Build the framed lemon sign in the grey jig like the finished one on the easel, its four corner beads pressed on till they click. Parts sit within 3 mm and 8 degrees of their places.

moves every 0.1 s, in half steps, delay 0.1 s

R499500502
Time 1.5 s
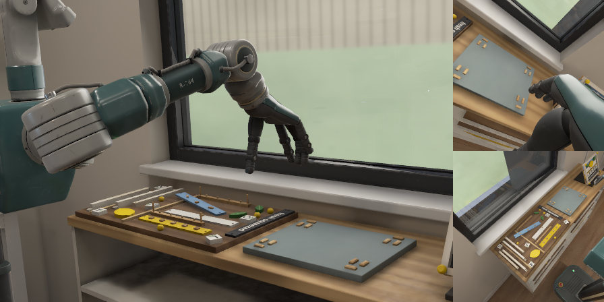C510 R518553518500600500577500564096t515488623i521606624m504606625r487607622l472604602e442523448

Rm500498500
Ri498500500m500481499r500489501l500498501
Ri496500500m500456485r500458494l502476507
Ri495500500m502445462r502437467l506446496
Rm502460457r503450448l507440468
Ri498500500m502483470l505463455
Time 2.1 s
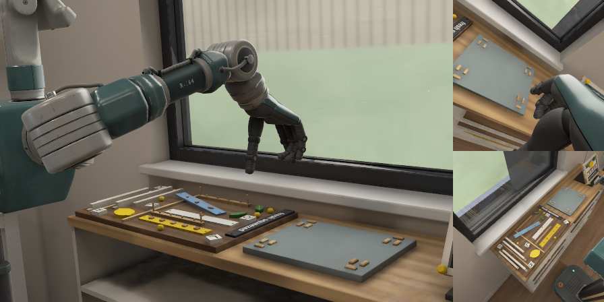C510 R518553518500600500577500564073t515488623i516604624m505547591r489542590l477549597e442523448

Rl501489465
Rm500499494l500500486
Rm500500495r500501495l500501494
B501503506
Rr500500498 B503509521
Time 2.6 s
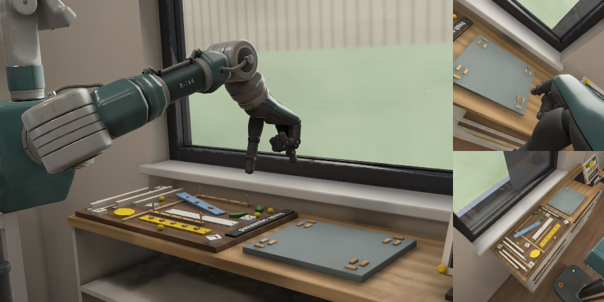C510 R518554519500600500577500564072t515488623i515605624m506543575r490540567l478539560e442523449

Rr500500499 B505517539
B506521548
R498498509 B506519542
B504511524
hold
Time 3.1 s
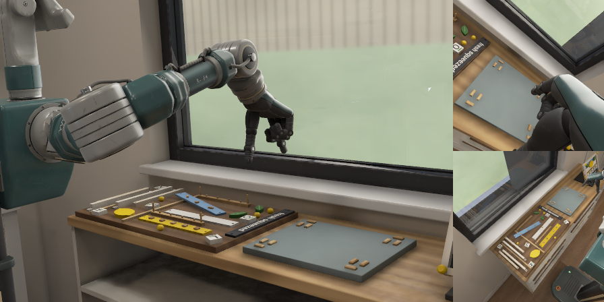C510 R517553546500600499567501574072t515488623i515606624m506543574r490540566l479539560e451523465

hold
hold
hold
hold
hold
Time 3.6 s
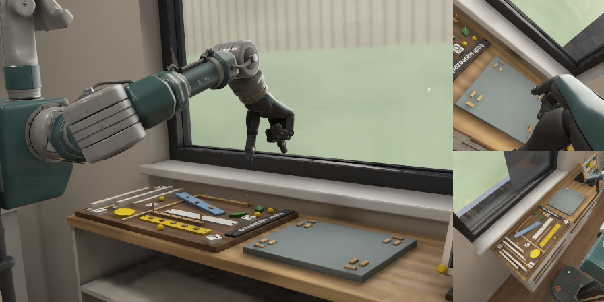C510 R517553544500600500568500573072t515488623i515606624m506543574r490540566l479539560e451523465

hold
hold
hold
R497500503
R495502512502496501500
R494508523505490504500e519520505
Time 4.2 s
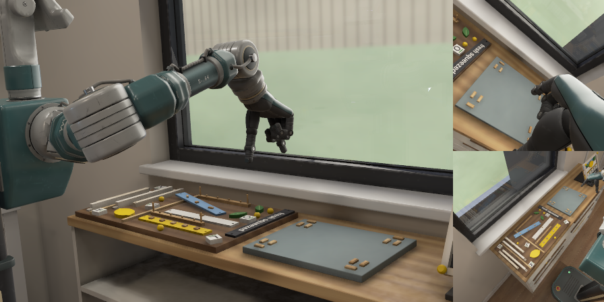C510 R517554545499600500567500574072t515488623i515606624m506543574r490540566l479539560e451523465

R491512539508482506500e532534508
R487514554509476508500e546540517
R482512568509470508500e555544522
R475508581511464506500e564546532
R470502590511458506500e571542540
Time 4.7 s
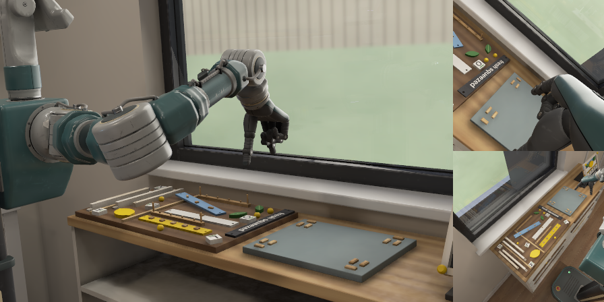C510 R513557559492599507549497587072t515488623i515606624m506543574r490540566l479539560e464534470

R462494596509454505500
R457486597506450499500
R452478593504450495500
R450472586501450493500
R449468577499452492500
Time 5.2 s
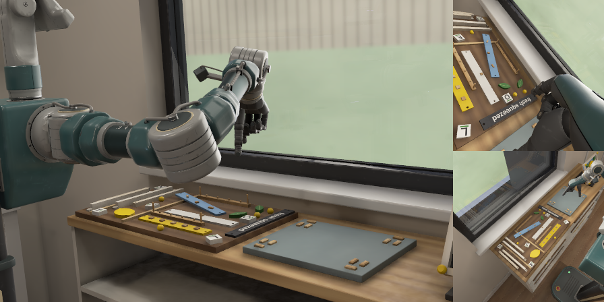C510 R503553583490599507507493600072t515488623i515606624m506543574r490540566l479539560e482536485

R451468566496456489500
R457470553496462489500
R461472541495468488500e527476548
R469476529496476489500
R475480518496482492500
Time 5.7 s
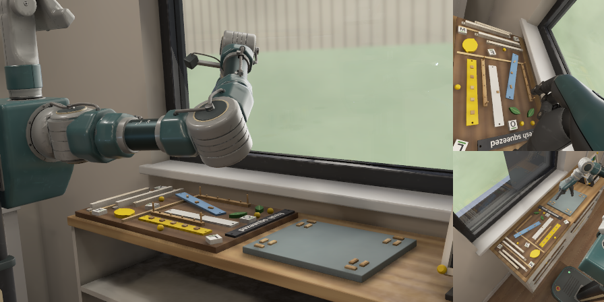C510 R494546596498600501475498597072t515488623i515606624m506543574r490540566l479539560e493532501

R483490512497488495500e502476510
Re489456491
hold
hold
hold
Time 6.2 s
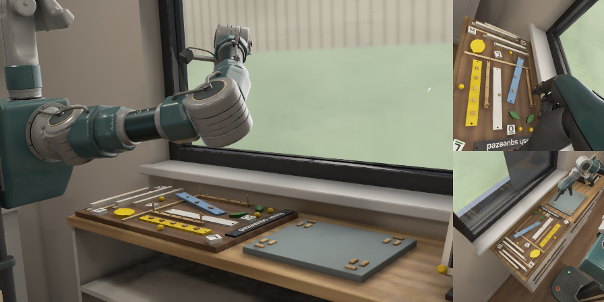C510 R492544597500600500470500595072t515488623i515606624m506543574r490540566l479539560e493526501

hold
hold
R494498501
R493498499
hold
R496498499
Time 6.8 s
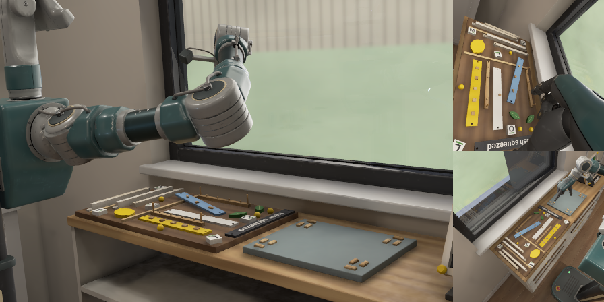C510 R492545598500600500470500595072t515488623i515606624m506543574r490540566l479539560e493526501

hold
hold
R496518505500502500500t500504501i500497501
R495536509500504500500t500509502i500491502
R493544515500508500500t500511501i500489501
R491542521500512500500t500513500i500488500
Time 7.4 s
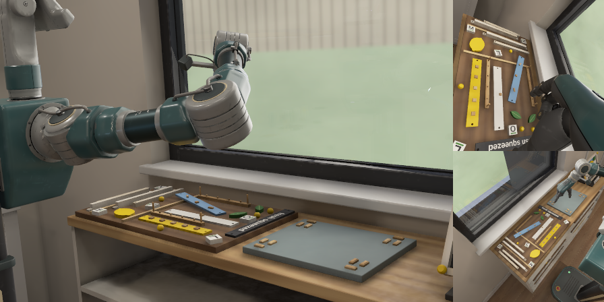C510 R491550599500600500473500596059t515496625i515596626m506543574r490540566l479539560e493527501

R490540525503514500500t500510500i500489500
R487538528503516500500t500511500i500488500
R487536528502518501500t500513500i500487500
R486534530500518500500t500511500i500488500
R485534531501518498500t500510500i500488500
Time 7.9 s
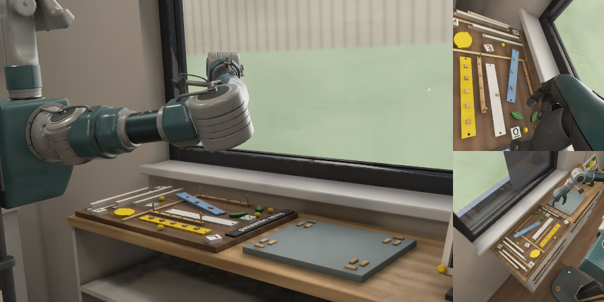C510 R489560606499600500487499599031t515515625i515577625m506543574r490540566l479539560e494528503

R483534533501518498500t500509500i500488500
R482532532503520500500t500509500i500493500
R480532530503520500500t500510500i500495500
R479532529503522500500t500504499i500494499e507490516
R479532529502522501500t501517495i502479494m500500498r500501498l500500498e508488528
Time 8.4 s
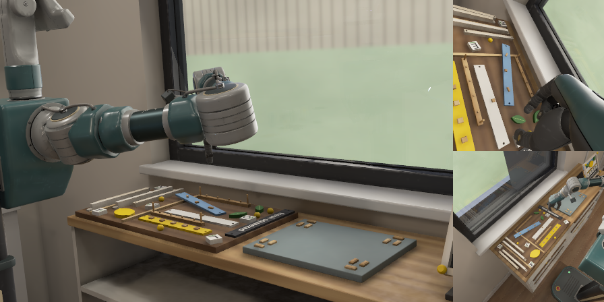C510 R485569614500600502505498600012t515528625i516565625m506543574r490540566l479539560e497527509

R477530531503522500500t500503499i500497499m500501500r500501500l501500500
R476530529501522498500t501514496i502490496m500500498r500500498l500500499
R473530527501522498500t499494502i498510503m500500501r500500501l500500501
R473530527502524501500
R471532526502524501500
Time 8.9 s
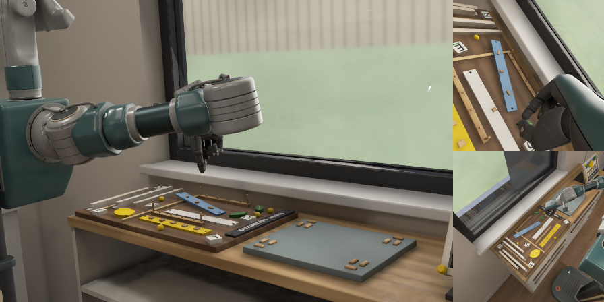C510 R480577622500600502525498597004t515533623i516560625m506544574r490540566l479539559e500525519

R470530524503524500500
R467530522501524498500i500502500
R467530522501524498500
R465532520503522500500
R465532520503522500500e507500560
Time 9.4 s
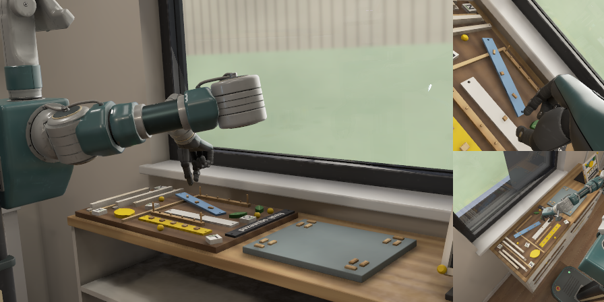C510 R472586628501600504544496590009t515530624i515563625m506544574r490541566l478539560e503525533

R465530518500524500500e506500565
R463530516500524500500
R463532514501522498500
R464534512501520498500
R465534510500520500500
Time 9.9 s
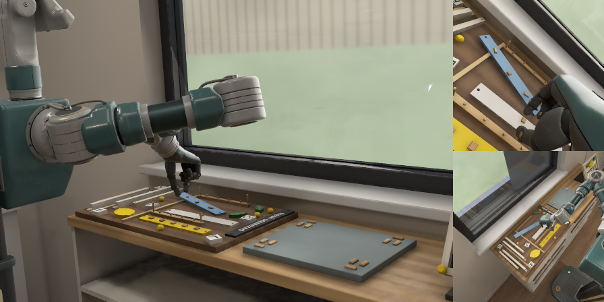C510 R464594632503600504561495579009t515530624i515564625m506544574r490541566l478539560e503527552

R470536509500518500500
R478534505500512500500
R486532501500506500500e497520523
R493520499e498508509
hold
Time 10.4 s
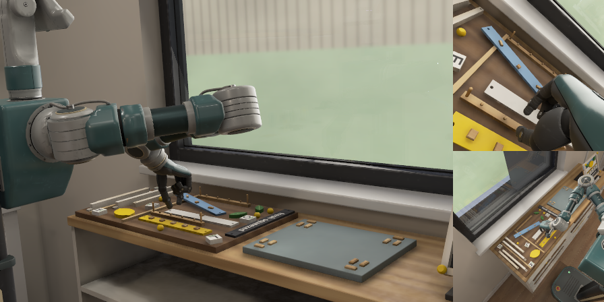C510 R460602633503600504568495573009t515530624i515564625m506544574r490541566l478539560e502532561

hold
hold
R499504502
R502512501
R503514500500502497500
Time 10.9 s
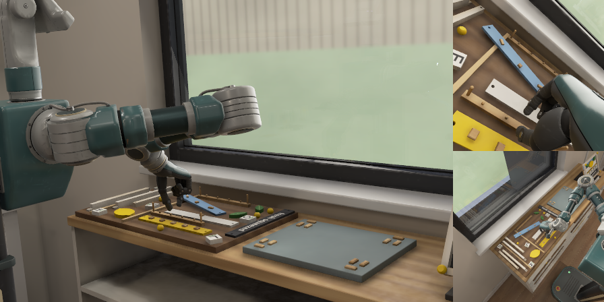C510 R460603633503600504568496573009t515530624i515564625m506544574r490541566l478539560e502533562

R503514497
R498516499
R498518499
R497518500
R497518500
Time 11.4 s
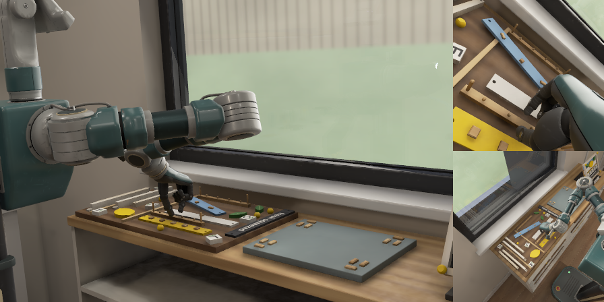C510 R461608633504600503569495573009t515530624i515564625m506544574r490541566l478539560e502536562

R497516500
R497510500
R497504500
hold
hold
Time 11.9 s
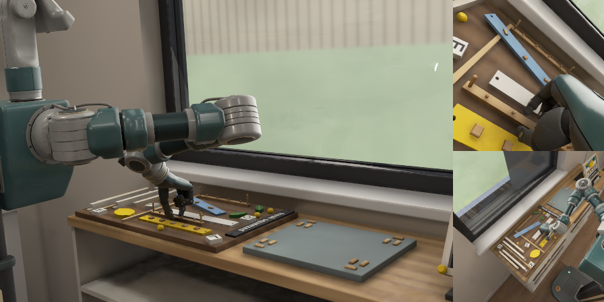C510 R461610633504600503569495573009t515530624i515563625m506544574r490541566l478539560e502538563

Rt500502500i500498500
Rt500504500i500496500
Rt500504500
Rt500504500i500496500
Rt500504500i500496500
Rt500501500i500498500
Rt501505498i501494498m500500499r500500498l500500499
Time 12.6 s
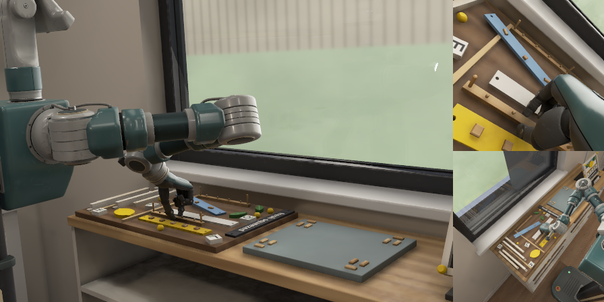C510 R461610633504600503569495573003t515534625i516560626m506544574r490541566l478539560e502538563

Rt501509497i502491496m500500497r500500497l501500497
hold
R498494499t501510497i501491497m500500497r500500497l501501497
R498486499m500500497r500500497
R497478500m500500497l500500498e500482497
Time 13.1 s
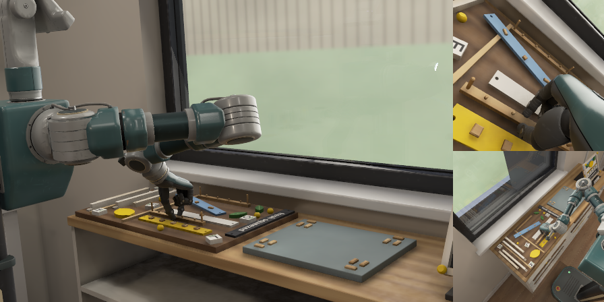C510 R461609633504600503569495573002t515534624i516558625m506544570r490541562l479540556e502537562

R497474500m500500497r500500497l500500498e501476496
R497470500
R497472500m500500497r500501497l500501498
R497482500
Rm500500497r499501498l500501498
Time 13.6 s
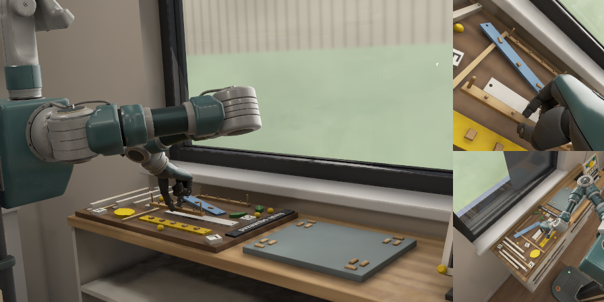C510 R461603633504600503569495572002t515534624i516558625m506544566r490541558l479541553e502532562

R497498500
Rm500501498r500501498
R498496499500498500500
R509484492500492500500
R525470482500482500500
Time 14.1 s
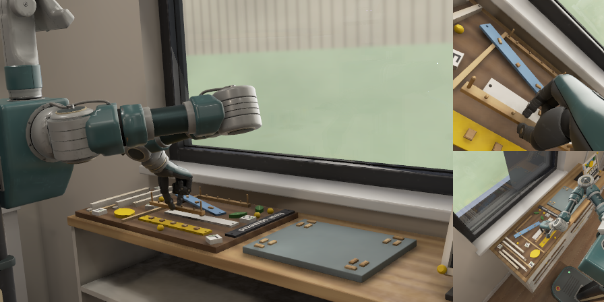C510 R461602632504600503567495574003t515534624i516558625m506545563r490542556l478541551e503532559

R553468464498466499500
R579476448497450500500
R591484440499442502500e484494308
R591488440499442502500e469494337
R580490450500446500500e465498376
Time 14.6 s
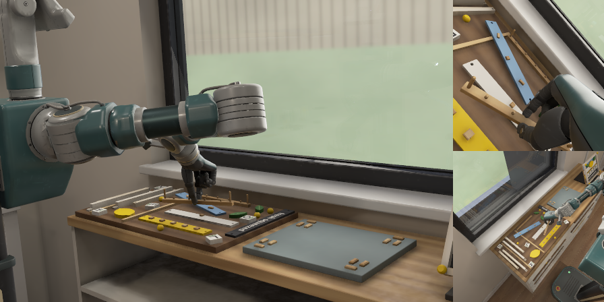C510 R481596619501600503532497595003t515534624i516558625m506545563r490542556l478541551e501528520

R571492458501452498500
R567494459501456498500
R568496458498456499500
R568496458498456499500e485526464
R571496455498452499500
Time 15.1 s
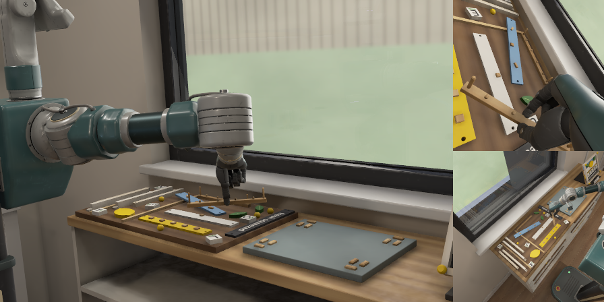C510 R499594609500600504493496600003t515534624i516558625m506545563r490542556l478541551e495532504

R575500450500448500500
R580498447500444500500
R584500445500442500500
R586500446500440500500
R584504448498442499500
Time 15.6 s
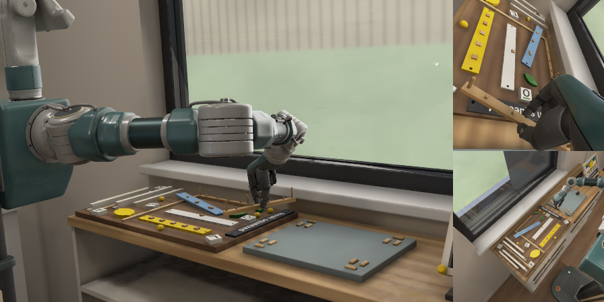C510 R521595595497600504448495585003t515534624i516558625m506545563r490542556l478541551e496534506

R568508455500452497500
R538518472500470497500e515496538
R513520487498486499500e509500523
Re504502511
hold
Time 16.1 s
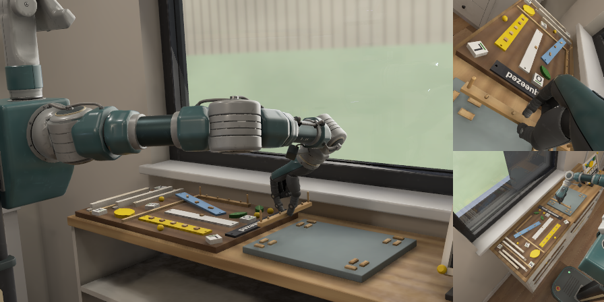C510 R531598588497600504429495570003t515534624i516558625m506545563r490542556l478541551e499535514

hold
R497516500497500497500
R497530500
R497538500
R497532500
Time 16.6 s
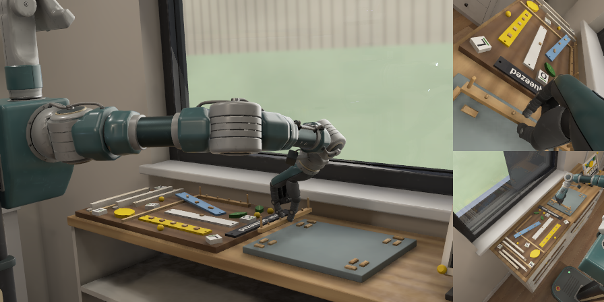C510 R531603588498600502429497570003t515534624i516558625m506545563r490542556l478541551e500536515

R496524499
R497516500
R497514500
R497512500
R497510500
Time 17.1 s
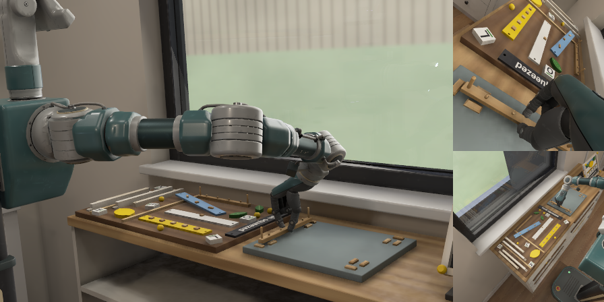C510 R531608588498600502429497570003t515534624i516558625m506545563r490542556l478541551e500538516

R497508500
hold
hold
R497504497497498500500
R498506496496498502500
R498506499496500502500
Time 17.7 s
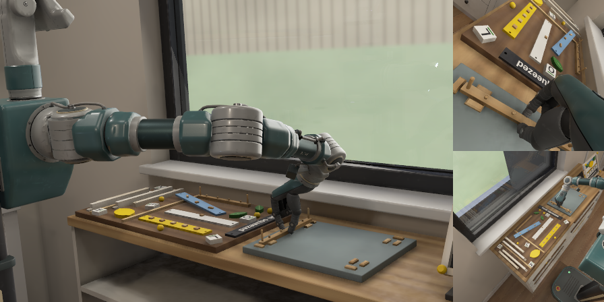C510 R531609588498600501428497570003t515534624i516558625m506545563r490542556l478541551e501538517

R497502503
R496502502
R494502501
hold
R494502498
R497502497
hold
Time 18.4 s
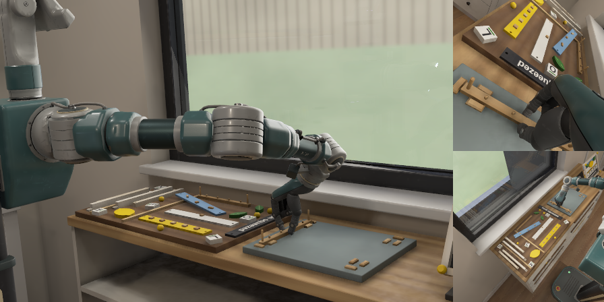C510 R531610588497600500429498570002t515534624i516558625m506545563r490542556l478541551e501538517

R497504500
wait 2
Rt501505499i501496499
Rt499500500i500499500
Rt500499500i500501500
Rt500498500i500502500
Rt500497500i500502500
Ri500502500
Rt500496500i499503500
hold
R493492505t500496501i499503500
R489472514t500496501e501488506
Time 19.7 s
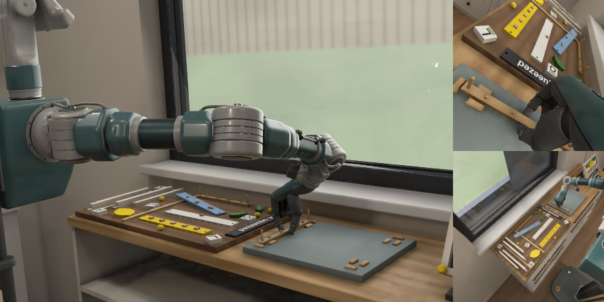C510 R531610588497600500429498570006t515532623i516561625m506545563r490542556l478541551e501538517

R477458541502498501500t500500501i500501501m500498511r500498510l501498508e504482517
R460458573503496500500t501516496i502485496m500498509r500498509l501498507e509484533
R447466599503496500500t500502500i500499500m500500509r500499508l500499506e512488549
R443474611504496501500t501506498i501495498m500501503e513488563
R445484608504496501500t502516494i503485494m500500499r500501498l500500499
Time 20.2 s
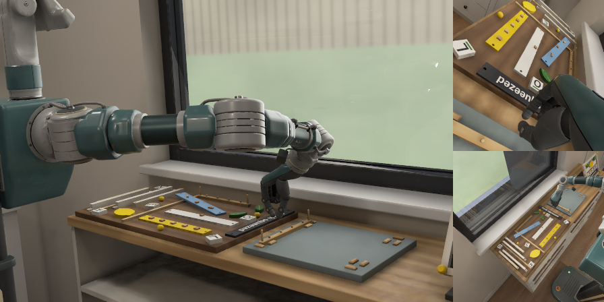C510 R523601605497600502427496568000t515537623i516557624m507543574r491540565l479539559e503534526

R447492602504496501500t500500501i500499500m499500500r499500500l500500501
R458502579t501508497i501493497m500500498r500500499l500500499
R473514545t499492503i498508503m500500501r500500502l500500501
R489516517t499493502m500500501
R496510502
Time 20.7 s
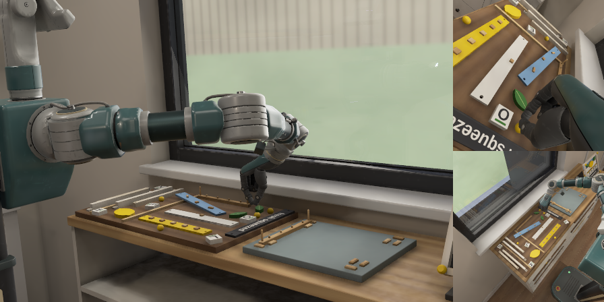C510 R513602625496600503426495567000t515538623i517556624m506544573r490540565l478539559e504535538

hold
hold
R496498499500498500500
hold
hold
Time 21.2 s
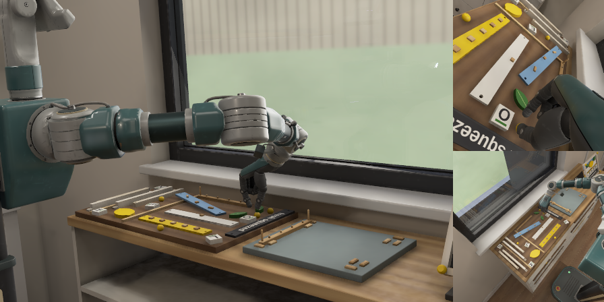C510 R513603624496600504425494566003t515534624i516560626m506544574r490541566l478539559e504535538

R497512500
R497526500e501508511
R497530500502500501500
R497522500
R497514500
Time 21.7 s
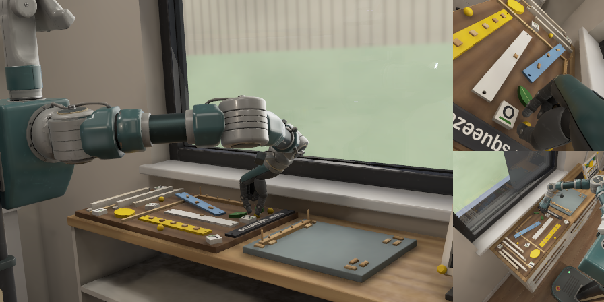C510 R513608625495600504425493566003t515534624i516560626m506544574r490541566l478539559e505537539

R497510500
hold
hold
R496498499
R494498495
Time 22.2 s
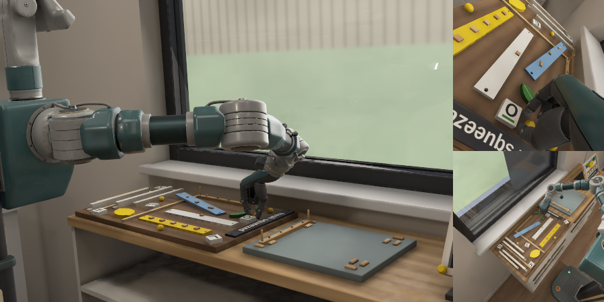C510 R513609625495600504425493566003t515534624i516560626m506544574r490541566l478539559e505538539

R491498492
R490498490
R489498488
R488500490
R491500492
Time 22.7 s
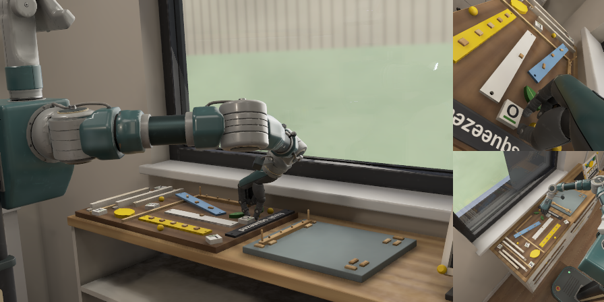C510 R511609622495600505425493566003t515534624i516560626m506544574r490541566l478539559e504537536

R494498495
R496494499
R497486500
R499474502
R497464500
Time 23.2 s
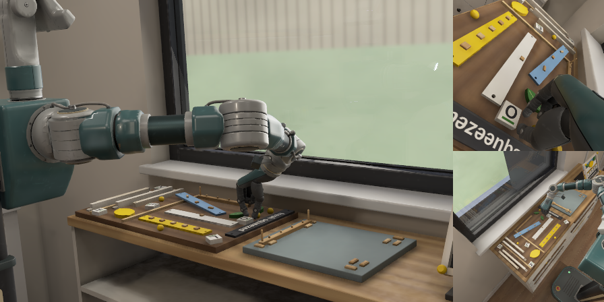C510 R511607622495600504425493566003t515534624i516560626m506544574r490541566l478539559e504537535

R497464500e498482496
R497468500
R497478500
R496486499
hold
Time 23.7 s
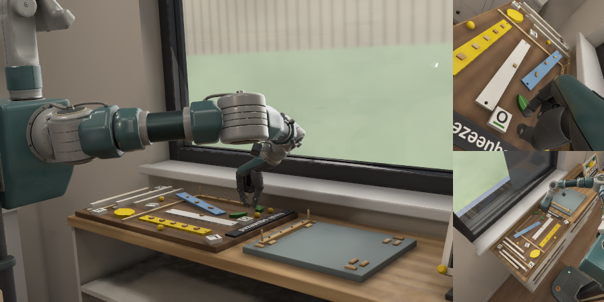C510 R511600622495600504425493566003t515534624i516560626m506544574r490541566l478539559e504533534

R497496500
hold
R497498500
hold
R497494500
R497488500
R497482500
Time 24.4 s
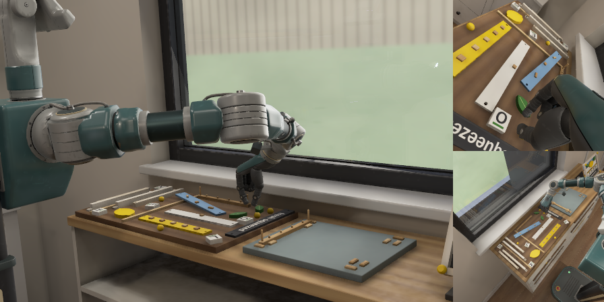C510 R511599622495600504425493566003t515534624i516560626m506544574r490541566l478539559e504533534

R496478499
R496480499
R498486499
R498492499
hold
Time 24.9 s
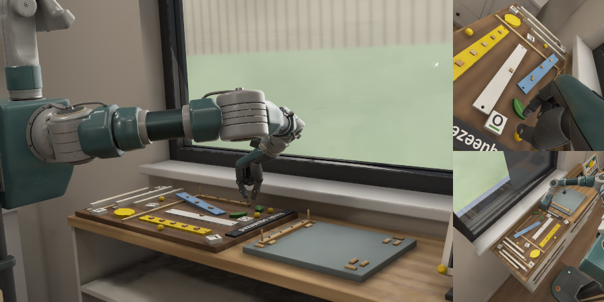C510 R511595622495600505425493566003t515534624i516560626m506544574r490541566l478539559e504532534

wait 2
Rt500498500i499503500
R497500500t500489502i499514502
Rt500473503i499530502
Rt500462500i499538499
Rt500466496i500530495
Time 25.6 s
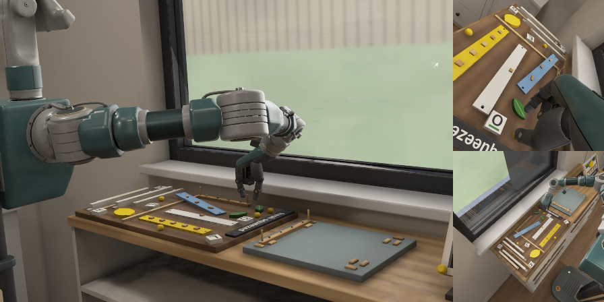C510 R511595622495600504425493566034t515515627i515583628m506544574r490541566l478539559e504532534

hold
Ri501507498
Rt500497499
hold
hold
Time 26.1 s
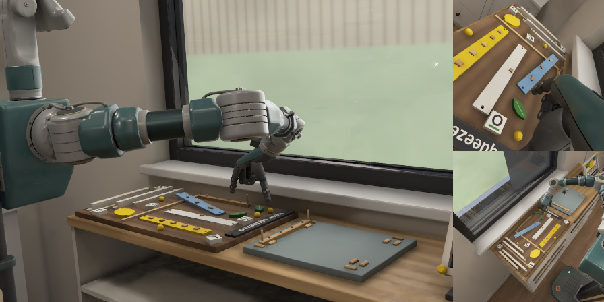C510 R511595622495600504425493566073t515488623i515606623m506544574r490541566l478539559e504532534

hold
R491494511500520497500t500509502i499490502
R488492524500542497500t500514502i499485502e497486482
R485492531500560500500t500515500i500484497e495478478
R484496536500568500500t500511495i500488491
R481500539498572499500t500510489i500495493
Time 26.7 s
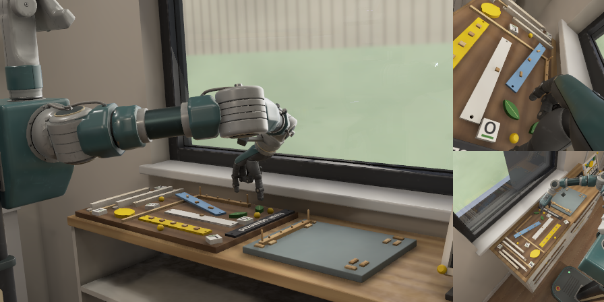C510 R509594627497600505449494586048t515503624i515588623m506544574r490541566l478539559e503528530

R481502539500572497500t500504494i500497494
R482500534501564498500t500503494e492442519
R484498529502554501500t500503499i500496499e489434532
R487498525500548500500t498501498i500500499e488438540
R487502523499546502500t500500499e491458539
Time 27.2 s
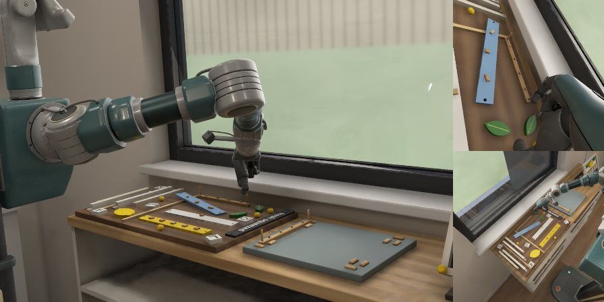C510 R506595636500600505502495600037t515511615i515582616m506544574r490541566l478539559e501513536

R485502524499546502500e497486532
R487502525500548500500e505514525
R486500530500554500500e510534532
R485500537500564500500e512542546
R483502540500572500500e506532565
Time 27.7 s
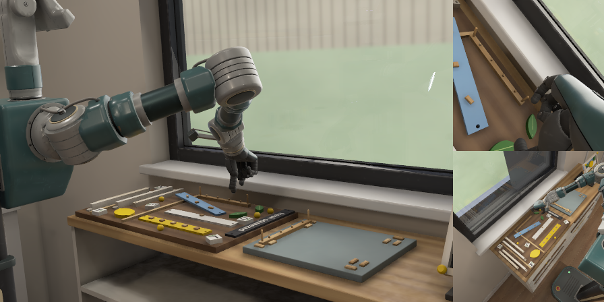C510 R503596642501600503544497590038t515511614i515583615m506544574r490541566l478539559e502516545

R481502542500574500500e496514587
R481502542500576500500e485502599
R483504540500576500500e478502606
R483504540500574500500e470504605
R483506540499574502500e465510603
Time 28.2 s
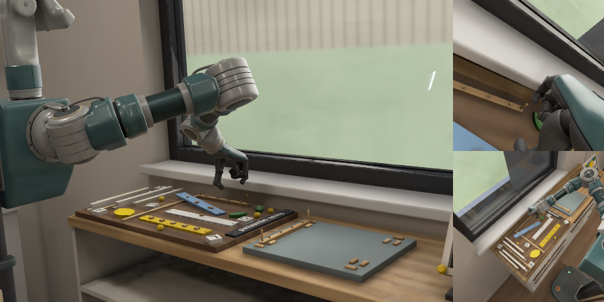C510 R499597653502600501590498544038t515511614i515583615m506544574r490541566l478539559e498518570

R483506540499574502500e459514601
R483506540499574502500e454520597
R483506540500574500500
R482510537500574500500
R482510537502574501500
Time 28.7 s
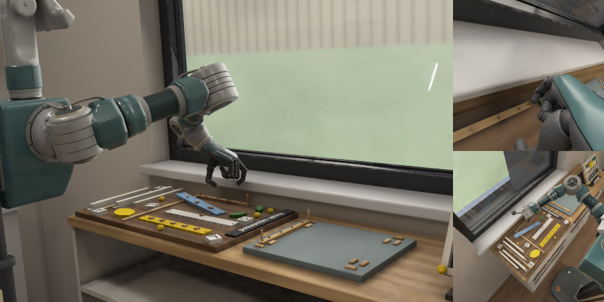C510 R496599663500600499598500480038t515511614i515583615m506544574r490541566l478539559e486524594

R484512539502574501500e433544585
R486518533500562500500e432536573
R489524522500544500500
R494520511500524500500
R497510503
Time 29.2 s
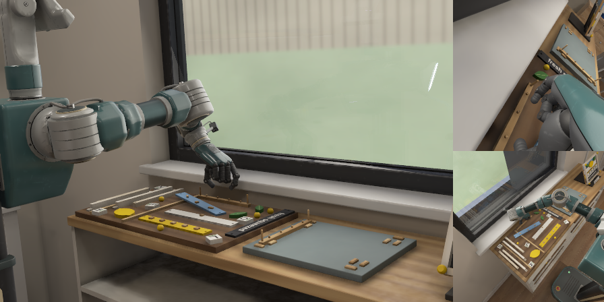C510 R492603671499600499575500433038t515511614i515583615m506544574r490541566l478539559e473533609

hold
hold
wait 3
R500498500
hold
hold
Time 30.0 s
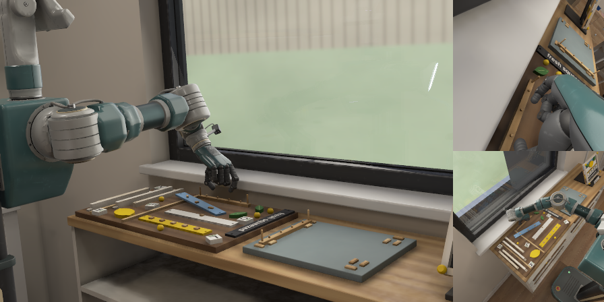C510 R493604671499600499574500432038t515511614i515583615m506544574r490541566l478539559e472534609

R497500497
hold
R498502499
R500514500500502500500
R499530502
R497534500e495534506
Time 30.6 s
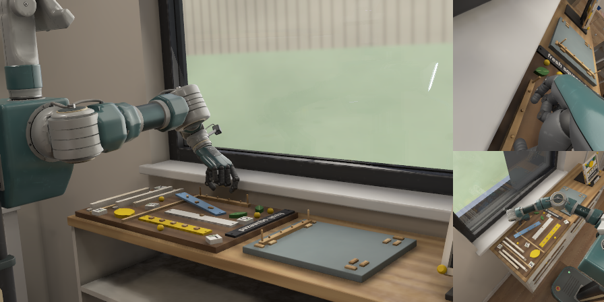C510 R493606671499600499573500432038t515511614i515583615m506544574r490541566l478539559e472536610

R496526499501500498500
R497516497
R497508500e497520500
R498510499
Rt500499501
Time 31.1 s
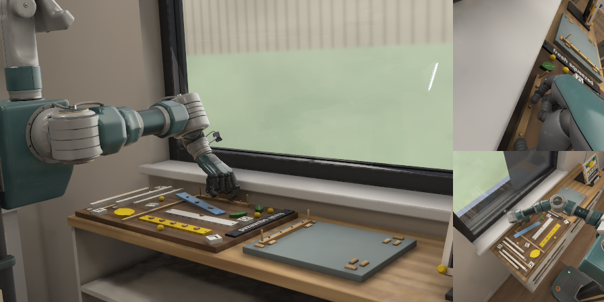C510 R493610672500600500573500432037t515511613i515583614m506544574r490541566l478539559e472540609

Rt500501497i500497496
Rt501504494i501495493
Rt501505494i501495494
R497502497t501505496i501495497
Rt501505498i500495499
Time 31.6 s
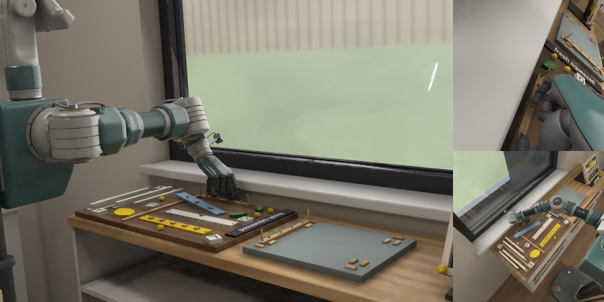C510 R493612672499600500573500432031t515515607i516578608m506544574r490541566l478539559e472541609

Rt500501500i500499500
Rt500503500i500496499m500500499r500500499l501500499
Ri501496499m500500497r500500497l501500497
R497498500t500506499i501494499
R497494500i501493498m500500497r500500497l500500497
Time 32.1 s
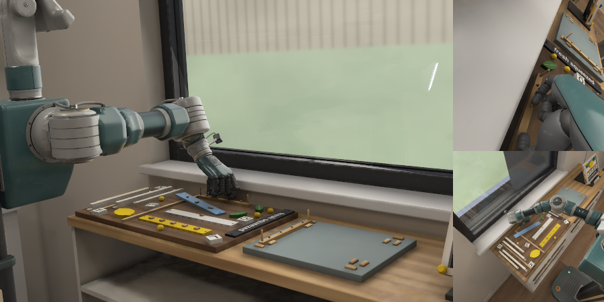C510 R493612671500600500573500432028t516517607i516576608m506544572r490541564l479539557e472541609

R498488499t501507498i501492498m500500497r500500497l500500498
R497484497t501508498m500500497l500500498
R497480497t501509498i502491498m500500497r500500497l501501498
R497480500
R498480499i501490497m500500497r500500497l500501498
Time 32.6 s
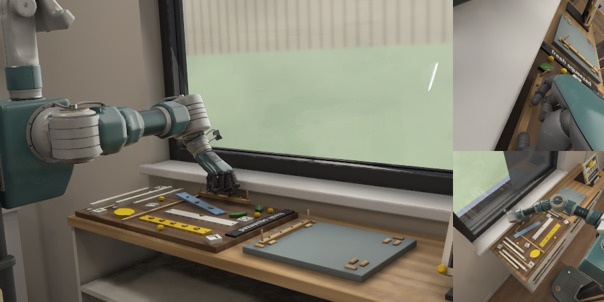C510 R493608671500600500573500432028t516518607i517577608m506544567r490540560l479540554e473539609

R498480499
R498480499m500500497r499501498l500501498
R496486499
hold
Rt500509498m500501499r500501499l500501499
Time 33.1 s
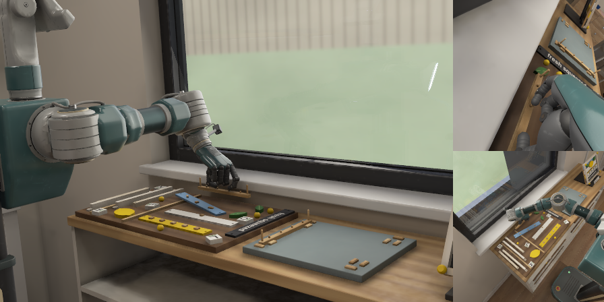C510 R493604671500600500573500432028t516518607i516577608m506544564r490541557l479541551e473537608

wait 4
R496500499
hold
hold
hold
R503480490500498500500
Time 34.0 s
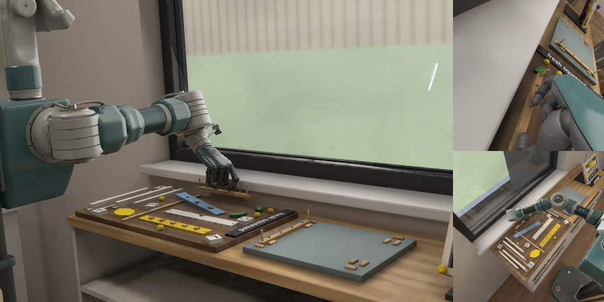C510 R493605671500600500573500432029t516517607i516576608m506545563r490542556l478542551e473537609

R512462476500492500500
R533458450500482500500
R548468426500474500500e576460415
R559476409500468500500e580458397
R559480406500468500500e571464392
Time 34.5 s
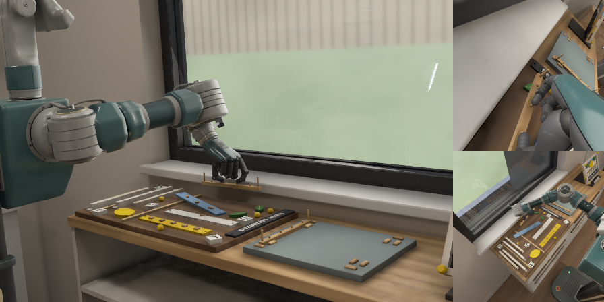C510 R502597658500600500584500445029t516517607i516576608m506545563r490542556l478542551e488528592

R556486406500468500500e562474387
R555488408500466500500e553480383
R558490408500466500500e543482382
R559490406500468500500
R559492406500468500500
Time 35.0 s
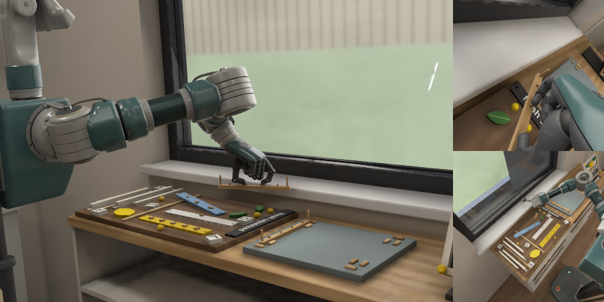C510 R517594634499600501596501472029t516517607i516576608m506545563r490542556l478542551e501522561

R558494408500466500500
R559494409498466499500
R559494409498468499500e498510374
R558496408501468498500e488512373
R558496408501466498500
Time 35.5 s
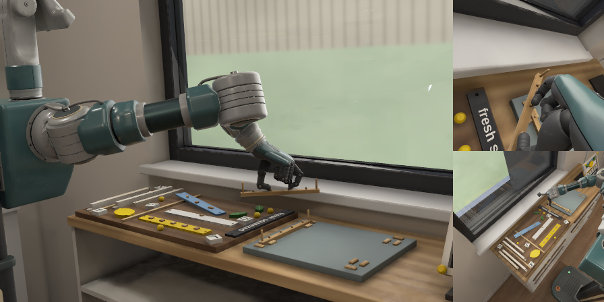C510 R533593610499600501600501501029t516517607i516576608m506545563r490542556l478542551e502524528

R559496406500466500500
R561496407500468500500
R561498407501468498500
R558500408500466497500
R558500408498466499500
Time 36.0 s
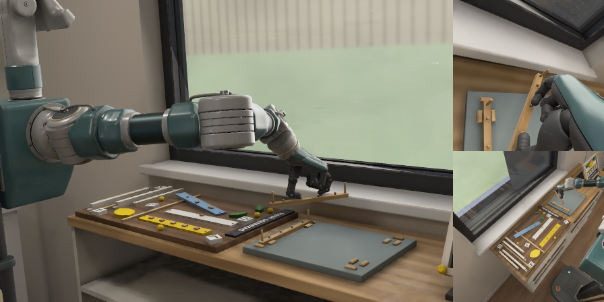C510 R549593586499600502595500531029t516517607i516576608m506545563r490542556l478542551e494533501

R558500408498466499500
R559502406500466500500
R559504406500466500500
R558504408498466499500
R557506409498466499500
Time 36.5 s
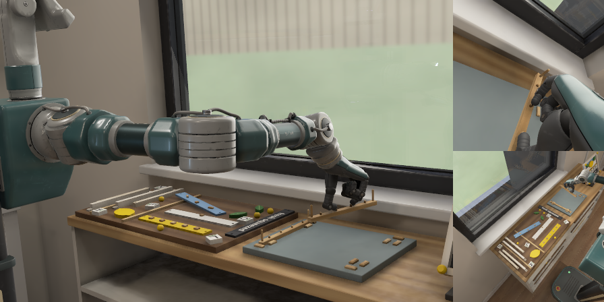C510 R564594562498600501582501557029t516517607i516576608m506545563r490542556l478542551e486538490

R554512412498468499500
R549518421500472500500
R529524452500480500500
R510524482
R497516500
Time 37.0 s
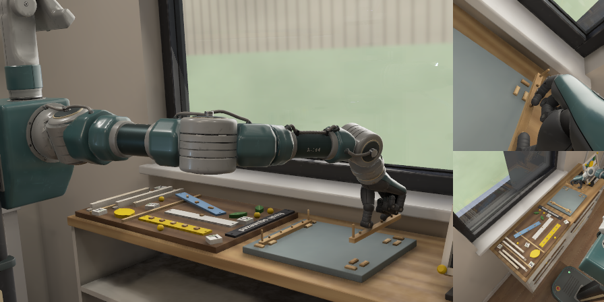C510 R575599546498600501569500573029t516517607i516576608m506545563r490542556l478542551e488538492

hold
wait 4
R494496501
hold
hold
R496498502
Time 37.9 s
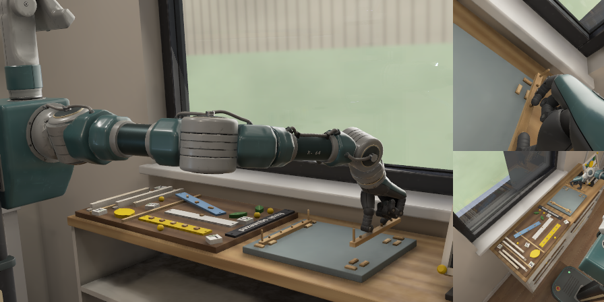C510 R575600546498600501569500572029t516517607i516576608m506545563r490542556l478542551e488538491

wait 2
R495512503
R493528505t499509498r500501499
R495536503
R496532502
R496524502
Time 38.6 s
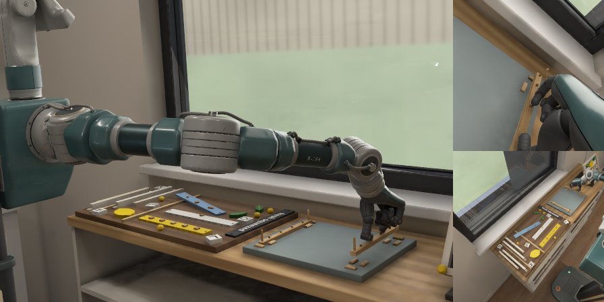C510 R574606547498600501569500572028t514517607i516576608m506545563r490543556l478542551e489538493

R494516501
R496512499
R496510499
R496510502
R496508502500498500500
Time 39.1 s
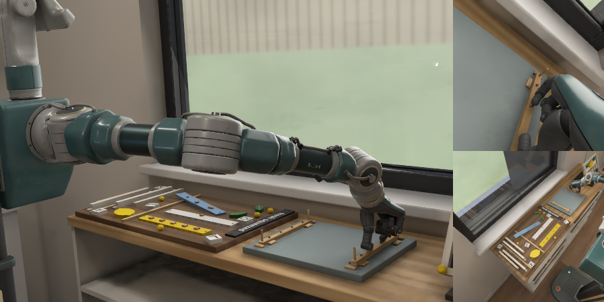C510 R574610547498600501569500572028t514517607i516576608m506545563r490543556l478542551e489539494

hold
hold
hold
R499506494506504508500
R501508493513506513500
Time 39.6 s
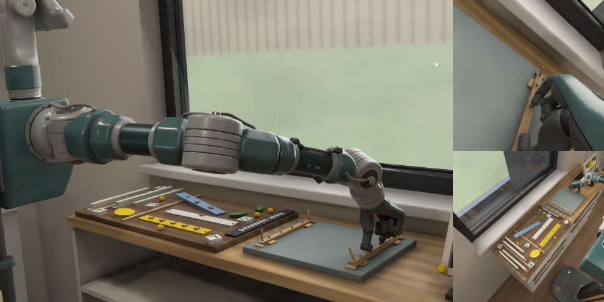C510 R574611547497600503569500572028t515517607i516576608m506545563r490543556l478542551e490539495

R501508496510506510500t501509498
R498506499
R497506500
R494506501
R494506498
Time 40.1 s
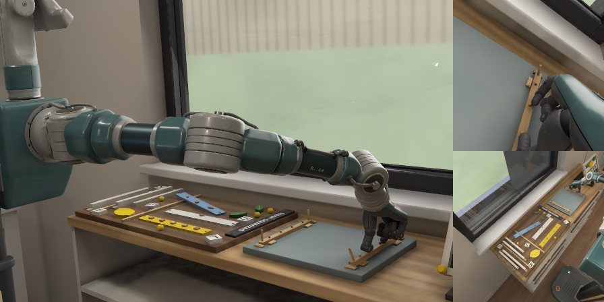C510 R575611547492599508571500570028t515517607i516576608m506545563r490543556l478542551e491539496

hold
hold
R497506497
hold
R496508499
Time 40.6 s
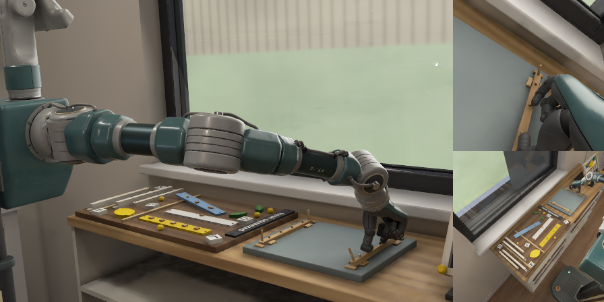C510 R575611547492599508571500570028t515517607i516576608m506545563r490543556l478542551e491539496

hold
hold
R496502499
R496496499
R496490499
R496484499
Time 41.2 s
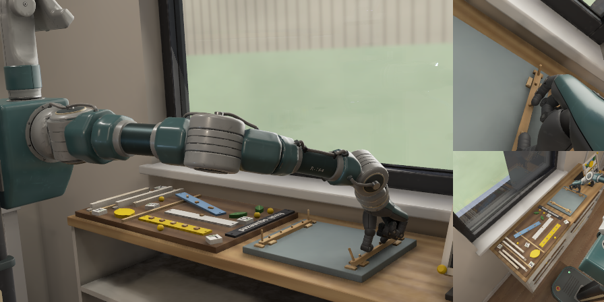C510 R575611547492599507571501571028t515518607i516576608m506545563r490543556l478542551e490539495

hold
hold
hold
hold
R496498499511496493500
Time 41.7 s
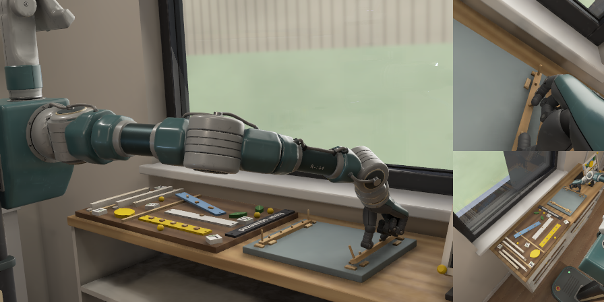C510 R575609547492599507571500570028t515517607i516576608m506545563r490543556l478542551e490539495

R496498499523492488500
R495498496527492486500
R497498497521494487500
R498498499512498492500t501505499i500496500
Rt501495501i500501502m500499511r500498510l501497509
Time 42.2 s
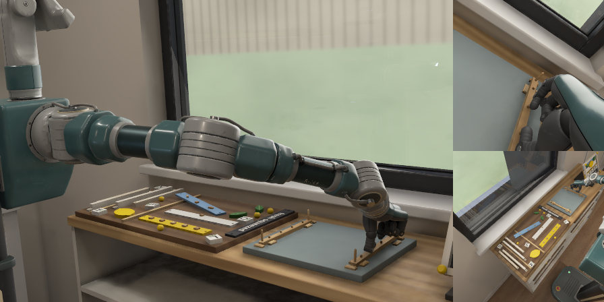C510 R575609547501597524566481572014t516527605i518566605m506545563r490543556l478542551e487540491

Rt501499501i500498502
Rt501501501i500497502
Rm500500503r500500503l500500502
Rt500505500i500495500
Rt500504500i500495500
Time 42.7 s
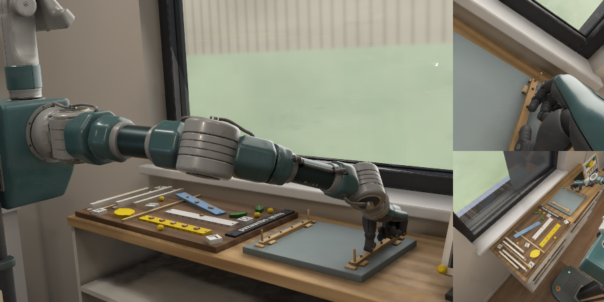C510 R575609547502597524566481572010t517528606i518563608m506543574r490541566l479539559e487540491

Ri500495500
Rt501503500i501495500
Rt501503500i501495500
Rt500503500i501495500
Rt500504500i501495500
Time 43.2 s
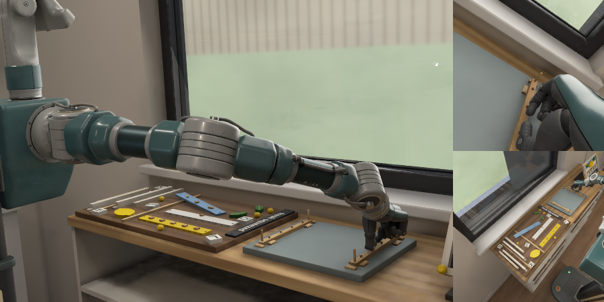C510 R575609547502597524566481572001t518534607i519555608m506543574r490541566l479539559e487540491

Ri500496500
Rt500501500i499504500
R499492504496500499500t499494500i498512500
R501488508490500500500t500493500
R506486515484502500500
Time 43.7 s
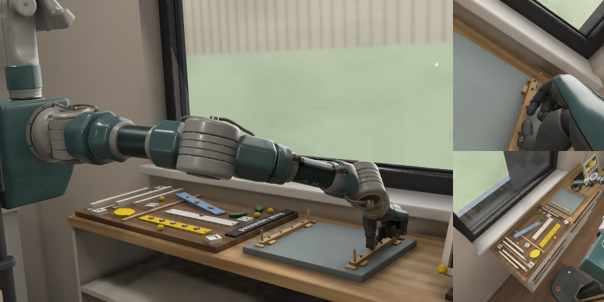C510 R576608547502598521566483573007t517531607i518562608m506543574r490541566l479539559e488540492

R507490516479502501500t500498500
R510492519477502502500i500501499
R509496518477502502500
R507498514482502500500
R504498508487502500500
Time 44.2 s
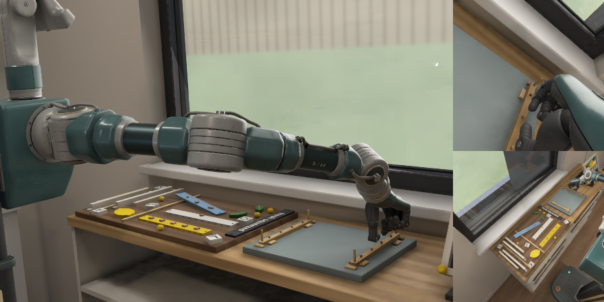C510 R579607551500600503568497573010t517529607i518565607m506543574r490541566l479539559e492538498

R500498503493502499500
R497498500
hold
hold
R494506501
R492512501
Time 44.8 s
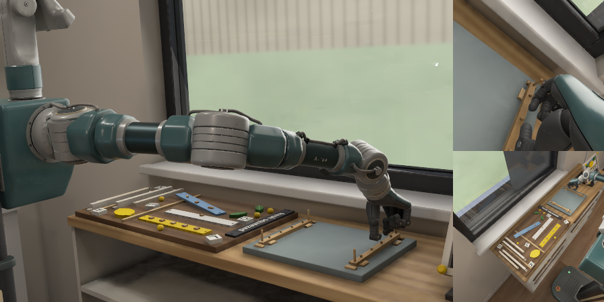C510 R579607551500600500568500573010t517529607i518565607m506543574r490541566l479539559e492538499

R490514500
R491512498501498498500
R491508495
R492502494
R493498496
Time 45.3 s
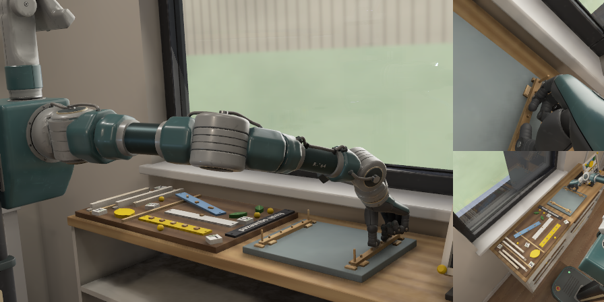C510 R578611551501600501568499574010t517529606i518565607m506543574r490541566l479539559e492539498

R493500496
R493500496
R494502498
R496504499
R494504501
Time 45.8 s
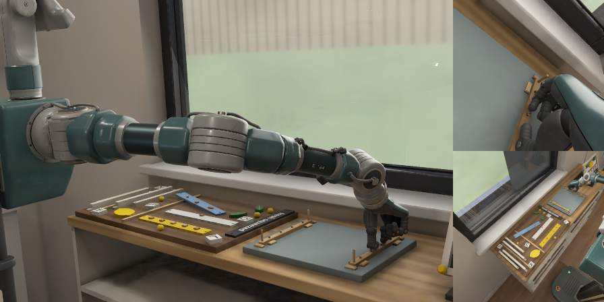C510 R578612550501600501568499574010t517529606i518565607m506543574r490541566l479539559e492539497

hold
R497502500
R499496502
R499486504
R497464503
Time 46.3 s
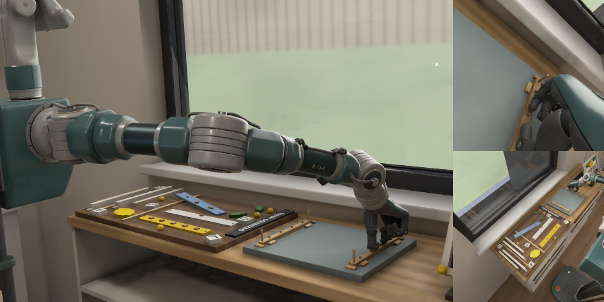C510 R578611550500600500568499574010t517529606i518565607m506543574r490541566l479539559e492539498

R497446500
R496436499
R496436499
R496448499
R496466499
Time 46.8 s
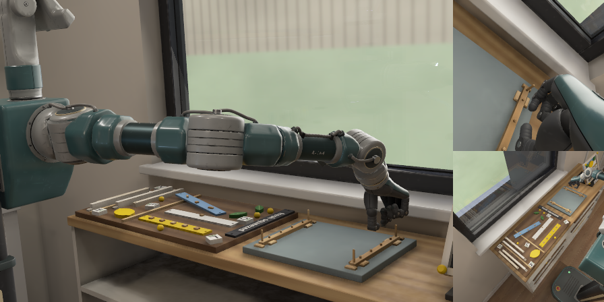C510 R578598550501600501568499574010t517529606i518565607m506543574r490541566l479539559e490538495

R497482500
hold
hold
hold
R478496518500502500500
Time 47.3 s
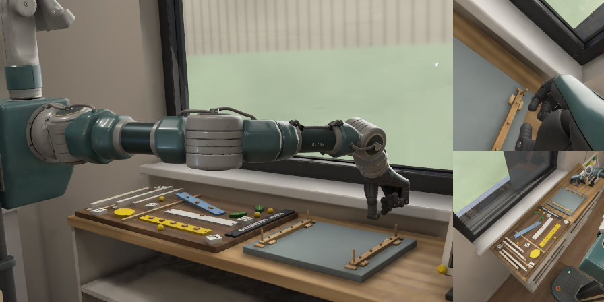C510 R578595550501600501568499574010t517529606i518565607m506543574r490541566l479539559e490537495

R460492539500504500500
R439492561500506500500
R426496577500506500500t500501500
R416500586502506501500i500499500
R415502588502506501500
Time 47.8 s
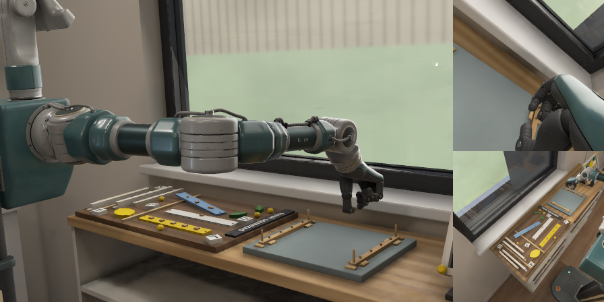C510 R563595566500600501571499570009t517530606i518565607m506543574r490541566l479539559e488538492

R416502586502506501500
R418500588502506501500
R416500589502506501500
R415502588500508503500
R416504586499508502500
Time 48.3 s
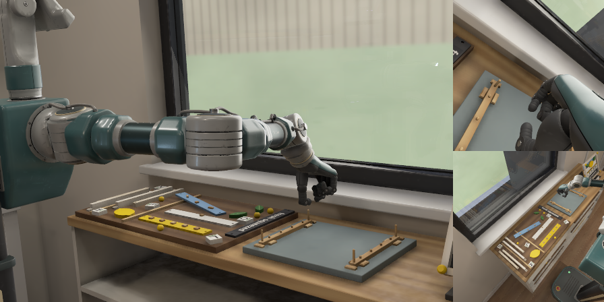C510 R543595588499600501575500566009t517530606i518564607m506543574r490541566l479539559e491537497

R418502588500506500500
R415504588502506501500
R416504586502506501500e530468571
R416504586502506501500e531460582
R418500588502508501500e529472591
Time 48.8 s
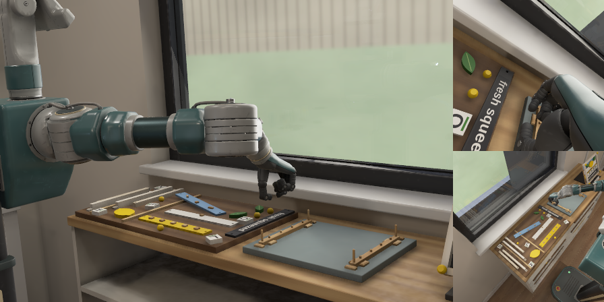C510 R522596611499600501578500562009t517530606i518564607m506543574r490541566l479539559e499532514

R416506586500508503500e526492594
R416504586502506501500e521490600
R416506586500506500500
R416506586500506500500
R418506588502506501500
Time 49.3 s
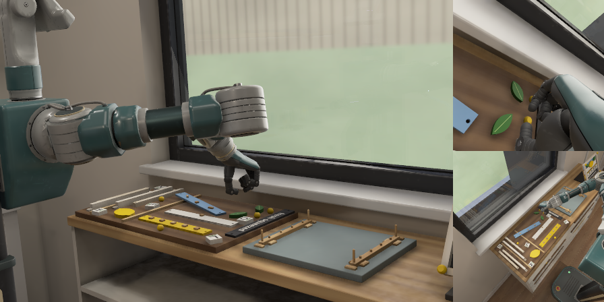C510 R502598633498600501582501557009t517530606i518564607m506543574r490541566l479539559e504530541

R417508585502506501500e491502617
R417508585502506501500e483500618
R417510585500506500500e475504619
R419514583500506500500e467514615
R424516577502506501500e464514600
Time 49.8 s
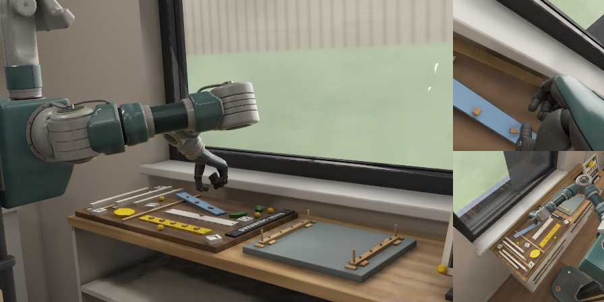C510 R481601656498600501585501552009t517530606i518564607m506543574r490541566l479539559e499531571

R447520555502504501500
R471522528
R488514508500502500500
hold
hold
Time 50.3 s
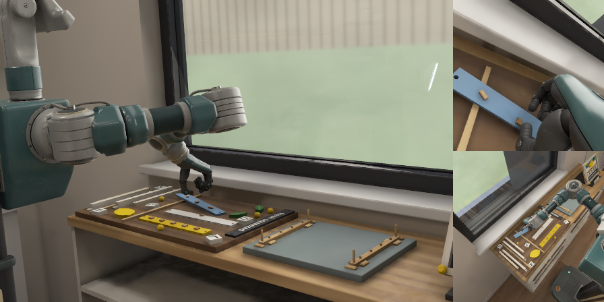C510 R474605663497600502587502550009t517530606i518564607m506543574r490541566l479539559e495534582

hold
R497514500
R497530500502498501500
R497534500
R498524499
R497516500
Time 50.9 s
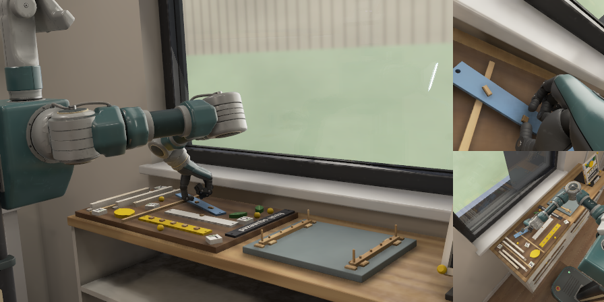C510 R474611664496600502586502551009t517530606i518564607m506543574r490541566l479539559e495537582

R496512499
hold
hold
Rt500502500i500498501
Rt500504500i500496501
Rt500504500i500495500
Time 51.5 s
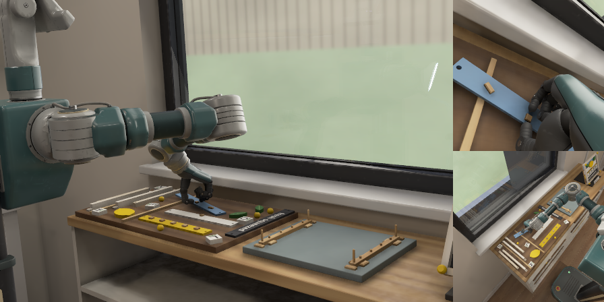C510 R474612664497600503586502551006t517532606i518562608m506543574r490541566l479539559e495538582

Rt500503500i501495500
Rt500502500i501495500
Rt500502500i500495500
Rt500502500i500495500
Rt500499499i500499499
Rt501501498i501497498m500500498r500500498l500500499
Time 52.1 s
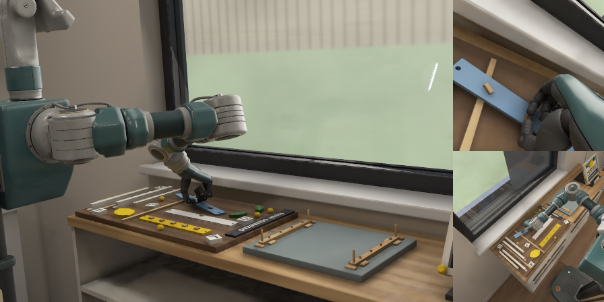C510 R474612664497600503586502551000t517535607i518556608m506543574r490541566l479539559e495538582

Rt501502498m500500497r500500497l500500497
Rt500504499i500497499m500500497
R497496500t500504499m500500497r500500497l501500497
R497490500i500496499m500500497r500500497
R497484500t501505498i501495498m500500497r500500497l501501498
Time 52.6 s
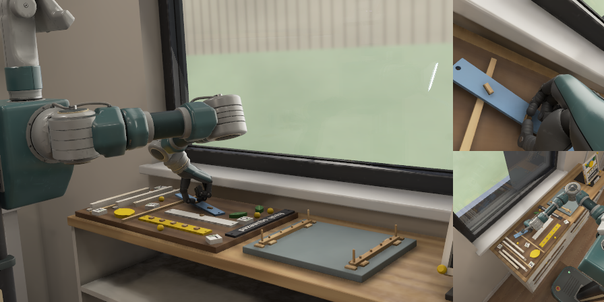C510 R474612664496600502586502551000t517535606i519556608m506543570r490540562l479539556e495538582

R497480500m500500497r500500497l500501498
R497478500
R497478500i501495497m500500497r500501497l500500498e499486502
R498478499e499484502
R498480499m500500497l500501498
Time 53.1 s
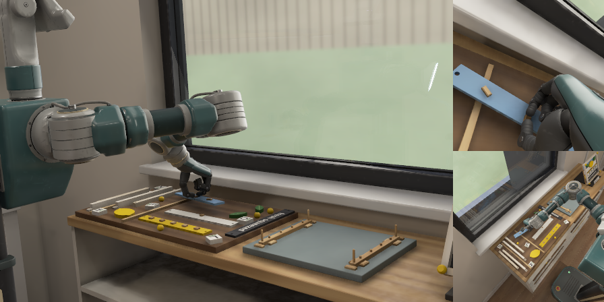C510 R474606664496600502586502551000t518535607i519556608m506544565r490541558l479540553e495535581

Rm500501498r499501498
R497496500
hold
hold
R505480494
R517464483
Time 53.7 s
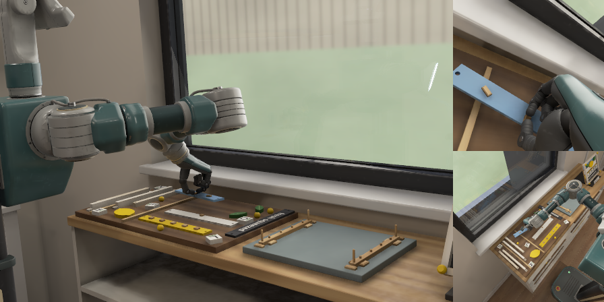C510 R474604663496600502586502551000t518535607i519556608m506544563r490542556l478541551e496534581

R540458461501496498500
R560468440500492500500e531478415
R574476429502492501500
R577482426502492501500
R577488426502492501500
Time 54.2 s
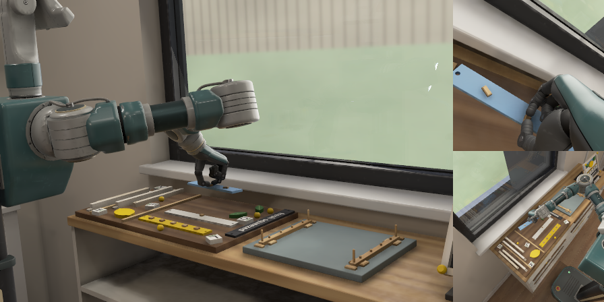C510 R490596649496600503583502555000t518535607i519556608m506544563r490542556l478541551e503529559

R577488426502492501500e512498388
R577490426502492501500e505498387
R577492426503492500500e497502397
R577496426503492500500
R578494427502492501500
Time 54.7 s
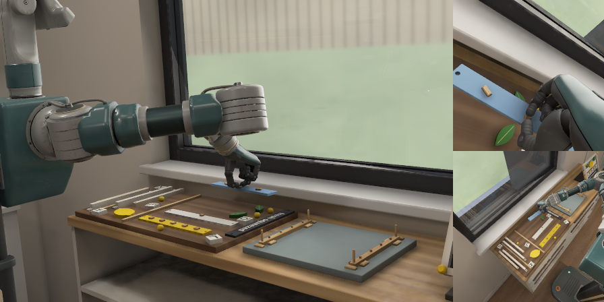C510 R510595630495600505579501561000t518535607i519556608m506544563r490542556l478541551e504530531

R579496426500494500500
R578496427500494500500
R577498426502492501500
R577498426503492500500
R578500424503492500500
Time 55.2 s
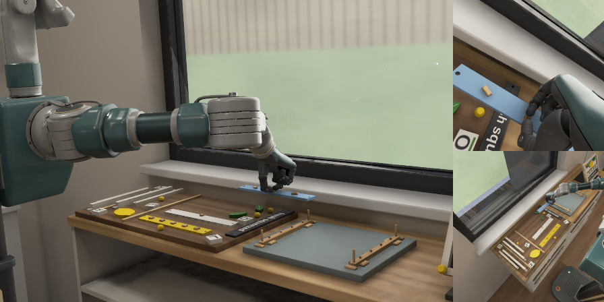C510 R530594610493600506575501566000t518535607i519556608m506544563r490542556l478541551e498533511

R577500426502492501500e478504454
R577502426502492501500e482502465
R577502429500492500500
R577506426500492500500
R575508427502492501500
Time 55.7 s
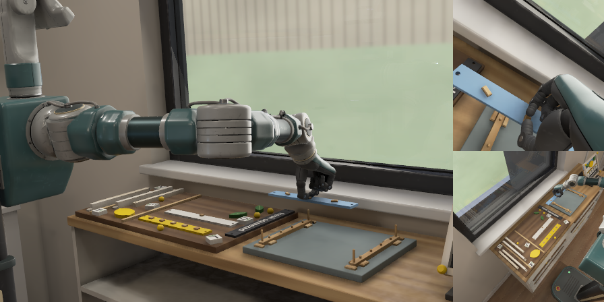C510 R551595591491599507570501571000t518535607i519556608m506544563r490542556l478541551e494535502

R571516429503492500500
R564522438501494498500
R539526462500496500500
R511526486
R497516500
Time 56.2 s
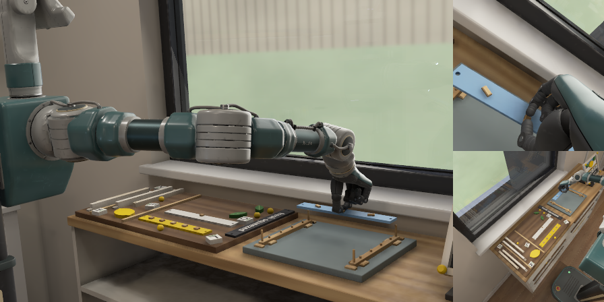C510 R564601579490599508567500575000t518535607i519556608m506544563r490542556l478541551e494537502

hold
hold
hold
R494508501
R493516502
R494522501
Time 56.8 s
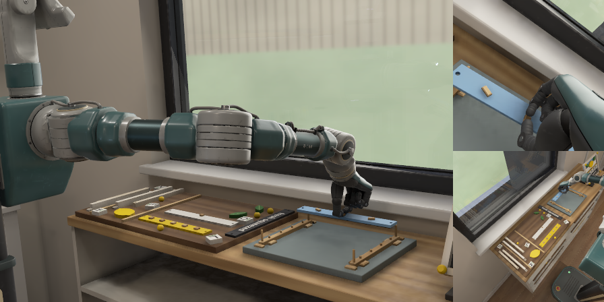C510 R564603579490599508567500575000t518535607i519556608m506544563r490542556l478541551e494537502

R494520501
R496516499
R496514499
R497512500
R497512500
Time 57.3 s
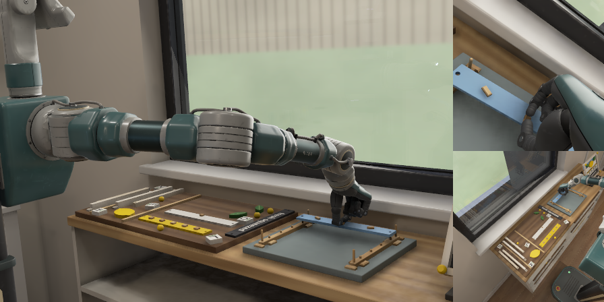C510 R563608579490599508567500575000t518535607i519556608m506544563r490542556l478541551e495538503

R497510500
R496508499t500505498m500501499r500501500l500501500
hold
hold
Rt500503499i501496498
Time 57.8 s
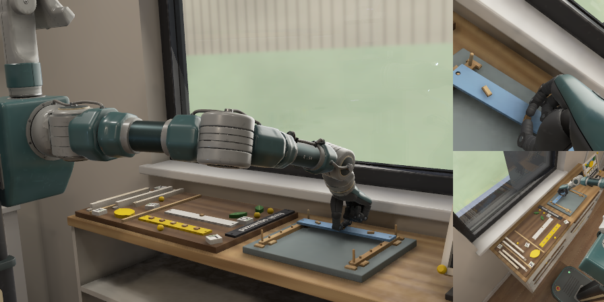C510 R564610579490599508567500575001t518535607i519556608m506545562r490543556l478542551e495539503

Rt500501499i500498499
Rt500499500i500501500
Rt500498500i500502500
Rt500498500i500503500
Rt500497500i499503500
Rt500495500i499506500m500499505r500498503l500499501
Rt500497500m500499506r500497504l501498505
Rt500499500m500500506r500498506l500499503
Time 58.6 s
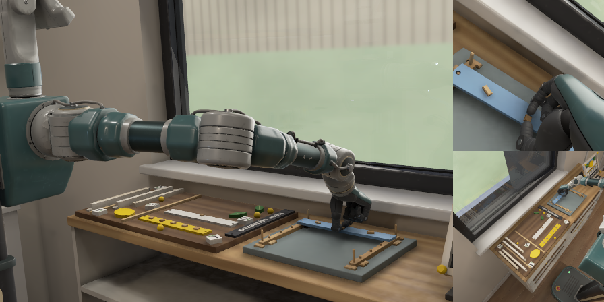C510 R563610579490599508567500575008t518530606i518561608m506545565r490541558l478541552e495539503

Rt500501500m500500506l501499505
R496496502m500499505r500499503l501499504
R488478505m500499504r500500502
R476460514t500499500r500500502l500500502
R445454532498498499500l500500501
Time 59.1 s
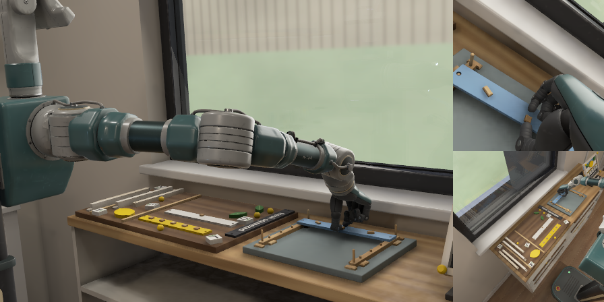C510 R562608580490599508567500574008t518531606i518563608m506543573r490540564l479539558e494538502

R416462552497500497500m500500501r500500502
R395472564498500496500
R393478567498500496500r500501501
R391486566497500497500
R393490567497500497500
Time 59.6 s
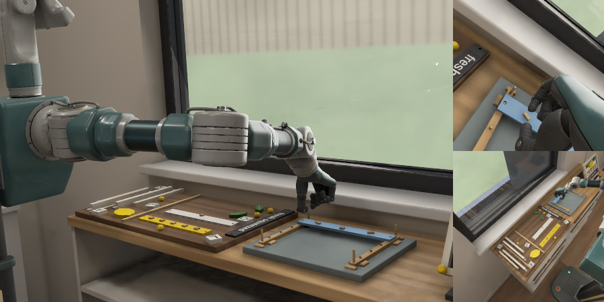C510 R541600594493600506566500575009t518530606i518563608m506543574r490540566l479539559e493537500

R393494567497500497500
R391494566497500497500
R391496566497502497500
R391498566498502496500
R393500567498500496500
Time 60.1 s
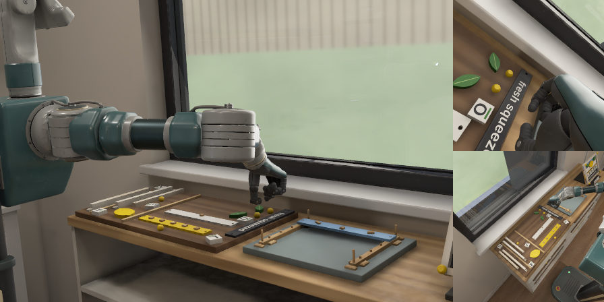C510 R514599611496600503567500574009t518530606i518563608m506543574r490540566l479539559e499537511

R391502566497500497500
R393506567497500497500
R394510566497500497500
R399516560497500497500
R410522553497500497500
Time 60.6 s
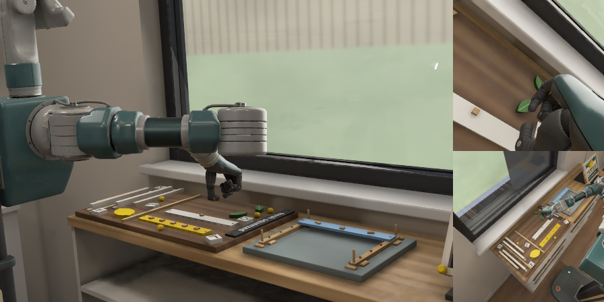C510 R487601628499600500567500574009t518530606i518563608m506543574r490540566l479539559e504540537

R444526534
R476528514
R496518499
hold
hold
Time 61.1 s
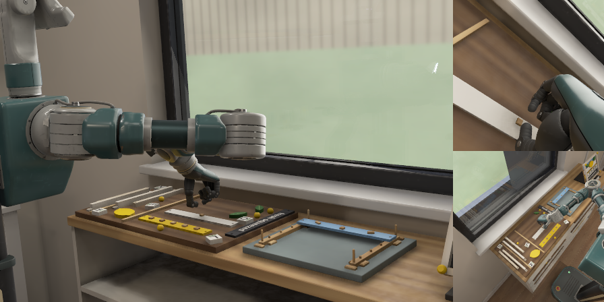C510 R478606633500600499567501574009t518530606i518563608m506543574r490540566l479539559e504544546

hold
hold
R497500500
hold
R499500502
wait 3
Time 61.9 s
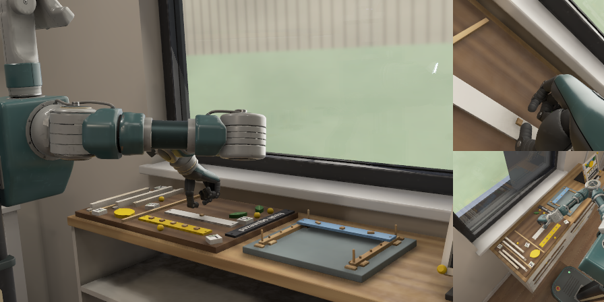C510 R478607634500600499567501574009t518530606i518563608m506543574r490540566l479539559e504544546

R498514496
R498530496
R500534497
R498526499
R497516500
R497510500
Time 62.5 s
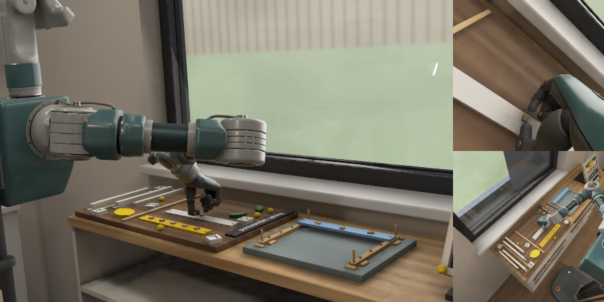C510 R479613633500600499567501574009t518530606i518563608m506543574r490540566l479539559e504548546

R497504500
hold
Rt500503500i500497500
Rt500505500i501495500
hold
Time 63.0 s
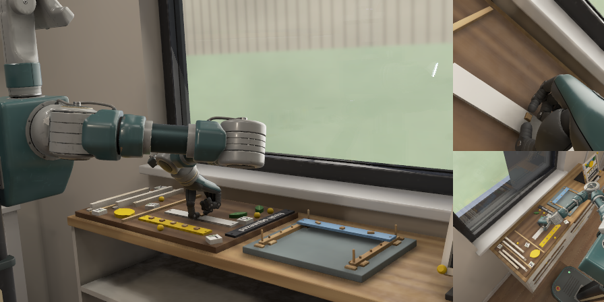C510 R478614633500600499567501574006t518532606i518562608m506543574r490540566l479539559e504548546

Ri500500499
hold
Rt500502501
hold
Rt500502501
Rt500498500i500499500
Rt500500499i500496499m500500497r500500497l500500498
hold
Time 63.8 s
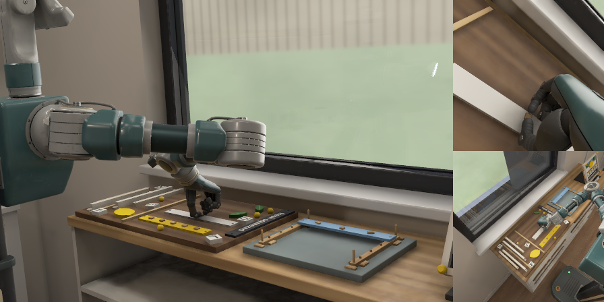C510 R478614633500600499567501574002t518536606i518561607m506543574r490540566l479539559e504548546

R497496500t500502499m500500497r500500497l501500497
R497490500m500500497r500500497
R497484500t500503499i500497499m500500497r500500497l501501498
R497480500m500500497r500500497l500500498
R497478500t500503499i500497499m500500497r500500497l500500498
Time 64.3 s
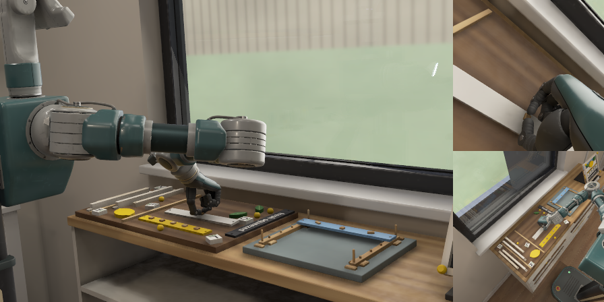C510 R478611633500600499567501574000t518537606i518558607m507543568r490540561l479540555e504547545

R497478500m500500497l500500498
R498480499m500500497r500501497l500501498
R497480500t501504498m500500497l500501498
Ri501497499m500501498
R497494500m500501498r500501499l500501499
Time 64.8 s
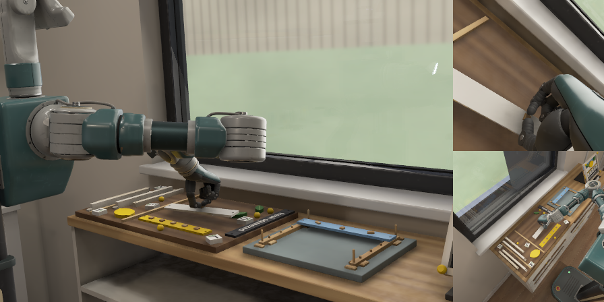C510 R478607633500600499567501574000t518537606i518558607m507544564r490541557l478541552e504545545

Rt500504498m500501499l500501499
hold
R498496499i500496499r499501499
R504480495e503482487
R516462487
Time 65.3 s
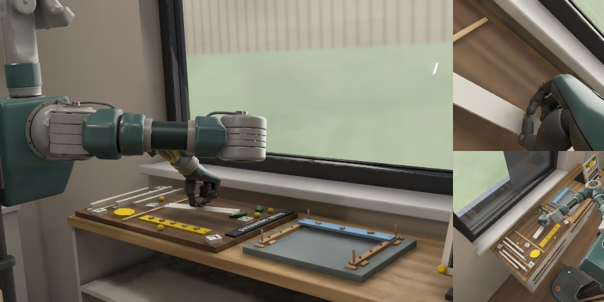C510 R479605633500600499567501574000t518537606i518558608m507545563r490542556l478542551e504544544

R539458468500502500500
R565464450500502503500
R581474437
R585480435
R585484435
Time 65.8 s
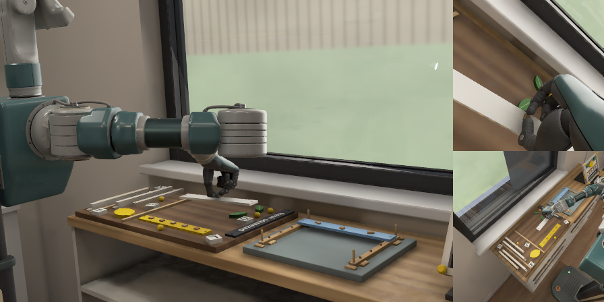C510 R495597620498600500568501574000t518537606i518558608m507545563r490542556l478542551e502539523

R585486438499500502500e474488412
R586490436e472490417
R585492435e470494426
R583496434502502501500e470500436
R585494435e472498446
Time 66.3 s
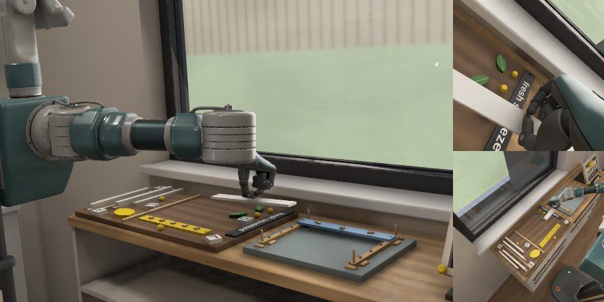C510 R517595604497600500568502573000t518537606i518558608m507545563r490542556l478542551e495538503

R585498435499500502500
R585498435499500502500t501505498i501495497r500501500
R585502435
R585502435
R583504436500500500500
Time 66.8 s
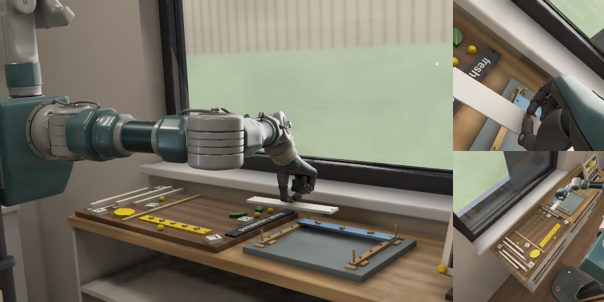C510 R540595587496600500568503573000t518537607i518558608m507545563r490543556l478542551e490538495

R583506436500500503500
R578514440
R569520448
R541526466
R513524487
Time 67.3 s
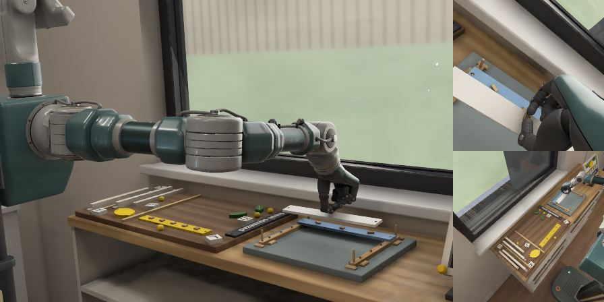C510 R558599573494600501568504573000t518537607i518558608m507545563r490543556l478542551e490538495

R497516500
R496506502
hold
hold
R496506502499498504500
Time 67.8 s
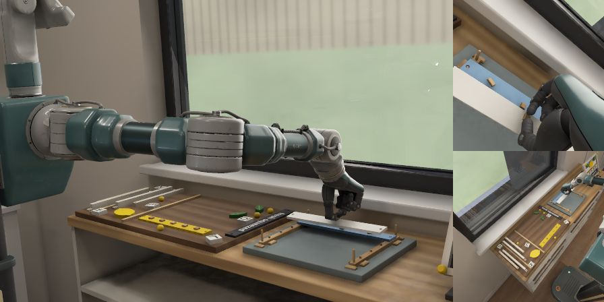C510 R559602572494600500568504573000t518537607i518558608m507545563r490543556l478542551e490539495

R495516503499496507500
R495520503
R496520499
R496516499
R497514500
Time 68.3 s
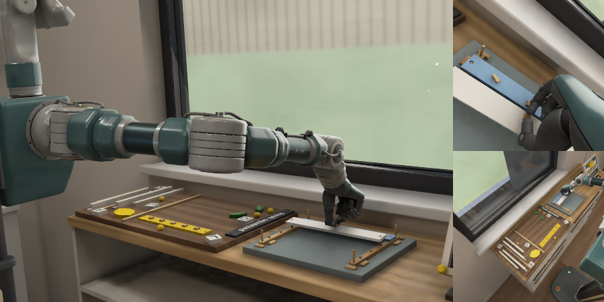C510 R558607573491600500567506574000t518537607i518558608m507545563r490543556l478542551e491539497

R496512502
R496510502
R497508500
R496508499
hold
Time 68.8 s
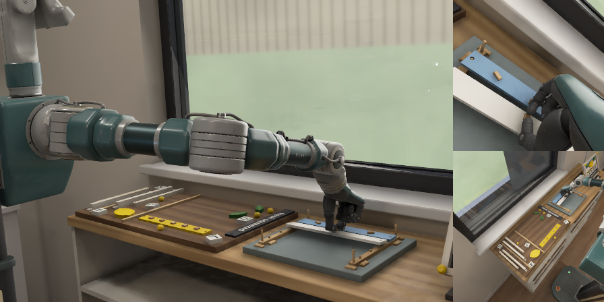C510 R558609573491600500567506574000t518537607i518558607m507545563r490543556l478542551e492540497

hold
Rt500503498i500498499
R494502501499500502500t500499500i500499500
Ri500501500
Rt500498500i500502500
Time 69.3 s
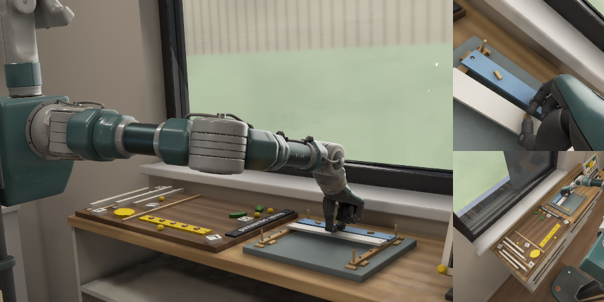C510 R558609573491600500567506574000t518536607i519557607m507545563r490543556l478542551e492540498

Rt500497500i499504500
Rt500497500
Ri499504501
hold
R496490502500504500500i499503501
R491470508500508500500
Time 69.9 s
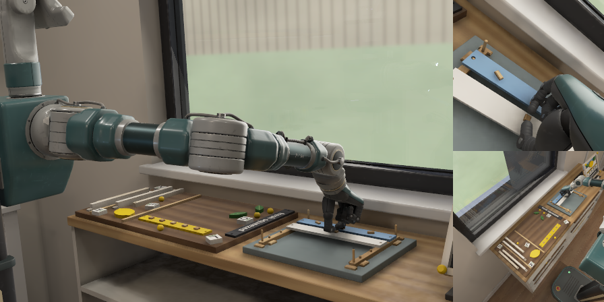C510 R558609573491600500567506574005t518533607i518561607m507545563r490543556l478542551e492540497

R478458521498522499500t500494501i499507501m500499503r500498502l500499502
R460460537498540499500t499490499i499510500m500499507r500497504l500499503
R447468549500554497500t499487500i499511500m500498507r500498507l501498506
R440476557498564496500t499490500m500500506l500499504
R438484563498570496500m500500505r500499503l500500503
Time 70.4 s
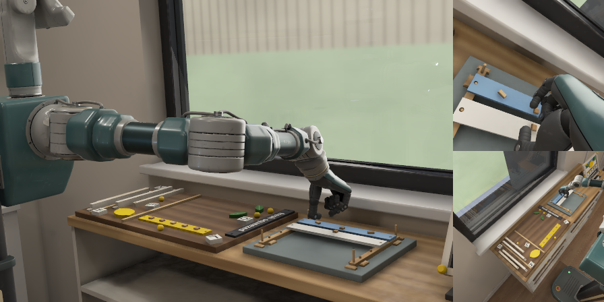C510 R550601581492600502586506551022t517521606i517573608m507543570r490540562l478540556e492539498

R435488566498572496500r500500502l500500502
R434492567498574496500r500500502e544490588
R433496566498574496500r500500502e545486609
R434496567495574496500l501500501
R431506568496576499500r500500501
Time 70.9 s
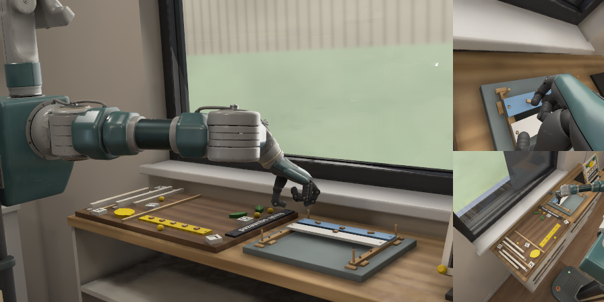C510 R534599598498600503599502489027t517518607i517575608m507543574r490540565l478540558e502538521

R431510568494576501500
R434522565494572501500l500499501e509518637
R440532557494564501500e499508621
R461534535497542500500e495504581
R483530514e496506536
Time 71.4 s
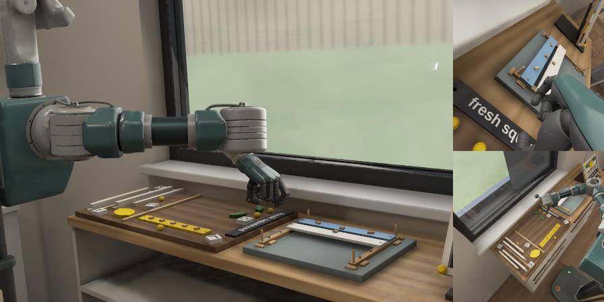C510 R519604614500600499575500434027t517518607i517575608m507543574r490540566l478539560e504541552

R496520499
hold
hold
hold
R499514502
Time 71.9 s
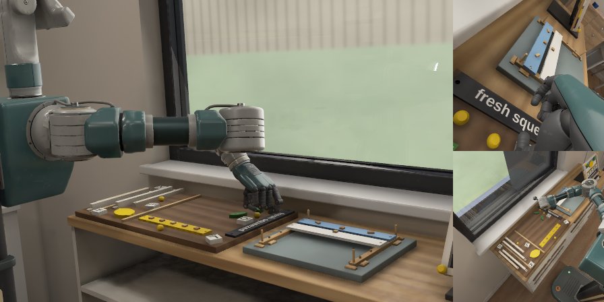C510 R518608614499600499573500432027t517518607i517575608m507543574r490540566l478539560e504542553

R499530502
R498534499
R497524500
R497516500
R497510500
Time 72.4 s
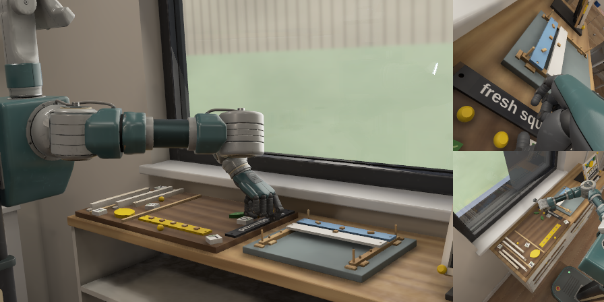C510 R518614615499600499573500432027t517518607i517575608m507543574r490540566l478539560e504545554

hold
R497502500
Rt500503500i500497500
Rt500505500i500495500
Ri500499500
hold
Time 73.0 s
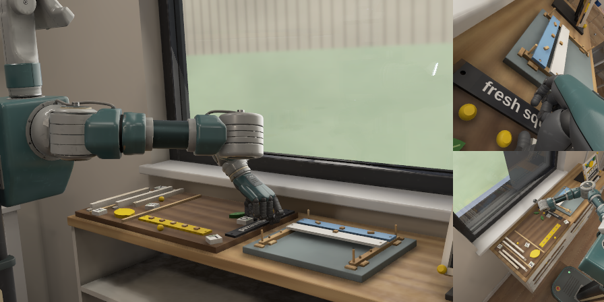C510 R519615615499600499573500432023t516521606i516574608m507543574r490540566l478539560e503545554

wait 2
Rt500497500i500498499
Rt500500499i501496499m500500499r500500499l501500499
Rt500503499i501493498m500500497r500500497l501500497
hold
R496498502t501504500i501492498m500500497r500500497l501500497
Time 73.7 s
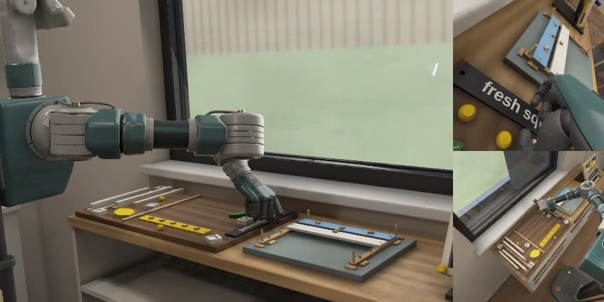C510 R519615614499600499573500432020t516523605i517573608m507543572r490540564l479539558e504545554

R494494501t501503500m500500497r500500497l501501497
R493488502m500500497
R493482502m500500497r500500497l500500498
R496478502t500505499i501494499m500500497r500501497l500500498
R500478500t500506498m500500497l500500498
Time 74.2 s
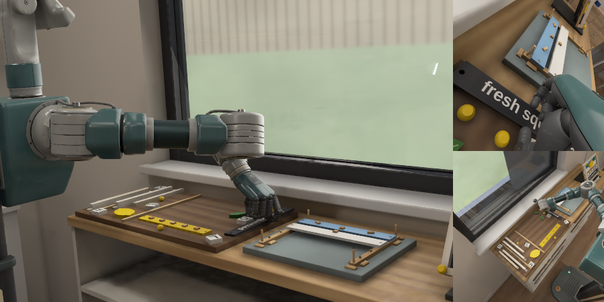C510 R518613615499600499573500432018t517524606i517569607m507543567r490540560l479539554e504544553

R498478499t500507498m500500497r500501498l500501498
R498480499i501494498m500501498r500501498
R497480500m500501498l500501499
R497486500r500501499l500501499
hold
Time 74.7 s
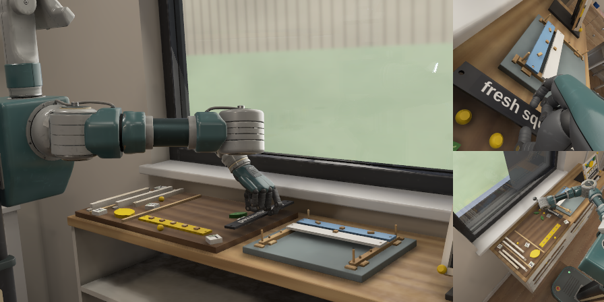C510 R518608615499600499573500432017t517525606i517569608m507544563r490541557l478541552e504542553

hold
Rm500501500r499501499l500501500
hold
R498488496500498500500
R500468490500494500500e503474484
R507456472500480500500
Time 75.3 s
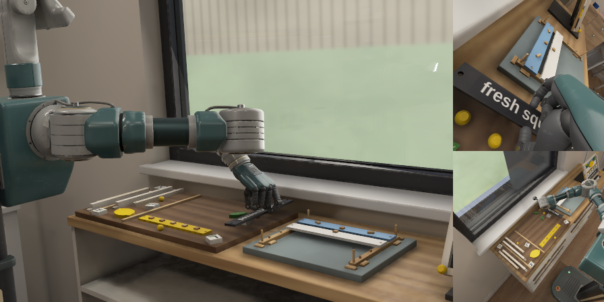C510 R518607614499600499574500433018t517525606i517569607m507545563r490542556l478542551e504540551

R518456447500460500500
R525466425499444502500
R527472416500438500500
R526482418500438500500
R526486421500438500500
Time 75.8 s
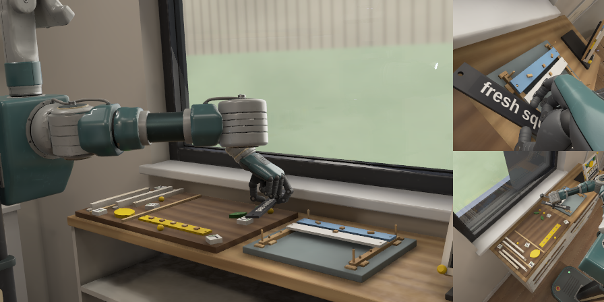C510 R524598598499600499595501468018t517525606i517569607m507545563r490542556l478542551e502535522

R528490422500438500500
R528492419500438500500
R526496418500438500500
R528498419500438500500
R528502419497438500500e424516409
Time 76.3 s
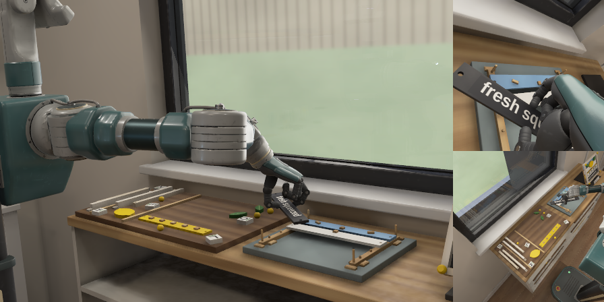C510 R532596578498600499598502522018t517525606i517569607m507545563r490542556l478542551e487537490

R528504419497436500500e427518425
R525512422499438502500e440516440
R524520427500442500500e452510458
R519528443498456499500
R510528472500478497500
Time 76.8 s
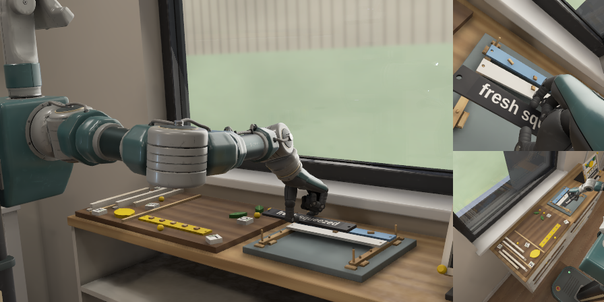C510 R539600558498600498573503568017t517525607i517569607m507545563r490542556l478542551e473540476

R499522494
R496510502
Rt501507497i500495499r500501500
hold
hold
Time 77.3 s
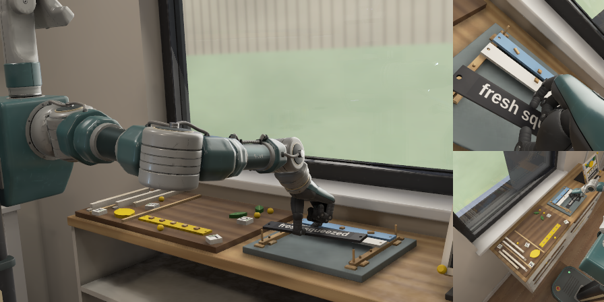C510 R540603556499600498570502572017t517525606i517569607m507545563r490543556l478542551e473540476

R496510502
R495522503502502501500
R493528502500504503500
R494522501500504503500
R497510500
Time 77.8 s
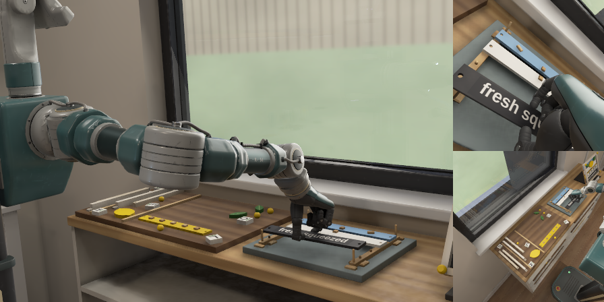C510 R539608556498600498571503571017t517525606i517569608m507545563r490543556l478542551e474540477

R497502500
hold
hold
R497500500
R497502500500498500500
R497504500
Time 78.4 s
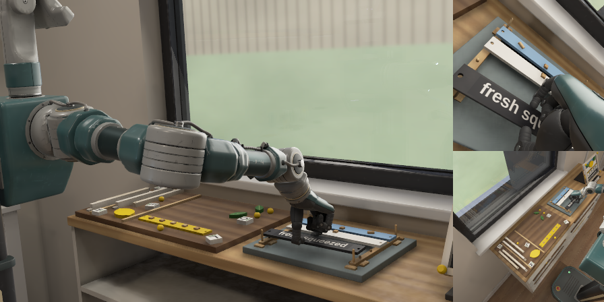C510 R539609556498600498571503570017t517525606i517569608m507545563r490543556l478542551e474540477

R496504502
R496506502
R497508500
R497510500
R497510500
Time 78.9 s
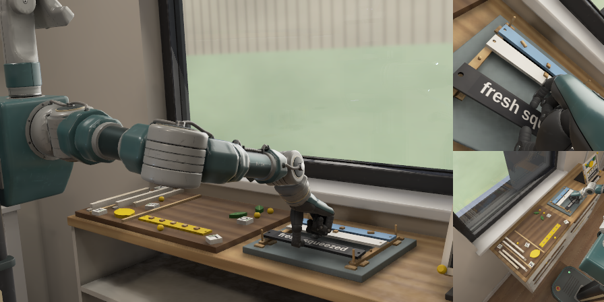C510 R539611556498600498571503571017t517525606i517569607m507545563r490543556l478542551e475540478

hold
hold
R497508500
hold
hold
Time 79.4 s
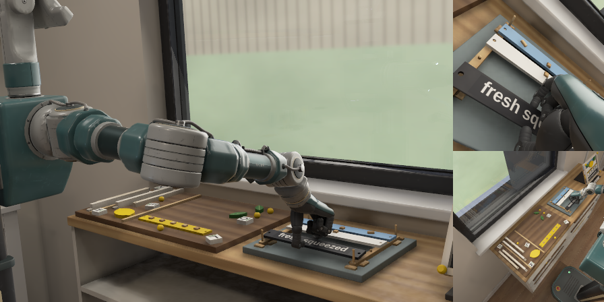C510 R539611556498600498571503571017t517525606i517569607m507545563r490543556l478542551e475540478

R497502500
R497496500
R497490500
R497486500
hold
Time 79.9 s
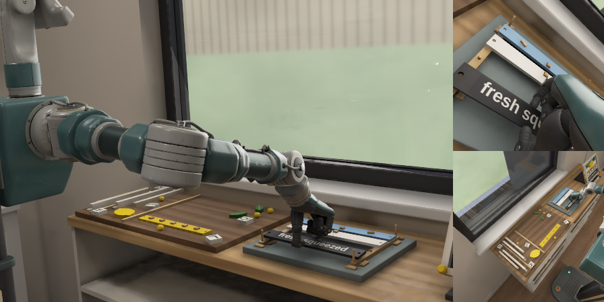C510 R539610556497600498571503571017t517525606i517569608m507545563r490543556l478542551e474540477

R496492502
R497496500
hold
hold
R497500500496498502500
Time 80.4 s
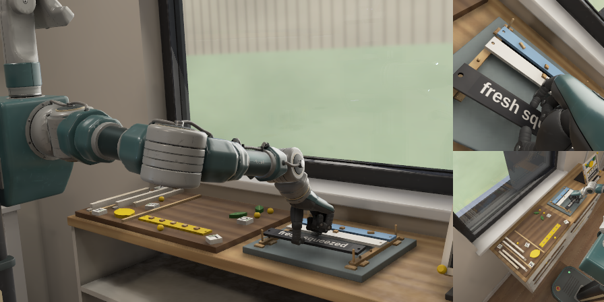C510 R539609556498600498571503571017t517525606i517569608m507545563r490543556l478542551e474540477

R498502499493498502500
hold
R497502500
R497506500
R497510500
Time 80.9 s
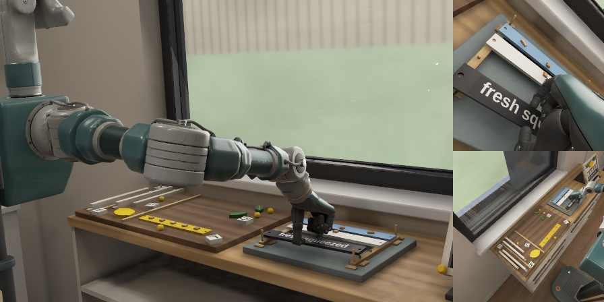C510 R539610556496600495570506571017t517525606i517569608m507545563r490543556l478542551e475539478

R497510500
R497508500
hold
R497502500
hold
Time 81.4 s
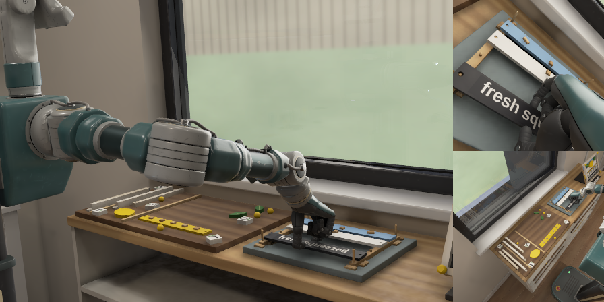C510 R539612556497600495570506571017t517525606i517569608m507545563r490543556l478542551e476539479

hold
Rt500505498i500496499
Rt500502500i500498500
Rt500499500i500501500
Rt500498500
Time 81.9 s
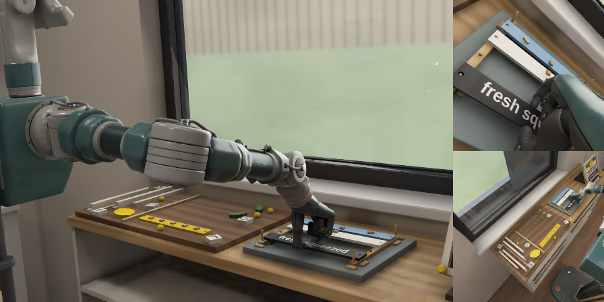C510 R539612556497600495570506571018t517525606i517570608m507545563r490543556l478542551e476539479

Rt500497500i500502499
Rt500497500i500502499
Rt499496500i499504500
Rm500499504r500498503l501498502
Rt500498501i500502500m500499506r500499503l500499503
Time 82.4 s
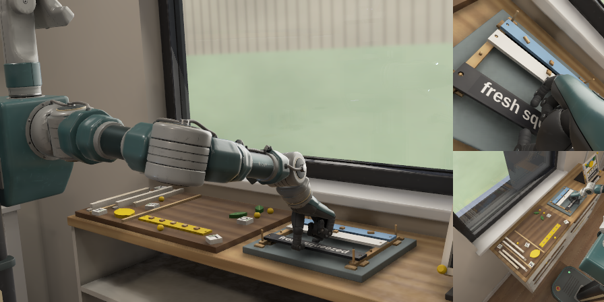C510 R539612556496600495570506571024t516520606i516574608m507545563r490543556l478542551e476539479

Rm500500506r500498506l501498505
R497494500m500500506r500500504l500499503
R494478501500498500500m500499505r500500502
R488458505500492500500t500502500i500497500m500499504r500499504l501499504
R468448523500468500500t501508500i501492500r500499504
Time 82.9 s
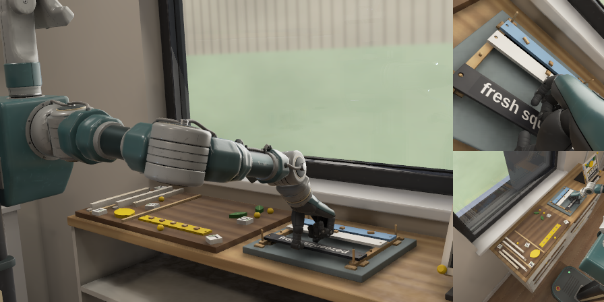C510 R539609556496600495569506572025t516519607i517575607m507544573r490541562l478540556e475539478

R447450539500444500500t500505500i500498500
R435460550500430500500t500509497i501492497m500500498r500500499l500501499e505508507
R430472554502426501500t500499500i500496500m499500500r500500501l500501500
R430480554502424501500t500500501m500500501r500500501
R428486552502424501500t501500501i500499501r500500501l500500501
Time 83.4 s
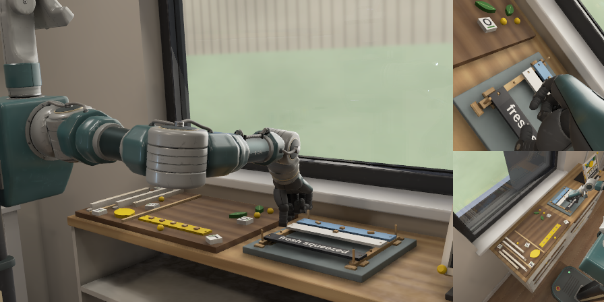C510 R525599567499600495524505597013t517527606i517566607m506543573r490540566l479540559e477540480

R430488554502424501500t501503500
R430490554502424501500t500507497i501492497m500500499r500500499l500500499
R431490552502424501500t500501500i500499500m499500500r500500499l500499500
R430492551502424501500t500505499i500496499m500500499r500500499l501500499
R430494551502424501500t500498502i499503502m500500501r500500501l501500501
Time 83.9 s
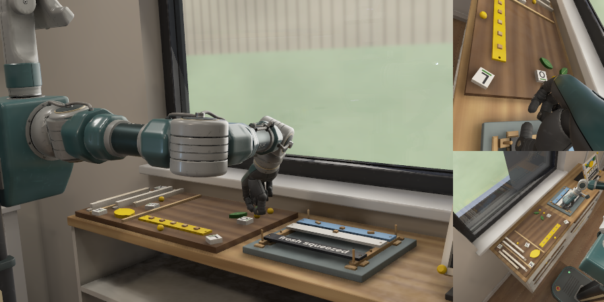C510 R508597581502600496458504591008t517531605i518562606m506543574r490540565l478539559e487537491

R431496552500426503500t500498501r500500501
R431498552500426503500e545484581
R431498552500426503500e544482588
R431498552500424503500i500501500
R431500552500424503500
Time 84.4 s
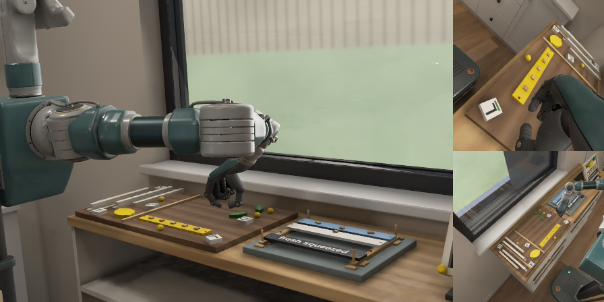C510 R491596594502600499411502545010t517529607i518564608m506543575r490540566l479539560e499534513

R431502552500426503500
R431504552502426501500e522494614
R431504552502426501500e516496616
R431506552500426503500e507498620
R431510552499426502500e498500625
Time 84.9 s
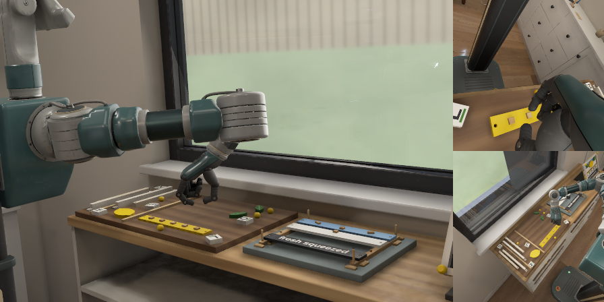C510 R474597608500600500402500479010t517529607i518565608m506543575r490540566l479539560e505532543

R432516551499426502500e488506628
R438524547500432500500e480512618
R444534540500442500500e476516602
R465536523500464500500
R485528509
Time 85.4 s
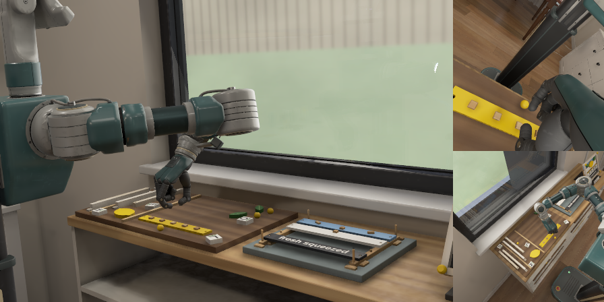C510 R459603620499600499430499428010t517529607i518565608m506543575r490540566l479539560e500535570

R498516499
hold
hold
hold
R496514502
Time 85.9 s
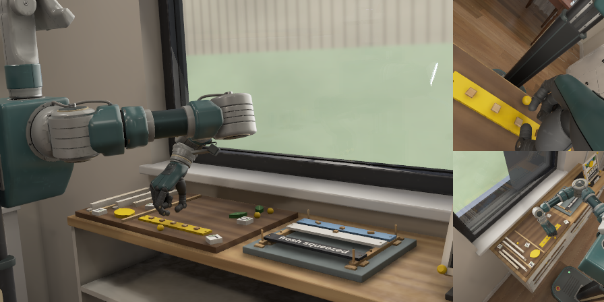C510 R459606620499600500432499427010t517529607i518565608m506543575r490540566l479539560e500536570

R496528502
R497532500
R497524500
R497518500
R497510500
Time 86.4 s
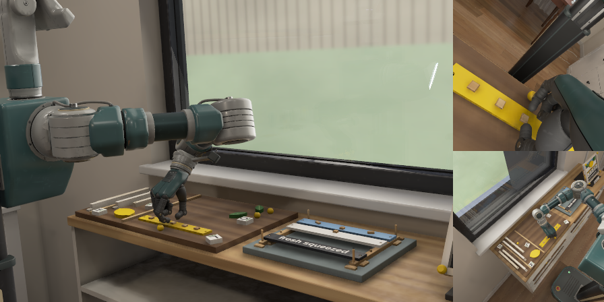C510 R458612621499600499432499427010t517529607i518565608m506543575r490540566l479539560e500540571

R498504499
hold
Rt500505500i500495500
R497500500
hold
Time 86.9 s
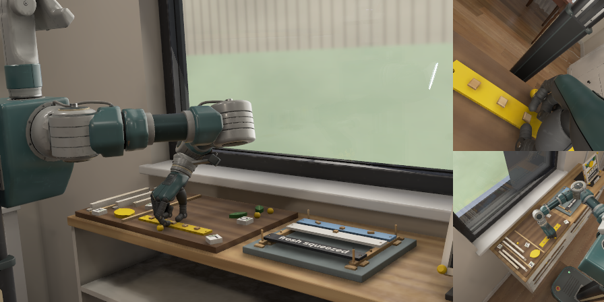C510 R458613620499600500432499427007t517531607i518563608m506543575r490540566l479539560e500541571

Rt500502500i500495500
hold
Rt500502500i500495500
Rt500498500i500499500
Rt500501498i500498498m500500498r500500499l500500499
Rt501502498i501497498m500500497r500500497l500500497
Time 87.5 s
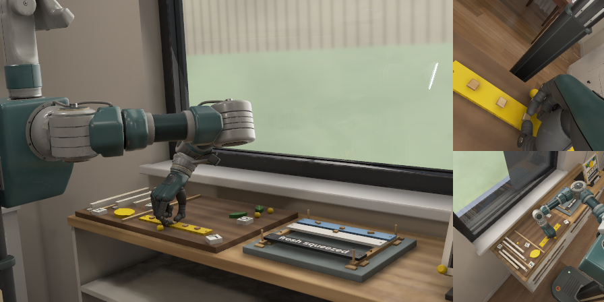C510 R458613621499600500432499427002t517534607i518557608m506543575r490540566l479539560e500541571

Rt501504498m500500497
R497498500i501496499m500500497r500500497l501500497
R497492500t500504498m500500497r500500497
R497486500t500505498m500500497r500500497l501500498
R498482499i500495498m500500497r500500497l500500498
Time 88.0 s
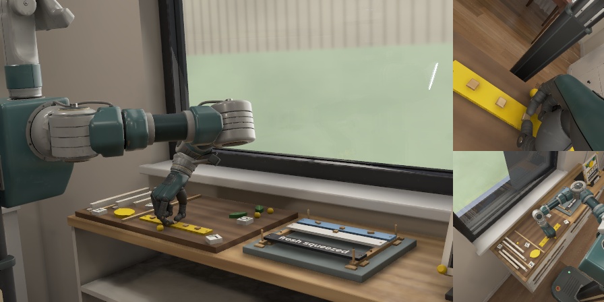C510 R458612621499600500432499427001t518534606i519557608m506543569r490540562l479539556e500540571

R498480499
R497480500m500500497r500501497l500500498e501482498
R497480500e500484500
R497480500i501495497m500500497r500501498l500501498
R497484500
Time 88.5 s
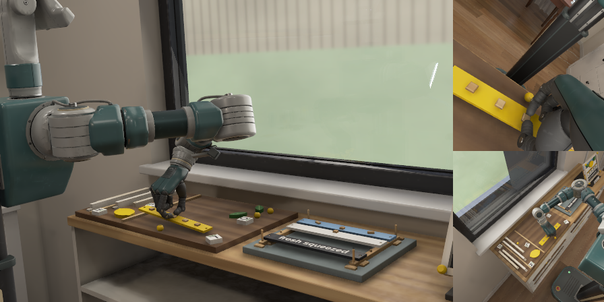C510 R458608621499600500432499427001t517534606i518557608m507543565r490541558l479540553e500537570

Rm500501498r500501498
hold
Rm500501499r499501499l500501499
hold
R501488496500504500500
R509470492500510500500
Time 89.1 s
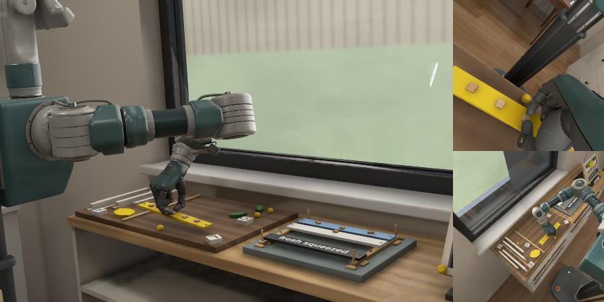C510 R458606621499600500432499427002t517534606i518557608m507545563r490542556l478541551e500536570

R525458482498526499500
R545464470498548499500
R560474461498562499500e520488400
R567482457498566499500e514488398
R564486457498566499500
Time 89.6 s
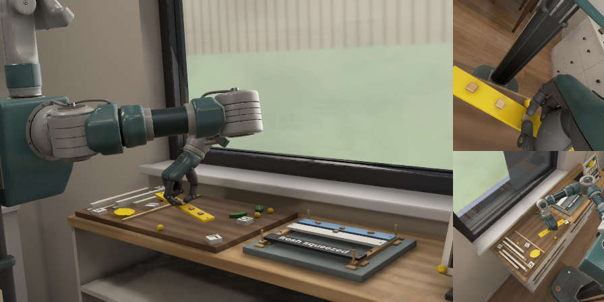C510 R469598614499600499410499456002t517534606i518557608m507545563r490542556l478541551e504532550

R563488458498566499500
R563490458497566500500
R564492460497566500500
R564494460497566500500e484498409
R564494460498566499500
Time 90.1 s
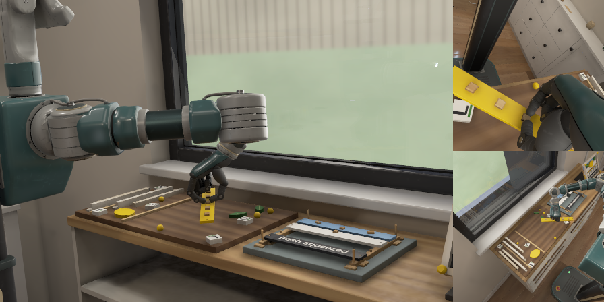C510 R486596603498600497401498513002t517534606i518557608m507545563r490542556l478541551e503533525

R564492460498566499500
R564494460498566499500
R566496458497566500500
R564498457497564500500
R563498458500564500500
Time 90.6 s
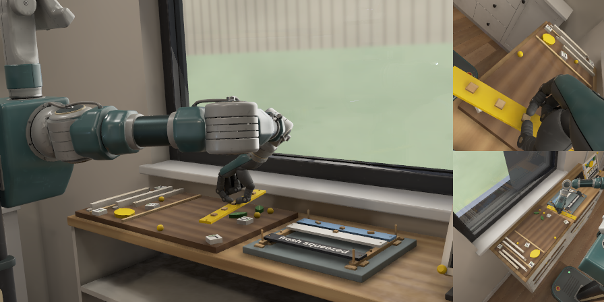C510 R504595592496600497425499567002t517534606i518557608m507545563r490542556l478541551e496535505

R563498458500566500500
R566498458500566500500
R566498458500566500500
R564500460500566500500
R563500458499566502500
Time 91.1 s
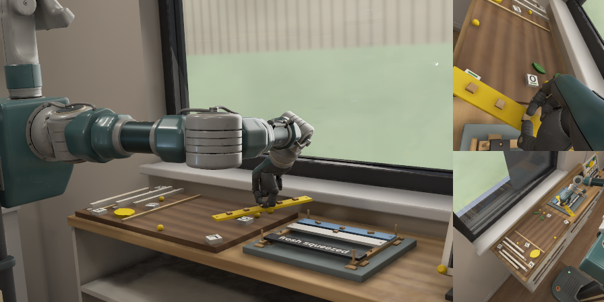C510 R521594581493600500475499597002t517534606i518557608m507545563r490542556l478541551e488538491

R563500458500566500500
R564500460500566500500
R564504460500566500500
R563506458502566501500
R563510458503566500500
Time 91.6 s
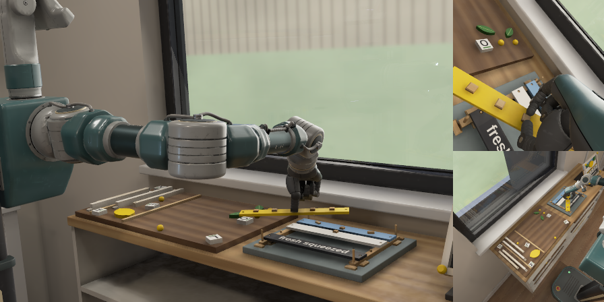C510 R538596571493600503533499594002t517534606i518557608m507545563r490542556l478541551e482539485

R563512458503564500500
R548520467500550500500
R524526483500528500500
R504524498
hold
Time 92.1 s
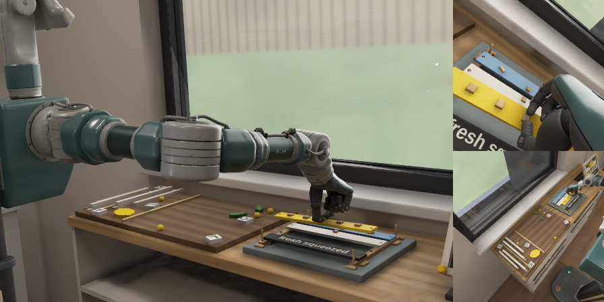C510 R550601563494600507568499573002t517534606i518557608m507545563r490542556l478541551e481539484

hold
hold
R496498499
hold
R496498499
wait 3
R496508502502500501500
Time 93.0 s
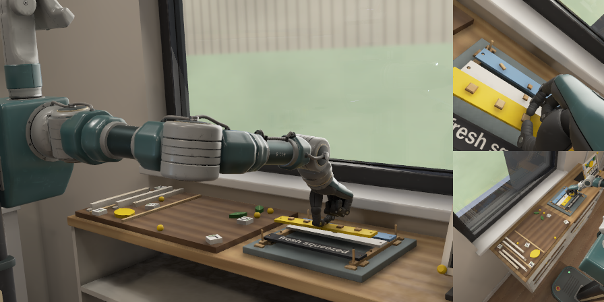C510 R550602563494600507568499573002t517534606i518557608m507545563r490542556l478541551e481539483

R496518502502502504500
R496522502502502504500
R496520499502500501500
R497516500t501504499r500501500
R497514500
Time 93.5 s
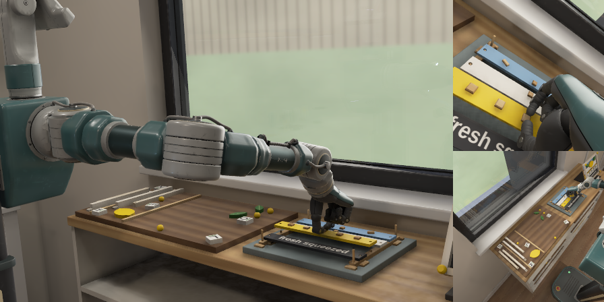C510 R550607563492599508568499573002t517534607i518557608m507545563r490542556l478541551e482539484

R496512502
R496512499
R496510499t500506498i501495497
R496510499
R497510500
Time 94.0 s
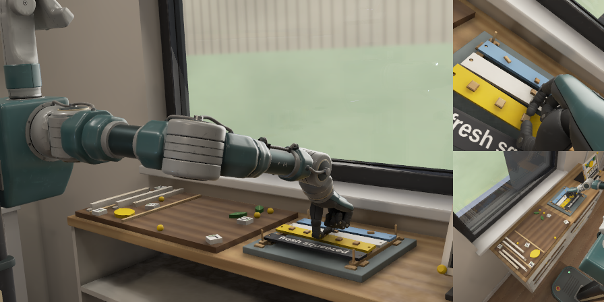C510 R550609563493599509569498573002t518534607i519556607m507545563r490543556l478541551e482539485

hold
hold
R496504499
R496498499
R497492500
R497486500
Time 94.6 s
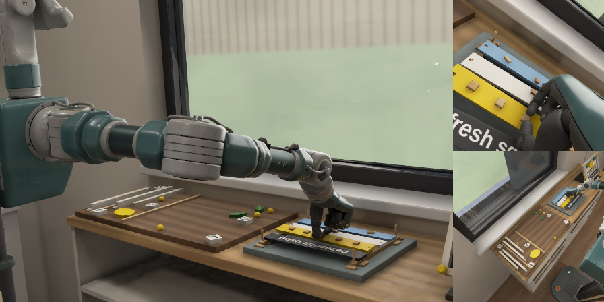C510 R550609563492599508568499573002t518534607i519556607m507545563r490543556l478541551e482539485

hold
hold
hold
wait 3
R497496500
hold
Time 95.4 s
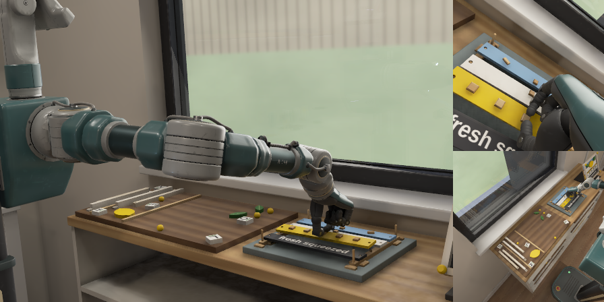C510 R550607563492599508568499573002t518534608i519556607m507545563r490543556l478541551e482539484

hold
hold
R499498502495498509500
R499498502492496516500
R499498504490494518500
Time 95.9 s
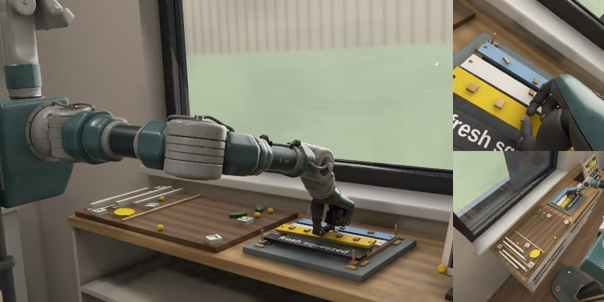C510 R550607563487599506567505574002t518534608i519556607m507545563r490543556l478541551e484539487

R499500502491494514500t501506496i501495498
hold
hold
hold
hold
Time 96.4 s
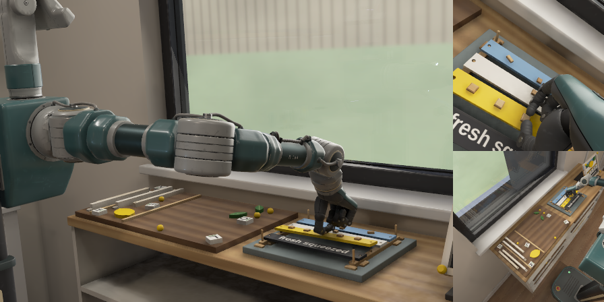C510 R550607563481598502565512575002t518534607i519556608m507545563r490543556l478541551e486539489

hold
R496502499510498500500
R494506498521498499500
R495508496518500500500
R497510497
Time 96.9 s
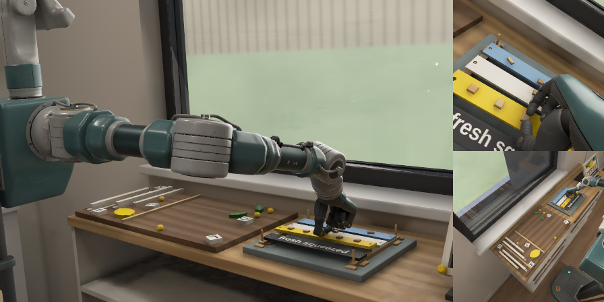C510 R549608563481597511564504576002t518534607i519556608m507545563r490543556l478541551e484539487

R497510500
R496508502
hold
R497500500
hold
hold
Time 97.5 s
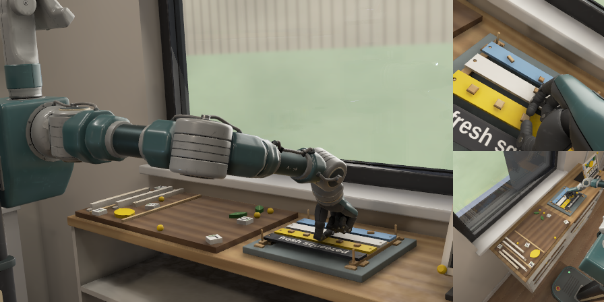C510 R550610563481597512564504576002t518534607i519556608m507545563r490543556l478541551e485539488

Rt500504498i501496498
Rt500501499i500499499
Rt500499500i500501500
Ri500502500
Rt500498500i500503500
Rt500497500i499503500
Rt500495500i499506500m500500502r500499501l500499501
Rt500497500i499506500m500499506r500499504l501498503
Rt499500500l501498505
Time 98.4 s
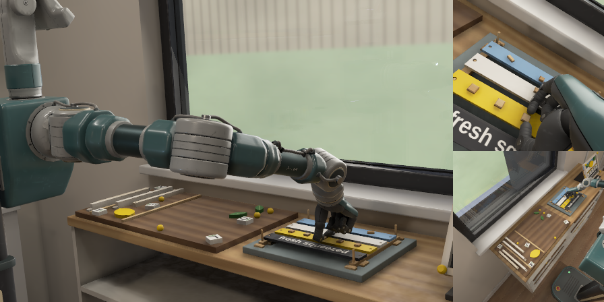C510 R550610563480597511564504576009t518529607i518562607m507545564r490542557l478541552e485539488

Rm500500506r500499507
R497496500m500500506
R497490500r500499505l500500502
R497478500i500499500r500500502
R497462500m500500501l500500502
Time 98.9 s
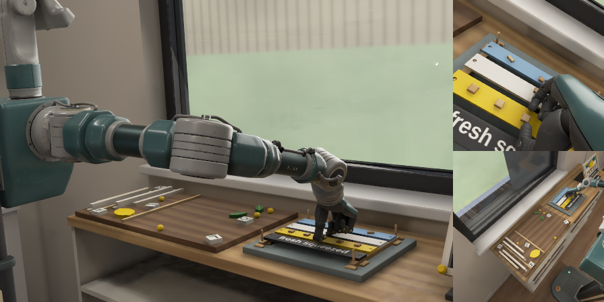C510 R550609563480597511564504576010t517530607i518565608m507544573r490540565l478539557e484539487

R496450499r500500501
R496446499l501500502
R496448502
R497462503
R497478500
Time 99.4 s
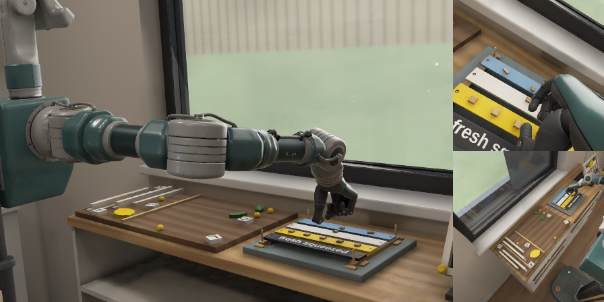C510 R549597563481597512564504576009t517530607i518564608m507543574r490540566l479539559e483538486

hold
R497494500
hold
R497498500
hold
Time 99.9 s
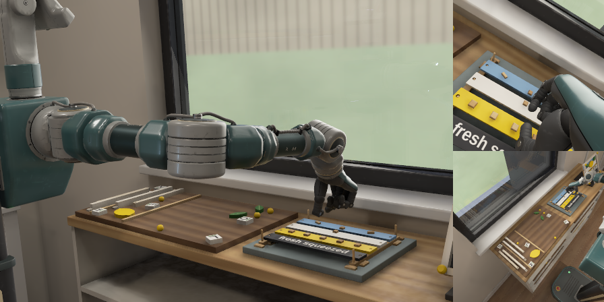C510 R550596563480597512564504576009t517530607i518564608m507544574r490540566l479539560e483538486

Rt501497504i499504506
Rt500486513i497517515
Rt501471517i497532516
Rt500467512i499534508
Rt499473503
Rt497486499i501509499
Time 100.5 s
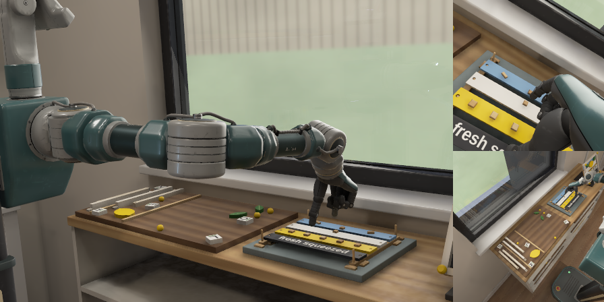C510 R550596563480597512564504576064t518494624i515603624m507544574r490540566l479539560e483538486

Rt497493498
hold
R493496502t500506501i500498501
R481490513500500497500t500513501i500494501
R466484529t500517501i500489501
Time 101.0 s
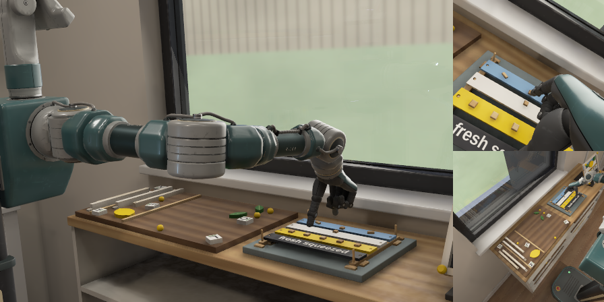C510 R549595564481597512564504576063t515494624i515601625m507544574r490540566l479539560e483538485

R440484551498500496500t500514500i500487500
R419490570498500496500t500513500i500489500
R407496579498502496500t500514500i500489500
R404496579498502496500t500506500i500488500
R402496578498500496500t500504500i500489500
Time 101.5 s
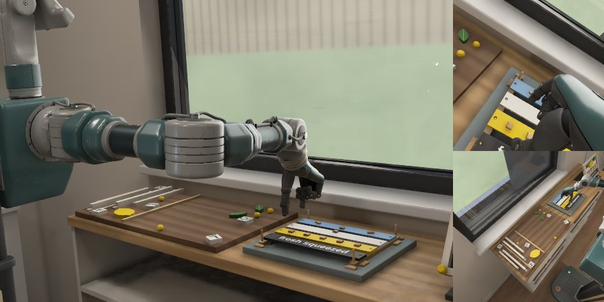C510 R530593581485598510565503576032t515516624i515581626m507544574r490540566l479539560e483538486

R404498576498500496500t500502500i500495500
R402500575500502497500i500497500
R401500574500502497500t500503500
R399500572498502496500t500506500i500492499r500500499l500500499
R399498572t500501500i500499500l500500501
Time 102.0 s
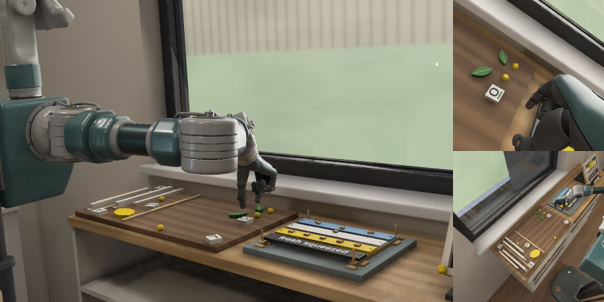C510 R505593600488599508566502575024t515519624i515573625m507544574r490540566l479539559e490539495

R397498571498500496500l500500501
R397500568498500496500
R397502568498502496500
R397502565500502497500l500500499e541476620
R395500564498502496500e534470634
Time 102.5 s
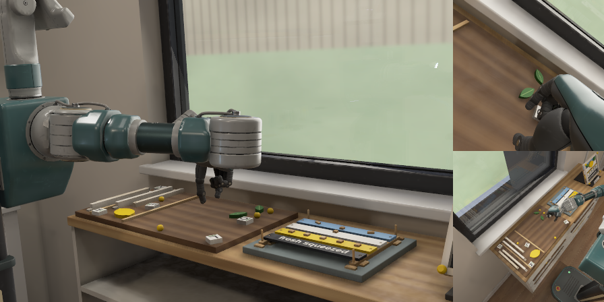C510 R480594618492599506567501575025t515519624i515574625m507544574r490540566l479539560e502540521

R395500564e523482646
R391504563497500497500r500500501e509504653
R395502561498500496500e494504655
R392502559498502496500e480504657
R390504558498502496500e465508653
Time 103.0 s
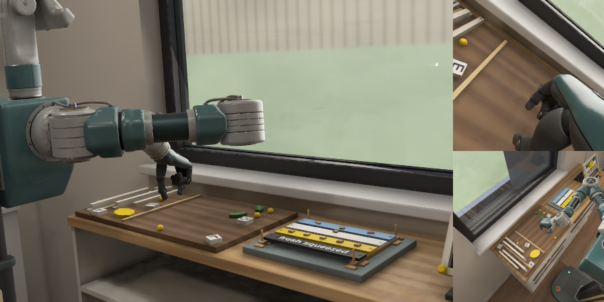C510 R454594634496600505568500574025t515519624i515574625m507544574r490540566l478539559e503538561

R389506559e449508647
R390506558498500496500
R390506555498500496500
R389508553498500496500
R387508552498500496500e408510608
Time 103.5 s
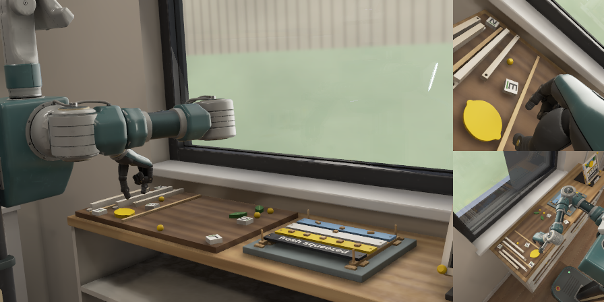C510 R427596649499600503568499573025t515519624i515574625m507544574r490540566l478539559e485541597

R388510551498500496500e403510596
R394514547498502496500e401514582
R403520542e408520564
R436526528e440534536
R471526513e474546510
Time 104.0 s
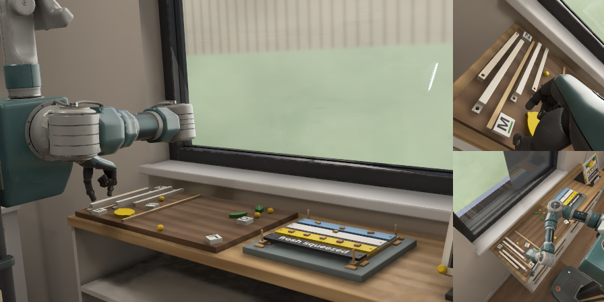C510 R402600660502600501569498573025t515519624i515574625m507544574r490540566l478539559e462546616

R494518501e497534497
R500506497e500516497
R500500497e501502498
hold
R498502499501498498500
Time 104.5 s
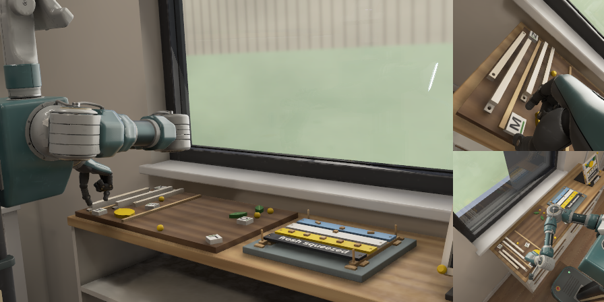C510 R402603661502600501569498573025t515519624i515574625m507544574r490540566l478539559e461550615

R501508496501494498500e507506495
R502514494500490500500e512520489
R502520494500492500500e510530488
R501520498e505528491
R498520499e501530493
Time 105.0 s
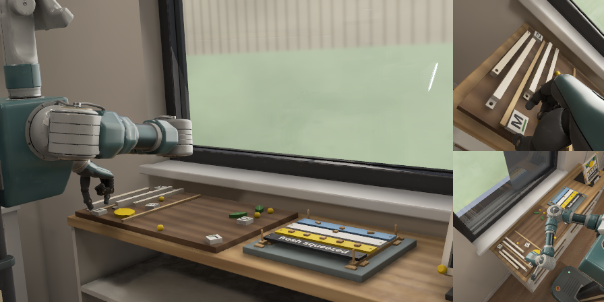C510 R402606660502600502565497576025t515519624i515574625m507544574r490540566l478539559e463555614

R497518500e498530493
R498514499e499530492
R500510500e498524493
Re499518494
R498502499
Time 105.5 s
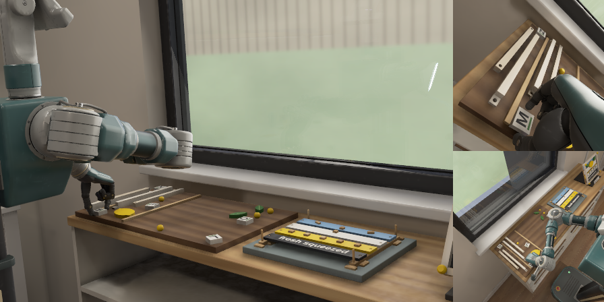C510 R403610660502600501565497576025t515519624i515574625m507544574r490540566l478539559e462561612

hold
hold
Rt500503500i500497500
Rt500505500i500495500
Ri500495500
Rt500504500i500495500
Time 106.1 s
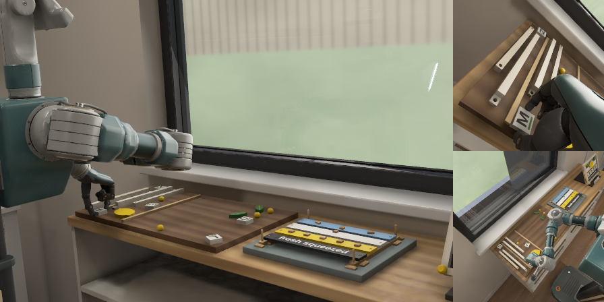C510 R402610660502600502565497576019t515523624i515570626m507544574r490540566l478539559e462562612

Rt500504500i500495500
Rt500499500i500499500
Rt500504499i500495498r500500499
Rt501508498i501491497m500500497r500500497l501501498
Rt501512497i501489497
R498494499m500500497r500500497l501500497
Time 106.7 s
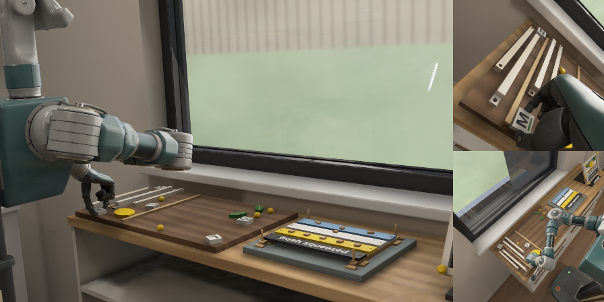C510 R402610660502600502565497576017t515524624i515567625m507544572r490540565l479540558e462562612

R498486499m500500497r500500497l500500498
R498478499m500500497r500500497l500500498
R498474499t500510498m500500497r500500497l500500498
R498472499
R498472499m500500497r500501497l500501498
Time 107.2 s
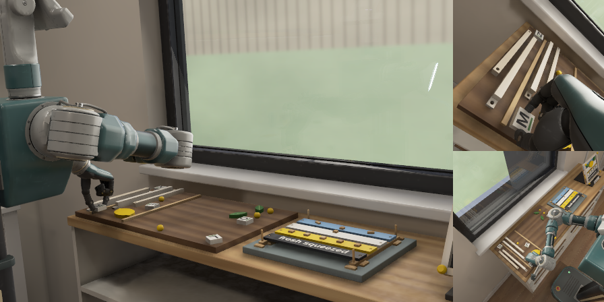C510 R403606660502600502565497576016t515525624i515567625m507544568r490540560l479540555e463560613

R498482499
R498492499m500500497r500501498l500501498
hold
Rm500501498r500501498l500501498
hold
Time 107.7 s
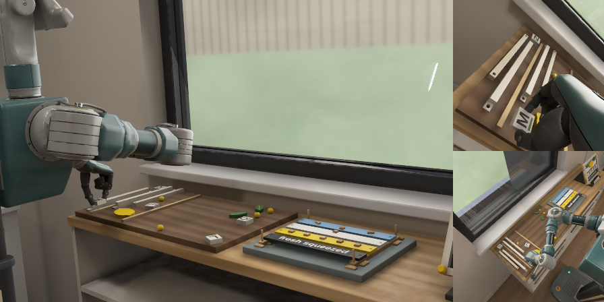C510 R403602660502600502565497576016t515525624i515567625m507544563r490542557l478541551e463559613

hold
R498502499r499501499
R500502497
hold
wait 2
R509482492500502500500e506484499
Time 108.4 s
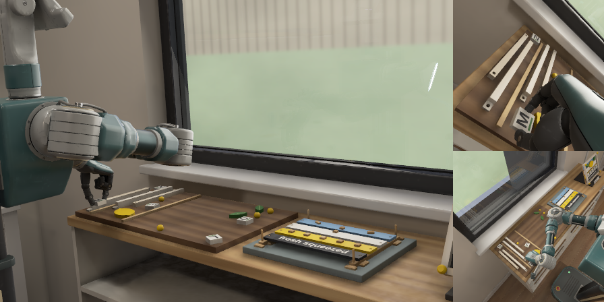C510 R403603660502600502565497576016t515525624i515567625m507545563r490543556l478542551e463559613

R524466483500508500500e521460497
R551462467500516500500e541448485
R576472449498524499500e561434470
R589480439500528500500e568424458
R593484437500530500500e566412451
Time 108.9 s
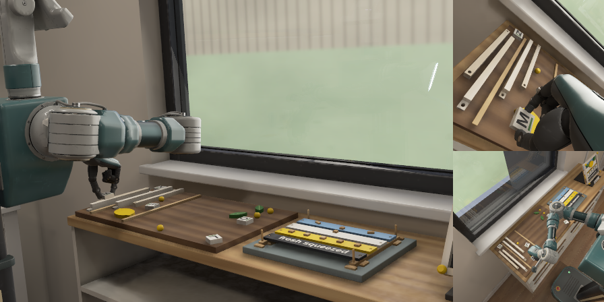C510 R415596652503600501574497567016t515525624i515567625m507545563r490543556l478542551e474545607

R593488437498530499500e563408443
R593490437498530499500e555404436
R592492438498530499500e549406431
R592492438498530499500e544412425
R592492438499530502500e540440417
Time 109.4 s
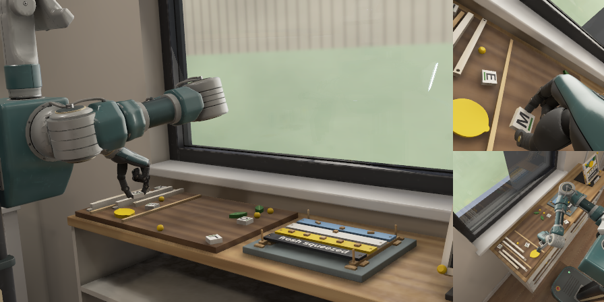C510 R439593636503600501589497546016t515525624i515567625m507545563r490543556l478542551e488522591

R592494438499530502500e545472408
R592496438498530499500
R592496438498530499500
R591494440498530499500
R591496440500530500500e529500389
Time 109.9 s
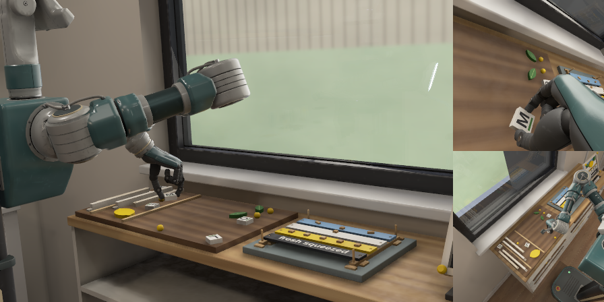C510 R463592620502600500598498520016t515525624i515567625m507545563r490543556l478542551e499519565

R591496440501530498500
R591496440500530497500
R592498438498530499500
R591498440500530500500e501514395
R592498438500530500500e495514400
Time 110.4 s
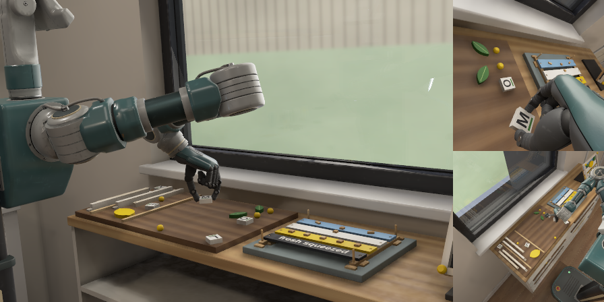C510 R487591604502600500600498494016t515525624i515567625m507545563r490543556l478542551e503521537

R591498440500530497500e491516410
R592500438500530497500
R591500440498530499500
R592502438498530499500
R592502438498530499500
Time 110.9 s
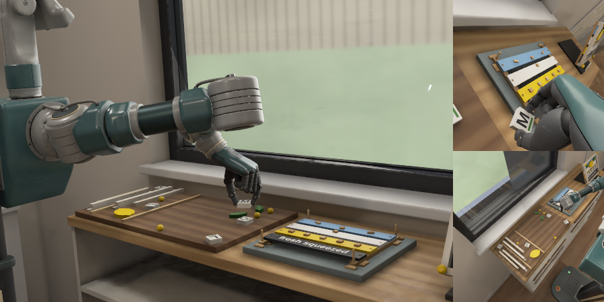C510 R511592588502600499595498468016t515525624i515567625m507545563r490543556l478542551e500526516

R591502437501530498500
R591502440501530498500
R591504440501530498500
R590506442498528499500
R587512442498528499500e496504492
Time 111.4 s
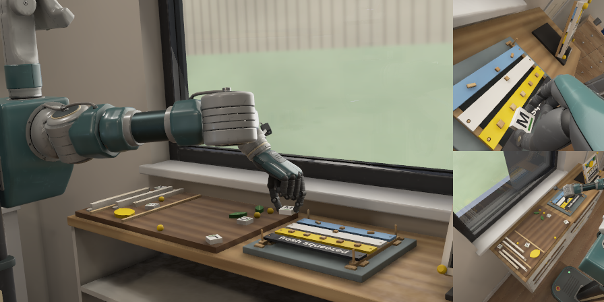C510 R535593572501600499583499444016t515525624i515567625m507545563r490543556l478542551e497531507

R577516447498526499500e500500500
R548522467501516498500
R519526487
hold
R496504502
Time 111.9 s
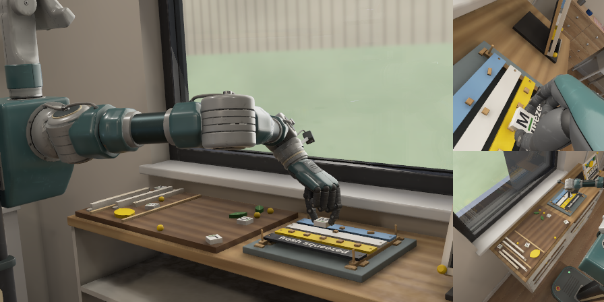C510 R549599563501600499574498432016t515525624i515567625m507545563r490543556l478542551e497532507

hold
hold
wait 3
R494496501
hold
hold
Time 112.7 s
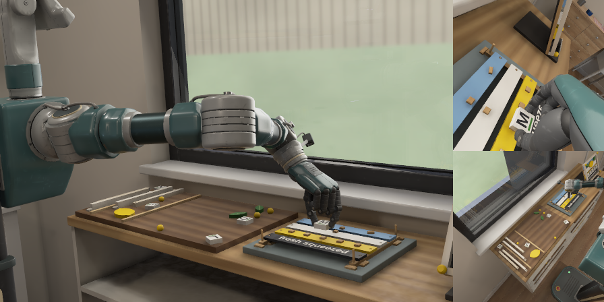C510 R549599563501600499574498433016t515525624i515567625m507545563r490543556l478542551e497532507

hold
R497514500500502497500
R494526501500504497500
R494528501
R497518500
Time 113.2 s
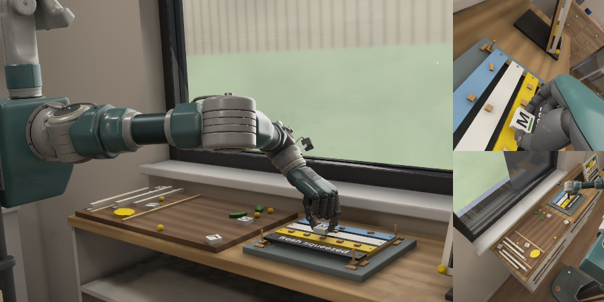C510 R548603563502600498573497431016t515525624i515567625m507545563r490543556l478542551e497532508

R497512500
R497510500
R497508500
R497506500
hold
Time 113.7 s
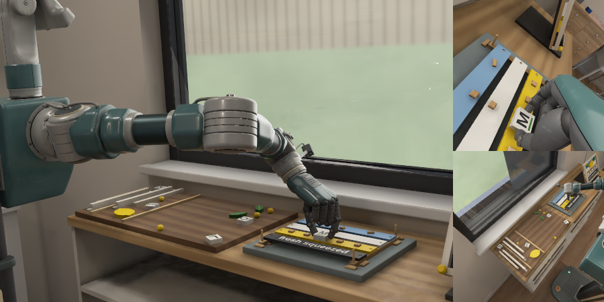C510 R548606563502600498573497431016t515525624i515567625m507545563r490543556l478542551e498533509

hold
Rt500508498i502492498
Rt500503500i501497500
Rt500499500i500501500
Rt500499500i499501500
Rt500498500i499502500
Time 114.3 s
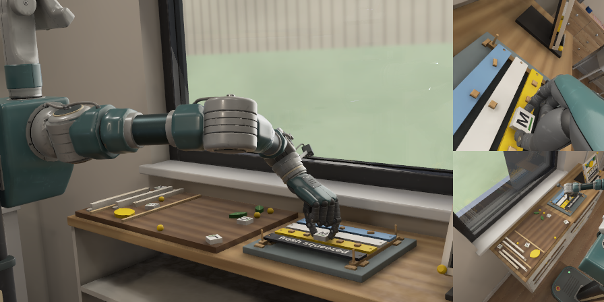C510 R548606563502600498573497431018t515523624i515568625m507545563r490543556l478542551e498533509

Rt500498500i500502500
Rt500497500i500502500
R497500500
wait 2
R496496502
R489480507500494500500
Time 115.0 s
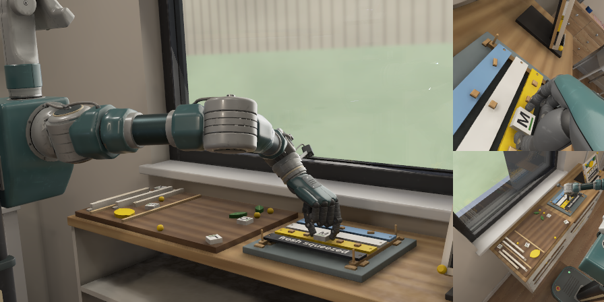C510 R548606563502600498573497431022t515521624i515571625m507545563r490543556l478542551e498533509

R479464519500486500500t500502500i500497500m499499511r500498511l501497509
R455460546501468498500t500504500i500495500
R433466572501450498500t500505500e499486502
R419476586498440499500i500496500r500500502
R416482589498438499500t500503500i500498500m500500501
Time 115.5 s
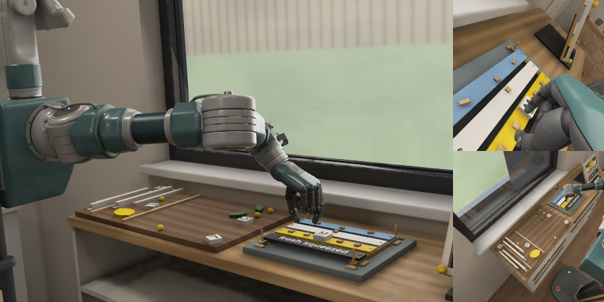C510 R537598577503600499591497458015t515525624i515567625m506543573r490540566l479539560e497530509

R416488589500438500500t500503500
R418488588502438501500t501506499i501492498r500500499l500500499
R416490589500438500500t500500501i500499500r501500500l501500500e511486527
R416490589500436500500t501504499i501495499e511484537
R416492589500436500500t500499501i499504501r500500501e511484540
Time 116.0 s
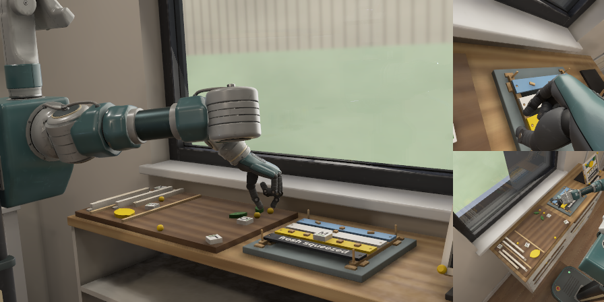C510 R516595600503600501599496512010t515529624i516562625m506543574r491540566l479539559e500528517

R416492589502438501500e510488544
R416494589502438501500e510488547
R416496589500438500500e511486553
R418496588500438500500e509488559
R418496588500438500500e507490560
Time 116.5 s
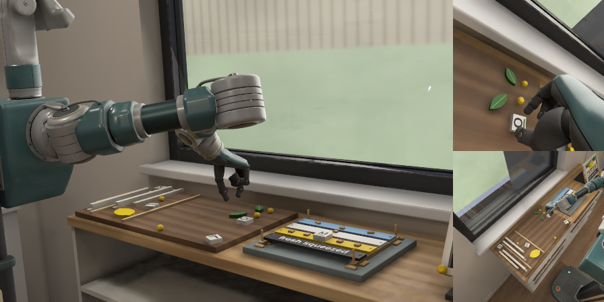C510 R495594623502600502578497563012t515528625i515565625m506543574r490540566l479539560e503524531

R419496589503438500500e503490565
R418498590503436500500e501490568
R416500589502436501500e498490571
R419500589500438500500e495488576
R419498589500438500500e489490582
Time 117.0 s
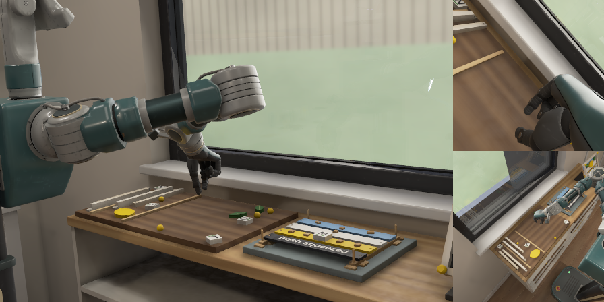C510 R475594646501600504532496595012t515528625i515565625m506543574r490540566l479539560e502520551

R418500590502438501500e484490585
R418500590502438501500e476490592
R421502590503438500500e470494597
R421502590503438500500e466510599
R421504590502438501500
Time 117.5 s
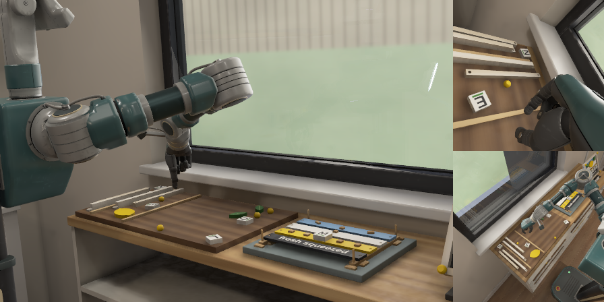C510 R454594669499600504477496597012t515528625i515565625m506543574r490540566l479539560e496518575

R419506592500438500500
R419508589503438500500
R421512583503440500500
R430516572503448500500
R455522546503466500500e452550559
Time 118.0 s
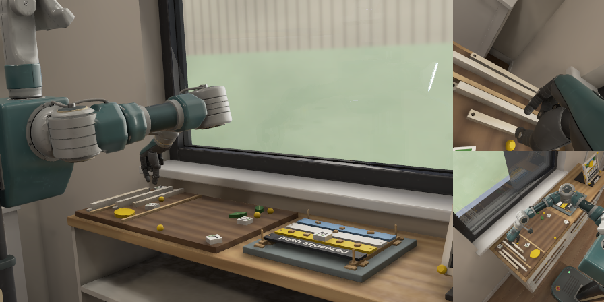C510 R435597691496600503432495573012t515528625i515565625m506543574r490540566l479539560e483537599

R480526518
R497518500
R500506497500500500500
hold
hold
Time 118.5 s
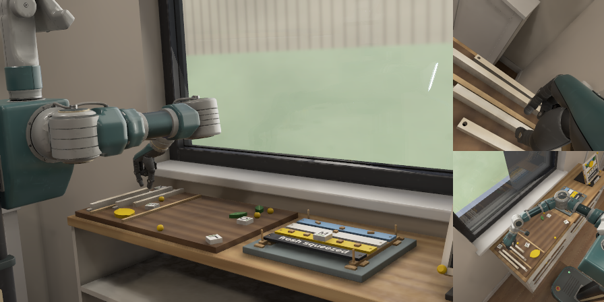C510 R433600694495600503427495568011t515528625i515565626m506543574r490540566l479539560e480540602

hold
hold
hold
R500500497
hold
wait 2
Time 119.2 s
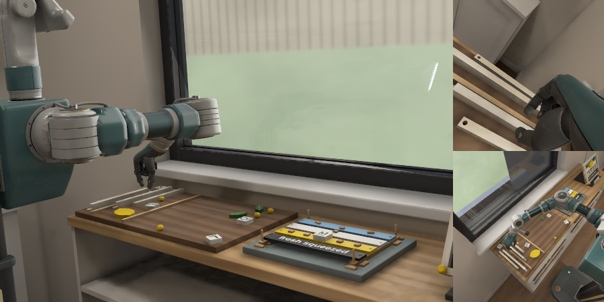C510 R433601694496600503427495568011t515528625i515565626m506543574r490540566l479539560e481540602

R493508499
R490514500
R493520499501498498500
R496518499
R498520499500500500500
R498518499
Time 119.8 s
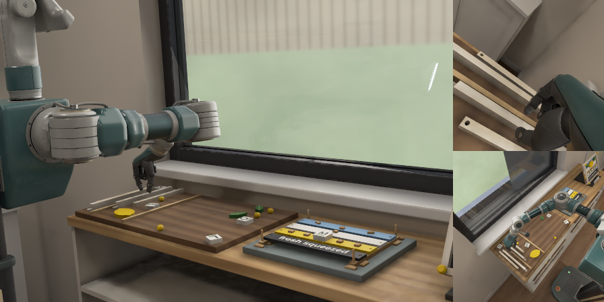C510 R432604694496600504427495568011t515528625i515565626m506543574r490540566l479539560e480543602

R498516499
R497510500
hold
hold
R497500497
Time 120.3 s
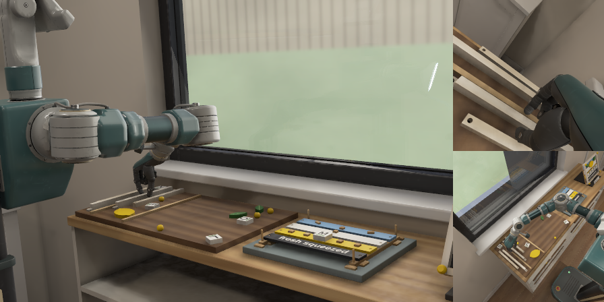C510 R432607694496600503427495568011t515528625i515565626m506543574r490540566l479539560e480545602

Rt500507500i501495500
hold
Rt500506500i501494500
Rt500506500i500494500
Rt500502499i500498499
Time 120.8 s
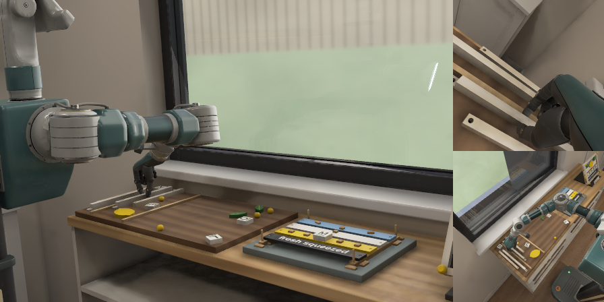C510 R432608693496600503427495568003t515534625i516560626m506543574r490540566l479539560e480545602

Rt501507497i501493497m500500499r500500499l500500499
Rt501513495i502488495m500500497r500500497l500500497
Rt501515495i502486495
R497496500m500500497r500500497l501500497
R497490500m500500497r500500497l501500497
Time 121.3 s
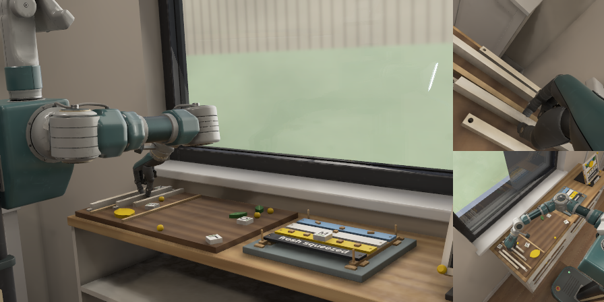C510 R432608694496600503427495568001t515535624i516559625m506544571r490540563l479539557e480545602

R498482499m500500497r500500497
R498476499m500500497r500500497l500500498
R498472499m500500497r500500497l500500498
R496470499e500478500
R496474499m500500497r500501498l500501498e500484500
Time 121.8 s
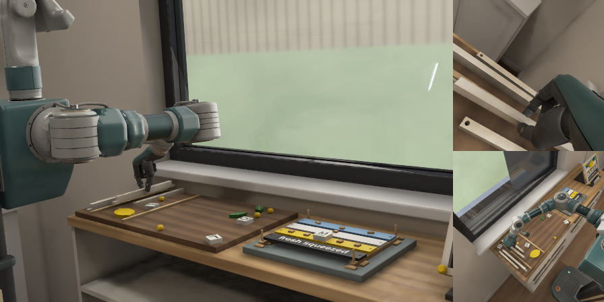C510 R432602694496600503427495568001t515535624i516559625m506544567r490540559l479539553e480541602

Re499494502
R498498499m500500497r500501498l500501499
hold
hold
R505482488500504500500m500501499r499501499l500501499
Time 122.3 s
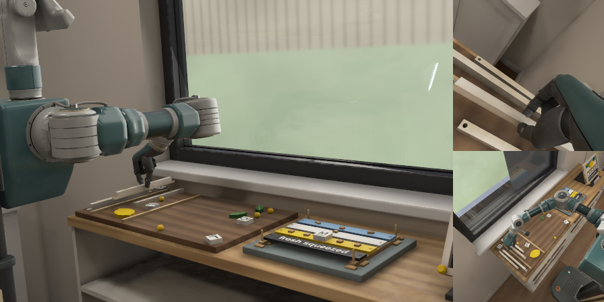C510 R432600694496600503427495568001t515535624i516559625m506544563r491541557l479540552e480540602

R515464476500508500500
R536460450500516500500
R552472424500524500500e558452423
R565480408500528500500e563448402
R565482406500528500500e554452400
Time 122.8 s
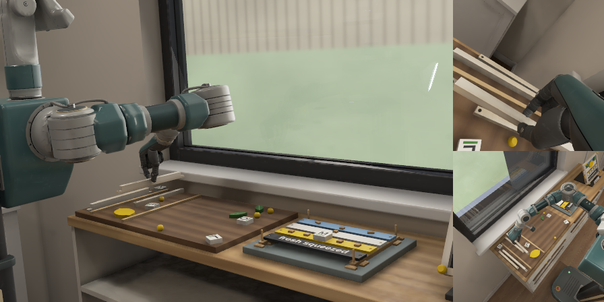C510 R443592680497600505439494579002t515535624i516559625m506545563r490542556l478541551e492529586

R563488407497528500500e547464396
R564490410497530500500e537468398
R564494410498530499500e530474398
R563492407500528500500e524480393
R563494407500528500500e518488390
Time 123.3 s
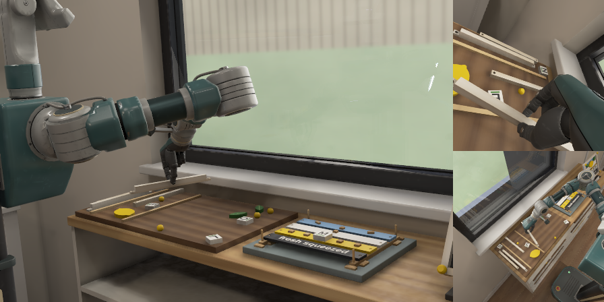C510 R460590656497600505461494592002t515535624i516559625m506545563r490542556l478541551e501521559

R565494408497530500500e512496388
R564496410497530500500e506504386
R564494410498528499500e499508382
R563496407498528499500e490514383
R563496407498530499500
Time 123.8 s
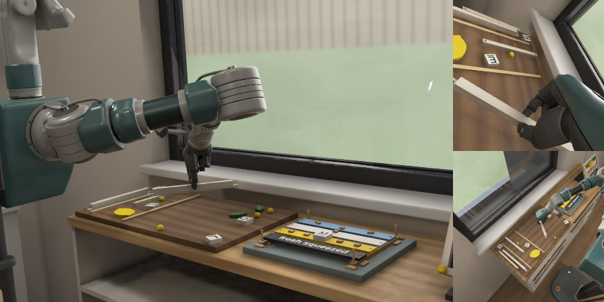C510 R477589632498600505486495599002t515535624i516559625m506545563r490542556l478541551e502522529

R564498410498530499500
R564498410498530499500
R564498410497528500500
R565498408499528502500
R565498408500528500500
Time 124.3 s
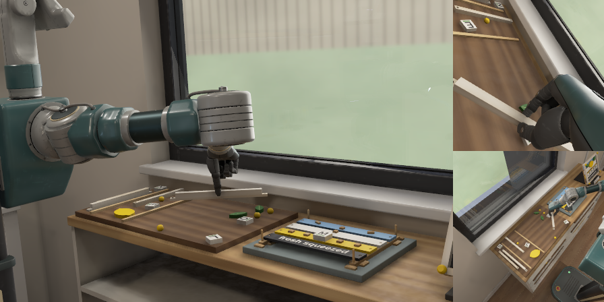C510 R494589608499600505512495599002t515535624i516559625m506545563r490542556l478541551e493532500

R565500408498530499500
R564500410498530499500
R565500411498530499500
R565500408498530499500e439546439
R565502408498530499500
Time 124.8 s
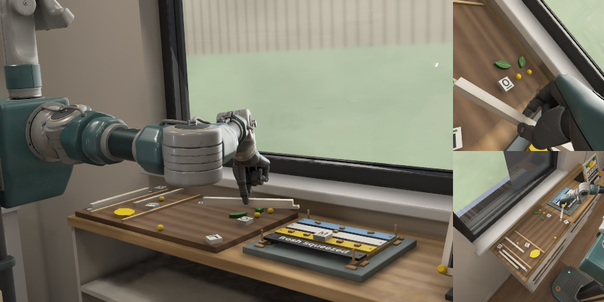C510 R511589584501600505538496592002t515535624i516559625m506545563r490542556l478541551e478543481

R564502410500528500500
R565504408499528502500
R565504408500530500500e454528470
R564506410498530499500e461530478
R561510413498528499500
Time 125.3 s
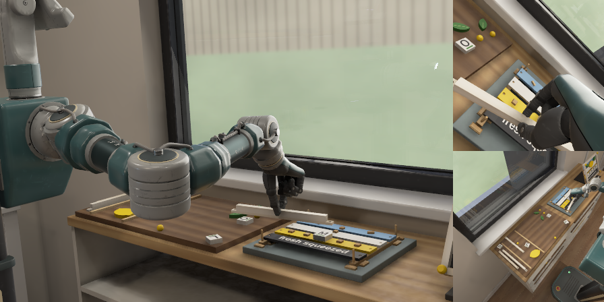C510 R528590560501600505560496580002t515535624i516559625m506545563r490542556l478541551e466551473

R556518422498526499500
R535524451500516500500
R514526480
hold
R499506502498500499500t503515495i502488496r500501500l500501500
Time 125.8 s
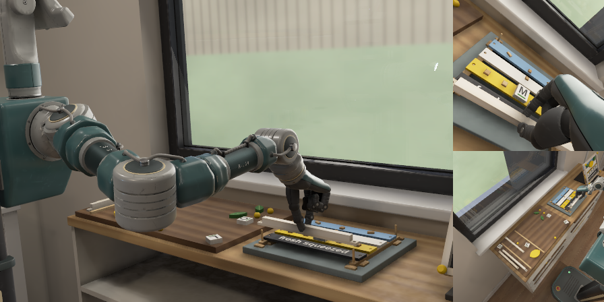C510 R536596549501600504569496572002t515535624i516559625m506545563r490542556l478541551e463552471

hold
R496500502
hold
R496500502
R496500505
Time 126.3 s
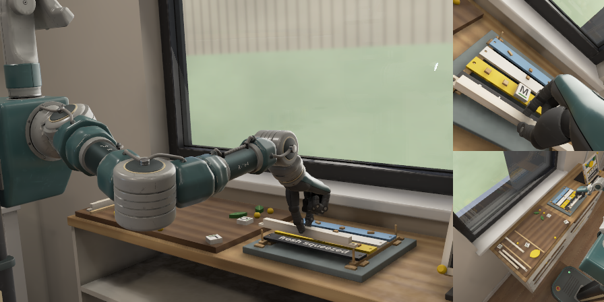C510 R536596549502600504569496572002t515536624i516559625m506545563r490543556l478542551e463552471

R495500506501500498500
R496500505
R496500502
hold
hold
Rt501514495i502487495
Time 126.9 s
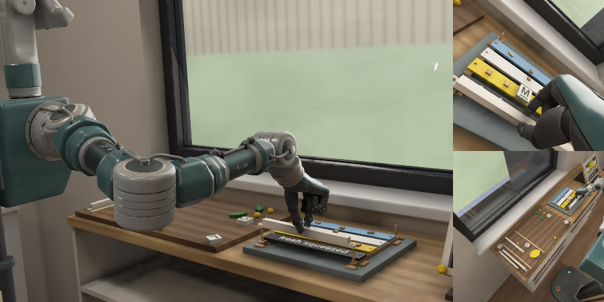C510 R536597550502600504569495572002t515536624i516559625m506545563r490543556l478542551e463552471

hold
R497498503
hold
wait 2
R498500499498500499500
R497500497
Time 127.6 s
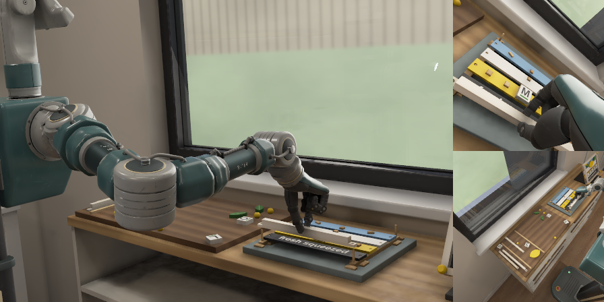C510 R536597550502600504569495572001t515536624i516559625m506545563r490543556l478542551e463552471

R497502497
R497502500
R497506500
R499508502
R497510500e499510502
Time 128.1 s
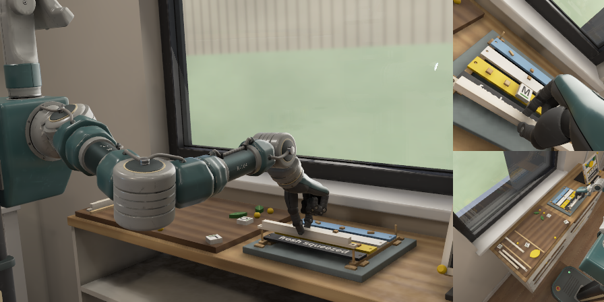C510 R536598550503600504569495572001t515536624i516559625m506545563r490543556l478542551e462552471

R497508500e499510502
Re498502499
hold
hold
hold
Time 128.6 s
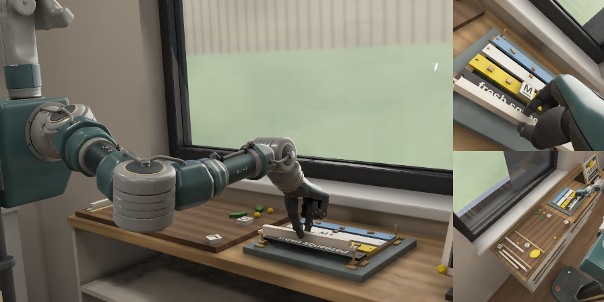C510 R536599550503600504569495572001t515536624i516559625m506545563r490543556l478542551e462553471

R499494502
R499488502
R499484502
R497484500
hold
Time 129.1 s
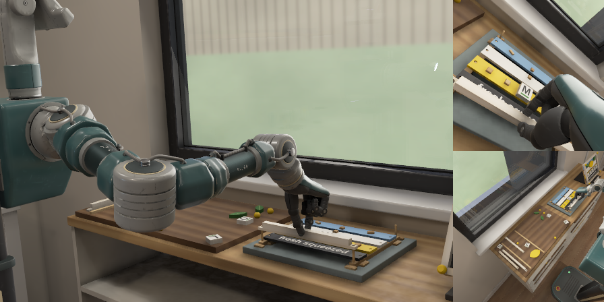C510 R536597550503600504569495572001t515536624i516559625m506545563r490543556l478542551e463553471

hold
hold
R497502500500498500500
R497506500
R499510502
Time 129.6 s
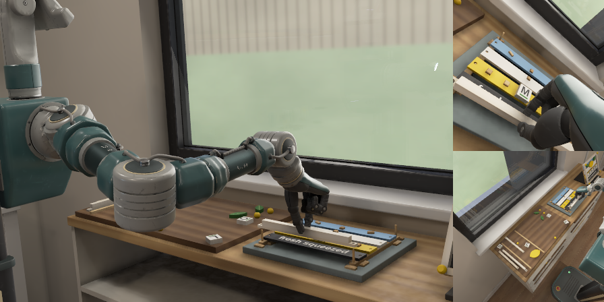C510 R536597550503600504569495572001t515536624i516559625m506545563r490543556l478542551e463553471

R499512502
R496510502
R496506502
R497502500
hold
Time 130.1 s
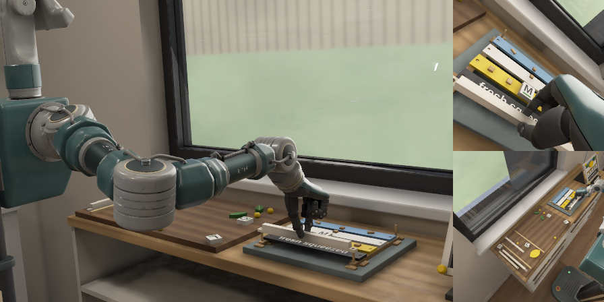C510 R536599550503600504569495572001t515536624i516559625m506545563r490543556l478542551e463552471

hold
hold
R496506502501500498500t503524490i505476489m500500501r500500501l501499501
R496512502t505537480i508464479
R497516500t506541476i509460475e497508500
R500516500r500501499
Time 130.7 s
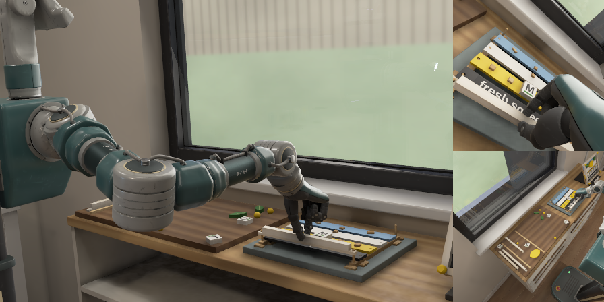C510 R536602550503600504569495572000t515537624i516559625m506545563r490542557l478541552e462553470

R499516502502500501500l500501499
R497514500t506539477i509460474m500500499
R497510500
R497506500t504531485i506468483
Rt501511496i502488496m500500501
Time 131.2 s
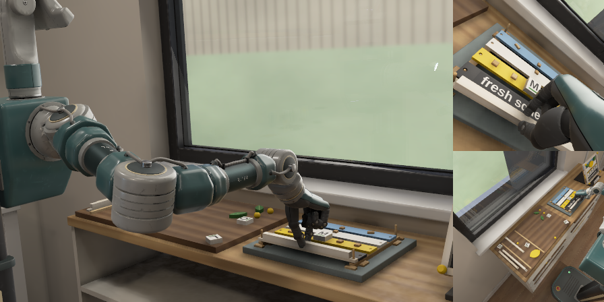C510 R536605550502600505569495572000t515537624i516559625m506545563r490543556l478542551e462553470

Rt500499500i500501500m500500501
Ri499501500
Rt500499500i499502500
Rt500499500i499502500
Rt500497499i500503499
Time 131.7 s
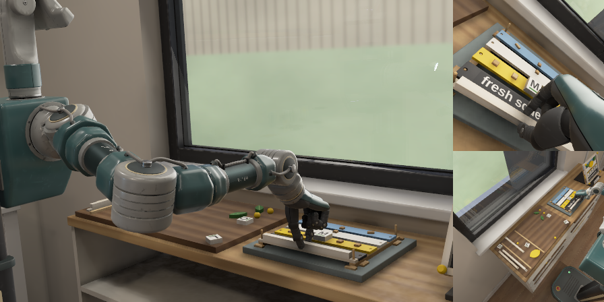C510 R536605550502600505569495572004t515535624i515562625m506545563r490543556l478542551e462553470

hold
Rt500496500i500501500m500499503r500498502l500499501
Rm500499505r500499503l501498505
R499498502t500498501m500500505r500498507l500498504
R499492502m500500504l501498505
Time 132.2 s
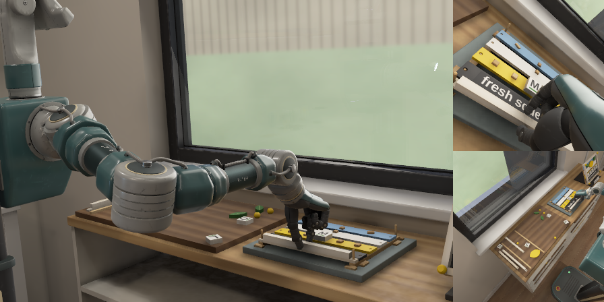C510 R536605550502600505569495572009t515530624i515565625m506544568r490542560l478540554e462553471

R497484500r500500504l501499504
R497476500m500500502r500500502l501500504
R497472500m500500502r500500502l500500502
R497470500m500500502l500500501
R496474502m500500502r500499501
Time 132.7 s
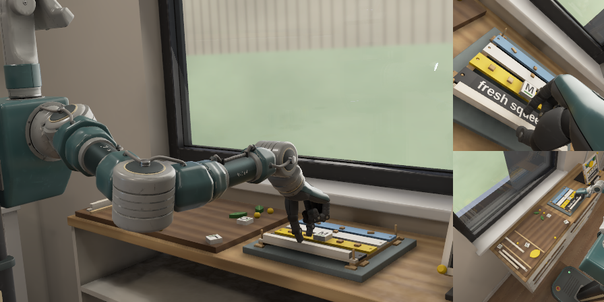C510 R536600550502600505569495572010t515530624i515564625m507544571r490541565l479539559e462553470

Rm500500502r500499501
R497494500m500500502
hold
hold
R490490518500494500500
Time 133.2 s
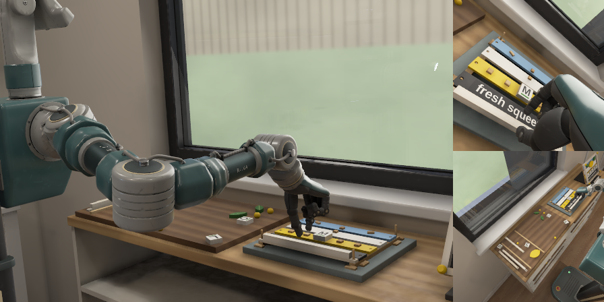C510 R536598550502600505569495572009t515530624i515564625m507544574r490540566l479539559e462553470

R483482540500486500500t501496500i500503500e518496510
R470482571498474499500t501493500i500506500e536490522
R461488595498466499500t500494500e551478532
R455494608500462500500e561466540
R453498611500462500500
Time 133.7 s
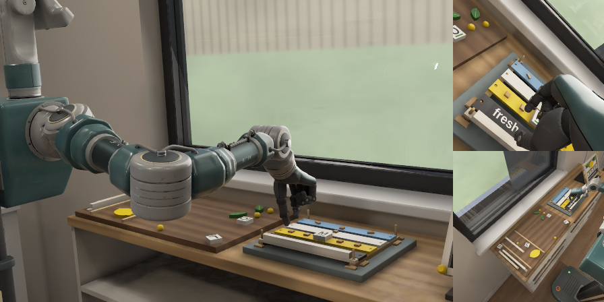C510 R528595568502600505550495586019t515524624i515570625m507544574r490540566l479539559e472548476

R454498610500462500500
R454500610500460500500
R454502610500460500500
R451504610500460500500
R451504610500462500500
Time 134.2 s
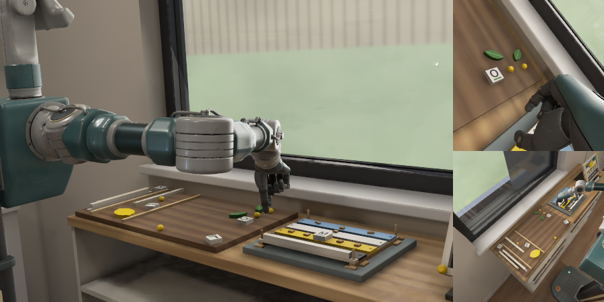C510 R517595597500600504518496598019t515523624i515570625m507544574r490540566l479539559e490535494

R452504608500462500500
R452506608500462500500
R452510608501462498500
R455516602501464498500
R459524591500468500500
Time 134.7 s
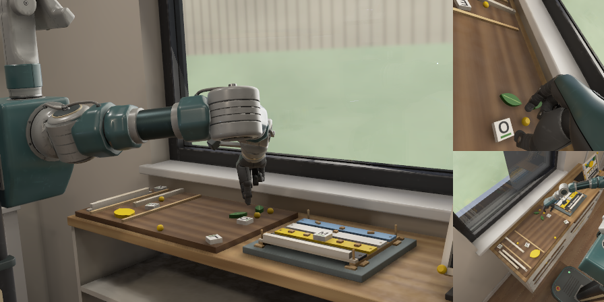C510 R506598624499600504484496599019t515523624i515570625m507544574r490540566l479539559e502529522

R473528555500478500500e514504568
R487528523e506508534
R496516502
hold
hold
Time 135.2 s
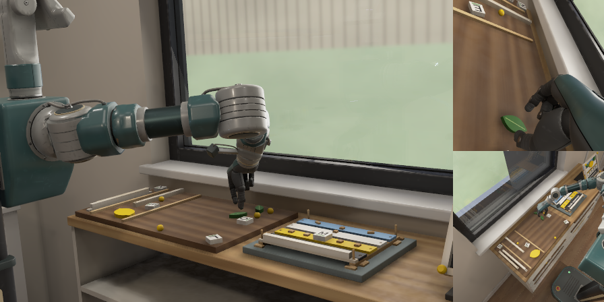C510 R503603632499600504475496597019t515523624i515570625m507544574r490540566l479539559e503530531

hold
R497512500
R496526499
R496530499
R497524500
R497516500
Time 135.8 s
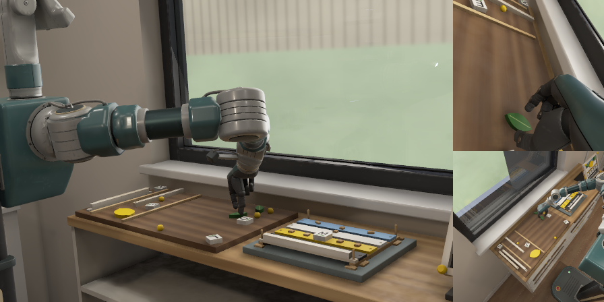C510 R503608632499600504475496597019t515523624i515570625m507544574r490540566l479539559e504532532

R497510500
R497504500
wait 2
Rt500502500i500498500
Rt500505500i499496500
hold
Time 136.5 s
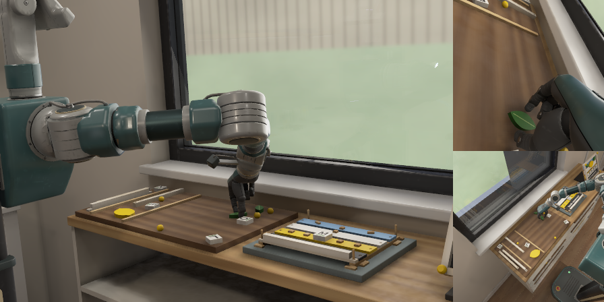C510 R503610632499600504475496597018t515524624i515569625m507544574r490540566l479539559e504533532

Rt500504500i500496500
Rt500504500i500495500
hold
Rt501500500i500499500
Rt501504499i501496499r500500499
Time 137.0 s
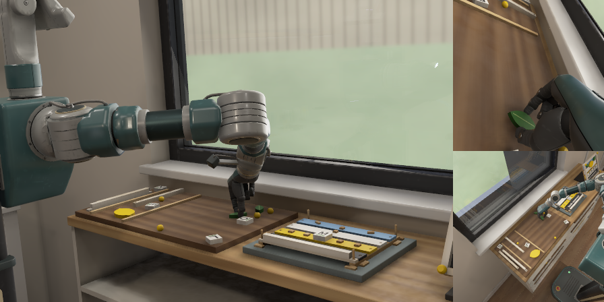C510 R503610632499600504475496597011t515528625i515565626m507544574r490540566l479539559e504533532

Rt501509497i502491497m500500497r500500497l500500498
Rt501511497i502489497l501500497
Rt500510497m500500497r500500497
R496492499t500511497m500500497r500500497l501501497
R496486499m500500497r500500497
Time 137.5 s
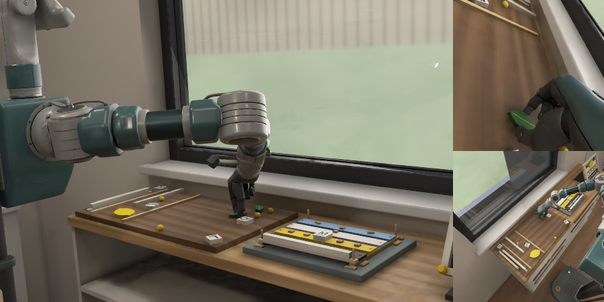C510 R503610632499600504475496597009t515530624i516564625m507544570r490540562l479539556e504533532

R497476500m500500497r500500497l500500498
R497472500t501510498m500500497r500500497l500500498
R497470500
R497472500m500500497r500501498l500501498
R497480500
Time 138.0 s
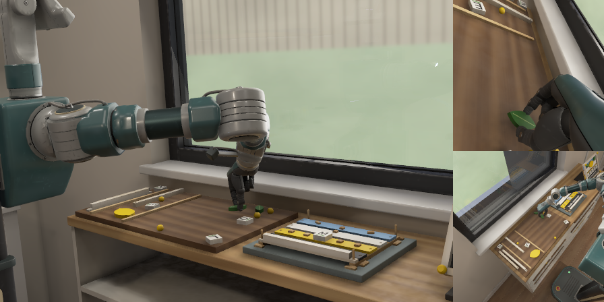C510 R503603632499600504475496597009t515530624i516564625m507544565r490540558l479540553e504531531

hold
Rt502510497m500501498r499501499l500501499
hold
R500496497
R508482491500508500500r500502499e497488487
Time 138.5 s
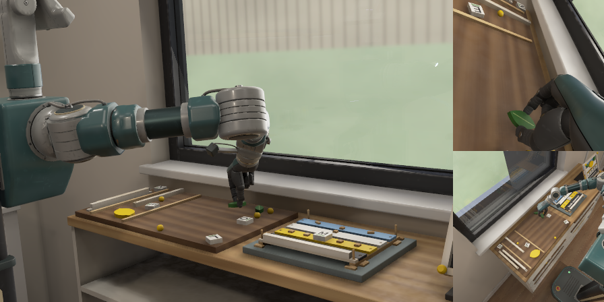C510 R503602632499600504475496597010t516530624i516564625m507545563r490541557l478541551e503531531

R521468481500520500500e493476474
R540466463500540500500
R559474447500554500500
R568482439500562500500e484504435
R571488439498564499500e484514440
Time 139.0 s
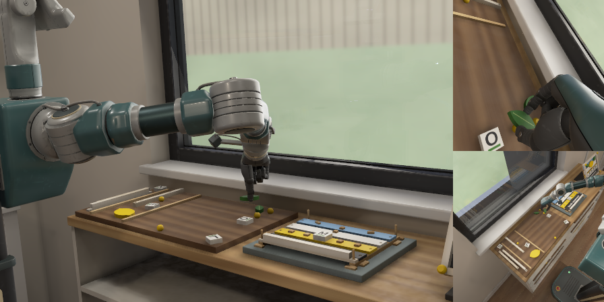C510 R515596622499600504510496599010t516530624i516564625m507545563r490543556l478542551e500527518

R570490441498566499500e483512445
R568492442500566500500e484506456
R568494442500566500500
R568498439500564500500
R570498441500564497500
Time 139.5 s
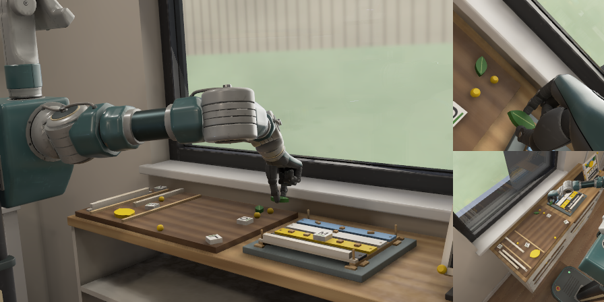C510 R534595606501600503563497578010t516530624i516564625m507545563r490543556l478542551e497529508

R568500439498564499500
R568502442500564500500
R564506447500560500500
R543516463501540498500
R517520483500520497500
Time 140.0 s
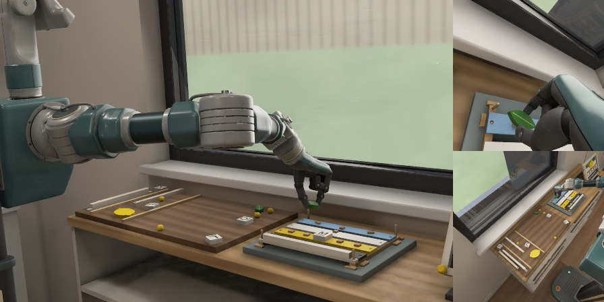C510 R550597592502600502593497537010t516530624i516564625m507545563r490543556l478542551e496531506

R502516494498506499500
hold
hold
hold
R496510502501496498500
R493522502500494497500
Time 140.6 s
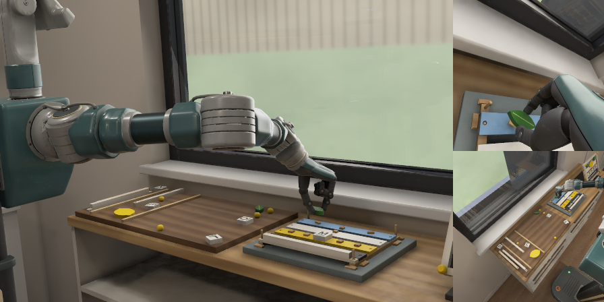C510 R551599592503600502594497535010t516530624i516564625m507545563r490543556l478542551e496532507

R494524501
R496518502
R497512500
R496512499
R496510499
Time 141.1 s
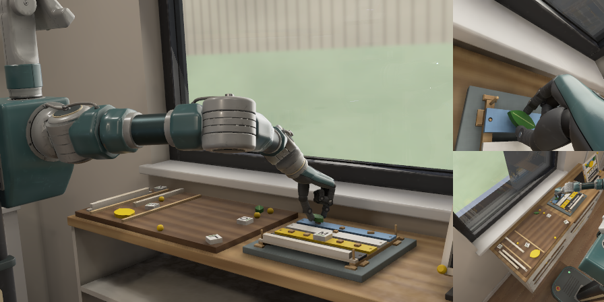C510 R551604592504600501593496537010t516530624i516564625m507545563r490543556l478542551e497533507

R497506500
R497504500
hold
hold
hold
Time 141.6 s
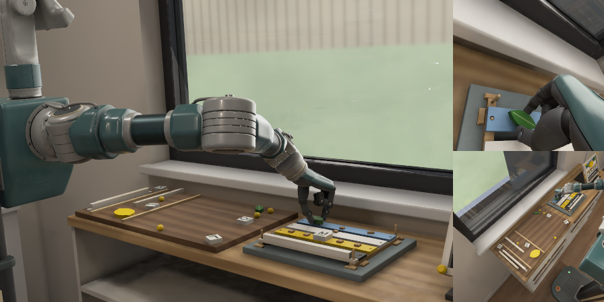C510 R551605592504600502593495537010t516530624i516564625m507545563r490543556l478542551e497533508

R500504497502498501500
R501506496503498503500
R498502499
R496500502
R495500503
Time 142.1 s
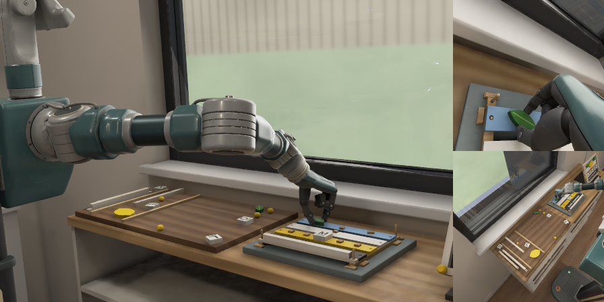C510 R551606592503600503593496538010t516530624i516564625m507545563r490543556l478542551e497533507

R494500501
hold
R495500496
R497500497
R498500499
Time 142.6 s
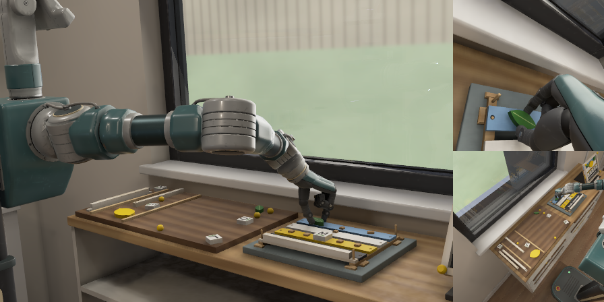C510 R551606591503600503593496538010t516530624i516564625m507545563r490543556l478542551e497533507

hold
R499502502
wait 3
Rt500505499i500494498
Rt500501500i500500501
Rt500499500i500501500
Rt500499500i500502500
Rt500498500i500503500
Rt500498500i500504500
Rt500498499
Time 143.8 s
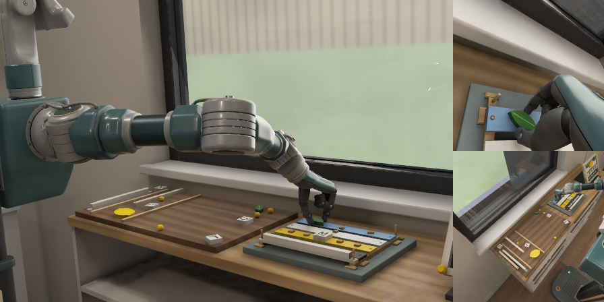C510 R551606592503600503592496538013t515527624i515565625m507545562r490543556l478542551e497533507

Rt500499500i500504500
hold
hold
R495488503
R490468510500502500500
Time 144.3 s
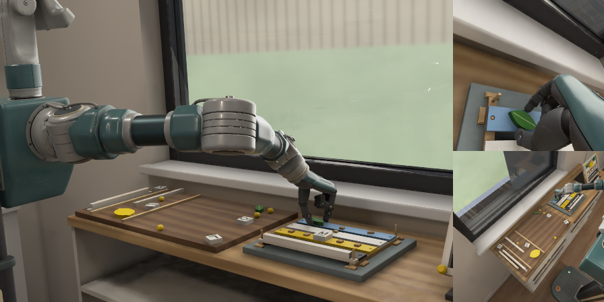C510 R551606592503600503593496538017t515526624i515570625m507545562r490543556l478542551e497533507

R476452532500508500500t500499500i500501500m500499503r500499502l500499501e508480522
R456452562500516500500t500498500m500499507r500497503l501497503e520470555
R439462590497522500500m500498507r500498506l501498505
R432476602497524500500m499499507r500499504
R432486602498526499500m499500505
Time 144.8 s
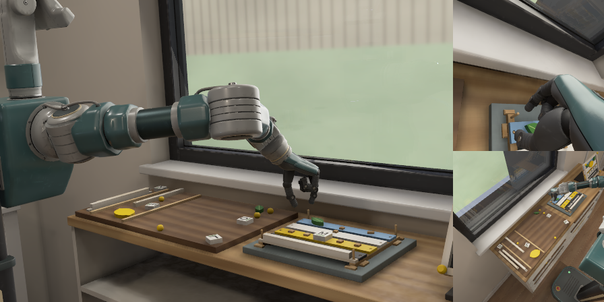C510 R540596608503600502597497524018t515524624i515570625m507543570r490540561l479539556e501527522

R430492601498526499500r500500502l500500502e516480622
R430496601498526499500r500500502e507480630
R432502602499526502500r500500502l500500502e497488635
R434512599499524502500m500500501r500500502l500500502e489500630
R440522588500522500500r500500502e482510620
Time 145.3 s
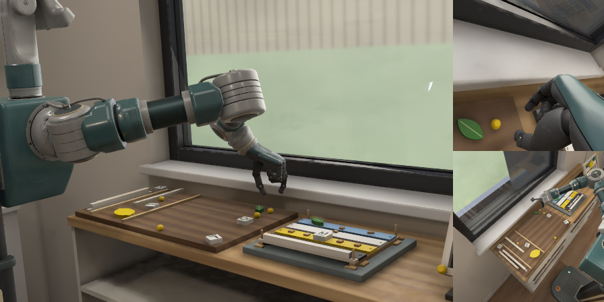C510 R523596634503600499600497502019t515524624i516571625m506543574r490540564l478539558e502523555

R455532564500516500500t500499500r500500502
R476532532500508500500
R492524506
hold
hold
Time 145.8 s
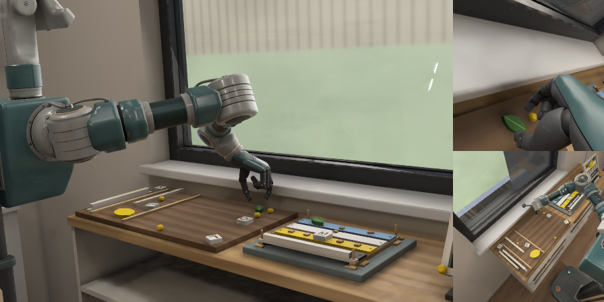C510 R518603643503600499600497494019t515523624i516571625m506543574r490540566l478539559e500527567

R497498500
hold
R497506500
R498520499
R498530499
R497528500
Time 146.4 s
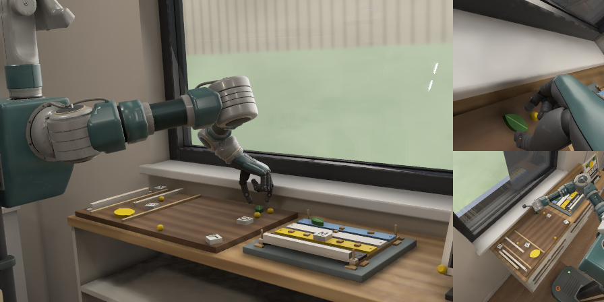C510 R518607643503600499600497494019t515523624i516571625m506543574r490540566l478539559e500529568

R497520500
R497512500
R497508500
R497502500
hold
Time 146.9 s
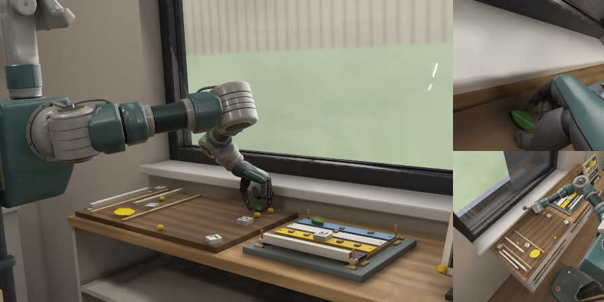C510 R518610643503600499600497494019t515523624i516571625m506543574r490540566l478539559e500531569

Rt500502500i499498500
Rt500504500i499496500
hold
Rt500504500i500495500
Rt500503500i500495500
Rt500503500i500495500
Rt500500501
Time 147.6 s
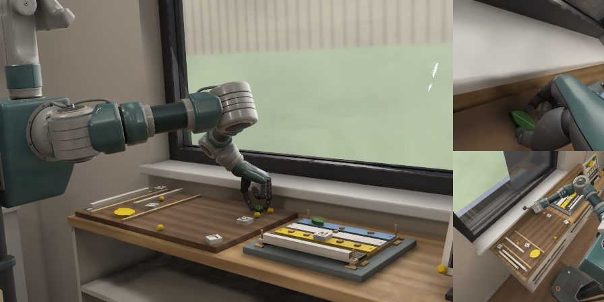C510 R518610643503600499600497494011t515528624i515565626m506543574r490540566l478539559e500531569

Rt500503500i501496499
Rt500508498i501492498m500500498r500500497l501500498
Rt501512497i502490497m500500497
Rm500500497r500500497l501501497
R497494500t501512497i501488497m500500497r500500497
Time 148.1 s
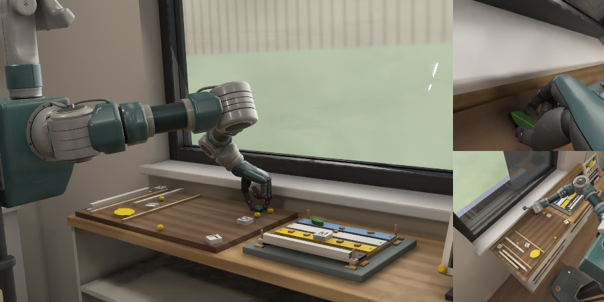C510 R518610643503600499600497494010t515529624i516563625m506543572r490540563l479539557e500531568

R497486500i501488497m500500497r500500497l501500498
R497476500m500500497r500500497l500500498
R497472500
R498470499m500500497r500501497l500500498e499480494
R498472499
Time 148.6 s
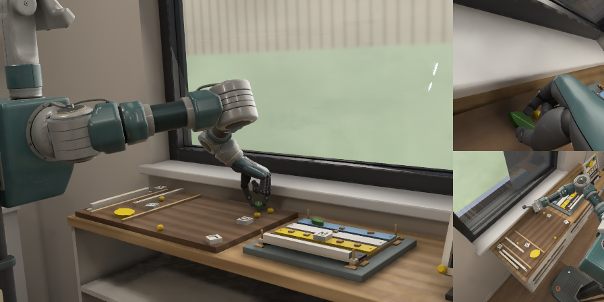C510 R518606643503600499600497494009t515529624i515563626m506543568r490540560l479540554e500528568

R496480499m500500497r500501498l500501498
hold
R497498500m500501498r499501498
hold
R500496497m500501498r499501499l500501499
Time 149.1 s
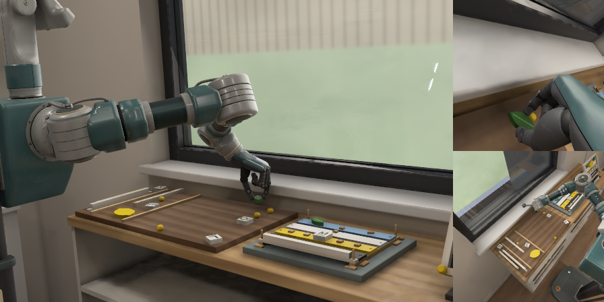C510 R518602643503600499600497494010t515529624i515563626m506544564r490542557l478541552e500527567

R507484488501494498500t501512497i502487496r500501499
R520470472501486498500t500504499
R540468445500474500500t499494503i499506503m500499512r500498510l501497508
R557476425500464500500t499497502i499504503
R566484414500458500500t499500502i499502502e510496371
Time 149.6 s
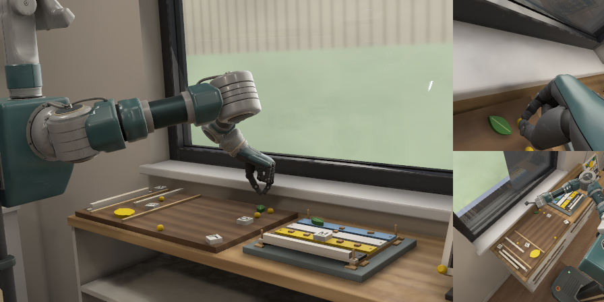C510 R524597635503600499600497507000t515537624i516555625m506543569r490541561l479539555e503525551

R566486414500456497500t500504500i500496500l500500502e501500373
R543490442500470497500t500505500i501495500
Rt500505500i500495500
R499498502t500501500i500498500
Rt501507498i502492498m500500499r500500499l501501499
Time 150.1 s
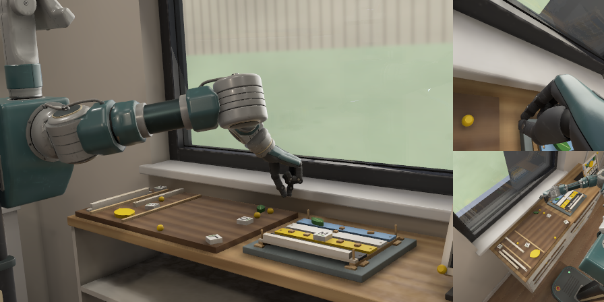C510 R535595621504600501595496532000t515540625i516553626m506544574r490540566l478539559e503525533

Rt501506498i501494498m500500497r500500497l501501498
Ri501494498l501500497
R496498502m500500497r500500497l500500497
R486496514500508500500m500500497
R476494529500516500500t500504499i500496499
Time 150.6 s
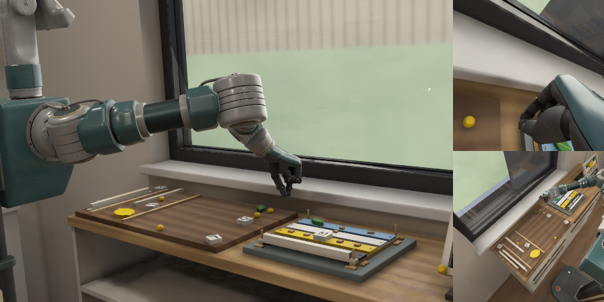C510 R535595622504600501595496531000t515541624i517552626m506544571r490540562l479539556e503524535

R468498539500520500500t500498499i500502500m500499500l500500501
R466502542500522500500t500488500i499512501m500500503r500500502
R464508543500524500500t500483500i498519500m500500505r500501503l501500504
R462508544500524500500t500485500r500501503l501499503e494496573
R463512542499524502500i499509499r500500502l500500502
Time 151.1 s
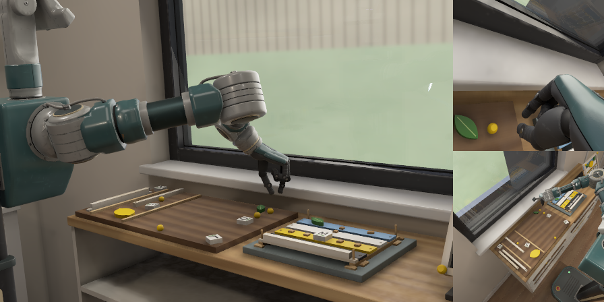C510 R528596632504600500599496512012t515528624i515565626m506543573r490541564l479539558e503524551

R463512542500524500500l500500501
R464516540500524500500t500499500r500499501
R467518537500522500500
R478524526502516501500
R489524514
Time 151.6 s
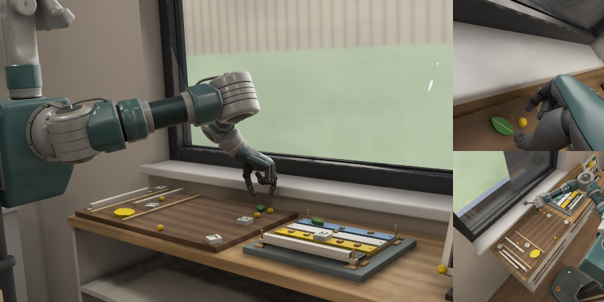C510 R519600642503600499600496492020t515522624i515571625m506543574r490540566l479539560e500527567

R495516503500502500500
hold
hold
hold
R497504503
R498512506t500501500
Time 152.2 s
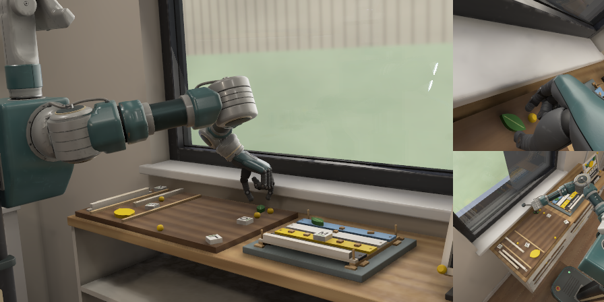C510 R519603643503600499599497490020t515522624i515571625m506543574r490540566l479539560e500528568

R499518504e498508509
R499518502e498506509
R498516499e499506504
R497516500
R497514500
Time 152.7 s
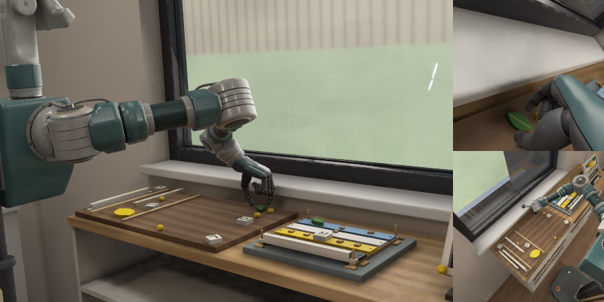C510 R519608644503600499599497490019t515523624i515571625m506543574r490540566l479539560e500530570

R497510500
hold
hold
Rt500502500i500498500
Rt500504500i500496500
Rt500504500i500496500
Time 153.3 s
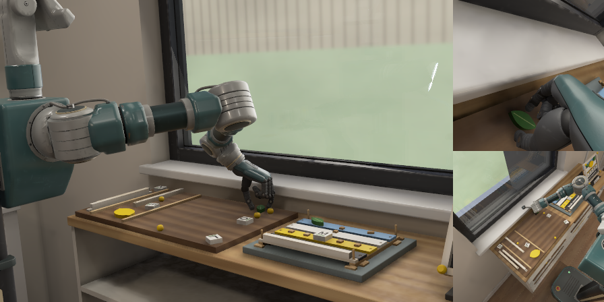C510 R519610644503600499599497490018t515524624i515570625m506543574r490540566l479539560e500531570

Rt500504500i500496500
Rt500504500i500496500
Ri500495500
Rt500501500i500499500
Rt500503499i500496499m500500499r500500499l500500499
Rt500508498i501492498m500500497r500500497l500500498
Rt501511497i502489497l501500497
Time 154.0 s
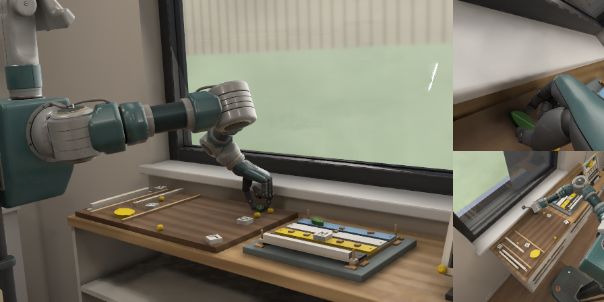C510 R519610644503600499599497490010t515529624i515565626m506543574r490540566l478539559e500531570

Rm500500497r500500497l501501497
R497494500t501511497i502489497m500500497r500500497
R497488500m500500497r500500497l501501498
R497480500m500500497r500500497l500500498
R498474499t501507498m500500497l500500498
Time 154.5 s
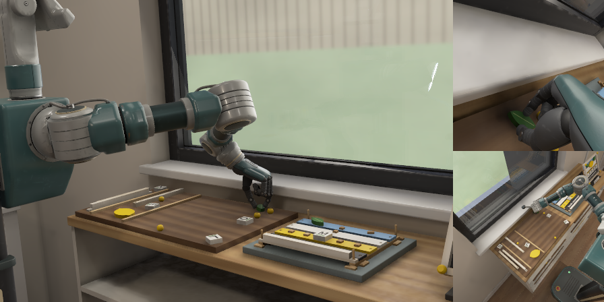C510 R519608644503600499599497490004t515533623i516561625m507544569r490540561l479540555e500530570

R498468499t500507499i501490497m500500497r500501497l500500498
R498470499
R497480500t500508498m500500497r500501498l500501498
hold
Rt500510497i502489496m500501498r500501499
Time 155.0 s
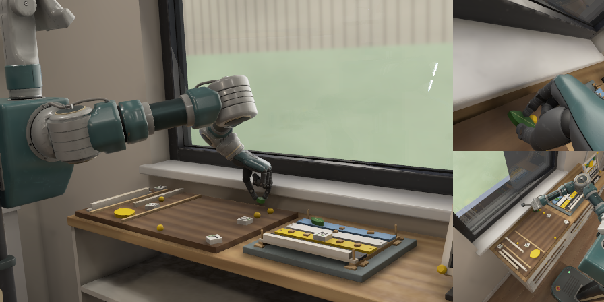C510 R519602644503600499599497490004t516533624i516561625m507544564r490541557l478541552e500527569

hold
R497498497500498500500
R506484487500494500500t500509498r499501499l500501499
R519470471500486500500e510480456
R540468445500474500500e517480416
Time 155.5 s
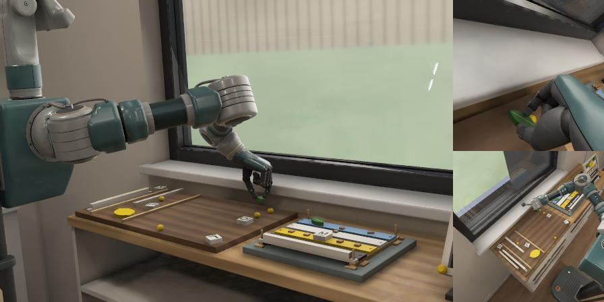C510 R520601642503600499600497493005t516533624i516561625m507545563r490542556l478542551e501525564

R556476422500462500500e518486383
R565484411501456498500
R567486410501454498500
R565490411501454498500
R565490411500456497500e485516379
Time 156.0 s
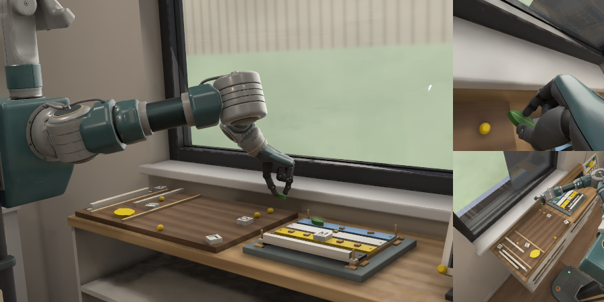C510 R536596622503600501596497527005t516533624i516561625m507545563r490542556l478542551e503526531

R565492411500456497500e478516388
R567494413500454497500e475518404
R567496410500454500500
R565496411500454500500
R563496414500456497500
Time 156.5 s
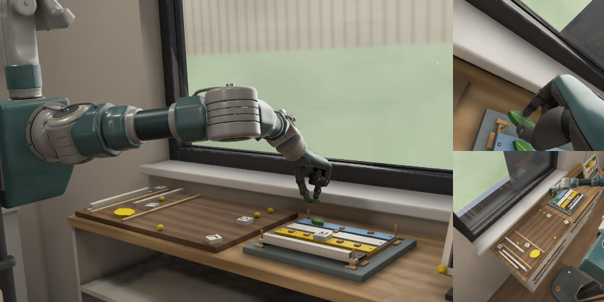C510 R553595599503600503578496563005t516533624i516561625m507545563r490542556l478542551e497530508

R563498417500458497500
R562500419500458497500
R561502416500456497500
R560504417500456497500
R559506419500456500500t499509497r500501500
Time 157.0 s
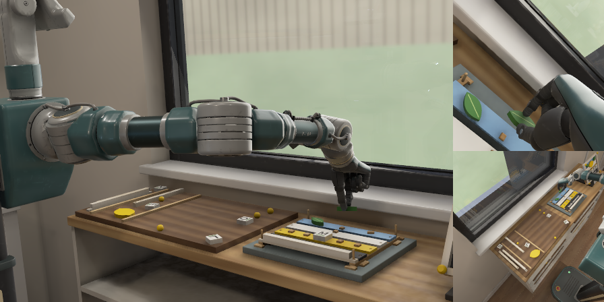C510 R570595577503600505550494587005t516533624i516561625m507545563r490542556l478542551e495535504

R541512443500466500500
R520518470501482498500
R503514490
R497506495498498499500
hold
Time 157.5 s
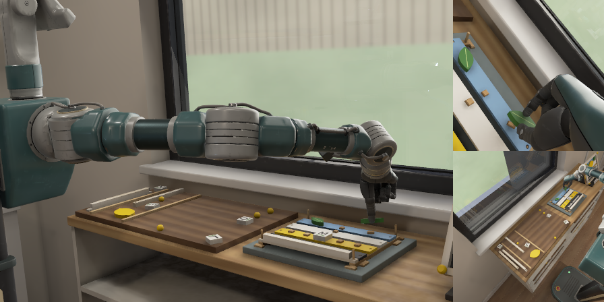C510 R578598567503600506532493594005t515533624i516561625m507545563r490543556l478542551e498537509

R496498502
hold
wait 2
R494496501
hold
hold
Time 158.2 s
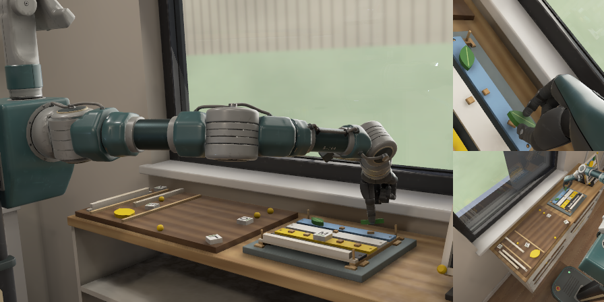C510 R578598567503600506532494595005t515533624i516561625m507545563r490543556l478542551e498537509

R494498501
hold
R494502501
R496514499504504498500
R494524501504506498500
R494522498501506498500
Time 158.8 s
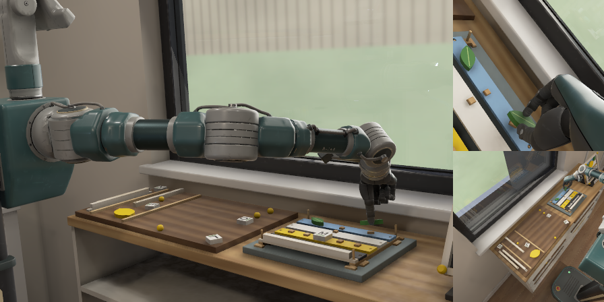C510 R578600567504600507533492594005t515533624i516561625m507545563r490543556l478542551e497538508

R496516499
R496512499
R496510502
R496508502
R497510500
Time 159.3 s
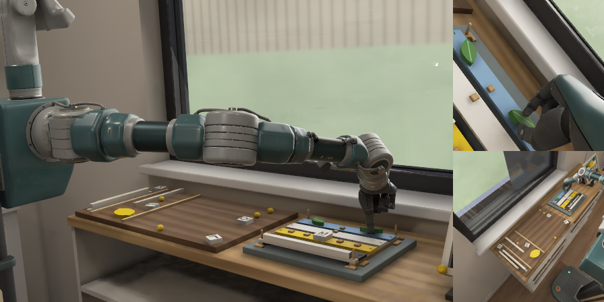C510 R577604567504600507535492593005t514533624i516560625m507545563r490543556l478542551e497539508

R496510499500500500500
hold
Rt501511497i501491498
hold
R496510499498500499500
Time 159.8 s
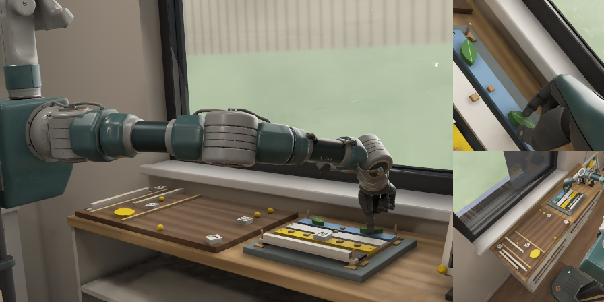C510 R577604567505600508535491593005t514532624i516560625m507545563r490543556l478542551e497539508

R497514497499500494500
R498516496500498490500
R497516497499498492500
R497514500
R497514500
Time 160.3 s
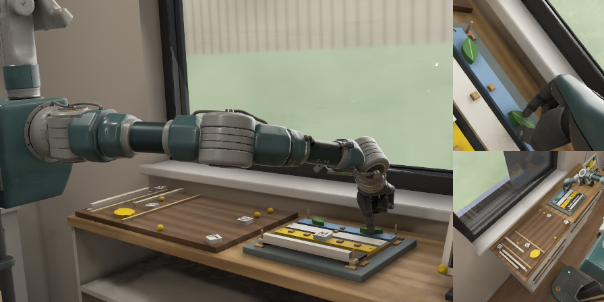C510 R577604567510599509534488593005t514532624i516559625m507545563r490543556l478542551e496540506

R496514499
hold
R497514497
hold
R498514499
R498516499
hold
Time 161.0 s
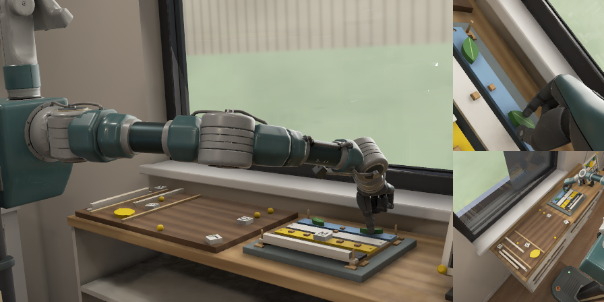C510 R577604567510599510534487593005t514532624i516559625m507545563r490543556l478542551e496540506

hold
R498512499
R498506499
R498500499
R498496499
R496494499
R496496499
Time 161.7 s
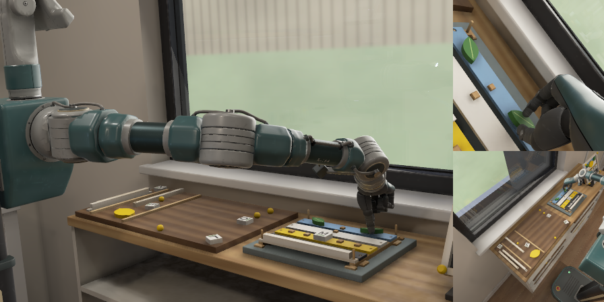C510 R578604567510599509533489594005t514533624i516560625m507545563r490543556l478542551e496539505

hold
Rt502509497i502489496
R497496500501500498500
R496494499512502489500
R494492498521502481500
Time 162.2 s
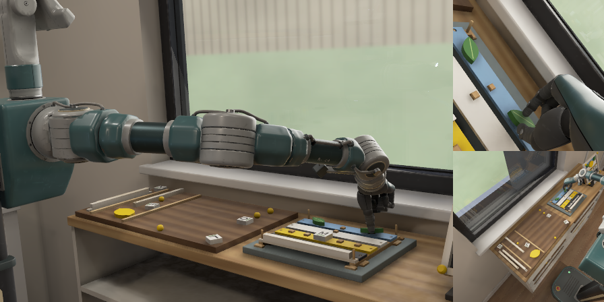C510 R578604567511599509533488593005t515533624i516560625m507545563r490543556l478542551e495539503

R494496495517502486500t500507498i500494498
R496502499t500500501i499502501m500500501r500500501l501499501
R496506502t500499501i499502501m500500502r500499502l501499502
R496510502m500499503r500499502
R494510501t500502500i500498500r500499502l500499502
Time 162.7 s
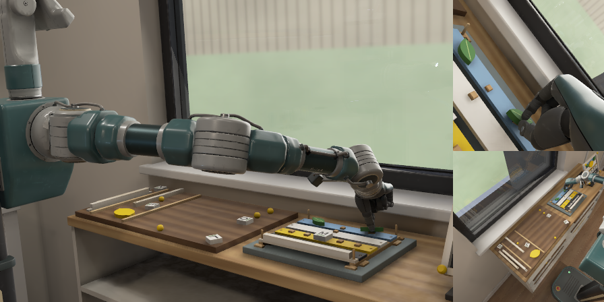C510 R578603567519596518533476591000t516538623i517554624m507545564r490542557l478541552e493540500

R497510500
R496512499m500500501
Rt500503499i500497499
hold
hold
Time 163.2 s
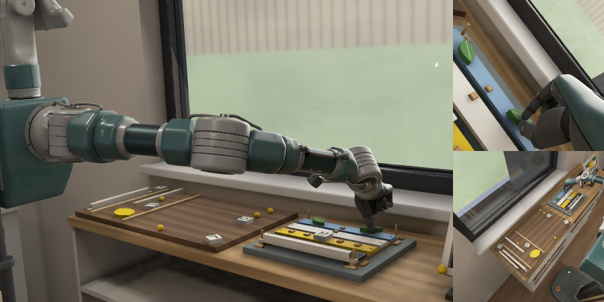C510 R578603567520596519533475591000t515539623i516555624m507544566r490542559l478540554e493541500

R496504499i500497500m500500501r500500501l501500501
R497496497t500498501i500501500m500500502r500499503l501500502
R497488497t500494502i499504501m499501504r500499505l500500503
R496480499497498500500t500493502i499506501m499500504r500500504l500500503
R496474505493498505500t500489501i499511501m500501504r500500503
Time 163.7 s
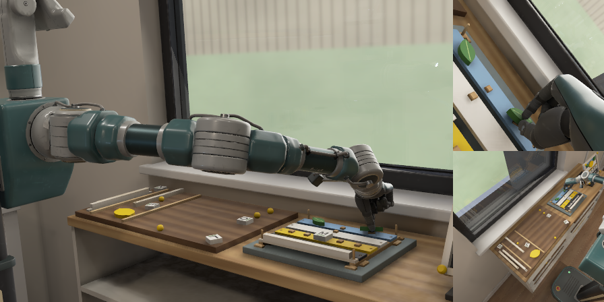C510 R578602567519597518533477591000t515536624i516558625m506544570r490541563l478540556e493540499

R498476506490496512500t500487500i499512500m500500502r500500502l500500502e517488530
R499478507485496519500m500500502e523486542
R499478507482496519500
R499480507484496516500l501499501
R499482504490496512500m500499501
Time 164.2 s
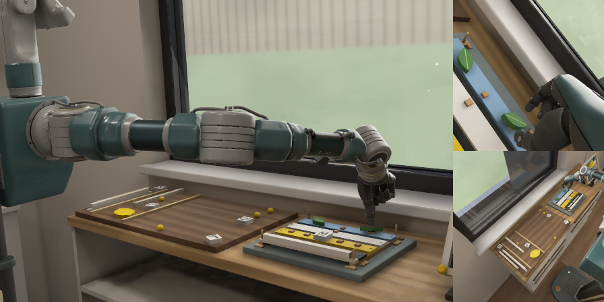C510 R578597568506600508532491594020t515523624i515571625m506544573r490541565l478540559e497537508

R497490500494498508500
R497494500
hold
hold
R498518506
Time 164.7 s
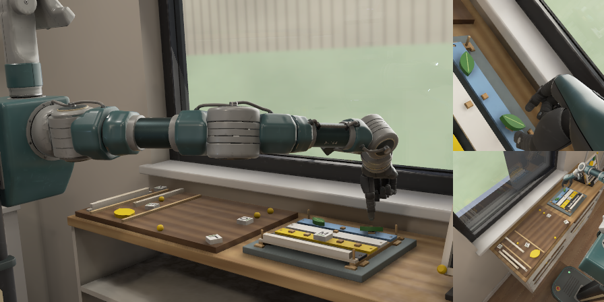C510 R578596568501600504531496595020t515522624i515571625m506543574r490541566l479539559e498537511

R498536512
R498540509
R497530503
R496522499
R496516499
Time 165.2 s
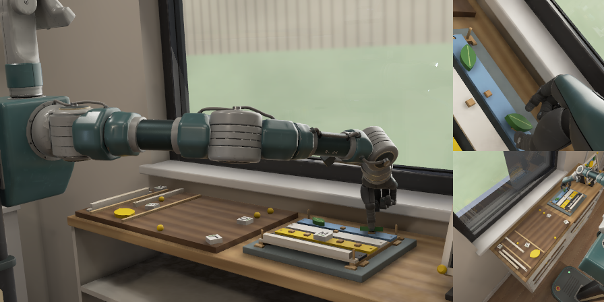C510 R578603569501600504531496595020t515522624i515571625m506543574r490541566l479539559e499540513

R496508499
R494502498
R492500494
R492498491
R493498489
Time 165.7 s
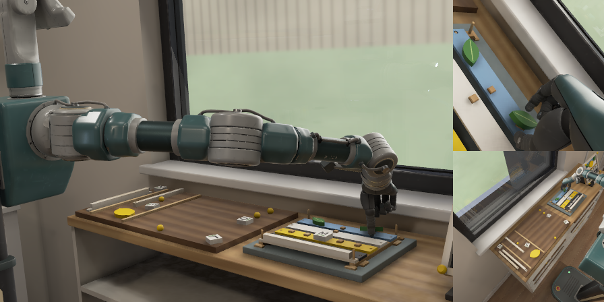C510 R578605569501600504531496595020t515522624i515571625m506543574r490541566l479539559e499540512

R493496489
R492498491
R494498492
hold
hold
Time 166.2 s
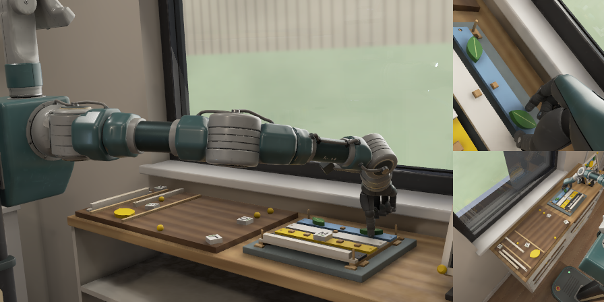C510 R577605566501600504531496595019t515524624i515571625m506543574r490541566l479539559e498540511

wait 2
Rt500497501
R494498498
hold
Rt501496501
R496500499t501495501
Rt501494501
hold
R497498500t501493501
R497492503
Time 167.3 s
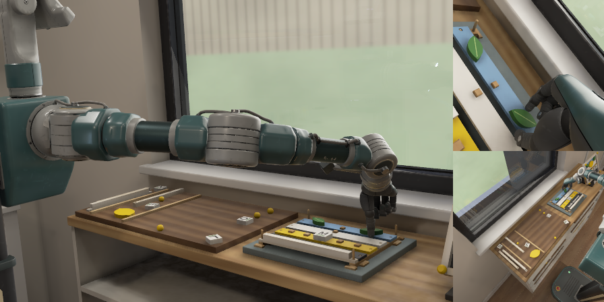C510 R577605566501600504531496595018t515524624i515571625m506543574r490541566l479539559e498540511

R489476507499496502500e503488505
R476458514500490500500t500495500i500502500e501484496
R448452535500478500500t499499499i500503500e495486488
R420462553500464500500t499501499i500503500e493490486
R403472568500456500500e495488493
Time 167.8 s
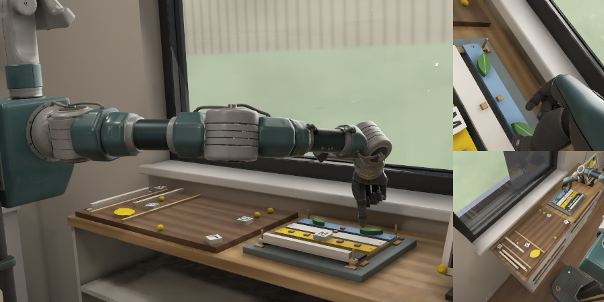C510 R568597573500600504517496599026t515518625i515574625m506543574r490541566l479539559e497537508

R399482570500454500500t500501500
R397488571500454500500
R397490571500452500500
R399494570500452500500
R399496570502452501500
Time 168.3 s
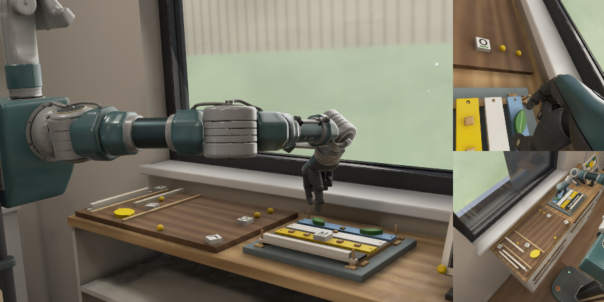C510 R543594591499600504475496597025t515519624i515574625m506543574r490541566l479539559e498536509

R399500570500454503500e514496537
R397502571500454500500e517494545
R397506571500454500500e516494550
R400510568500454500500e519502559
R407518563500456500500e516504560
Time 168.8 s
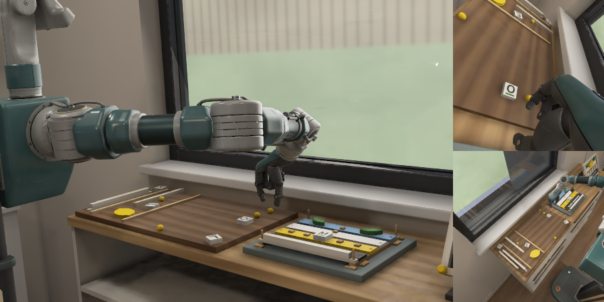C510 R518596609498600503438496578025t515519624i515574625m506543574r490541566l479539559e502535520

R419526555500462500500e513506557
R449532533502478501500
R479530513502492501500
R496518499
hold
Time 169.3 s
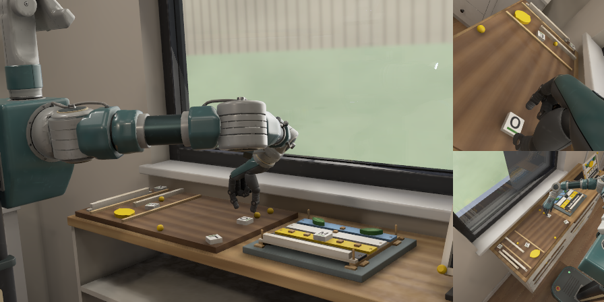C510 R507603617497600503425496566025t515519624i515574625m506543574r490541566l479539559e503537528

hold
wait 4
R499498502
hold
hold
hold
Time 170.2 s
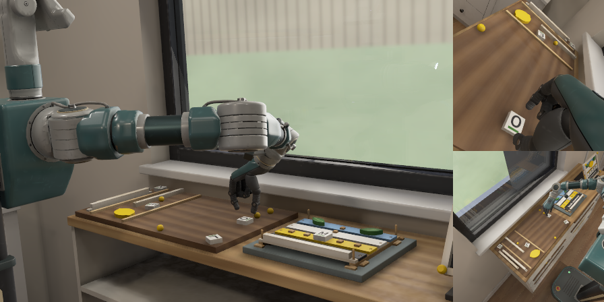C510 R507603617497600503425496566025t515519624i515574625m506543574r490541566l479539559e503537528

R496514499
R496528499498500499500
R496532499
R497524500
R497516500
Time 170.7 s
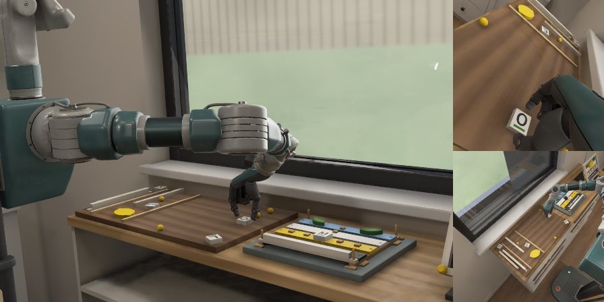C510 R507608617497600502425497566025t515519624i515574625m506543574r490541566l479539559e504539529

R497510500
hold
hold
hold
Rt500505500i500495500
hold
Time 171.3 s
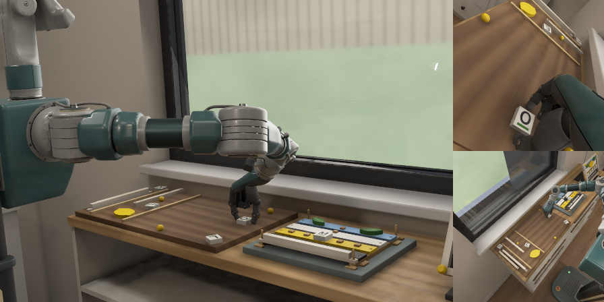C510 R507610617497600502425497566023t515520624i515573625m506543574r490541566l479539559e504539530

Rt500505500i500495500
Rt500505500i500495500
Ri500495500
Rt500502499i500497499
Rt501506498i501493498m500500499r500500499l500500499
Rt501510497i502490497m500500497r500500497l500500497
R497496500t501512497i502489497l501500497
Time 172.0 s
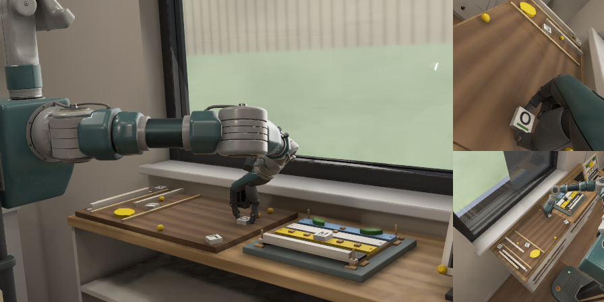C510 R507610617497600502425497566016t515525624i515568625m506543574r490541565l479539559e504539530

R497490500m500500497r500500497
R497482500i501490498m500500497r500500497l501501498
R497476497t501511498m500500497l500500498
R497470497m500500497r500500497l500500498
R498468499m500500497l500500498e500486500
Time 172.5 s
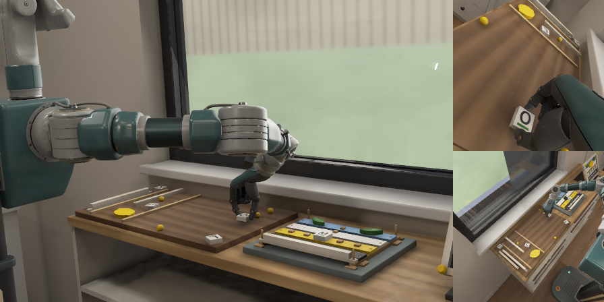C510 R507606617497600502425497566015t515526624i516568625m506543569r490540561l479539555e503538529

R497476500i501489497m500500497r500501497l500501498
R497488500
Rm500501497r500501498l500501498
hold
hold
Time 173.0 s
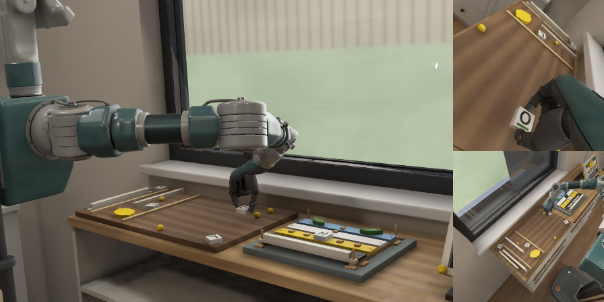C510 R507602617497600502425497566016t515526624i515568625m506544564r490541557l478541552e503536528

R506482489500508500500m500501499r499501499l500501499
R518468476500518500500
R535466451500536500500
R550474433500550500500
R563482420500560500500
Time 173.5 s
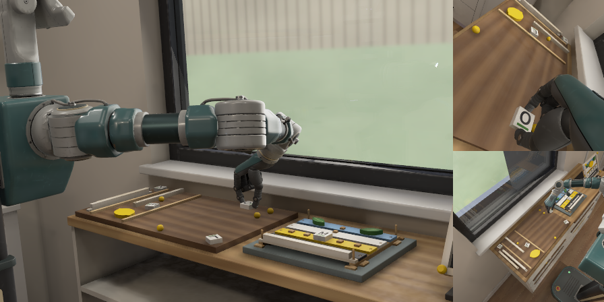C510 R513597610498600502438497578016t515526624i515568625m506545563r490542556l478542551e500535516

R565486418500562500500
R565492418500562500500
R562494419498562499500
R563494417498562499500
R563494417498562499500
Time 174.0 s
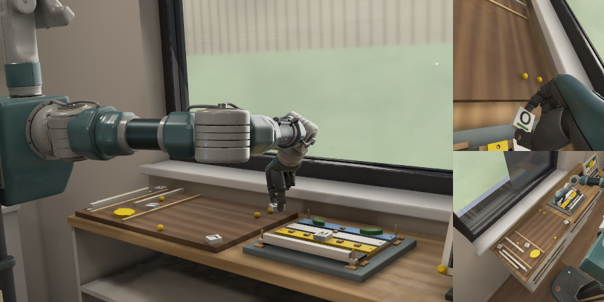C510 R530595589499600503488497599016t515526624i515568625m506545563r490542556l478542551e490537495

R565498418500562500500
R563500420501562498500e464514455
R563500420500562497500e468514461
R562500419498560499500e470512470
R561502423498558499500e477506478
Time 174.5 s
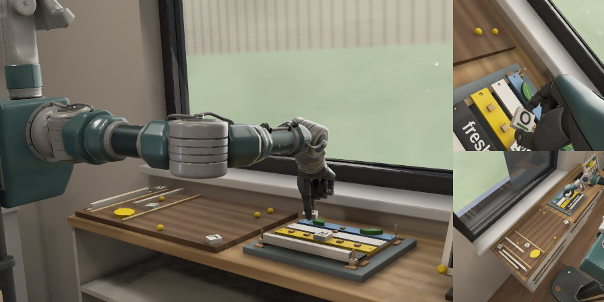C510 R547595568501600503542497591016t515526624i515568625m506545563r490542556l478542551e482539484

R554508431500554500500e483504486
R537514455501536498500e491502492
R514518480500516497500e497502500
R501514496498504499500
hold
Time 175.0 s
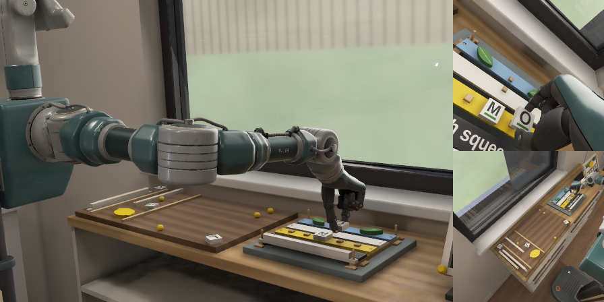C510 R557598555502600502569497573016t515526624i515568625m506545563r490542556l478542551e479540482

hold
hold
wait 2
R496512502
R496524502502502501500
R497526503
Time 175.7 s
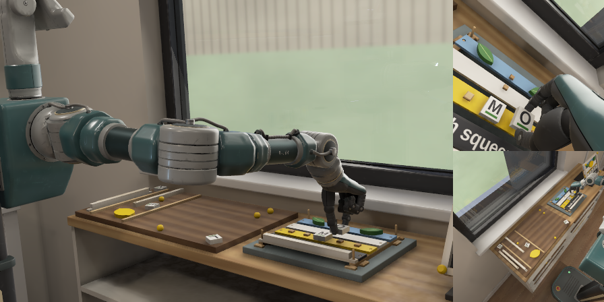C510 R557601555501600502569497572016t515526624i515568625m506545563r490542556l478542551e480540482

R499518502
R496512502
R494510501
R494508501
R497506500
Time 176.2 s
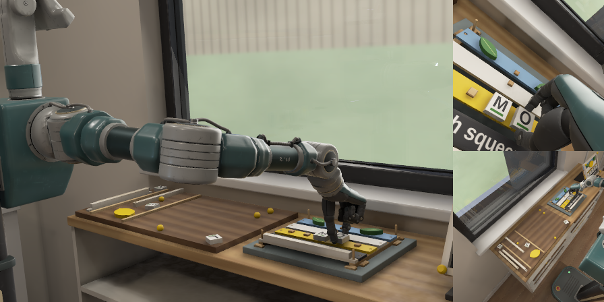C510 R557605556501600503569497572016t515526624i515568625m506545563r490542556l478542551e480540483

R497504500
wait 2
Rt501506499i501495499
Rt500499500i500499500
Ri500501500
Rt500498500i500501500
Rt500498500i500502500
Rt500497500i500503500
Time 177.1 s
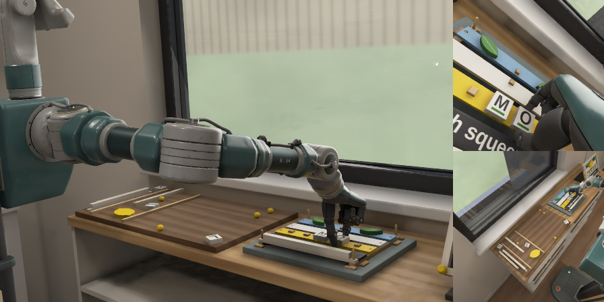C510 R557606556501600503569497572020t515523624i515570625m506545563r490542556l478542551e481540483

Rm500500501
Rt500498500m500499505r500498503l500499501
hold
Rl500499501
R496488502t500498500r500500502l501500501
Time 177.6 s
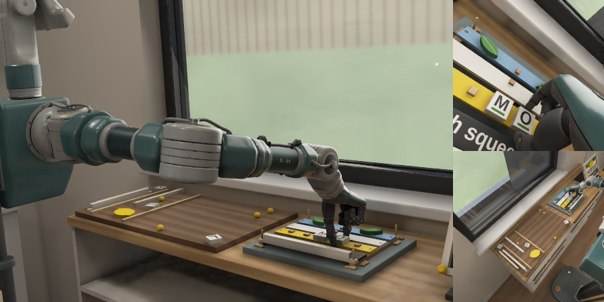C510 R557606556501600503569497572022t515521624i515572625m506544567r490540559l478541552e480540483

R495468503l501500501
R476454519t500494500i500505500m500499503r500500503l501500502
R449454546500504500500t500490500i500511500m500499505r500501504l501499505
R426462571500506500500t500488500i500513500m500500505
R415470581500506500500r500500502l500499504
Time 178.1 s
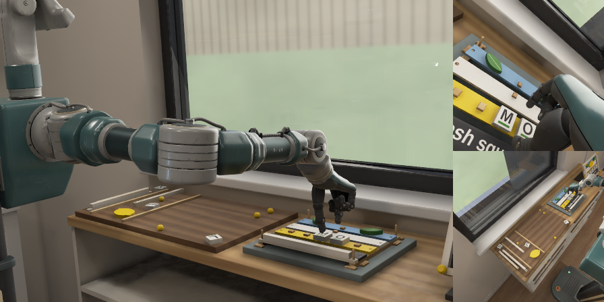C510 R548597564501600503571497570037t515511624i515582625m506543572r490541563l479540557e479540482

R411478582500506500500m500500502r500500502
R408484580500506500500l500500502
R408488580500506500500r500500502
R407490579500508500500r500499501
R405490577500508500500
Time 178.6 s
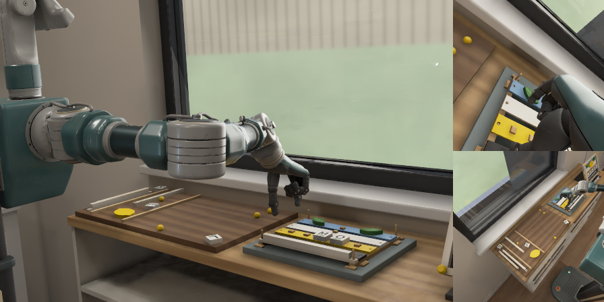C510 R526593585502600502575497566043t515507624i515586625m506543574r490541566l478539559e485538488

R404492576500508500500e539488553
R405494575502506501500
R403496573502506501500
R402498572499506502500
R399496572499508502500
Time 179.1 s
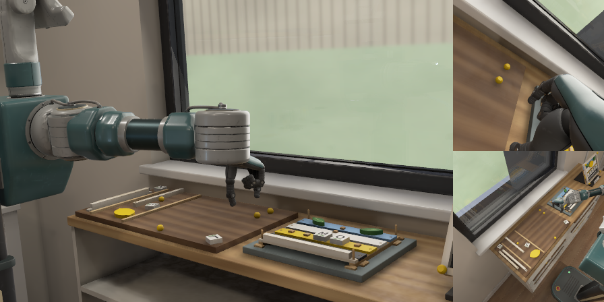C510 R502592604502600502579497562043t515507624i515586625m506543574r490540566l478539559e497537506

R400496571500508500500
R397498568500506500500
R398500567500506500500
R397502565499506502500
R395502564499506502500
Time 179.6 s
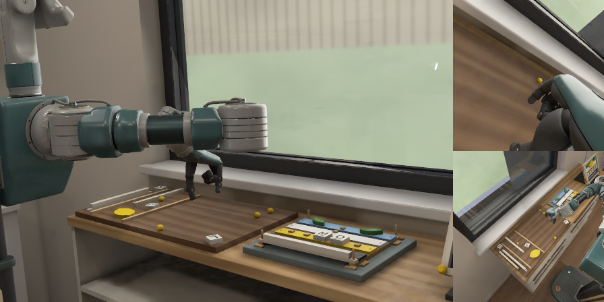C510 R477592622502600501582498557043t515507624i515586625m506543574r490540566l478539559e505538541

R394502563500508500500
R395504561500508500500
R394506560500506500500
R392508559499506502500
R392510556499506502500
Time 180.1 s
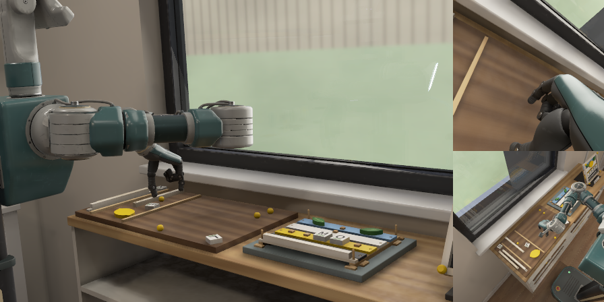C510 R451593637502600500586498551043t515507624i515586625m506543574r490540566l478539559e496544579

R392512556500506500500
R393514554500506500500
R400522550500506500500
R412532541500504500500
R439538527500504500500
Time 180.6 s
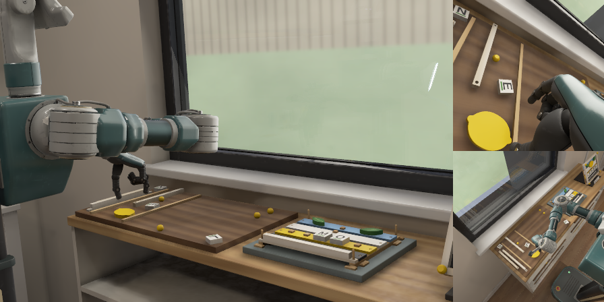C510 R425598651502600499588498547043t515507624i515586625m506543574r490540566l478539559e476551605

R469534513
R493522502e487380525
Re493364521
R504498498
hold
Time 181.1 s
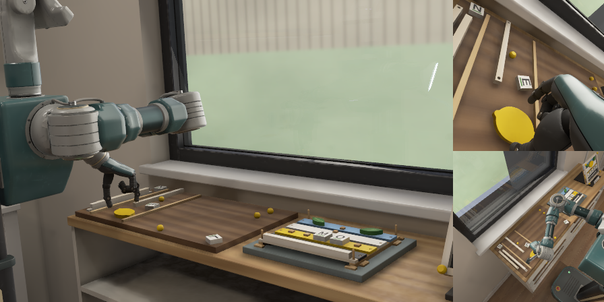C510 R421603653502600500589498546043t515507624i515586625m506543574r490540566l478539559e471536610

hold
hold
R500512497
R500526497
R500530497e505526497
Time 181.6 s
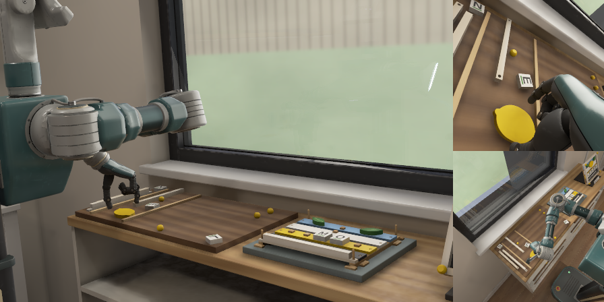C510 R422606652502600499589499546043t515507624i515586625m506543574r490540566l478539559e471538610

R498524499e503532497
R498516499
R499510502
R498506499
hold
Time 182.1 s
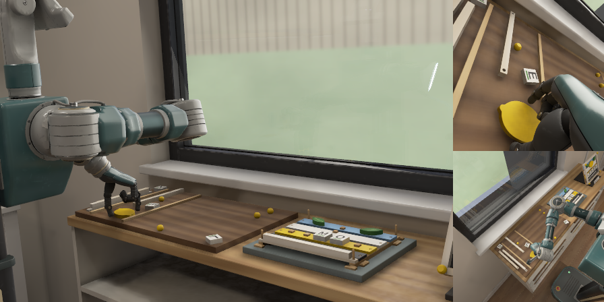C510 R422610652502600499589499546043t515507624i515586625m506543574r490540566l478539559e471542610

hold
Rt500503500i500497500
Rt500505500i500495500
Rt500505500i500495500
Rt500504500i500495500
Rt500504500i500495500
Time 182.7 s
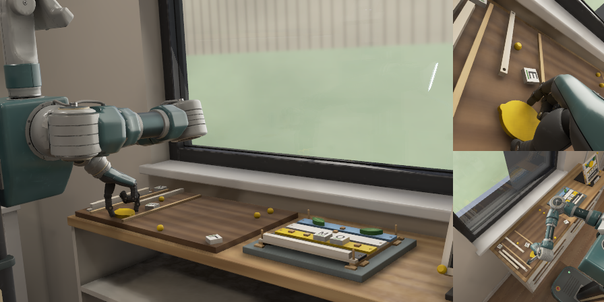C510 R422610652502600499589499546035t515512624i515581625m506543574r490540566l478539559e471542610

Ri500499500
Ri500497500
Rt501507500i501492500m500500498r500501498l501500498
Rt501511499i501488499m500500497r500500497
R497494500m500500497r500500497l501500497
R497488500t501513498i501488498m500500497r500500497
R498478499t501513499m500500497r500500497l500500498
R498474499m500500497r500500497l500500498
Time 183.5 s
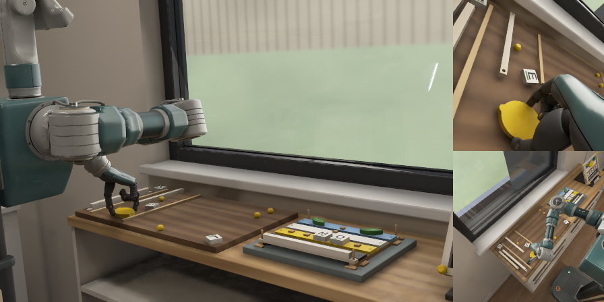C510 R422608653502600499589499546033t515513624i515579625m506543570r490540562l479540556e472541610

R498470499m500500497r500500497l500500498e503474500
R498472499e501470498
R498482499m500500497r500501497l500501498e500476500
hold
hold
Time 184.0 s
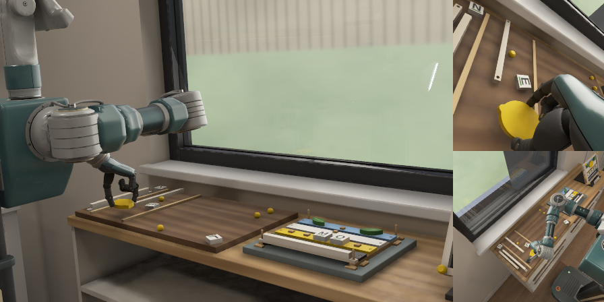C510 R422602652502600500589499546033t515513624i515579625m506543565r490541558l478540553e472536610

R498500499500498500500m500501498r500501499l500501498
hold
hold
R508482494m500501499r500501499e509472492
R526464485e521444478
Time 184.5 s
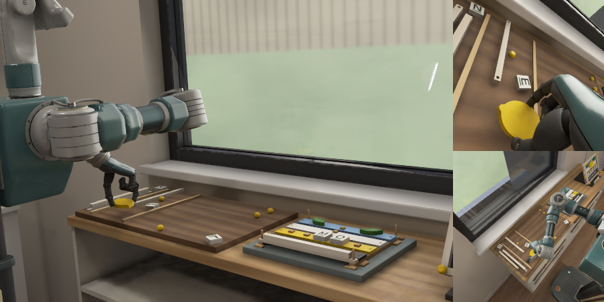C510 R422602652502600499589499547034t515513625i515579625m506544563r490542557l478541551e472534609

R557460469501496498500e548444451
R583470452500494500500e576462420
R601478443500494500500e584472401
R602484442500494500500e582478388
R601486443498494499500e572482381
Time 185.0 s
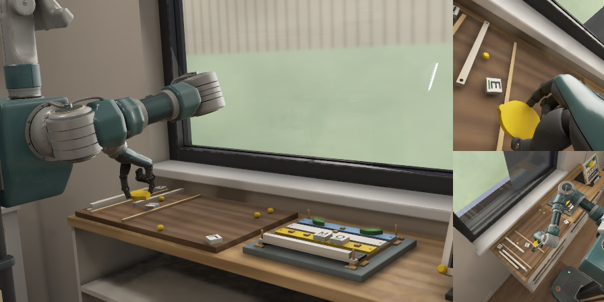C510 R441594642502600500587498550034t515513625i515579625m506545562r490542556l478541551e489524589

R600488445498494499500e563486373
R600490445500494500500e558500361
R600492445500494500500e548514353
R601494443500494497500e535516350
R600496445500494497500e520514353
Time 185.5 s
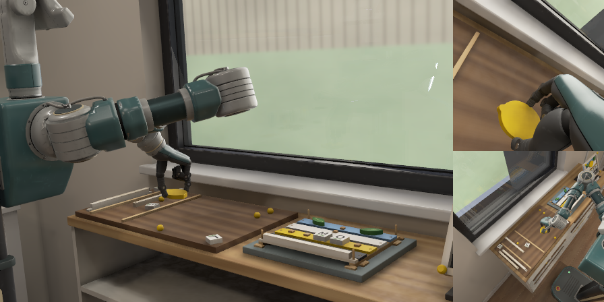C510 R467592628501600500584499555034t515513625i515579625m506545562r490542556l478541551e503524554

R598494444500494500500e504514353
R600494445500494500500e494518353
R601496443501494498500e481520365
R603496445500494497500
R600498445498494499500
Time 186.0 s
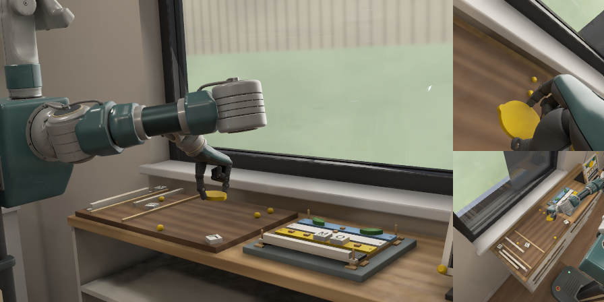C510 R493591613501600501581498559034t515513625i515579625m506545562r490542556l478541551e501528519

R600498445500494500500
R600498445500494500500
R601500443501494498500
R600500445500494497500
R600502445498494499500
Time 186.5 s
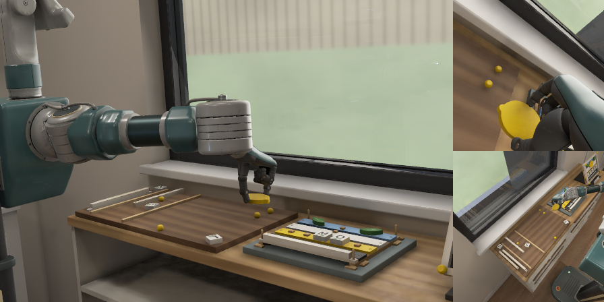C510 R520591598501600501577499564034t515513625i515579625m506545562r490542556l478541551e493534499

R600502445500492500500
R601504443500492500500
R601504443500494500500
R600506445498494499500
R596512447500494497500
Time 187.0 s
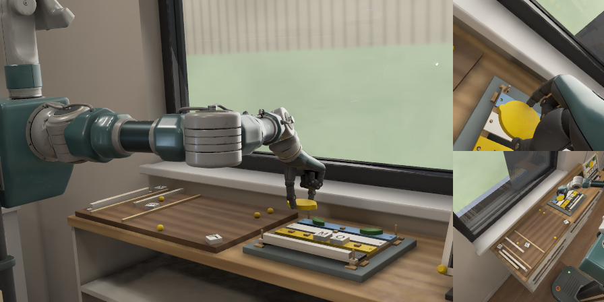C510 R546592584500600501573499568034t515513625i515579625m506545562r490542556l478541551e490536494

R585518453500494497500
R554524469
R520526488
R500518497
hold
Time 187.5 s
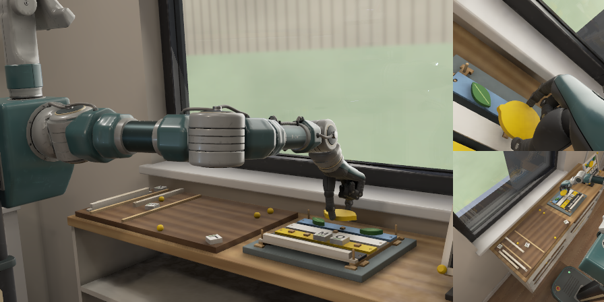C510 R562598575501600501571499570034t515513625i515579625m506545562r490542556l478541551e491537496

hold
hold
Rt500512499r499501500
hold
R496498502
hold
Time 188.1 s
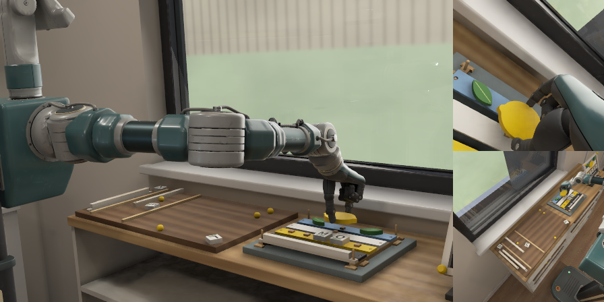C510 R561599576501600501571498570034t515513625i515578625m506545562r490543556l478541551e491537496

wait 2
R494512501500500503500
R493524499502500504500
R493524499
R496516499
R497512500
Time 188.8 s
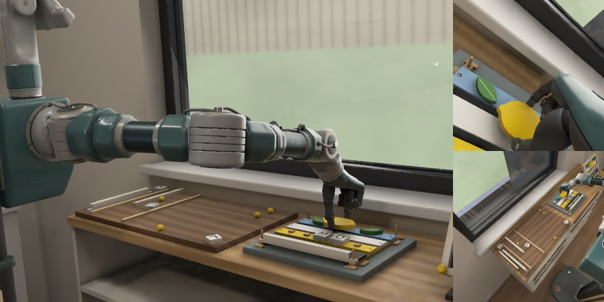C510 R561603576499600502571499570034t515513625i515578625m506545562r490543556l478541551e491537497

R497512500
R497508500
R497506500
hold
hold
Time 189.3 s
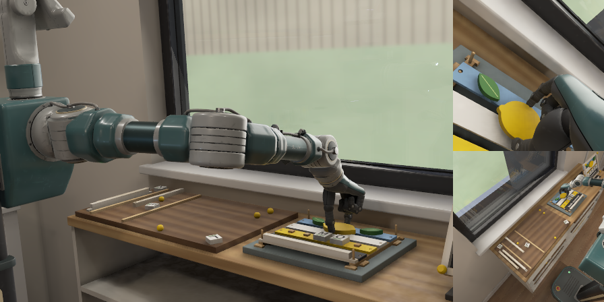C510 R561605576500600502571499570034t515513625i515578625m506545562r490543556l478541551e492538497

Rt501509499i501491499
Rt500503500i500497500
Rt500499500i500501500
Rt500499500i500501500
Rt500498500i500502500
Rt500498500i500502500
Rt500496500i500505500m500499502r500499501l500499501
Rt501498500i500504500m500499505r500500503
Rm500499506r500498506l500499504
Rm500500506r500499503
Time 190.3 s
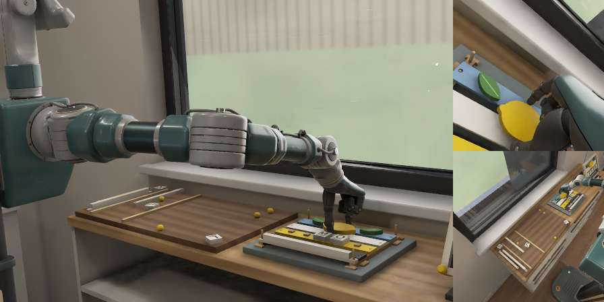C510 R561605576500600501571499570042t515508625i515585625m506544566r490542558l478541552e492538497

R494494501500498500500m500500506r501497504l501499506
R487478500500492500500m500500505r501498504l501499504
R477462502500480500500t500502500i500497500r500500505l501499504
R456458503501458498500t500508500i500491500m500500502
R438468503500438500500t500511500i500495500
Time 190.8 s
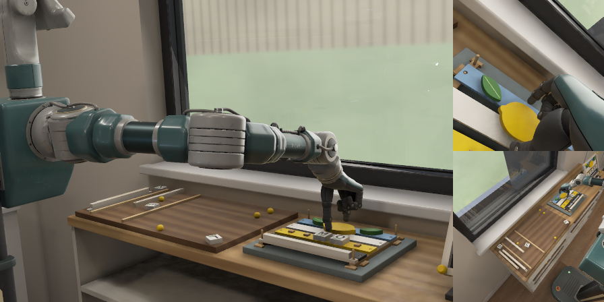C510 R558601576499600502564499577040t515509625i515583625m506544574r490540565l479539559e490537495

R427478504500426500500i500495500
R425484506500424500500t500502500i500496500
R424488507500424500500t500498500i500499500
R426490509502424501500t501509498i501489498m500500498r500500499l500500499
R426492509502424501500t500502500i500499500m500499500r500499500l501500500
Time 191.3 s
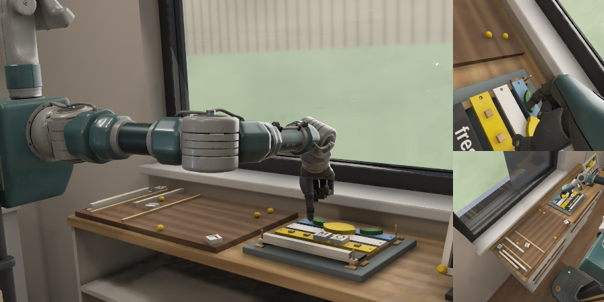C510 R541596577500600502505498600028t515517625i515576625m506544574r490541566l479539559e489538493

R427494507502424501500t500508499i500492499m500500499r500500499
R425496506499424502500t499497501i499504501m500500501r500500501l500500501
R425496506499424502500
R425498506499424502500
R427500507500426503500t500498500
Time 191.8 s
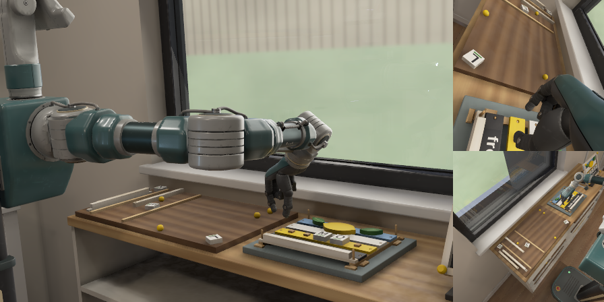C510 R522594579498600502442497581024t515520625i515574625m507544574r490540567l479539560e492538498

R427500507502426501500r500500499
R427500507502424501500
R425502506499424502500
R427504507499426502500
R427506507500426500500
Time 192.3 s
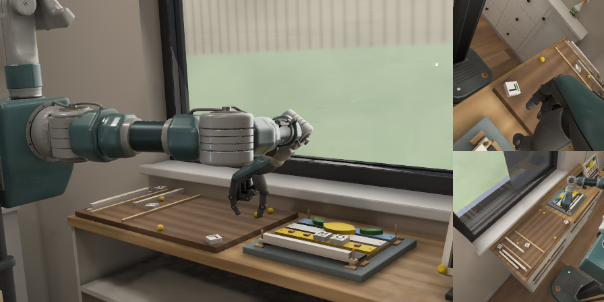C510 R504595581496600501404496528025t515519624i515574625m507544574r490540566l478539560e497538507

R427510507500426500500
R430516507500428500500
R435524506499434502500
R456528503499456502500
R480528502
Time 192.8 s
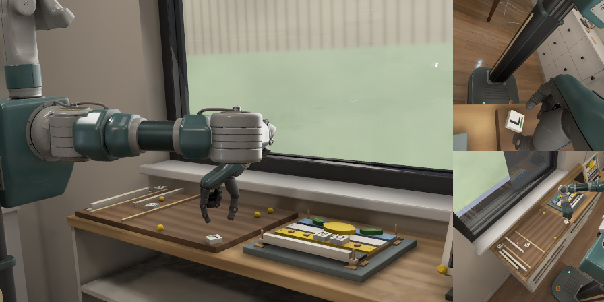C510 R487599583496600499406496467025t515519624i515574625m507544574r490540566l478539560e501540519

R496518499
hold
R497500500
hold
R497502500
R498514499
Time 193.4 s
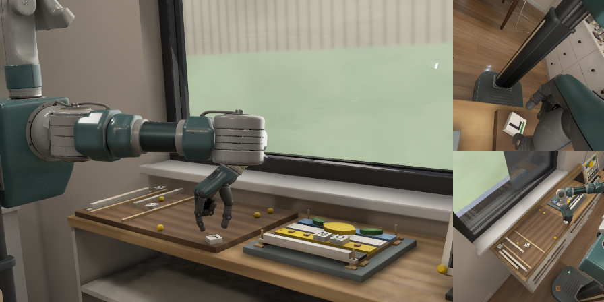C510 R486603583496600499407496464025t515519624i515574625m507544574r490540566l478539560e501541519

R497526497
R497528497
R498524499
R499516502503500500500
R497510500
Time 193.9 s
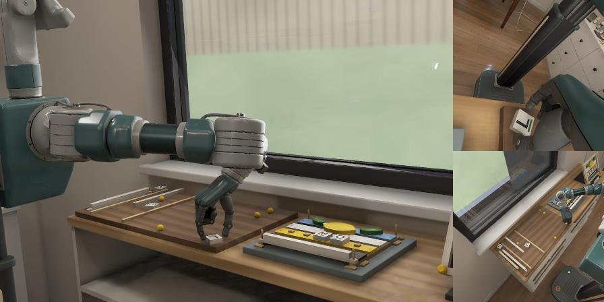C510 R486609583496600499407496464025t515519624i515574625m507544574r490540566l478539560e501543519

R497504500
hold
hold
Rt500503500i500497500
Rt500506500i500495500
Ri500495500
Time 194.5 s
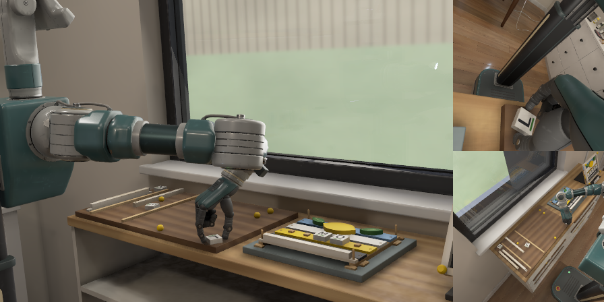C510 R486610583496600500407496464021t515522625i515572626m507544574r490540566l478539560e501544519

Rt500505500i500494500
Rt500504500i500494500
Rt500501499i500498499
Rt500506498i501494498m500500499r500500499l500500499
Rt501511497i502490497m500500497r500500497l501500497
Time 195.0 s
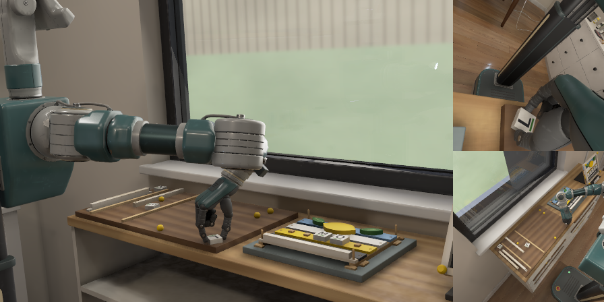C510 R486609583496600500407496464017t515524624i515568625m507544574r490540566l478539560e501544519

Rt501512498i502489498
R497494500i501490498m500500497r500500497l501501497
R497486500m500500497r500500497l501501497
R497478500i501489497m500500497
R497472497m500500497r500500497l500500498
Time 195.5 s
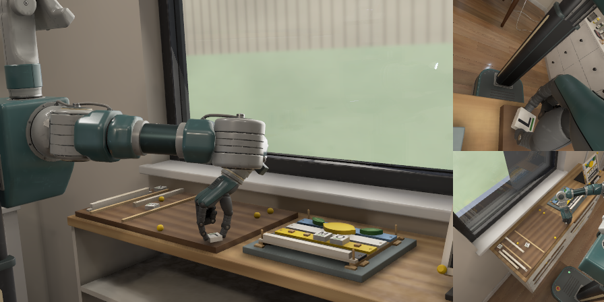C510 R486607583496600500407496464015t515526624i515568625m507544569r490540561l479540555e501543519

R497470497
R497472500t501511497m500500497r500501497l500500498
R497482500
Rm500500497l500501498
hold
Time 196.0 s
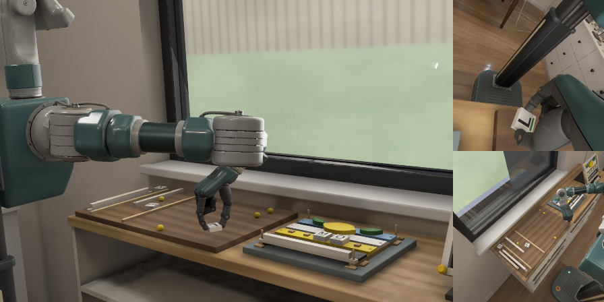C510 R486602583496600500407496464015t515525624i515568625m507544565r490541558l479540552e501542518

Rm500501498r499501499
hold
Rm500501499r500501499l500501499
hold
R498500499
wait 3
R503484500498514499500
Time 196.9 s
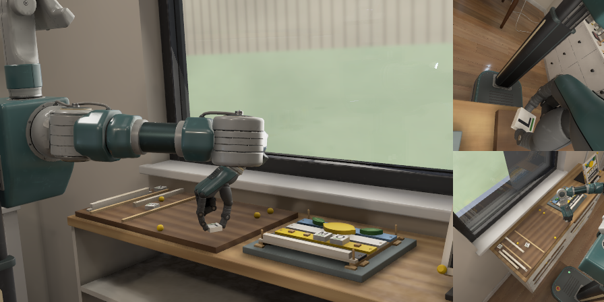C510 R487602582496600500407496464016t515525624i515568625m507545563r490542556l478542551e501542518

R508472499498532499500
R517472498500550500500
R520482498500560500500
R523488498500566500500
R523492498500568500500
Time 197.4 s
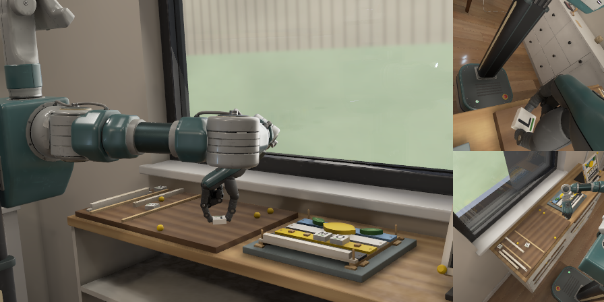C510 R491597582496600500400496506016t515525624i515568625m507545563r490542556l478542551e497540508

R523492498501568498500
R523492498501568498500
R520494498500566500500
R520496498500566500500
R523496498498566499500
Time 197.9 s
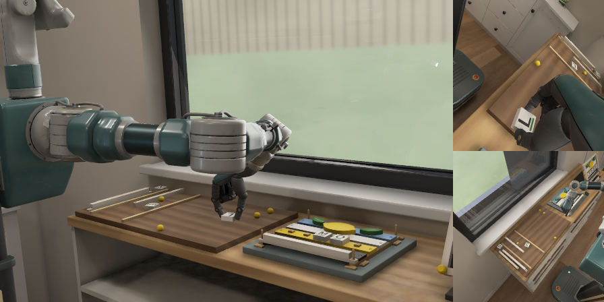C510 R498596582497600502421496561016t515526624i515568625m507545563r490542556l478542551e490539495

R523494498500568497500
R523494498501568498500
R520496498501566498500
R520496498500566500500
R521496499500568500500
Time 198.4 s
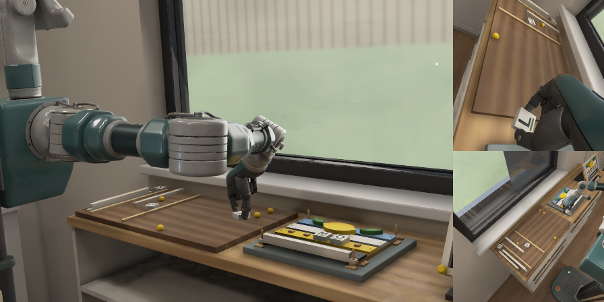C510 R504595581499600502469498595016t515526624i515568625m507545563r490542556l478542551e482537485

R523496498500568500500
R523498498501568498500
R521498499498568499500
R521496499500568500500
R521498499500568500500
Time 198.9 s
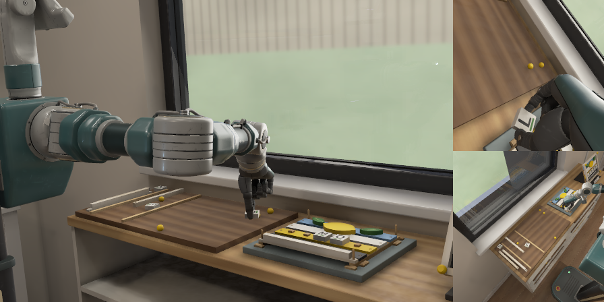C510 R511595580500600501529499596016t515526624i515568625m507545563r490542556l478542551e478536480

R523498498501568498500
R523498501500568497500
R523498501498568499500
R523498501500568500500
R523498498500568500500
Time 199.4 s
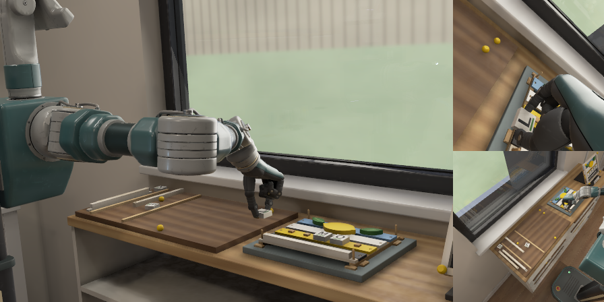C510 R517595580501600500577499563016t515526624i515568625m507545563r490542556l478542551e481537484

R523498498500568500500
R524500499500568500500
R524500499500568500500
R521500499498568499500
R521500499498568499500
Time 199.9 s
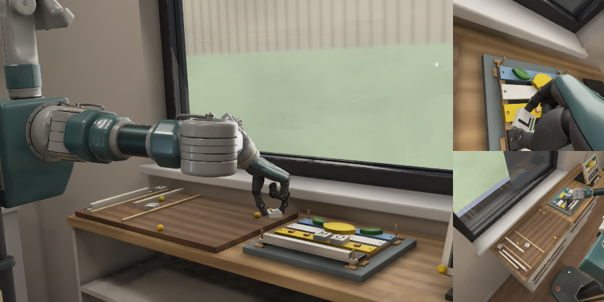C510 R524595579501600499600499508016t515526624i515568625m507545563r490542556l478542551e490540495

R521500499498568499500
R523502498500568500500e536488560
R523502498500568500500e530484561
R525500498498568499500e527492561
R520508498499564502500e523504557
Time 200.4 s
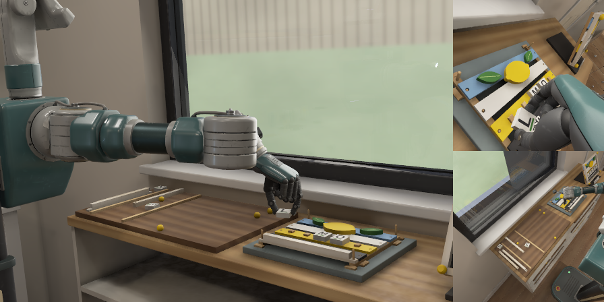C510 R530595579501600498587498450016t515526624i515568625m507545563r490542556l478542551e498540511

R514514499500546500500
R508518499498526499500
R501514498498512499500
hold
hold
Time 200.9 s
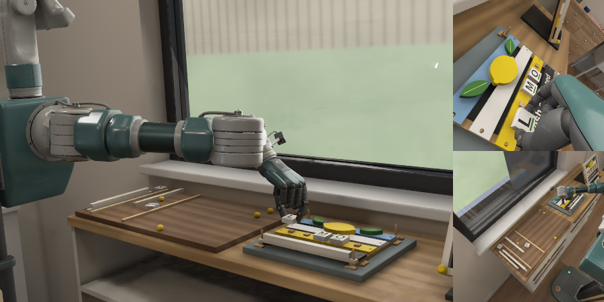C510 R533599578500600497572498431016t515526624i515568625m507545563r490542556l478542551e501542517

hold
hold
Rt502511498i501490498r499501499
hold
hold
R497510503
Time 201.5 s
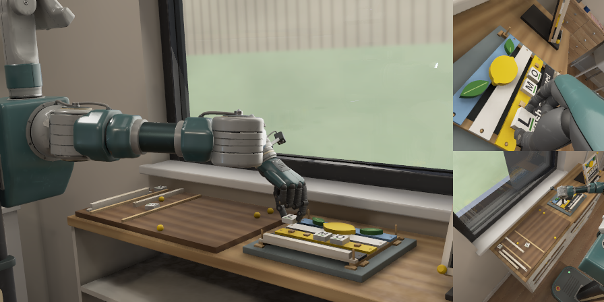C510 R533599578500600497573498431016t516526624i515568625m507545563r490543556l478542551e501542517

R497522503
R499524502
R498518499501500498500
R497512500
R496510499
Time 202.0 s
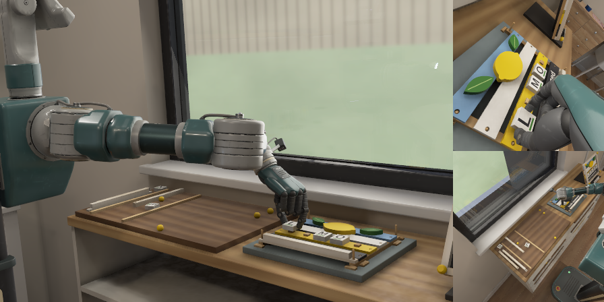C510 R533604579501600497573498431016t516526624i515568625m507545563r489543556l478542551e501543518

R497508500
R497508500
R497504500
hold
hold
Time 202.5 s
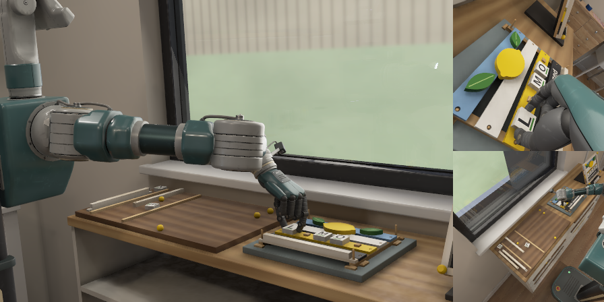C510 R533605579501600497573498431018t516524625i515570626m507545563r489543556l478542551e501544518

Rt500505499i501494499
Rt500501500i500499500
Rt500499500i500501500
Rt500498500i500502500
Rt500498500i500502500
Rt500497500i500503500
Rt500497500i500503500m500499502r500499502l500499501
Rm500499504r500499504l500499503
Rr500498502
Rm500499505r500498503l501499504
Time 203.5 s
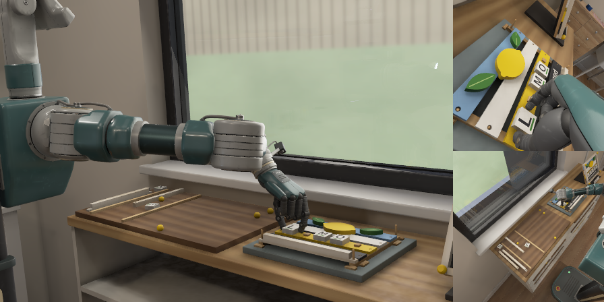C510 R533605579501600497573498431023t516521624i515573626m507544566r490541559l478541553e501544518

R493488505t499499500m500500506r501498503l501499504
R487470515500498500500
R471460538500496500500m500500503r500500502l501499503
R448462569500494500500m500500502r500500502l500500502
R431472593500492500500r500500502l500500502e518486585
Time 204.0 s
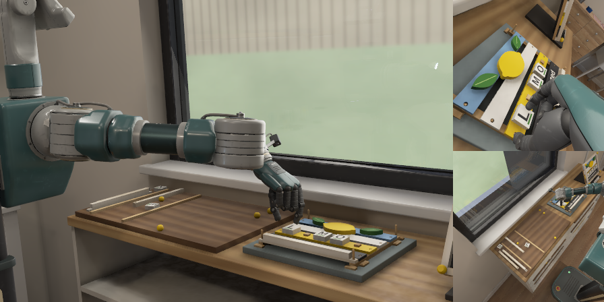C510 R528599586501600498574498433024t515520624i515574626m507543573r490540563l479539558e502543524

R423480603500492500500r500500502
R421484599498492499500m499500501r500500502
R417490595500492500500
R417492592500492500500m500500501r500501501
R414492592500492500500r500501501
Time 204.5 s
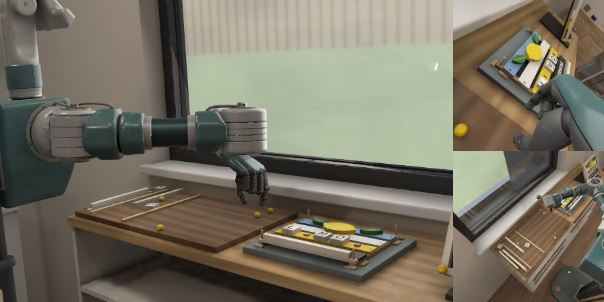C510 R508596612502600497579497439024t515520624i515574626m506543574r490540565l478539559e504539550

R412494591500492500500
R412496588500492500500e453366627
R409496586500492500500e436350628
R407490584501492498500e428390619
R400498584502492501500e439474603
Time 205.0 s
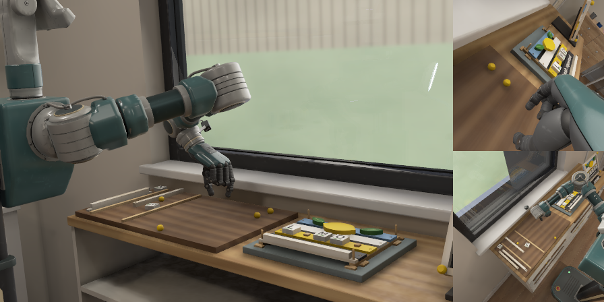C510 R485594635503600497583496445024t515520624i515574626m506543574r490540566l478539559e492517581

R404502579500492503500e450518586
R402504578500492503500
R399504575500490500500
R395506574500490500500
R395508571500492500500
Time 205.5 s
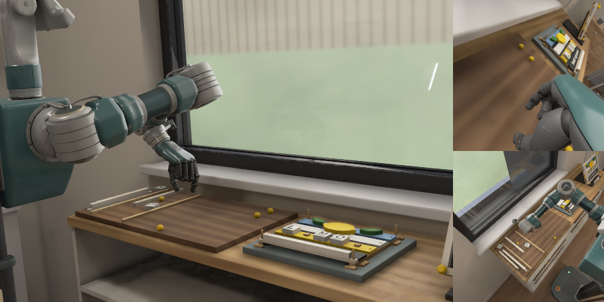C510 R461595655502600497587497451024t515520624i515574626m506543574r490540566l478539559e477521603

R396512567502492501500e431558568
R401518561503492500500e437586557
R425526544e450584542
R461530522501496498500
R489524504
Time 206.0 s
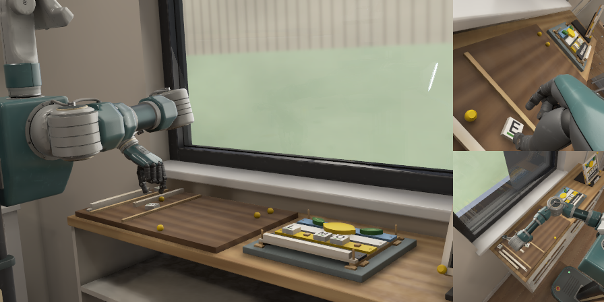C510 R440601669502600497590497456024t515520624i515574626m506543574r490540566l478539559e462537616

R500514497
hold
hold
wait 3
R500500497
hold
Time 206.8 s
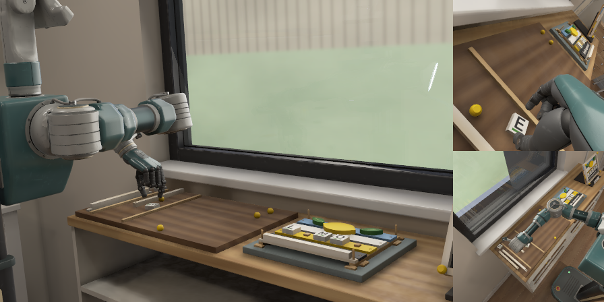C510 R440603669502600498590497456024t515520624i515574626m506543574r490540566l478539559e462538616

hold
hold
R498514499500502500500
R498528499e501534498
R498532499e498542499
R500524497e504534495
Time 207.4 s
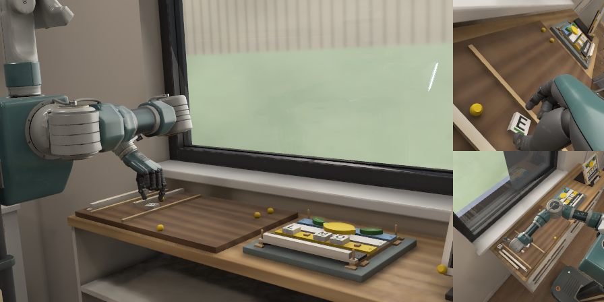C510 R441607668502600498590497456024t515520624i515574626m506543574r490540566l478539559e462544616

R498514499
R497514497
hold
R498502499
hold
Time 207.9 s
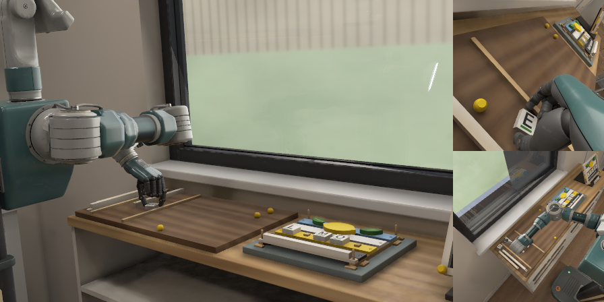C510 R441610668502600498590497456024t515520624i515574626m506543574r490540566l478539559e462546616

Rt500505500i500494500
hold
Rt500505500i500493500
Rt500505500i500493500
Rt500503499i500495499
Rt500508498i501492497m500500498r500500498l501500499
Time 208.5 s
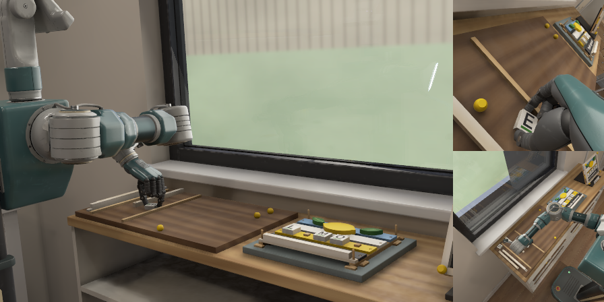C510 R441610668502600498590497456017t515524625i515568626m507543574r490540566l478539559e462546616

Rt501512497i502488496m500500497r500500497l501500497
Ri502489497m500500497
R498496499t501513497m500500497r500500497l501500497
R498492499m500500497r500500497
R500484497t501512497i501489497m500500497l500500498
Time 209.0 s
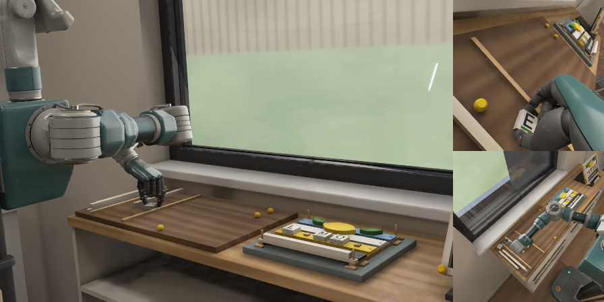C510 R441609668502600497590497456016t515525624i515567625m507544570r491540562l479539556e462545616

R500476497m500500497r500500497l500500498e503480500
R498470499e500472500
R498470499m500500497r499501497l500501498e502470501
R497478497e502476501
R498490499499500502500m500500497l500501498e500492500
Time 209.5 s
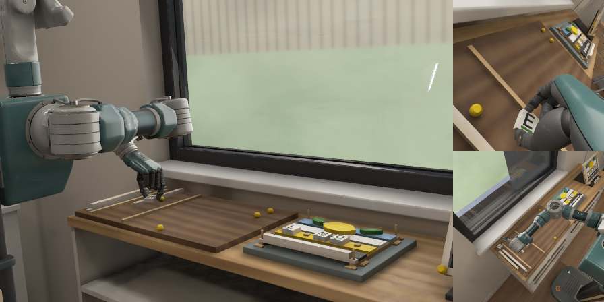C510 R441603668502600498590497456016t515525624i515567625m507544566r490541558l479540553e463540616

hold
Rm500501498r500501499l500501499
hold
R502490494
R510472488500496500500r500502499e516476490
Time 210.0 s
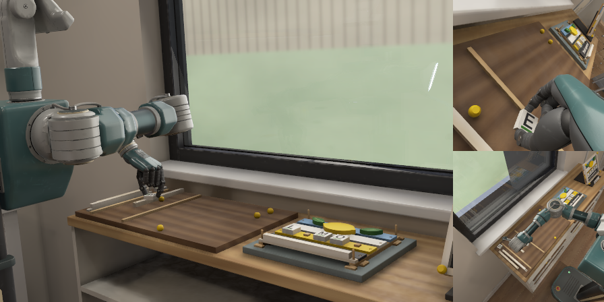C510 R441602668502600497590497456016t515525624i515567625m507545563r490542557l478542551e463539616

R528460469500488500500e540460473
R553464448501480498500e568446449
R571476429500474500500e577428431
R579478423500472500500e573418420
R579484420500472500500e571434411
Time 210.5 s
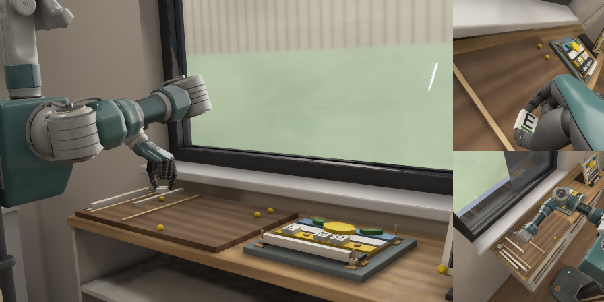C510 R455594655502600498596497472016t515525624i515567625m507545563r490543556l478542551e478523602

R578486421498472499500e561436407
R579490423497470500500e559450401
R578490424498470499500e559468391
R576494423500472500500e558486379
R576494423500472500500e554500368
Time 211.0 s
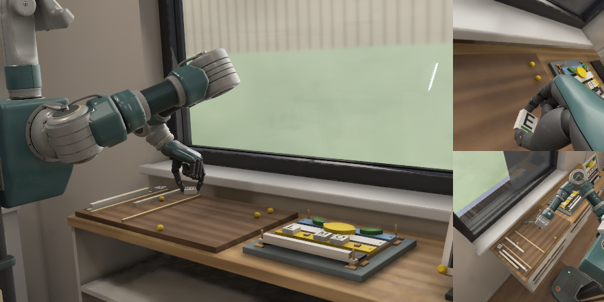C510 R475592635502600499600498498016t515525624i515567625m507545563r490543556l478542551e494512575

R576494423498472499500e548512360
R578494424498470499500e535514353
R578496424498470499500e522516347
R576496423500472500500e509524341
R576498423500472500500e498546335
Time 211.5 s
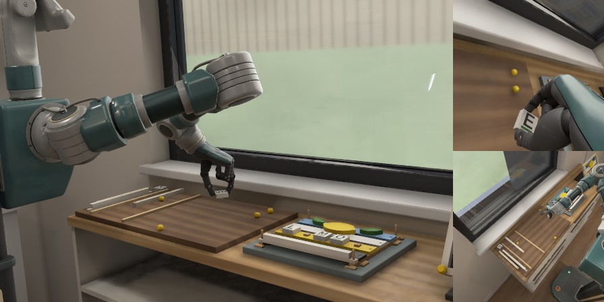C510 R496591615502600499597498524016t515525624i515567625m507545563r490543556l478542551e502516537

R579500423501472498500e483560338
R579500423500472497500e469566345
R576500423500470497500e455570362
R576502423498470499500
R580504421498470499500
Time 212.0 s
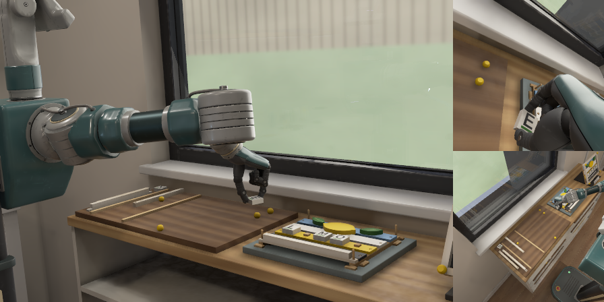C510 R516592595502600500588498548016t515525624i515567625m507545563r490543556l478542551e493532500

R579504423500470500500
R579506423500470500500
R575510425498472499500
R571516429500474497500
R552522447500480497500
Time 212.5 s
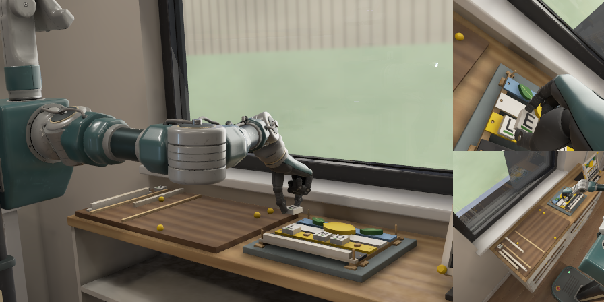C510 R536594575502600501573498568016t515525624i515567625m507545563r490543556l478542551e481542484

R526526472501488498500
R505522494
hold
R497502500498500499500
hold
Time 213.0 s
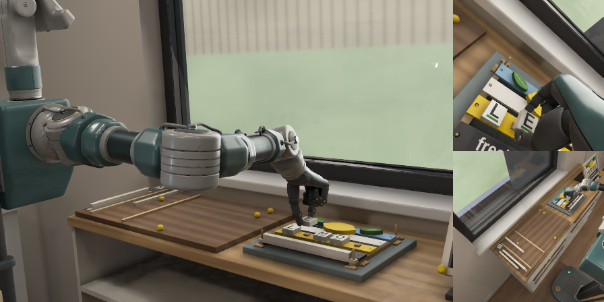C510 R540599572502600502569497572016t515525624i515567625m507545563r490543556l478542551e480542483

hold
hold
R496498502
R495498503
hold
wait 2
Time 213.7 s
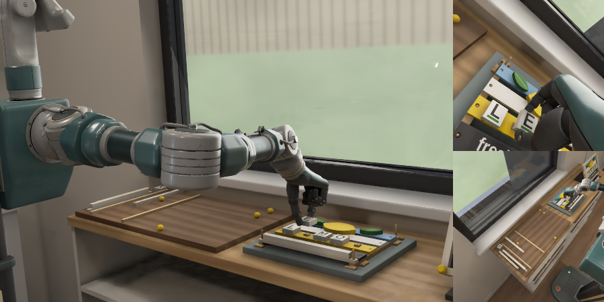C510 R540599572502600502569497572016t515525624i515567625m507545563r490543556l478542551e481542483

R494512501500500503500
R492524501
R494526501
R497518500
R497512500
R497510500
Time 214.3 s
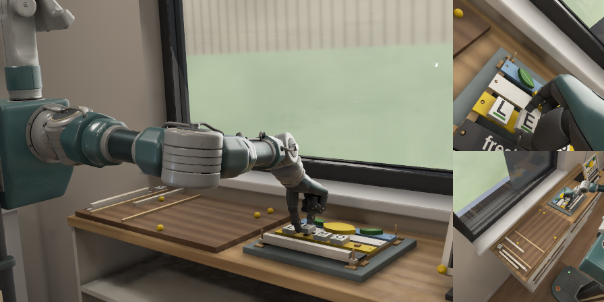C510 R539604572501600502569498572016t515525624i515567625m507545563r490543556l478542551e481542484

R496510499
R496508499
hold
hold
R497498500500498500500
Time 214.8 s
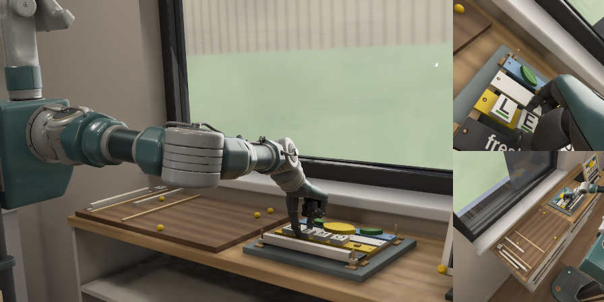C510 R539606572501600502569498572016t515525624i515567625m507545563r490543556l478542551e481542484

hold
hold
Rt500509498i502491498
Rt500503500i501497500
Rt500499500i500501500
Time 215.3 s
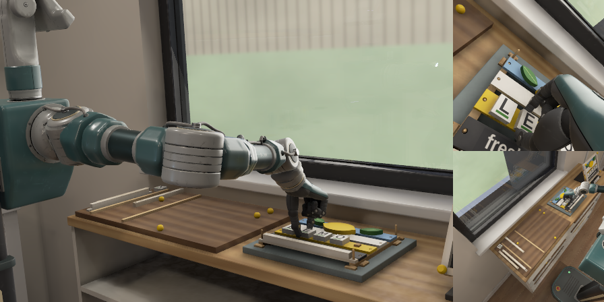C510 R539606572501600502569498573016t515525624i515567625m507545563r490543556l478542551e481542484

Rt500499500i499501500
R497500500t500498500i499502500
Rt500498500i500502500
Rt500497500i500503500
Rt500498500i500503500m500499503r500498502l500499502
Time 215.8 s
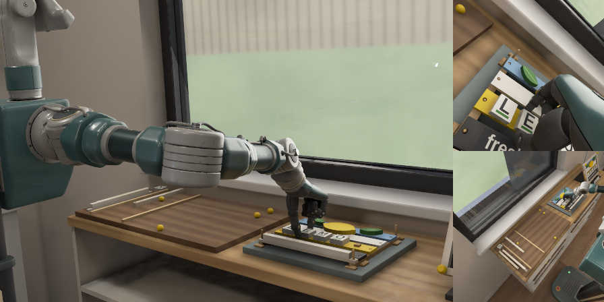C510 R539606572501600502569498573021t515522624i515570626m507545563r490543556l478542551e481542484

Ri500502500m500499507r500499504l501497503
Rm500498507r500498507l501498505
R496494502m500500506l500499503
R488480508500498500500m499500505r500500504l500500502
R475464518500494500500t500503500i500496500r500499504l500500504
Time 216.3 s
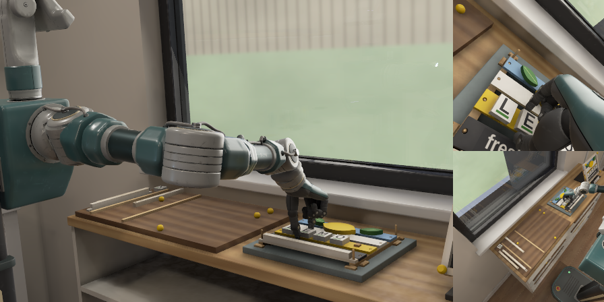C510 R539605572501600502569498573023t515521624i515573626m507543571r490541563l478539556e481542484

R450462539501484498500t500505500i500494500
R425468563501474498500i500494500
R411476577500470500500t500504500i500494500
R407482581500468500500t500504500
R408486580500468500500t500504500
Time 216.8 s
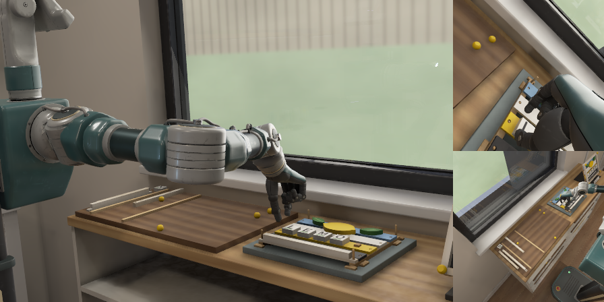C510 R524597586501600502554498584014t515526624i515566626m506543574r490540566l478539560e485539488

R407488579500468500500t501503499i501494498e532476547
R407490579500468500500t501510498i502488497m500501498r500500498l501500498e536468553
R407492579502468501500t500501500i500501500m500501501r500501500l501500500e537466562
R407494579502468501500i499505501m500500501e537466572
R405494580502468501500r500500501l500500501
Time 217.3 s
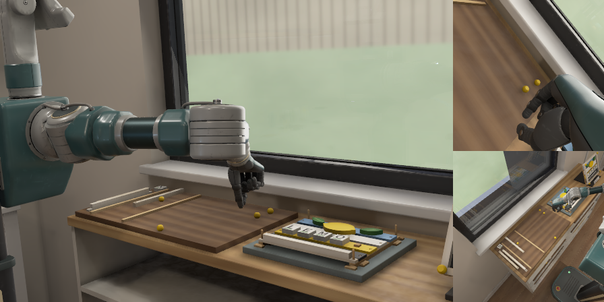C510 R501595607500600503528497596004t515533624i516560625m506544573r490540566l479539559e495531504

R408492580501468498500
R405494580503468500500
R407496579502470501500
R407496579502470501500e520474605
R407496579500468500500e513474610
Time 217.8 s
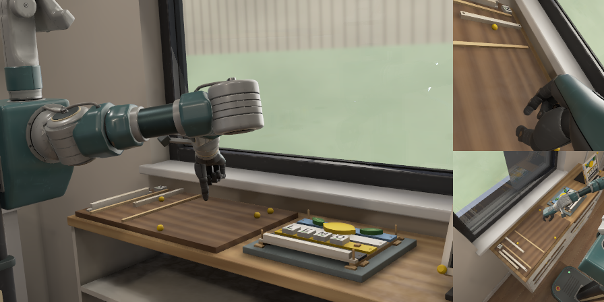C510 R478594628500600503501497600009t515530624i515564625m506544574r490540566l479539560e502524529

R407498579500468500500e505478613
R407500579502468501500e497486614
R407498579503468500500e490490613
R407500579503468500500e483496613
R407500579502468501500e474502613
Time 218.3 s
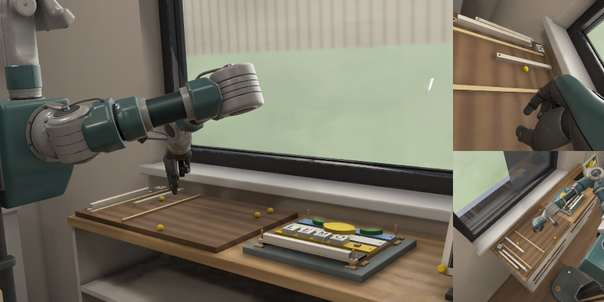C510 R454593648499600503472496596009t515530624i515564625m506544574r490540566l479539560e501520560

R407500579502470501500e468504608
R408502580502470501500e462510606
R410502578502468501500
R408504577502468501500
R407504579503468500500
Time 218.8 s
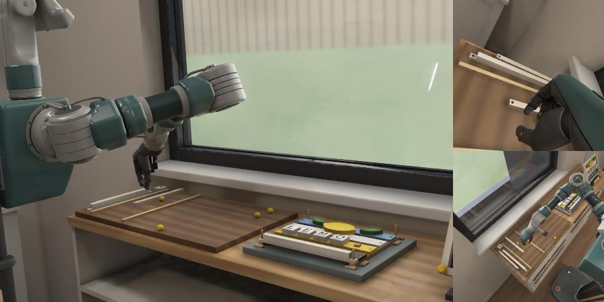C510 R431594669497600503447496584009t515530624i515564625m506544574r490540566l479539560e491524587

R407508579503470500500e438548594
R412512575502472501500e434550586
R424516564502474501500e437548570
R451522540502482501500
R480526515
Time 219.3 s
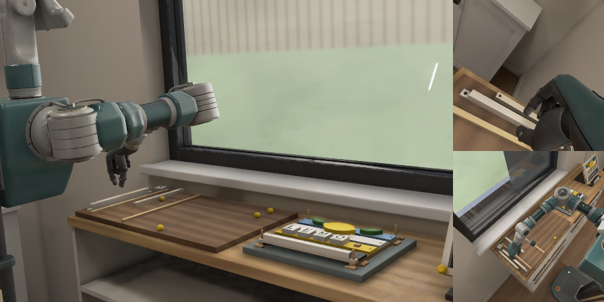C510 R410597688495600503427495568009t515530624i515564625m506544574r490540566l479539560e476535606

R499514502
hold
R498500499
hold
hold
hold
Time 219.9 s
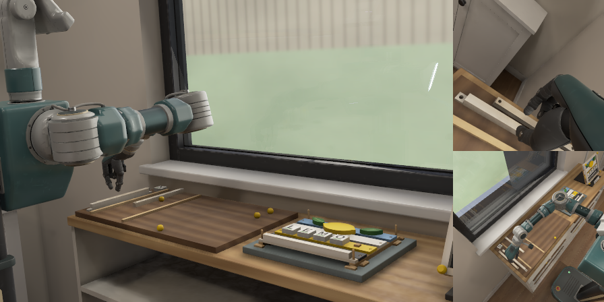C510 R409600689495600503426494567009t515530624i515564625m506544574r490540566l479539560e475537607

R500500497
R501500496
hold
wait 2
R498514499500500497500
R498528499
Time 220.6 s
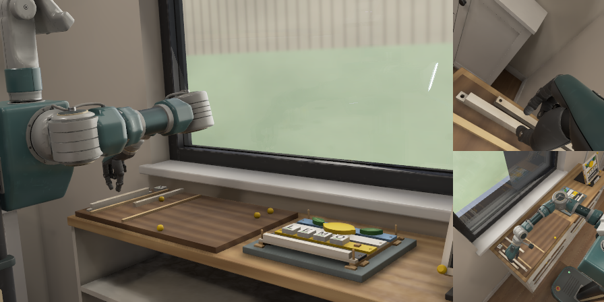C510 R410601688496600503426495567009t515530624i515564625m506544574r490540566l479539560e476537606

R498532499
R498526499
R498518499
R498512499
hold
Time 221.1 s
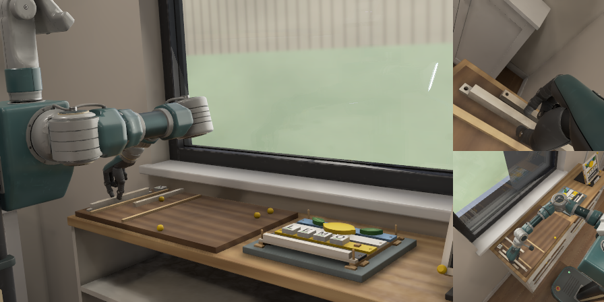C510 R410607688496600503426495567009t515530624i515564625m506544574r490540566l479539560e475541607

hold
Rt500502500i500498500
Rt500504500i500496500
Rt500504500
Rt500504500i500496500
Rt500504500i501496500
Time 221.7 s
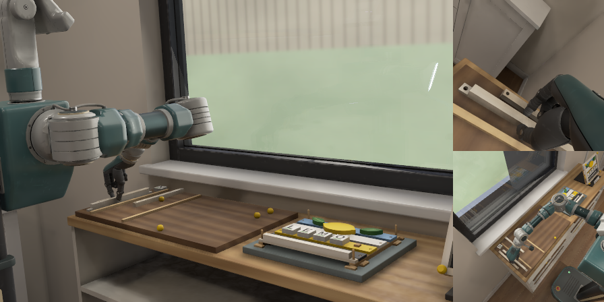C510 R410607688496600503426495567003t515534624i515560625m506543574r490540566l479539560e475541607

Rt500502499i500497499
Rt500507497i501492497m500500498r500500498l500500498
Rt501512495i502487495m500500497r500500497
Rt501513496m500500497r500500497l501500497
R497494497t502513496m500500497r500500497
R497486497m500500497r500500497l501501497
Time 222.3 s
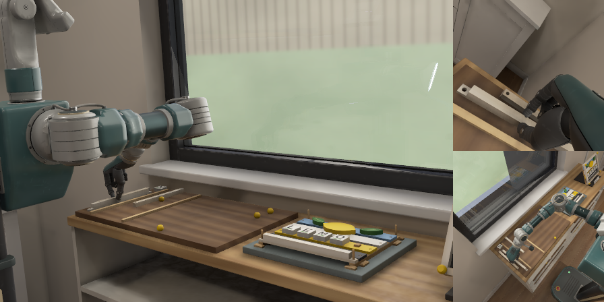C510 R410607688496600503426495567001t515535624i516558625m506544571r490540563l479539557e475541607

R498478499m500500497r500500497
R498474499m500500497r500500497l500500498
R498470499m500500497r500500497l500500498
R498472499e499482502
R498482499m500500497r499501498l500501498
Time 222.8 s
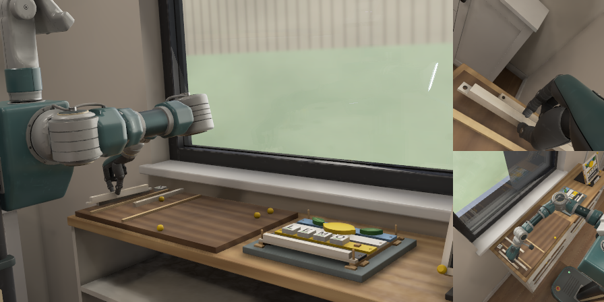C510 R410601688496600503426495567001t515535624i516558625m506544567r491540559l479540553e476537606

hold
hold
Rm500501498r500501499l500501499
R498496499
R508480494501504498500
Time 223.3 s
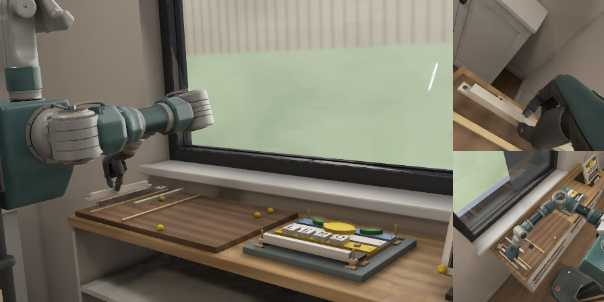C510 R410600688496600503426495567002t515535624i516558625m506545563r490541557l478542551e476536606

R521466484501508498500r500502499
R551462467500516500500
R575472450500522500500e555458434
R591480440500526500500e558460423
R592484438500526500500e555466418
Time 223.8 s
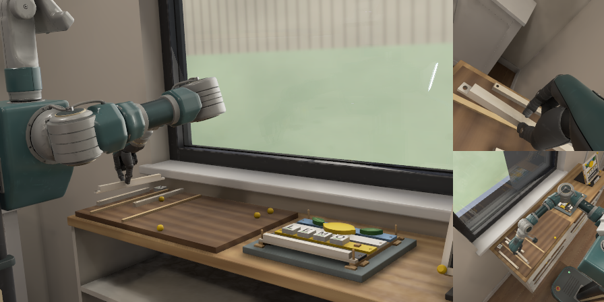C510 R424593679497600504437495577002t515535624i516558625m506545563r490543556l478542551e486526594

R591486440500528500500e550468414
R591490440500528500500e543472413
R590492442498528499500
R591494440498526499500
R591494440500526497500
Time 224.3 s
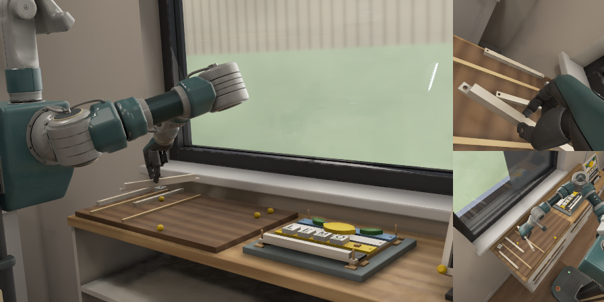C510 R448590664498600505458495590002t515535624i516558625m506545563r490543556l478542551e497520571

R591494440500528497500e525492407
R590496442498528499500e518494412
R590496442500528500500e514500411
R591496440500528500500
R591496440500528497500
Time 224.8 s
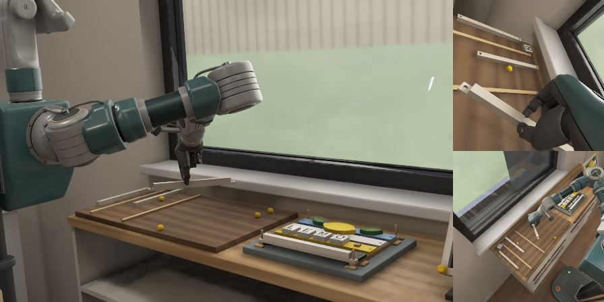C510 R472589648500600506481494598002t515535624i516558625m506545563r490543556l478542551e502520547

R590496442500526497500
R590498442500526497500e497510422
R591498440498528499500
R591498440498528499500
R592498441498528499500
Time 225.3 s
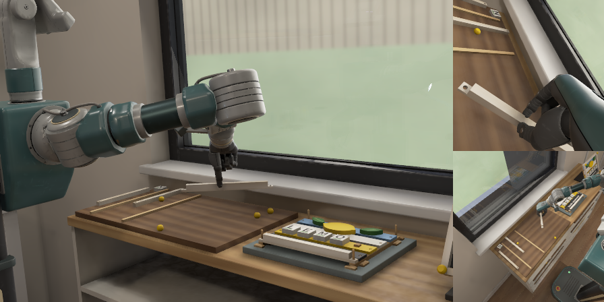C510 R496589632502600505506495600002t515535624i516558625m506545563r490543556l478542551e501524526

R591498443500528497500
R590498442500528497500e486514445
R591498440501528498500e485512449
R591500440500526500500
R591502440498526499500
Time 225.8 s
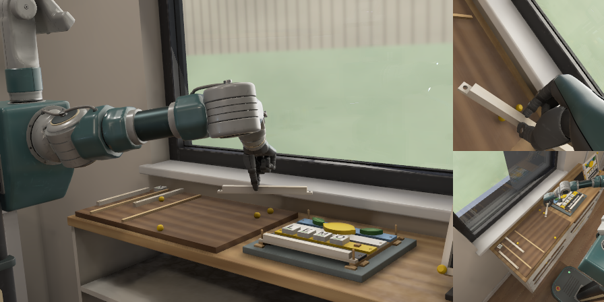C510 R520589617503600505530494595002t515535624i516558625m506545563r490543556l478542551e498528512

R590502442498528499500
R590500442500528497500
R591502440500528497500
R591502440498528499500e495506488
R591504443498528499500e498502496
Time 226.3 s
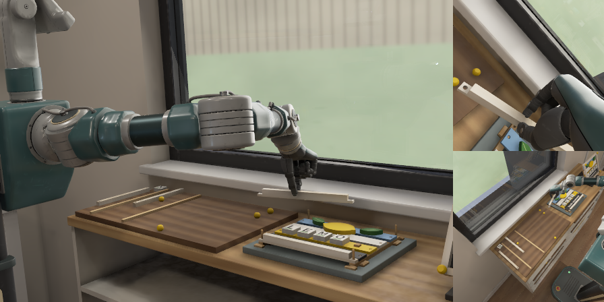C510 R544590601505600503552495585002t515535624i516558625m506545563r490543556l478542551e496531505

R590506444500528497500e500500500
R585512443500526497500
R576516449498524499500
R547522468500514500500
R519524490501506498500
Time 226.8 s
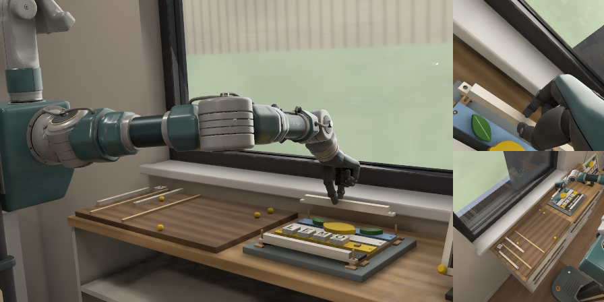C510 R565594588505600502568495573002t515535624i516558625m506545563r490543556l478542551e496532506

R500516500
hold
R494498501498500499500
hold
hold
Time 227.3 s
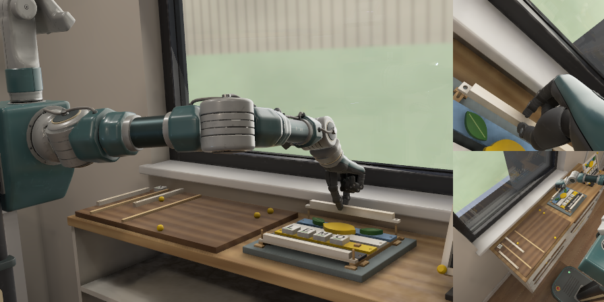C510 R565596588506600501569495572002t515535624i516558625m506545563r490543556l478542551e496533506

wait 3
R494496501
hold
R496496502
hold
hold
R496500499502500501500
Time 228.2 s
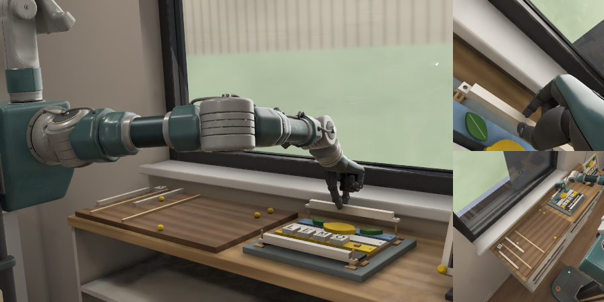C510 R565596588506600501569495572002t515535624i516558625m506545563r490543556l478542551e496532506

R496502502
R497504500
R497504500
R496506499
R496508499
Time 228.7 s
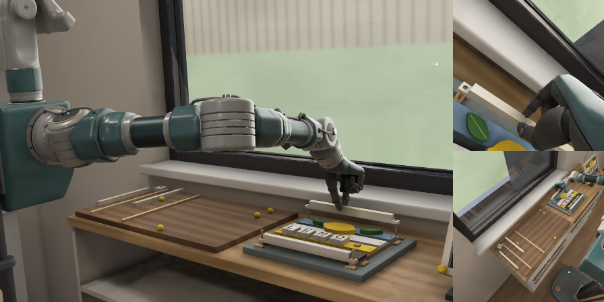C510 R565597588506600502569495572002t515535624i516558625m506545563r490543556l478542551e496533506

R496508499
R497506500
hold
hold
hold
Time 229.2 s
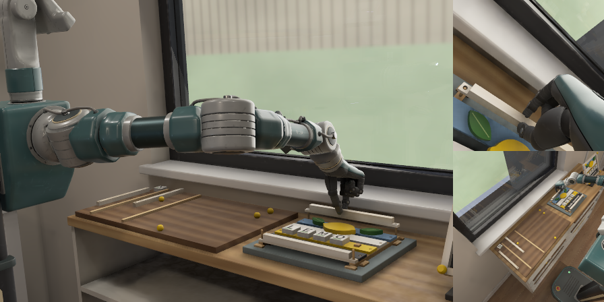C510 R565599588506600502569495572002t515535624i516558625m506545563r490543556l478542551e496533507

R496504499t503523491i504478490m500500501r500500501l500500501
R496512499t505536481i507466480
R496518499501500498500t506540477i508462475
R497518500i507461475r500500499
R497514500m500500499l500500499
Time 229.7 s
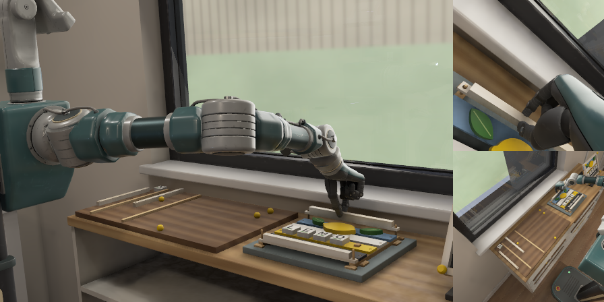C510 R565602588506600502569494572000t516537623i516558625m506545564r490543557l478542552e497534507

R494512501500498500500
R494508501
R497504500t504530485i506469483
Rt501511496i502488496
Rt500499500i500501500
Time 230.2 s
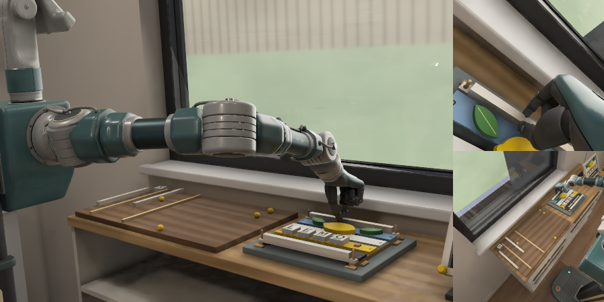C510 R565605588506600503568494573000t516537623i516558625m506545563r490543556l478542551e497534507

Rt500499500i500501500
Rt500499500i500502500
Rt500499500
Rt500498500i499502500
hold
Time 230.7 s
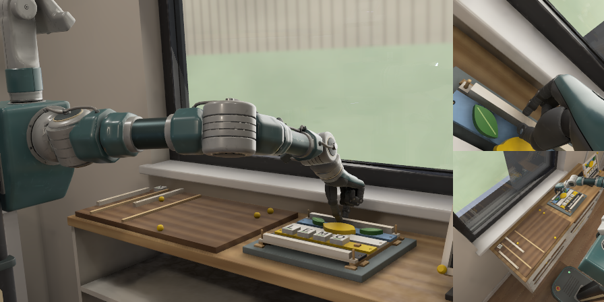C510 R565605588506600503568494573005t515534624i516562625m506545563r490543556l478542551e497534507

Rt500498500m500500502r500500501l500500501
R496492499t500497500m500499505r500500503l501498503
R496484499m500499504r500499504l501498505
R497476500t500498501m500499506r500498507l500499503
R497470500i500501500m500500504r500499504l501498503
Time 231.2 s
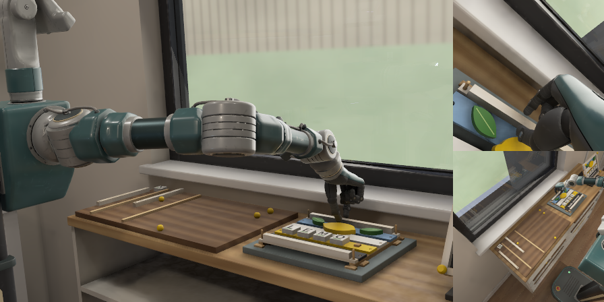C510 R565602588506600503568494573009t515530624i515563625m506544568r490541561l478540555e496534507

R496470499m500501504r499501503l501499503
R496474499m500500502r500500502
R496482502m500500502r500500502
R496492502m500500502l500500502
Rm500500502r500499501
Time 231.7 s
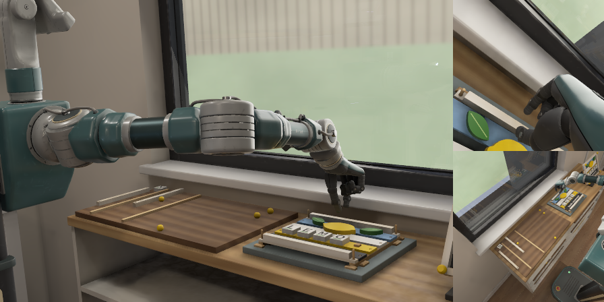C510 R565597588506600503568494573010t515529625i515565625m506544573r490541565l479539559e496534506

Rm500500502
Rr500499501
hold
R491490505
R480476512500496500500
R457470530500488500500
R427476551500480500500
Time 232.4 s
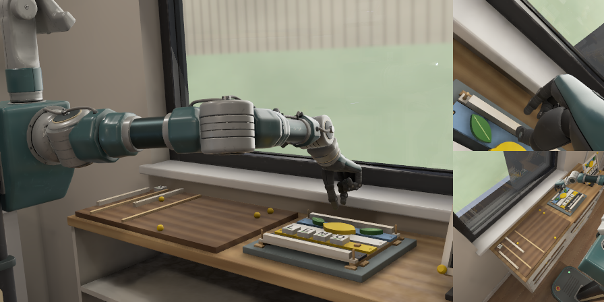C510 R561594591506600503566494575010t515529625i515565625m507544574r490540566l479539560e496533505

R406484567500474500500t500499500i500501500
R401488574502470501500
R401492574502470501500
R399494575500470500500e511488527
R398496574500470500500e514484537
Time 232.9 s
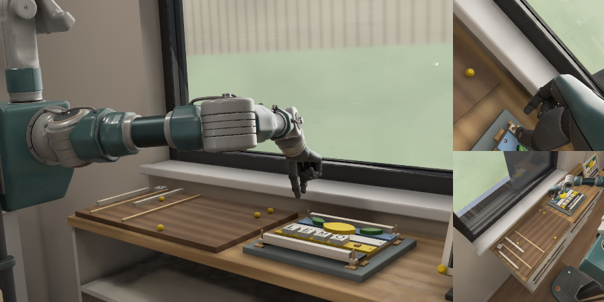C510 R538591609505600504545494589011t515528625i515565625m507544574r490540566l479539560e497532509

R398494574502470501500e514482543
R399498572500472503500
R401496574499472502500
R401498574500470500500
R399498572502470501500e513488565
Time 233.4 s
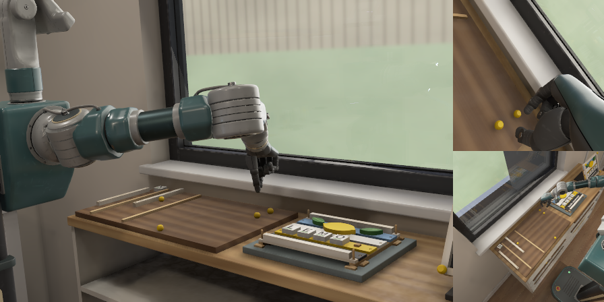C510 R513590629503600505520494598011t515528625i515565625m507544574r490540566l479539560e501528522

R399500572502470501500e511486571
R401500574500470500500e509484577
R401500574500470500500e505488582
R401500574500472503500e502492582
R399502572500472503500e497494588
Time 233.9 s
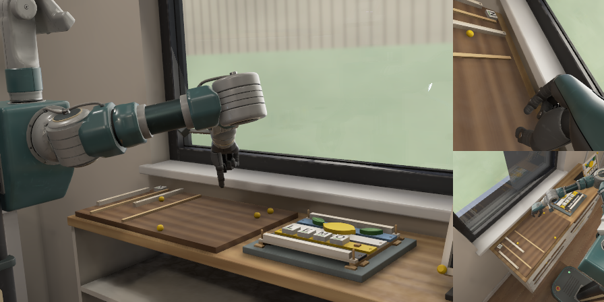C510 R488591648501600506494494600011t515528625i515565625m507544574r490540566l479539560e503524543

R399502572500470500500
R401502574500470500500
R401504574500472500500
R402502572502472501500e477508595
R400504571502470501500e471512595
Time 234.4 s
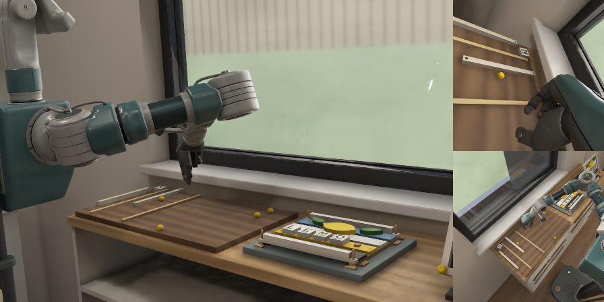C510 R463592667499600505469495595011t515528625i515565625m507544574r490540566l479539560e499524568

R400504571502470501500e464518597
R401506574500472500500
R401508574500472500500
R401508574500472500500
R402512572502470501500e436538590
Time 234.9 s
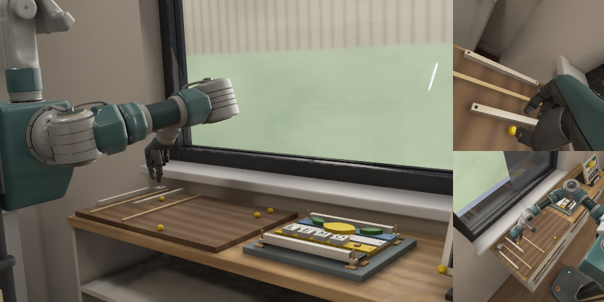C510 R438593686497600504446495584011t515528625i515565625m507544574r490540566l479539560e488531593

R402512572502470501500e426542590
R404518569500472500500e420548582
R411528564500476500500
R432534548501482498500e431564549
R465532523e461550525
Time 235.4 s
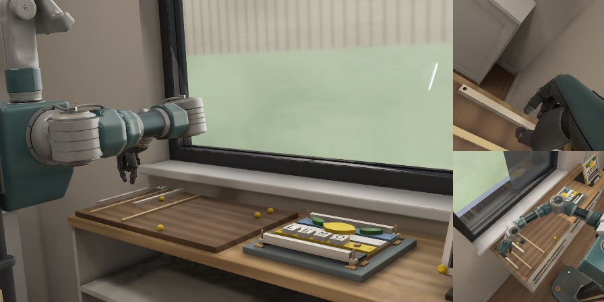C510 R415599703496600503428495569011t515528625i515565625m507544574r490540566l479539560e468543612

R492524504502498501500e489530504
R503512497502500501500
hold
R498500499
hold
R498508499
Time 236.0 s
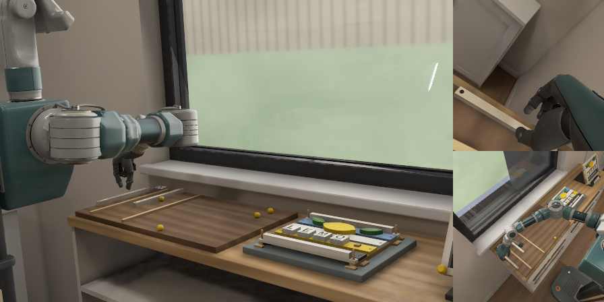C510 R415603704495600503427494568011t515528625i515565625m507544574r490540566l479539560e467547613

R500522497
R501532496
R500528497
R498520499e496524499
R497512497e495522503
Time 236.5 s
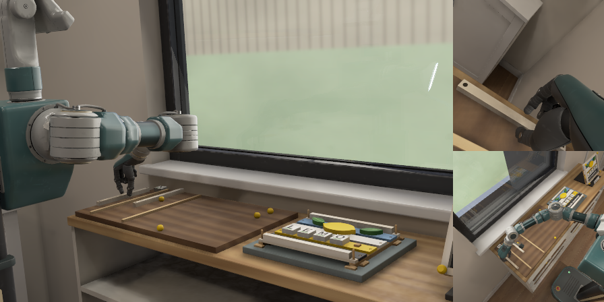C510 R415609704495600503427494568011t515528625i515565625m507544574r490540566l479539560e466551613

R498506499e496516502
R498502499e497508500
Re497506500
hold
hold
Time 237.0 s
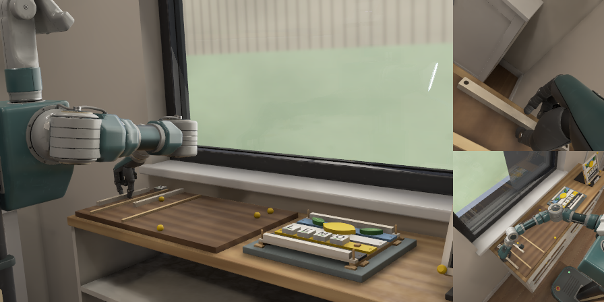C510 R415610704495600503427494568011t515528625i515565625m507544574r490540566l479539560e466553612

hold
Rt500506500i500495500
hold
Rt500506500i500495500
Rt500505500i500495500
Rt500506500i500495500
Rt500503499i500497499
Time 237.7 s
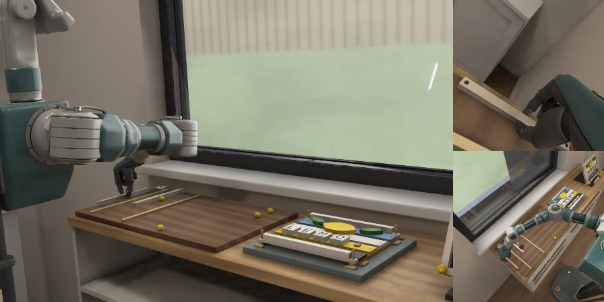C510 R415610704495600503427494568003t515534625i515560626m507544574r490540566l479539560e466553612

Rt501507497i501493497m500500498r500500498l500501499
Rt501512496i502489496m500500497r500500497l501500497
R498496499t501512496i502489496m500500497r500500497l501500497
R498490499t501513496i502489496m500500497r500500497l501500497
R498482499m500500497r500500497l501500497
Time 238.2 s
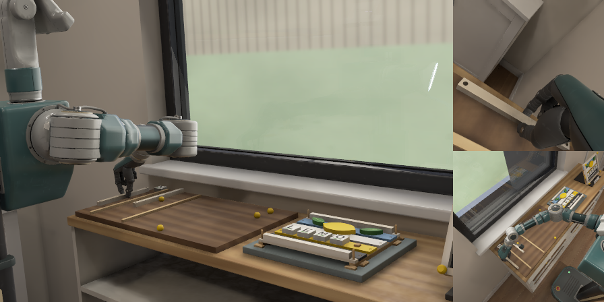C510 R415610704495600503427494568001t515535624i516559625m507544571r490540563l479539557e466553612

R498476499m500500497r500500497
R500472497m500500497r500500497l500500498
R500470497
R498474499t502512496m500500497r500501497l500501498
hold
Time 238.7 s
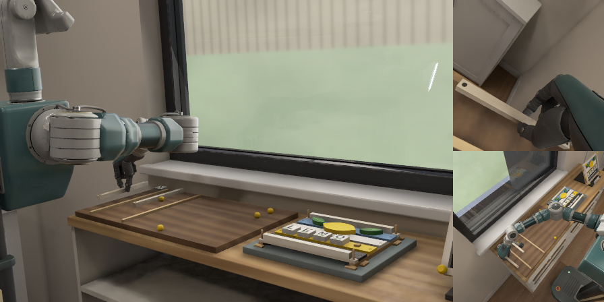C510 R415603704495600503427494568001t515535624i516559625m507544567r491540559l479539553e467550612

Rm500500497
Rm500500497r499501499l500501499
hold
hold
Rm500501500r500502499l500501499
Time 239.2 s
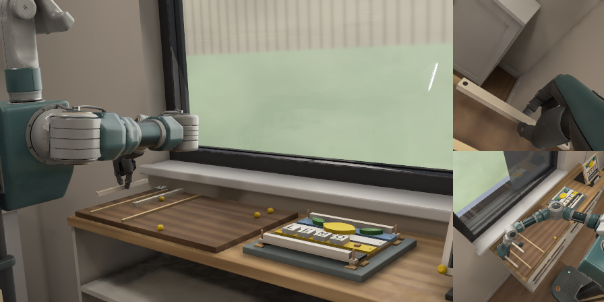C510 R415602704495600503427494568001t515536624i516559625m507544563r490542556l479541551e467550612

R498500496
R499500494
hold
R501500498
hold
R500496497
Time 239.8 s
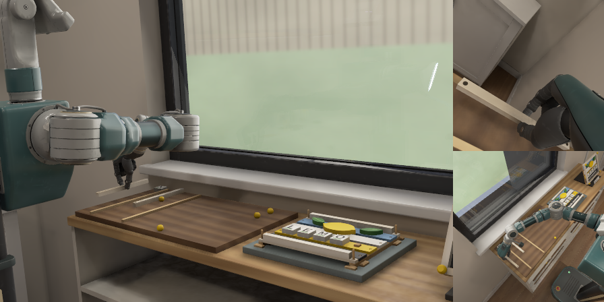C510 R415603703495600503427494568002t515536624i516559625m507545563r490543556l478542551e467550612

R505480491
R518466478
R544462456e552476462
R566468435e572476440
R579478423
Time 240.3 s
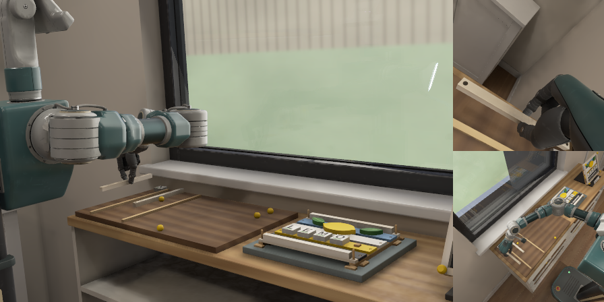C510 R423596696496600504427494568002t515536624i516559625m507545563r490543556l478542551e477545605

R579484420498500499500
R578486421
R578490421e559500416
R579492423e553500414
R579492423499502502500e547502412
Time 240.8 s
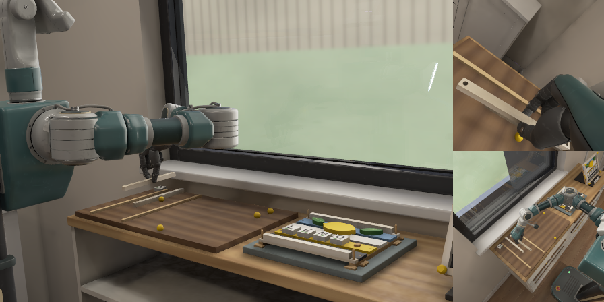C510 R444593675496600504427495568002t515536624i516559625m507545563r490543556l478542551e494544583

R578494421e541502409
R578496421e534502411
R578496424498500499500e527504414
R578496424e521506414
R578496421e517504410
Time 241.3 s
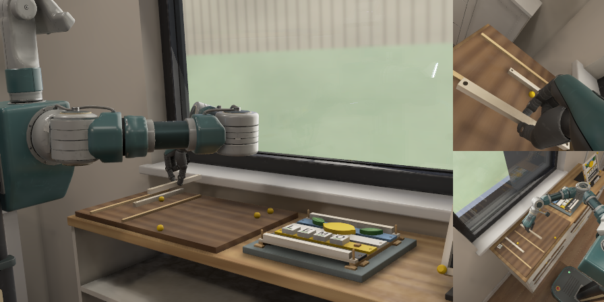C510 R465591655496600504428494569002t515536624i516559625m507545563r490543556l478542551e503545560

R578498421e512502416
R579498423e507502415
R579500423e503502424
R579498423
R578500421
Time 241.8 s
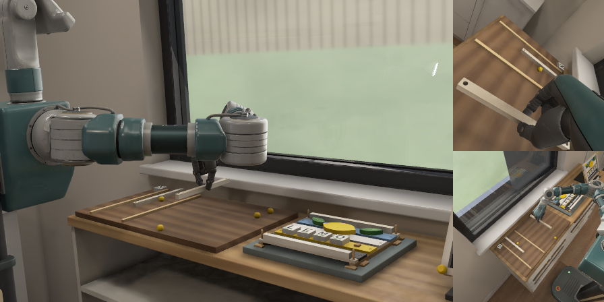C510 R486591634496600504428494569002t515536624i516559625m507545563r490543556l478542551e504545538

R578502421
R578500421
R579500423498502499500e490494443
R578502424e489494450
R578502424e490496458
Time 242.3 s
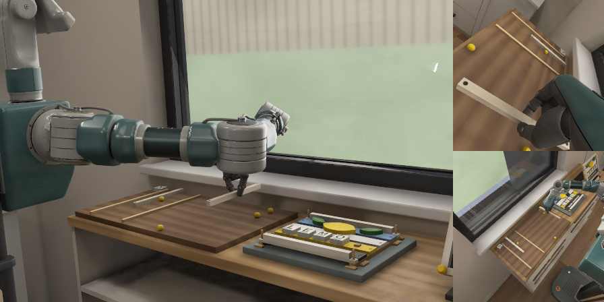C510 R506592614496600504428494570002t515536624i516559625m507545563r490543556l478542551e502545522

R579504423e491498467
R578506421e493498474
R576508423499500502500e492502478
R574512426e494500485
R567518434
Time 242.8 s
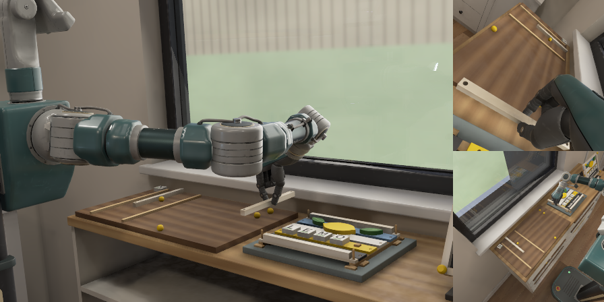C510 R527594594495600504429494570002t515536624i516559625m507545563r490543556l478542551e500545515

R541524459498500499500
R514526483
R498518499
hold
hold
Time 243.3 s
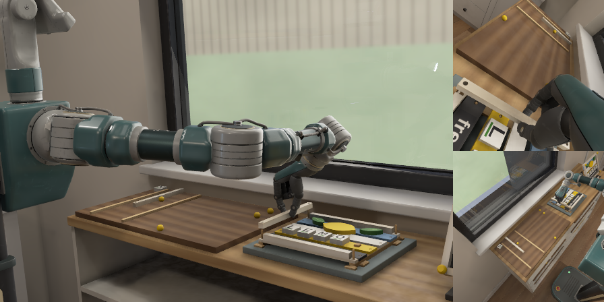C510 R532599589495600503429494570002t515536624i516559625m507545563r490543556l478542551e500546515

hold
hold
hold
R496496502
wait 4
R496500502
hold
R496502499
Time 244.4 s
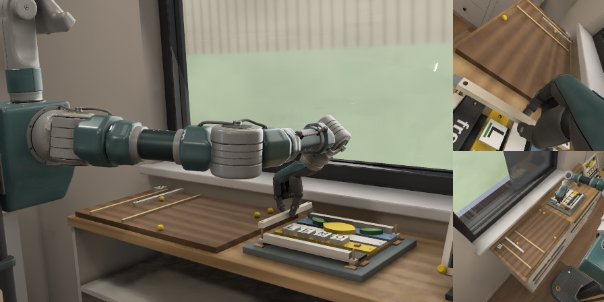C510 R532599589495600503429494570002t515536624i516559625m507545563r490543556l478542551e500546515

R496506499
R496510499
R497508500
R497506500
hold
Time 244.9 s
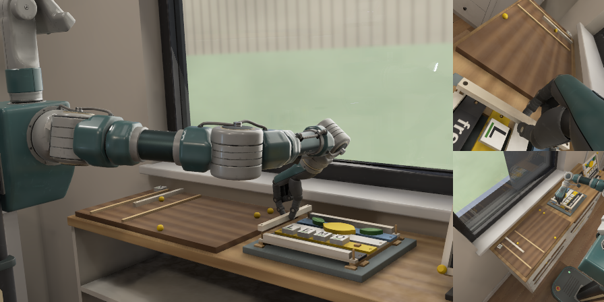C510 R532600589496600503429494570002t515536624i516559625m507545563r490543556l478542551e500546515

hold
hold
R498506499498502499500t504522491i504479491m500500501r500500501l500500501e500492503
R498512499t506535482i507466481
R496516499t506542476i506459474
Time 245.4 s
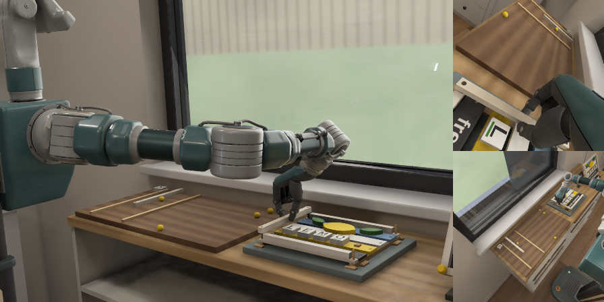C510 R532602589496600503429495571000t517537624i521559625m507545564r490543557l478542551e500545515

R494520498i504459473
R497512500501498498500m500500499r500500499
R497506500t506532484i506467483
R497502500t502511496i502488496m499500500r500500499
Rt500499500i500501500m500500501r500500501
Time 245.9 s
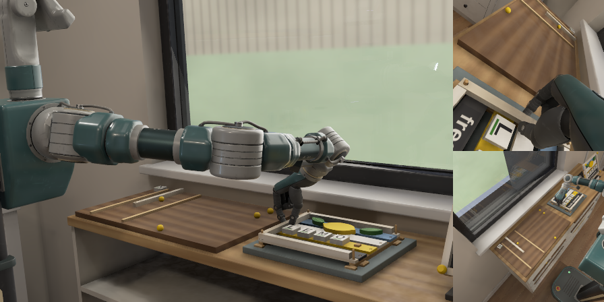C510 R532605589496600503429495570000t515537624i516559625m507545563r490543556l478542552e500546515

Rt500499500i500501500
Rt500499500i500502500
Rt500498500i500502500
Rt500497500i500503500
Rt501496500
Ri500501500
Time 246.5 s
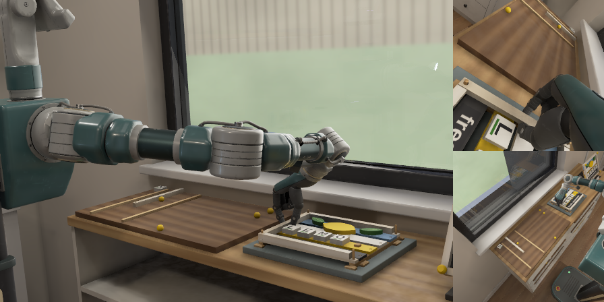C510 R532605589496600503429495570006t514534624i516564626m507545564r490543557l478542552e500546515

Ri500499500
R497498500t500498500
R497492500t500498500
R497484500
R497474500t500499500m500499503r500500502l500499502
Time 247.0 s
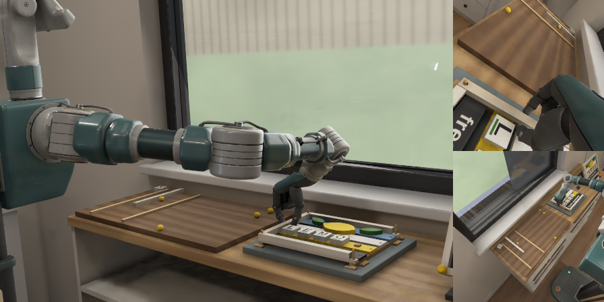C510 R532604589496600503429495570009t515530624i516563626m507545564r490543557l478542552e500546515

R496470499i499500500m500499505
R497470500m499501504r500497504l501497504
R497474500i499501500m499499505r500499504
R497484500m500499505l500500502
Rm500499504r500500502l500500502
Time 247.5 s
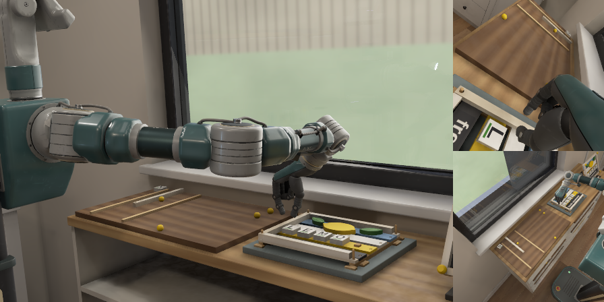C510 R532598589496600503429495570009t515530624i515564626m506543571r490541562l479539556e500545514

Rr500500502
Rm500500502l501499502
R495496503m500500501r500500502l501500502
R486486517501500498500
R471478538504500495500
R451480566506498492500r500499501
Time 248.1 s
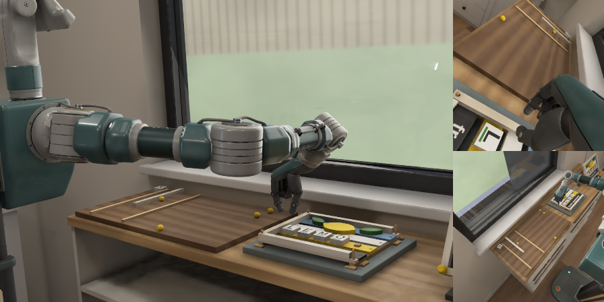C510 R530596592497600504429495570009t515530624i515564626m506543574r490541565l479539559e500544515

R436486590508496491500t500501501i500496500
R428492604509496492500t500503500i500495499e512498539
R425494607509496492500t502517495i503481494m500500498r500500498l500501499
R425494604512496492500t500501500i500498500m500500501r499500500l500500501
R426496602512496492500t501510497i502490497m500500499r500500499l500500499
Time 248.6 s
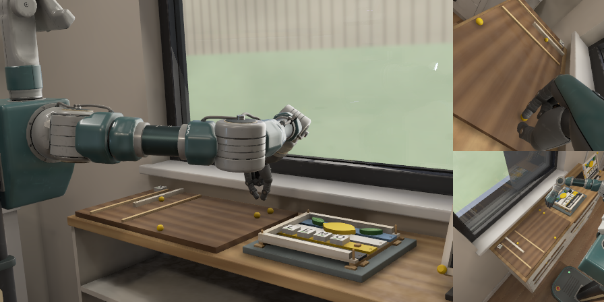C510 R513594618505599511426496567000t516539622i517552623m506543573r490540565l479539559e502545524

R428496604512496492500t499494502i499508502m500500501r500500501l500500501
R426496605510496490500e508506569
R425498604510496490500e506504572
R426498602512496492500e503500578
R426500602512496492500
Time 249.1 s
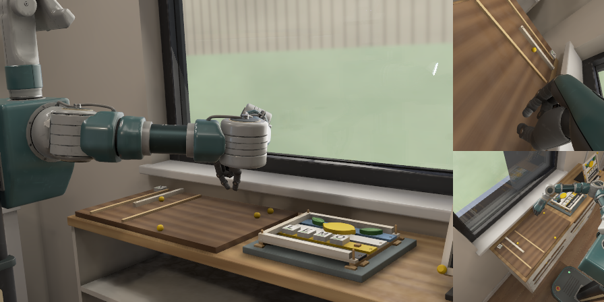C510 R496594645512597520423496564004t515533624i516560625m506543574r490540566l479539560e504546543

R428500604512496492500
R426500605512496492500
R426500602511496493500e483502590
R426500602512496492500e478496593
R428502604512496492500
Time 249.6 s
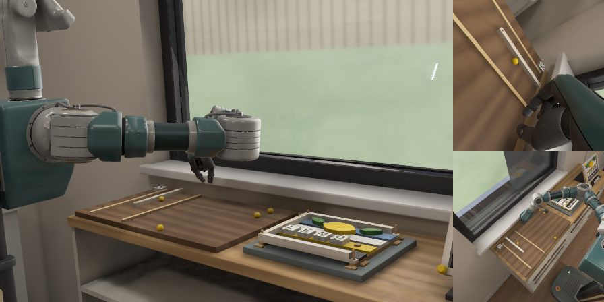C510 R478594673517594530421495561004t515533624i516560625m506543574r490540566l479539560e501546566

R428504604512496492500
R428504604512496492500
R426504602512496492500e449504593
R426504602512496492500e441502594
R429506602512496492500e432506592
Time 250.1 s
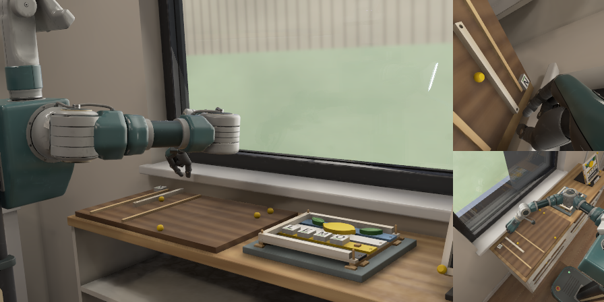C510 R460595700522589539418495557004t515533624i516560625m506543574r490540566l479539560e489547591

R429508602512496492500e422512591
R431512599511496493500e414514585
R436516590511496493500
R456524560509498495500
R479528529
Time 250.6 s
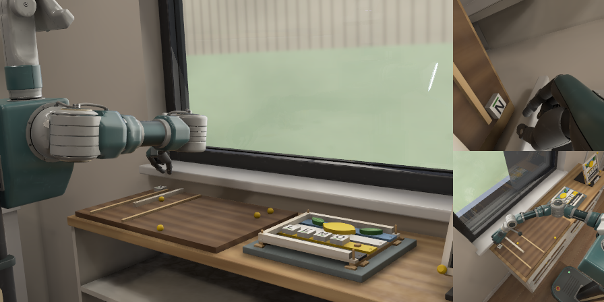C510 R444599724525585547416495554004t515533624i516560625m506543574r490540566l479539560e469551611

R498518506
hold
hold
hold
hold
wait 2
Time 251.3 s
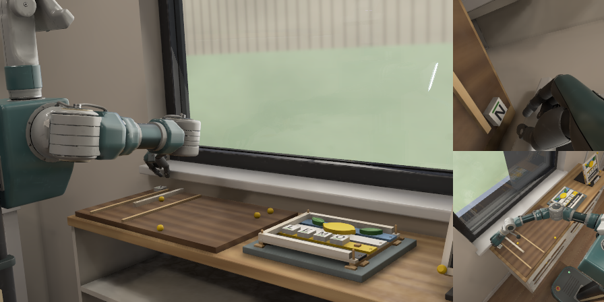C510 R444601725526584548416495554004t515533624i516560625m506543574r490540566l479539560e468552611

R498500496
hold
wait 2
R497516497
R497534497
R497538497
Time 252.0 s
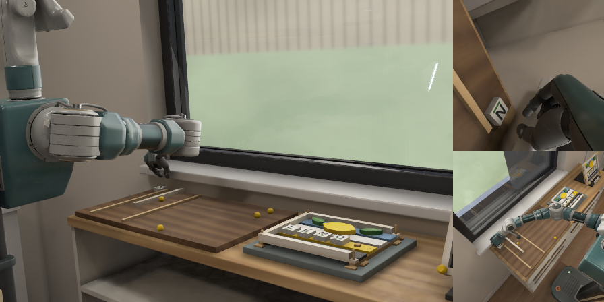C510 R444603725526584548416495554004t515533624i516560625m506543574r490540566l479539560e467554611

R498526499
R500516497
R498510496
R497504497
hold
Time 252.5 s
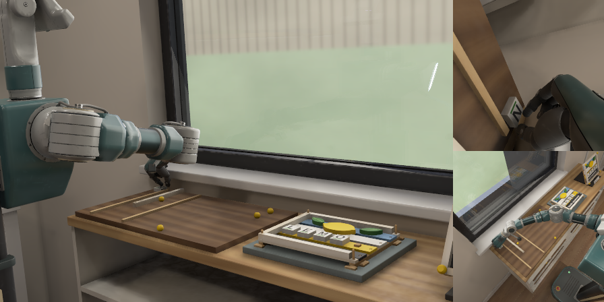C510 R444609725526584548416495554004t515533624i516560625m506543574r490540566l479539560e466557611

R497500497
R497498495
R493498489
R492498488
R490500487
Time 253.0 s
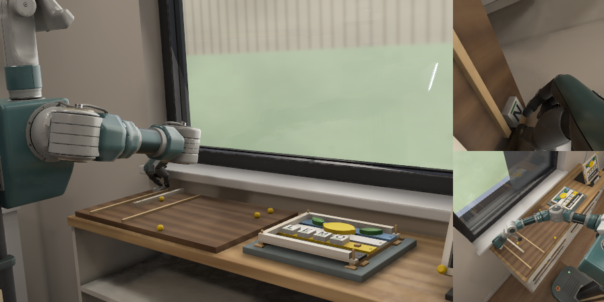C510 R443609723526584548416495554004t515533624i516560625m506543574r490540566l479539560e468557610

R489500485
R489498485
R490498487
R492500488e506492499
R494500492
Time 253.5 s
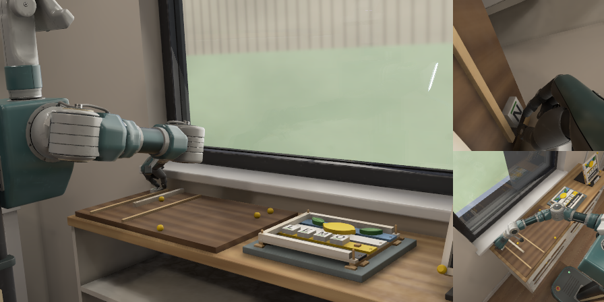C510 R441609720526584548416495554004t515533624i516560625m506543574r490540566l479539560e470556608

R497494497
R498488499
R500474500
R498464499
R498462499
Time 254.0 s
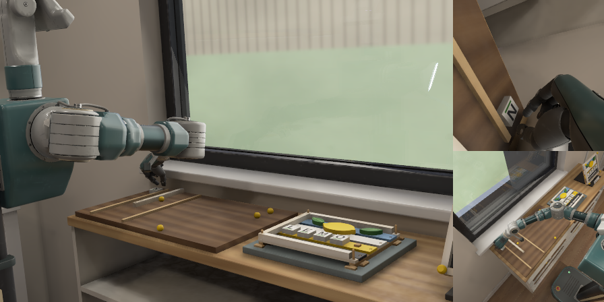C510 R441605720526584548416495554004t515533624i516560625m506543574r490540566l479539560e471553608

R497468497
R498476499
R498486499
hold
hold
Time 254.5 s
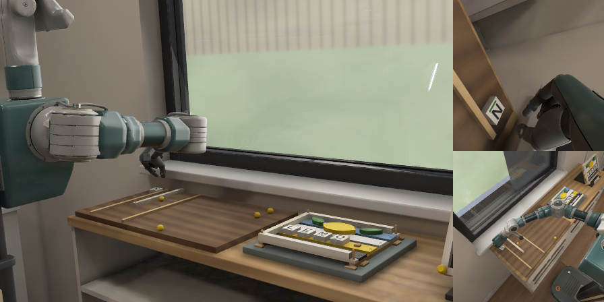C510 R441600720526584548416495554004t515533624i516560625m506543574r490540566l479539560e472550608

hold
R494494498493522505500
R493490496487544510500t500496500i499504500
R488488498484558513500t500491500i499509500e479478519
R491494498483566517500t500487500i499514500e472500521
R491498498485572521500
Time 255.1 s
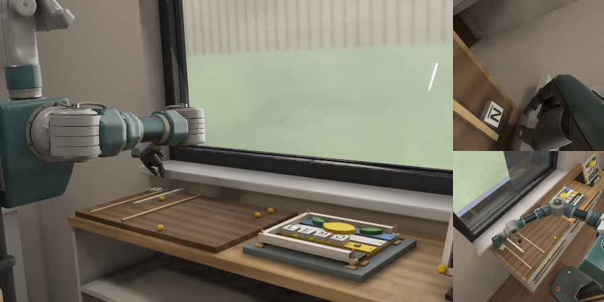C510 R441598719532590531437496577013t515527624i515566625m506543574r490540566l479539560e469546611

R495498496488574524500
R495500496490574525500
R497500495494574526500
R495502493498572527500e474500515
R498502493501572527500e477500512
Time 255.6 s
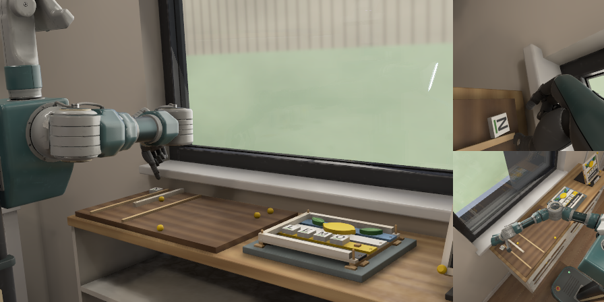C510 R439599718522597504497497600025t515519624i515575625m506543574r490540566l479539560e462546616

R496504492504572527500
R498508490507570524500
R496514492508554519500
R498520493507536511500
R498516496503518505500
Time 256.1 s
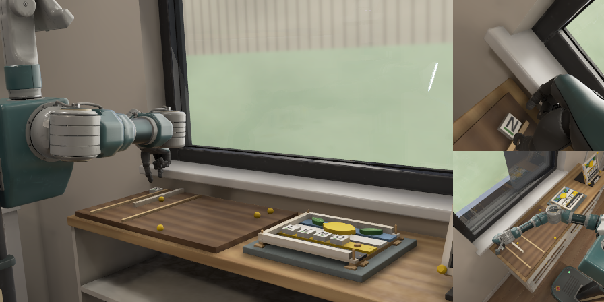C510 R438601716502600501551498586025t515519624i515575625m506543574r490540566l479539560e458549618

hold
hold
hold
R500514497
R500528497
R500532497500502500500
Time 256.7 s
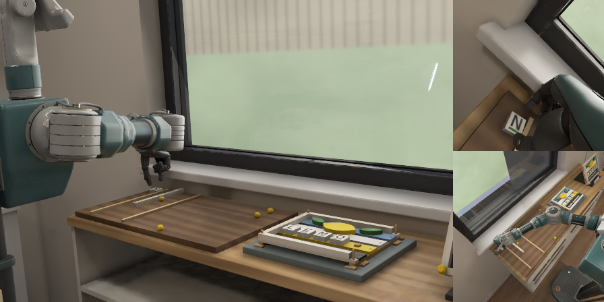C510 R438605716501600502555498583025t515519624i515575625m506543574r490540566l479539560e457551618

R500524497
R497516497
R498510499e496500502
R498504499
hold
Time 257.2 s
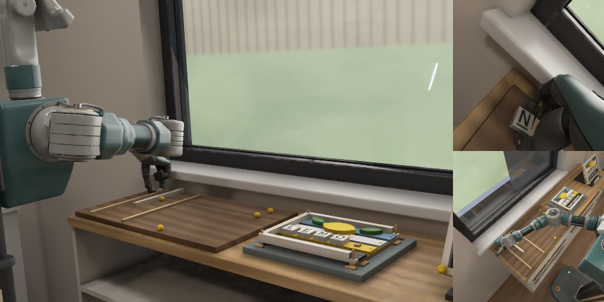C510 R438610716502600502556498583025t515519624i515575625m506543574r490540566l479539560e457553618

hold
Rt500505500i500496500
hold
Rt500505500i500496500
Rt500504500i500496500
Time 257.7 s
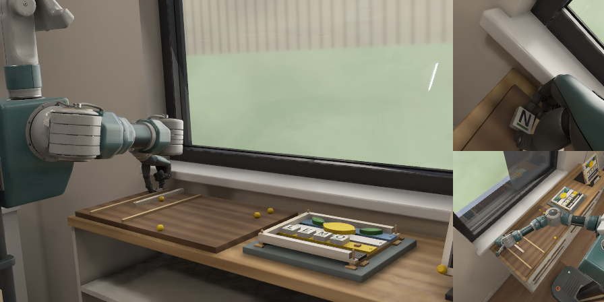C510 R438610716501600502556498583019t515524624i515571625m506543574r490540566l479539560e457553618

Rt500503500i500496500
Rt500501500i500499500
Rt501503499i501497499l500500499
Rt501507498i501493498m500500497r500500497l500500498
Rt501511498i501489498l501500497
Ri501490498m500500497r500500497
R500496497m500500497r500500497l501501497
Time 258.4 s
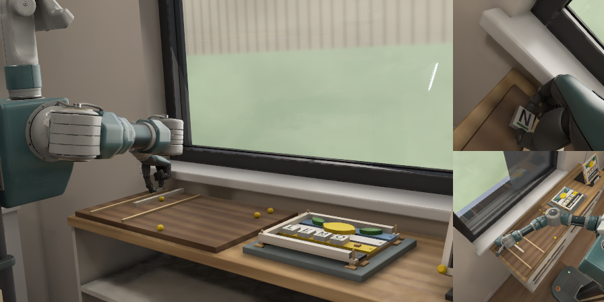C510 R438610716501600502556498583015t515526624i515569625m507543571r490540563l479539557e457553618

R500490497i501490498m500500497r500500497
R498482499t500510497m500500497r500500497l500500498
R498476499m500500497r500500497l500500498
R497470497
R498468499t501510498m500500497r500501498l500501498
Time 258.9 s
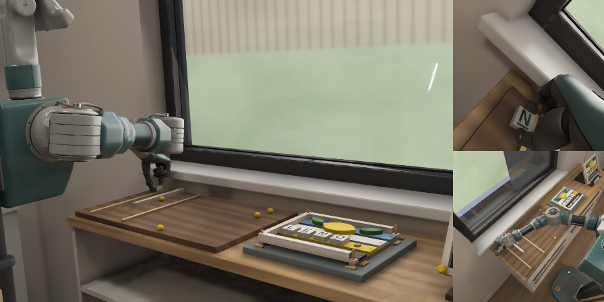C510 R438606716501600502556498583015t515527624i515569625m507543567r490540559l479540554e458551618

R498476499
R500488497
Rm500501498r499501499l500501499
hold
hold
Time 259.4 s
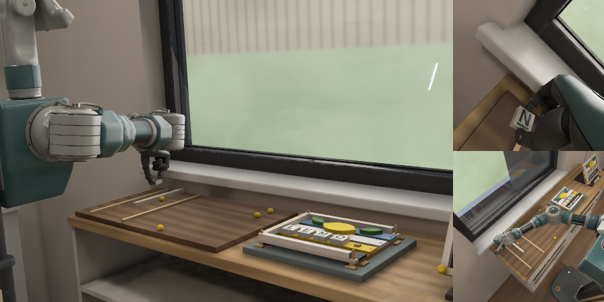C510 R438603715501600502556498583015t515527624i515569625m507544563r490541557l478542552e458549618

R506482489r500501499l500500499
R518466476
R538462448e562478468
R555472424500502500500e583484449
R568480411e590490434
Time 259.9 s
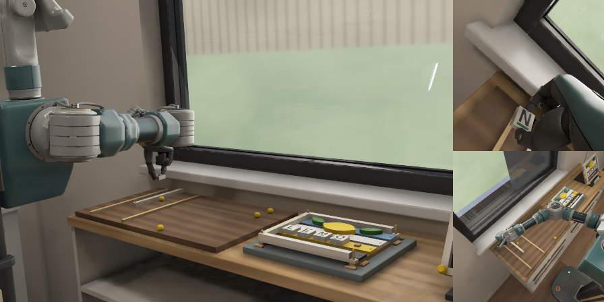C510 R445596706502600502557497582015t515527624i515569625m507544563r490542556l478542551e470546611

R568484408500502500500e585494428
R567488410e580498418
R567490410499502502500e572496419
R567490410
R567494410498502499500
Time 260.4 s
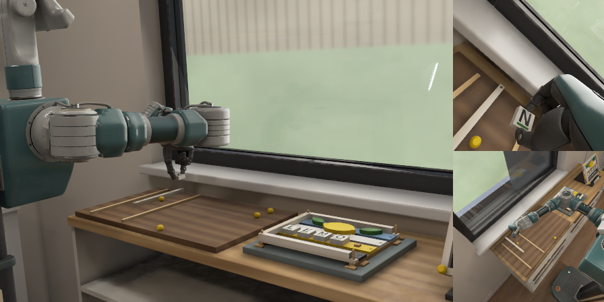C510 R463593683501600502558497581015t515527624i515569625m507544563r490542556l478542551e490545590

R567492410498504499500
R565496411e547496402
R565496411e540490401
R565494411500502500500e534492396
R565496411e528498391
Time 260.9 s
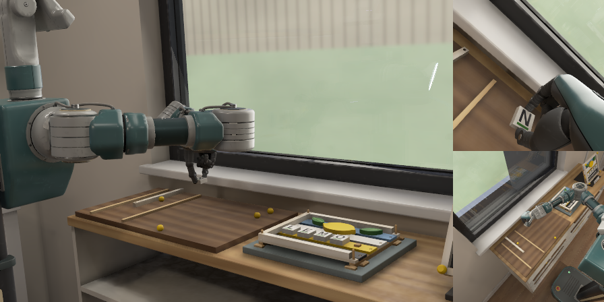C510 R480592660502600502560497580015t515527624i515569625m507544563r490542556l478542551e502543564

R565496411500502500500e521494390
R565498411
R565496411498504499500
R565496411
R565498411
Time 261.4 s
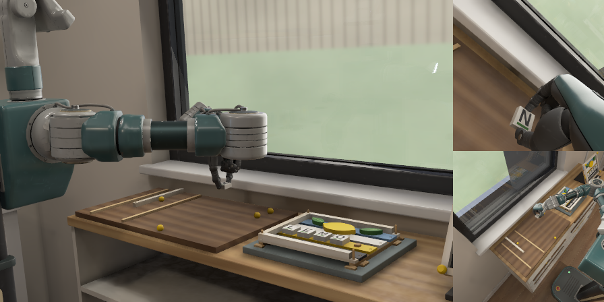C510 R498591637502600502562497579015t515527624i515569625m507544563r490542556l478542551e504543536

R565498411500502500500
R565498411e477492398
R565498411500502500500e472490402
R565498411500504500500e468490409
R565500411e465494414
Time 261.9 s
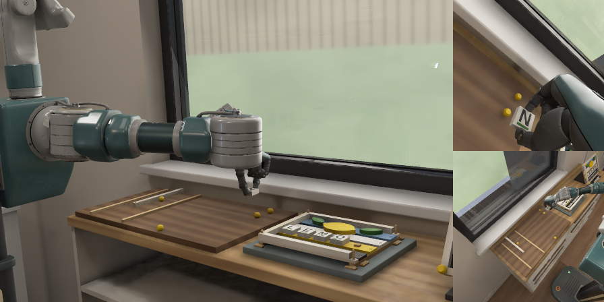C510 R515591614502600503563497577015t515527624i515569625m507544563r490542556l478542551e498541511

R567500413e464492424
R567500413500502500500
R565500411
R565500411498504499500
R565500411
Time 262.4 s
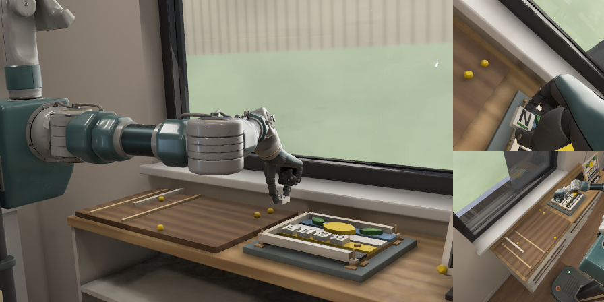C510 R532591591502600503565497576015t515527624i515569625m507544563r490542556l478542551e489539493

R565502411500502500500
R565502411500502500500
R565502411
R565502411501502498500
R565506411500504500500
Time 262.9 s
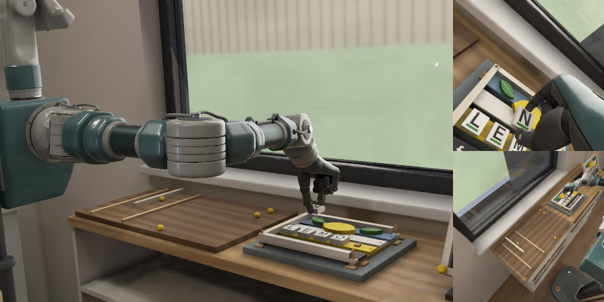C510 R550592568502600503566496575015t515527624i515569625m507544563r490542556l478542551e482538484

R565508411
R561512416498502499500
R555516424
R534522453
R512524482
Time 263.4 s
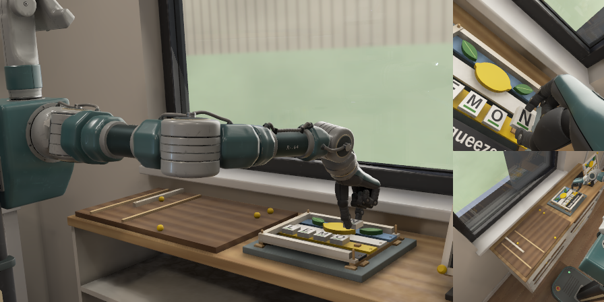C510 R565596548502600503568496574015t515527624i515569625m507544563r490542556l478542551e481537483

R498516499
R496504499500502500500
hold
hold
hold
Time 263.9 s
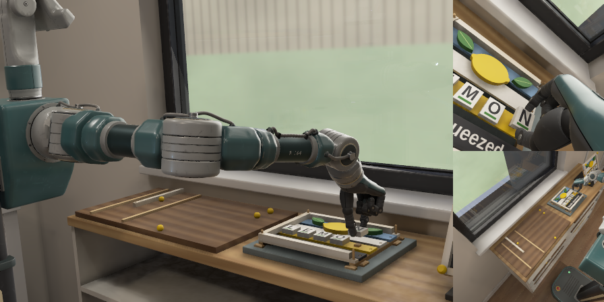C510 R565598547502600503568496573015t515527624i515569625m507544563r490542556l478542551e481537484

hold
R496498505
hold
hold
R496498502
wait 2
R497512497
R497524497501498498500
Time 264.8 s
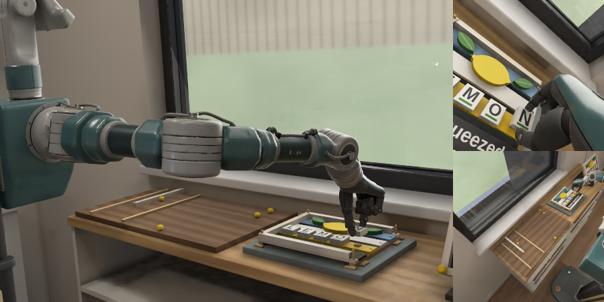C510 R565598548502600503568496573015t515527624i515569625m507544563r490542556l478542551e481538484

R497526497
R497518500
R496512502
R494510501
R496508499
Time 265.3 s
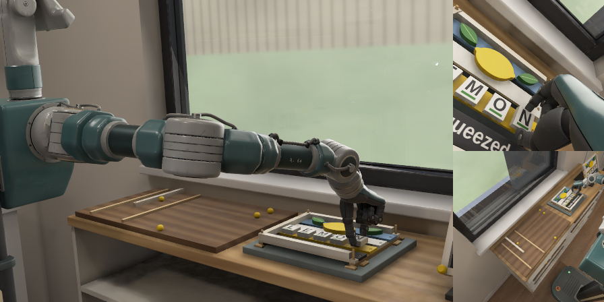C510 R565604548503600504567496574015t515527624i515569625m507544563r490542556l478542551e482538484

R497506500
hold
R496500502t500510498i502489498m500501500r500501499
hold
hold
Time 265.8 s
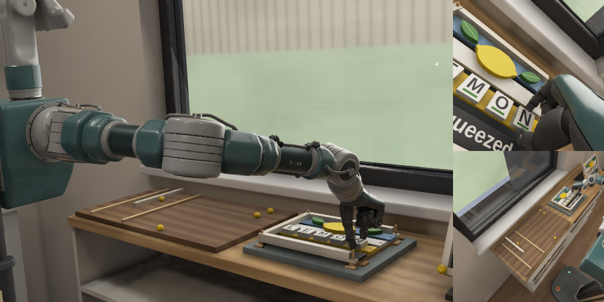C510 R565605548503600504567495574016t515527624i515569625m507545563r490543556l478542551e482538484

Rt500508498i501492498
Rt500503499i500497499
Rt500499500i500501500
R497500500t500499500i500501500
Rt500498500i500502500
Rt500498500i500502500
Rt500497500i500503500
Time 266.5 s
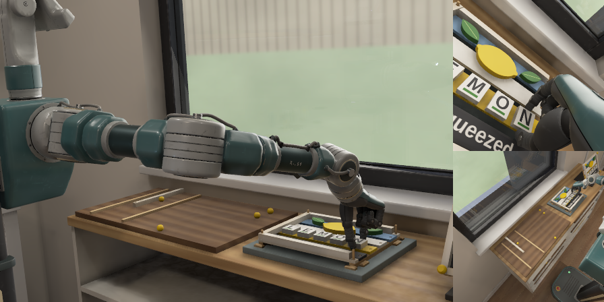C510 R565605548503600504567496574020t514524624i515572625m507545563r490543555l478542551e482538485

Rt501497500i500501500m500499504r500499502l500499501
R496494502t501497500m500499506r500498506l501498505
R493478505m500500506r500499504l500499504
R485460511500496500500t501503500i500498500m500499508r500499508l501499507
R463452539500488500500t500505500i500495500r500499506
R438458568500478500500
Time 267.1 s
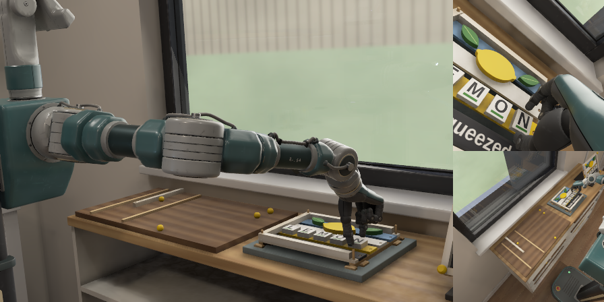C510 R563600550503600504566496575020t515523624i515572625m507544572r490541563l479539557e481537483

R422468589500472500500t500504500i500495500
R417476595500470500500t500501500i500498500
R417482595500470500500t501510498i501489497m500500499r500500499l500500499
R417486595500470500500t500501500i500498500m499500500r499500500l500500501
R417488595500472500500t501507498i501493498m500500499r500500499l500499500
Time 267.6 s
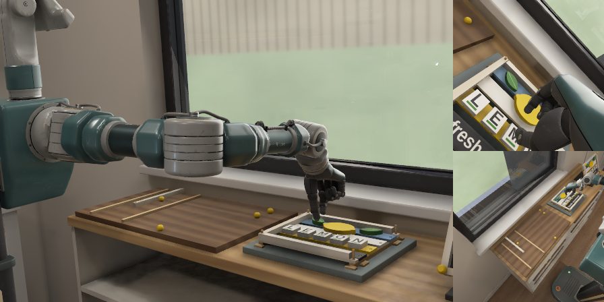C510 R544594572502600504546496589007t516531623i516562624m507543574r490540565l479539559e483538486

R416490596500472500500t501517494i502483494m500500497r500500497l500500498
R416492596502470501500t500501500i500499500m500501500r501500500l501500500
R416492596502470501500t499492503i499510503m500500502r500500502l500500501
R415494593500470500500r500500502
R415494593500470500500
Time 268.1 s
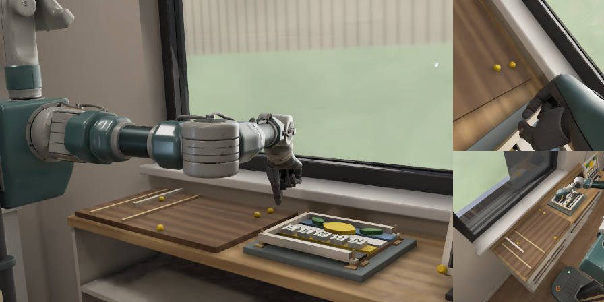C510 R523592597501600504521496598006t515532624i516562625m506544574r490540566l479539559e491541497

R417496595502470501500
R416496596502470501500e539488576
R417496595501470498500e536478582
R417494595501470498500
R415500593500470500500
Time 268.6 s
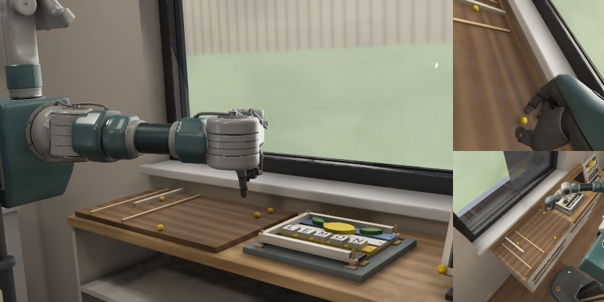C510 R503591622500600504494495600011t515529625i516565625m507543575r490540566l478539560e501540517

R417500595502472501500
R417502595502472501500
R415502593500470500500e509504611
R415502593501470498500e502504611
R417502595501470498500e494508614
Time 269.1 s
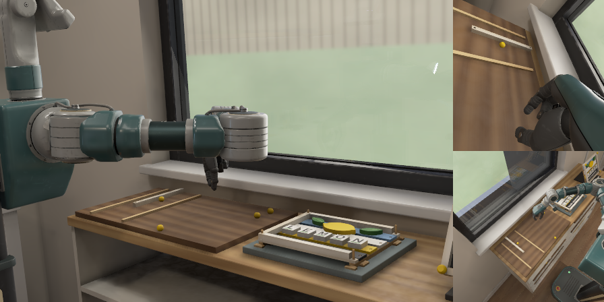C510 R482591646498600504468496595011t515528625i516565625m507543575r490540566l478539560e504542545

R417506595502470501500e486514615
R417504595502470501500e477512616
R417506595503472500500e468514614
R415508593501472498500e458516613
R417512592500470500500e447520615
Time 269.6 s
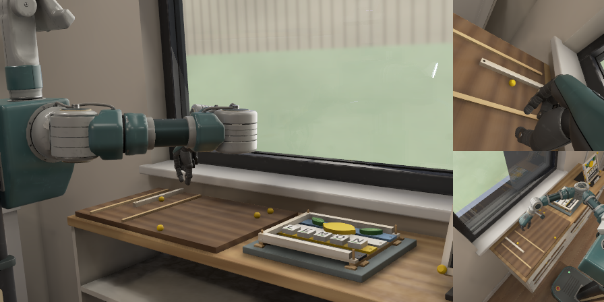C510 R461593671497600504445495583011t515528625i516565625m507543575r490540566l478539560e498545575

R419516592500470500500e437522611
R426528584503474500500e434526599
R437534570503480500500
R463536539501488498500
R484528513
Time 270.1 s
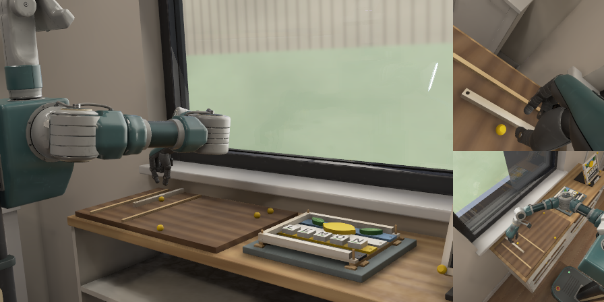C510 R444600692495600503427495569011t515528625i516565625m507543575r490540566l478539560e483551598

R498518499
R500506497502500501500
hold
hold
hold
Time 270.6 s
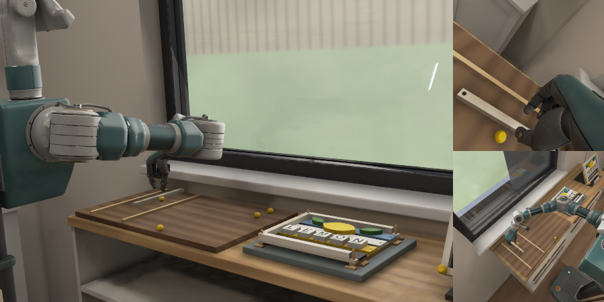C510 R443603693495600504427494568011t515528625i516565625m507543575r490540566l478539560e483552598

hold
hold
R497500497
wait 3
R500514500498500499500
R502528501
R500532500
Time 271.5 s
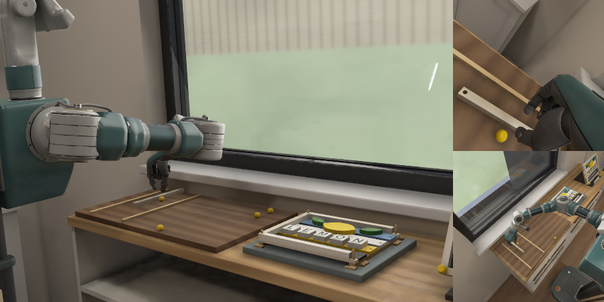C510 R444606693496600503427495568011t515528625i516565625m507543575r490540566l478539560e482554598

R498524499
R496516499
R496512499
hold
hold
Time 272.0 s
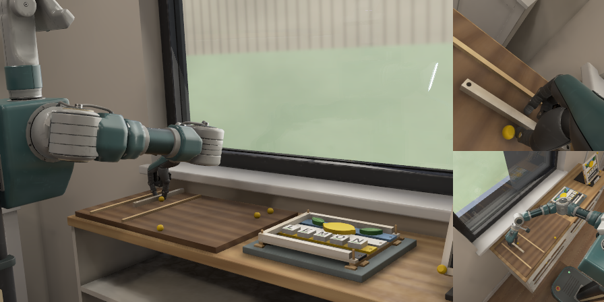C510 R444610693496600503427495568011t515529625i516565625m507543575r490540566l478539560e481556598

Rt500504500i500498500
Rt500506500i500496500
Rt500506500i500496500
Rt500506500i500495500
Rt500505500i500495500
Ri500497500
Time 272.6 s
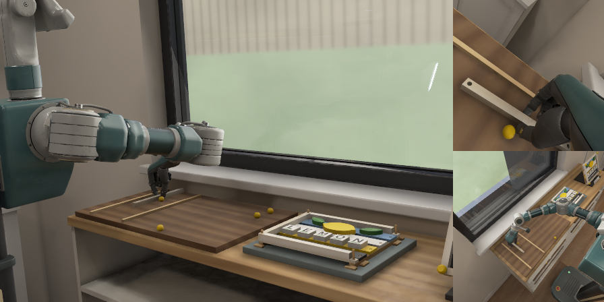C510 R444610693496600503427495568003t515535625i515561626m507543575r490540566l478539560e482556598

Rt500505498i500496498m500500499
Rt501509497i502492497m500500497r500500497l501501498
R497500500t501512496i502489496
R497494500t501512496m500500497r500500497l501501497
R497488500i501489496m500500497r500500497
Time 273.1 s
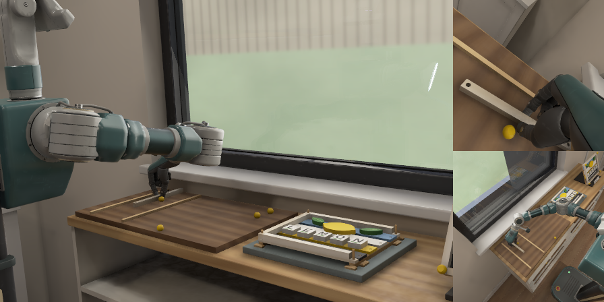C510 R444610693496600503427495568000t515536624i516560625m507543572r490540563l479540557e481556598

R498478499m500500497r500500497l500500498
R498472499m500500497r500500497l500500498
R498468499
R497470500m500500497r500501497l500501498e502482501
R498482499e502486501
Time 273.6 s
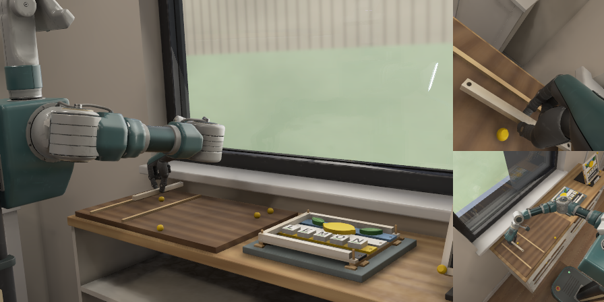C510 R444603693496600503427495568001t515536624i516560625m507544567r490540559l479540554e482553598

Rm500500497l500501498
Rm500500497r499501498l500501498
R497498500
R498496499
R506480489500506500500m500501499r500502499l500500499
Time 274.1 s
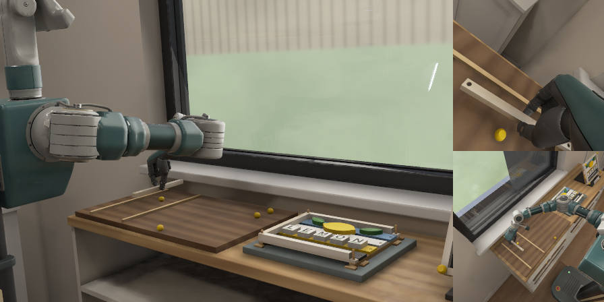C510 R444602693496600503427495568001t515536624i516560625m507544563r490542556l478542552e483552598

R518466476500516500500
R543462450500532500500
R563472427500544500500e566466407
R574480413500552500500e565460396
R575484412500554500500e554464394
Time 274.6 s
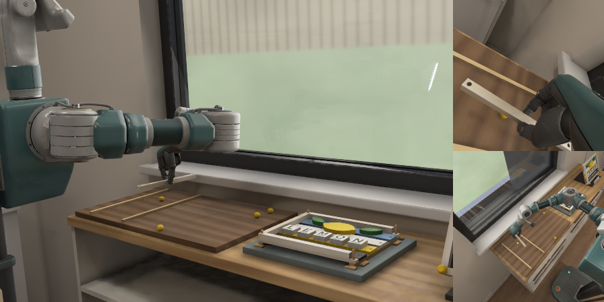C510 R456595679497600504450495586001t515536624i516560625m507545563r490543556l478542551e496544580

R574488413499554502500e542472395
R573490415499554502500e533478397
R574494413497554500500e526480399
R576492415497554500500
R576492415500554500500
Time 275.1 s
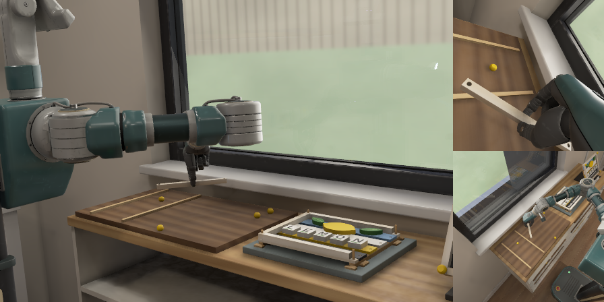C510 R476593657499600505495495600001t515536624i516560625m507545563r490543556l478542551e504538553

R574494413500556500500
R574494413497556500500
R574494416497554500500e496498414
R574496416497554500500e491494423
R576498415500554500500e487496425
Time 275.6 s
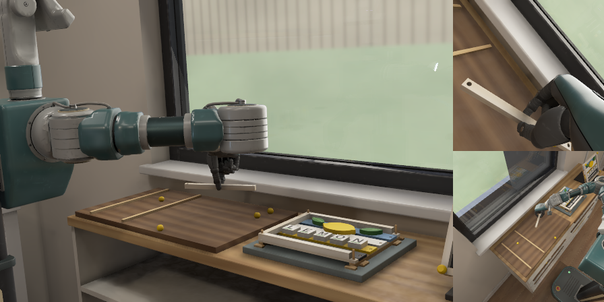C510 R496592634501600504543496590001t515536624i516560625m507545563r490543556l478542551e504538530

R576496415500554500500
R575498412498554499500
R576498415497554500500
R576498415498554499500
R576498415498554499500
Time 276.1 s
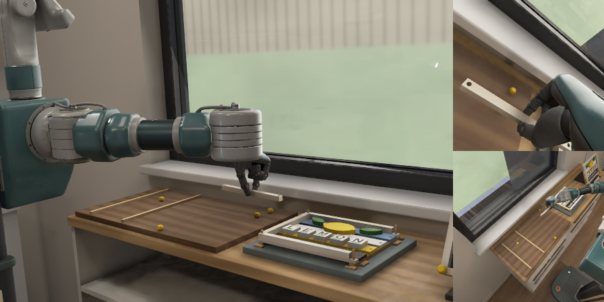C510 R516591612502600503580496560001t515536624i516560625m507545563r490543556l478542551e499538512

R574500413500554500500
R576498415500554500500
R576498415498556499500e487496469
R576500415497556500500e489496475
R576500415498554499500e489498478
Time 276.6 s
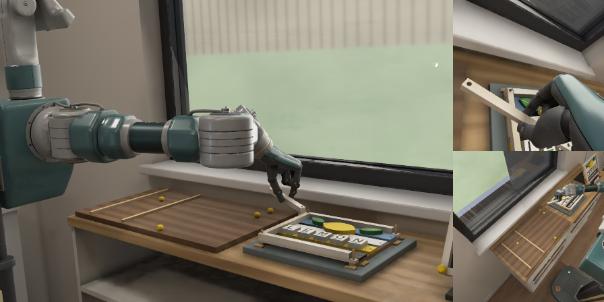C510 R536591589503600501599497515001t515536624i516560625m507545563r490543556l478542551e495538503

R577502413500554500500e491502482
R576502415500554500500e496500489
R576502415498554499500e499500494
R576502415498554499500e500500503
R576504415498554499500e505500509
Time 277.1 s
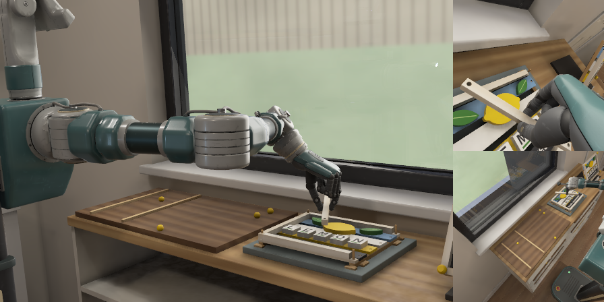C510 R556592567503600499595497468001t515536624i516560625m507545563r490543556l478542551e494538501

R576506415498554499500
R573512418498552499500
R565516424500548500500
R541522451500530500500
R517526480498514499500
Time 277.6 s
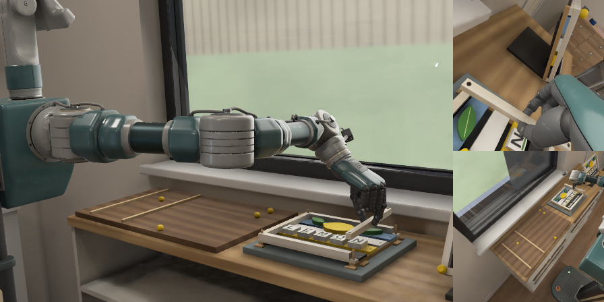C510 R573596547502600498573498432001t515536624i516560625m507545563r490543556l478542551e496539505

R500518497
hold
hold
hold
R497500500
R497504500501498498500
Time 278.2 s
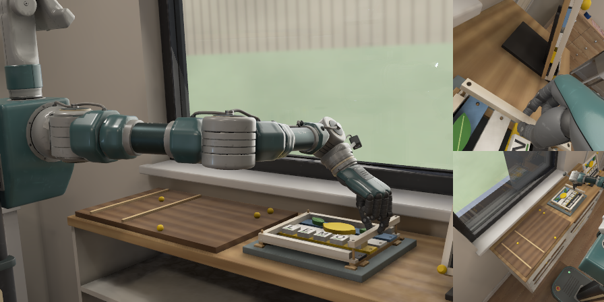C510 R573599547502600497572497431001t515536624i516560625m507545563r490543556l478542551e496540506

R497506500
R497508500
R496508502
R496506502
R497502500
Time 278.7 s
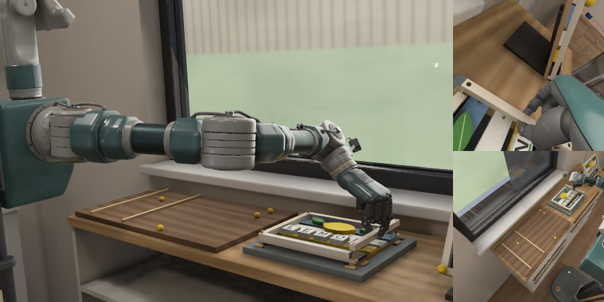C510 R573601547503600498573496432001t515536624i516560625m507545563r490543556l478542551e496540506

hold
hold
hold
R496504499t503522491i504479492m500500501r500499501l501500501
R496512499t505536482i507466482m500500502r500499502
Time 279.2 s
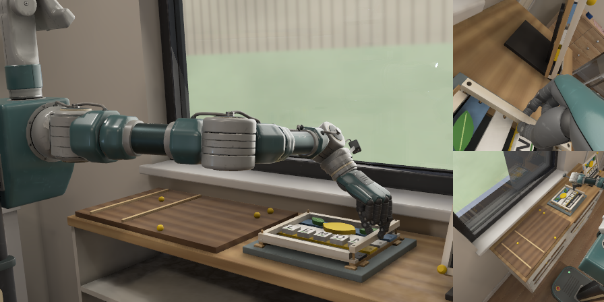C510 R574602547503600498573497432001t515537624i516560625m507545563r490543556l478542551e496540506

R496516499t506542475i508460475m500500501r500500501
R497516500
R497512500m500500499r500501499l500500499
Rt504532484i506467483r500500499
R496504499t501511496i502488496r500499500l501500500
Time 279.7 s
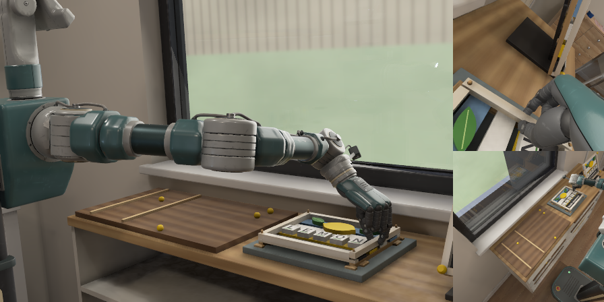C510 R573605547503600498573496431000t516538624i516560625m507545563r490543556l478542551e496541506

Rt500499500i500501500m500500501r500500501l500500501
Rt500498500
Rt500497500i500501499
Rt500496500i500501499
Rt499495501i500501500
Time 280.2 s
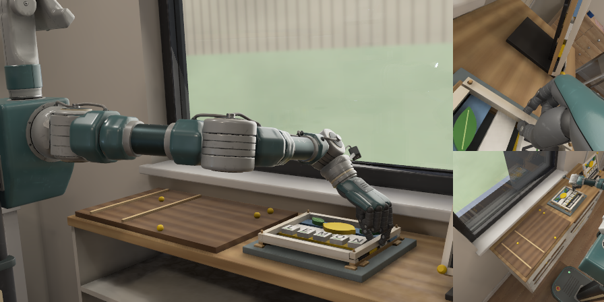C510 R573605547503600498573497431002t516538623i516563625m507545564r490543557l478542552e496541506

Ri500501500
R494500501t499494501
R494494501t498493501i500498500
R494486501t498492501
R496476502t498492502
R495466503t498492502
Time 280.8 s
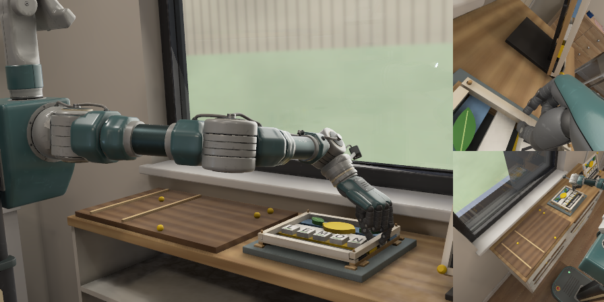C510 R574604546503600498573496431004t516535623i516562625m507545564r490543557l478542552e496541506

R495464503t498493502
R493470502t498494501
R496484502
R496492502t499496501
Rt501500500i499501500m500500502r500499502l500500501
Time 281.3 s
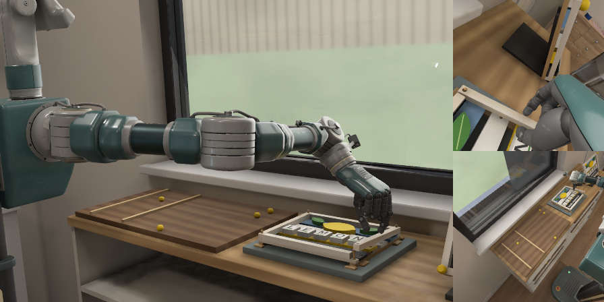C510 R573598547503600498573496432010t514529625i516562625m507545564r490543557l478542552e496540505

Rt501502499m500497505r500497504l501497503
R497496500r500499503l500498503
R493490502t500501500m499498504r500500502
R487482503497500500500r500500502l500500502
R471482504m500500502
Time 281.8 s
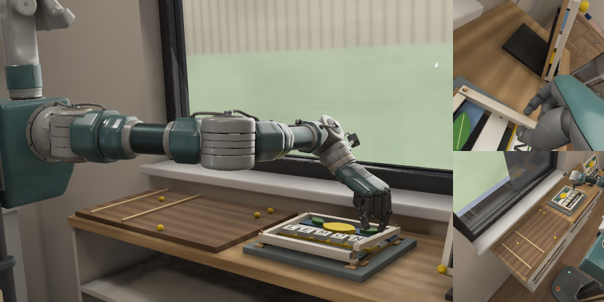C510 R572597547503600497573496432007t515530624i515563625m506542570r490541561l478540556e496540505

R453486503m500500502r500500502l501500502
R435496501r500500502
R429506496m500501502l500500502
R437520495r500500502l500500502
R453528495
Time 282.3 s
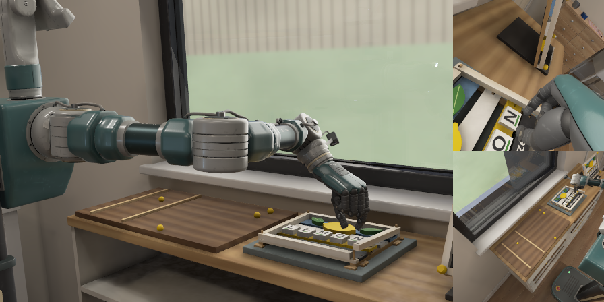C510 R558597547503600497573495432008t515530624i515563625m507542572r490541564l478539559e492540498

R471534497m500501501r500499501
R486532499r500499501
R494526501m500501501
R497516500
R500508503
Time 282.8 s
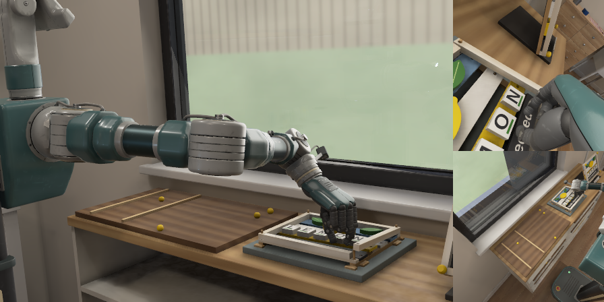C510 R555604547503600496573496432008t515530624i515563625m507543574r490540566l478539559e491540497

R502502504
R502500507
R501498506
R502498504
R500498503
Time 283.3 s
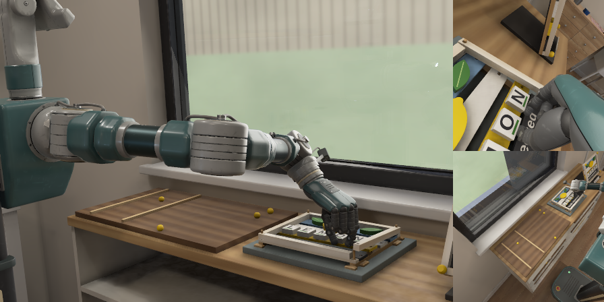C510 R556605548502600496573496432008t515530624i515563625m507543574r490540566l478539559e492541498

R500498503
hold
hold
hold
R495494496500498500500t500496500i500504500
R492488494
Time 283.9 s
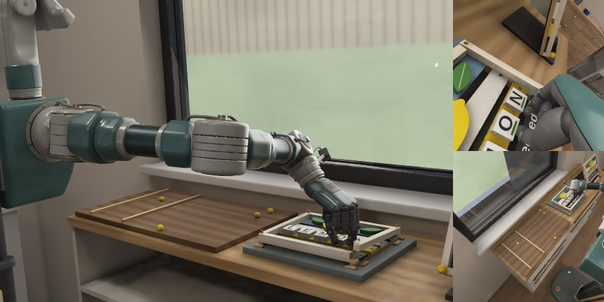C510 R556605548502600496573496432009t515530624i515564625m507543574r490540566l478539559e492541498

R491476492500498500500t500497500i500503500
R492464491
R497454487
R507452479
R520460467
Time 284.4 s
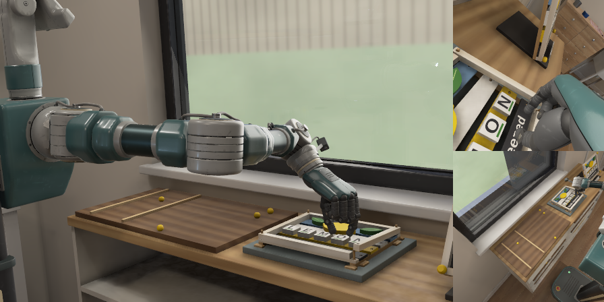C510 R556596545502600497574496433013t515527624i515567625m507543574r490540566l478539559e490539495

R532472459
R536488457
R535502461
R523512472
R513514485
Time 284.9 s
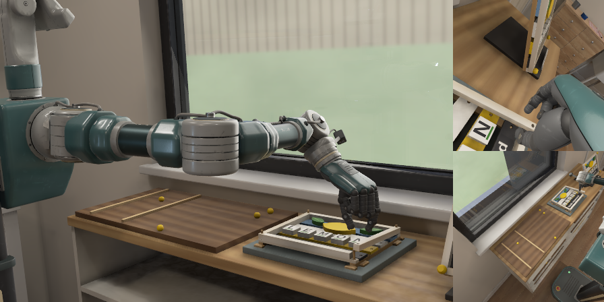C510 R564594535502600497574496433013t515527624i515567625m507543574r490540566l478539559e488539492

R502510494
hold
hold
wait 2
R497510500t500501500
R496520502i499499500
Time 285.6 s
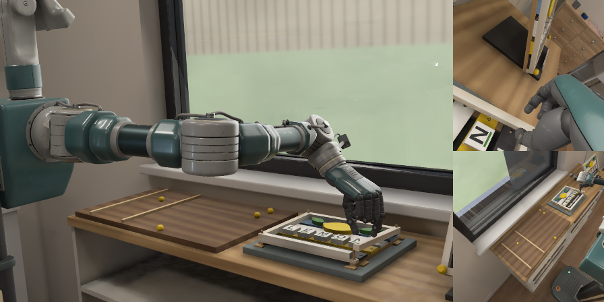C510 R565595534502600497574496433013t515527624i515567625m507543574r490540566l478539559e488539492

R496524502
R497520500i500499500
R497514500
R497506500
hold
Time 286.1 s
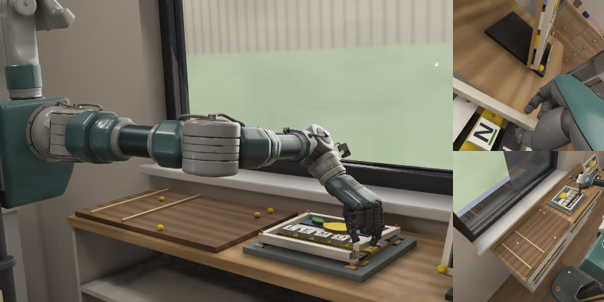C510 R565601535502600497574496433012t515528624i515566625m507543574r490540566l478539559e489540493

hold
R497498500t500505500i500495500
hold
Rt500505500i500495500
Rt500505500i501495500
Rt500505500i501495500
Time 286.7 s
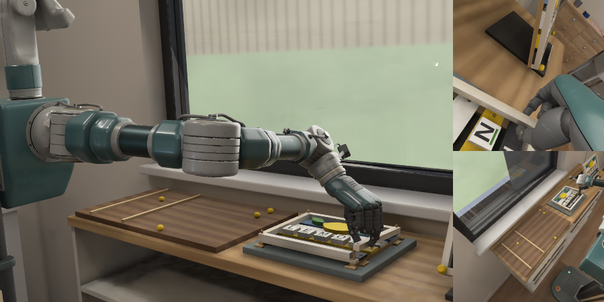C510 R565601535502600497574496433005t515533624i515561626m507543574r490540566l478539559e489540493

Rt500502500i500499500
Rt500504498i500495498
Rt501508497i501491497m500500497r500500497l501500498
hold
R497496500t501508497i502491497m500500497r500500497l501500497
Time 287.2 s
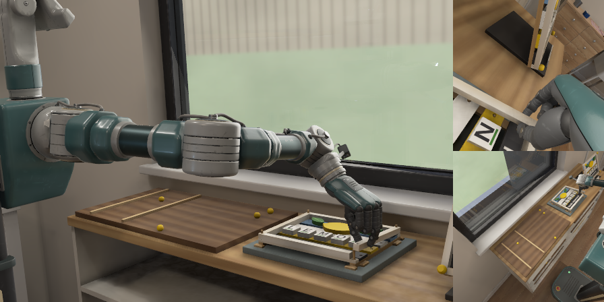C510 R565601534502600497574496433002t515535624i516559625m507544572r490540564l479540558e489540493

R494494501m500500497r500500497
Rt501508498m500500497r500500497l500500498
R495496503m500500497r500500497l500500498
R493496505
R492498506m500500497r500500497l500501498
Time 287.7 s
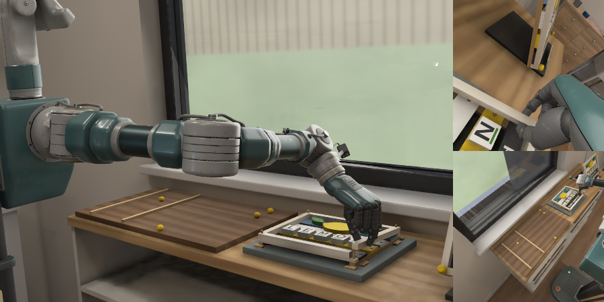C510 R564601535502600496574496433002t516535624i516559625m507544568r491540560l479540554e489540493

R492498504
Rm500500497r499501498l500501498
hold
hold
Rm500501498r500501499l500501499
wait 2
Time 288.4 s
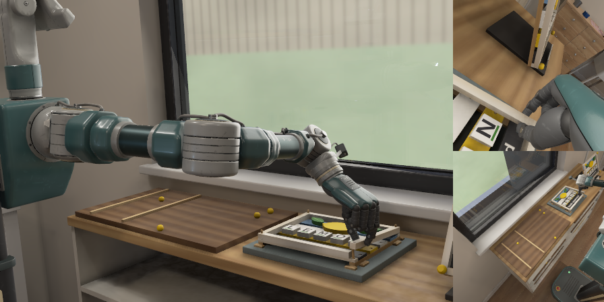C510 R564601535502600496574496433002t516535624i516559625m507545562r490542556l478542551e489540493

Rr500502499l500500499
hold
R497496503
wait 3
R497498500
R494500501501500498500
R494502501503500497500
R496504499503500497500
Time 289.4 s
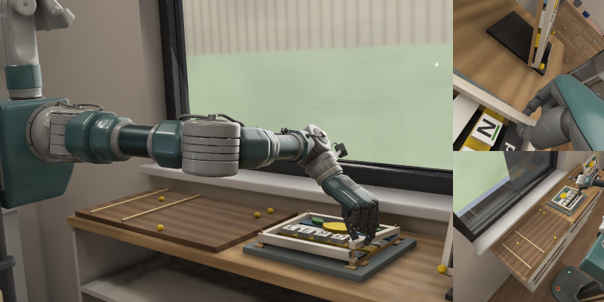C510 R563601536503600497574496432002t516535624i516559625m507545562r490543556l478542551e488540493

R496506499504500495500
R496506499
R496504499503500497500
hold
hold
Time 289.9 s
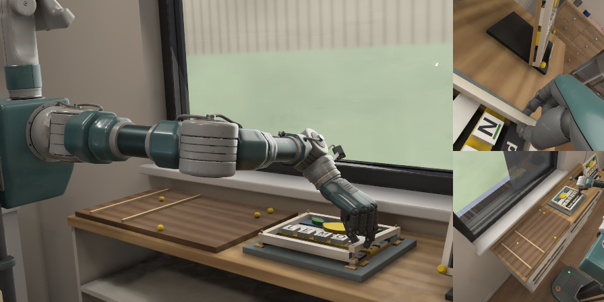C510 R563602536506600499573495432002t516535624i516559625m507545562r490543556l478542551e488540491

hold
R497504500501500498500t502519493i503482493m500500502r500500501l501500501
R497510497505500497500t504533484i506469484r500499502l501499502
R497514497507500495500t506542476i508460475r500500501l501500501
R497516497507500495500i508460474m499500500
R497516497504502495500m500500499r499501499l500501499
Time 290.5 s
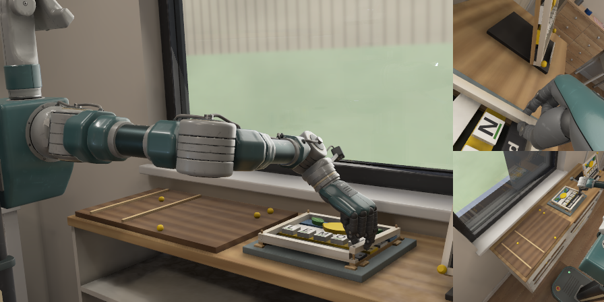C510 R563603536509600503573496432000t516537623i516559625m507545564r490542557l479541552e486539490

R497518497t504531485i507467483r500500499
Rt501511496i502488496
Rt500499500i500501500m500500501r500500501l500499501
Rt500499500i500501500r500500501
Rt500499500i500501500
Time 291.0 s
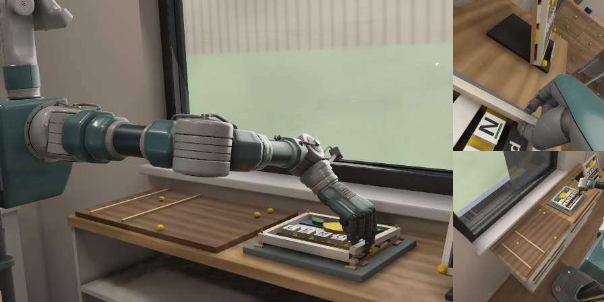C510 R563606535510599504573496431003t515535624i516561625m507545564r490543557l478541552e486540490

Rt501499500i500502500
Rt501495500i500504500m500500501r500499501l501500501
Rt500493500i499505499m500498504r500498503l500500502
Rt500492501i499503500m500499503r500499503l501498503
Rt500493501m500498505l501498503
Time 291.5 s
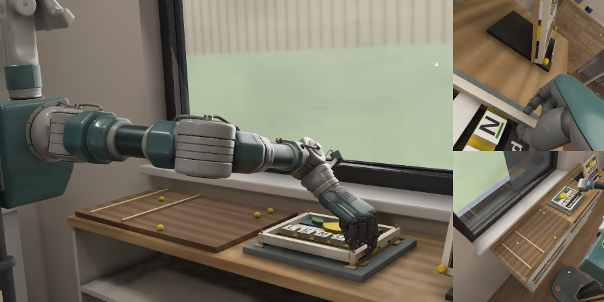C510 R563606535510599504573495431008t515532623i515565625m507543567r490541559l478541554e486539490

R497498500t500493501r500500502l501499503
R497492500i500499500m499499504r500500502l500499503
R497484500t499495501r500500502l500500502
R497476500t499500501r500500502l500500502
R497470497t500503500m500501502r500500502
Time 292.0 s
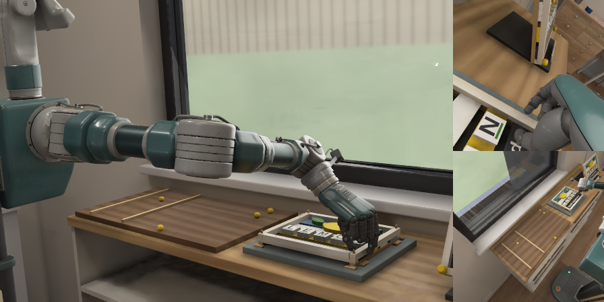C510 R563604535510599504573495431015t515524624i515566626m506542572r490541563l479539558e486539489

R498464499t500504500r500500502
R497464500l500500501
R497470500m500501501r500499501
R497478500r500499501
R497486500
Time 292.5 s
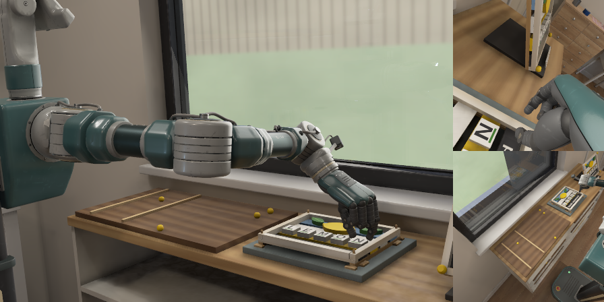C510 R563596535510599504573495431012t515528625i515566625m506543574r490541565l478539560e485539488

hold
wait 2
Rt500499500i500502500m500500501
Rt500491502i500512502m499501512
Rt500477502i504526502m498513534
Rt500467499i507533499m498541546
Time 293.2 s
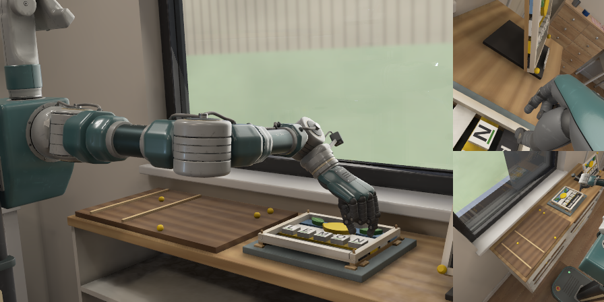C510 R563595535510599504573495431021t515522626i515574627m506543582r490540566l478539560e485538488

Rt500470496i506524497m500554536
Ri505514497m502548516
Rm502527502
hold
hold
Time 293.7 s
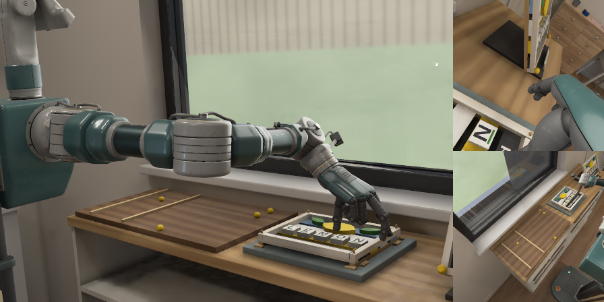C510 R563595535510599504573495431096t515489623i523606624m506604626r490540566l478539560e485538488

hold
hold
R488484511500496500500t500509502i500497501m500497500
R474472528500490500500t500514502i500492501m500491500
R451472556500480500500t500516501i500489501m500487500
R432482579499472502500t500512500i500489500m500487500
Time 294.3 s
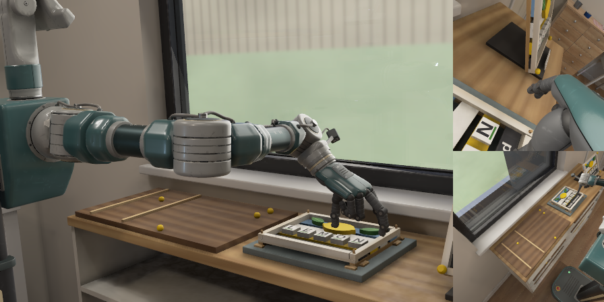C510 R560592539510599505576496435086t515499625i523599626m506600625r490540566l478539560e485538488

R424490593497466500500t500511500i500490500m500488501
R421492596497466500500t500512500i500489500m500488500
R421494596499466502500t500515500i500489500m500488500
R421496596499466502500t500512500i500490500m500488500
R421496596499466502500t500509500i500489500m500488500
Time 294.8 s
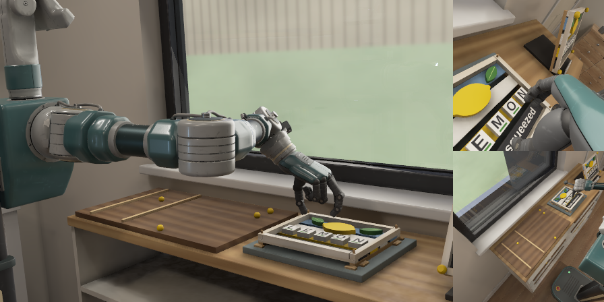C510 R541590563508600505591495460047t515519625i523581626m506580625r490540566l478539560e489539493

R421496596499466502500t500504500i500488500m500488500e528502541
R421498596499466502500t500502500i500494500m500495500e530502548
R421498596499466502500t500503500i500494500m500496500e533500558
R421500596499466502500t501510498i500494499m500495499r500500499l501500499
R421498596500466500500t500501500i500497500m500498500r499500500l501500500
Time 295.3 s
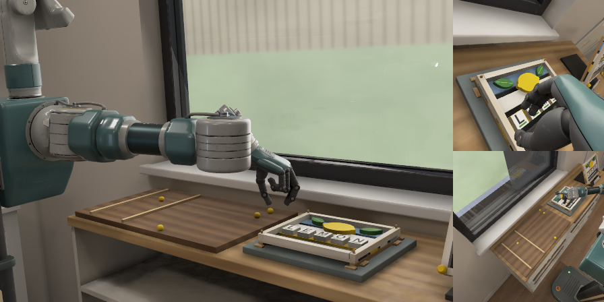C510 R522590588505600505599496489027t515526625i523568626m506567625r490540566l478539560e497540507

R421500596498466499500t500499500
R421500596497466500500t500497501r500500501
R421500596497466500500e524502587
R420502594499466502500
R420502594500466500500
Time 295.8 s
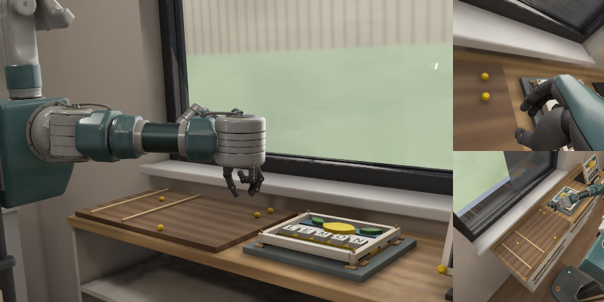C510 R503590613504600505598495519024t515527625i523566626m506566625r490540566l479539560e504542530

R421502596500466500500
R421502596498466499500
R421504596498466499500e496504596
R420506594498466499500e488498599
R421504596498466499500
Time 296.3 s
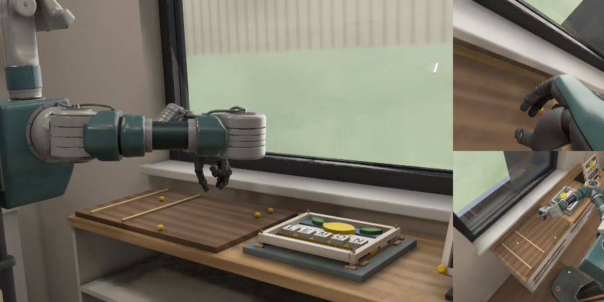C510 R483591637503600504588496548024t515527625i523566626m506566625r490540566l479539560e503543556

R421506596498466499500
R422506594500466500500
R421510593500466500500e467502587
R421510593500466497500
R421512596500466497500
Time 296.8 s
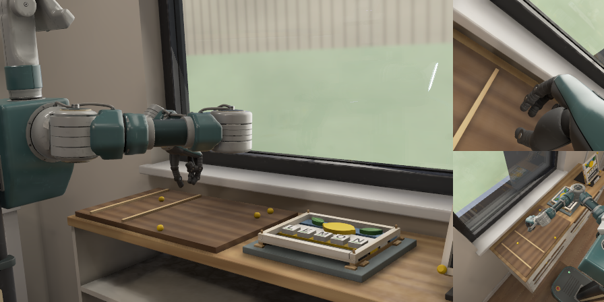C510 R464593662502600503570497572024t515527625i523566626m506566625r490540566l479539560e496544580

R422516594500466500500
R429526586500470500500e454512568
R436534574501474498500
R460536545501484498500
R483532517
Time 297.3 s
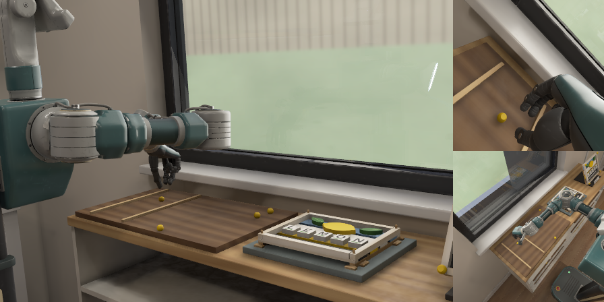C510 R446600684503600503548496588024t515527625i523566626m506566625r490540566l479539560e484548597

R500520500
hold
hold
hold
R497500500500498500500
hold
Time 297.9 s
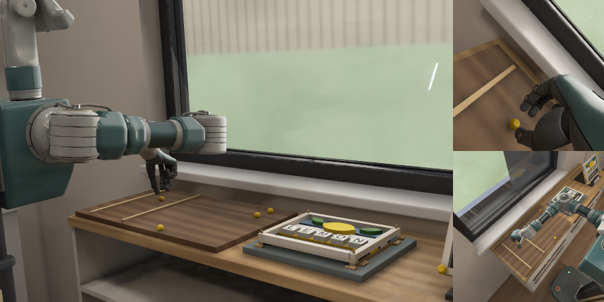C510 R446603685502600503547496588024t515527625i523566626m506566625r490540566l479539560e484550596

R498508499
R498522499
R497532500
R497528500
R496520499
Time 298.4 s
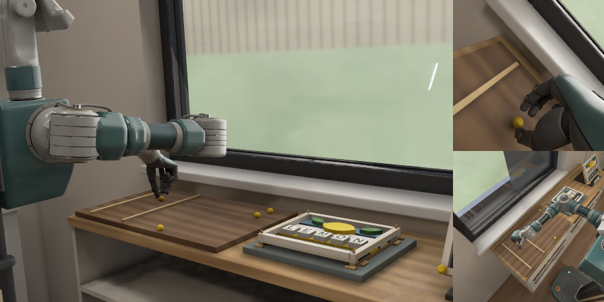C510 R446608685502600503547496588024t515527625i523566626m506566625r490540566l479539560e484553596

R497514500
R497508500
hold
hold
Rt500506500i500494500m500495500
hold
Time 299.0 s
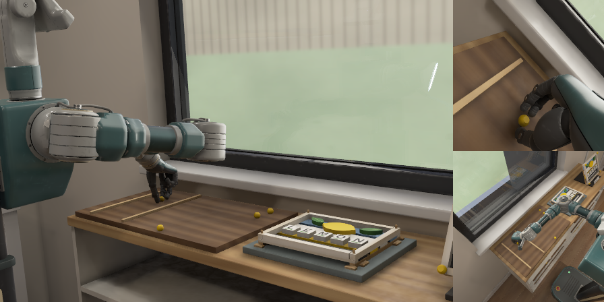C510 R445610685502600503547496588024t515528625i523566626m506566625r490540566l479539560e484554596

Rt500507500i500493500m500494500
Rt500506500i500493500m500495500
Rt500504500i500493500m500494500
Rt500505499i500497499m500498499
Rt500506497r500500498l500500498
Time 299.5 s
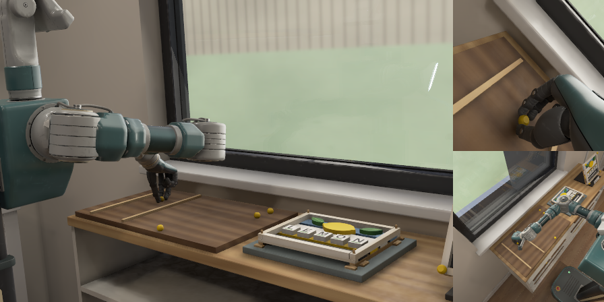C510 R445610685502600503547496588011t515532626i524558627m506559626r490540566l479539560e484554596

Rm500499498r500500497
Rt501506498r500500497l500500497
Rr500500497
R497496500
R497492500i499497499r500501498l500501499
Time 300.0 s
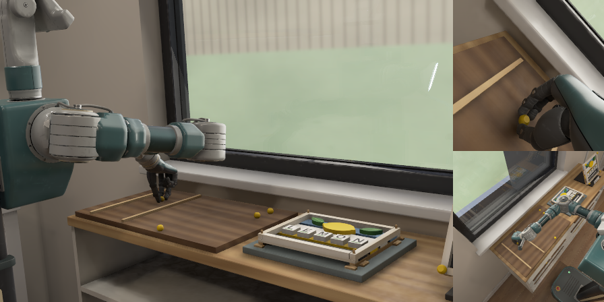C510 R445610685502600503547496588011t515533624i524559626m506560625r490540562l479539556e484554596

R497484500e502484501
R498476499
R498470499
R497470497
R496476499
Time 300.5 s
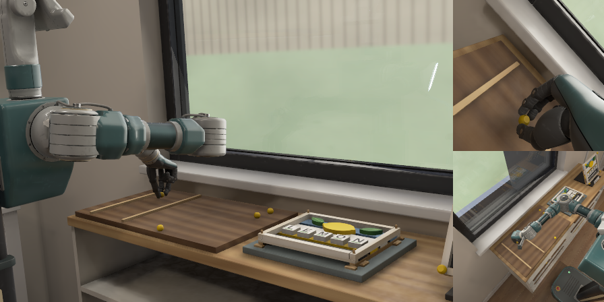C510 R446605685502600503547496588011t515533624i524559626m506560625r490541561l478540556e484550596

R497486500
hold
hold
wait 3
R497502500
hold
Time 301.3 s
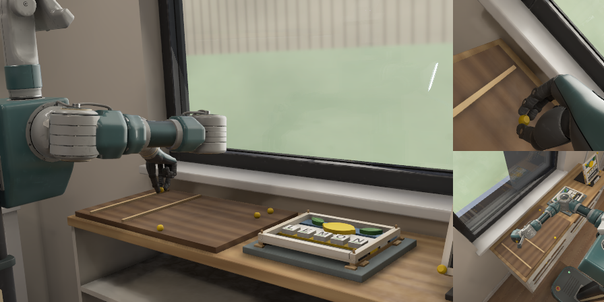C510 R445603685502600503547496588011t515533624i524559626m506560625r490541561l478540556e484549596

hold
hold
R506484484
R518470466
R536468437
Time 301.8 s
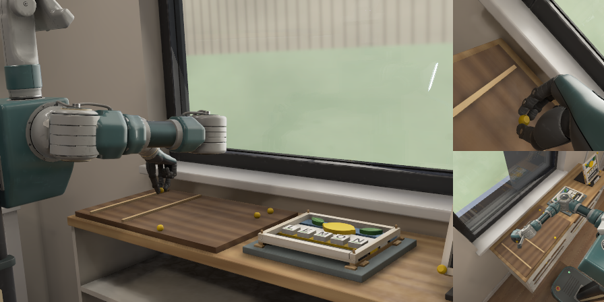C510 R446601683502600503547496588011t515533624i524559626m506560625r490541561l478540556e487548594

R550478414e555486418
R559484403e557486402
R559488403e552488395
R556492404e545492392
R556492404e537492386
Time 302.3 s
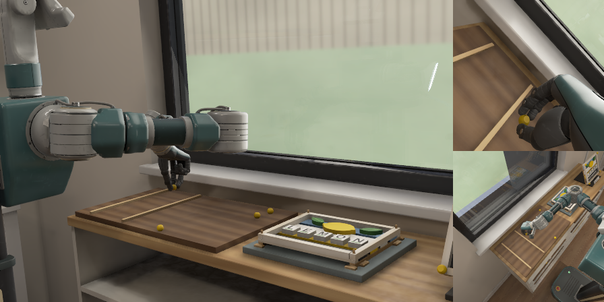C510 R460596661502600504547496588011t515533624i524559626m506560625r490541561l478540556e500545569

R556492404e529492379
R556494404e519490379
R556496404e512488372
R556496404e503492365
R556496404e491492363
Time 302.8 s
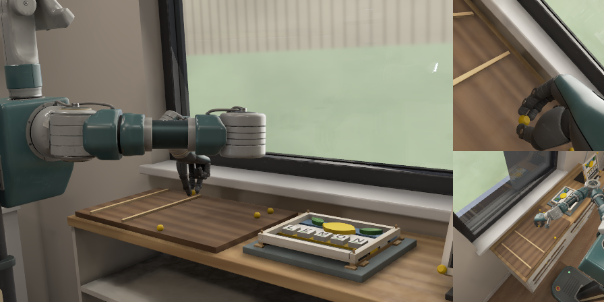C510 R475595636502600504547496588011t515533624i524559626m506560625r490541561l478540556e504543537

R556498404e480488364
R558498405
R559498403
R557498402
R557498402
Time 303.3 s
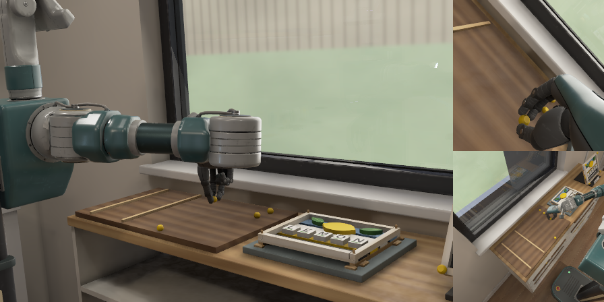C510 R490594611502600504547496588011t515533624i524559626m506560625r490541561l478540556e495540504

R556498404
R558500405
R558500405
R558502405
R556502406
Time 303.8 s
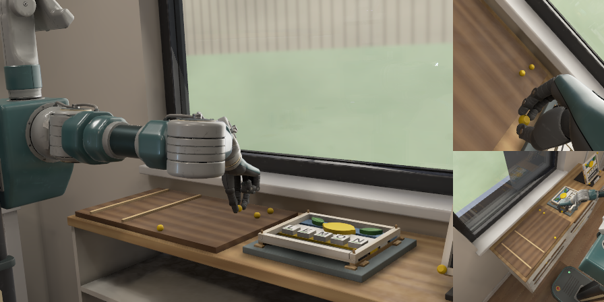C510 R505594586502600504547496588011t515533624i524559626m506560625r490541561l478540556e478537480

R551506413e441494449
R534512440e461502468
R517518470
R504514493
hold
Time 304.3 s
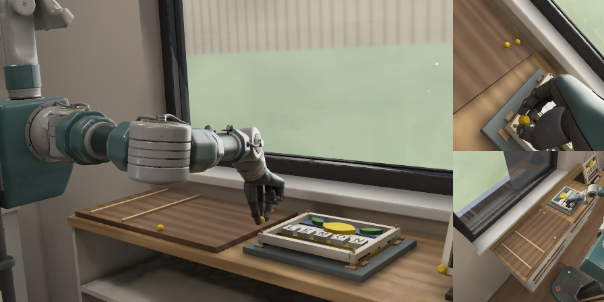C510 R515597570502600504547495588011t515533624i524559626m506560625r490541561l478540556e469537473

hold
R497500500
hold
R497504500
R494508501
R494508501
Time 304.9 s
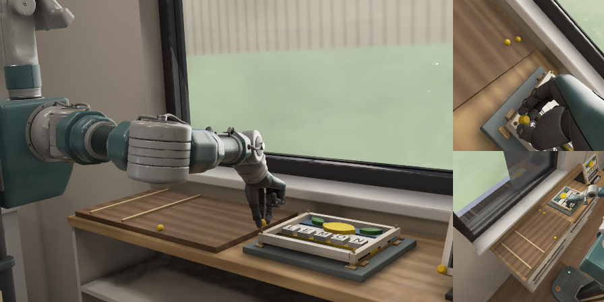C510 R515598570502600504547496588011t515533624i524559626m506560625r490541561l478540556e469537473

R496506502
R497506500
R497508500
R497506500
R497504503
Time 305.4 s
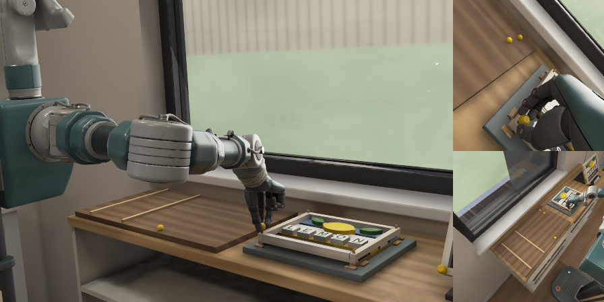C510 R514600570502600504547496588011t515533624i524559626m506560625r490541561l478540556e469537474

hold
R497500500
hold
hold
R497502500501500498500t502508498i499495498m500497499
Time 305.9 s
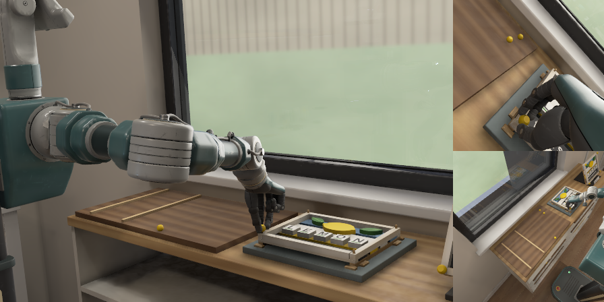C510 R514601570502600504547496588011t515533624i524559626m506560625r490541561l478540556e470537474

R496506502t503518494i498491496m500492497l500500499
Rt505528488i497486494m499487494r500501498l500501498
R497500503502500501500t504525490i498488495m499489495
Rt501508498i500496499m500497499r499500500l500500501
R497500500t499498500i500501500m501502500r500499501
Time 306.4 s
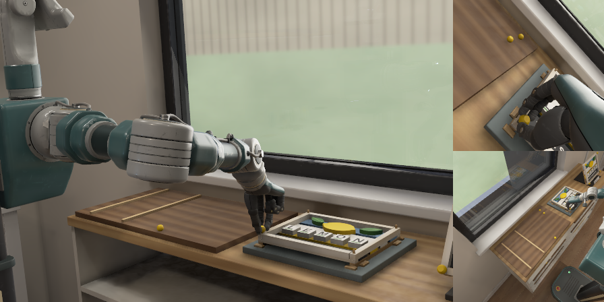C510 R514602570502600505547495588008t516535624i524558625m505558625r490542559l478541554e469536474

R497500500t499497500i499502500m501503500
Rt500497500i499502500m500503500
Rt500497500i500502500m500503500
Rt500496500i500503500m500504500
Rt500498500i500504500r500500502l501500501
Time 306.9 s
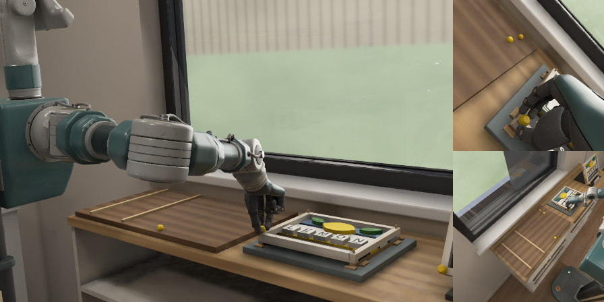C510 R514602570502600505547495588017t515530624i524561626m506562625r490541560l478540555e469536474

Rt500499500l500500502
Rr500499503
R497498500r500500502l500500502
R497490500r500500502
R497484500t500503500i500497500m500498500r500500503l501499502
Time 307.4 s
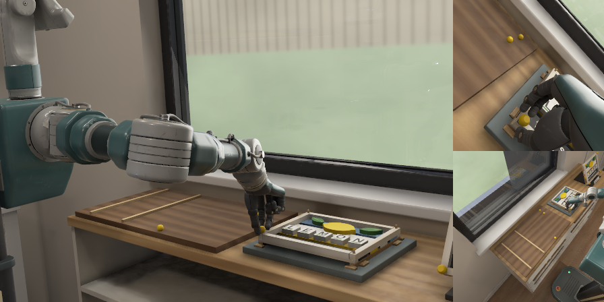C510 R514601570502600505547495588022t515529624i523565626m506565625r490540564l478540558e469536473

R497478500t500505500i500494500m500496500
R498478499m500496500
R498484499t500504500i500494500m500496500
R497494500498500499500t500504500i500494500m500496500
R497506500t500504500i500494500m500496500
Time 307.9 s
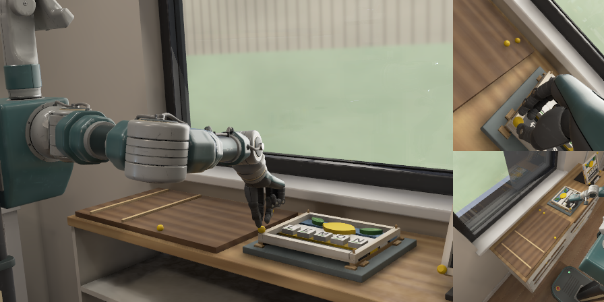C510 R514597569502600505547495588008t515535624i524557626m506559625r490540566l479539560e468536473

R499514502t500504500i500494499m500495500
R499518502t500504500m500495500
R496520502t500504500m500495500
R496524499t500501500i499500500m500499500
R496530499t500507497i499497499m500497498r500500499l500500499
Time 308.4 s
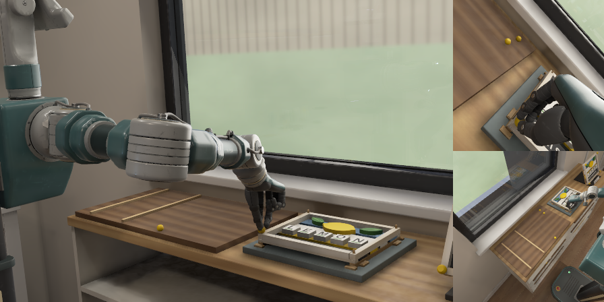C510 R515600570503600505547494588000t515538625i524552625m506555626r490540566l479539560e469536473

R496528499r500500498
R494528498l500500498
R497526497m500497499r500501498
R497524497
R497514497
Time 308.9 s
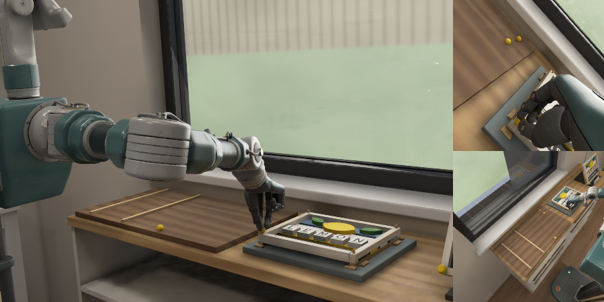C510 R515600570504600506547493588000t515538624i524552625m506555624r490541564l479539558e469536473

R497500497t501505498i499498499m500498499
R496490499497500503500t500502500i500499500m500499500
R496480499t500499500i500500499m500500499
Rt500496501i500501500m500502500
R496490502t500492500i500510500m500507500r500500501l500500501
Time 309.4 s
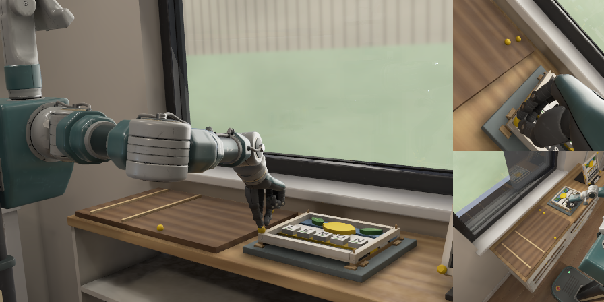C510 R514597569502600505547495588000t515538624i524552625m506555624r490541563l479539557e469536473

Rt500490501i500513501m500509501r500500502
Rt500493500l500500502
R497500500r500499501
Rt500499500m500502500
R497502500m500501500
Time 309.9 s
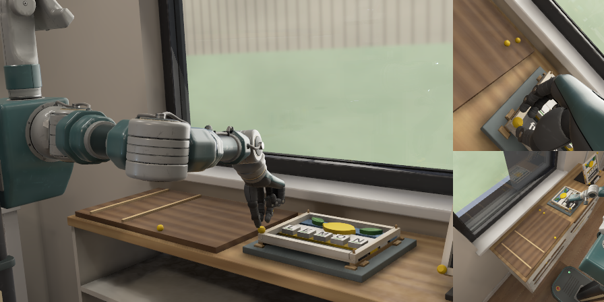C510 R514597570502600505547495588021t515529624i524565626m506564625r491540566l478539560e469536473

R499510502
R499520502497500500500
R499522502r500500501
R497516503
R496508502
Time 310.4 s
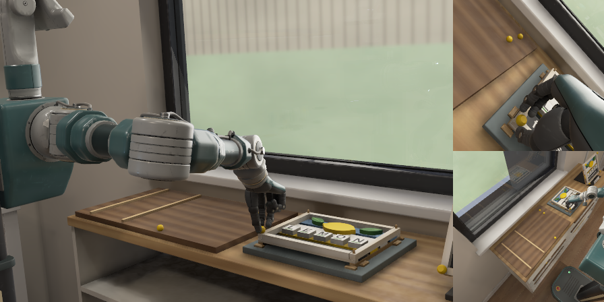C510 R515601570502600503547496588021t515529624i524565626m506565625r491540566l478539560e470536474

hold
R497500500
Rt500503500i500496500m500498500
Rt500505500i500494500m500495500
Ri500494499
Rt500504500i500493499m500495500
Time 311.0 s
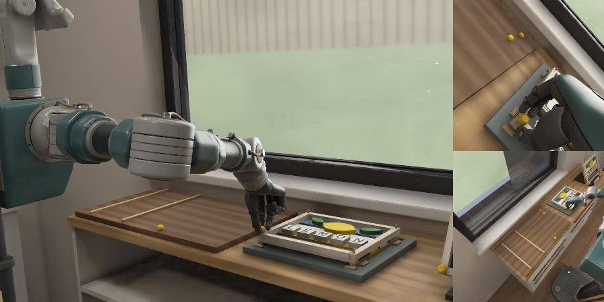C510 R515602570502600503547496588014t515532624i524561626m506562625r491540566l478539560e470536474

Rt500499500i500499499m500495500
Rm500495500
Rt500505499i499497499m500499499r500500499
Rt501508498i499495499m500498498r500500497l501500498
Rt500506499i499496500m500499499
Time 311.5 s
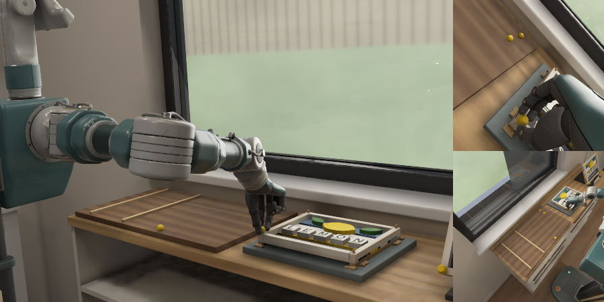C510 R515602570502600503547496588011t515532624i524559625m506558625r491540566l478539560e470536474

Rm500498499r500500497l501500497
Ri499496499r500500497
R497498500l500500498
R497496500
R497494500r499501499l500501498
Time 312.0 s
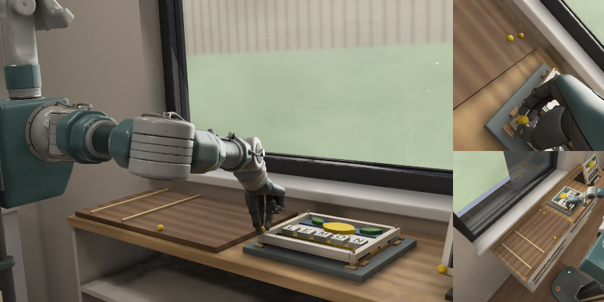C510 R515601570502600503547496588011t515533625i524559626m506558625r491540561l479539556e470536474

R497492500t501505498r499501499
Rt501506498i499495498
Rm500498500r500501499
Rr500501499
Rm500497499r500501499l500501499
Rt500502500i500498500m500498499l500500499
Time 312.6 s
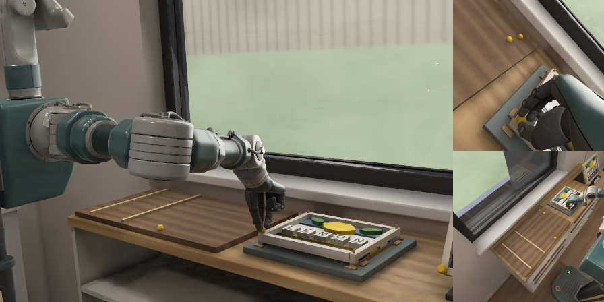C510 R515600570502600503547496588006t515536624i524556625m507557625r490541559l478541553e470536474

Rt500501500i500499500m500499500l500499500
Rt500499500i500501500m500501500r500499501l500499501
Rt500498500i500502500m500502500
Rt500498500i500503500m500503500
Rt500497500i500503500m500503500
Rt500496500i500504500m500504500
Rt500498500
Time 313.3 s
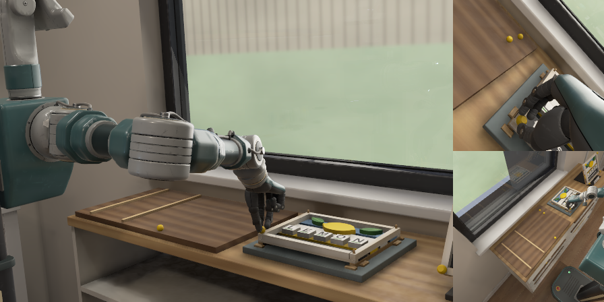C510 R515600570502600503547496588013t515533624i524560625m507561625r490540560l478540554e470536474

Rt500498500i500504500m500504500r500500502l501500501
Rt500498500l501500502
R496496502500498500500r500500502l500500503
R486480507500492500500i500501500r500500502
R474464515501484498500t500497501i500502501m500501500r500500502l500500502
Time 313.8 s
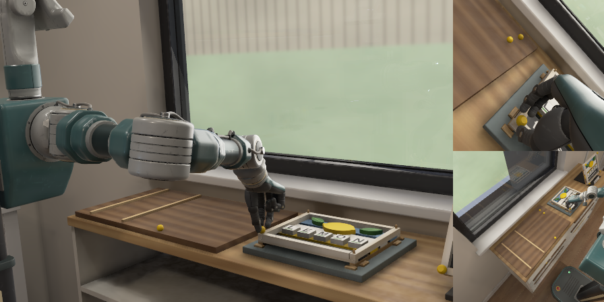C510 R514599570501600503545496589020t515530624i524564625m507565625r490540563l478540557e470536474

R445462535501462498500r500500502e506510502
R416472552500442500500r500500502l501500501
R398482567500430500500r500500502
R394490569500428500500l500500501
R393494570500426500500l500499501
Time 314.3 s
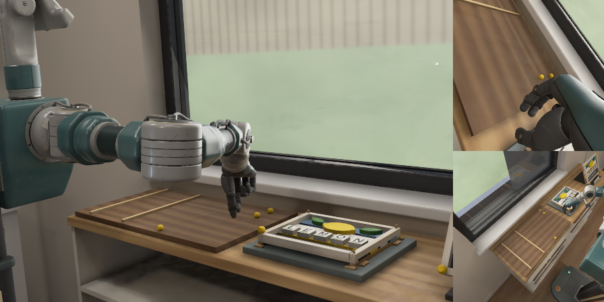C510 R494593583500600504498496600024t515527625i524566626m507566625r490540566l479540559e477537479

R394498569500426500500
R394502569500426503500
R394506569500426503500
R394510569500426500500e572508617
R397516568500428500500
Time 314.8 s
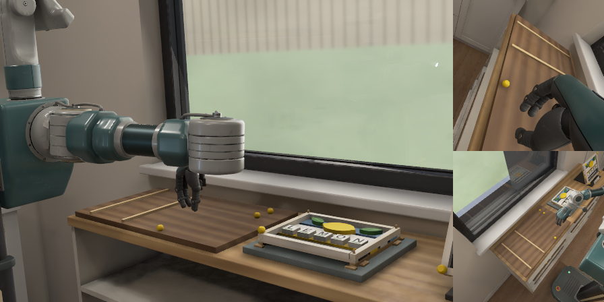C510 R467594601497600503437495577024t515527625i524566626m507566625r490540566l479539560e495540503

R405526562500434500500
R417538551500444503500
R447538529502466501500
R478534511
R496520499
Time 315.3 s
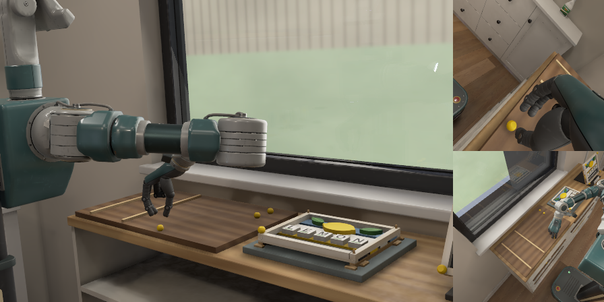C510 R451602612495600502412495547024t515527625i524566626m507566625r490540566l479539560e503545527

hold
R497500500500500500500
hold
R497502500
R498512499
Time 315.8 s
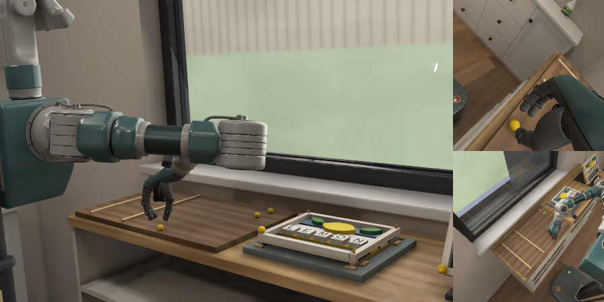C510 R451603612495600502412495547024t515527625i524566626m507566625r490540566l479539560e503545527

R498524499
R498528499
R497524500
R497518500e500502500
R497512500e500500500
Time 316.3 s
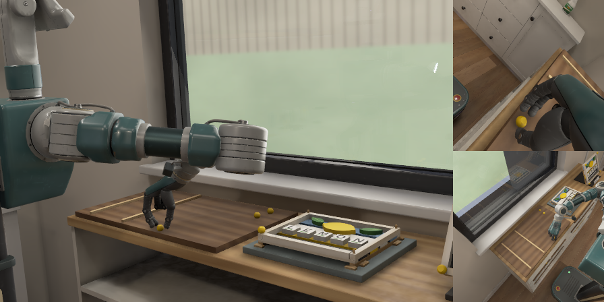C510 R451609612495600502412495547024t515527625i524566626m507566625r490540566l479539560e503548528

Re500496500
hold
hold
hold
Rt500506500i500493500m500495500
hold
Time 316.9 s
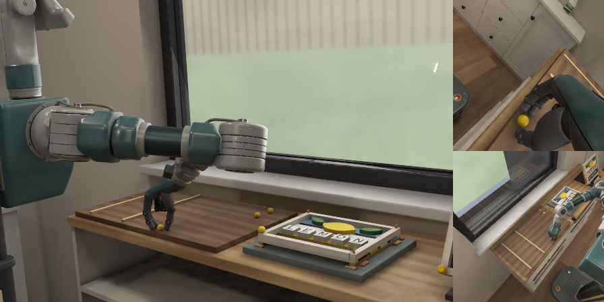C510 R451610612495600502412495547023t515527625i524565626m507566625r490540566l479539560e503547528

Rt500506500i500493499m500495500
Rt500506500i500493499m500495500
Rt500501499i500498499m500495500
Rm500495500
Rt501507498i499497499m499499499r500500499l500500499
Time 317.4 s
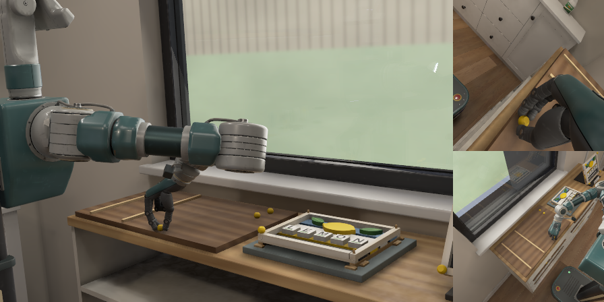C510 R451610612495600502412495547012t515531625i524558625m507558626r490540566l479539560e503547528

Rt501509499r500500497l500501498
Rl501500497
Rt500507499m500498499r500500497l501500497
R497498500t500506498l500501498
R497492500
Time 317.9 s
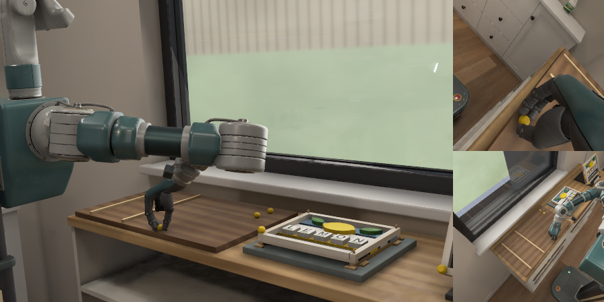C510 R452610612495600502412495547010t515534625i524558626m506559626r490540563l479539556e503547528

R497484500r500501498l500501499
R497476500
R497470500
R497470500
R496476499
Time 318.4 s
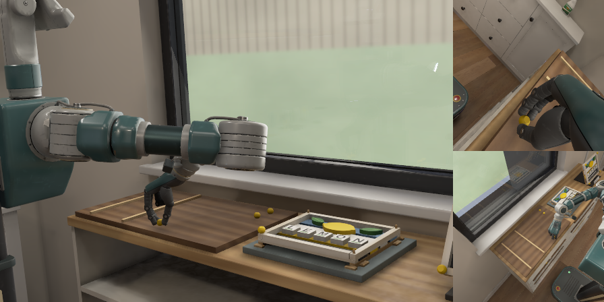C510 R452604612495600502412495547010t514534625i524558626m506559626r490541561l479540555e503545527

hold
R497496500
hold
hold
R514484499500506500500
R534470497500512500500
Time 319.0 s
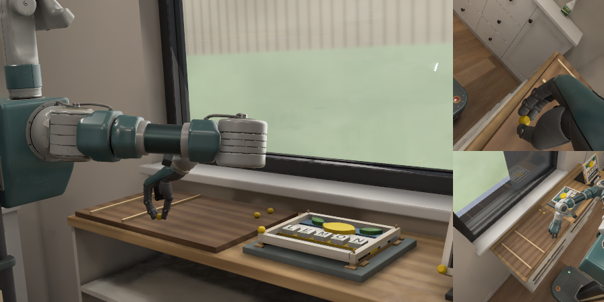C510 R451602612495600502412494547010t514534625i524558626m506559626r490541561l479540555e503544526

R565466497500522500500
R589476496498528499500
R606484494498534499500
R609486494500534500500
R607490492500534500500
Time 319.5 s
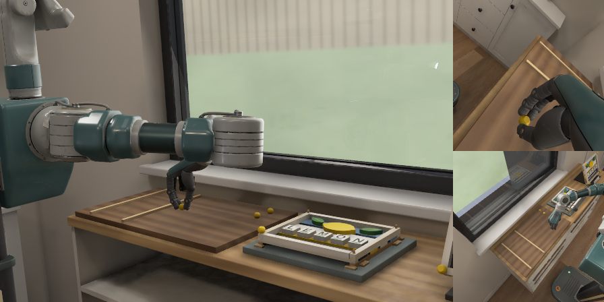C510 R473596610495600503425495566010t514534625i524558626m506559626r490541561l479540555e500542515

R607492492500534497500
R607494492500536497500e492490478
R606494494501536498500
R608494495500534500500
R609496494500534500500
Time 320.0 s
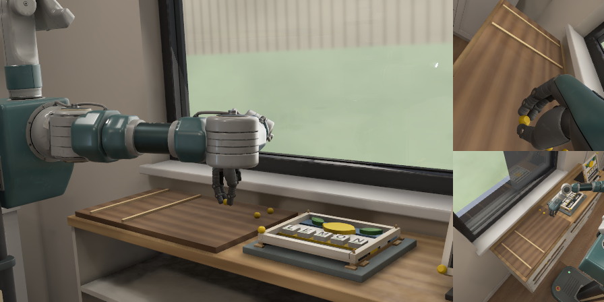C510 R501594608497600505449494586010t514534625i524558626m506559626r490541561l479540555e498540509

R608498495500534497500
R606498494500536497500
R606498494500536497500
R607500492501534498500e509498520
R603502494501534498500e509494523
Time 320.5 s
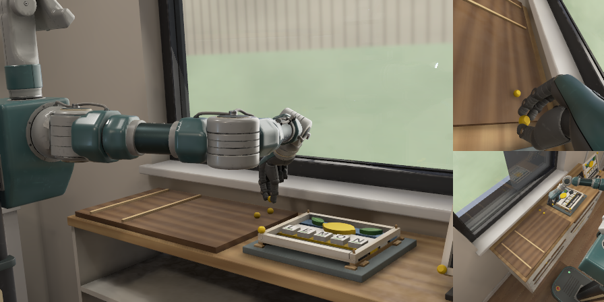C510 R530594607498600505477495597010t514534625i524558626m506559626r490541561l479540555e499541512

R595506495500530500500e510498529
R562512497498522499500e506504521
R527518499
R506514499500504497500
hold
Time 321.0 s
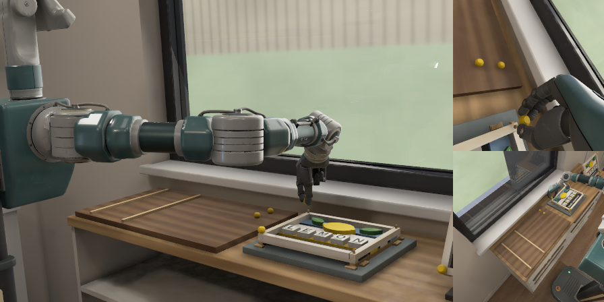C510 R547597605499600505496495600010t514534625i524558626m506559626r490541561l479540555e500541516

hold
hold
Rt501505499i499495499
hold
R496496502
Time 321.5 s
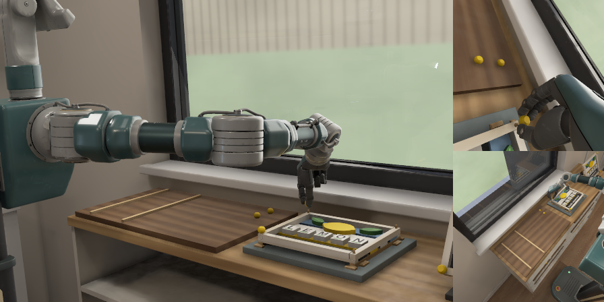C510 R547597605500600505496495600010t514533625i524557626m506559625r490541561l479540555e500541516

hold
hold
hold
R495504496
R497508495
R497508495502500501500
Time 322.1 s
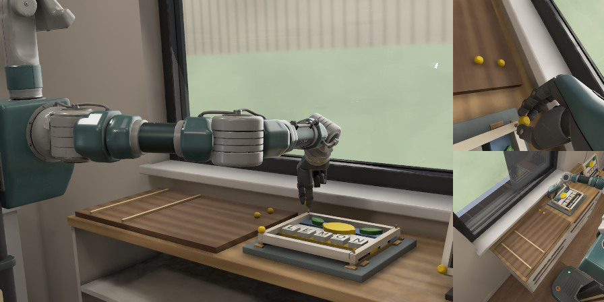C510 R547598605500600505496495600010t514533625i524557626m506559625r490541561l479540555e500541516

R497506497
R496506499
R497506500
R497506500
R497504500
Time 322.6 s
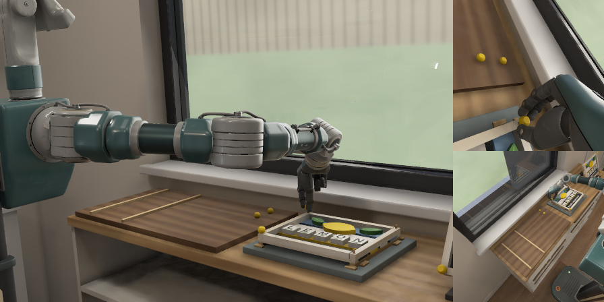C510 R547600605499600506496494600010t514533625i524557626m506559625r490541561l479540555e500542516

hold
hold
hold
R496502502500500497500t501513496i498493497m500494497
R496504502t503524491i497488495m500489495
R496504499t504533485i497483492m499485492r499501498l500500498
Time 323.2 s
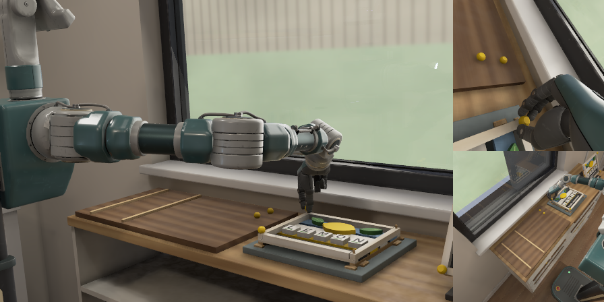C510 R547601605500600506496494600009t514533625i523556626m506558625r490541561l479540555e500542516

Rt503525490i498488495m499489495r500500498
Rt501508498i499497499m500496499r500500499l501500500
Rt500497501i499504502m501500500r500500501l500500501
Rt500496500i500505501m501501499
R497502500t500497500i500504500m500502499r500500501l500500501
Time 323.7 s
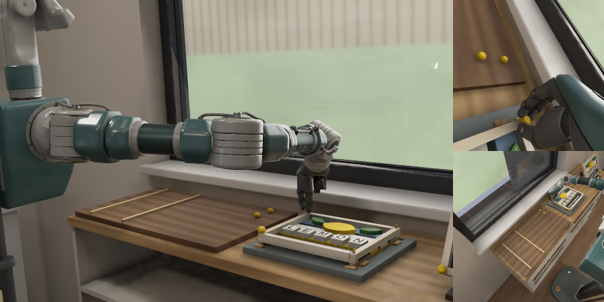C510 R547601605500600506496494600010t515533625i524556626m506560626r490541560l478540554e500542516

Rt500497500i499503500m500502500
Rt500495500i500507500m500505500r500499501l500500501
Rt500497500i500506500r500500502l500500502
Rm500502500r500500502
Rr500500502l500500502
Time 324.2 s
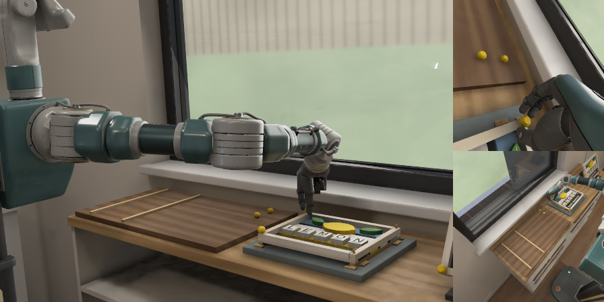C510 R547602605500600506496494600022t514528625i524564625m506565625r490541562l478540556e500542516

R497496500t501501500r500500502
R497490500r500500502l500500501
R497482500t500504500i500497500m500498500r500499503l501499502
R498476499t500505500i500495500m500496500
R500476497t500505500i500495500m500496500
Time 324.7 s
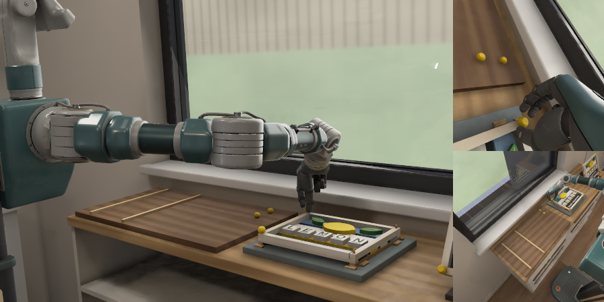C510 R547599605500600506496494600016t515531625i524562626m506563625r490540566l479539559e500542516

R500484497t500505500i500495500m500496500
Rt500505500i500495500m500496500
R497506500t500505500i500494500m500495500
R497512500t500505500i500494500m500495500
R496518499t500505500i500494500m500495500
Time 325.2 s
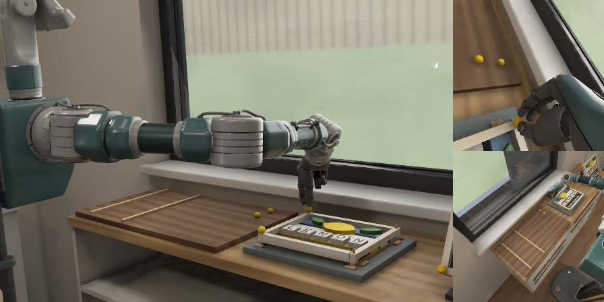C510 R547598605500600506496494600001t515539625i524554626m506556625r490540566l479539559e500542516

R496520499t500504500m500495500
R496524499t500508497i498496498m500497498
R496530499r500500499l500500499
R494530498t501509496i499497498m499496497r500501498l500500498
Rt501509497i499495498m499494498
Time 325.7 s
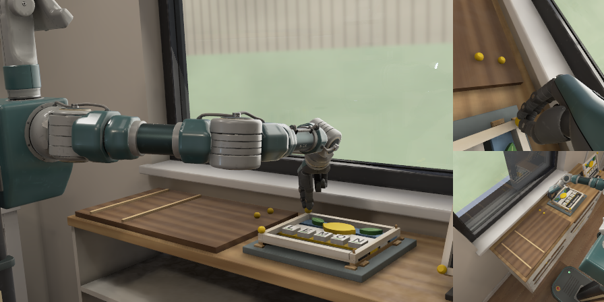C510 R547600605501600507497493600000t515541624i524552625m506556625r490540565l479539558e500543516

R496526499t501510497r500501498l500500498
R498524499t502511496m500493497r500500498
R498514499t502512496i498494498m500493497
R497502497
R496490499t501506497i499498498m500496497
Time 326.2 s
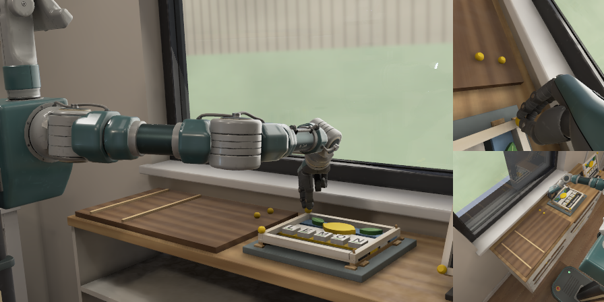C510 R547599605500600506496494600000t515543623i524552626m506556626r490541563l478539556e500542516

R496482499t501494500i500506500m500503499r500500502l501500502
R493482499t500486501i501511500m500510500l500500502
Rt500485502i501511500m500510501l500500502
R496494499i500508500r500500502l500500502
hold
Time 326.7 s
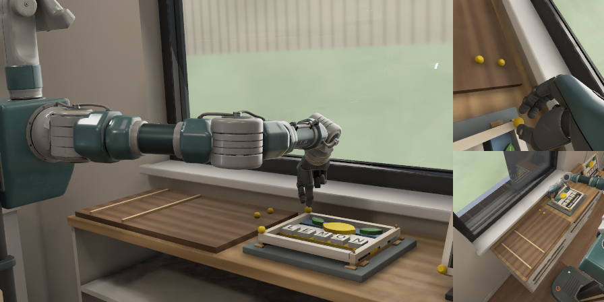C510 R547597605500600506496495600019t515530624i524563625m506564625r490541565l478539559e500542515

Rt500499500
hold
R497500500
R496510502497500500500
R497522503
R497522503
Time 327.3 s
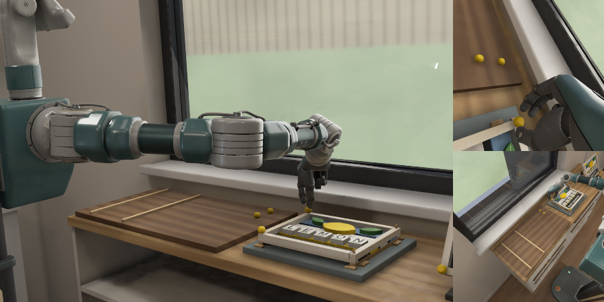C510 R547599605500600504496496600021t515529624i524565625m506565625r490541566l479539560e500542516

R496516502
hold
R496502499
hold
Rt500505500i500495500m500496500
hold
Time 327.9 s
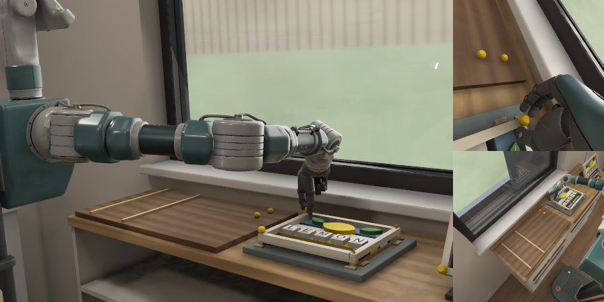C510 R547602605500600504496496600019t515530624i524564625m506564625r490541566l479539560e500543517

Ri500495500m500496500
Rt500504500i500495500m500496500
Rt500499500i500495500m500496500
Rt500501500i499499500m500500501
Rt500506498i499498499m500499499r500500499l500500499
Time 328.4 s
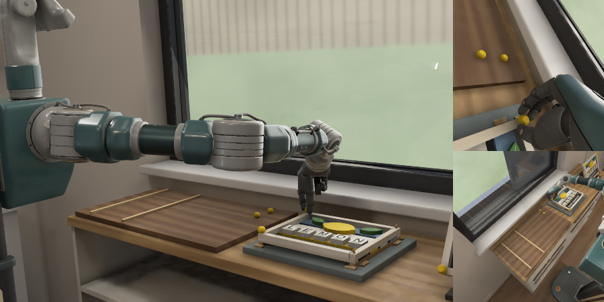C510 R547601605500600504496496600012t515532625i524559626m506559626r490541566l479539560e500543517

Rt501510497i499497498m500498498r500500497l500500497
Rt501508497l501500497
Rt501508498i499495499m500497499r500500497
Rr499500497l501501498
R496494502l500500498
R497492500r500500497l500500498
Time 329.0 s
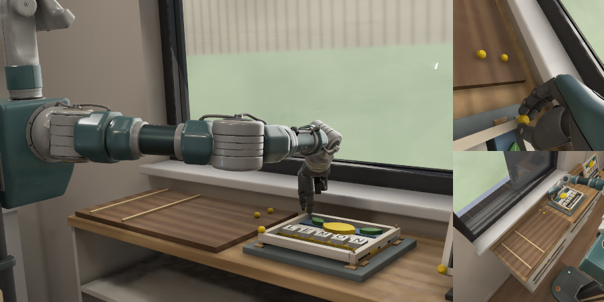C510 R547601605500600504496496600010t515534624i524559626m506559625r490541561l479540555e500543517

R497492500l500500498
R497494500
Rm500497499r500501498l500501498
hold
hold
Rt500503499i500498499m500498499
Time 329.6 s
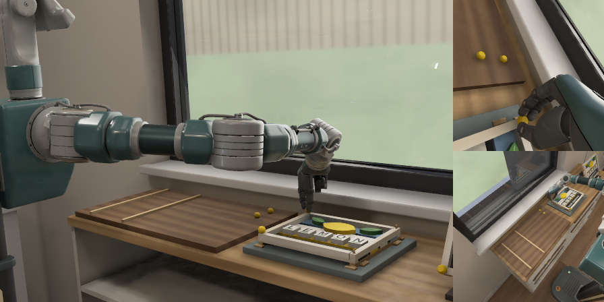C510 R547601605500600504496496600008t515535624i524558626m507558625r490541558l478541552e500543517

Rt499500500i500501500m500501500r500499501l500500501
Rt500499500
Rt500498500i500502500m500502500r500500501
Rt500498500i500502500m500503500
Rt500497500i500503500m500503500
Rt500496500i500506500m500504500r500500502l501499502
Rr500498503l501499504
Ri500503500r500498503
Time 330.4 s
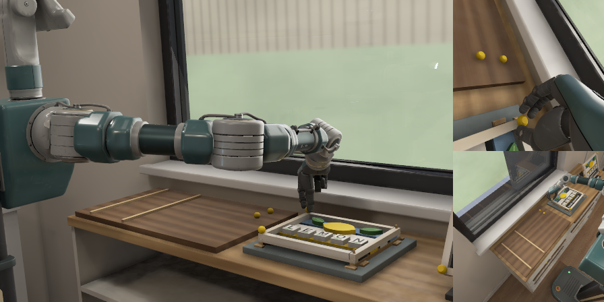C510 R547601605500600504496496600019t515530624i524564626m507564625r491540561l479540555e500543517

Rt500499500m500501500r500500502l500499504
R493488505r500500502l500500502
R487470513500502500500r500500502l500500502e500486500
R471460536500508500500t500498500i500501500m500502500e504478508
R448466566500518500500r500500502
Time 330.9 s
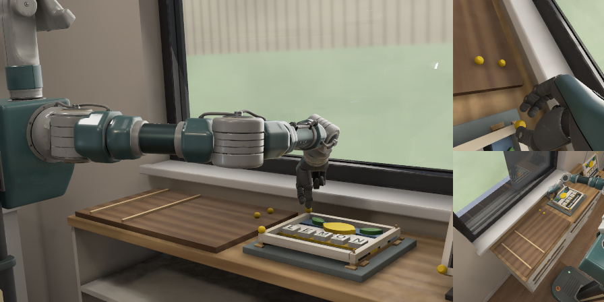C510 R545596608500600505499495600022t515529624i524565626m507565625r491539564l479539559e501540517

R429482589500524500500
R423496597501526498500r499501501
R426514590501524498500
R434530580503522500500
R452540559502516501500e508502543
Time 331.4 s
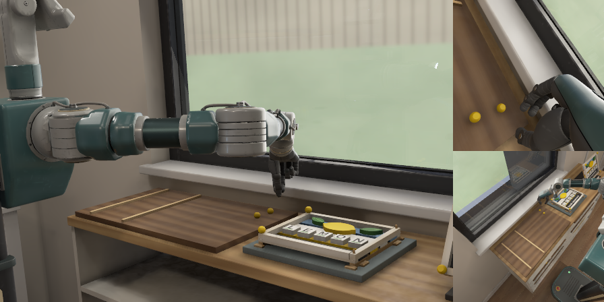C510 R528597631501600504519495598024t515528624i524566626m507566625r490540566l479539560e503539527

R475538531
R494524508
R497512497
hold
hold
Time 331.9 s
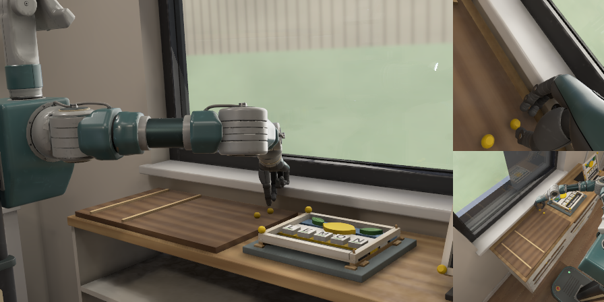C510 R525603635501600505522495597024t515528624i524566626m507566625r490540566l479539560e504539530

hold
R499514502
R499528502500502500500
R499532502
R497524500
R498516499
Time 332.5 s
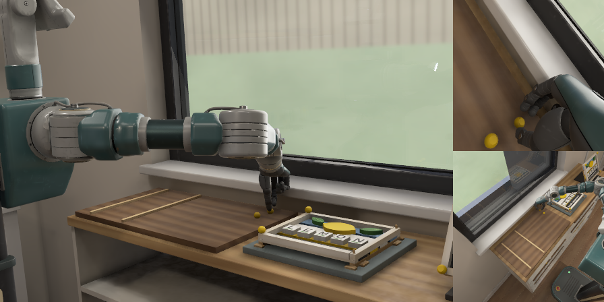C510 R526608635501600505523495597024t515528624i524566626m507566625r490540566l479539560e504541532

R498510499
R497504500
hold
hold
Rt500502501i500496500m500498501
Rt500504500i500494499m500496500
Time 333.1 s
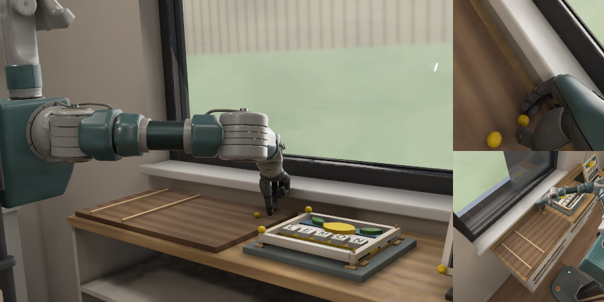C510 R526610635501600505523495597024t515528624i524566626m507566625r490540566l479539560e504542532

Rt500505500i500494500m500495500
Rt500506500i500495500m500494500
Ri500496500m500495500
Ri500494500m500495500
Rt501503499i500498499m500499499
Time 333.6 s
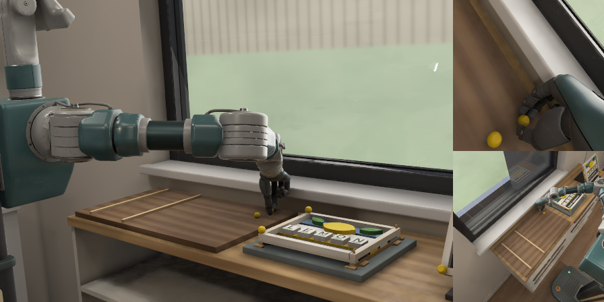C510 R526610635501600505523495597012t515532625i524558626m507559626r490540566l479539560e504542532

Rt501506498i499498499m500498499r500501498l500500498
Rr500500497
Rt501507498i499497499m499497499l501500497
Rr500501497
R496494499
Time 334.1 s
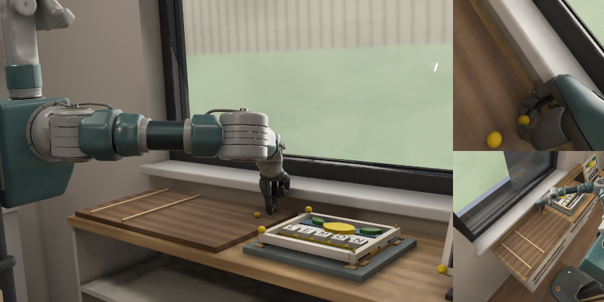C510 R526610635501600505523495597011t515533624i524558626m506559625r490540563l479539557e504542532

R496488499t500506499m500497499l500501499
R497478500
R497472500
R497468500
R497470500
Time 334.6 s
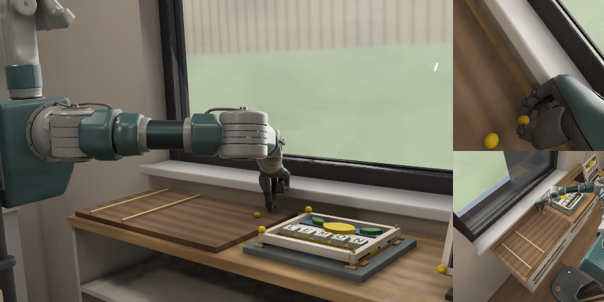C510 R525606635501600505523495597011t514533625i524558626m506559625r490541561l479540556e504541531

R497480500
hold
hold
R497498500
hold
R502490494
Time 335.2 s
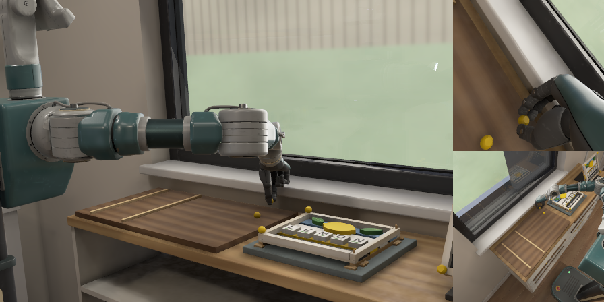C510 R526603635501600505523495597010t514533625i524558626m506559625r490541561l479540556e504540531

R512474482500504500500
R532466461500508500500
R552470440500512500500e494488457
R569478425500516500500e488492451
R575484419498518499500e488496451
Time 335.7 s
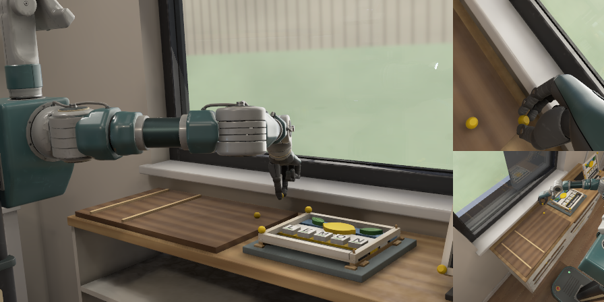C510 R536597624501600505531495595010t514533625i524558626m506558625r490541561l479540556e502538522

R575488419498518499500e487502456
R573490420500516500500e489502460
R573492420500516500500e488502464
R573494420500518497500e490502471
R572494419500518497500e491502477
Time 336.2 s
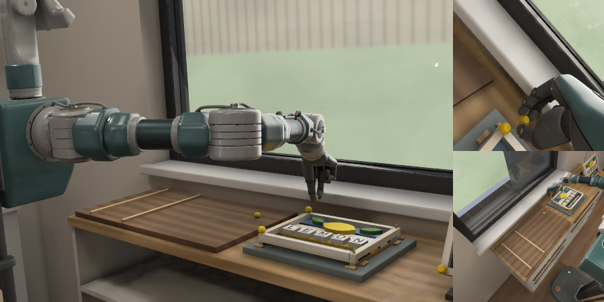C510 R556594603502600504545495589010t514533625i524558626m506558625r490541561l479540556e499538512

R573494418500518500500e492502481
R573496418500516500500e496504489
R573498420498516499500e498504496
R573498420498518499500e500504503
R573498420498518499500e504504508
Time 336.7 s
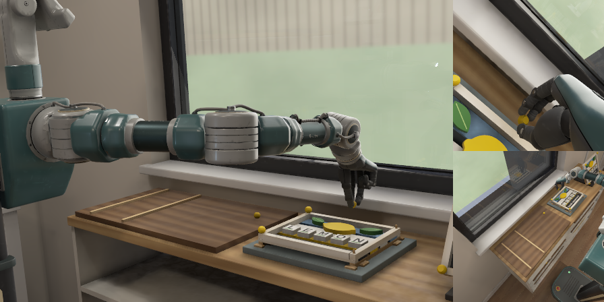C510 R575594582503600504558495581010t514534625i524558626m506558625r490541561l479540556e498538509

R570500421500518500500e507506516
R569502422500516500500e510508526
R555508439500512497500
R529518464500508497500
R507518488
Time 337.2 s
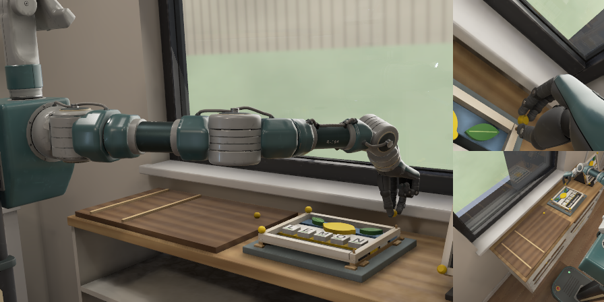C510 R591596565503600504567495574010t514534625i524558626m506558625r490541561l479540556e499540512

hold
hold
hold
R497502497
R497506497499502502500
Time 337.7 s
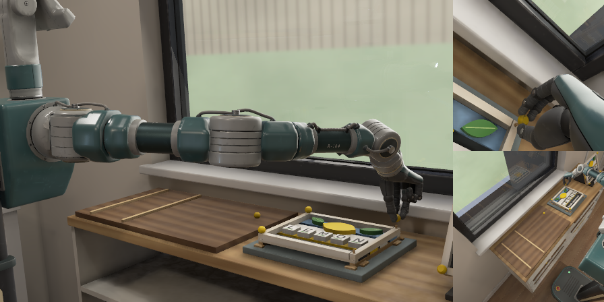C510 R591598564504600504568495573010t514534625i524558626m506558625r490541561l479540556e499541513

R497508497
R496504499500500500500
R494504501
R494504501
R496506502
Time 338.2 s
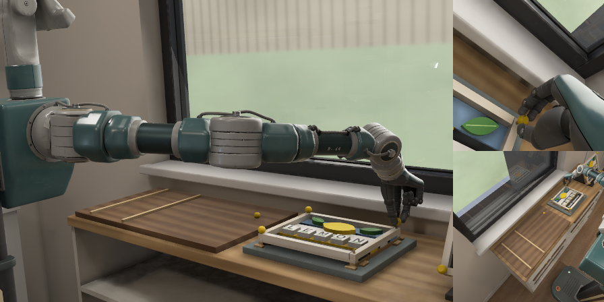C510 R591599564503600504568495573010t514534625i524558626m506558625r490541561l479540556e499541513

R496506502
hold
hold
R496500499
R494496501
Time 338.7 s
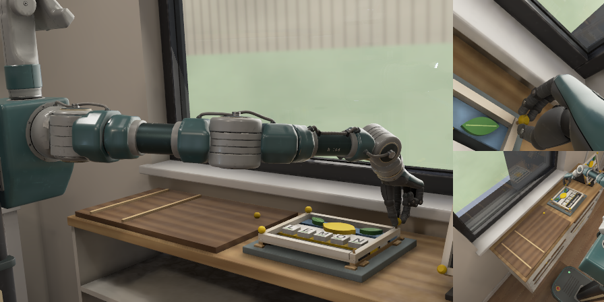C510 R591600564504600504568495573010t514534625i524558625m506558625r490541561l479540556e499541514

R494492501
R494488501
hold
hold
hold
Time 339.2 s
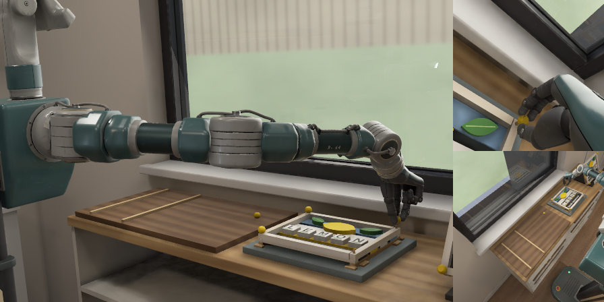C510 R591598564503600504568495573010t514534625i524558625m506558625r490541561l479540556e499541513

R497500500
R497504500
R496506502
R494508501
R494506501
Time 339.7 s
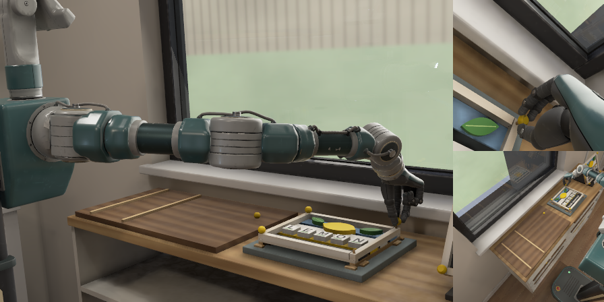C510 R591599564503600504568495573010t514534625i524558625m506558625r490541561l479540556e499541513

R494506501
hold
hold
R496502499
R496496499
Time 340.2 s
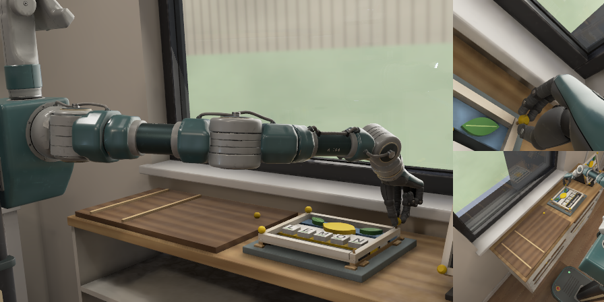C510 R591600564504600504568495573010t514534625i524558625m506558625r490541561l479540556e499542513

R494492501
R494490501
hold
hold
hold
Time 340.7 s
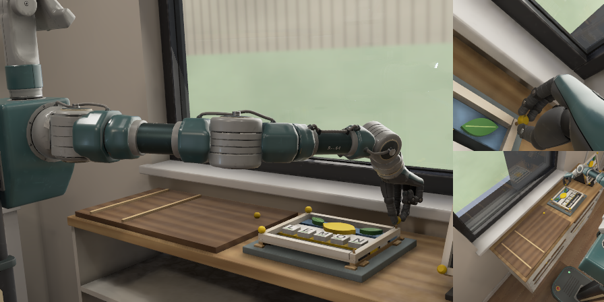C510 R591598564503600504568495573010t514534625i524558625m506558625r490541561l479540556e499541513

R496500499
R496504499
R496506499
R494506501
R494506501
hold
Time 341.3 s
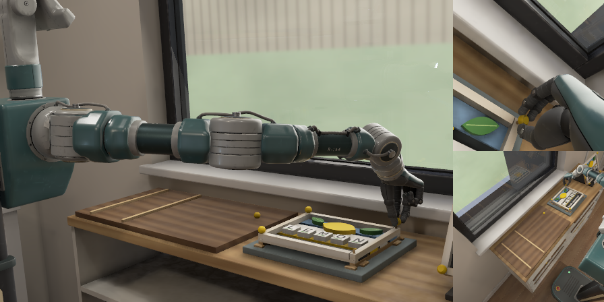C510 R591600564504600504568495573010t514534625i524558625m506558625r490541561l479540556e499542513

R497506500
hold
hold
hold
R494500501t502506499i499496499m500499500l500500499
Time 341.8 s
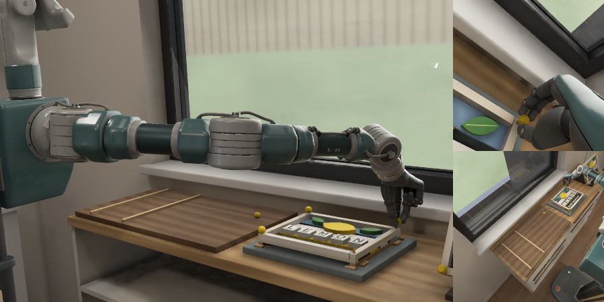C510 R591600564504600504568495573010t514534625i524558625m506558625r490541561l479540556e499542513

R494496501
R494492501
R494490501
R494490501
hold
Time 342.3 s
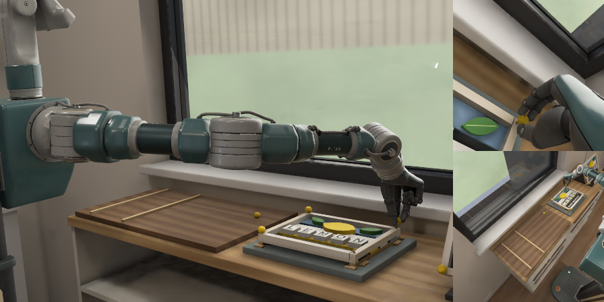C510 R591599564503600503568495573010t514534625i524558626m506558626r490541561l478540555e499541513

hold
hold
R497502500
R497506500
R497508500
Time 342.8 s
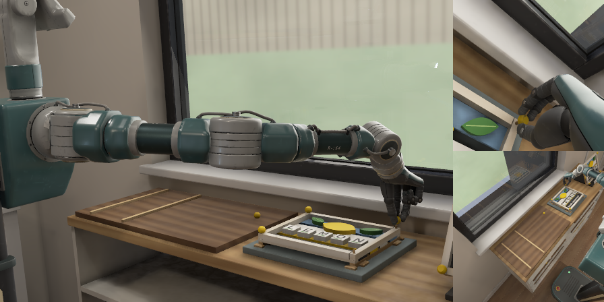C510 R591599564503600504568495573010t514534625i524558626m506558626r490541561l478540555e499541513

R496506502
R494506501
R494508501
hold
hold
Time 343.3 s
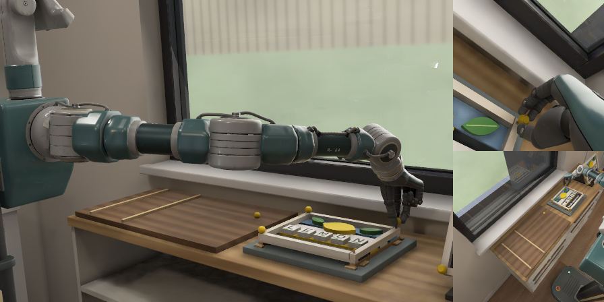C510 R591601564503600504568495573010t515534625i524558626m506559626r490541561l478540555e499542513

hold
Ri499496499m500496499
Rt500502499
Rt499500501i501500501r500499505l501499505
Rt499502501i501498501m500496500
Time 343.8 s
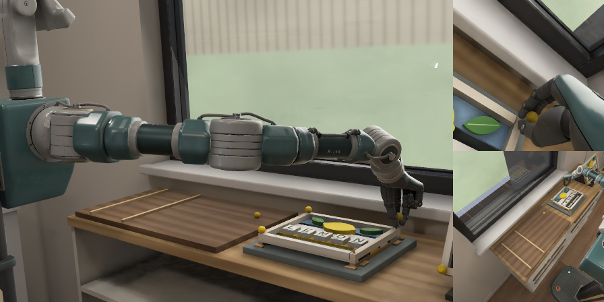C510 R591601564503600504568495573000t516540624i523554625m506555625r490541562l478540556e499542513

Ri501497501
Ri500499500m501500500
Rt500506498i499496498m500498499r500500499l500500499
Ri499497499r500500497l500500497
hold
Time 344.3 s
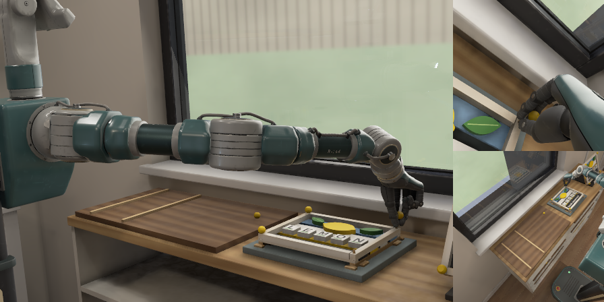C510 R591601564503600504568495573000t515542624i524551625m506552625r490540565l479539558e499542513

R496494499r500500497l500500497
R496492499r500501498l500501498
R494486501r500501498
R493478502
R491474505
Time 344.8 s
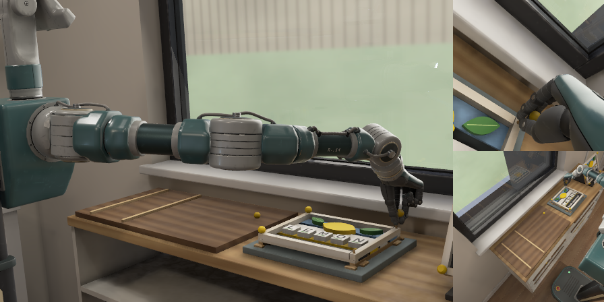C510 R591599564503600503568495573000t515542624i524551626m506552625r490541561l478540555e499541513

R482472509
R473476514
R464482522e494486479
R454488527
R445494535
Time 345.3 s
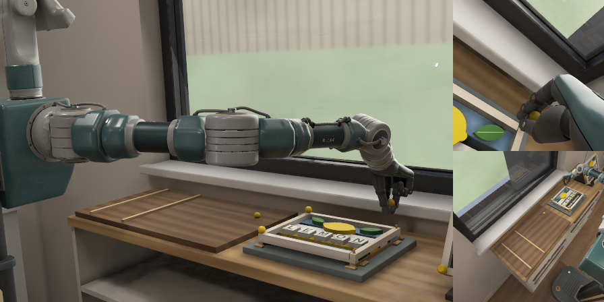C510 R584594569503600504568495573000t515542624i524551626m506552625r490541561l478540555e497538507

R437498539
R429498545
R422498550
R416498555
R410498558
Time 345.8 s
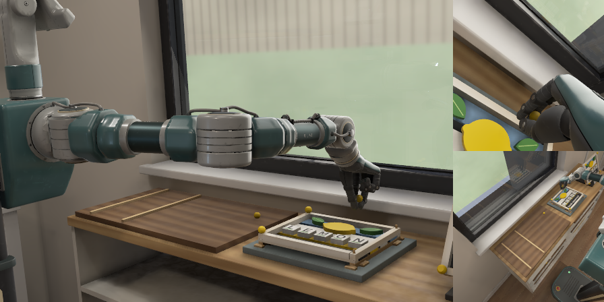C510 R567594581503600503568495573000t515542624i524551626m506552625r490541561l478540555e494538501

R406498560
R402500562
R400500565
R396498567e510496513
R396498567e513494521
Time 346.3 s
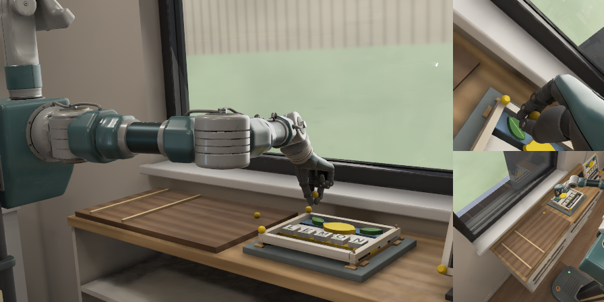C510 R543594597503600503568496573000t515542624i524551626m506552625r490541561l478540555e494538501

R397500568e516496531
R398502567e518500538
R401504564e519498546
R402508562e522498552
R408512559
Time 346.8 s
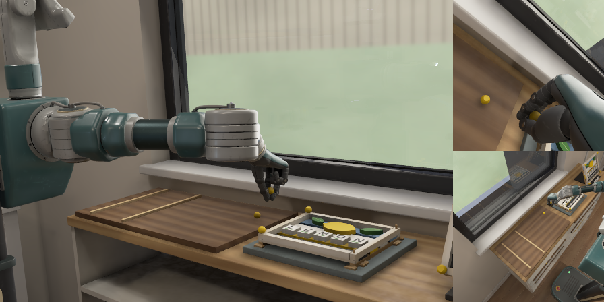C510 R518595614503600503568496573000t515542624i524551626m506552625r490541561l478540555e499537512

R415516557
R420518553
R425518547
R432518542e512508561
R441518537e510504554
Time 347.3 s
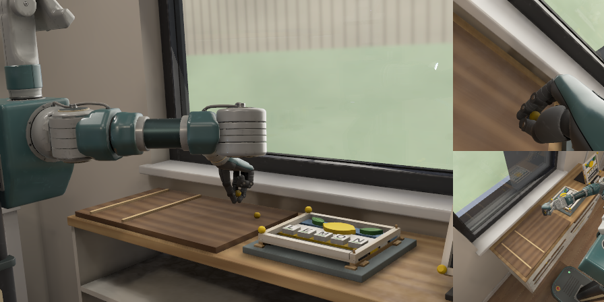C510 R498600627503600503568496573000t515542624i524551626m506552625r490541561l478540555e504539529

R452516530
R461514525
R470512517
R480508512
R486502507
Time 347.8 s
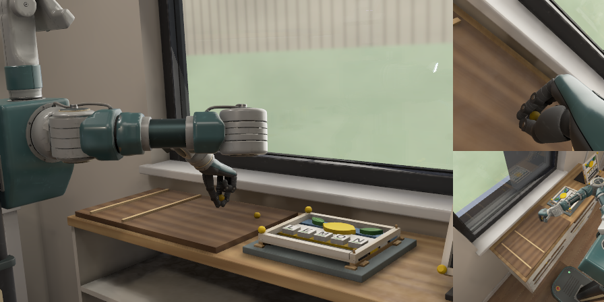C510 R489603633503600503568496573000t515542624i524551626m506552625r490541561l478540555e505541539

R493500502
hold
hold
hold
hold
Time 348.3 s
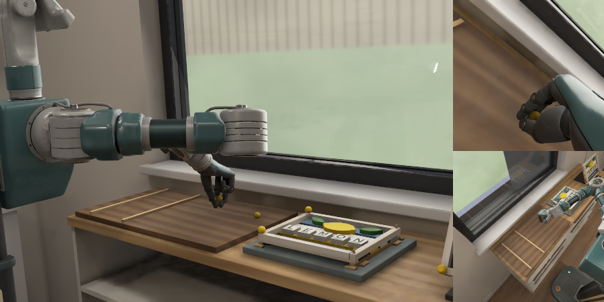C510 R489604633503600503568496573000t515542624i524551626m506552625r490541561l478540555e505541540

hold
R500500500
hold
hold
hold
R497506500
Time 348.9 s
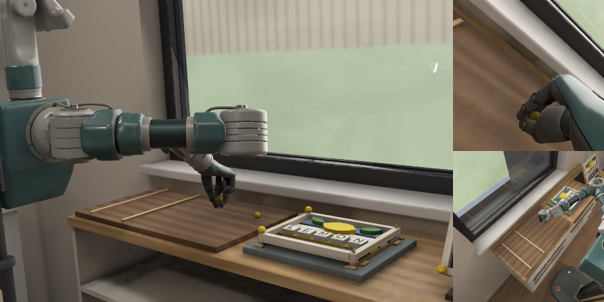C510 R489604633503600503568496573000t515542624i524551626m506552625r490541561l478540555e505541539

R497514500
R496520499
R496524499
R497522500
R497518500
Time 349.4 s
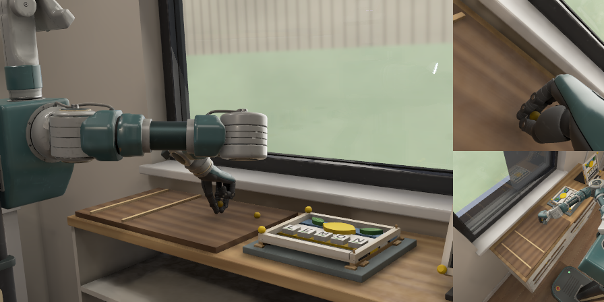C510 R489609633503600502568496573000t515542624i524551626m506552625r490541561l478540555e504544540

hold
R497504500
Rt501501500i500501500m500501500r500500501l501500501
Rt500495500i500506500m500505500r500500502l501499503
Rt500491500i501512501m500508500
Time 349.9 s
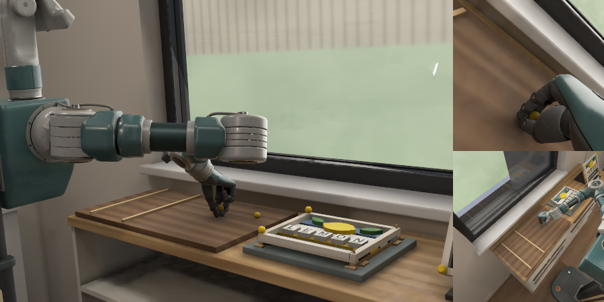C510 R489610633503600503568496573000t515541624i524553626m506554625r490541562l479540556e504545540

Ri500508500m500507501r500500502l500499503
Rr500500502
Rr500500502
hold
Rt500497501i500502500m500502500r500499501
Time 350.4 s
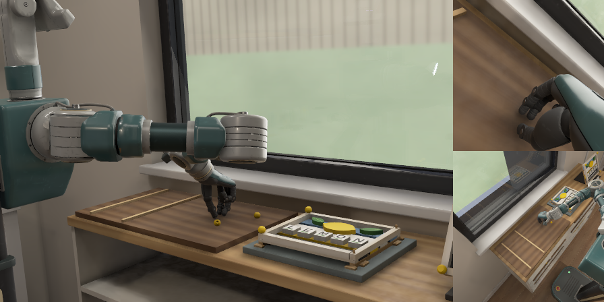C510 R489610633503600503568496573012t515533624i524561626m506560626r490541565l479539559e504545540

Ri500503500m500503500
Rt500497500
hold
hold
hold
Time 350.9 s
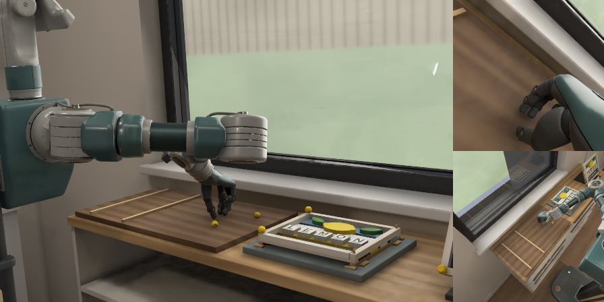C510 R489610633503600503568496573019t515530624i524563626m506563626r490540566l479539559e504545540

hold
hold
hold
hold
hold
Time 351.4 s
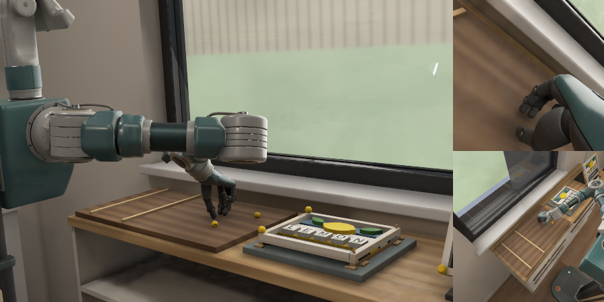C510 R489610633503600503568496573019t515530624i524563626m506563626r490540566l479539559e504545540

hold
R496484492500482500500
R496470486500462500500e498472452
R497466479500446500500
R496476476497436500500
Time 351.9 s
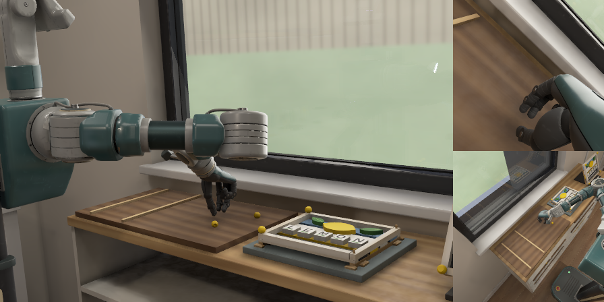C510 R489606631502600503550496586019t515530624i524563626m506563626r490540566l479539559e504540532

R496484476497430500500
R497484479499428502500
R495486478499428502500
R497488479500430500500
R498490477498430499500
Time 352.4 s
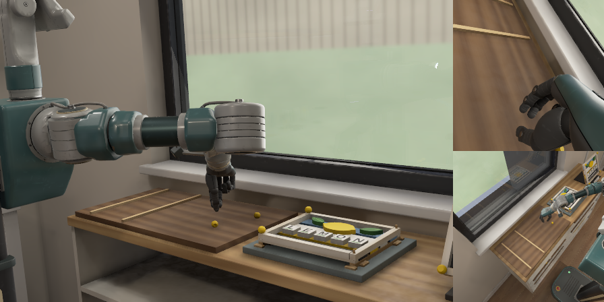C510 R488602625499600502491498600019t515530624i524563626m506563626r490540566l479539559e502536521

R495490478498428499500
R492490478499428502500
R492490478499428502500
R492492478500426500500e507508526
R493492476500426500500e507502532
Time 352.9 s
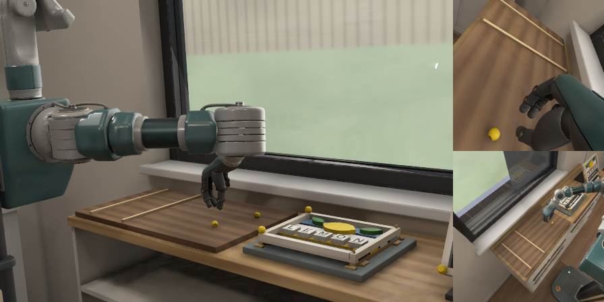C510 R488600620498600501434498575019t515530624i524563626m506563626r490540566l479539559e503538524

R495492478500428500500e508500538
R495494478498428499500
R495496478500428497500
R495498478500430497500
R495504481500446497500
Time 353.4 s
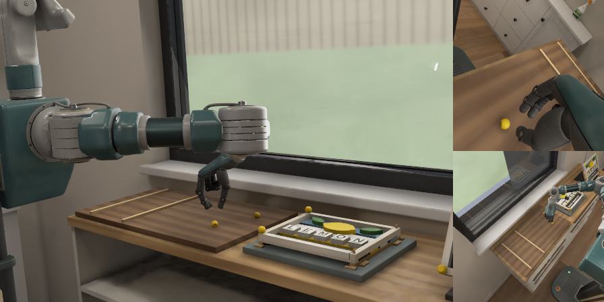C510 R487598614498600501402498521019t515530624i524563626m506563626r490540566l479539559e504539533

R495512488498464499500
R497510495498482499500
hold
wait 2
Ri500501500
Rt500492502i499511502m500495496
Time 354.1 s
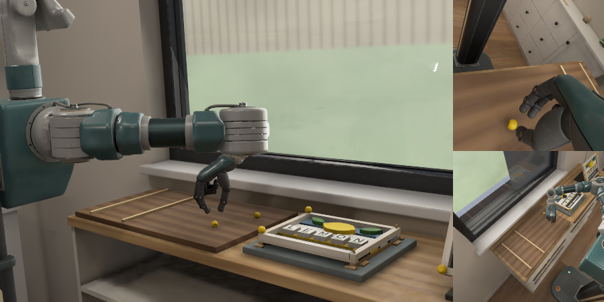C510 R487600612499600500400499504019t515530624i524564626m506563626r490540566l479539559e504540537

Rt500477502i498526502m499481478
Rt500465500i496535499m499481462
Rt501467497i494530496m501488461
Ri494517496m501499474
Rm501500487
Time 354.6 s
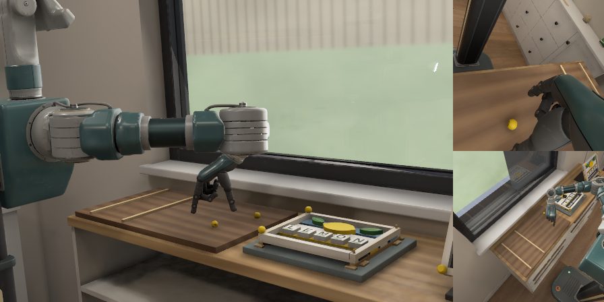C510 R487600612499600500400499504068t515491624i517605624m506543580r490540566l479539559e504540537

Rt500497499i498501499m500501494
hold
R497496500497498500500t500504501i499496501m500500499
R499494502487496503500t500510502i500493501
R497492503477492502500t500515501i500489500e503488547
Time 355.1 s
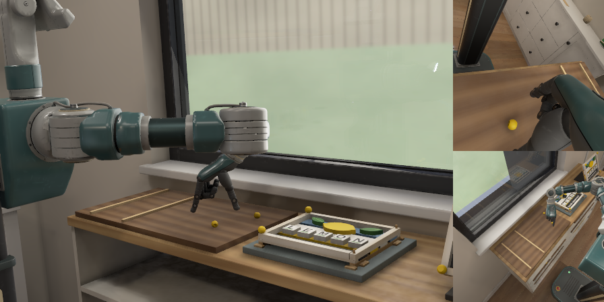C510 R487600612498600497400498503063t515492624i515597626m506544574r490540566l479539559e504540539

R498496506473490501500t500513500i500493499
R496500507470490501500t500510499i500496498
R496504507469490500500t500510500i500494499
R496504507469490500500t500513500i500489500
R496506507469490500500t500512500i500487500
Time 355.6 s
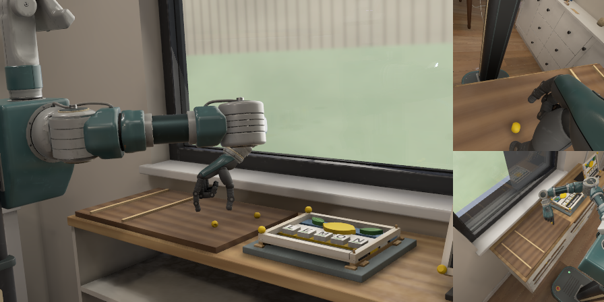C510 R487600613498596471400496495037t515512625i515584625m506543574r490540566l479539559e504539554

R496510505473492501500t500510500i500488500
R496516502480492499500t500508500i500488500
R497516500487496500500t499500500i500497500
R497508500494498498500t501515496i502484496m500500498r500500499l500500499
R497502500498500499500t500502500i500497500m500500501r500500501l501500500
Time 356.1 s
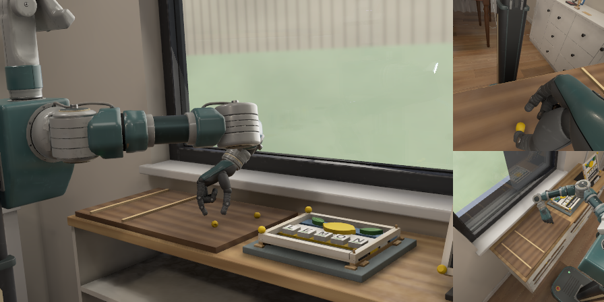C510 R487603613499590456401494491017t515524624i516568625m506543574r490540565l478539559e502541564

Ri499501500m500500501r500500501
Rt501512497i501489497m500500499r500501499l500500499
Rt500501500i499500500m500501500r500501500l500500501
Rt501510498i501491498m500500498r500500498l500500499
R497506500t499492502i499508502m500500501r500500501l500500501
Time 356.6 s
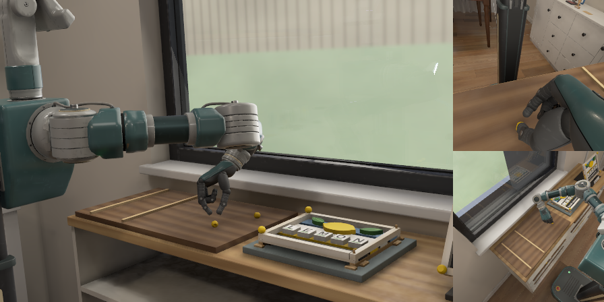C510 R487603613499590456401495490005t516533623i516561624m506544573r490541565l479539559e502541564

R496520499i499507502
R496528499
R497528500e497508510
R497520500e498504506
R497514500
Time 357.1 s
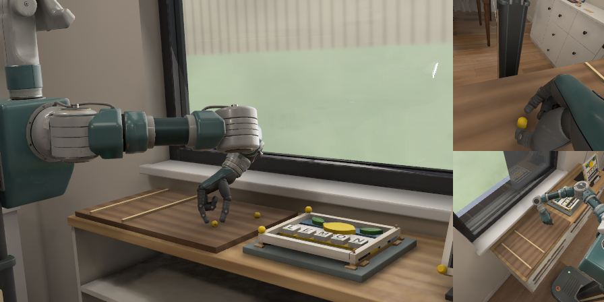C510 R487609613499590456401495490015t515526624i515567626m506544574r490541566l478539560e501543565

R498508499
R498502499
hold
Rt500502500i500496500
Rt500505500i500494500
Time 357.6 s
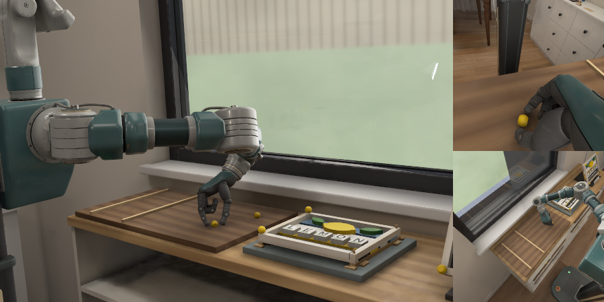C510 R487610613499590456401495490014t515526624i515567626m506544574r490541566l478539560e501544565

Ri500493500
Rt500505500i501493500
Rt500504500i501493500
Rt499500500i500497499
Rt500504499i501494498m500500499r500500499l500500499
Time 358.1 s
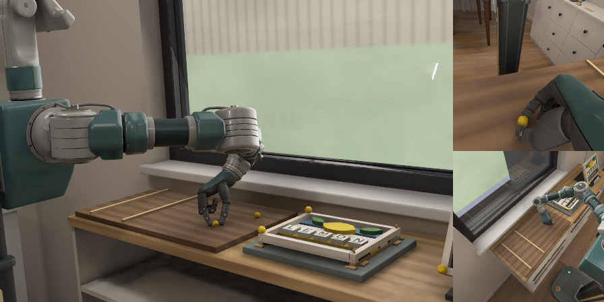C510 R487610613499590456401495490006t515530625i516559626m506544574r490541566l478539560e501544565

Ri501495498m500500497r500500497l501500498
Rt500506499i501494499l501500497
Rm500500497r500500497
hold
R497494500m500500497r500501498l500501498
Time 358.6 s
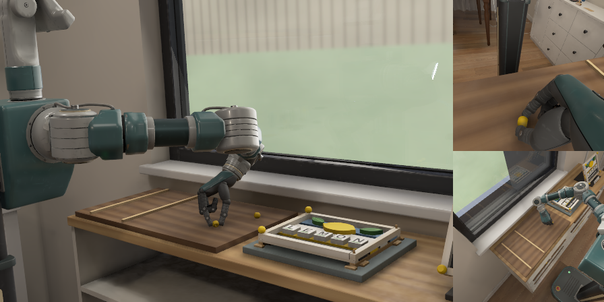C510 R487610613499590456401495490006t516530625i516558626m506544570r490540562l479539557e501544565

R497488500
R497480500
R497472497
R498468499
R497470500
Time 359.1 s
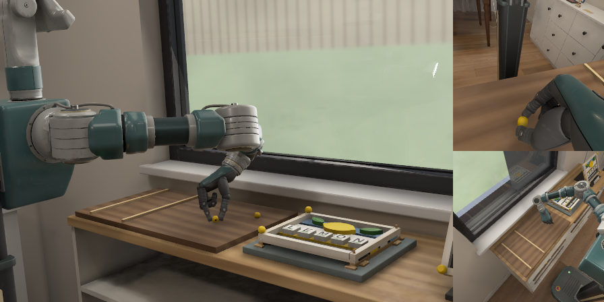C510 R487604613499590456401495491006t515530625i516558626m506544568r490541561l479540555e502542564

R497482500
R497492500
hold
hold
R497494497513502500500
R498492496524506502500
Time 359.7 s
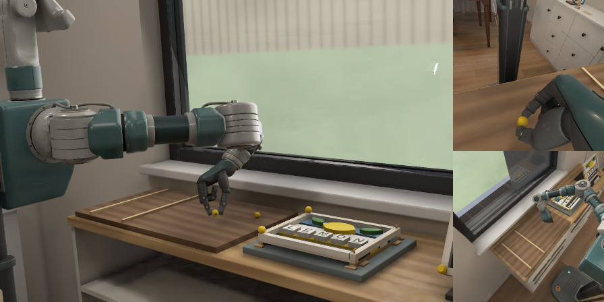C510 R487602613499590457401495490006t515530625i516558626m506544568r490541561l479540555e502541562

R499492492534510502500
R498498493539510503500e510496431
R498502493543510502500t502506498
R496504492541510500500
R496504489541510500500
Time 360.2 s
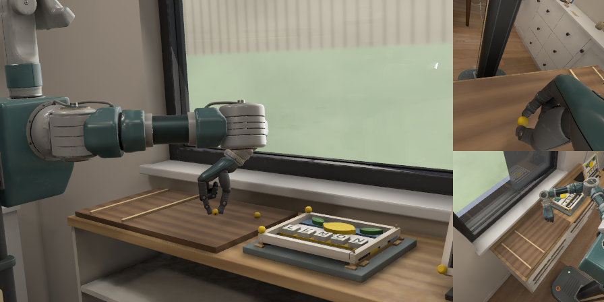C510 R487602613496599488400495497006t516531625i516558626m506544568r490541561l479540555e505540544

R498502490541510500500
R498504490540510499500
R496506492540510499500
R496506492540510499500
R496506492541510497500
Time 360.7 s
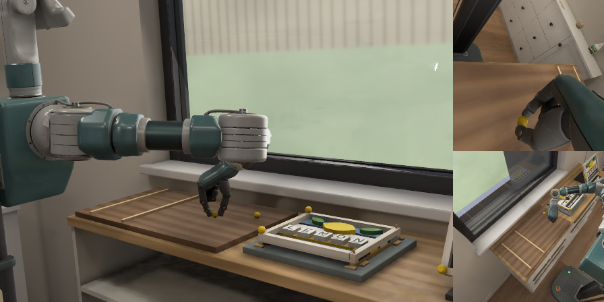C510 R487603612497597524400496505006t516531624i516558626m506544568r490541561l479540555e502543523

R495508491541510497500
R495510491541510497500
R496510492539510496500
R496512492541510495500
R495514493541510495500
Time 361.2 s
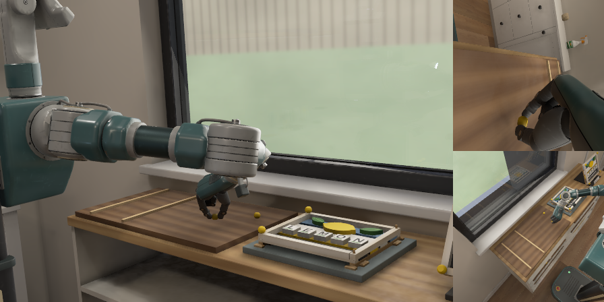C510 R487605611504583556401497513006t516531624i516558626m506544568r490541561l479540555e496545506

R494516495539508493500
R494522498529506496500
R497524497521506497500
R497518500t500505499
hold
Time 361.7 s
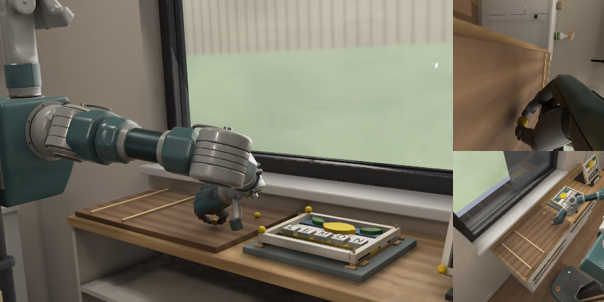C510 R487610611512565575402497519006t516531624i516558626m506544568r490541561l479540555e492546499

hold
hold
Rt500503499i500497499
Rt500501500i500501500
Rt500499500
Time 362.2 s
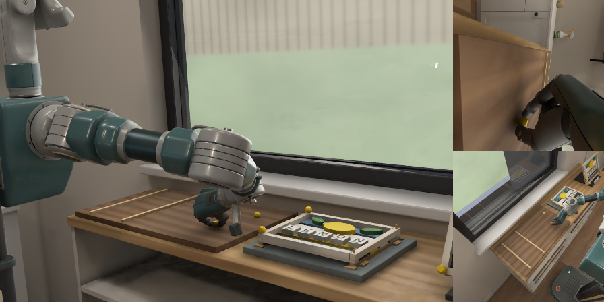C510 R487610611512565575402497518006t516530624i516558626m506544568r490541561l479540555e492546500

Rt500498500i500502500
Rt500497500i500502500
Rt500497500i499503500
Rt500494500i499509499m500500502r500500502l500500502
Rt499497500i499507499
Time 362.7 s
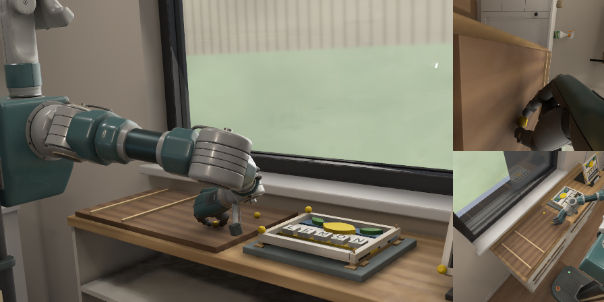C510 R487610611512565575402497518012t516526625i515562626m506544568r490541561l479540555e492546500

Rt499500500m500500502
Rm500500502r499500502l500500502
R498494499t500502500m500500502
R498484499m500500502r500500502
R497472500m500500502r500499501l500499501
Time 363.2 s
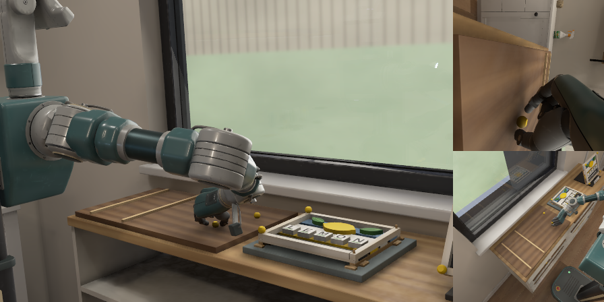C510 R487609611512565575402497519016t515526625i515568625m507544572r490541564l478540558e492546499

R497462500i500499500m500500502r500499501
R497466500
R497482500
hold
hold
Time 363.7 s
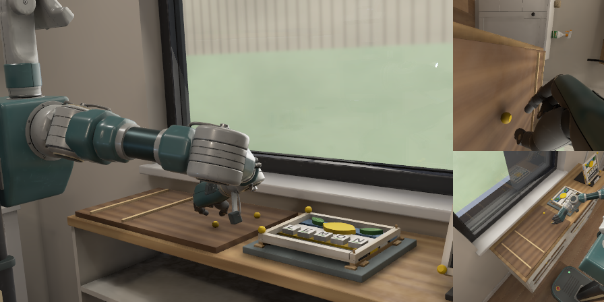C510 R487603611512565575402497518015t515526625i515568626m507543574r490540566l478539559e492544498

hold
Rt500496501i500506501m499500505
Rt499485502i501517502m499504521
Rt500472500i504528500m498525542
R497498500t500468498i506529498m499549545
Rt501476497i506519498m501557527
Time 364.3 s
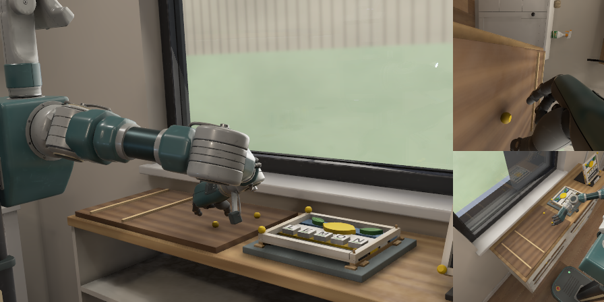C510 R487603611512565575402497518067t515500626i519596626m504567618r490540566l478539559e492544498

Ri505510498m502536507
Rt500496499m501518499
hold
hold
R497492500492502501500t500507501i500498501m500496500
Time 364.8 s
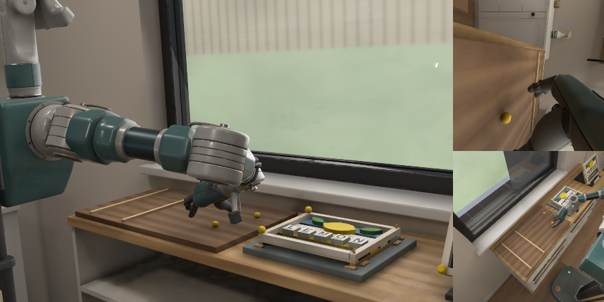C510 R487603611512565575402497518096t515488623i523606624m506606625r490540566l478539559e492544498

R499488502482502503500t500511501i500492501m500490500
R499488504476504504500t500512501i500489501m500488500
R501492506472504506500t500513500i500488500m500488500
R499492504471504507500t500512500i500489500m501488500
R498492506471506507500t500513500i500489500m501488500e517494530
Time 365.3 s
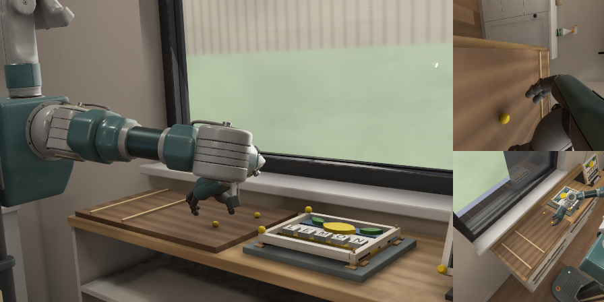C510 R487601611510579560402496522069t515506624i523590625m506589625r490540566l478539559e494544503

R498494506471506507500t500514500i500488500m500488500e517490530
R498494506471504507500t500512500i500489500m500488500
R499494504471504507500t500510500i500488500m500488500
R501496506472504508500t500509500i500488500m500488500
R499496507472504508500t500503499i500497499m500498499l501500500
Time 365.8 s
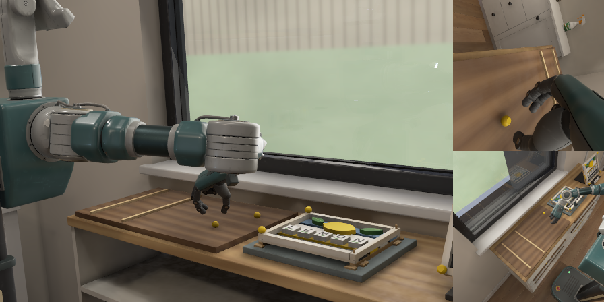C510 R487601612506592538404495527032t515524624i523571626m506570625r490540566l478539559e499543512

R499498507471504510500t501518495i499491498m499491497r500500498l501500498
R499496507471506510500t500502500i500497500m500498500r500500501l501500500
R499498504471506510500t500508498i500495499m500495499r500500499
R499498504472504508500t502520493i499488497m500489497r500501498l500501498
R499500504472504508500t500500501i500499500m500499500r500500501l500500501
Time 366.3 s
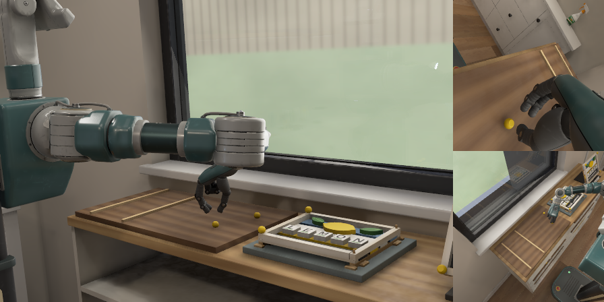C510 R487601612498599514405494532008t516539621i523562624m506561623r490541564l479539558e502542523

R499508504479502506500t499489504i501504502m500505503
R497514503485502506500m500508503r500500502l500500502
R497510500e503498515
Rt500497500
hold
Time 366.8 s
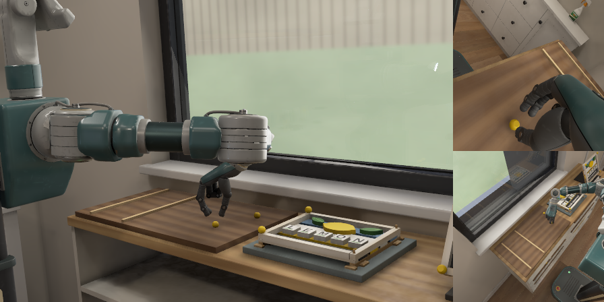C510 R487603612494600502406494534023t515528625i524566626m506566625r490541566l478539560e503542529

R497500500
hold
hold
R498514499
R498530499498500499500
R497534497
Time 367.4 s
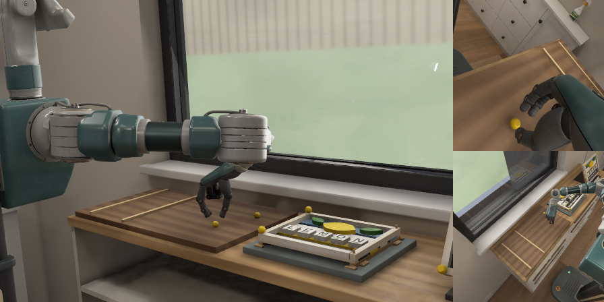C510 R488606612495600502406494534024t515527624i524566626m506566625r490541566l478539560e503543529

R496524499
R497514500
R497510500
R497506500
hold
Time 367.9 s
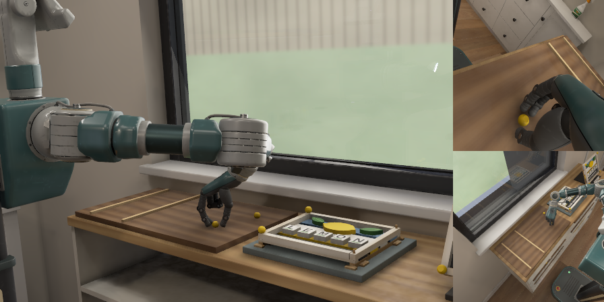C510 R488610612495600502406495534024t515527624i524566626m506566625r490541566l478539560e503545529

Rt500503500i500497500m500497500
Rt500505500i500494500m500495500
Rt500505500m500495500
Rt500506500i500494500m500495500
Rt500505500i500494500m500495500
Rt500506500i500494500m500495500
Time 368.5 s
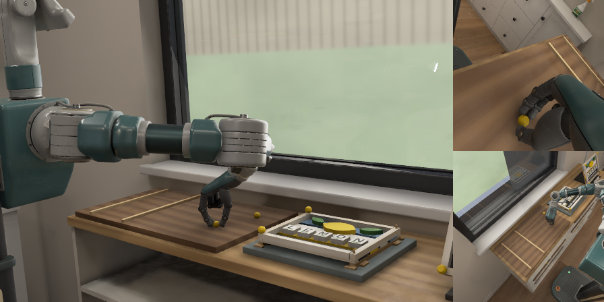C510 R488610612495600502406495534014t515531625i524559626m506560625r490541566l478539560e503545529

Rt500501499i500499499m500495499
Rt500505498i499497498m500499499
Rt500508498i499496499m500499499r500500498l501500498
Rr500500497
Rr500500497l501500497
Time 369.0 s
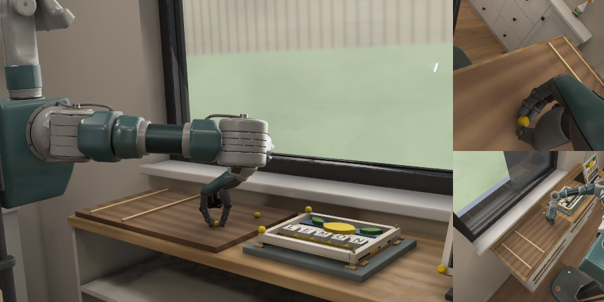C510 R488610612495600501406495534011t515532625i524557626m506558625r490541565l479539559e503545529

R496496499m500498499r500500497
R496490499
R497480500r500501498l500501498
R497472500
R497468500
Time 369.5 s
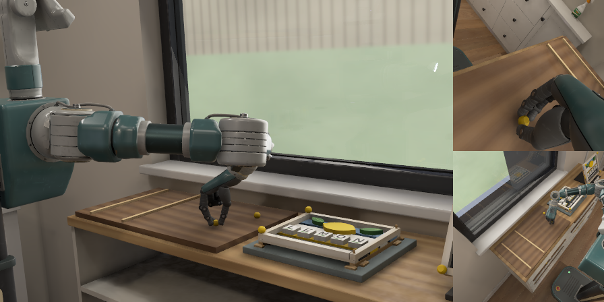C510 R488607612495600502406495534010t515532625i524557626m506558625r490541561l479540555e503544529

R497470500
R497480500
hold
hold
hold
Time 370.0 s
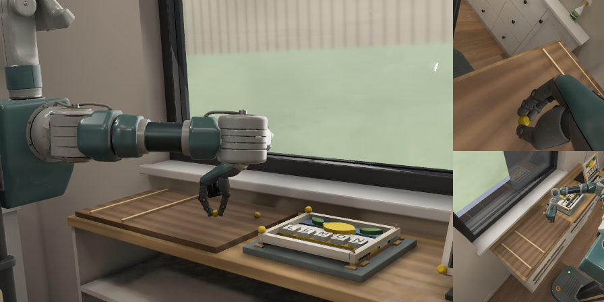C510 R487602612495600502406494534010t515532625i524557626m506558625r490541561l479540555e503543528

R507484488500506500500t502506498i499496498m500497499
R521470471500514500500e493482461
R544466446500528500500
R560476427500538500500
R569484417500542500500
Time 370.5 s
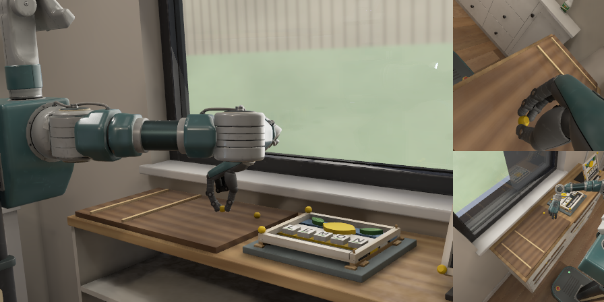C510 R496597603495600503414494550010t515532625i524557626m506558625r490541561l479540555e500540516

R570488415500542500500
R571490416498542499500
R571492416498542499500
R570492415498542499500
R570494415500542500500
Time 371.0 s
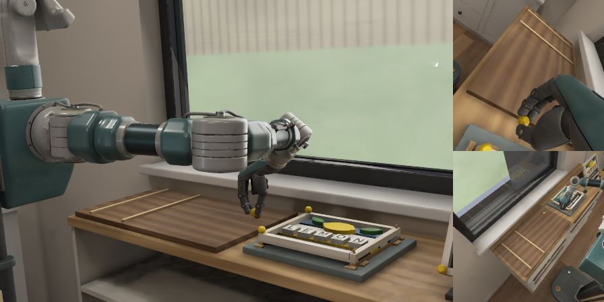C510 R515595581496600504438495578010t516532625i524557626m506558625r490541561l479540555e490539495

R570494415500544500500
R571496416498544499500
R571498416498542499500
R570498418500542497500
R570498415501542498500
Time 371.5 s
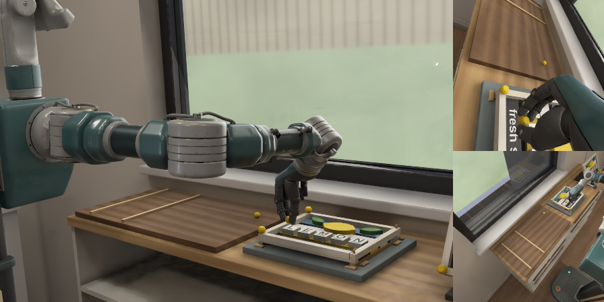C510 R534594559498600505472495596010t516532625i524557626m506558625r490541561l479540555e482538484

R570498415500542500500
R570498415500544500500
R570500418498544499500
R567502418500542497500
R563506427498538499500
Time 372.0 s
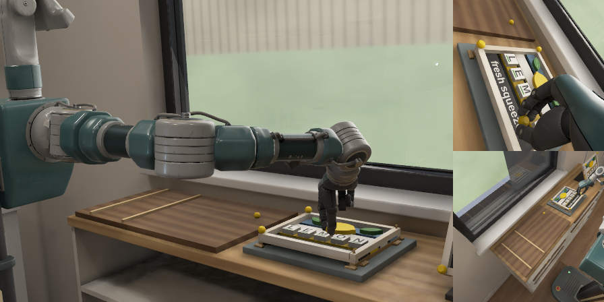C510 R552594537500600506510494599010t516532625i524557626m506558625r490541561l479540555e478537481

R542512449498526499500
R519518477498512499500
R502514494
hold
hold
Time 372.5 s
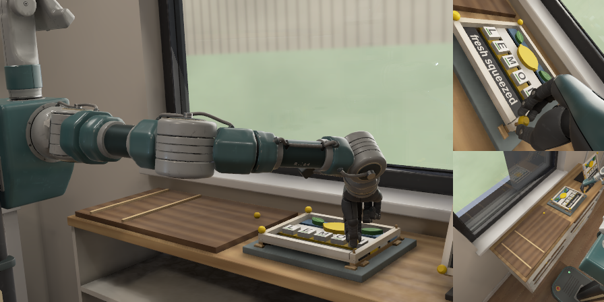C510 R558597530501600505522495597010t516532625i524557626m506558625r490541561l479540555e479537481

hold
hold
Re500510500
R496498502
hold
hold
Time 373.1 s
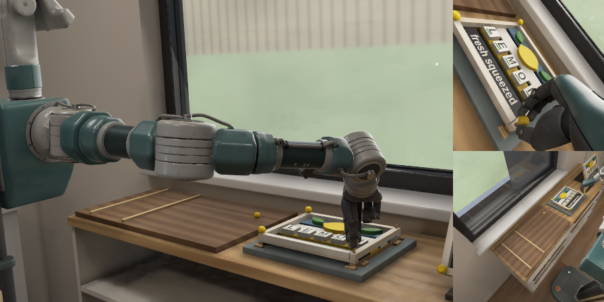C510 R558598530501600505522495597010t516532625i524557626m506558625r490541561l479540555e479538481

hold
R496502502503502500500
R496504502
R497504500
R497504500
R497506500
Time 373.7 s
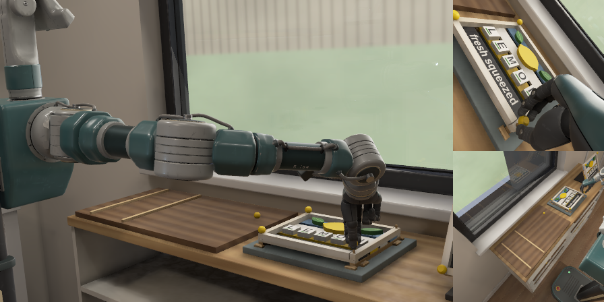C510 R558599530501600506523494597010t516532625i524557626m506558625r490541561l479540555e479538481

R497506500t500506499
R497506500
hold
hold
hold
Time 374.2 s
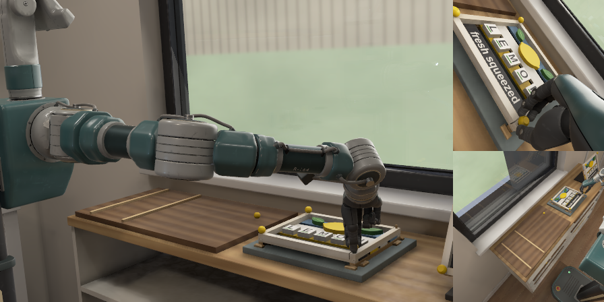C510 R558600530501600506523494597010t515532625i524556626m506558625r490541561l479540555e479538481

R497502500t501511497i499495499m500495498
R496506499t503524491i497489496m499489494
Rt505538482i495481492m499482490r500500499l500500499
R496500502498498499500t504534484i496483492m499484491r500500498
Rt501511497i501493498m502496499r500500499
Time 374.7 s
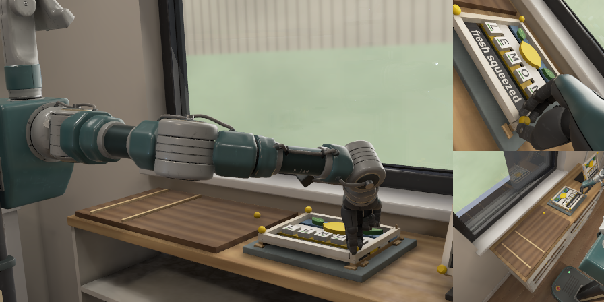C510 R558601530501600506523494597006t518535624i520559626m503553623r490541560l478540554e479538481

R499498502500500500500t497497501i504498500m503504502r500500501l500500501
R496500499t496496500i501500499m500505501
Rt497497500m500504501
Rt499497499i500502499m500504500
R497498500t499495500i500507500m500506500r500500501
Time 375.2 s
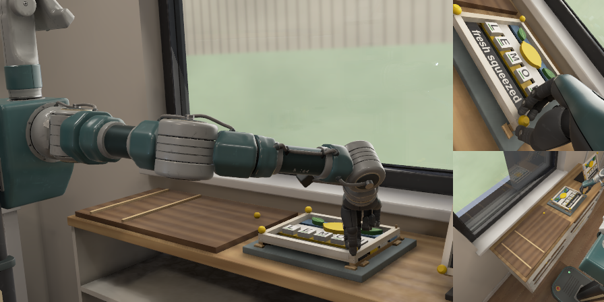C510 R558601530501600506522494597015t516530625i525559625m506560625r490541561l478540555e479538481

Rt500497500i499507500r500500502l500500502
Rt499500500
Rt500502500r500500502
R497496500r500500502l500500502
R497490500i500499500
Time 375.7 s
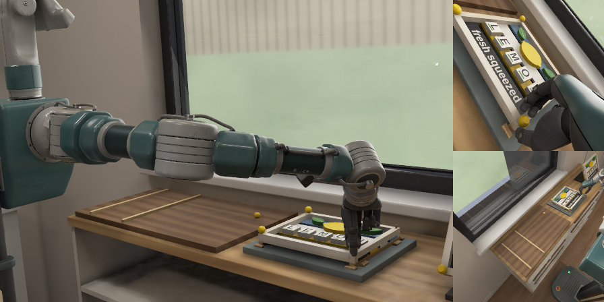C510 R558601530501600506522494597022t515528625i524565625m506565625r490541564l478540557e479538481

R497482500t500504500i500497500m500498500r500499502l501499502
R496478499t500506500i500495500m500495500r500499502
R495476496i500495500
Rt500505500i500494500m500495500
R497494497497500500500t500505500i500494500m500495500
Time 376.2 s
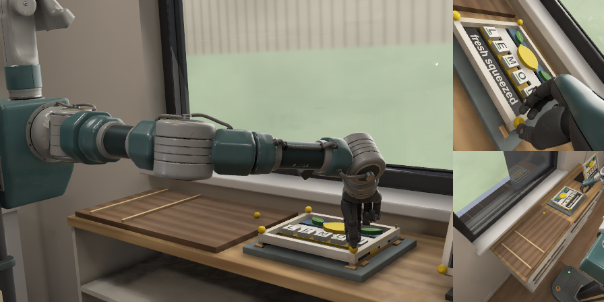C510 R558597529501600506523494597010t515535625i524559626m506560625r490540566l479539559e478538481

R497506500t500505500i500494500m500495500
R497512503500500500500t500505500i500494500m500495500
R496518502t500505500i500495500m500495500
R497518500t500505498i499497498m500498499
R496524499t500508497i499497498m500497498r500500499l500500499
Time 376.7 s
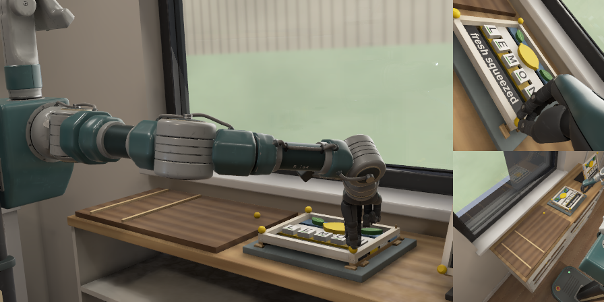C510 R558599530502600506523494597000t515540625i524552626m506554625r490540566l479539559e479538481

R496532499r500500498
Rl500500498
R494528498r500501498
R496528499
R497526497
R497516497
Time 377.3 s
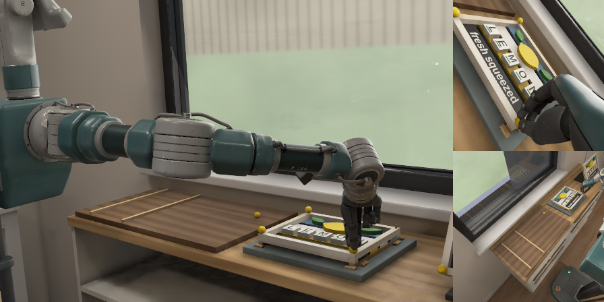C510 R558599529503600507523493597000t515541624i524552625m506555624r490541563l479539557e479538482

R496504499
R496492499t500502499i500500499m499500500
R494482501t500494500i500507500m500506500r500500502l500500501
R494482501t500487501i501511501m500510501l500500502
Ri500511501
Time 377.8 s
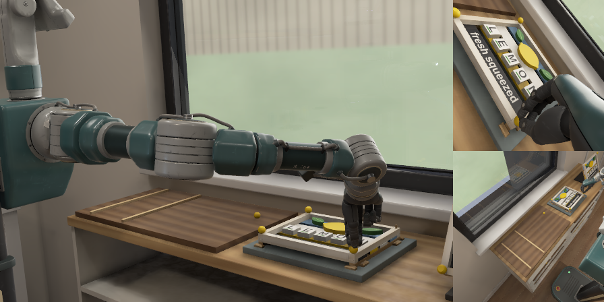C510 R558598529501600505523495597003t515539624i524556625m506558625r490541564l479539558e478538481

Rt500492500r500499501
Rt500497500
hold
hold
R497508503
R496520505500502500500
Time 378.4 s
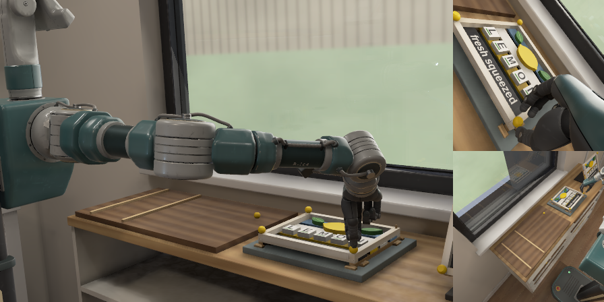C510 R558597529501600505523495597021t515529624i524565626m506564626r490540566l478539559e478537481

R497522503
R496516502
R497508500
hold
hold
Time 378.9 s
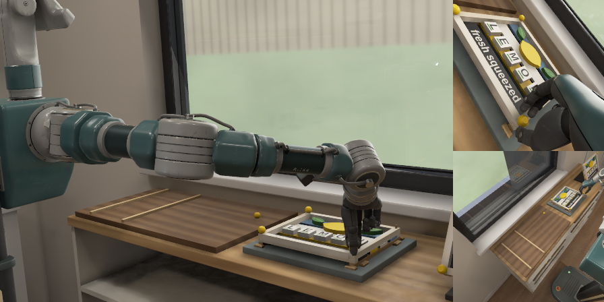C510 R558601530501600505523495597021t515529624i524565626m506564626r490540566l478539559e479538481

hold
Rt500506500i500494500m500494500
hold
Rt500506500i500493500m500494500
Rt500500499i500493500m500494500
Rt500503499i500497499m500498499
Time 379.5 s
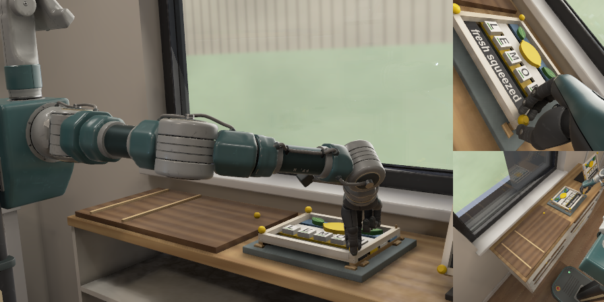C510 R558601530501600505523495597012t515532625i524559627m506558626r490540566l478539559e479538481

Rt501508498i499497498m500497498r500500499l500500499
Rt501511497r500500497l501500497
Ri499497499
Rt501509498i499496499m500496498r500500497l501501497
Rt501508498r500500497l500500498
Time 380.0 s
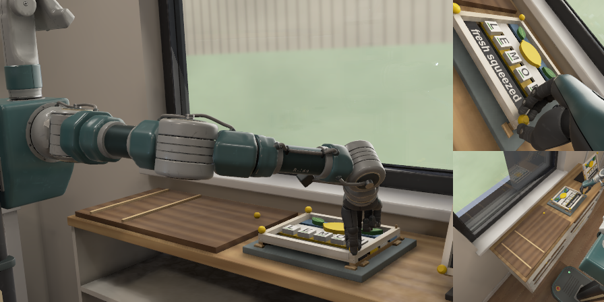C510 R558601529501600505523495597010t515534624i524559626m507558626r491540563l479540556e479538481

R496496502i499495498l500500498
R496494502r500500497l500500498
R497492500t501507499i499496499m499497499r499501498
R497490500t501506499i499497499l500501499
Rr499502500
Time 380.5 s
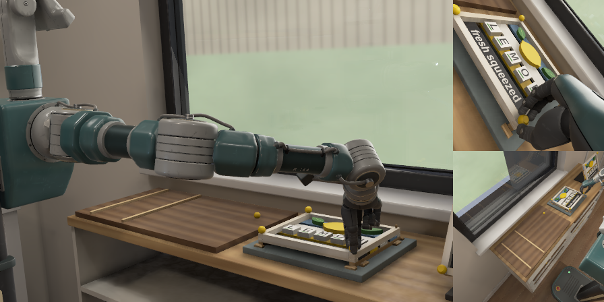C510 R558600530501600505523495597010t515533625i524559626m506558626r490540559l479540553e479538481

Rt501506498
hold
hold
R497492500t502515495i499493498m500494497l500500501
R497490500t503526489i497487495m500488494
R496496502t504529486i497485494m499487493r500500499l500500499
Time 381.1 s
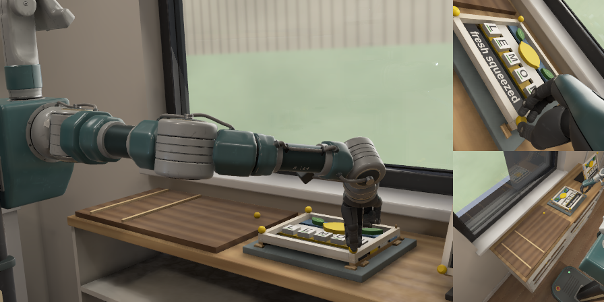C510 R558599530501600505523495597000t516542622i523554624m506555624r490542559l478541554e479537481

R496508502t502518492i498491496m499490495
R496512502t501510496i499494498m500498499l501500499
R496514502t501507497i499496498m501500500l501500500
Rt501501500i500499500m501503501r500500502l501500502
Rt500491502i501506501m501509502r500500504
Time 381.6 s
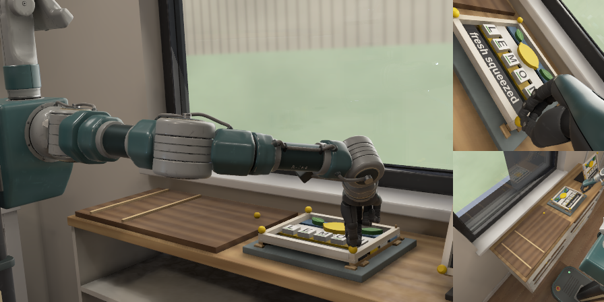C510 R558599529502600506524494597000t515545621i523554624m506552623r490542559l479541553e479537481

Rt500485503i501510501m500513502r500499503l500499505
R497512503t499484503i501511501m500513503r500500502l500499503
Rt500483504i500506501r500500502l500500503
Rt500483504m500502501r500500502l500500502
Rt501483504r500500502
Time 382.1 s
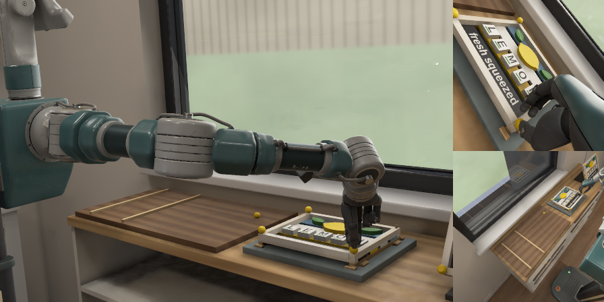C510 R559599531502600506523494597014t514536622i523565626m506566626r490541563l478540558e479538482

Rt501482504r500500502
R497494500t500497501l501499501
R494480501t500508499i500496499m500496499r500499501
R494472501498500499500t500513499i500494500m500494500r500499501
R494472498t500510499
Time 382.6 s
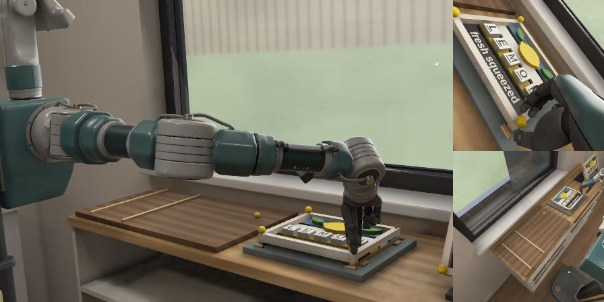C510 R558598530501600505523495597019t515528625i523562625m506562625r490540566l479539560e478537481

R497480497498500499500t500507499i500495500m500495500
R496492499t500505500i500494500m500494500
R497506500t500504500i500494500m500494500
R496514502t500504500i500494500m500494500
R497518500t500505500
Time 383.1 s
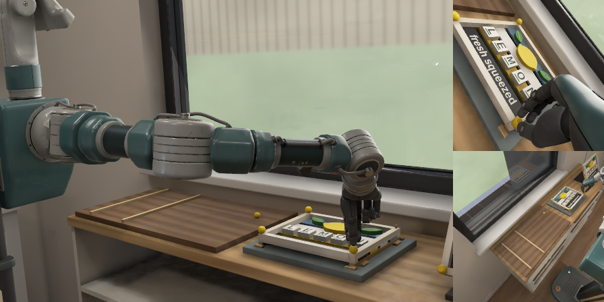C510 R558597529502600504523496597001t515537625i524553626m506553626r490540566l479539560e478537481

R496520502t500505500
R497524500t500502500i500498500m500499500
R497532497t501513495i498493497m500494498r500500499l500500499
R495534496t503530486i496485493m499488494r500500497l500500497
Rt506543473i494480488m498481488l501500497
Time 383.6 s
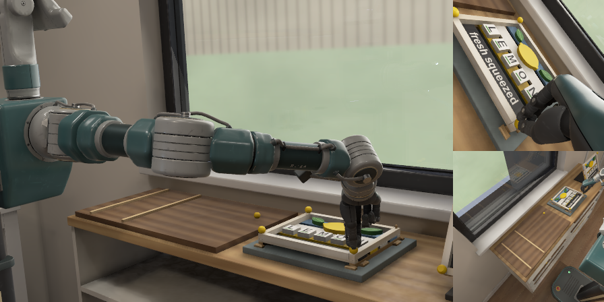C510 R558599530503600505524494597000t515541624i523547624m506547623r490540565l479539559e479537481

R498532499r500500497
R502526501t507538476i493481490m498484490r500500497l501501497
R503512503t505533481i493482491m499486492
R500496503t505530483i494483492m499488493r500500498l500500498
R500484503t503520490i496491496m500495497r500501500l501500501
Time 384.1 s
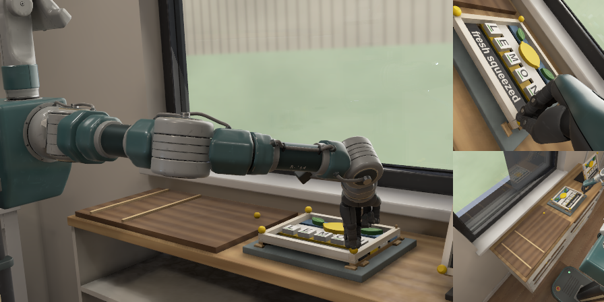C510 R558599529502600504523496597000t515545623i524548625m505546622r490540561l479540555e479537481

R497476503t501500498i499504499m501508501r500500502l501499502
R496478502t500486502i500511500m501517503l500499503
Rt500485501i501515500m500516502r500500502
Rt500487502r500500502l500500502e503512505
Rr500500502
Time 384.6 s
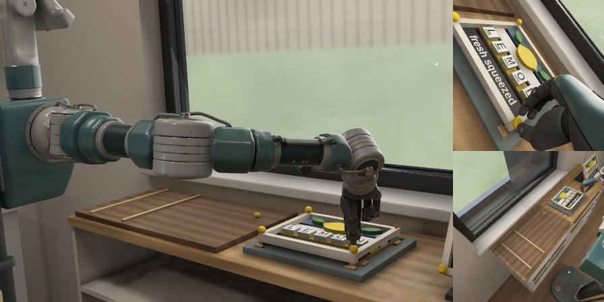C510 R558596529502600504523496597018t515531624i524563625m507564625r490540563l479539558e478537480

Ri500502500r500500502l500500501
Rr500500502l500500501
R496500502
R497512503
R497524503502500501500
R497526503
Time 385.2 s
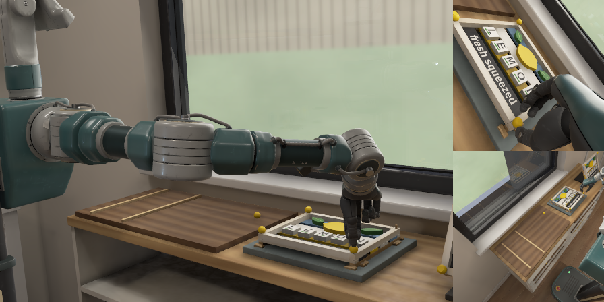C510 R558598529502600504523496597021t515529624i524565625m507565625r490540566l479539559e478538481

R496518502
R497508500
hold
hold
hold
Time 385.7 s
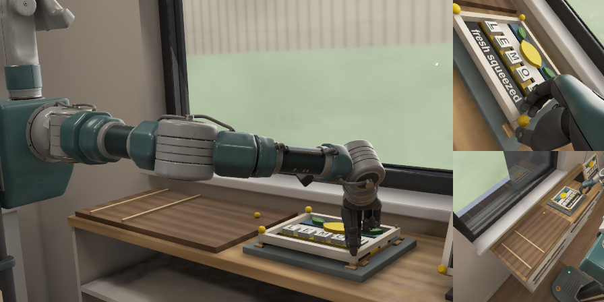C510 R558601530501600505523495597021t515529624i524565625m507565625r490540566l479539559e479538481

Rt500505500i500495500m500496500
hold
Rt500505500i500495500m500496500
Rt499500500i500495500m500495500
Ri500495500
Rt500503499i499499500m499500500
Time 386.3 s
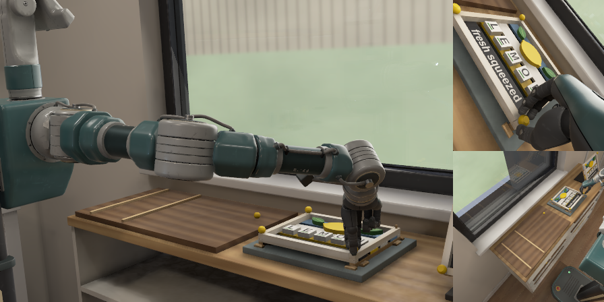C510 R558601530501600505523495597012t515531625i524557626m507559626r490540566l479539559e479538481

Rt501509498i499499499m499499499r500500499l500501499
Rt501511498i499499499r500500497l501500497
Rt501507498l501500497
Rt500505499r500500497l500500497
Rr500500497
R497496503l500501499
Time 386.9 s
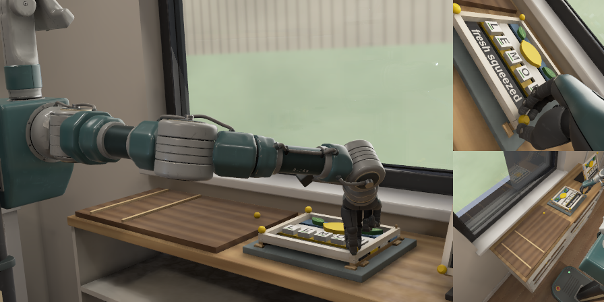C510 R558601529501600505523495597011t515534625i524559626m506560625r491540562l479539556e479538481

R496492502
R496492502r499501499l500501499
R497492500
hold
Rt500506498i500497499m500498499r500501499
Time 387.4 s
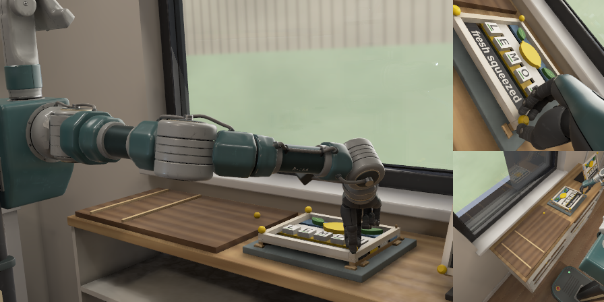C510 R558600530501600505523495597009t515535625i524558625m506559625r490541560l478540554e479538481

Rt500504499r500501500
hold
Rt500502500i500499500
Rt500499500i500501500m500501500r500499500
Ri500502500
Rt500498500i500503500m500503500
Rt500498500i500503500m500503500
Rt500497500i500503500m500503500
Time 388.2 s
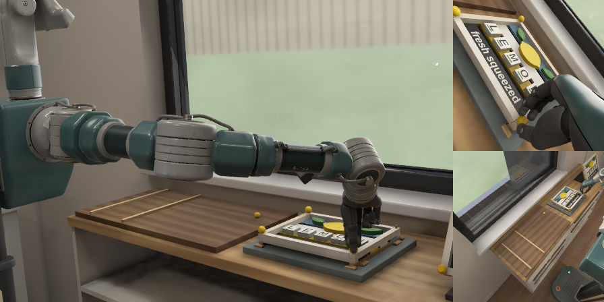C510 R558600530501600505523495597011t515533625i524559625m506560624r490540560l478540554e479538481

Rt500496500i500505501m500504501r500500502l500500502
hold
Ri500503500r500499503l500500503
Rr500499503
R494488508r500500502
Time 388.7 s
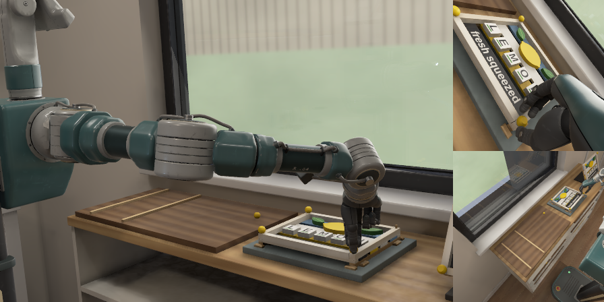C510 R558600530501600505523495597020t515529625i524564625m506564625r490540563l478540557e479538481

R489472520r500500502l500500501
R476462548t500498500i500502500m500502500
R460466581r500500502
R449476606t500499500i500501500l501499502
R446484616
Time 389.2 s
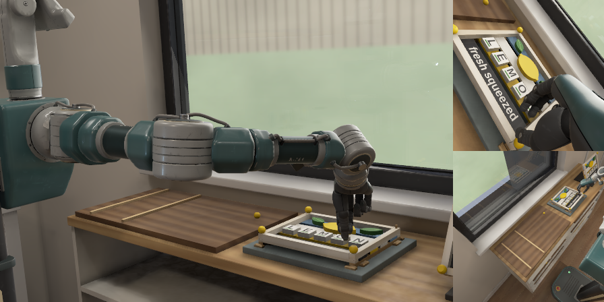C510 R553594542501600505523495597024t515528625i524566625m506566625r490540566l478540558e478537480

R445490618l501499501
R445494618
R446496616
R444498615
R443498616
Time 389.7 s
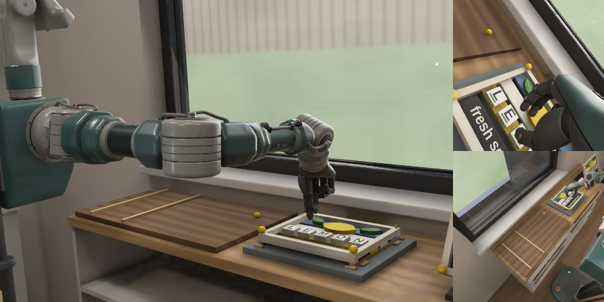C510 R540592572501600504523496597024t515528625i524566625m506566625r490540566l479539560e484538486

R443500616
R446502616
R446506616
R444510615
R443512614501498498500e543494580
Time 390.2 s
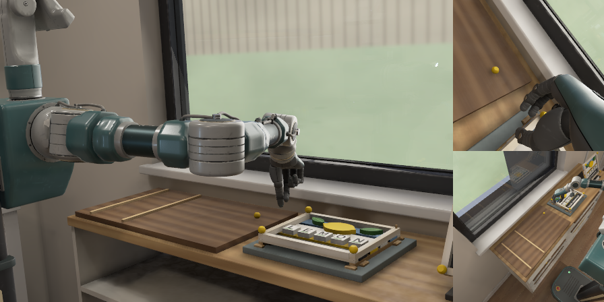C510 R527594602501600504523496597024t515528625i524566625m506566625r490540566l479539560e495541502

R445518610e538490583
R450524604e532500584
R461536576e522514567
R481536539e510510535
R494526508
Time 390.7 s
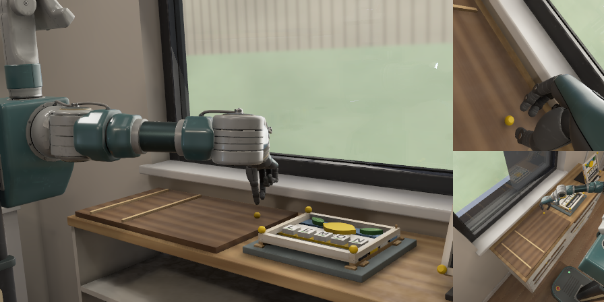C510 R516600626501600504522496597024t515528625i524566625m506566625r490540566l479539560e502542521

R497512497
hold
hold
hold
R499514502502500501500
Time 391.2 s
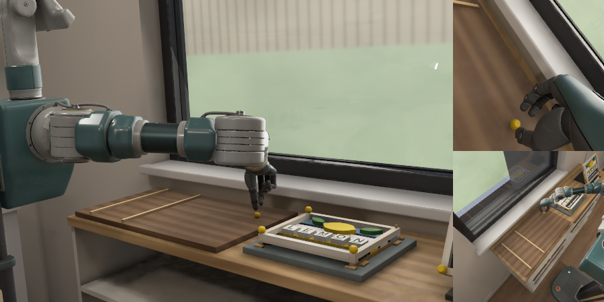C510 R516603626501600504523496597024t515528625i524566625m506566625r490540566l479539560e502542521

R499528502
R497532500
R497524500
R496516499
R497510500
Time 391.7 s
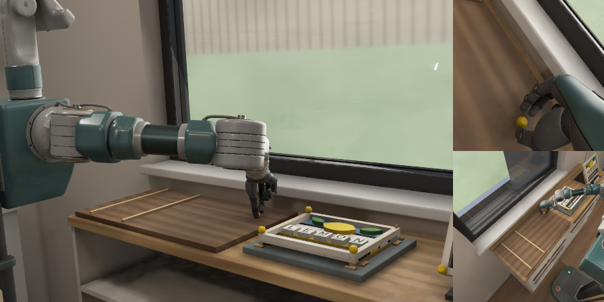C510 R516610627500600505523495597024t515528625i524566625m506566625r490540566l479539560e502544521

R497504500
hold
Rt500504500i500498500m500497500
Rt500506500i500496500m500495500
Ri500496500
Rt500506499i500496500m500495500
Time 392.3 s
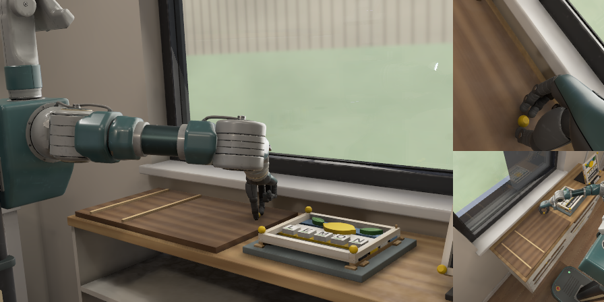C510 R516610627500600505523495597018t515530625i524563625m506562625r490540566l479539560e502544522

Rt500506499i500496500m500495500
Rt500505500i500496500m500495500
Rt500500499i500499500m500499500
Rt500504498i499499499m500498498r500501498l500500499
Rr500500497l500500498
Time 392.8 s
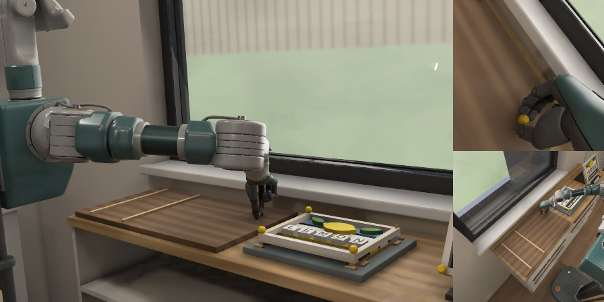C510 R516610627500600505523495597012t515533624i524560626m506559626r490540566l479539560e502545522

Rt501505499i499498499r500500497l500500497
Rm500498500r500500497
R497494500
R497488500r500501498l500501498
R497478500
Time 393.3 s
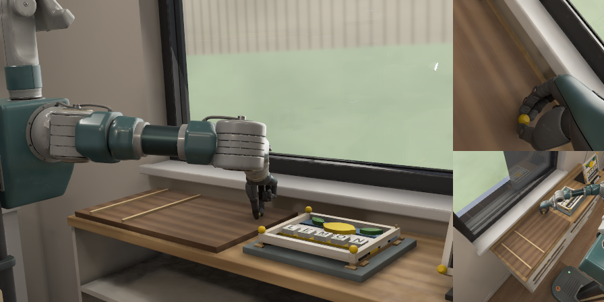C510 R516610627500600505523495597011t515534624i523560625m506559626r490540562l479539556e502544521

R496470499
R496468499
R497470500
R497480500
hold
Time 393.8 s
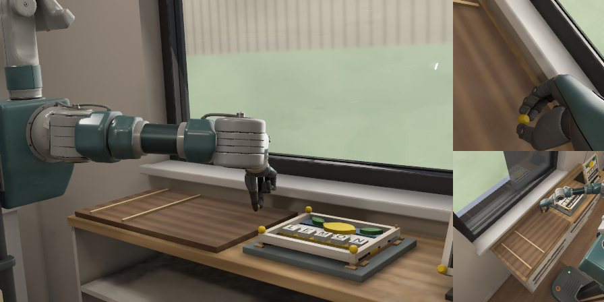C510 R516603627500600505523495597011t515534624i523560625m506559626r490541561l478540555e502543520

hold
R498500499
R500498497t499504499i500498500m500497499
R510484490500504500500
R526468478500506500500
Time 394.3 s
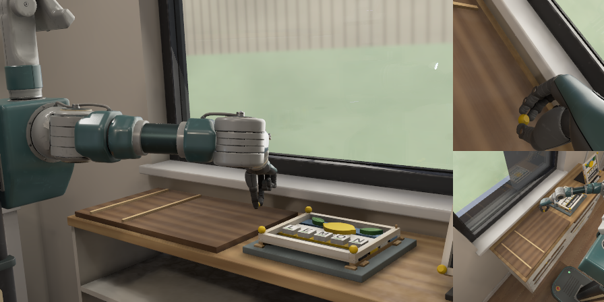C510 R517602626500600505523495597011t515534624i524560625m506558626r490541561l478540555e501542520

R551466457500510500500
R571474439500514500500
R581482430500518500500e486488457
R584488429498518499500
R584490429498518499500
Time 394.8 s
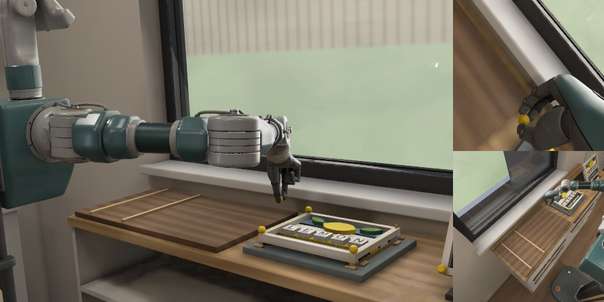C510 R534596611501600505535495593011t515534624i524560625m506558626r490541561l478540555e498540510

R584492429498518499500
R584492429500516500500
R584494429500516500500
R584496429501518498500
R584496429500518497500
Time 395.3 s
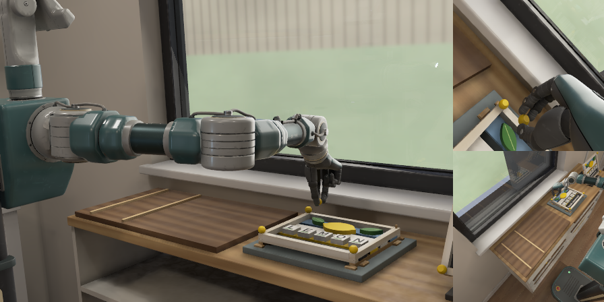C510 R557594593501600505549495587011t515534624i524560625m506558626r490541561l478540555e496540504

R583496428498518499500
R584496429498518499500e506494508
R584498429500518500500
R583498431501516498500
R580504431498516499500
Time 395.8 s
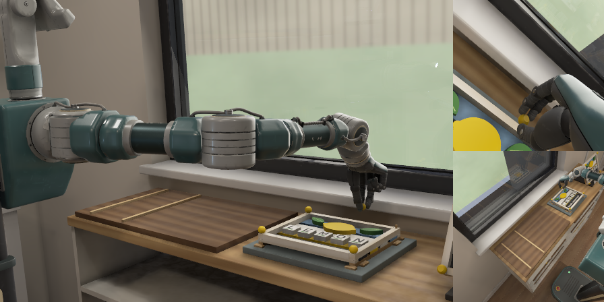C510 R579594574502600505562495578011t515534624i524560625m506558626r490541561l478540555e497540507

R575506437498516499500
R548512457498512499500
R521518478
R504512493
R498504499
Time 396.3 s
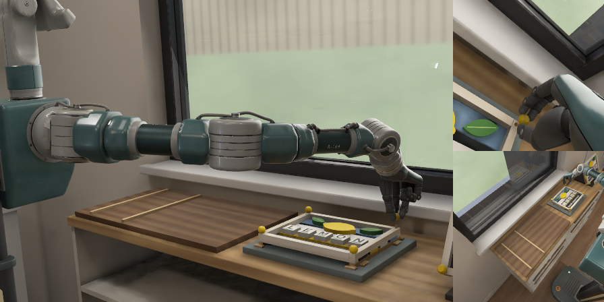C510 R591598564503600504568495573011t515534624i524560625m506558626r490541561l478540555e499542512

hold
hold
R494502501
R494506501
R496506499
R497502500t501504499m500497498
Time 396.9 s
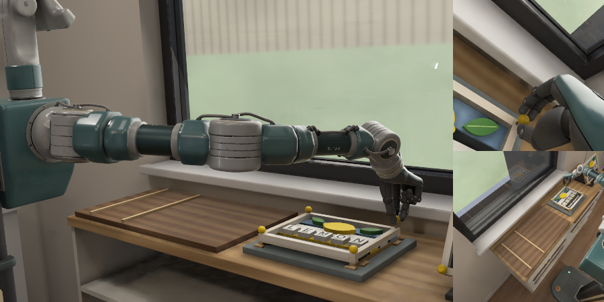C510 R591599564503600503568495573011t515534624i524560625m506558626r490541561l478540555e499542513

R497504500
R494506501
R494506501
R496502499
hold
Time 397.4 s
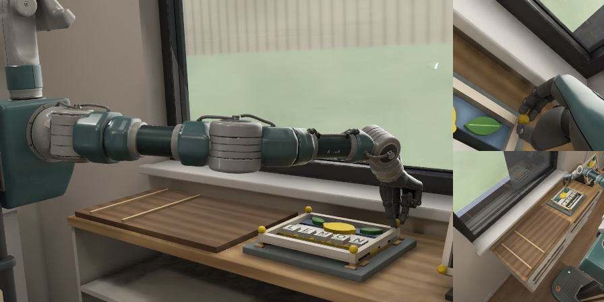C510 R591601564503600504568495573011t515533624i524560625m506558625r490541561l478540555e499543513

hold
hold
hold
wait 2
R496496499
hold
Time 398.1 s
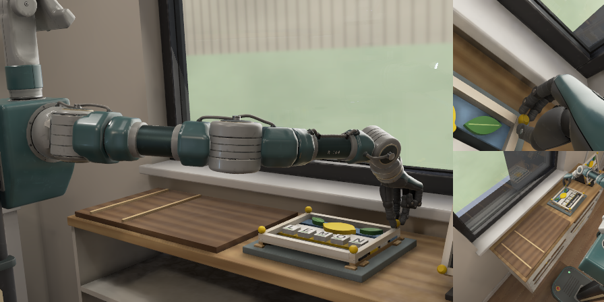C510 R591601564503600504568495573011t515533624i524560625m506558625r490541561l478540555e499543513

hold
hold
R496500499t500511497i499494498m500495498
R496504499502502501500t501522492i498489496m499490495r500501499
Rt503531487i497484494m499485493r500501498l500501498
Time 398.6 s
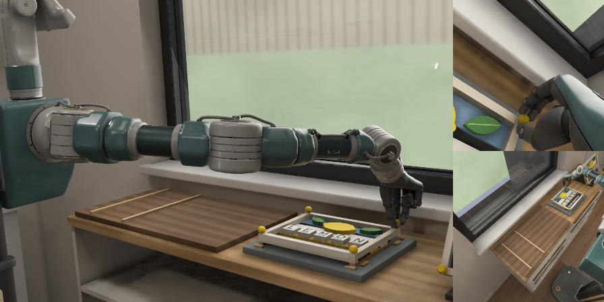C510 R591601564503600504568495573010t515534624i524560625m506558625r490541561l478540555e499543513

R494500501t502523491i498488496m500488495r500500498
Rt500507498i499496499m500496499r500499500l501500500
Rt500498500i500501500m500501500r500499502l500499501
Rt500497500i500502500m500502500
Rt500497500i500502500m501502500l500500501
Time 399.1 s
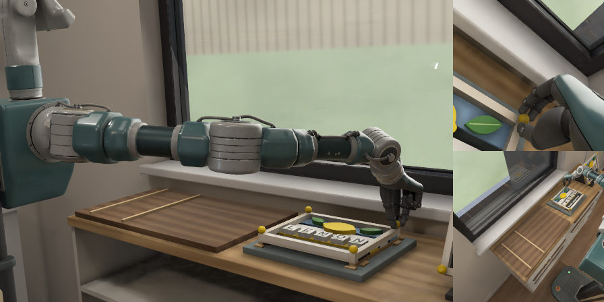C510 R591601564503600504569495573011t515534624i524561626m506559625r490540561l478540554e499543513

Rt500497500i500503500m500503500
Rt500497500i500503500m500503500
Rt500498500
Rm500503500r500500502l500500502
Rt500499500
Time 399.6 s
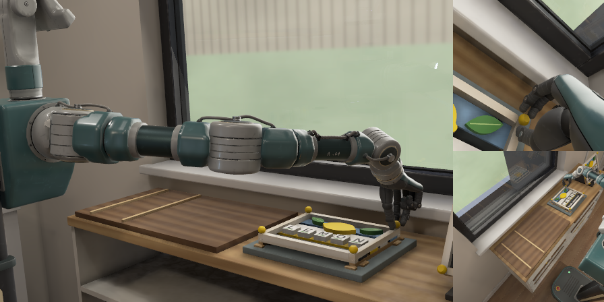C510 R591601564503600504569495573019t515530624i524565626m506563625r490540562l478540555e499543513

Rr500500502
R496490499r500500502l500500502
R496482499t500502500i499496500m500497500r500500503l501499503
R496476499t500504500i499494500m500495500
R496476502t500504500i500494500m500495500
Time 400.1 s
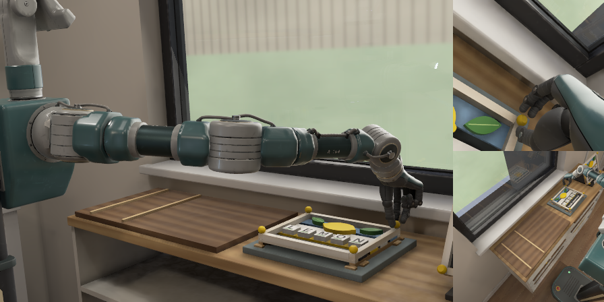C510 R591599564503600504569495573016t515531624i524561626m506562625r490540566l479539559e499543512

R496484502t500504500i500494500m500495500
Rt500503500i500494500m500495500
R496504499498498499500t500503501i500494500m500495500
R496510499t500504500i500494499m500495499
R494516501500500500500t500505500m500495500
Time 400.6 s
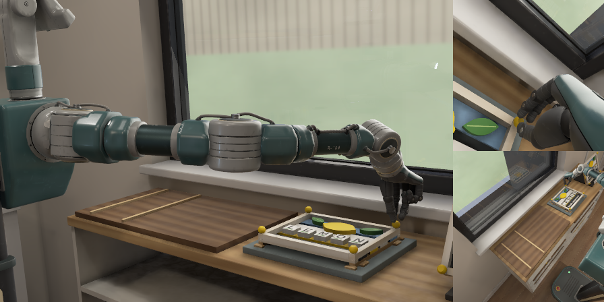C510 R591598564503600504568495573002t515536625i524552626m506554625r490540566l479539560e499542512

R496520502t500506500i500498500
R494524501t500502500i499500500m501500500
R493530499t500507497i499497499m500498499r500500499l500500499
R493530499m500498499r500500498l500500498
R493530499
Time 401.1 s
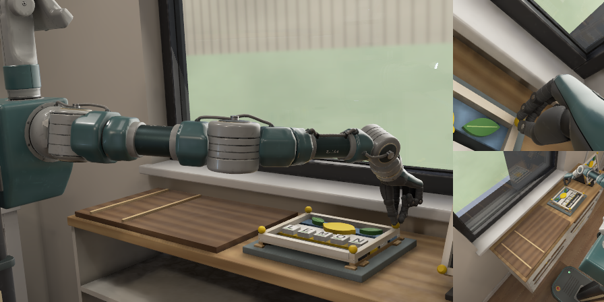C510 R591599564504600505569493572000t515538624i524550625m506552624r490540565l479539559e499544513

Rr500500498
R494526498
R494516498
R494502498t501505498i499498499m500499500
R494492498t500502500i500499500
R493482499t500499501i500501500m500500499
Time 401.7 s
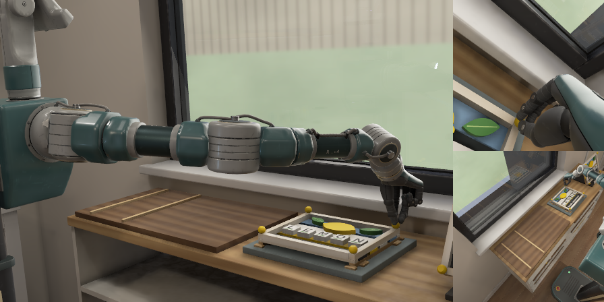C510 R591599564503600504568495573000t515540623i524551625m506552624r491540564l479539558e499543513

R493482499t500497501m500502500
Rt500494500i500507500m500506501r500500501
Rt500489500i500514500m500512501r500500502l500500501
Rt500492500
Rm500507501l500500501
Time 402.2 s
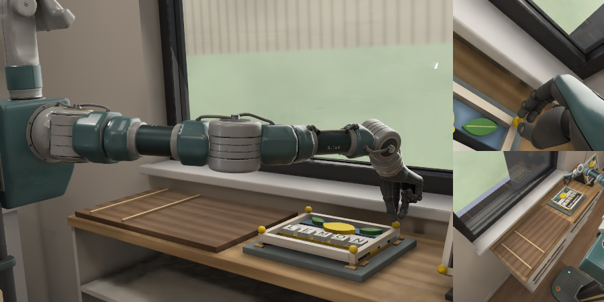C510 R591597564503600504568495573014t515531624i524560625m506560624r491540565l479539558e499542512

Rl500500501
hold
R496508502
R496518502498500499500
R496520502e502502510
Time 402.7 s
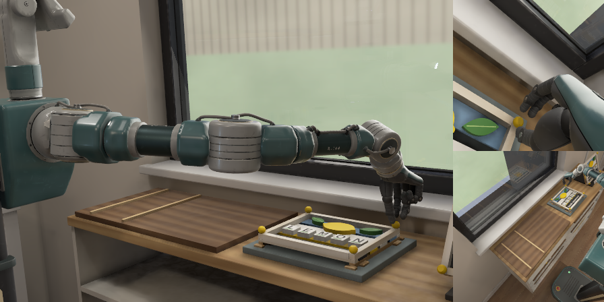C510 R591599564503600504568495573021t515529624i524565625m506564625r491540565l479539559e499543512

R494514501
R496506502
hold
hold
hold
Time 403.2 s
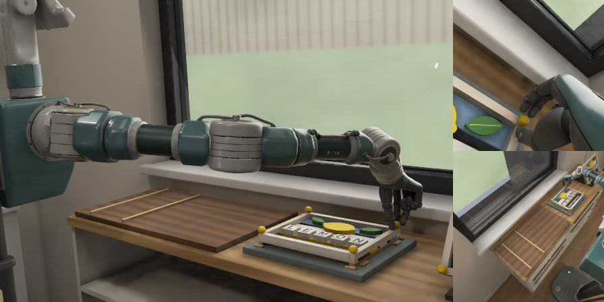C510 R591602564503600503568495573021t515529624i524565625m506564625r491540565l479539559e499543513

Rt500506500i500495500m500495500
hold
Rt500506500i500495500m500495500
R496498499t500499500i500495500m500495500
Ri500499500m500495500
R496498499t501506498i499498499m500498499
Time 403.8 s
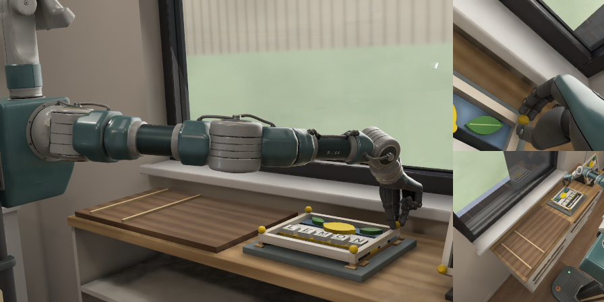C510 R591601565503600503568495573012t515531625i524559626m506558626r491540565l479539559e499543513

Rt501512497i499498499m500499498r499500497l500500498
Rt501509498i500499499
Rt500506498i500498499r500500497l501500497
Rt500505499r500500497
Ri499497499r500501498l501501498
R497494500
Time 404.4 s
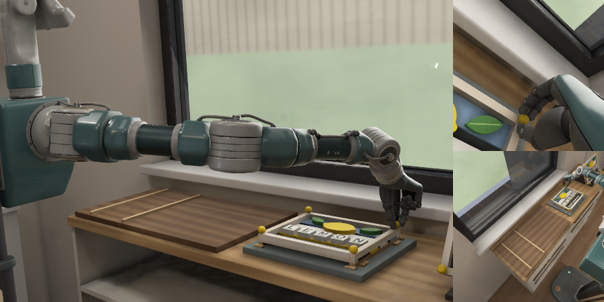C510 R591601564503600503568495573011t515534624i524560625m506559625r490540561l479540556e499543513

R497492500t500506498r500501498l500501498
R496490502
R494492501t500506498
Rr500501499
Rm500498499
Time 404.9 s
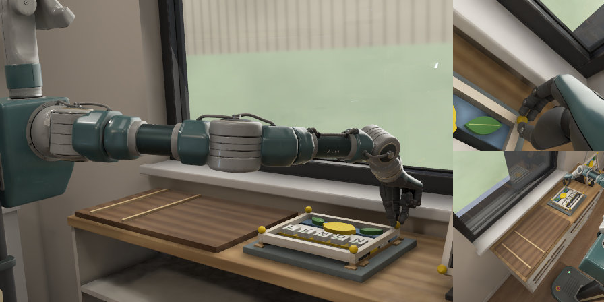C510 R591600564503600503568495573007t515536624i523558625m506558625r490542559l479541554e499543513

Rt500502500
hold
Rt500501500m500499500
Rt500500499i500501500m500501500
Rt500499499
Rt500499500i500502500m500502500
Rt500498500i500503500m500503500
Rt500497500i500503500m500503500
Rt500497500m500503500
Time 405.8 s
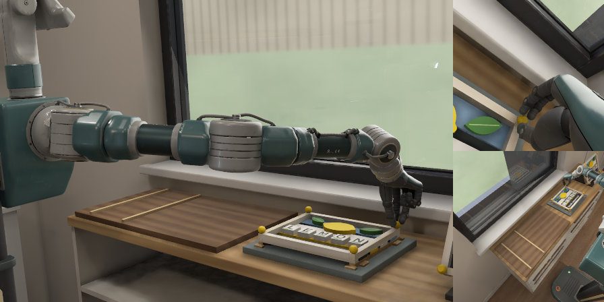C510 R591600564503600503568495573013t515533624i523561625m506561625r490542559l479541554e499543513

Rt500497500i500502500m500503500r500500502l500500501
R494482498500498500500r500498503
R491456495t500498501i500502501r500498504l500500502
R479430485500498500500t500493501i500507501m500506501r500498503
R459412471500496500500t500488501i500512501m500512501r500500502l500500502
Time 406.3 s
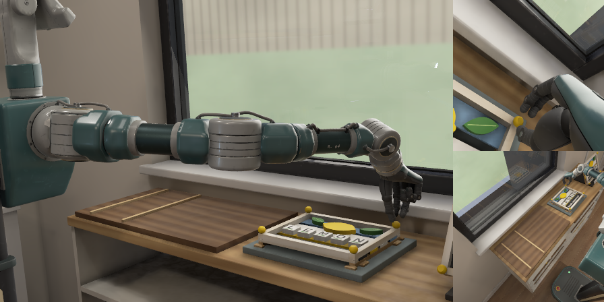C510 R589593563503600503567496574022t515529624i523565625m506565625r490540563l478541556e498540510

R443408456499494502500t500484500i500516500m500516500r500500502
R432414447499492502500t500485500i500514500m500514500l500500502
R425426443499490502500m500509500r500500502
R420434440497488503500l501498502
R419440438497488503500t500498500
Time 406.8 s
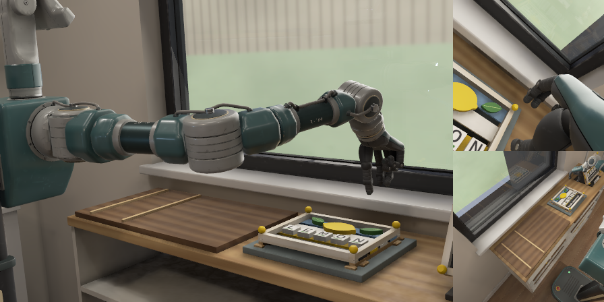C510 R573573550502600502562497578059t515510625i523583626m506584625r490540566l478540558e487537491

R416444436497488503500l500499501e450506438
R416450436499488504500e449510442
R416456436499490504500e447512448
R431468448499492502500e455510463
R453488466499494502500e468510476
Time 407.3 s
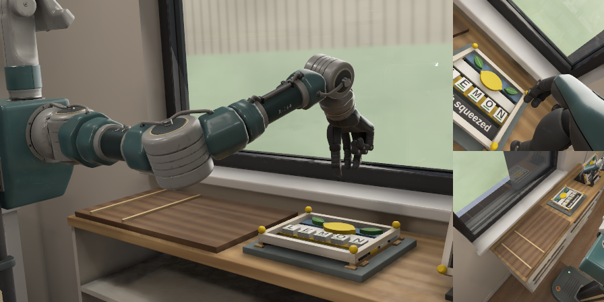C510 R553561534501600501555499584060t515509625i523584626m506584625r490540566l478539559e473539476

R477502484
hold
R497502500499498502500
hold
hold
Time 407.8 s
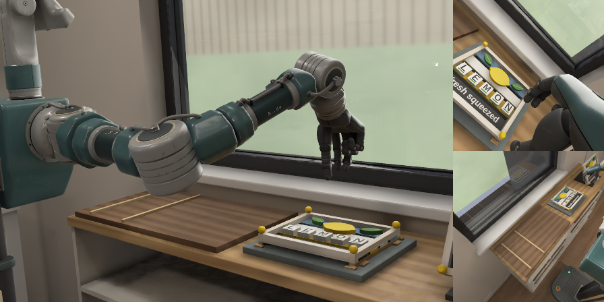C510 R550562532500600501553500585060t515509625i523584626m506584625r490540566l478539559e471540475

hold
hold
hold
hold
hold
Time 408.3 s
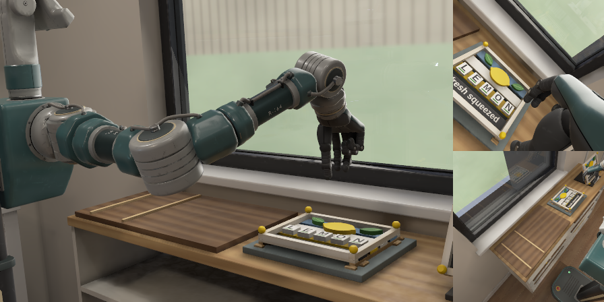C510 R550562532499600501553500585060t515509625i523584626m506584625r490540566l478539559e471539475

hold
hold
hold
hold
hold
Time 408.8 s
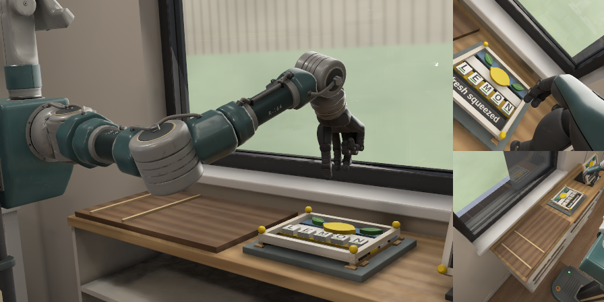C510 R550562532499600501553500585060t515509625i523584626m506584625r490540566l478539559e471539475

done
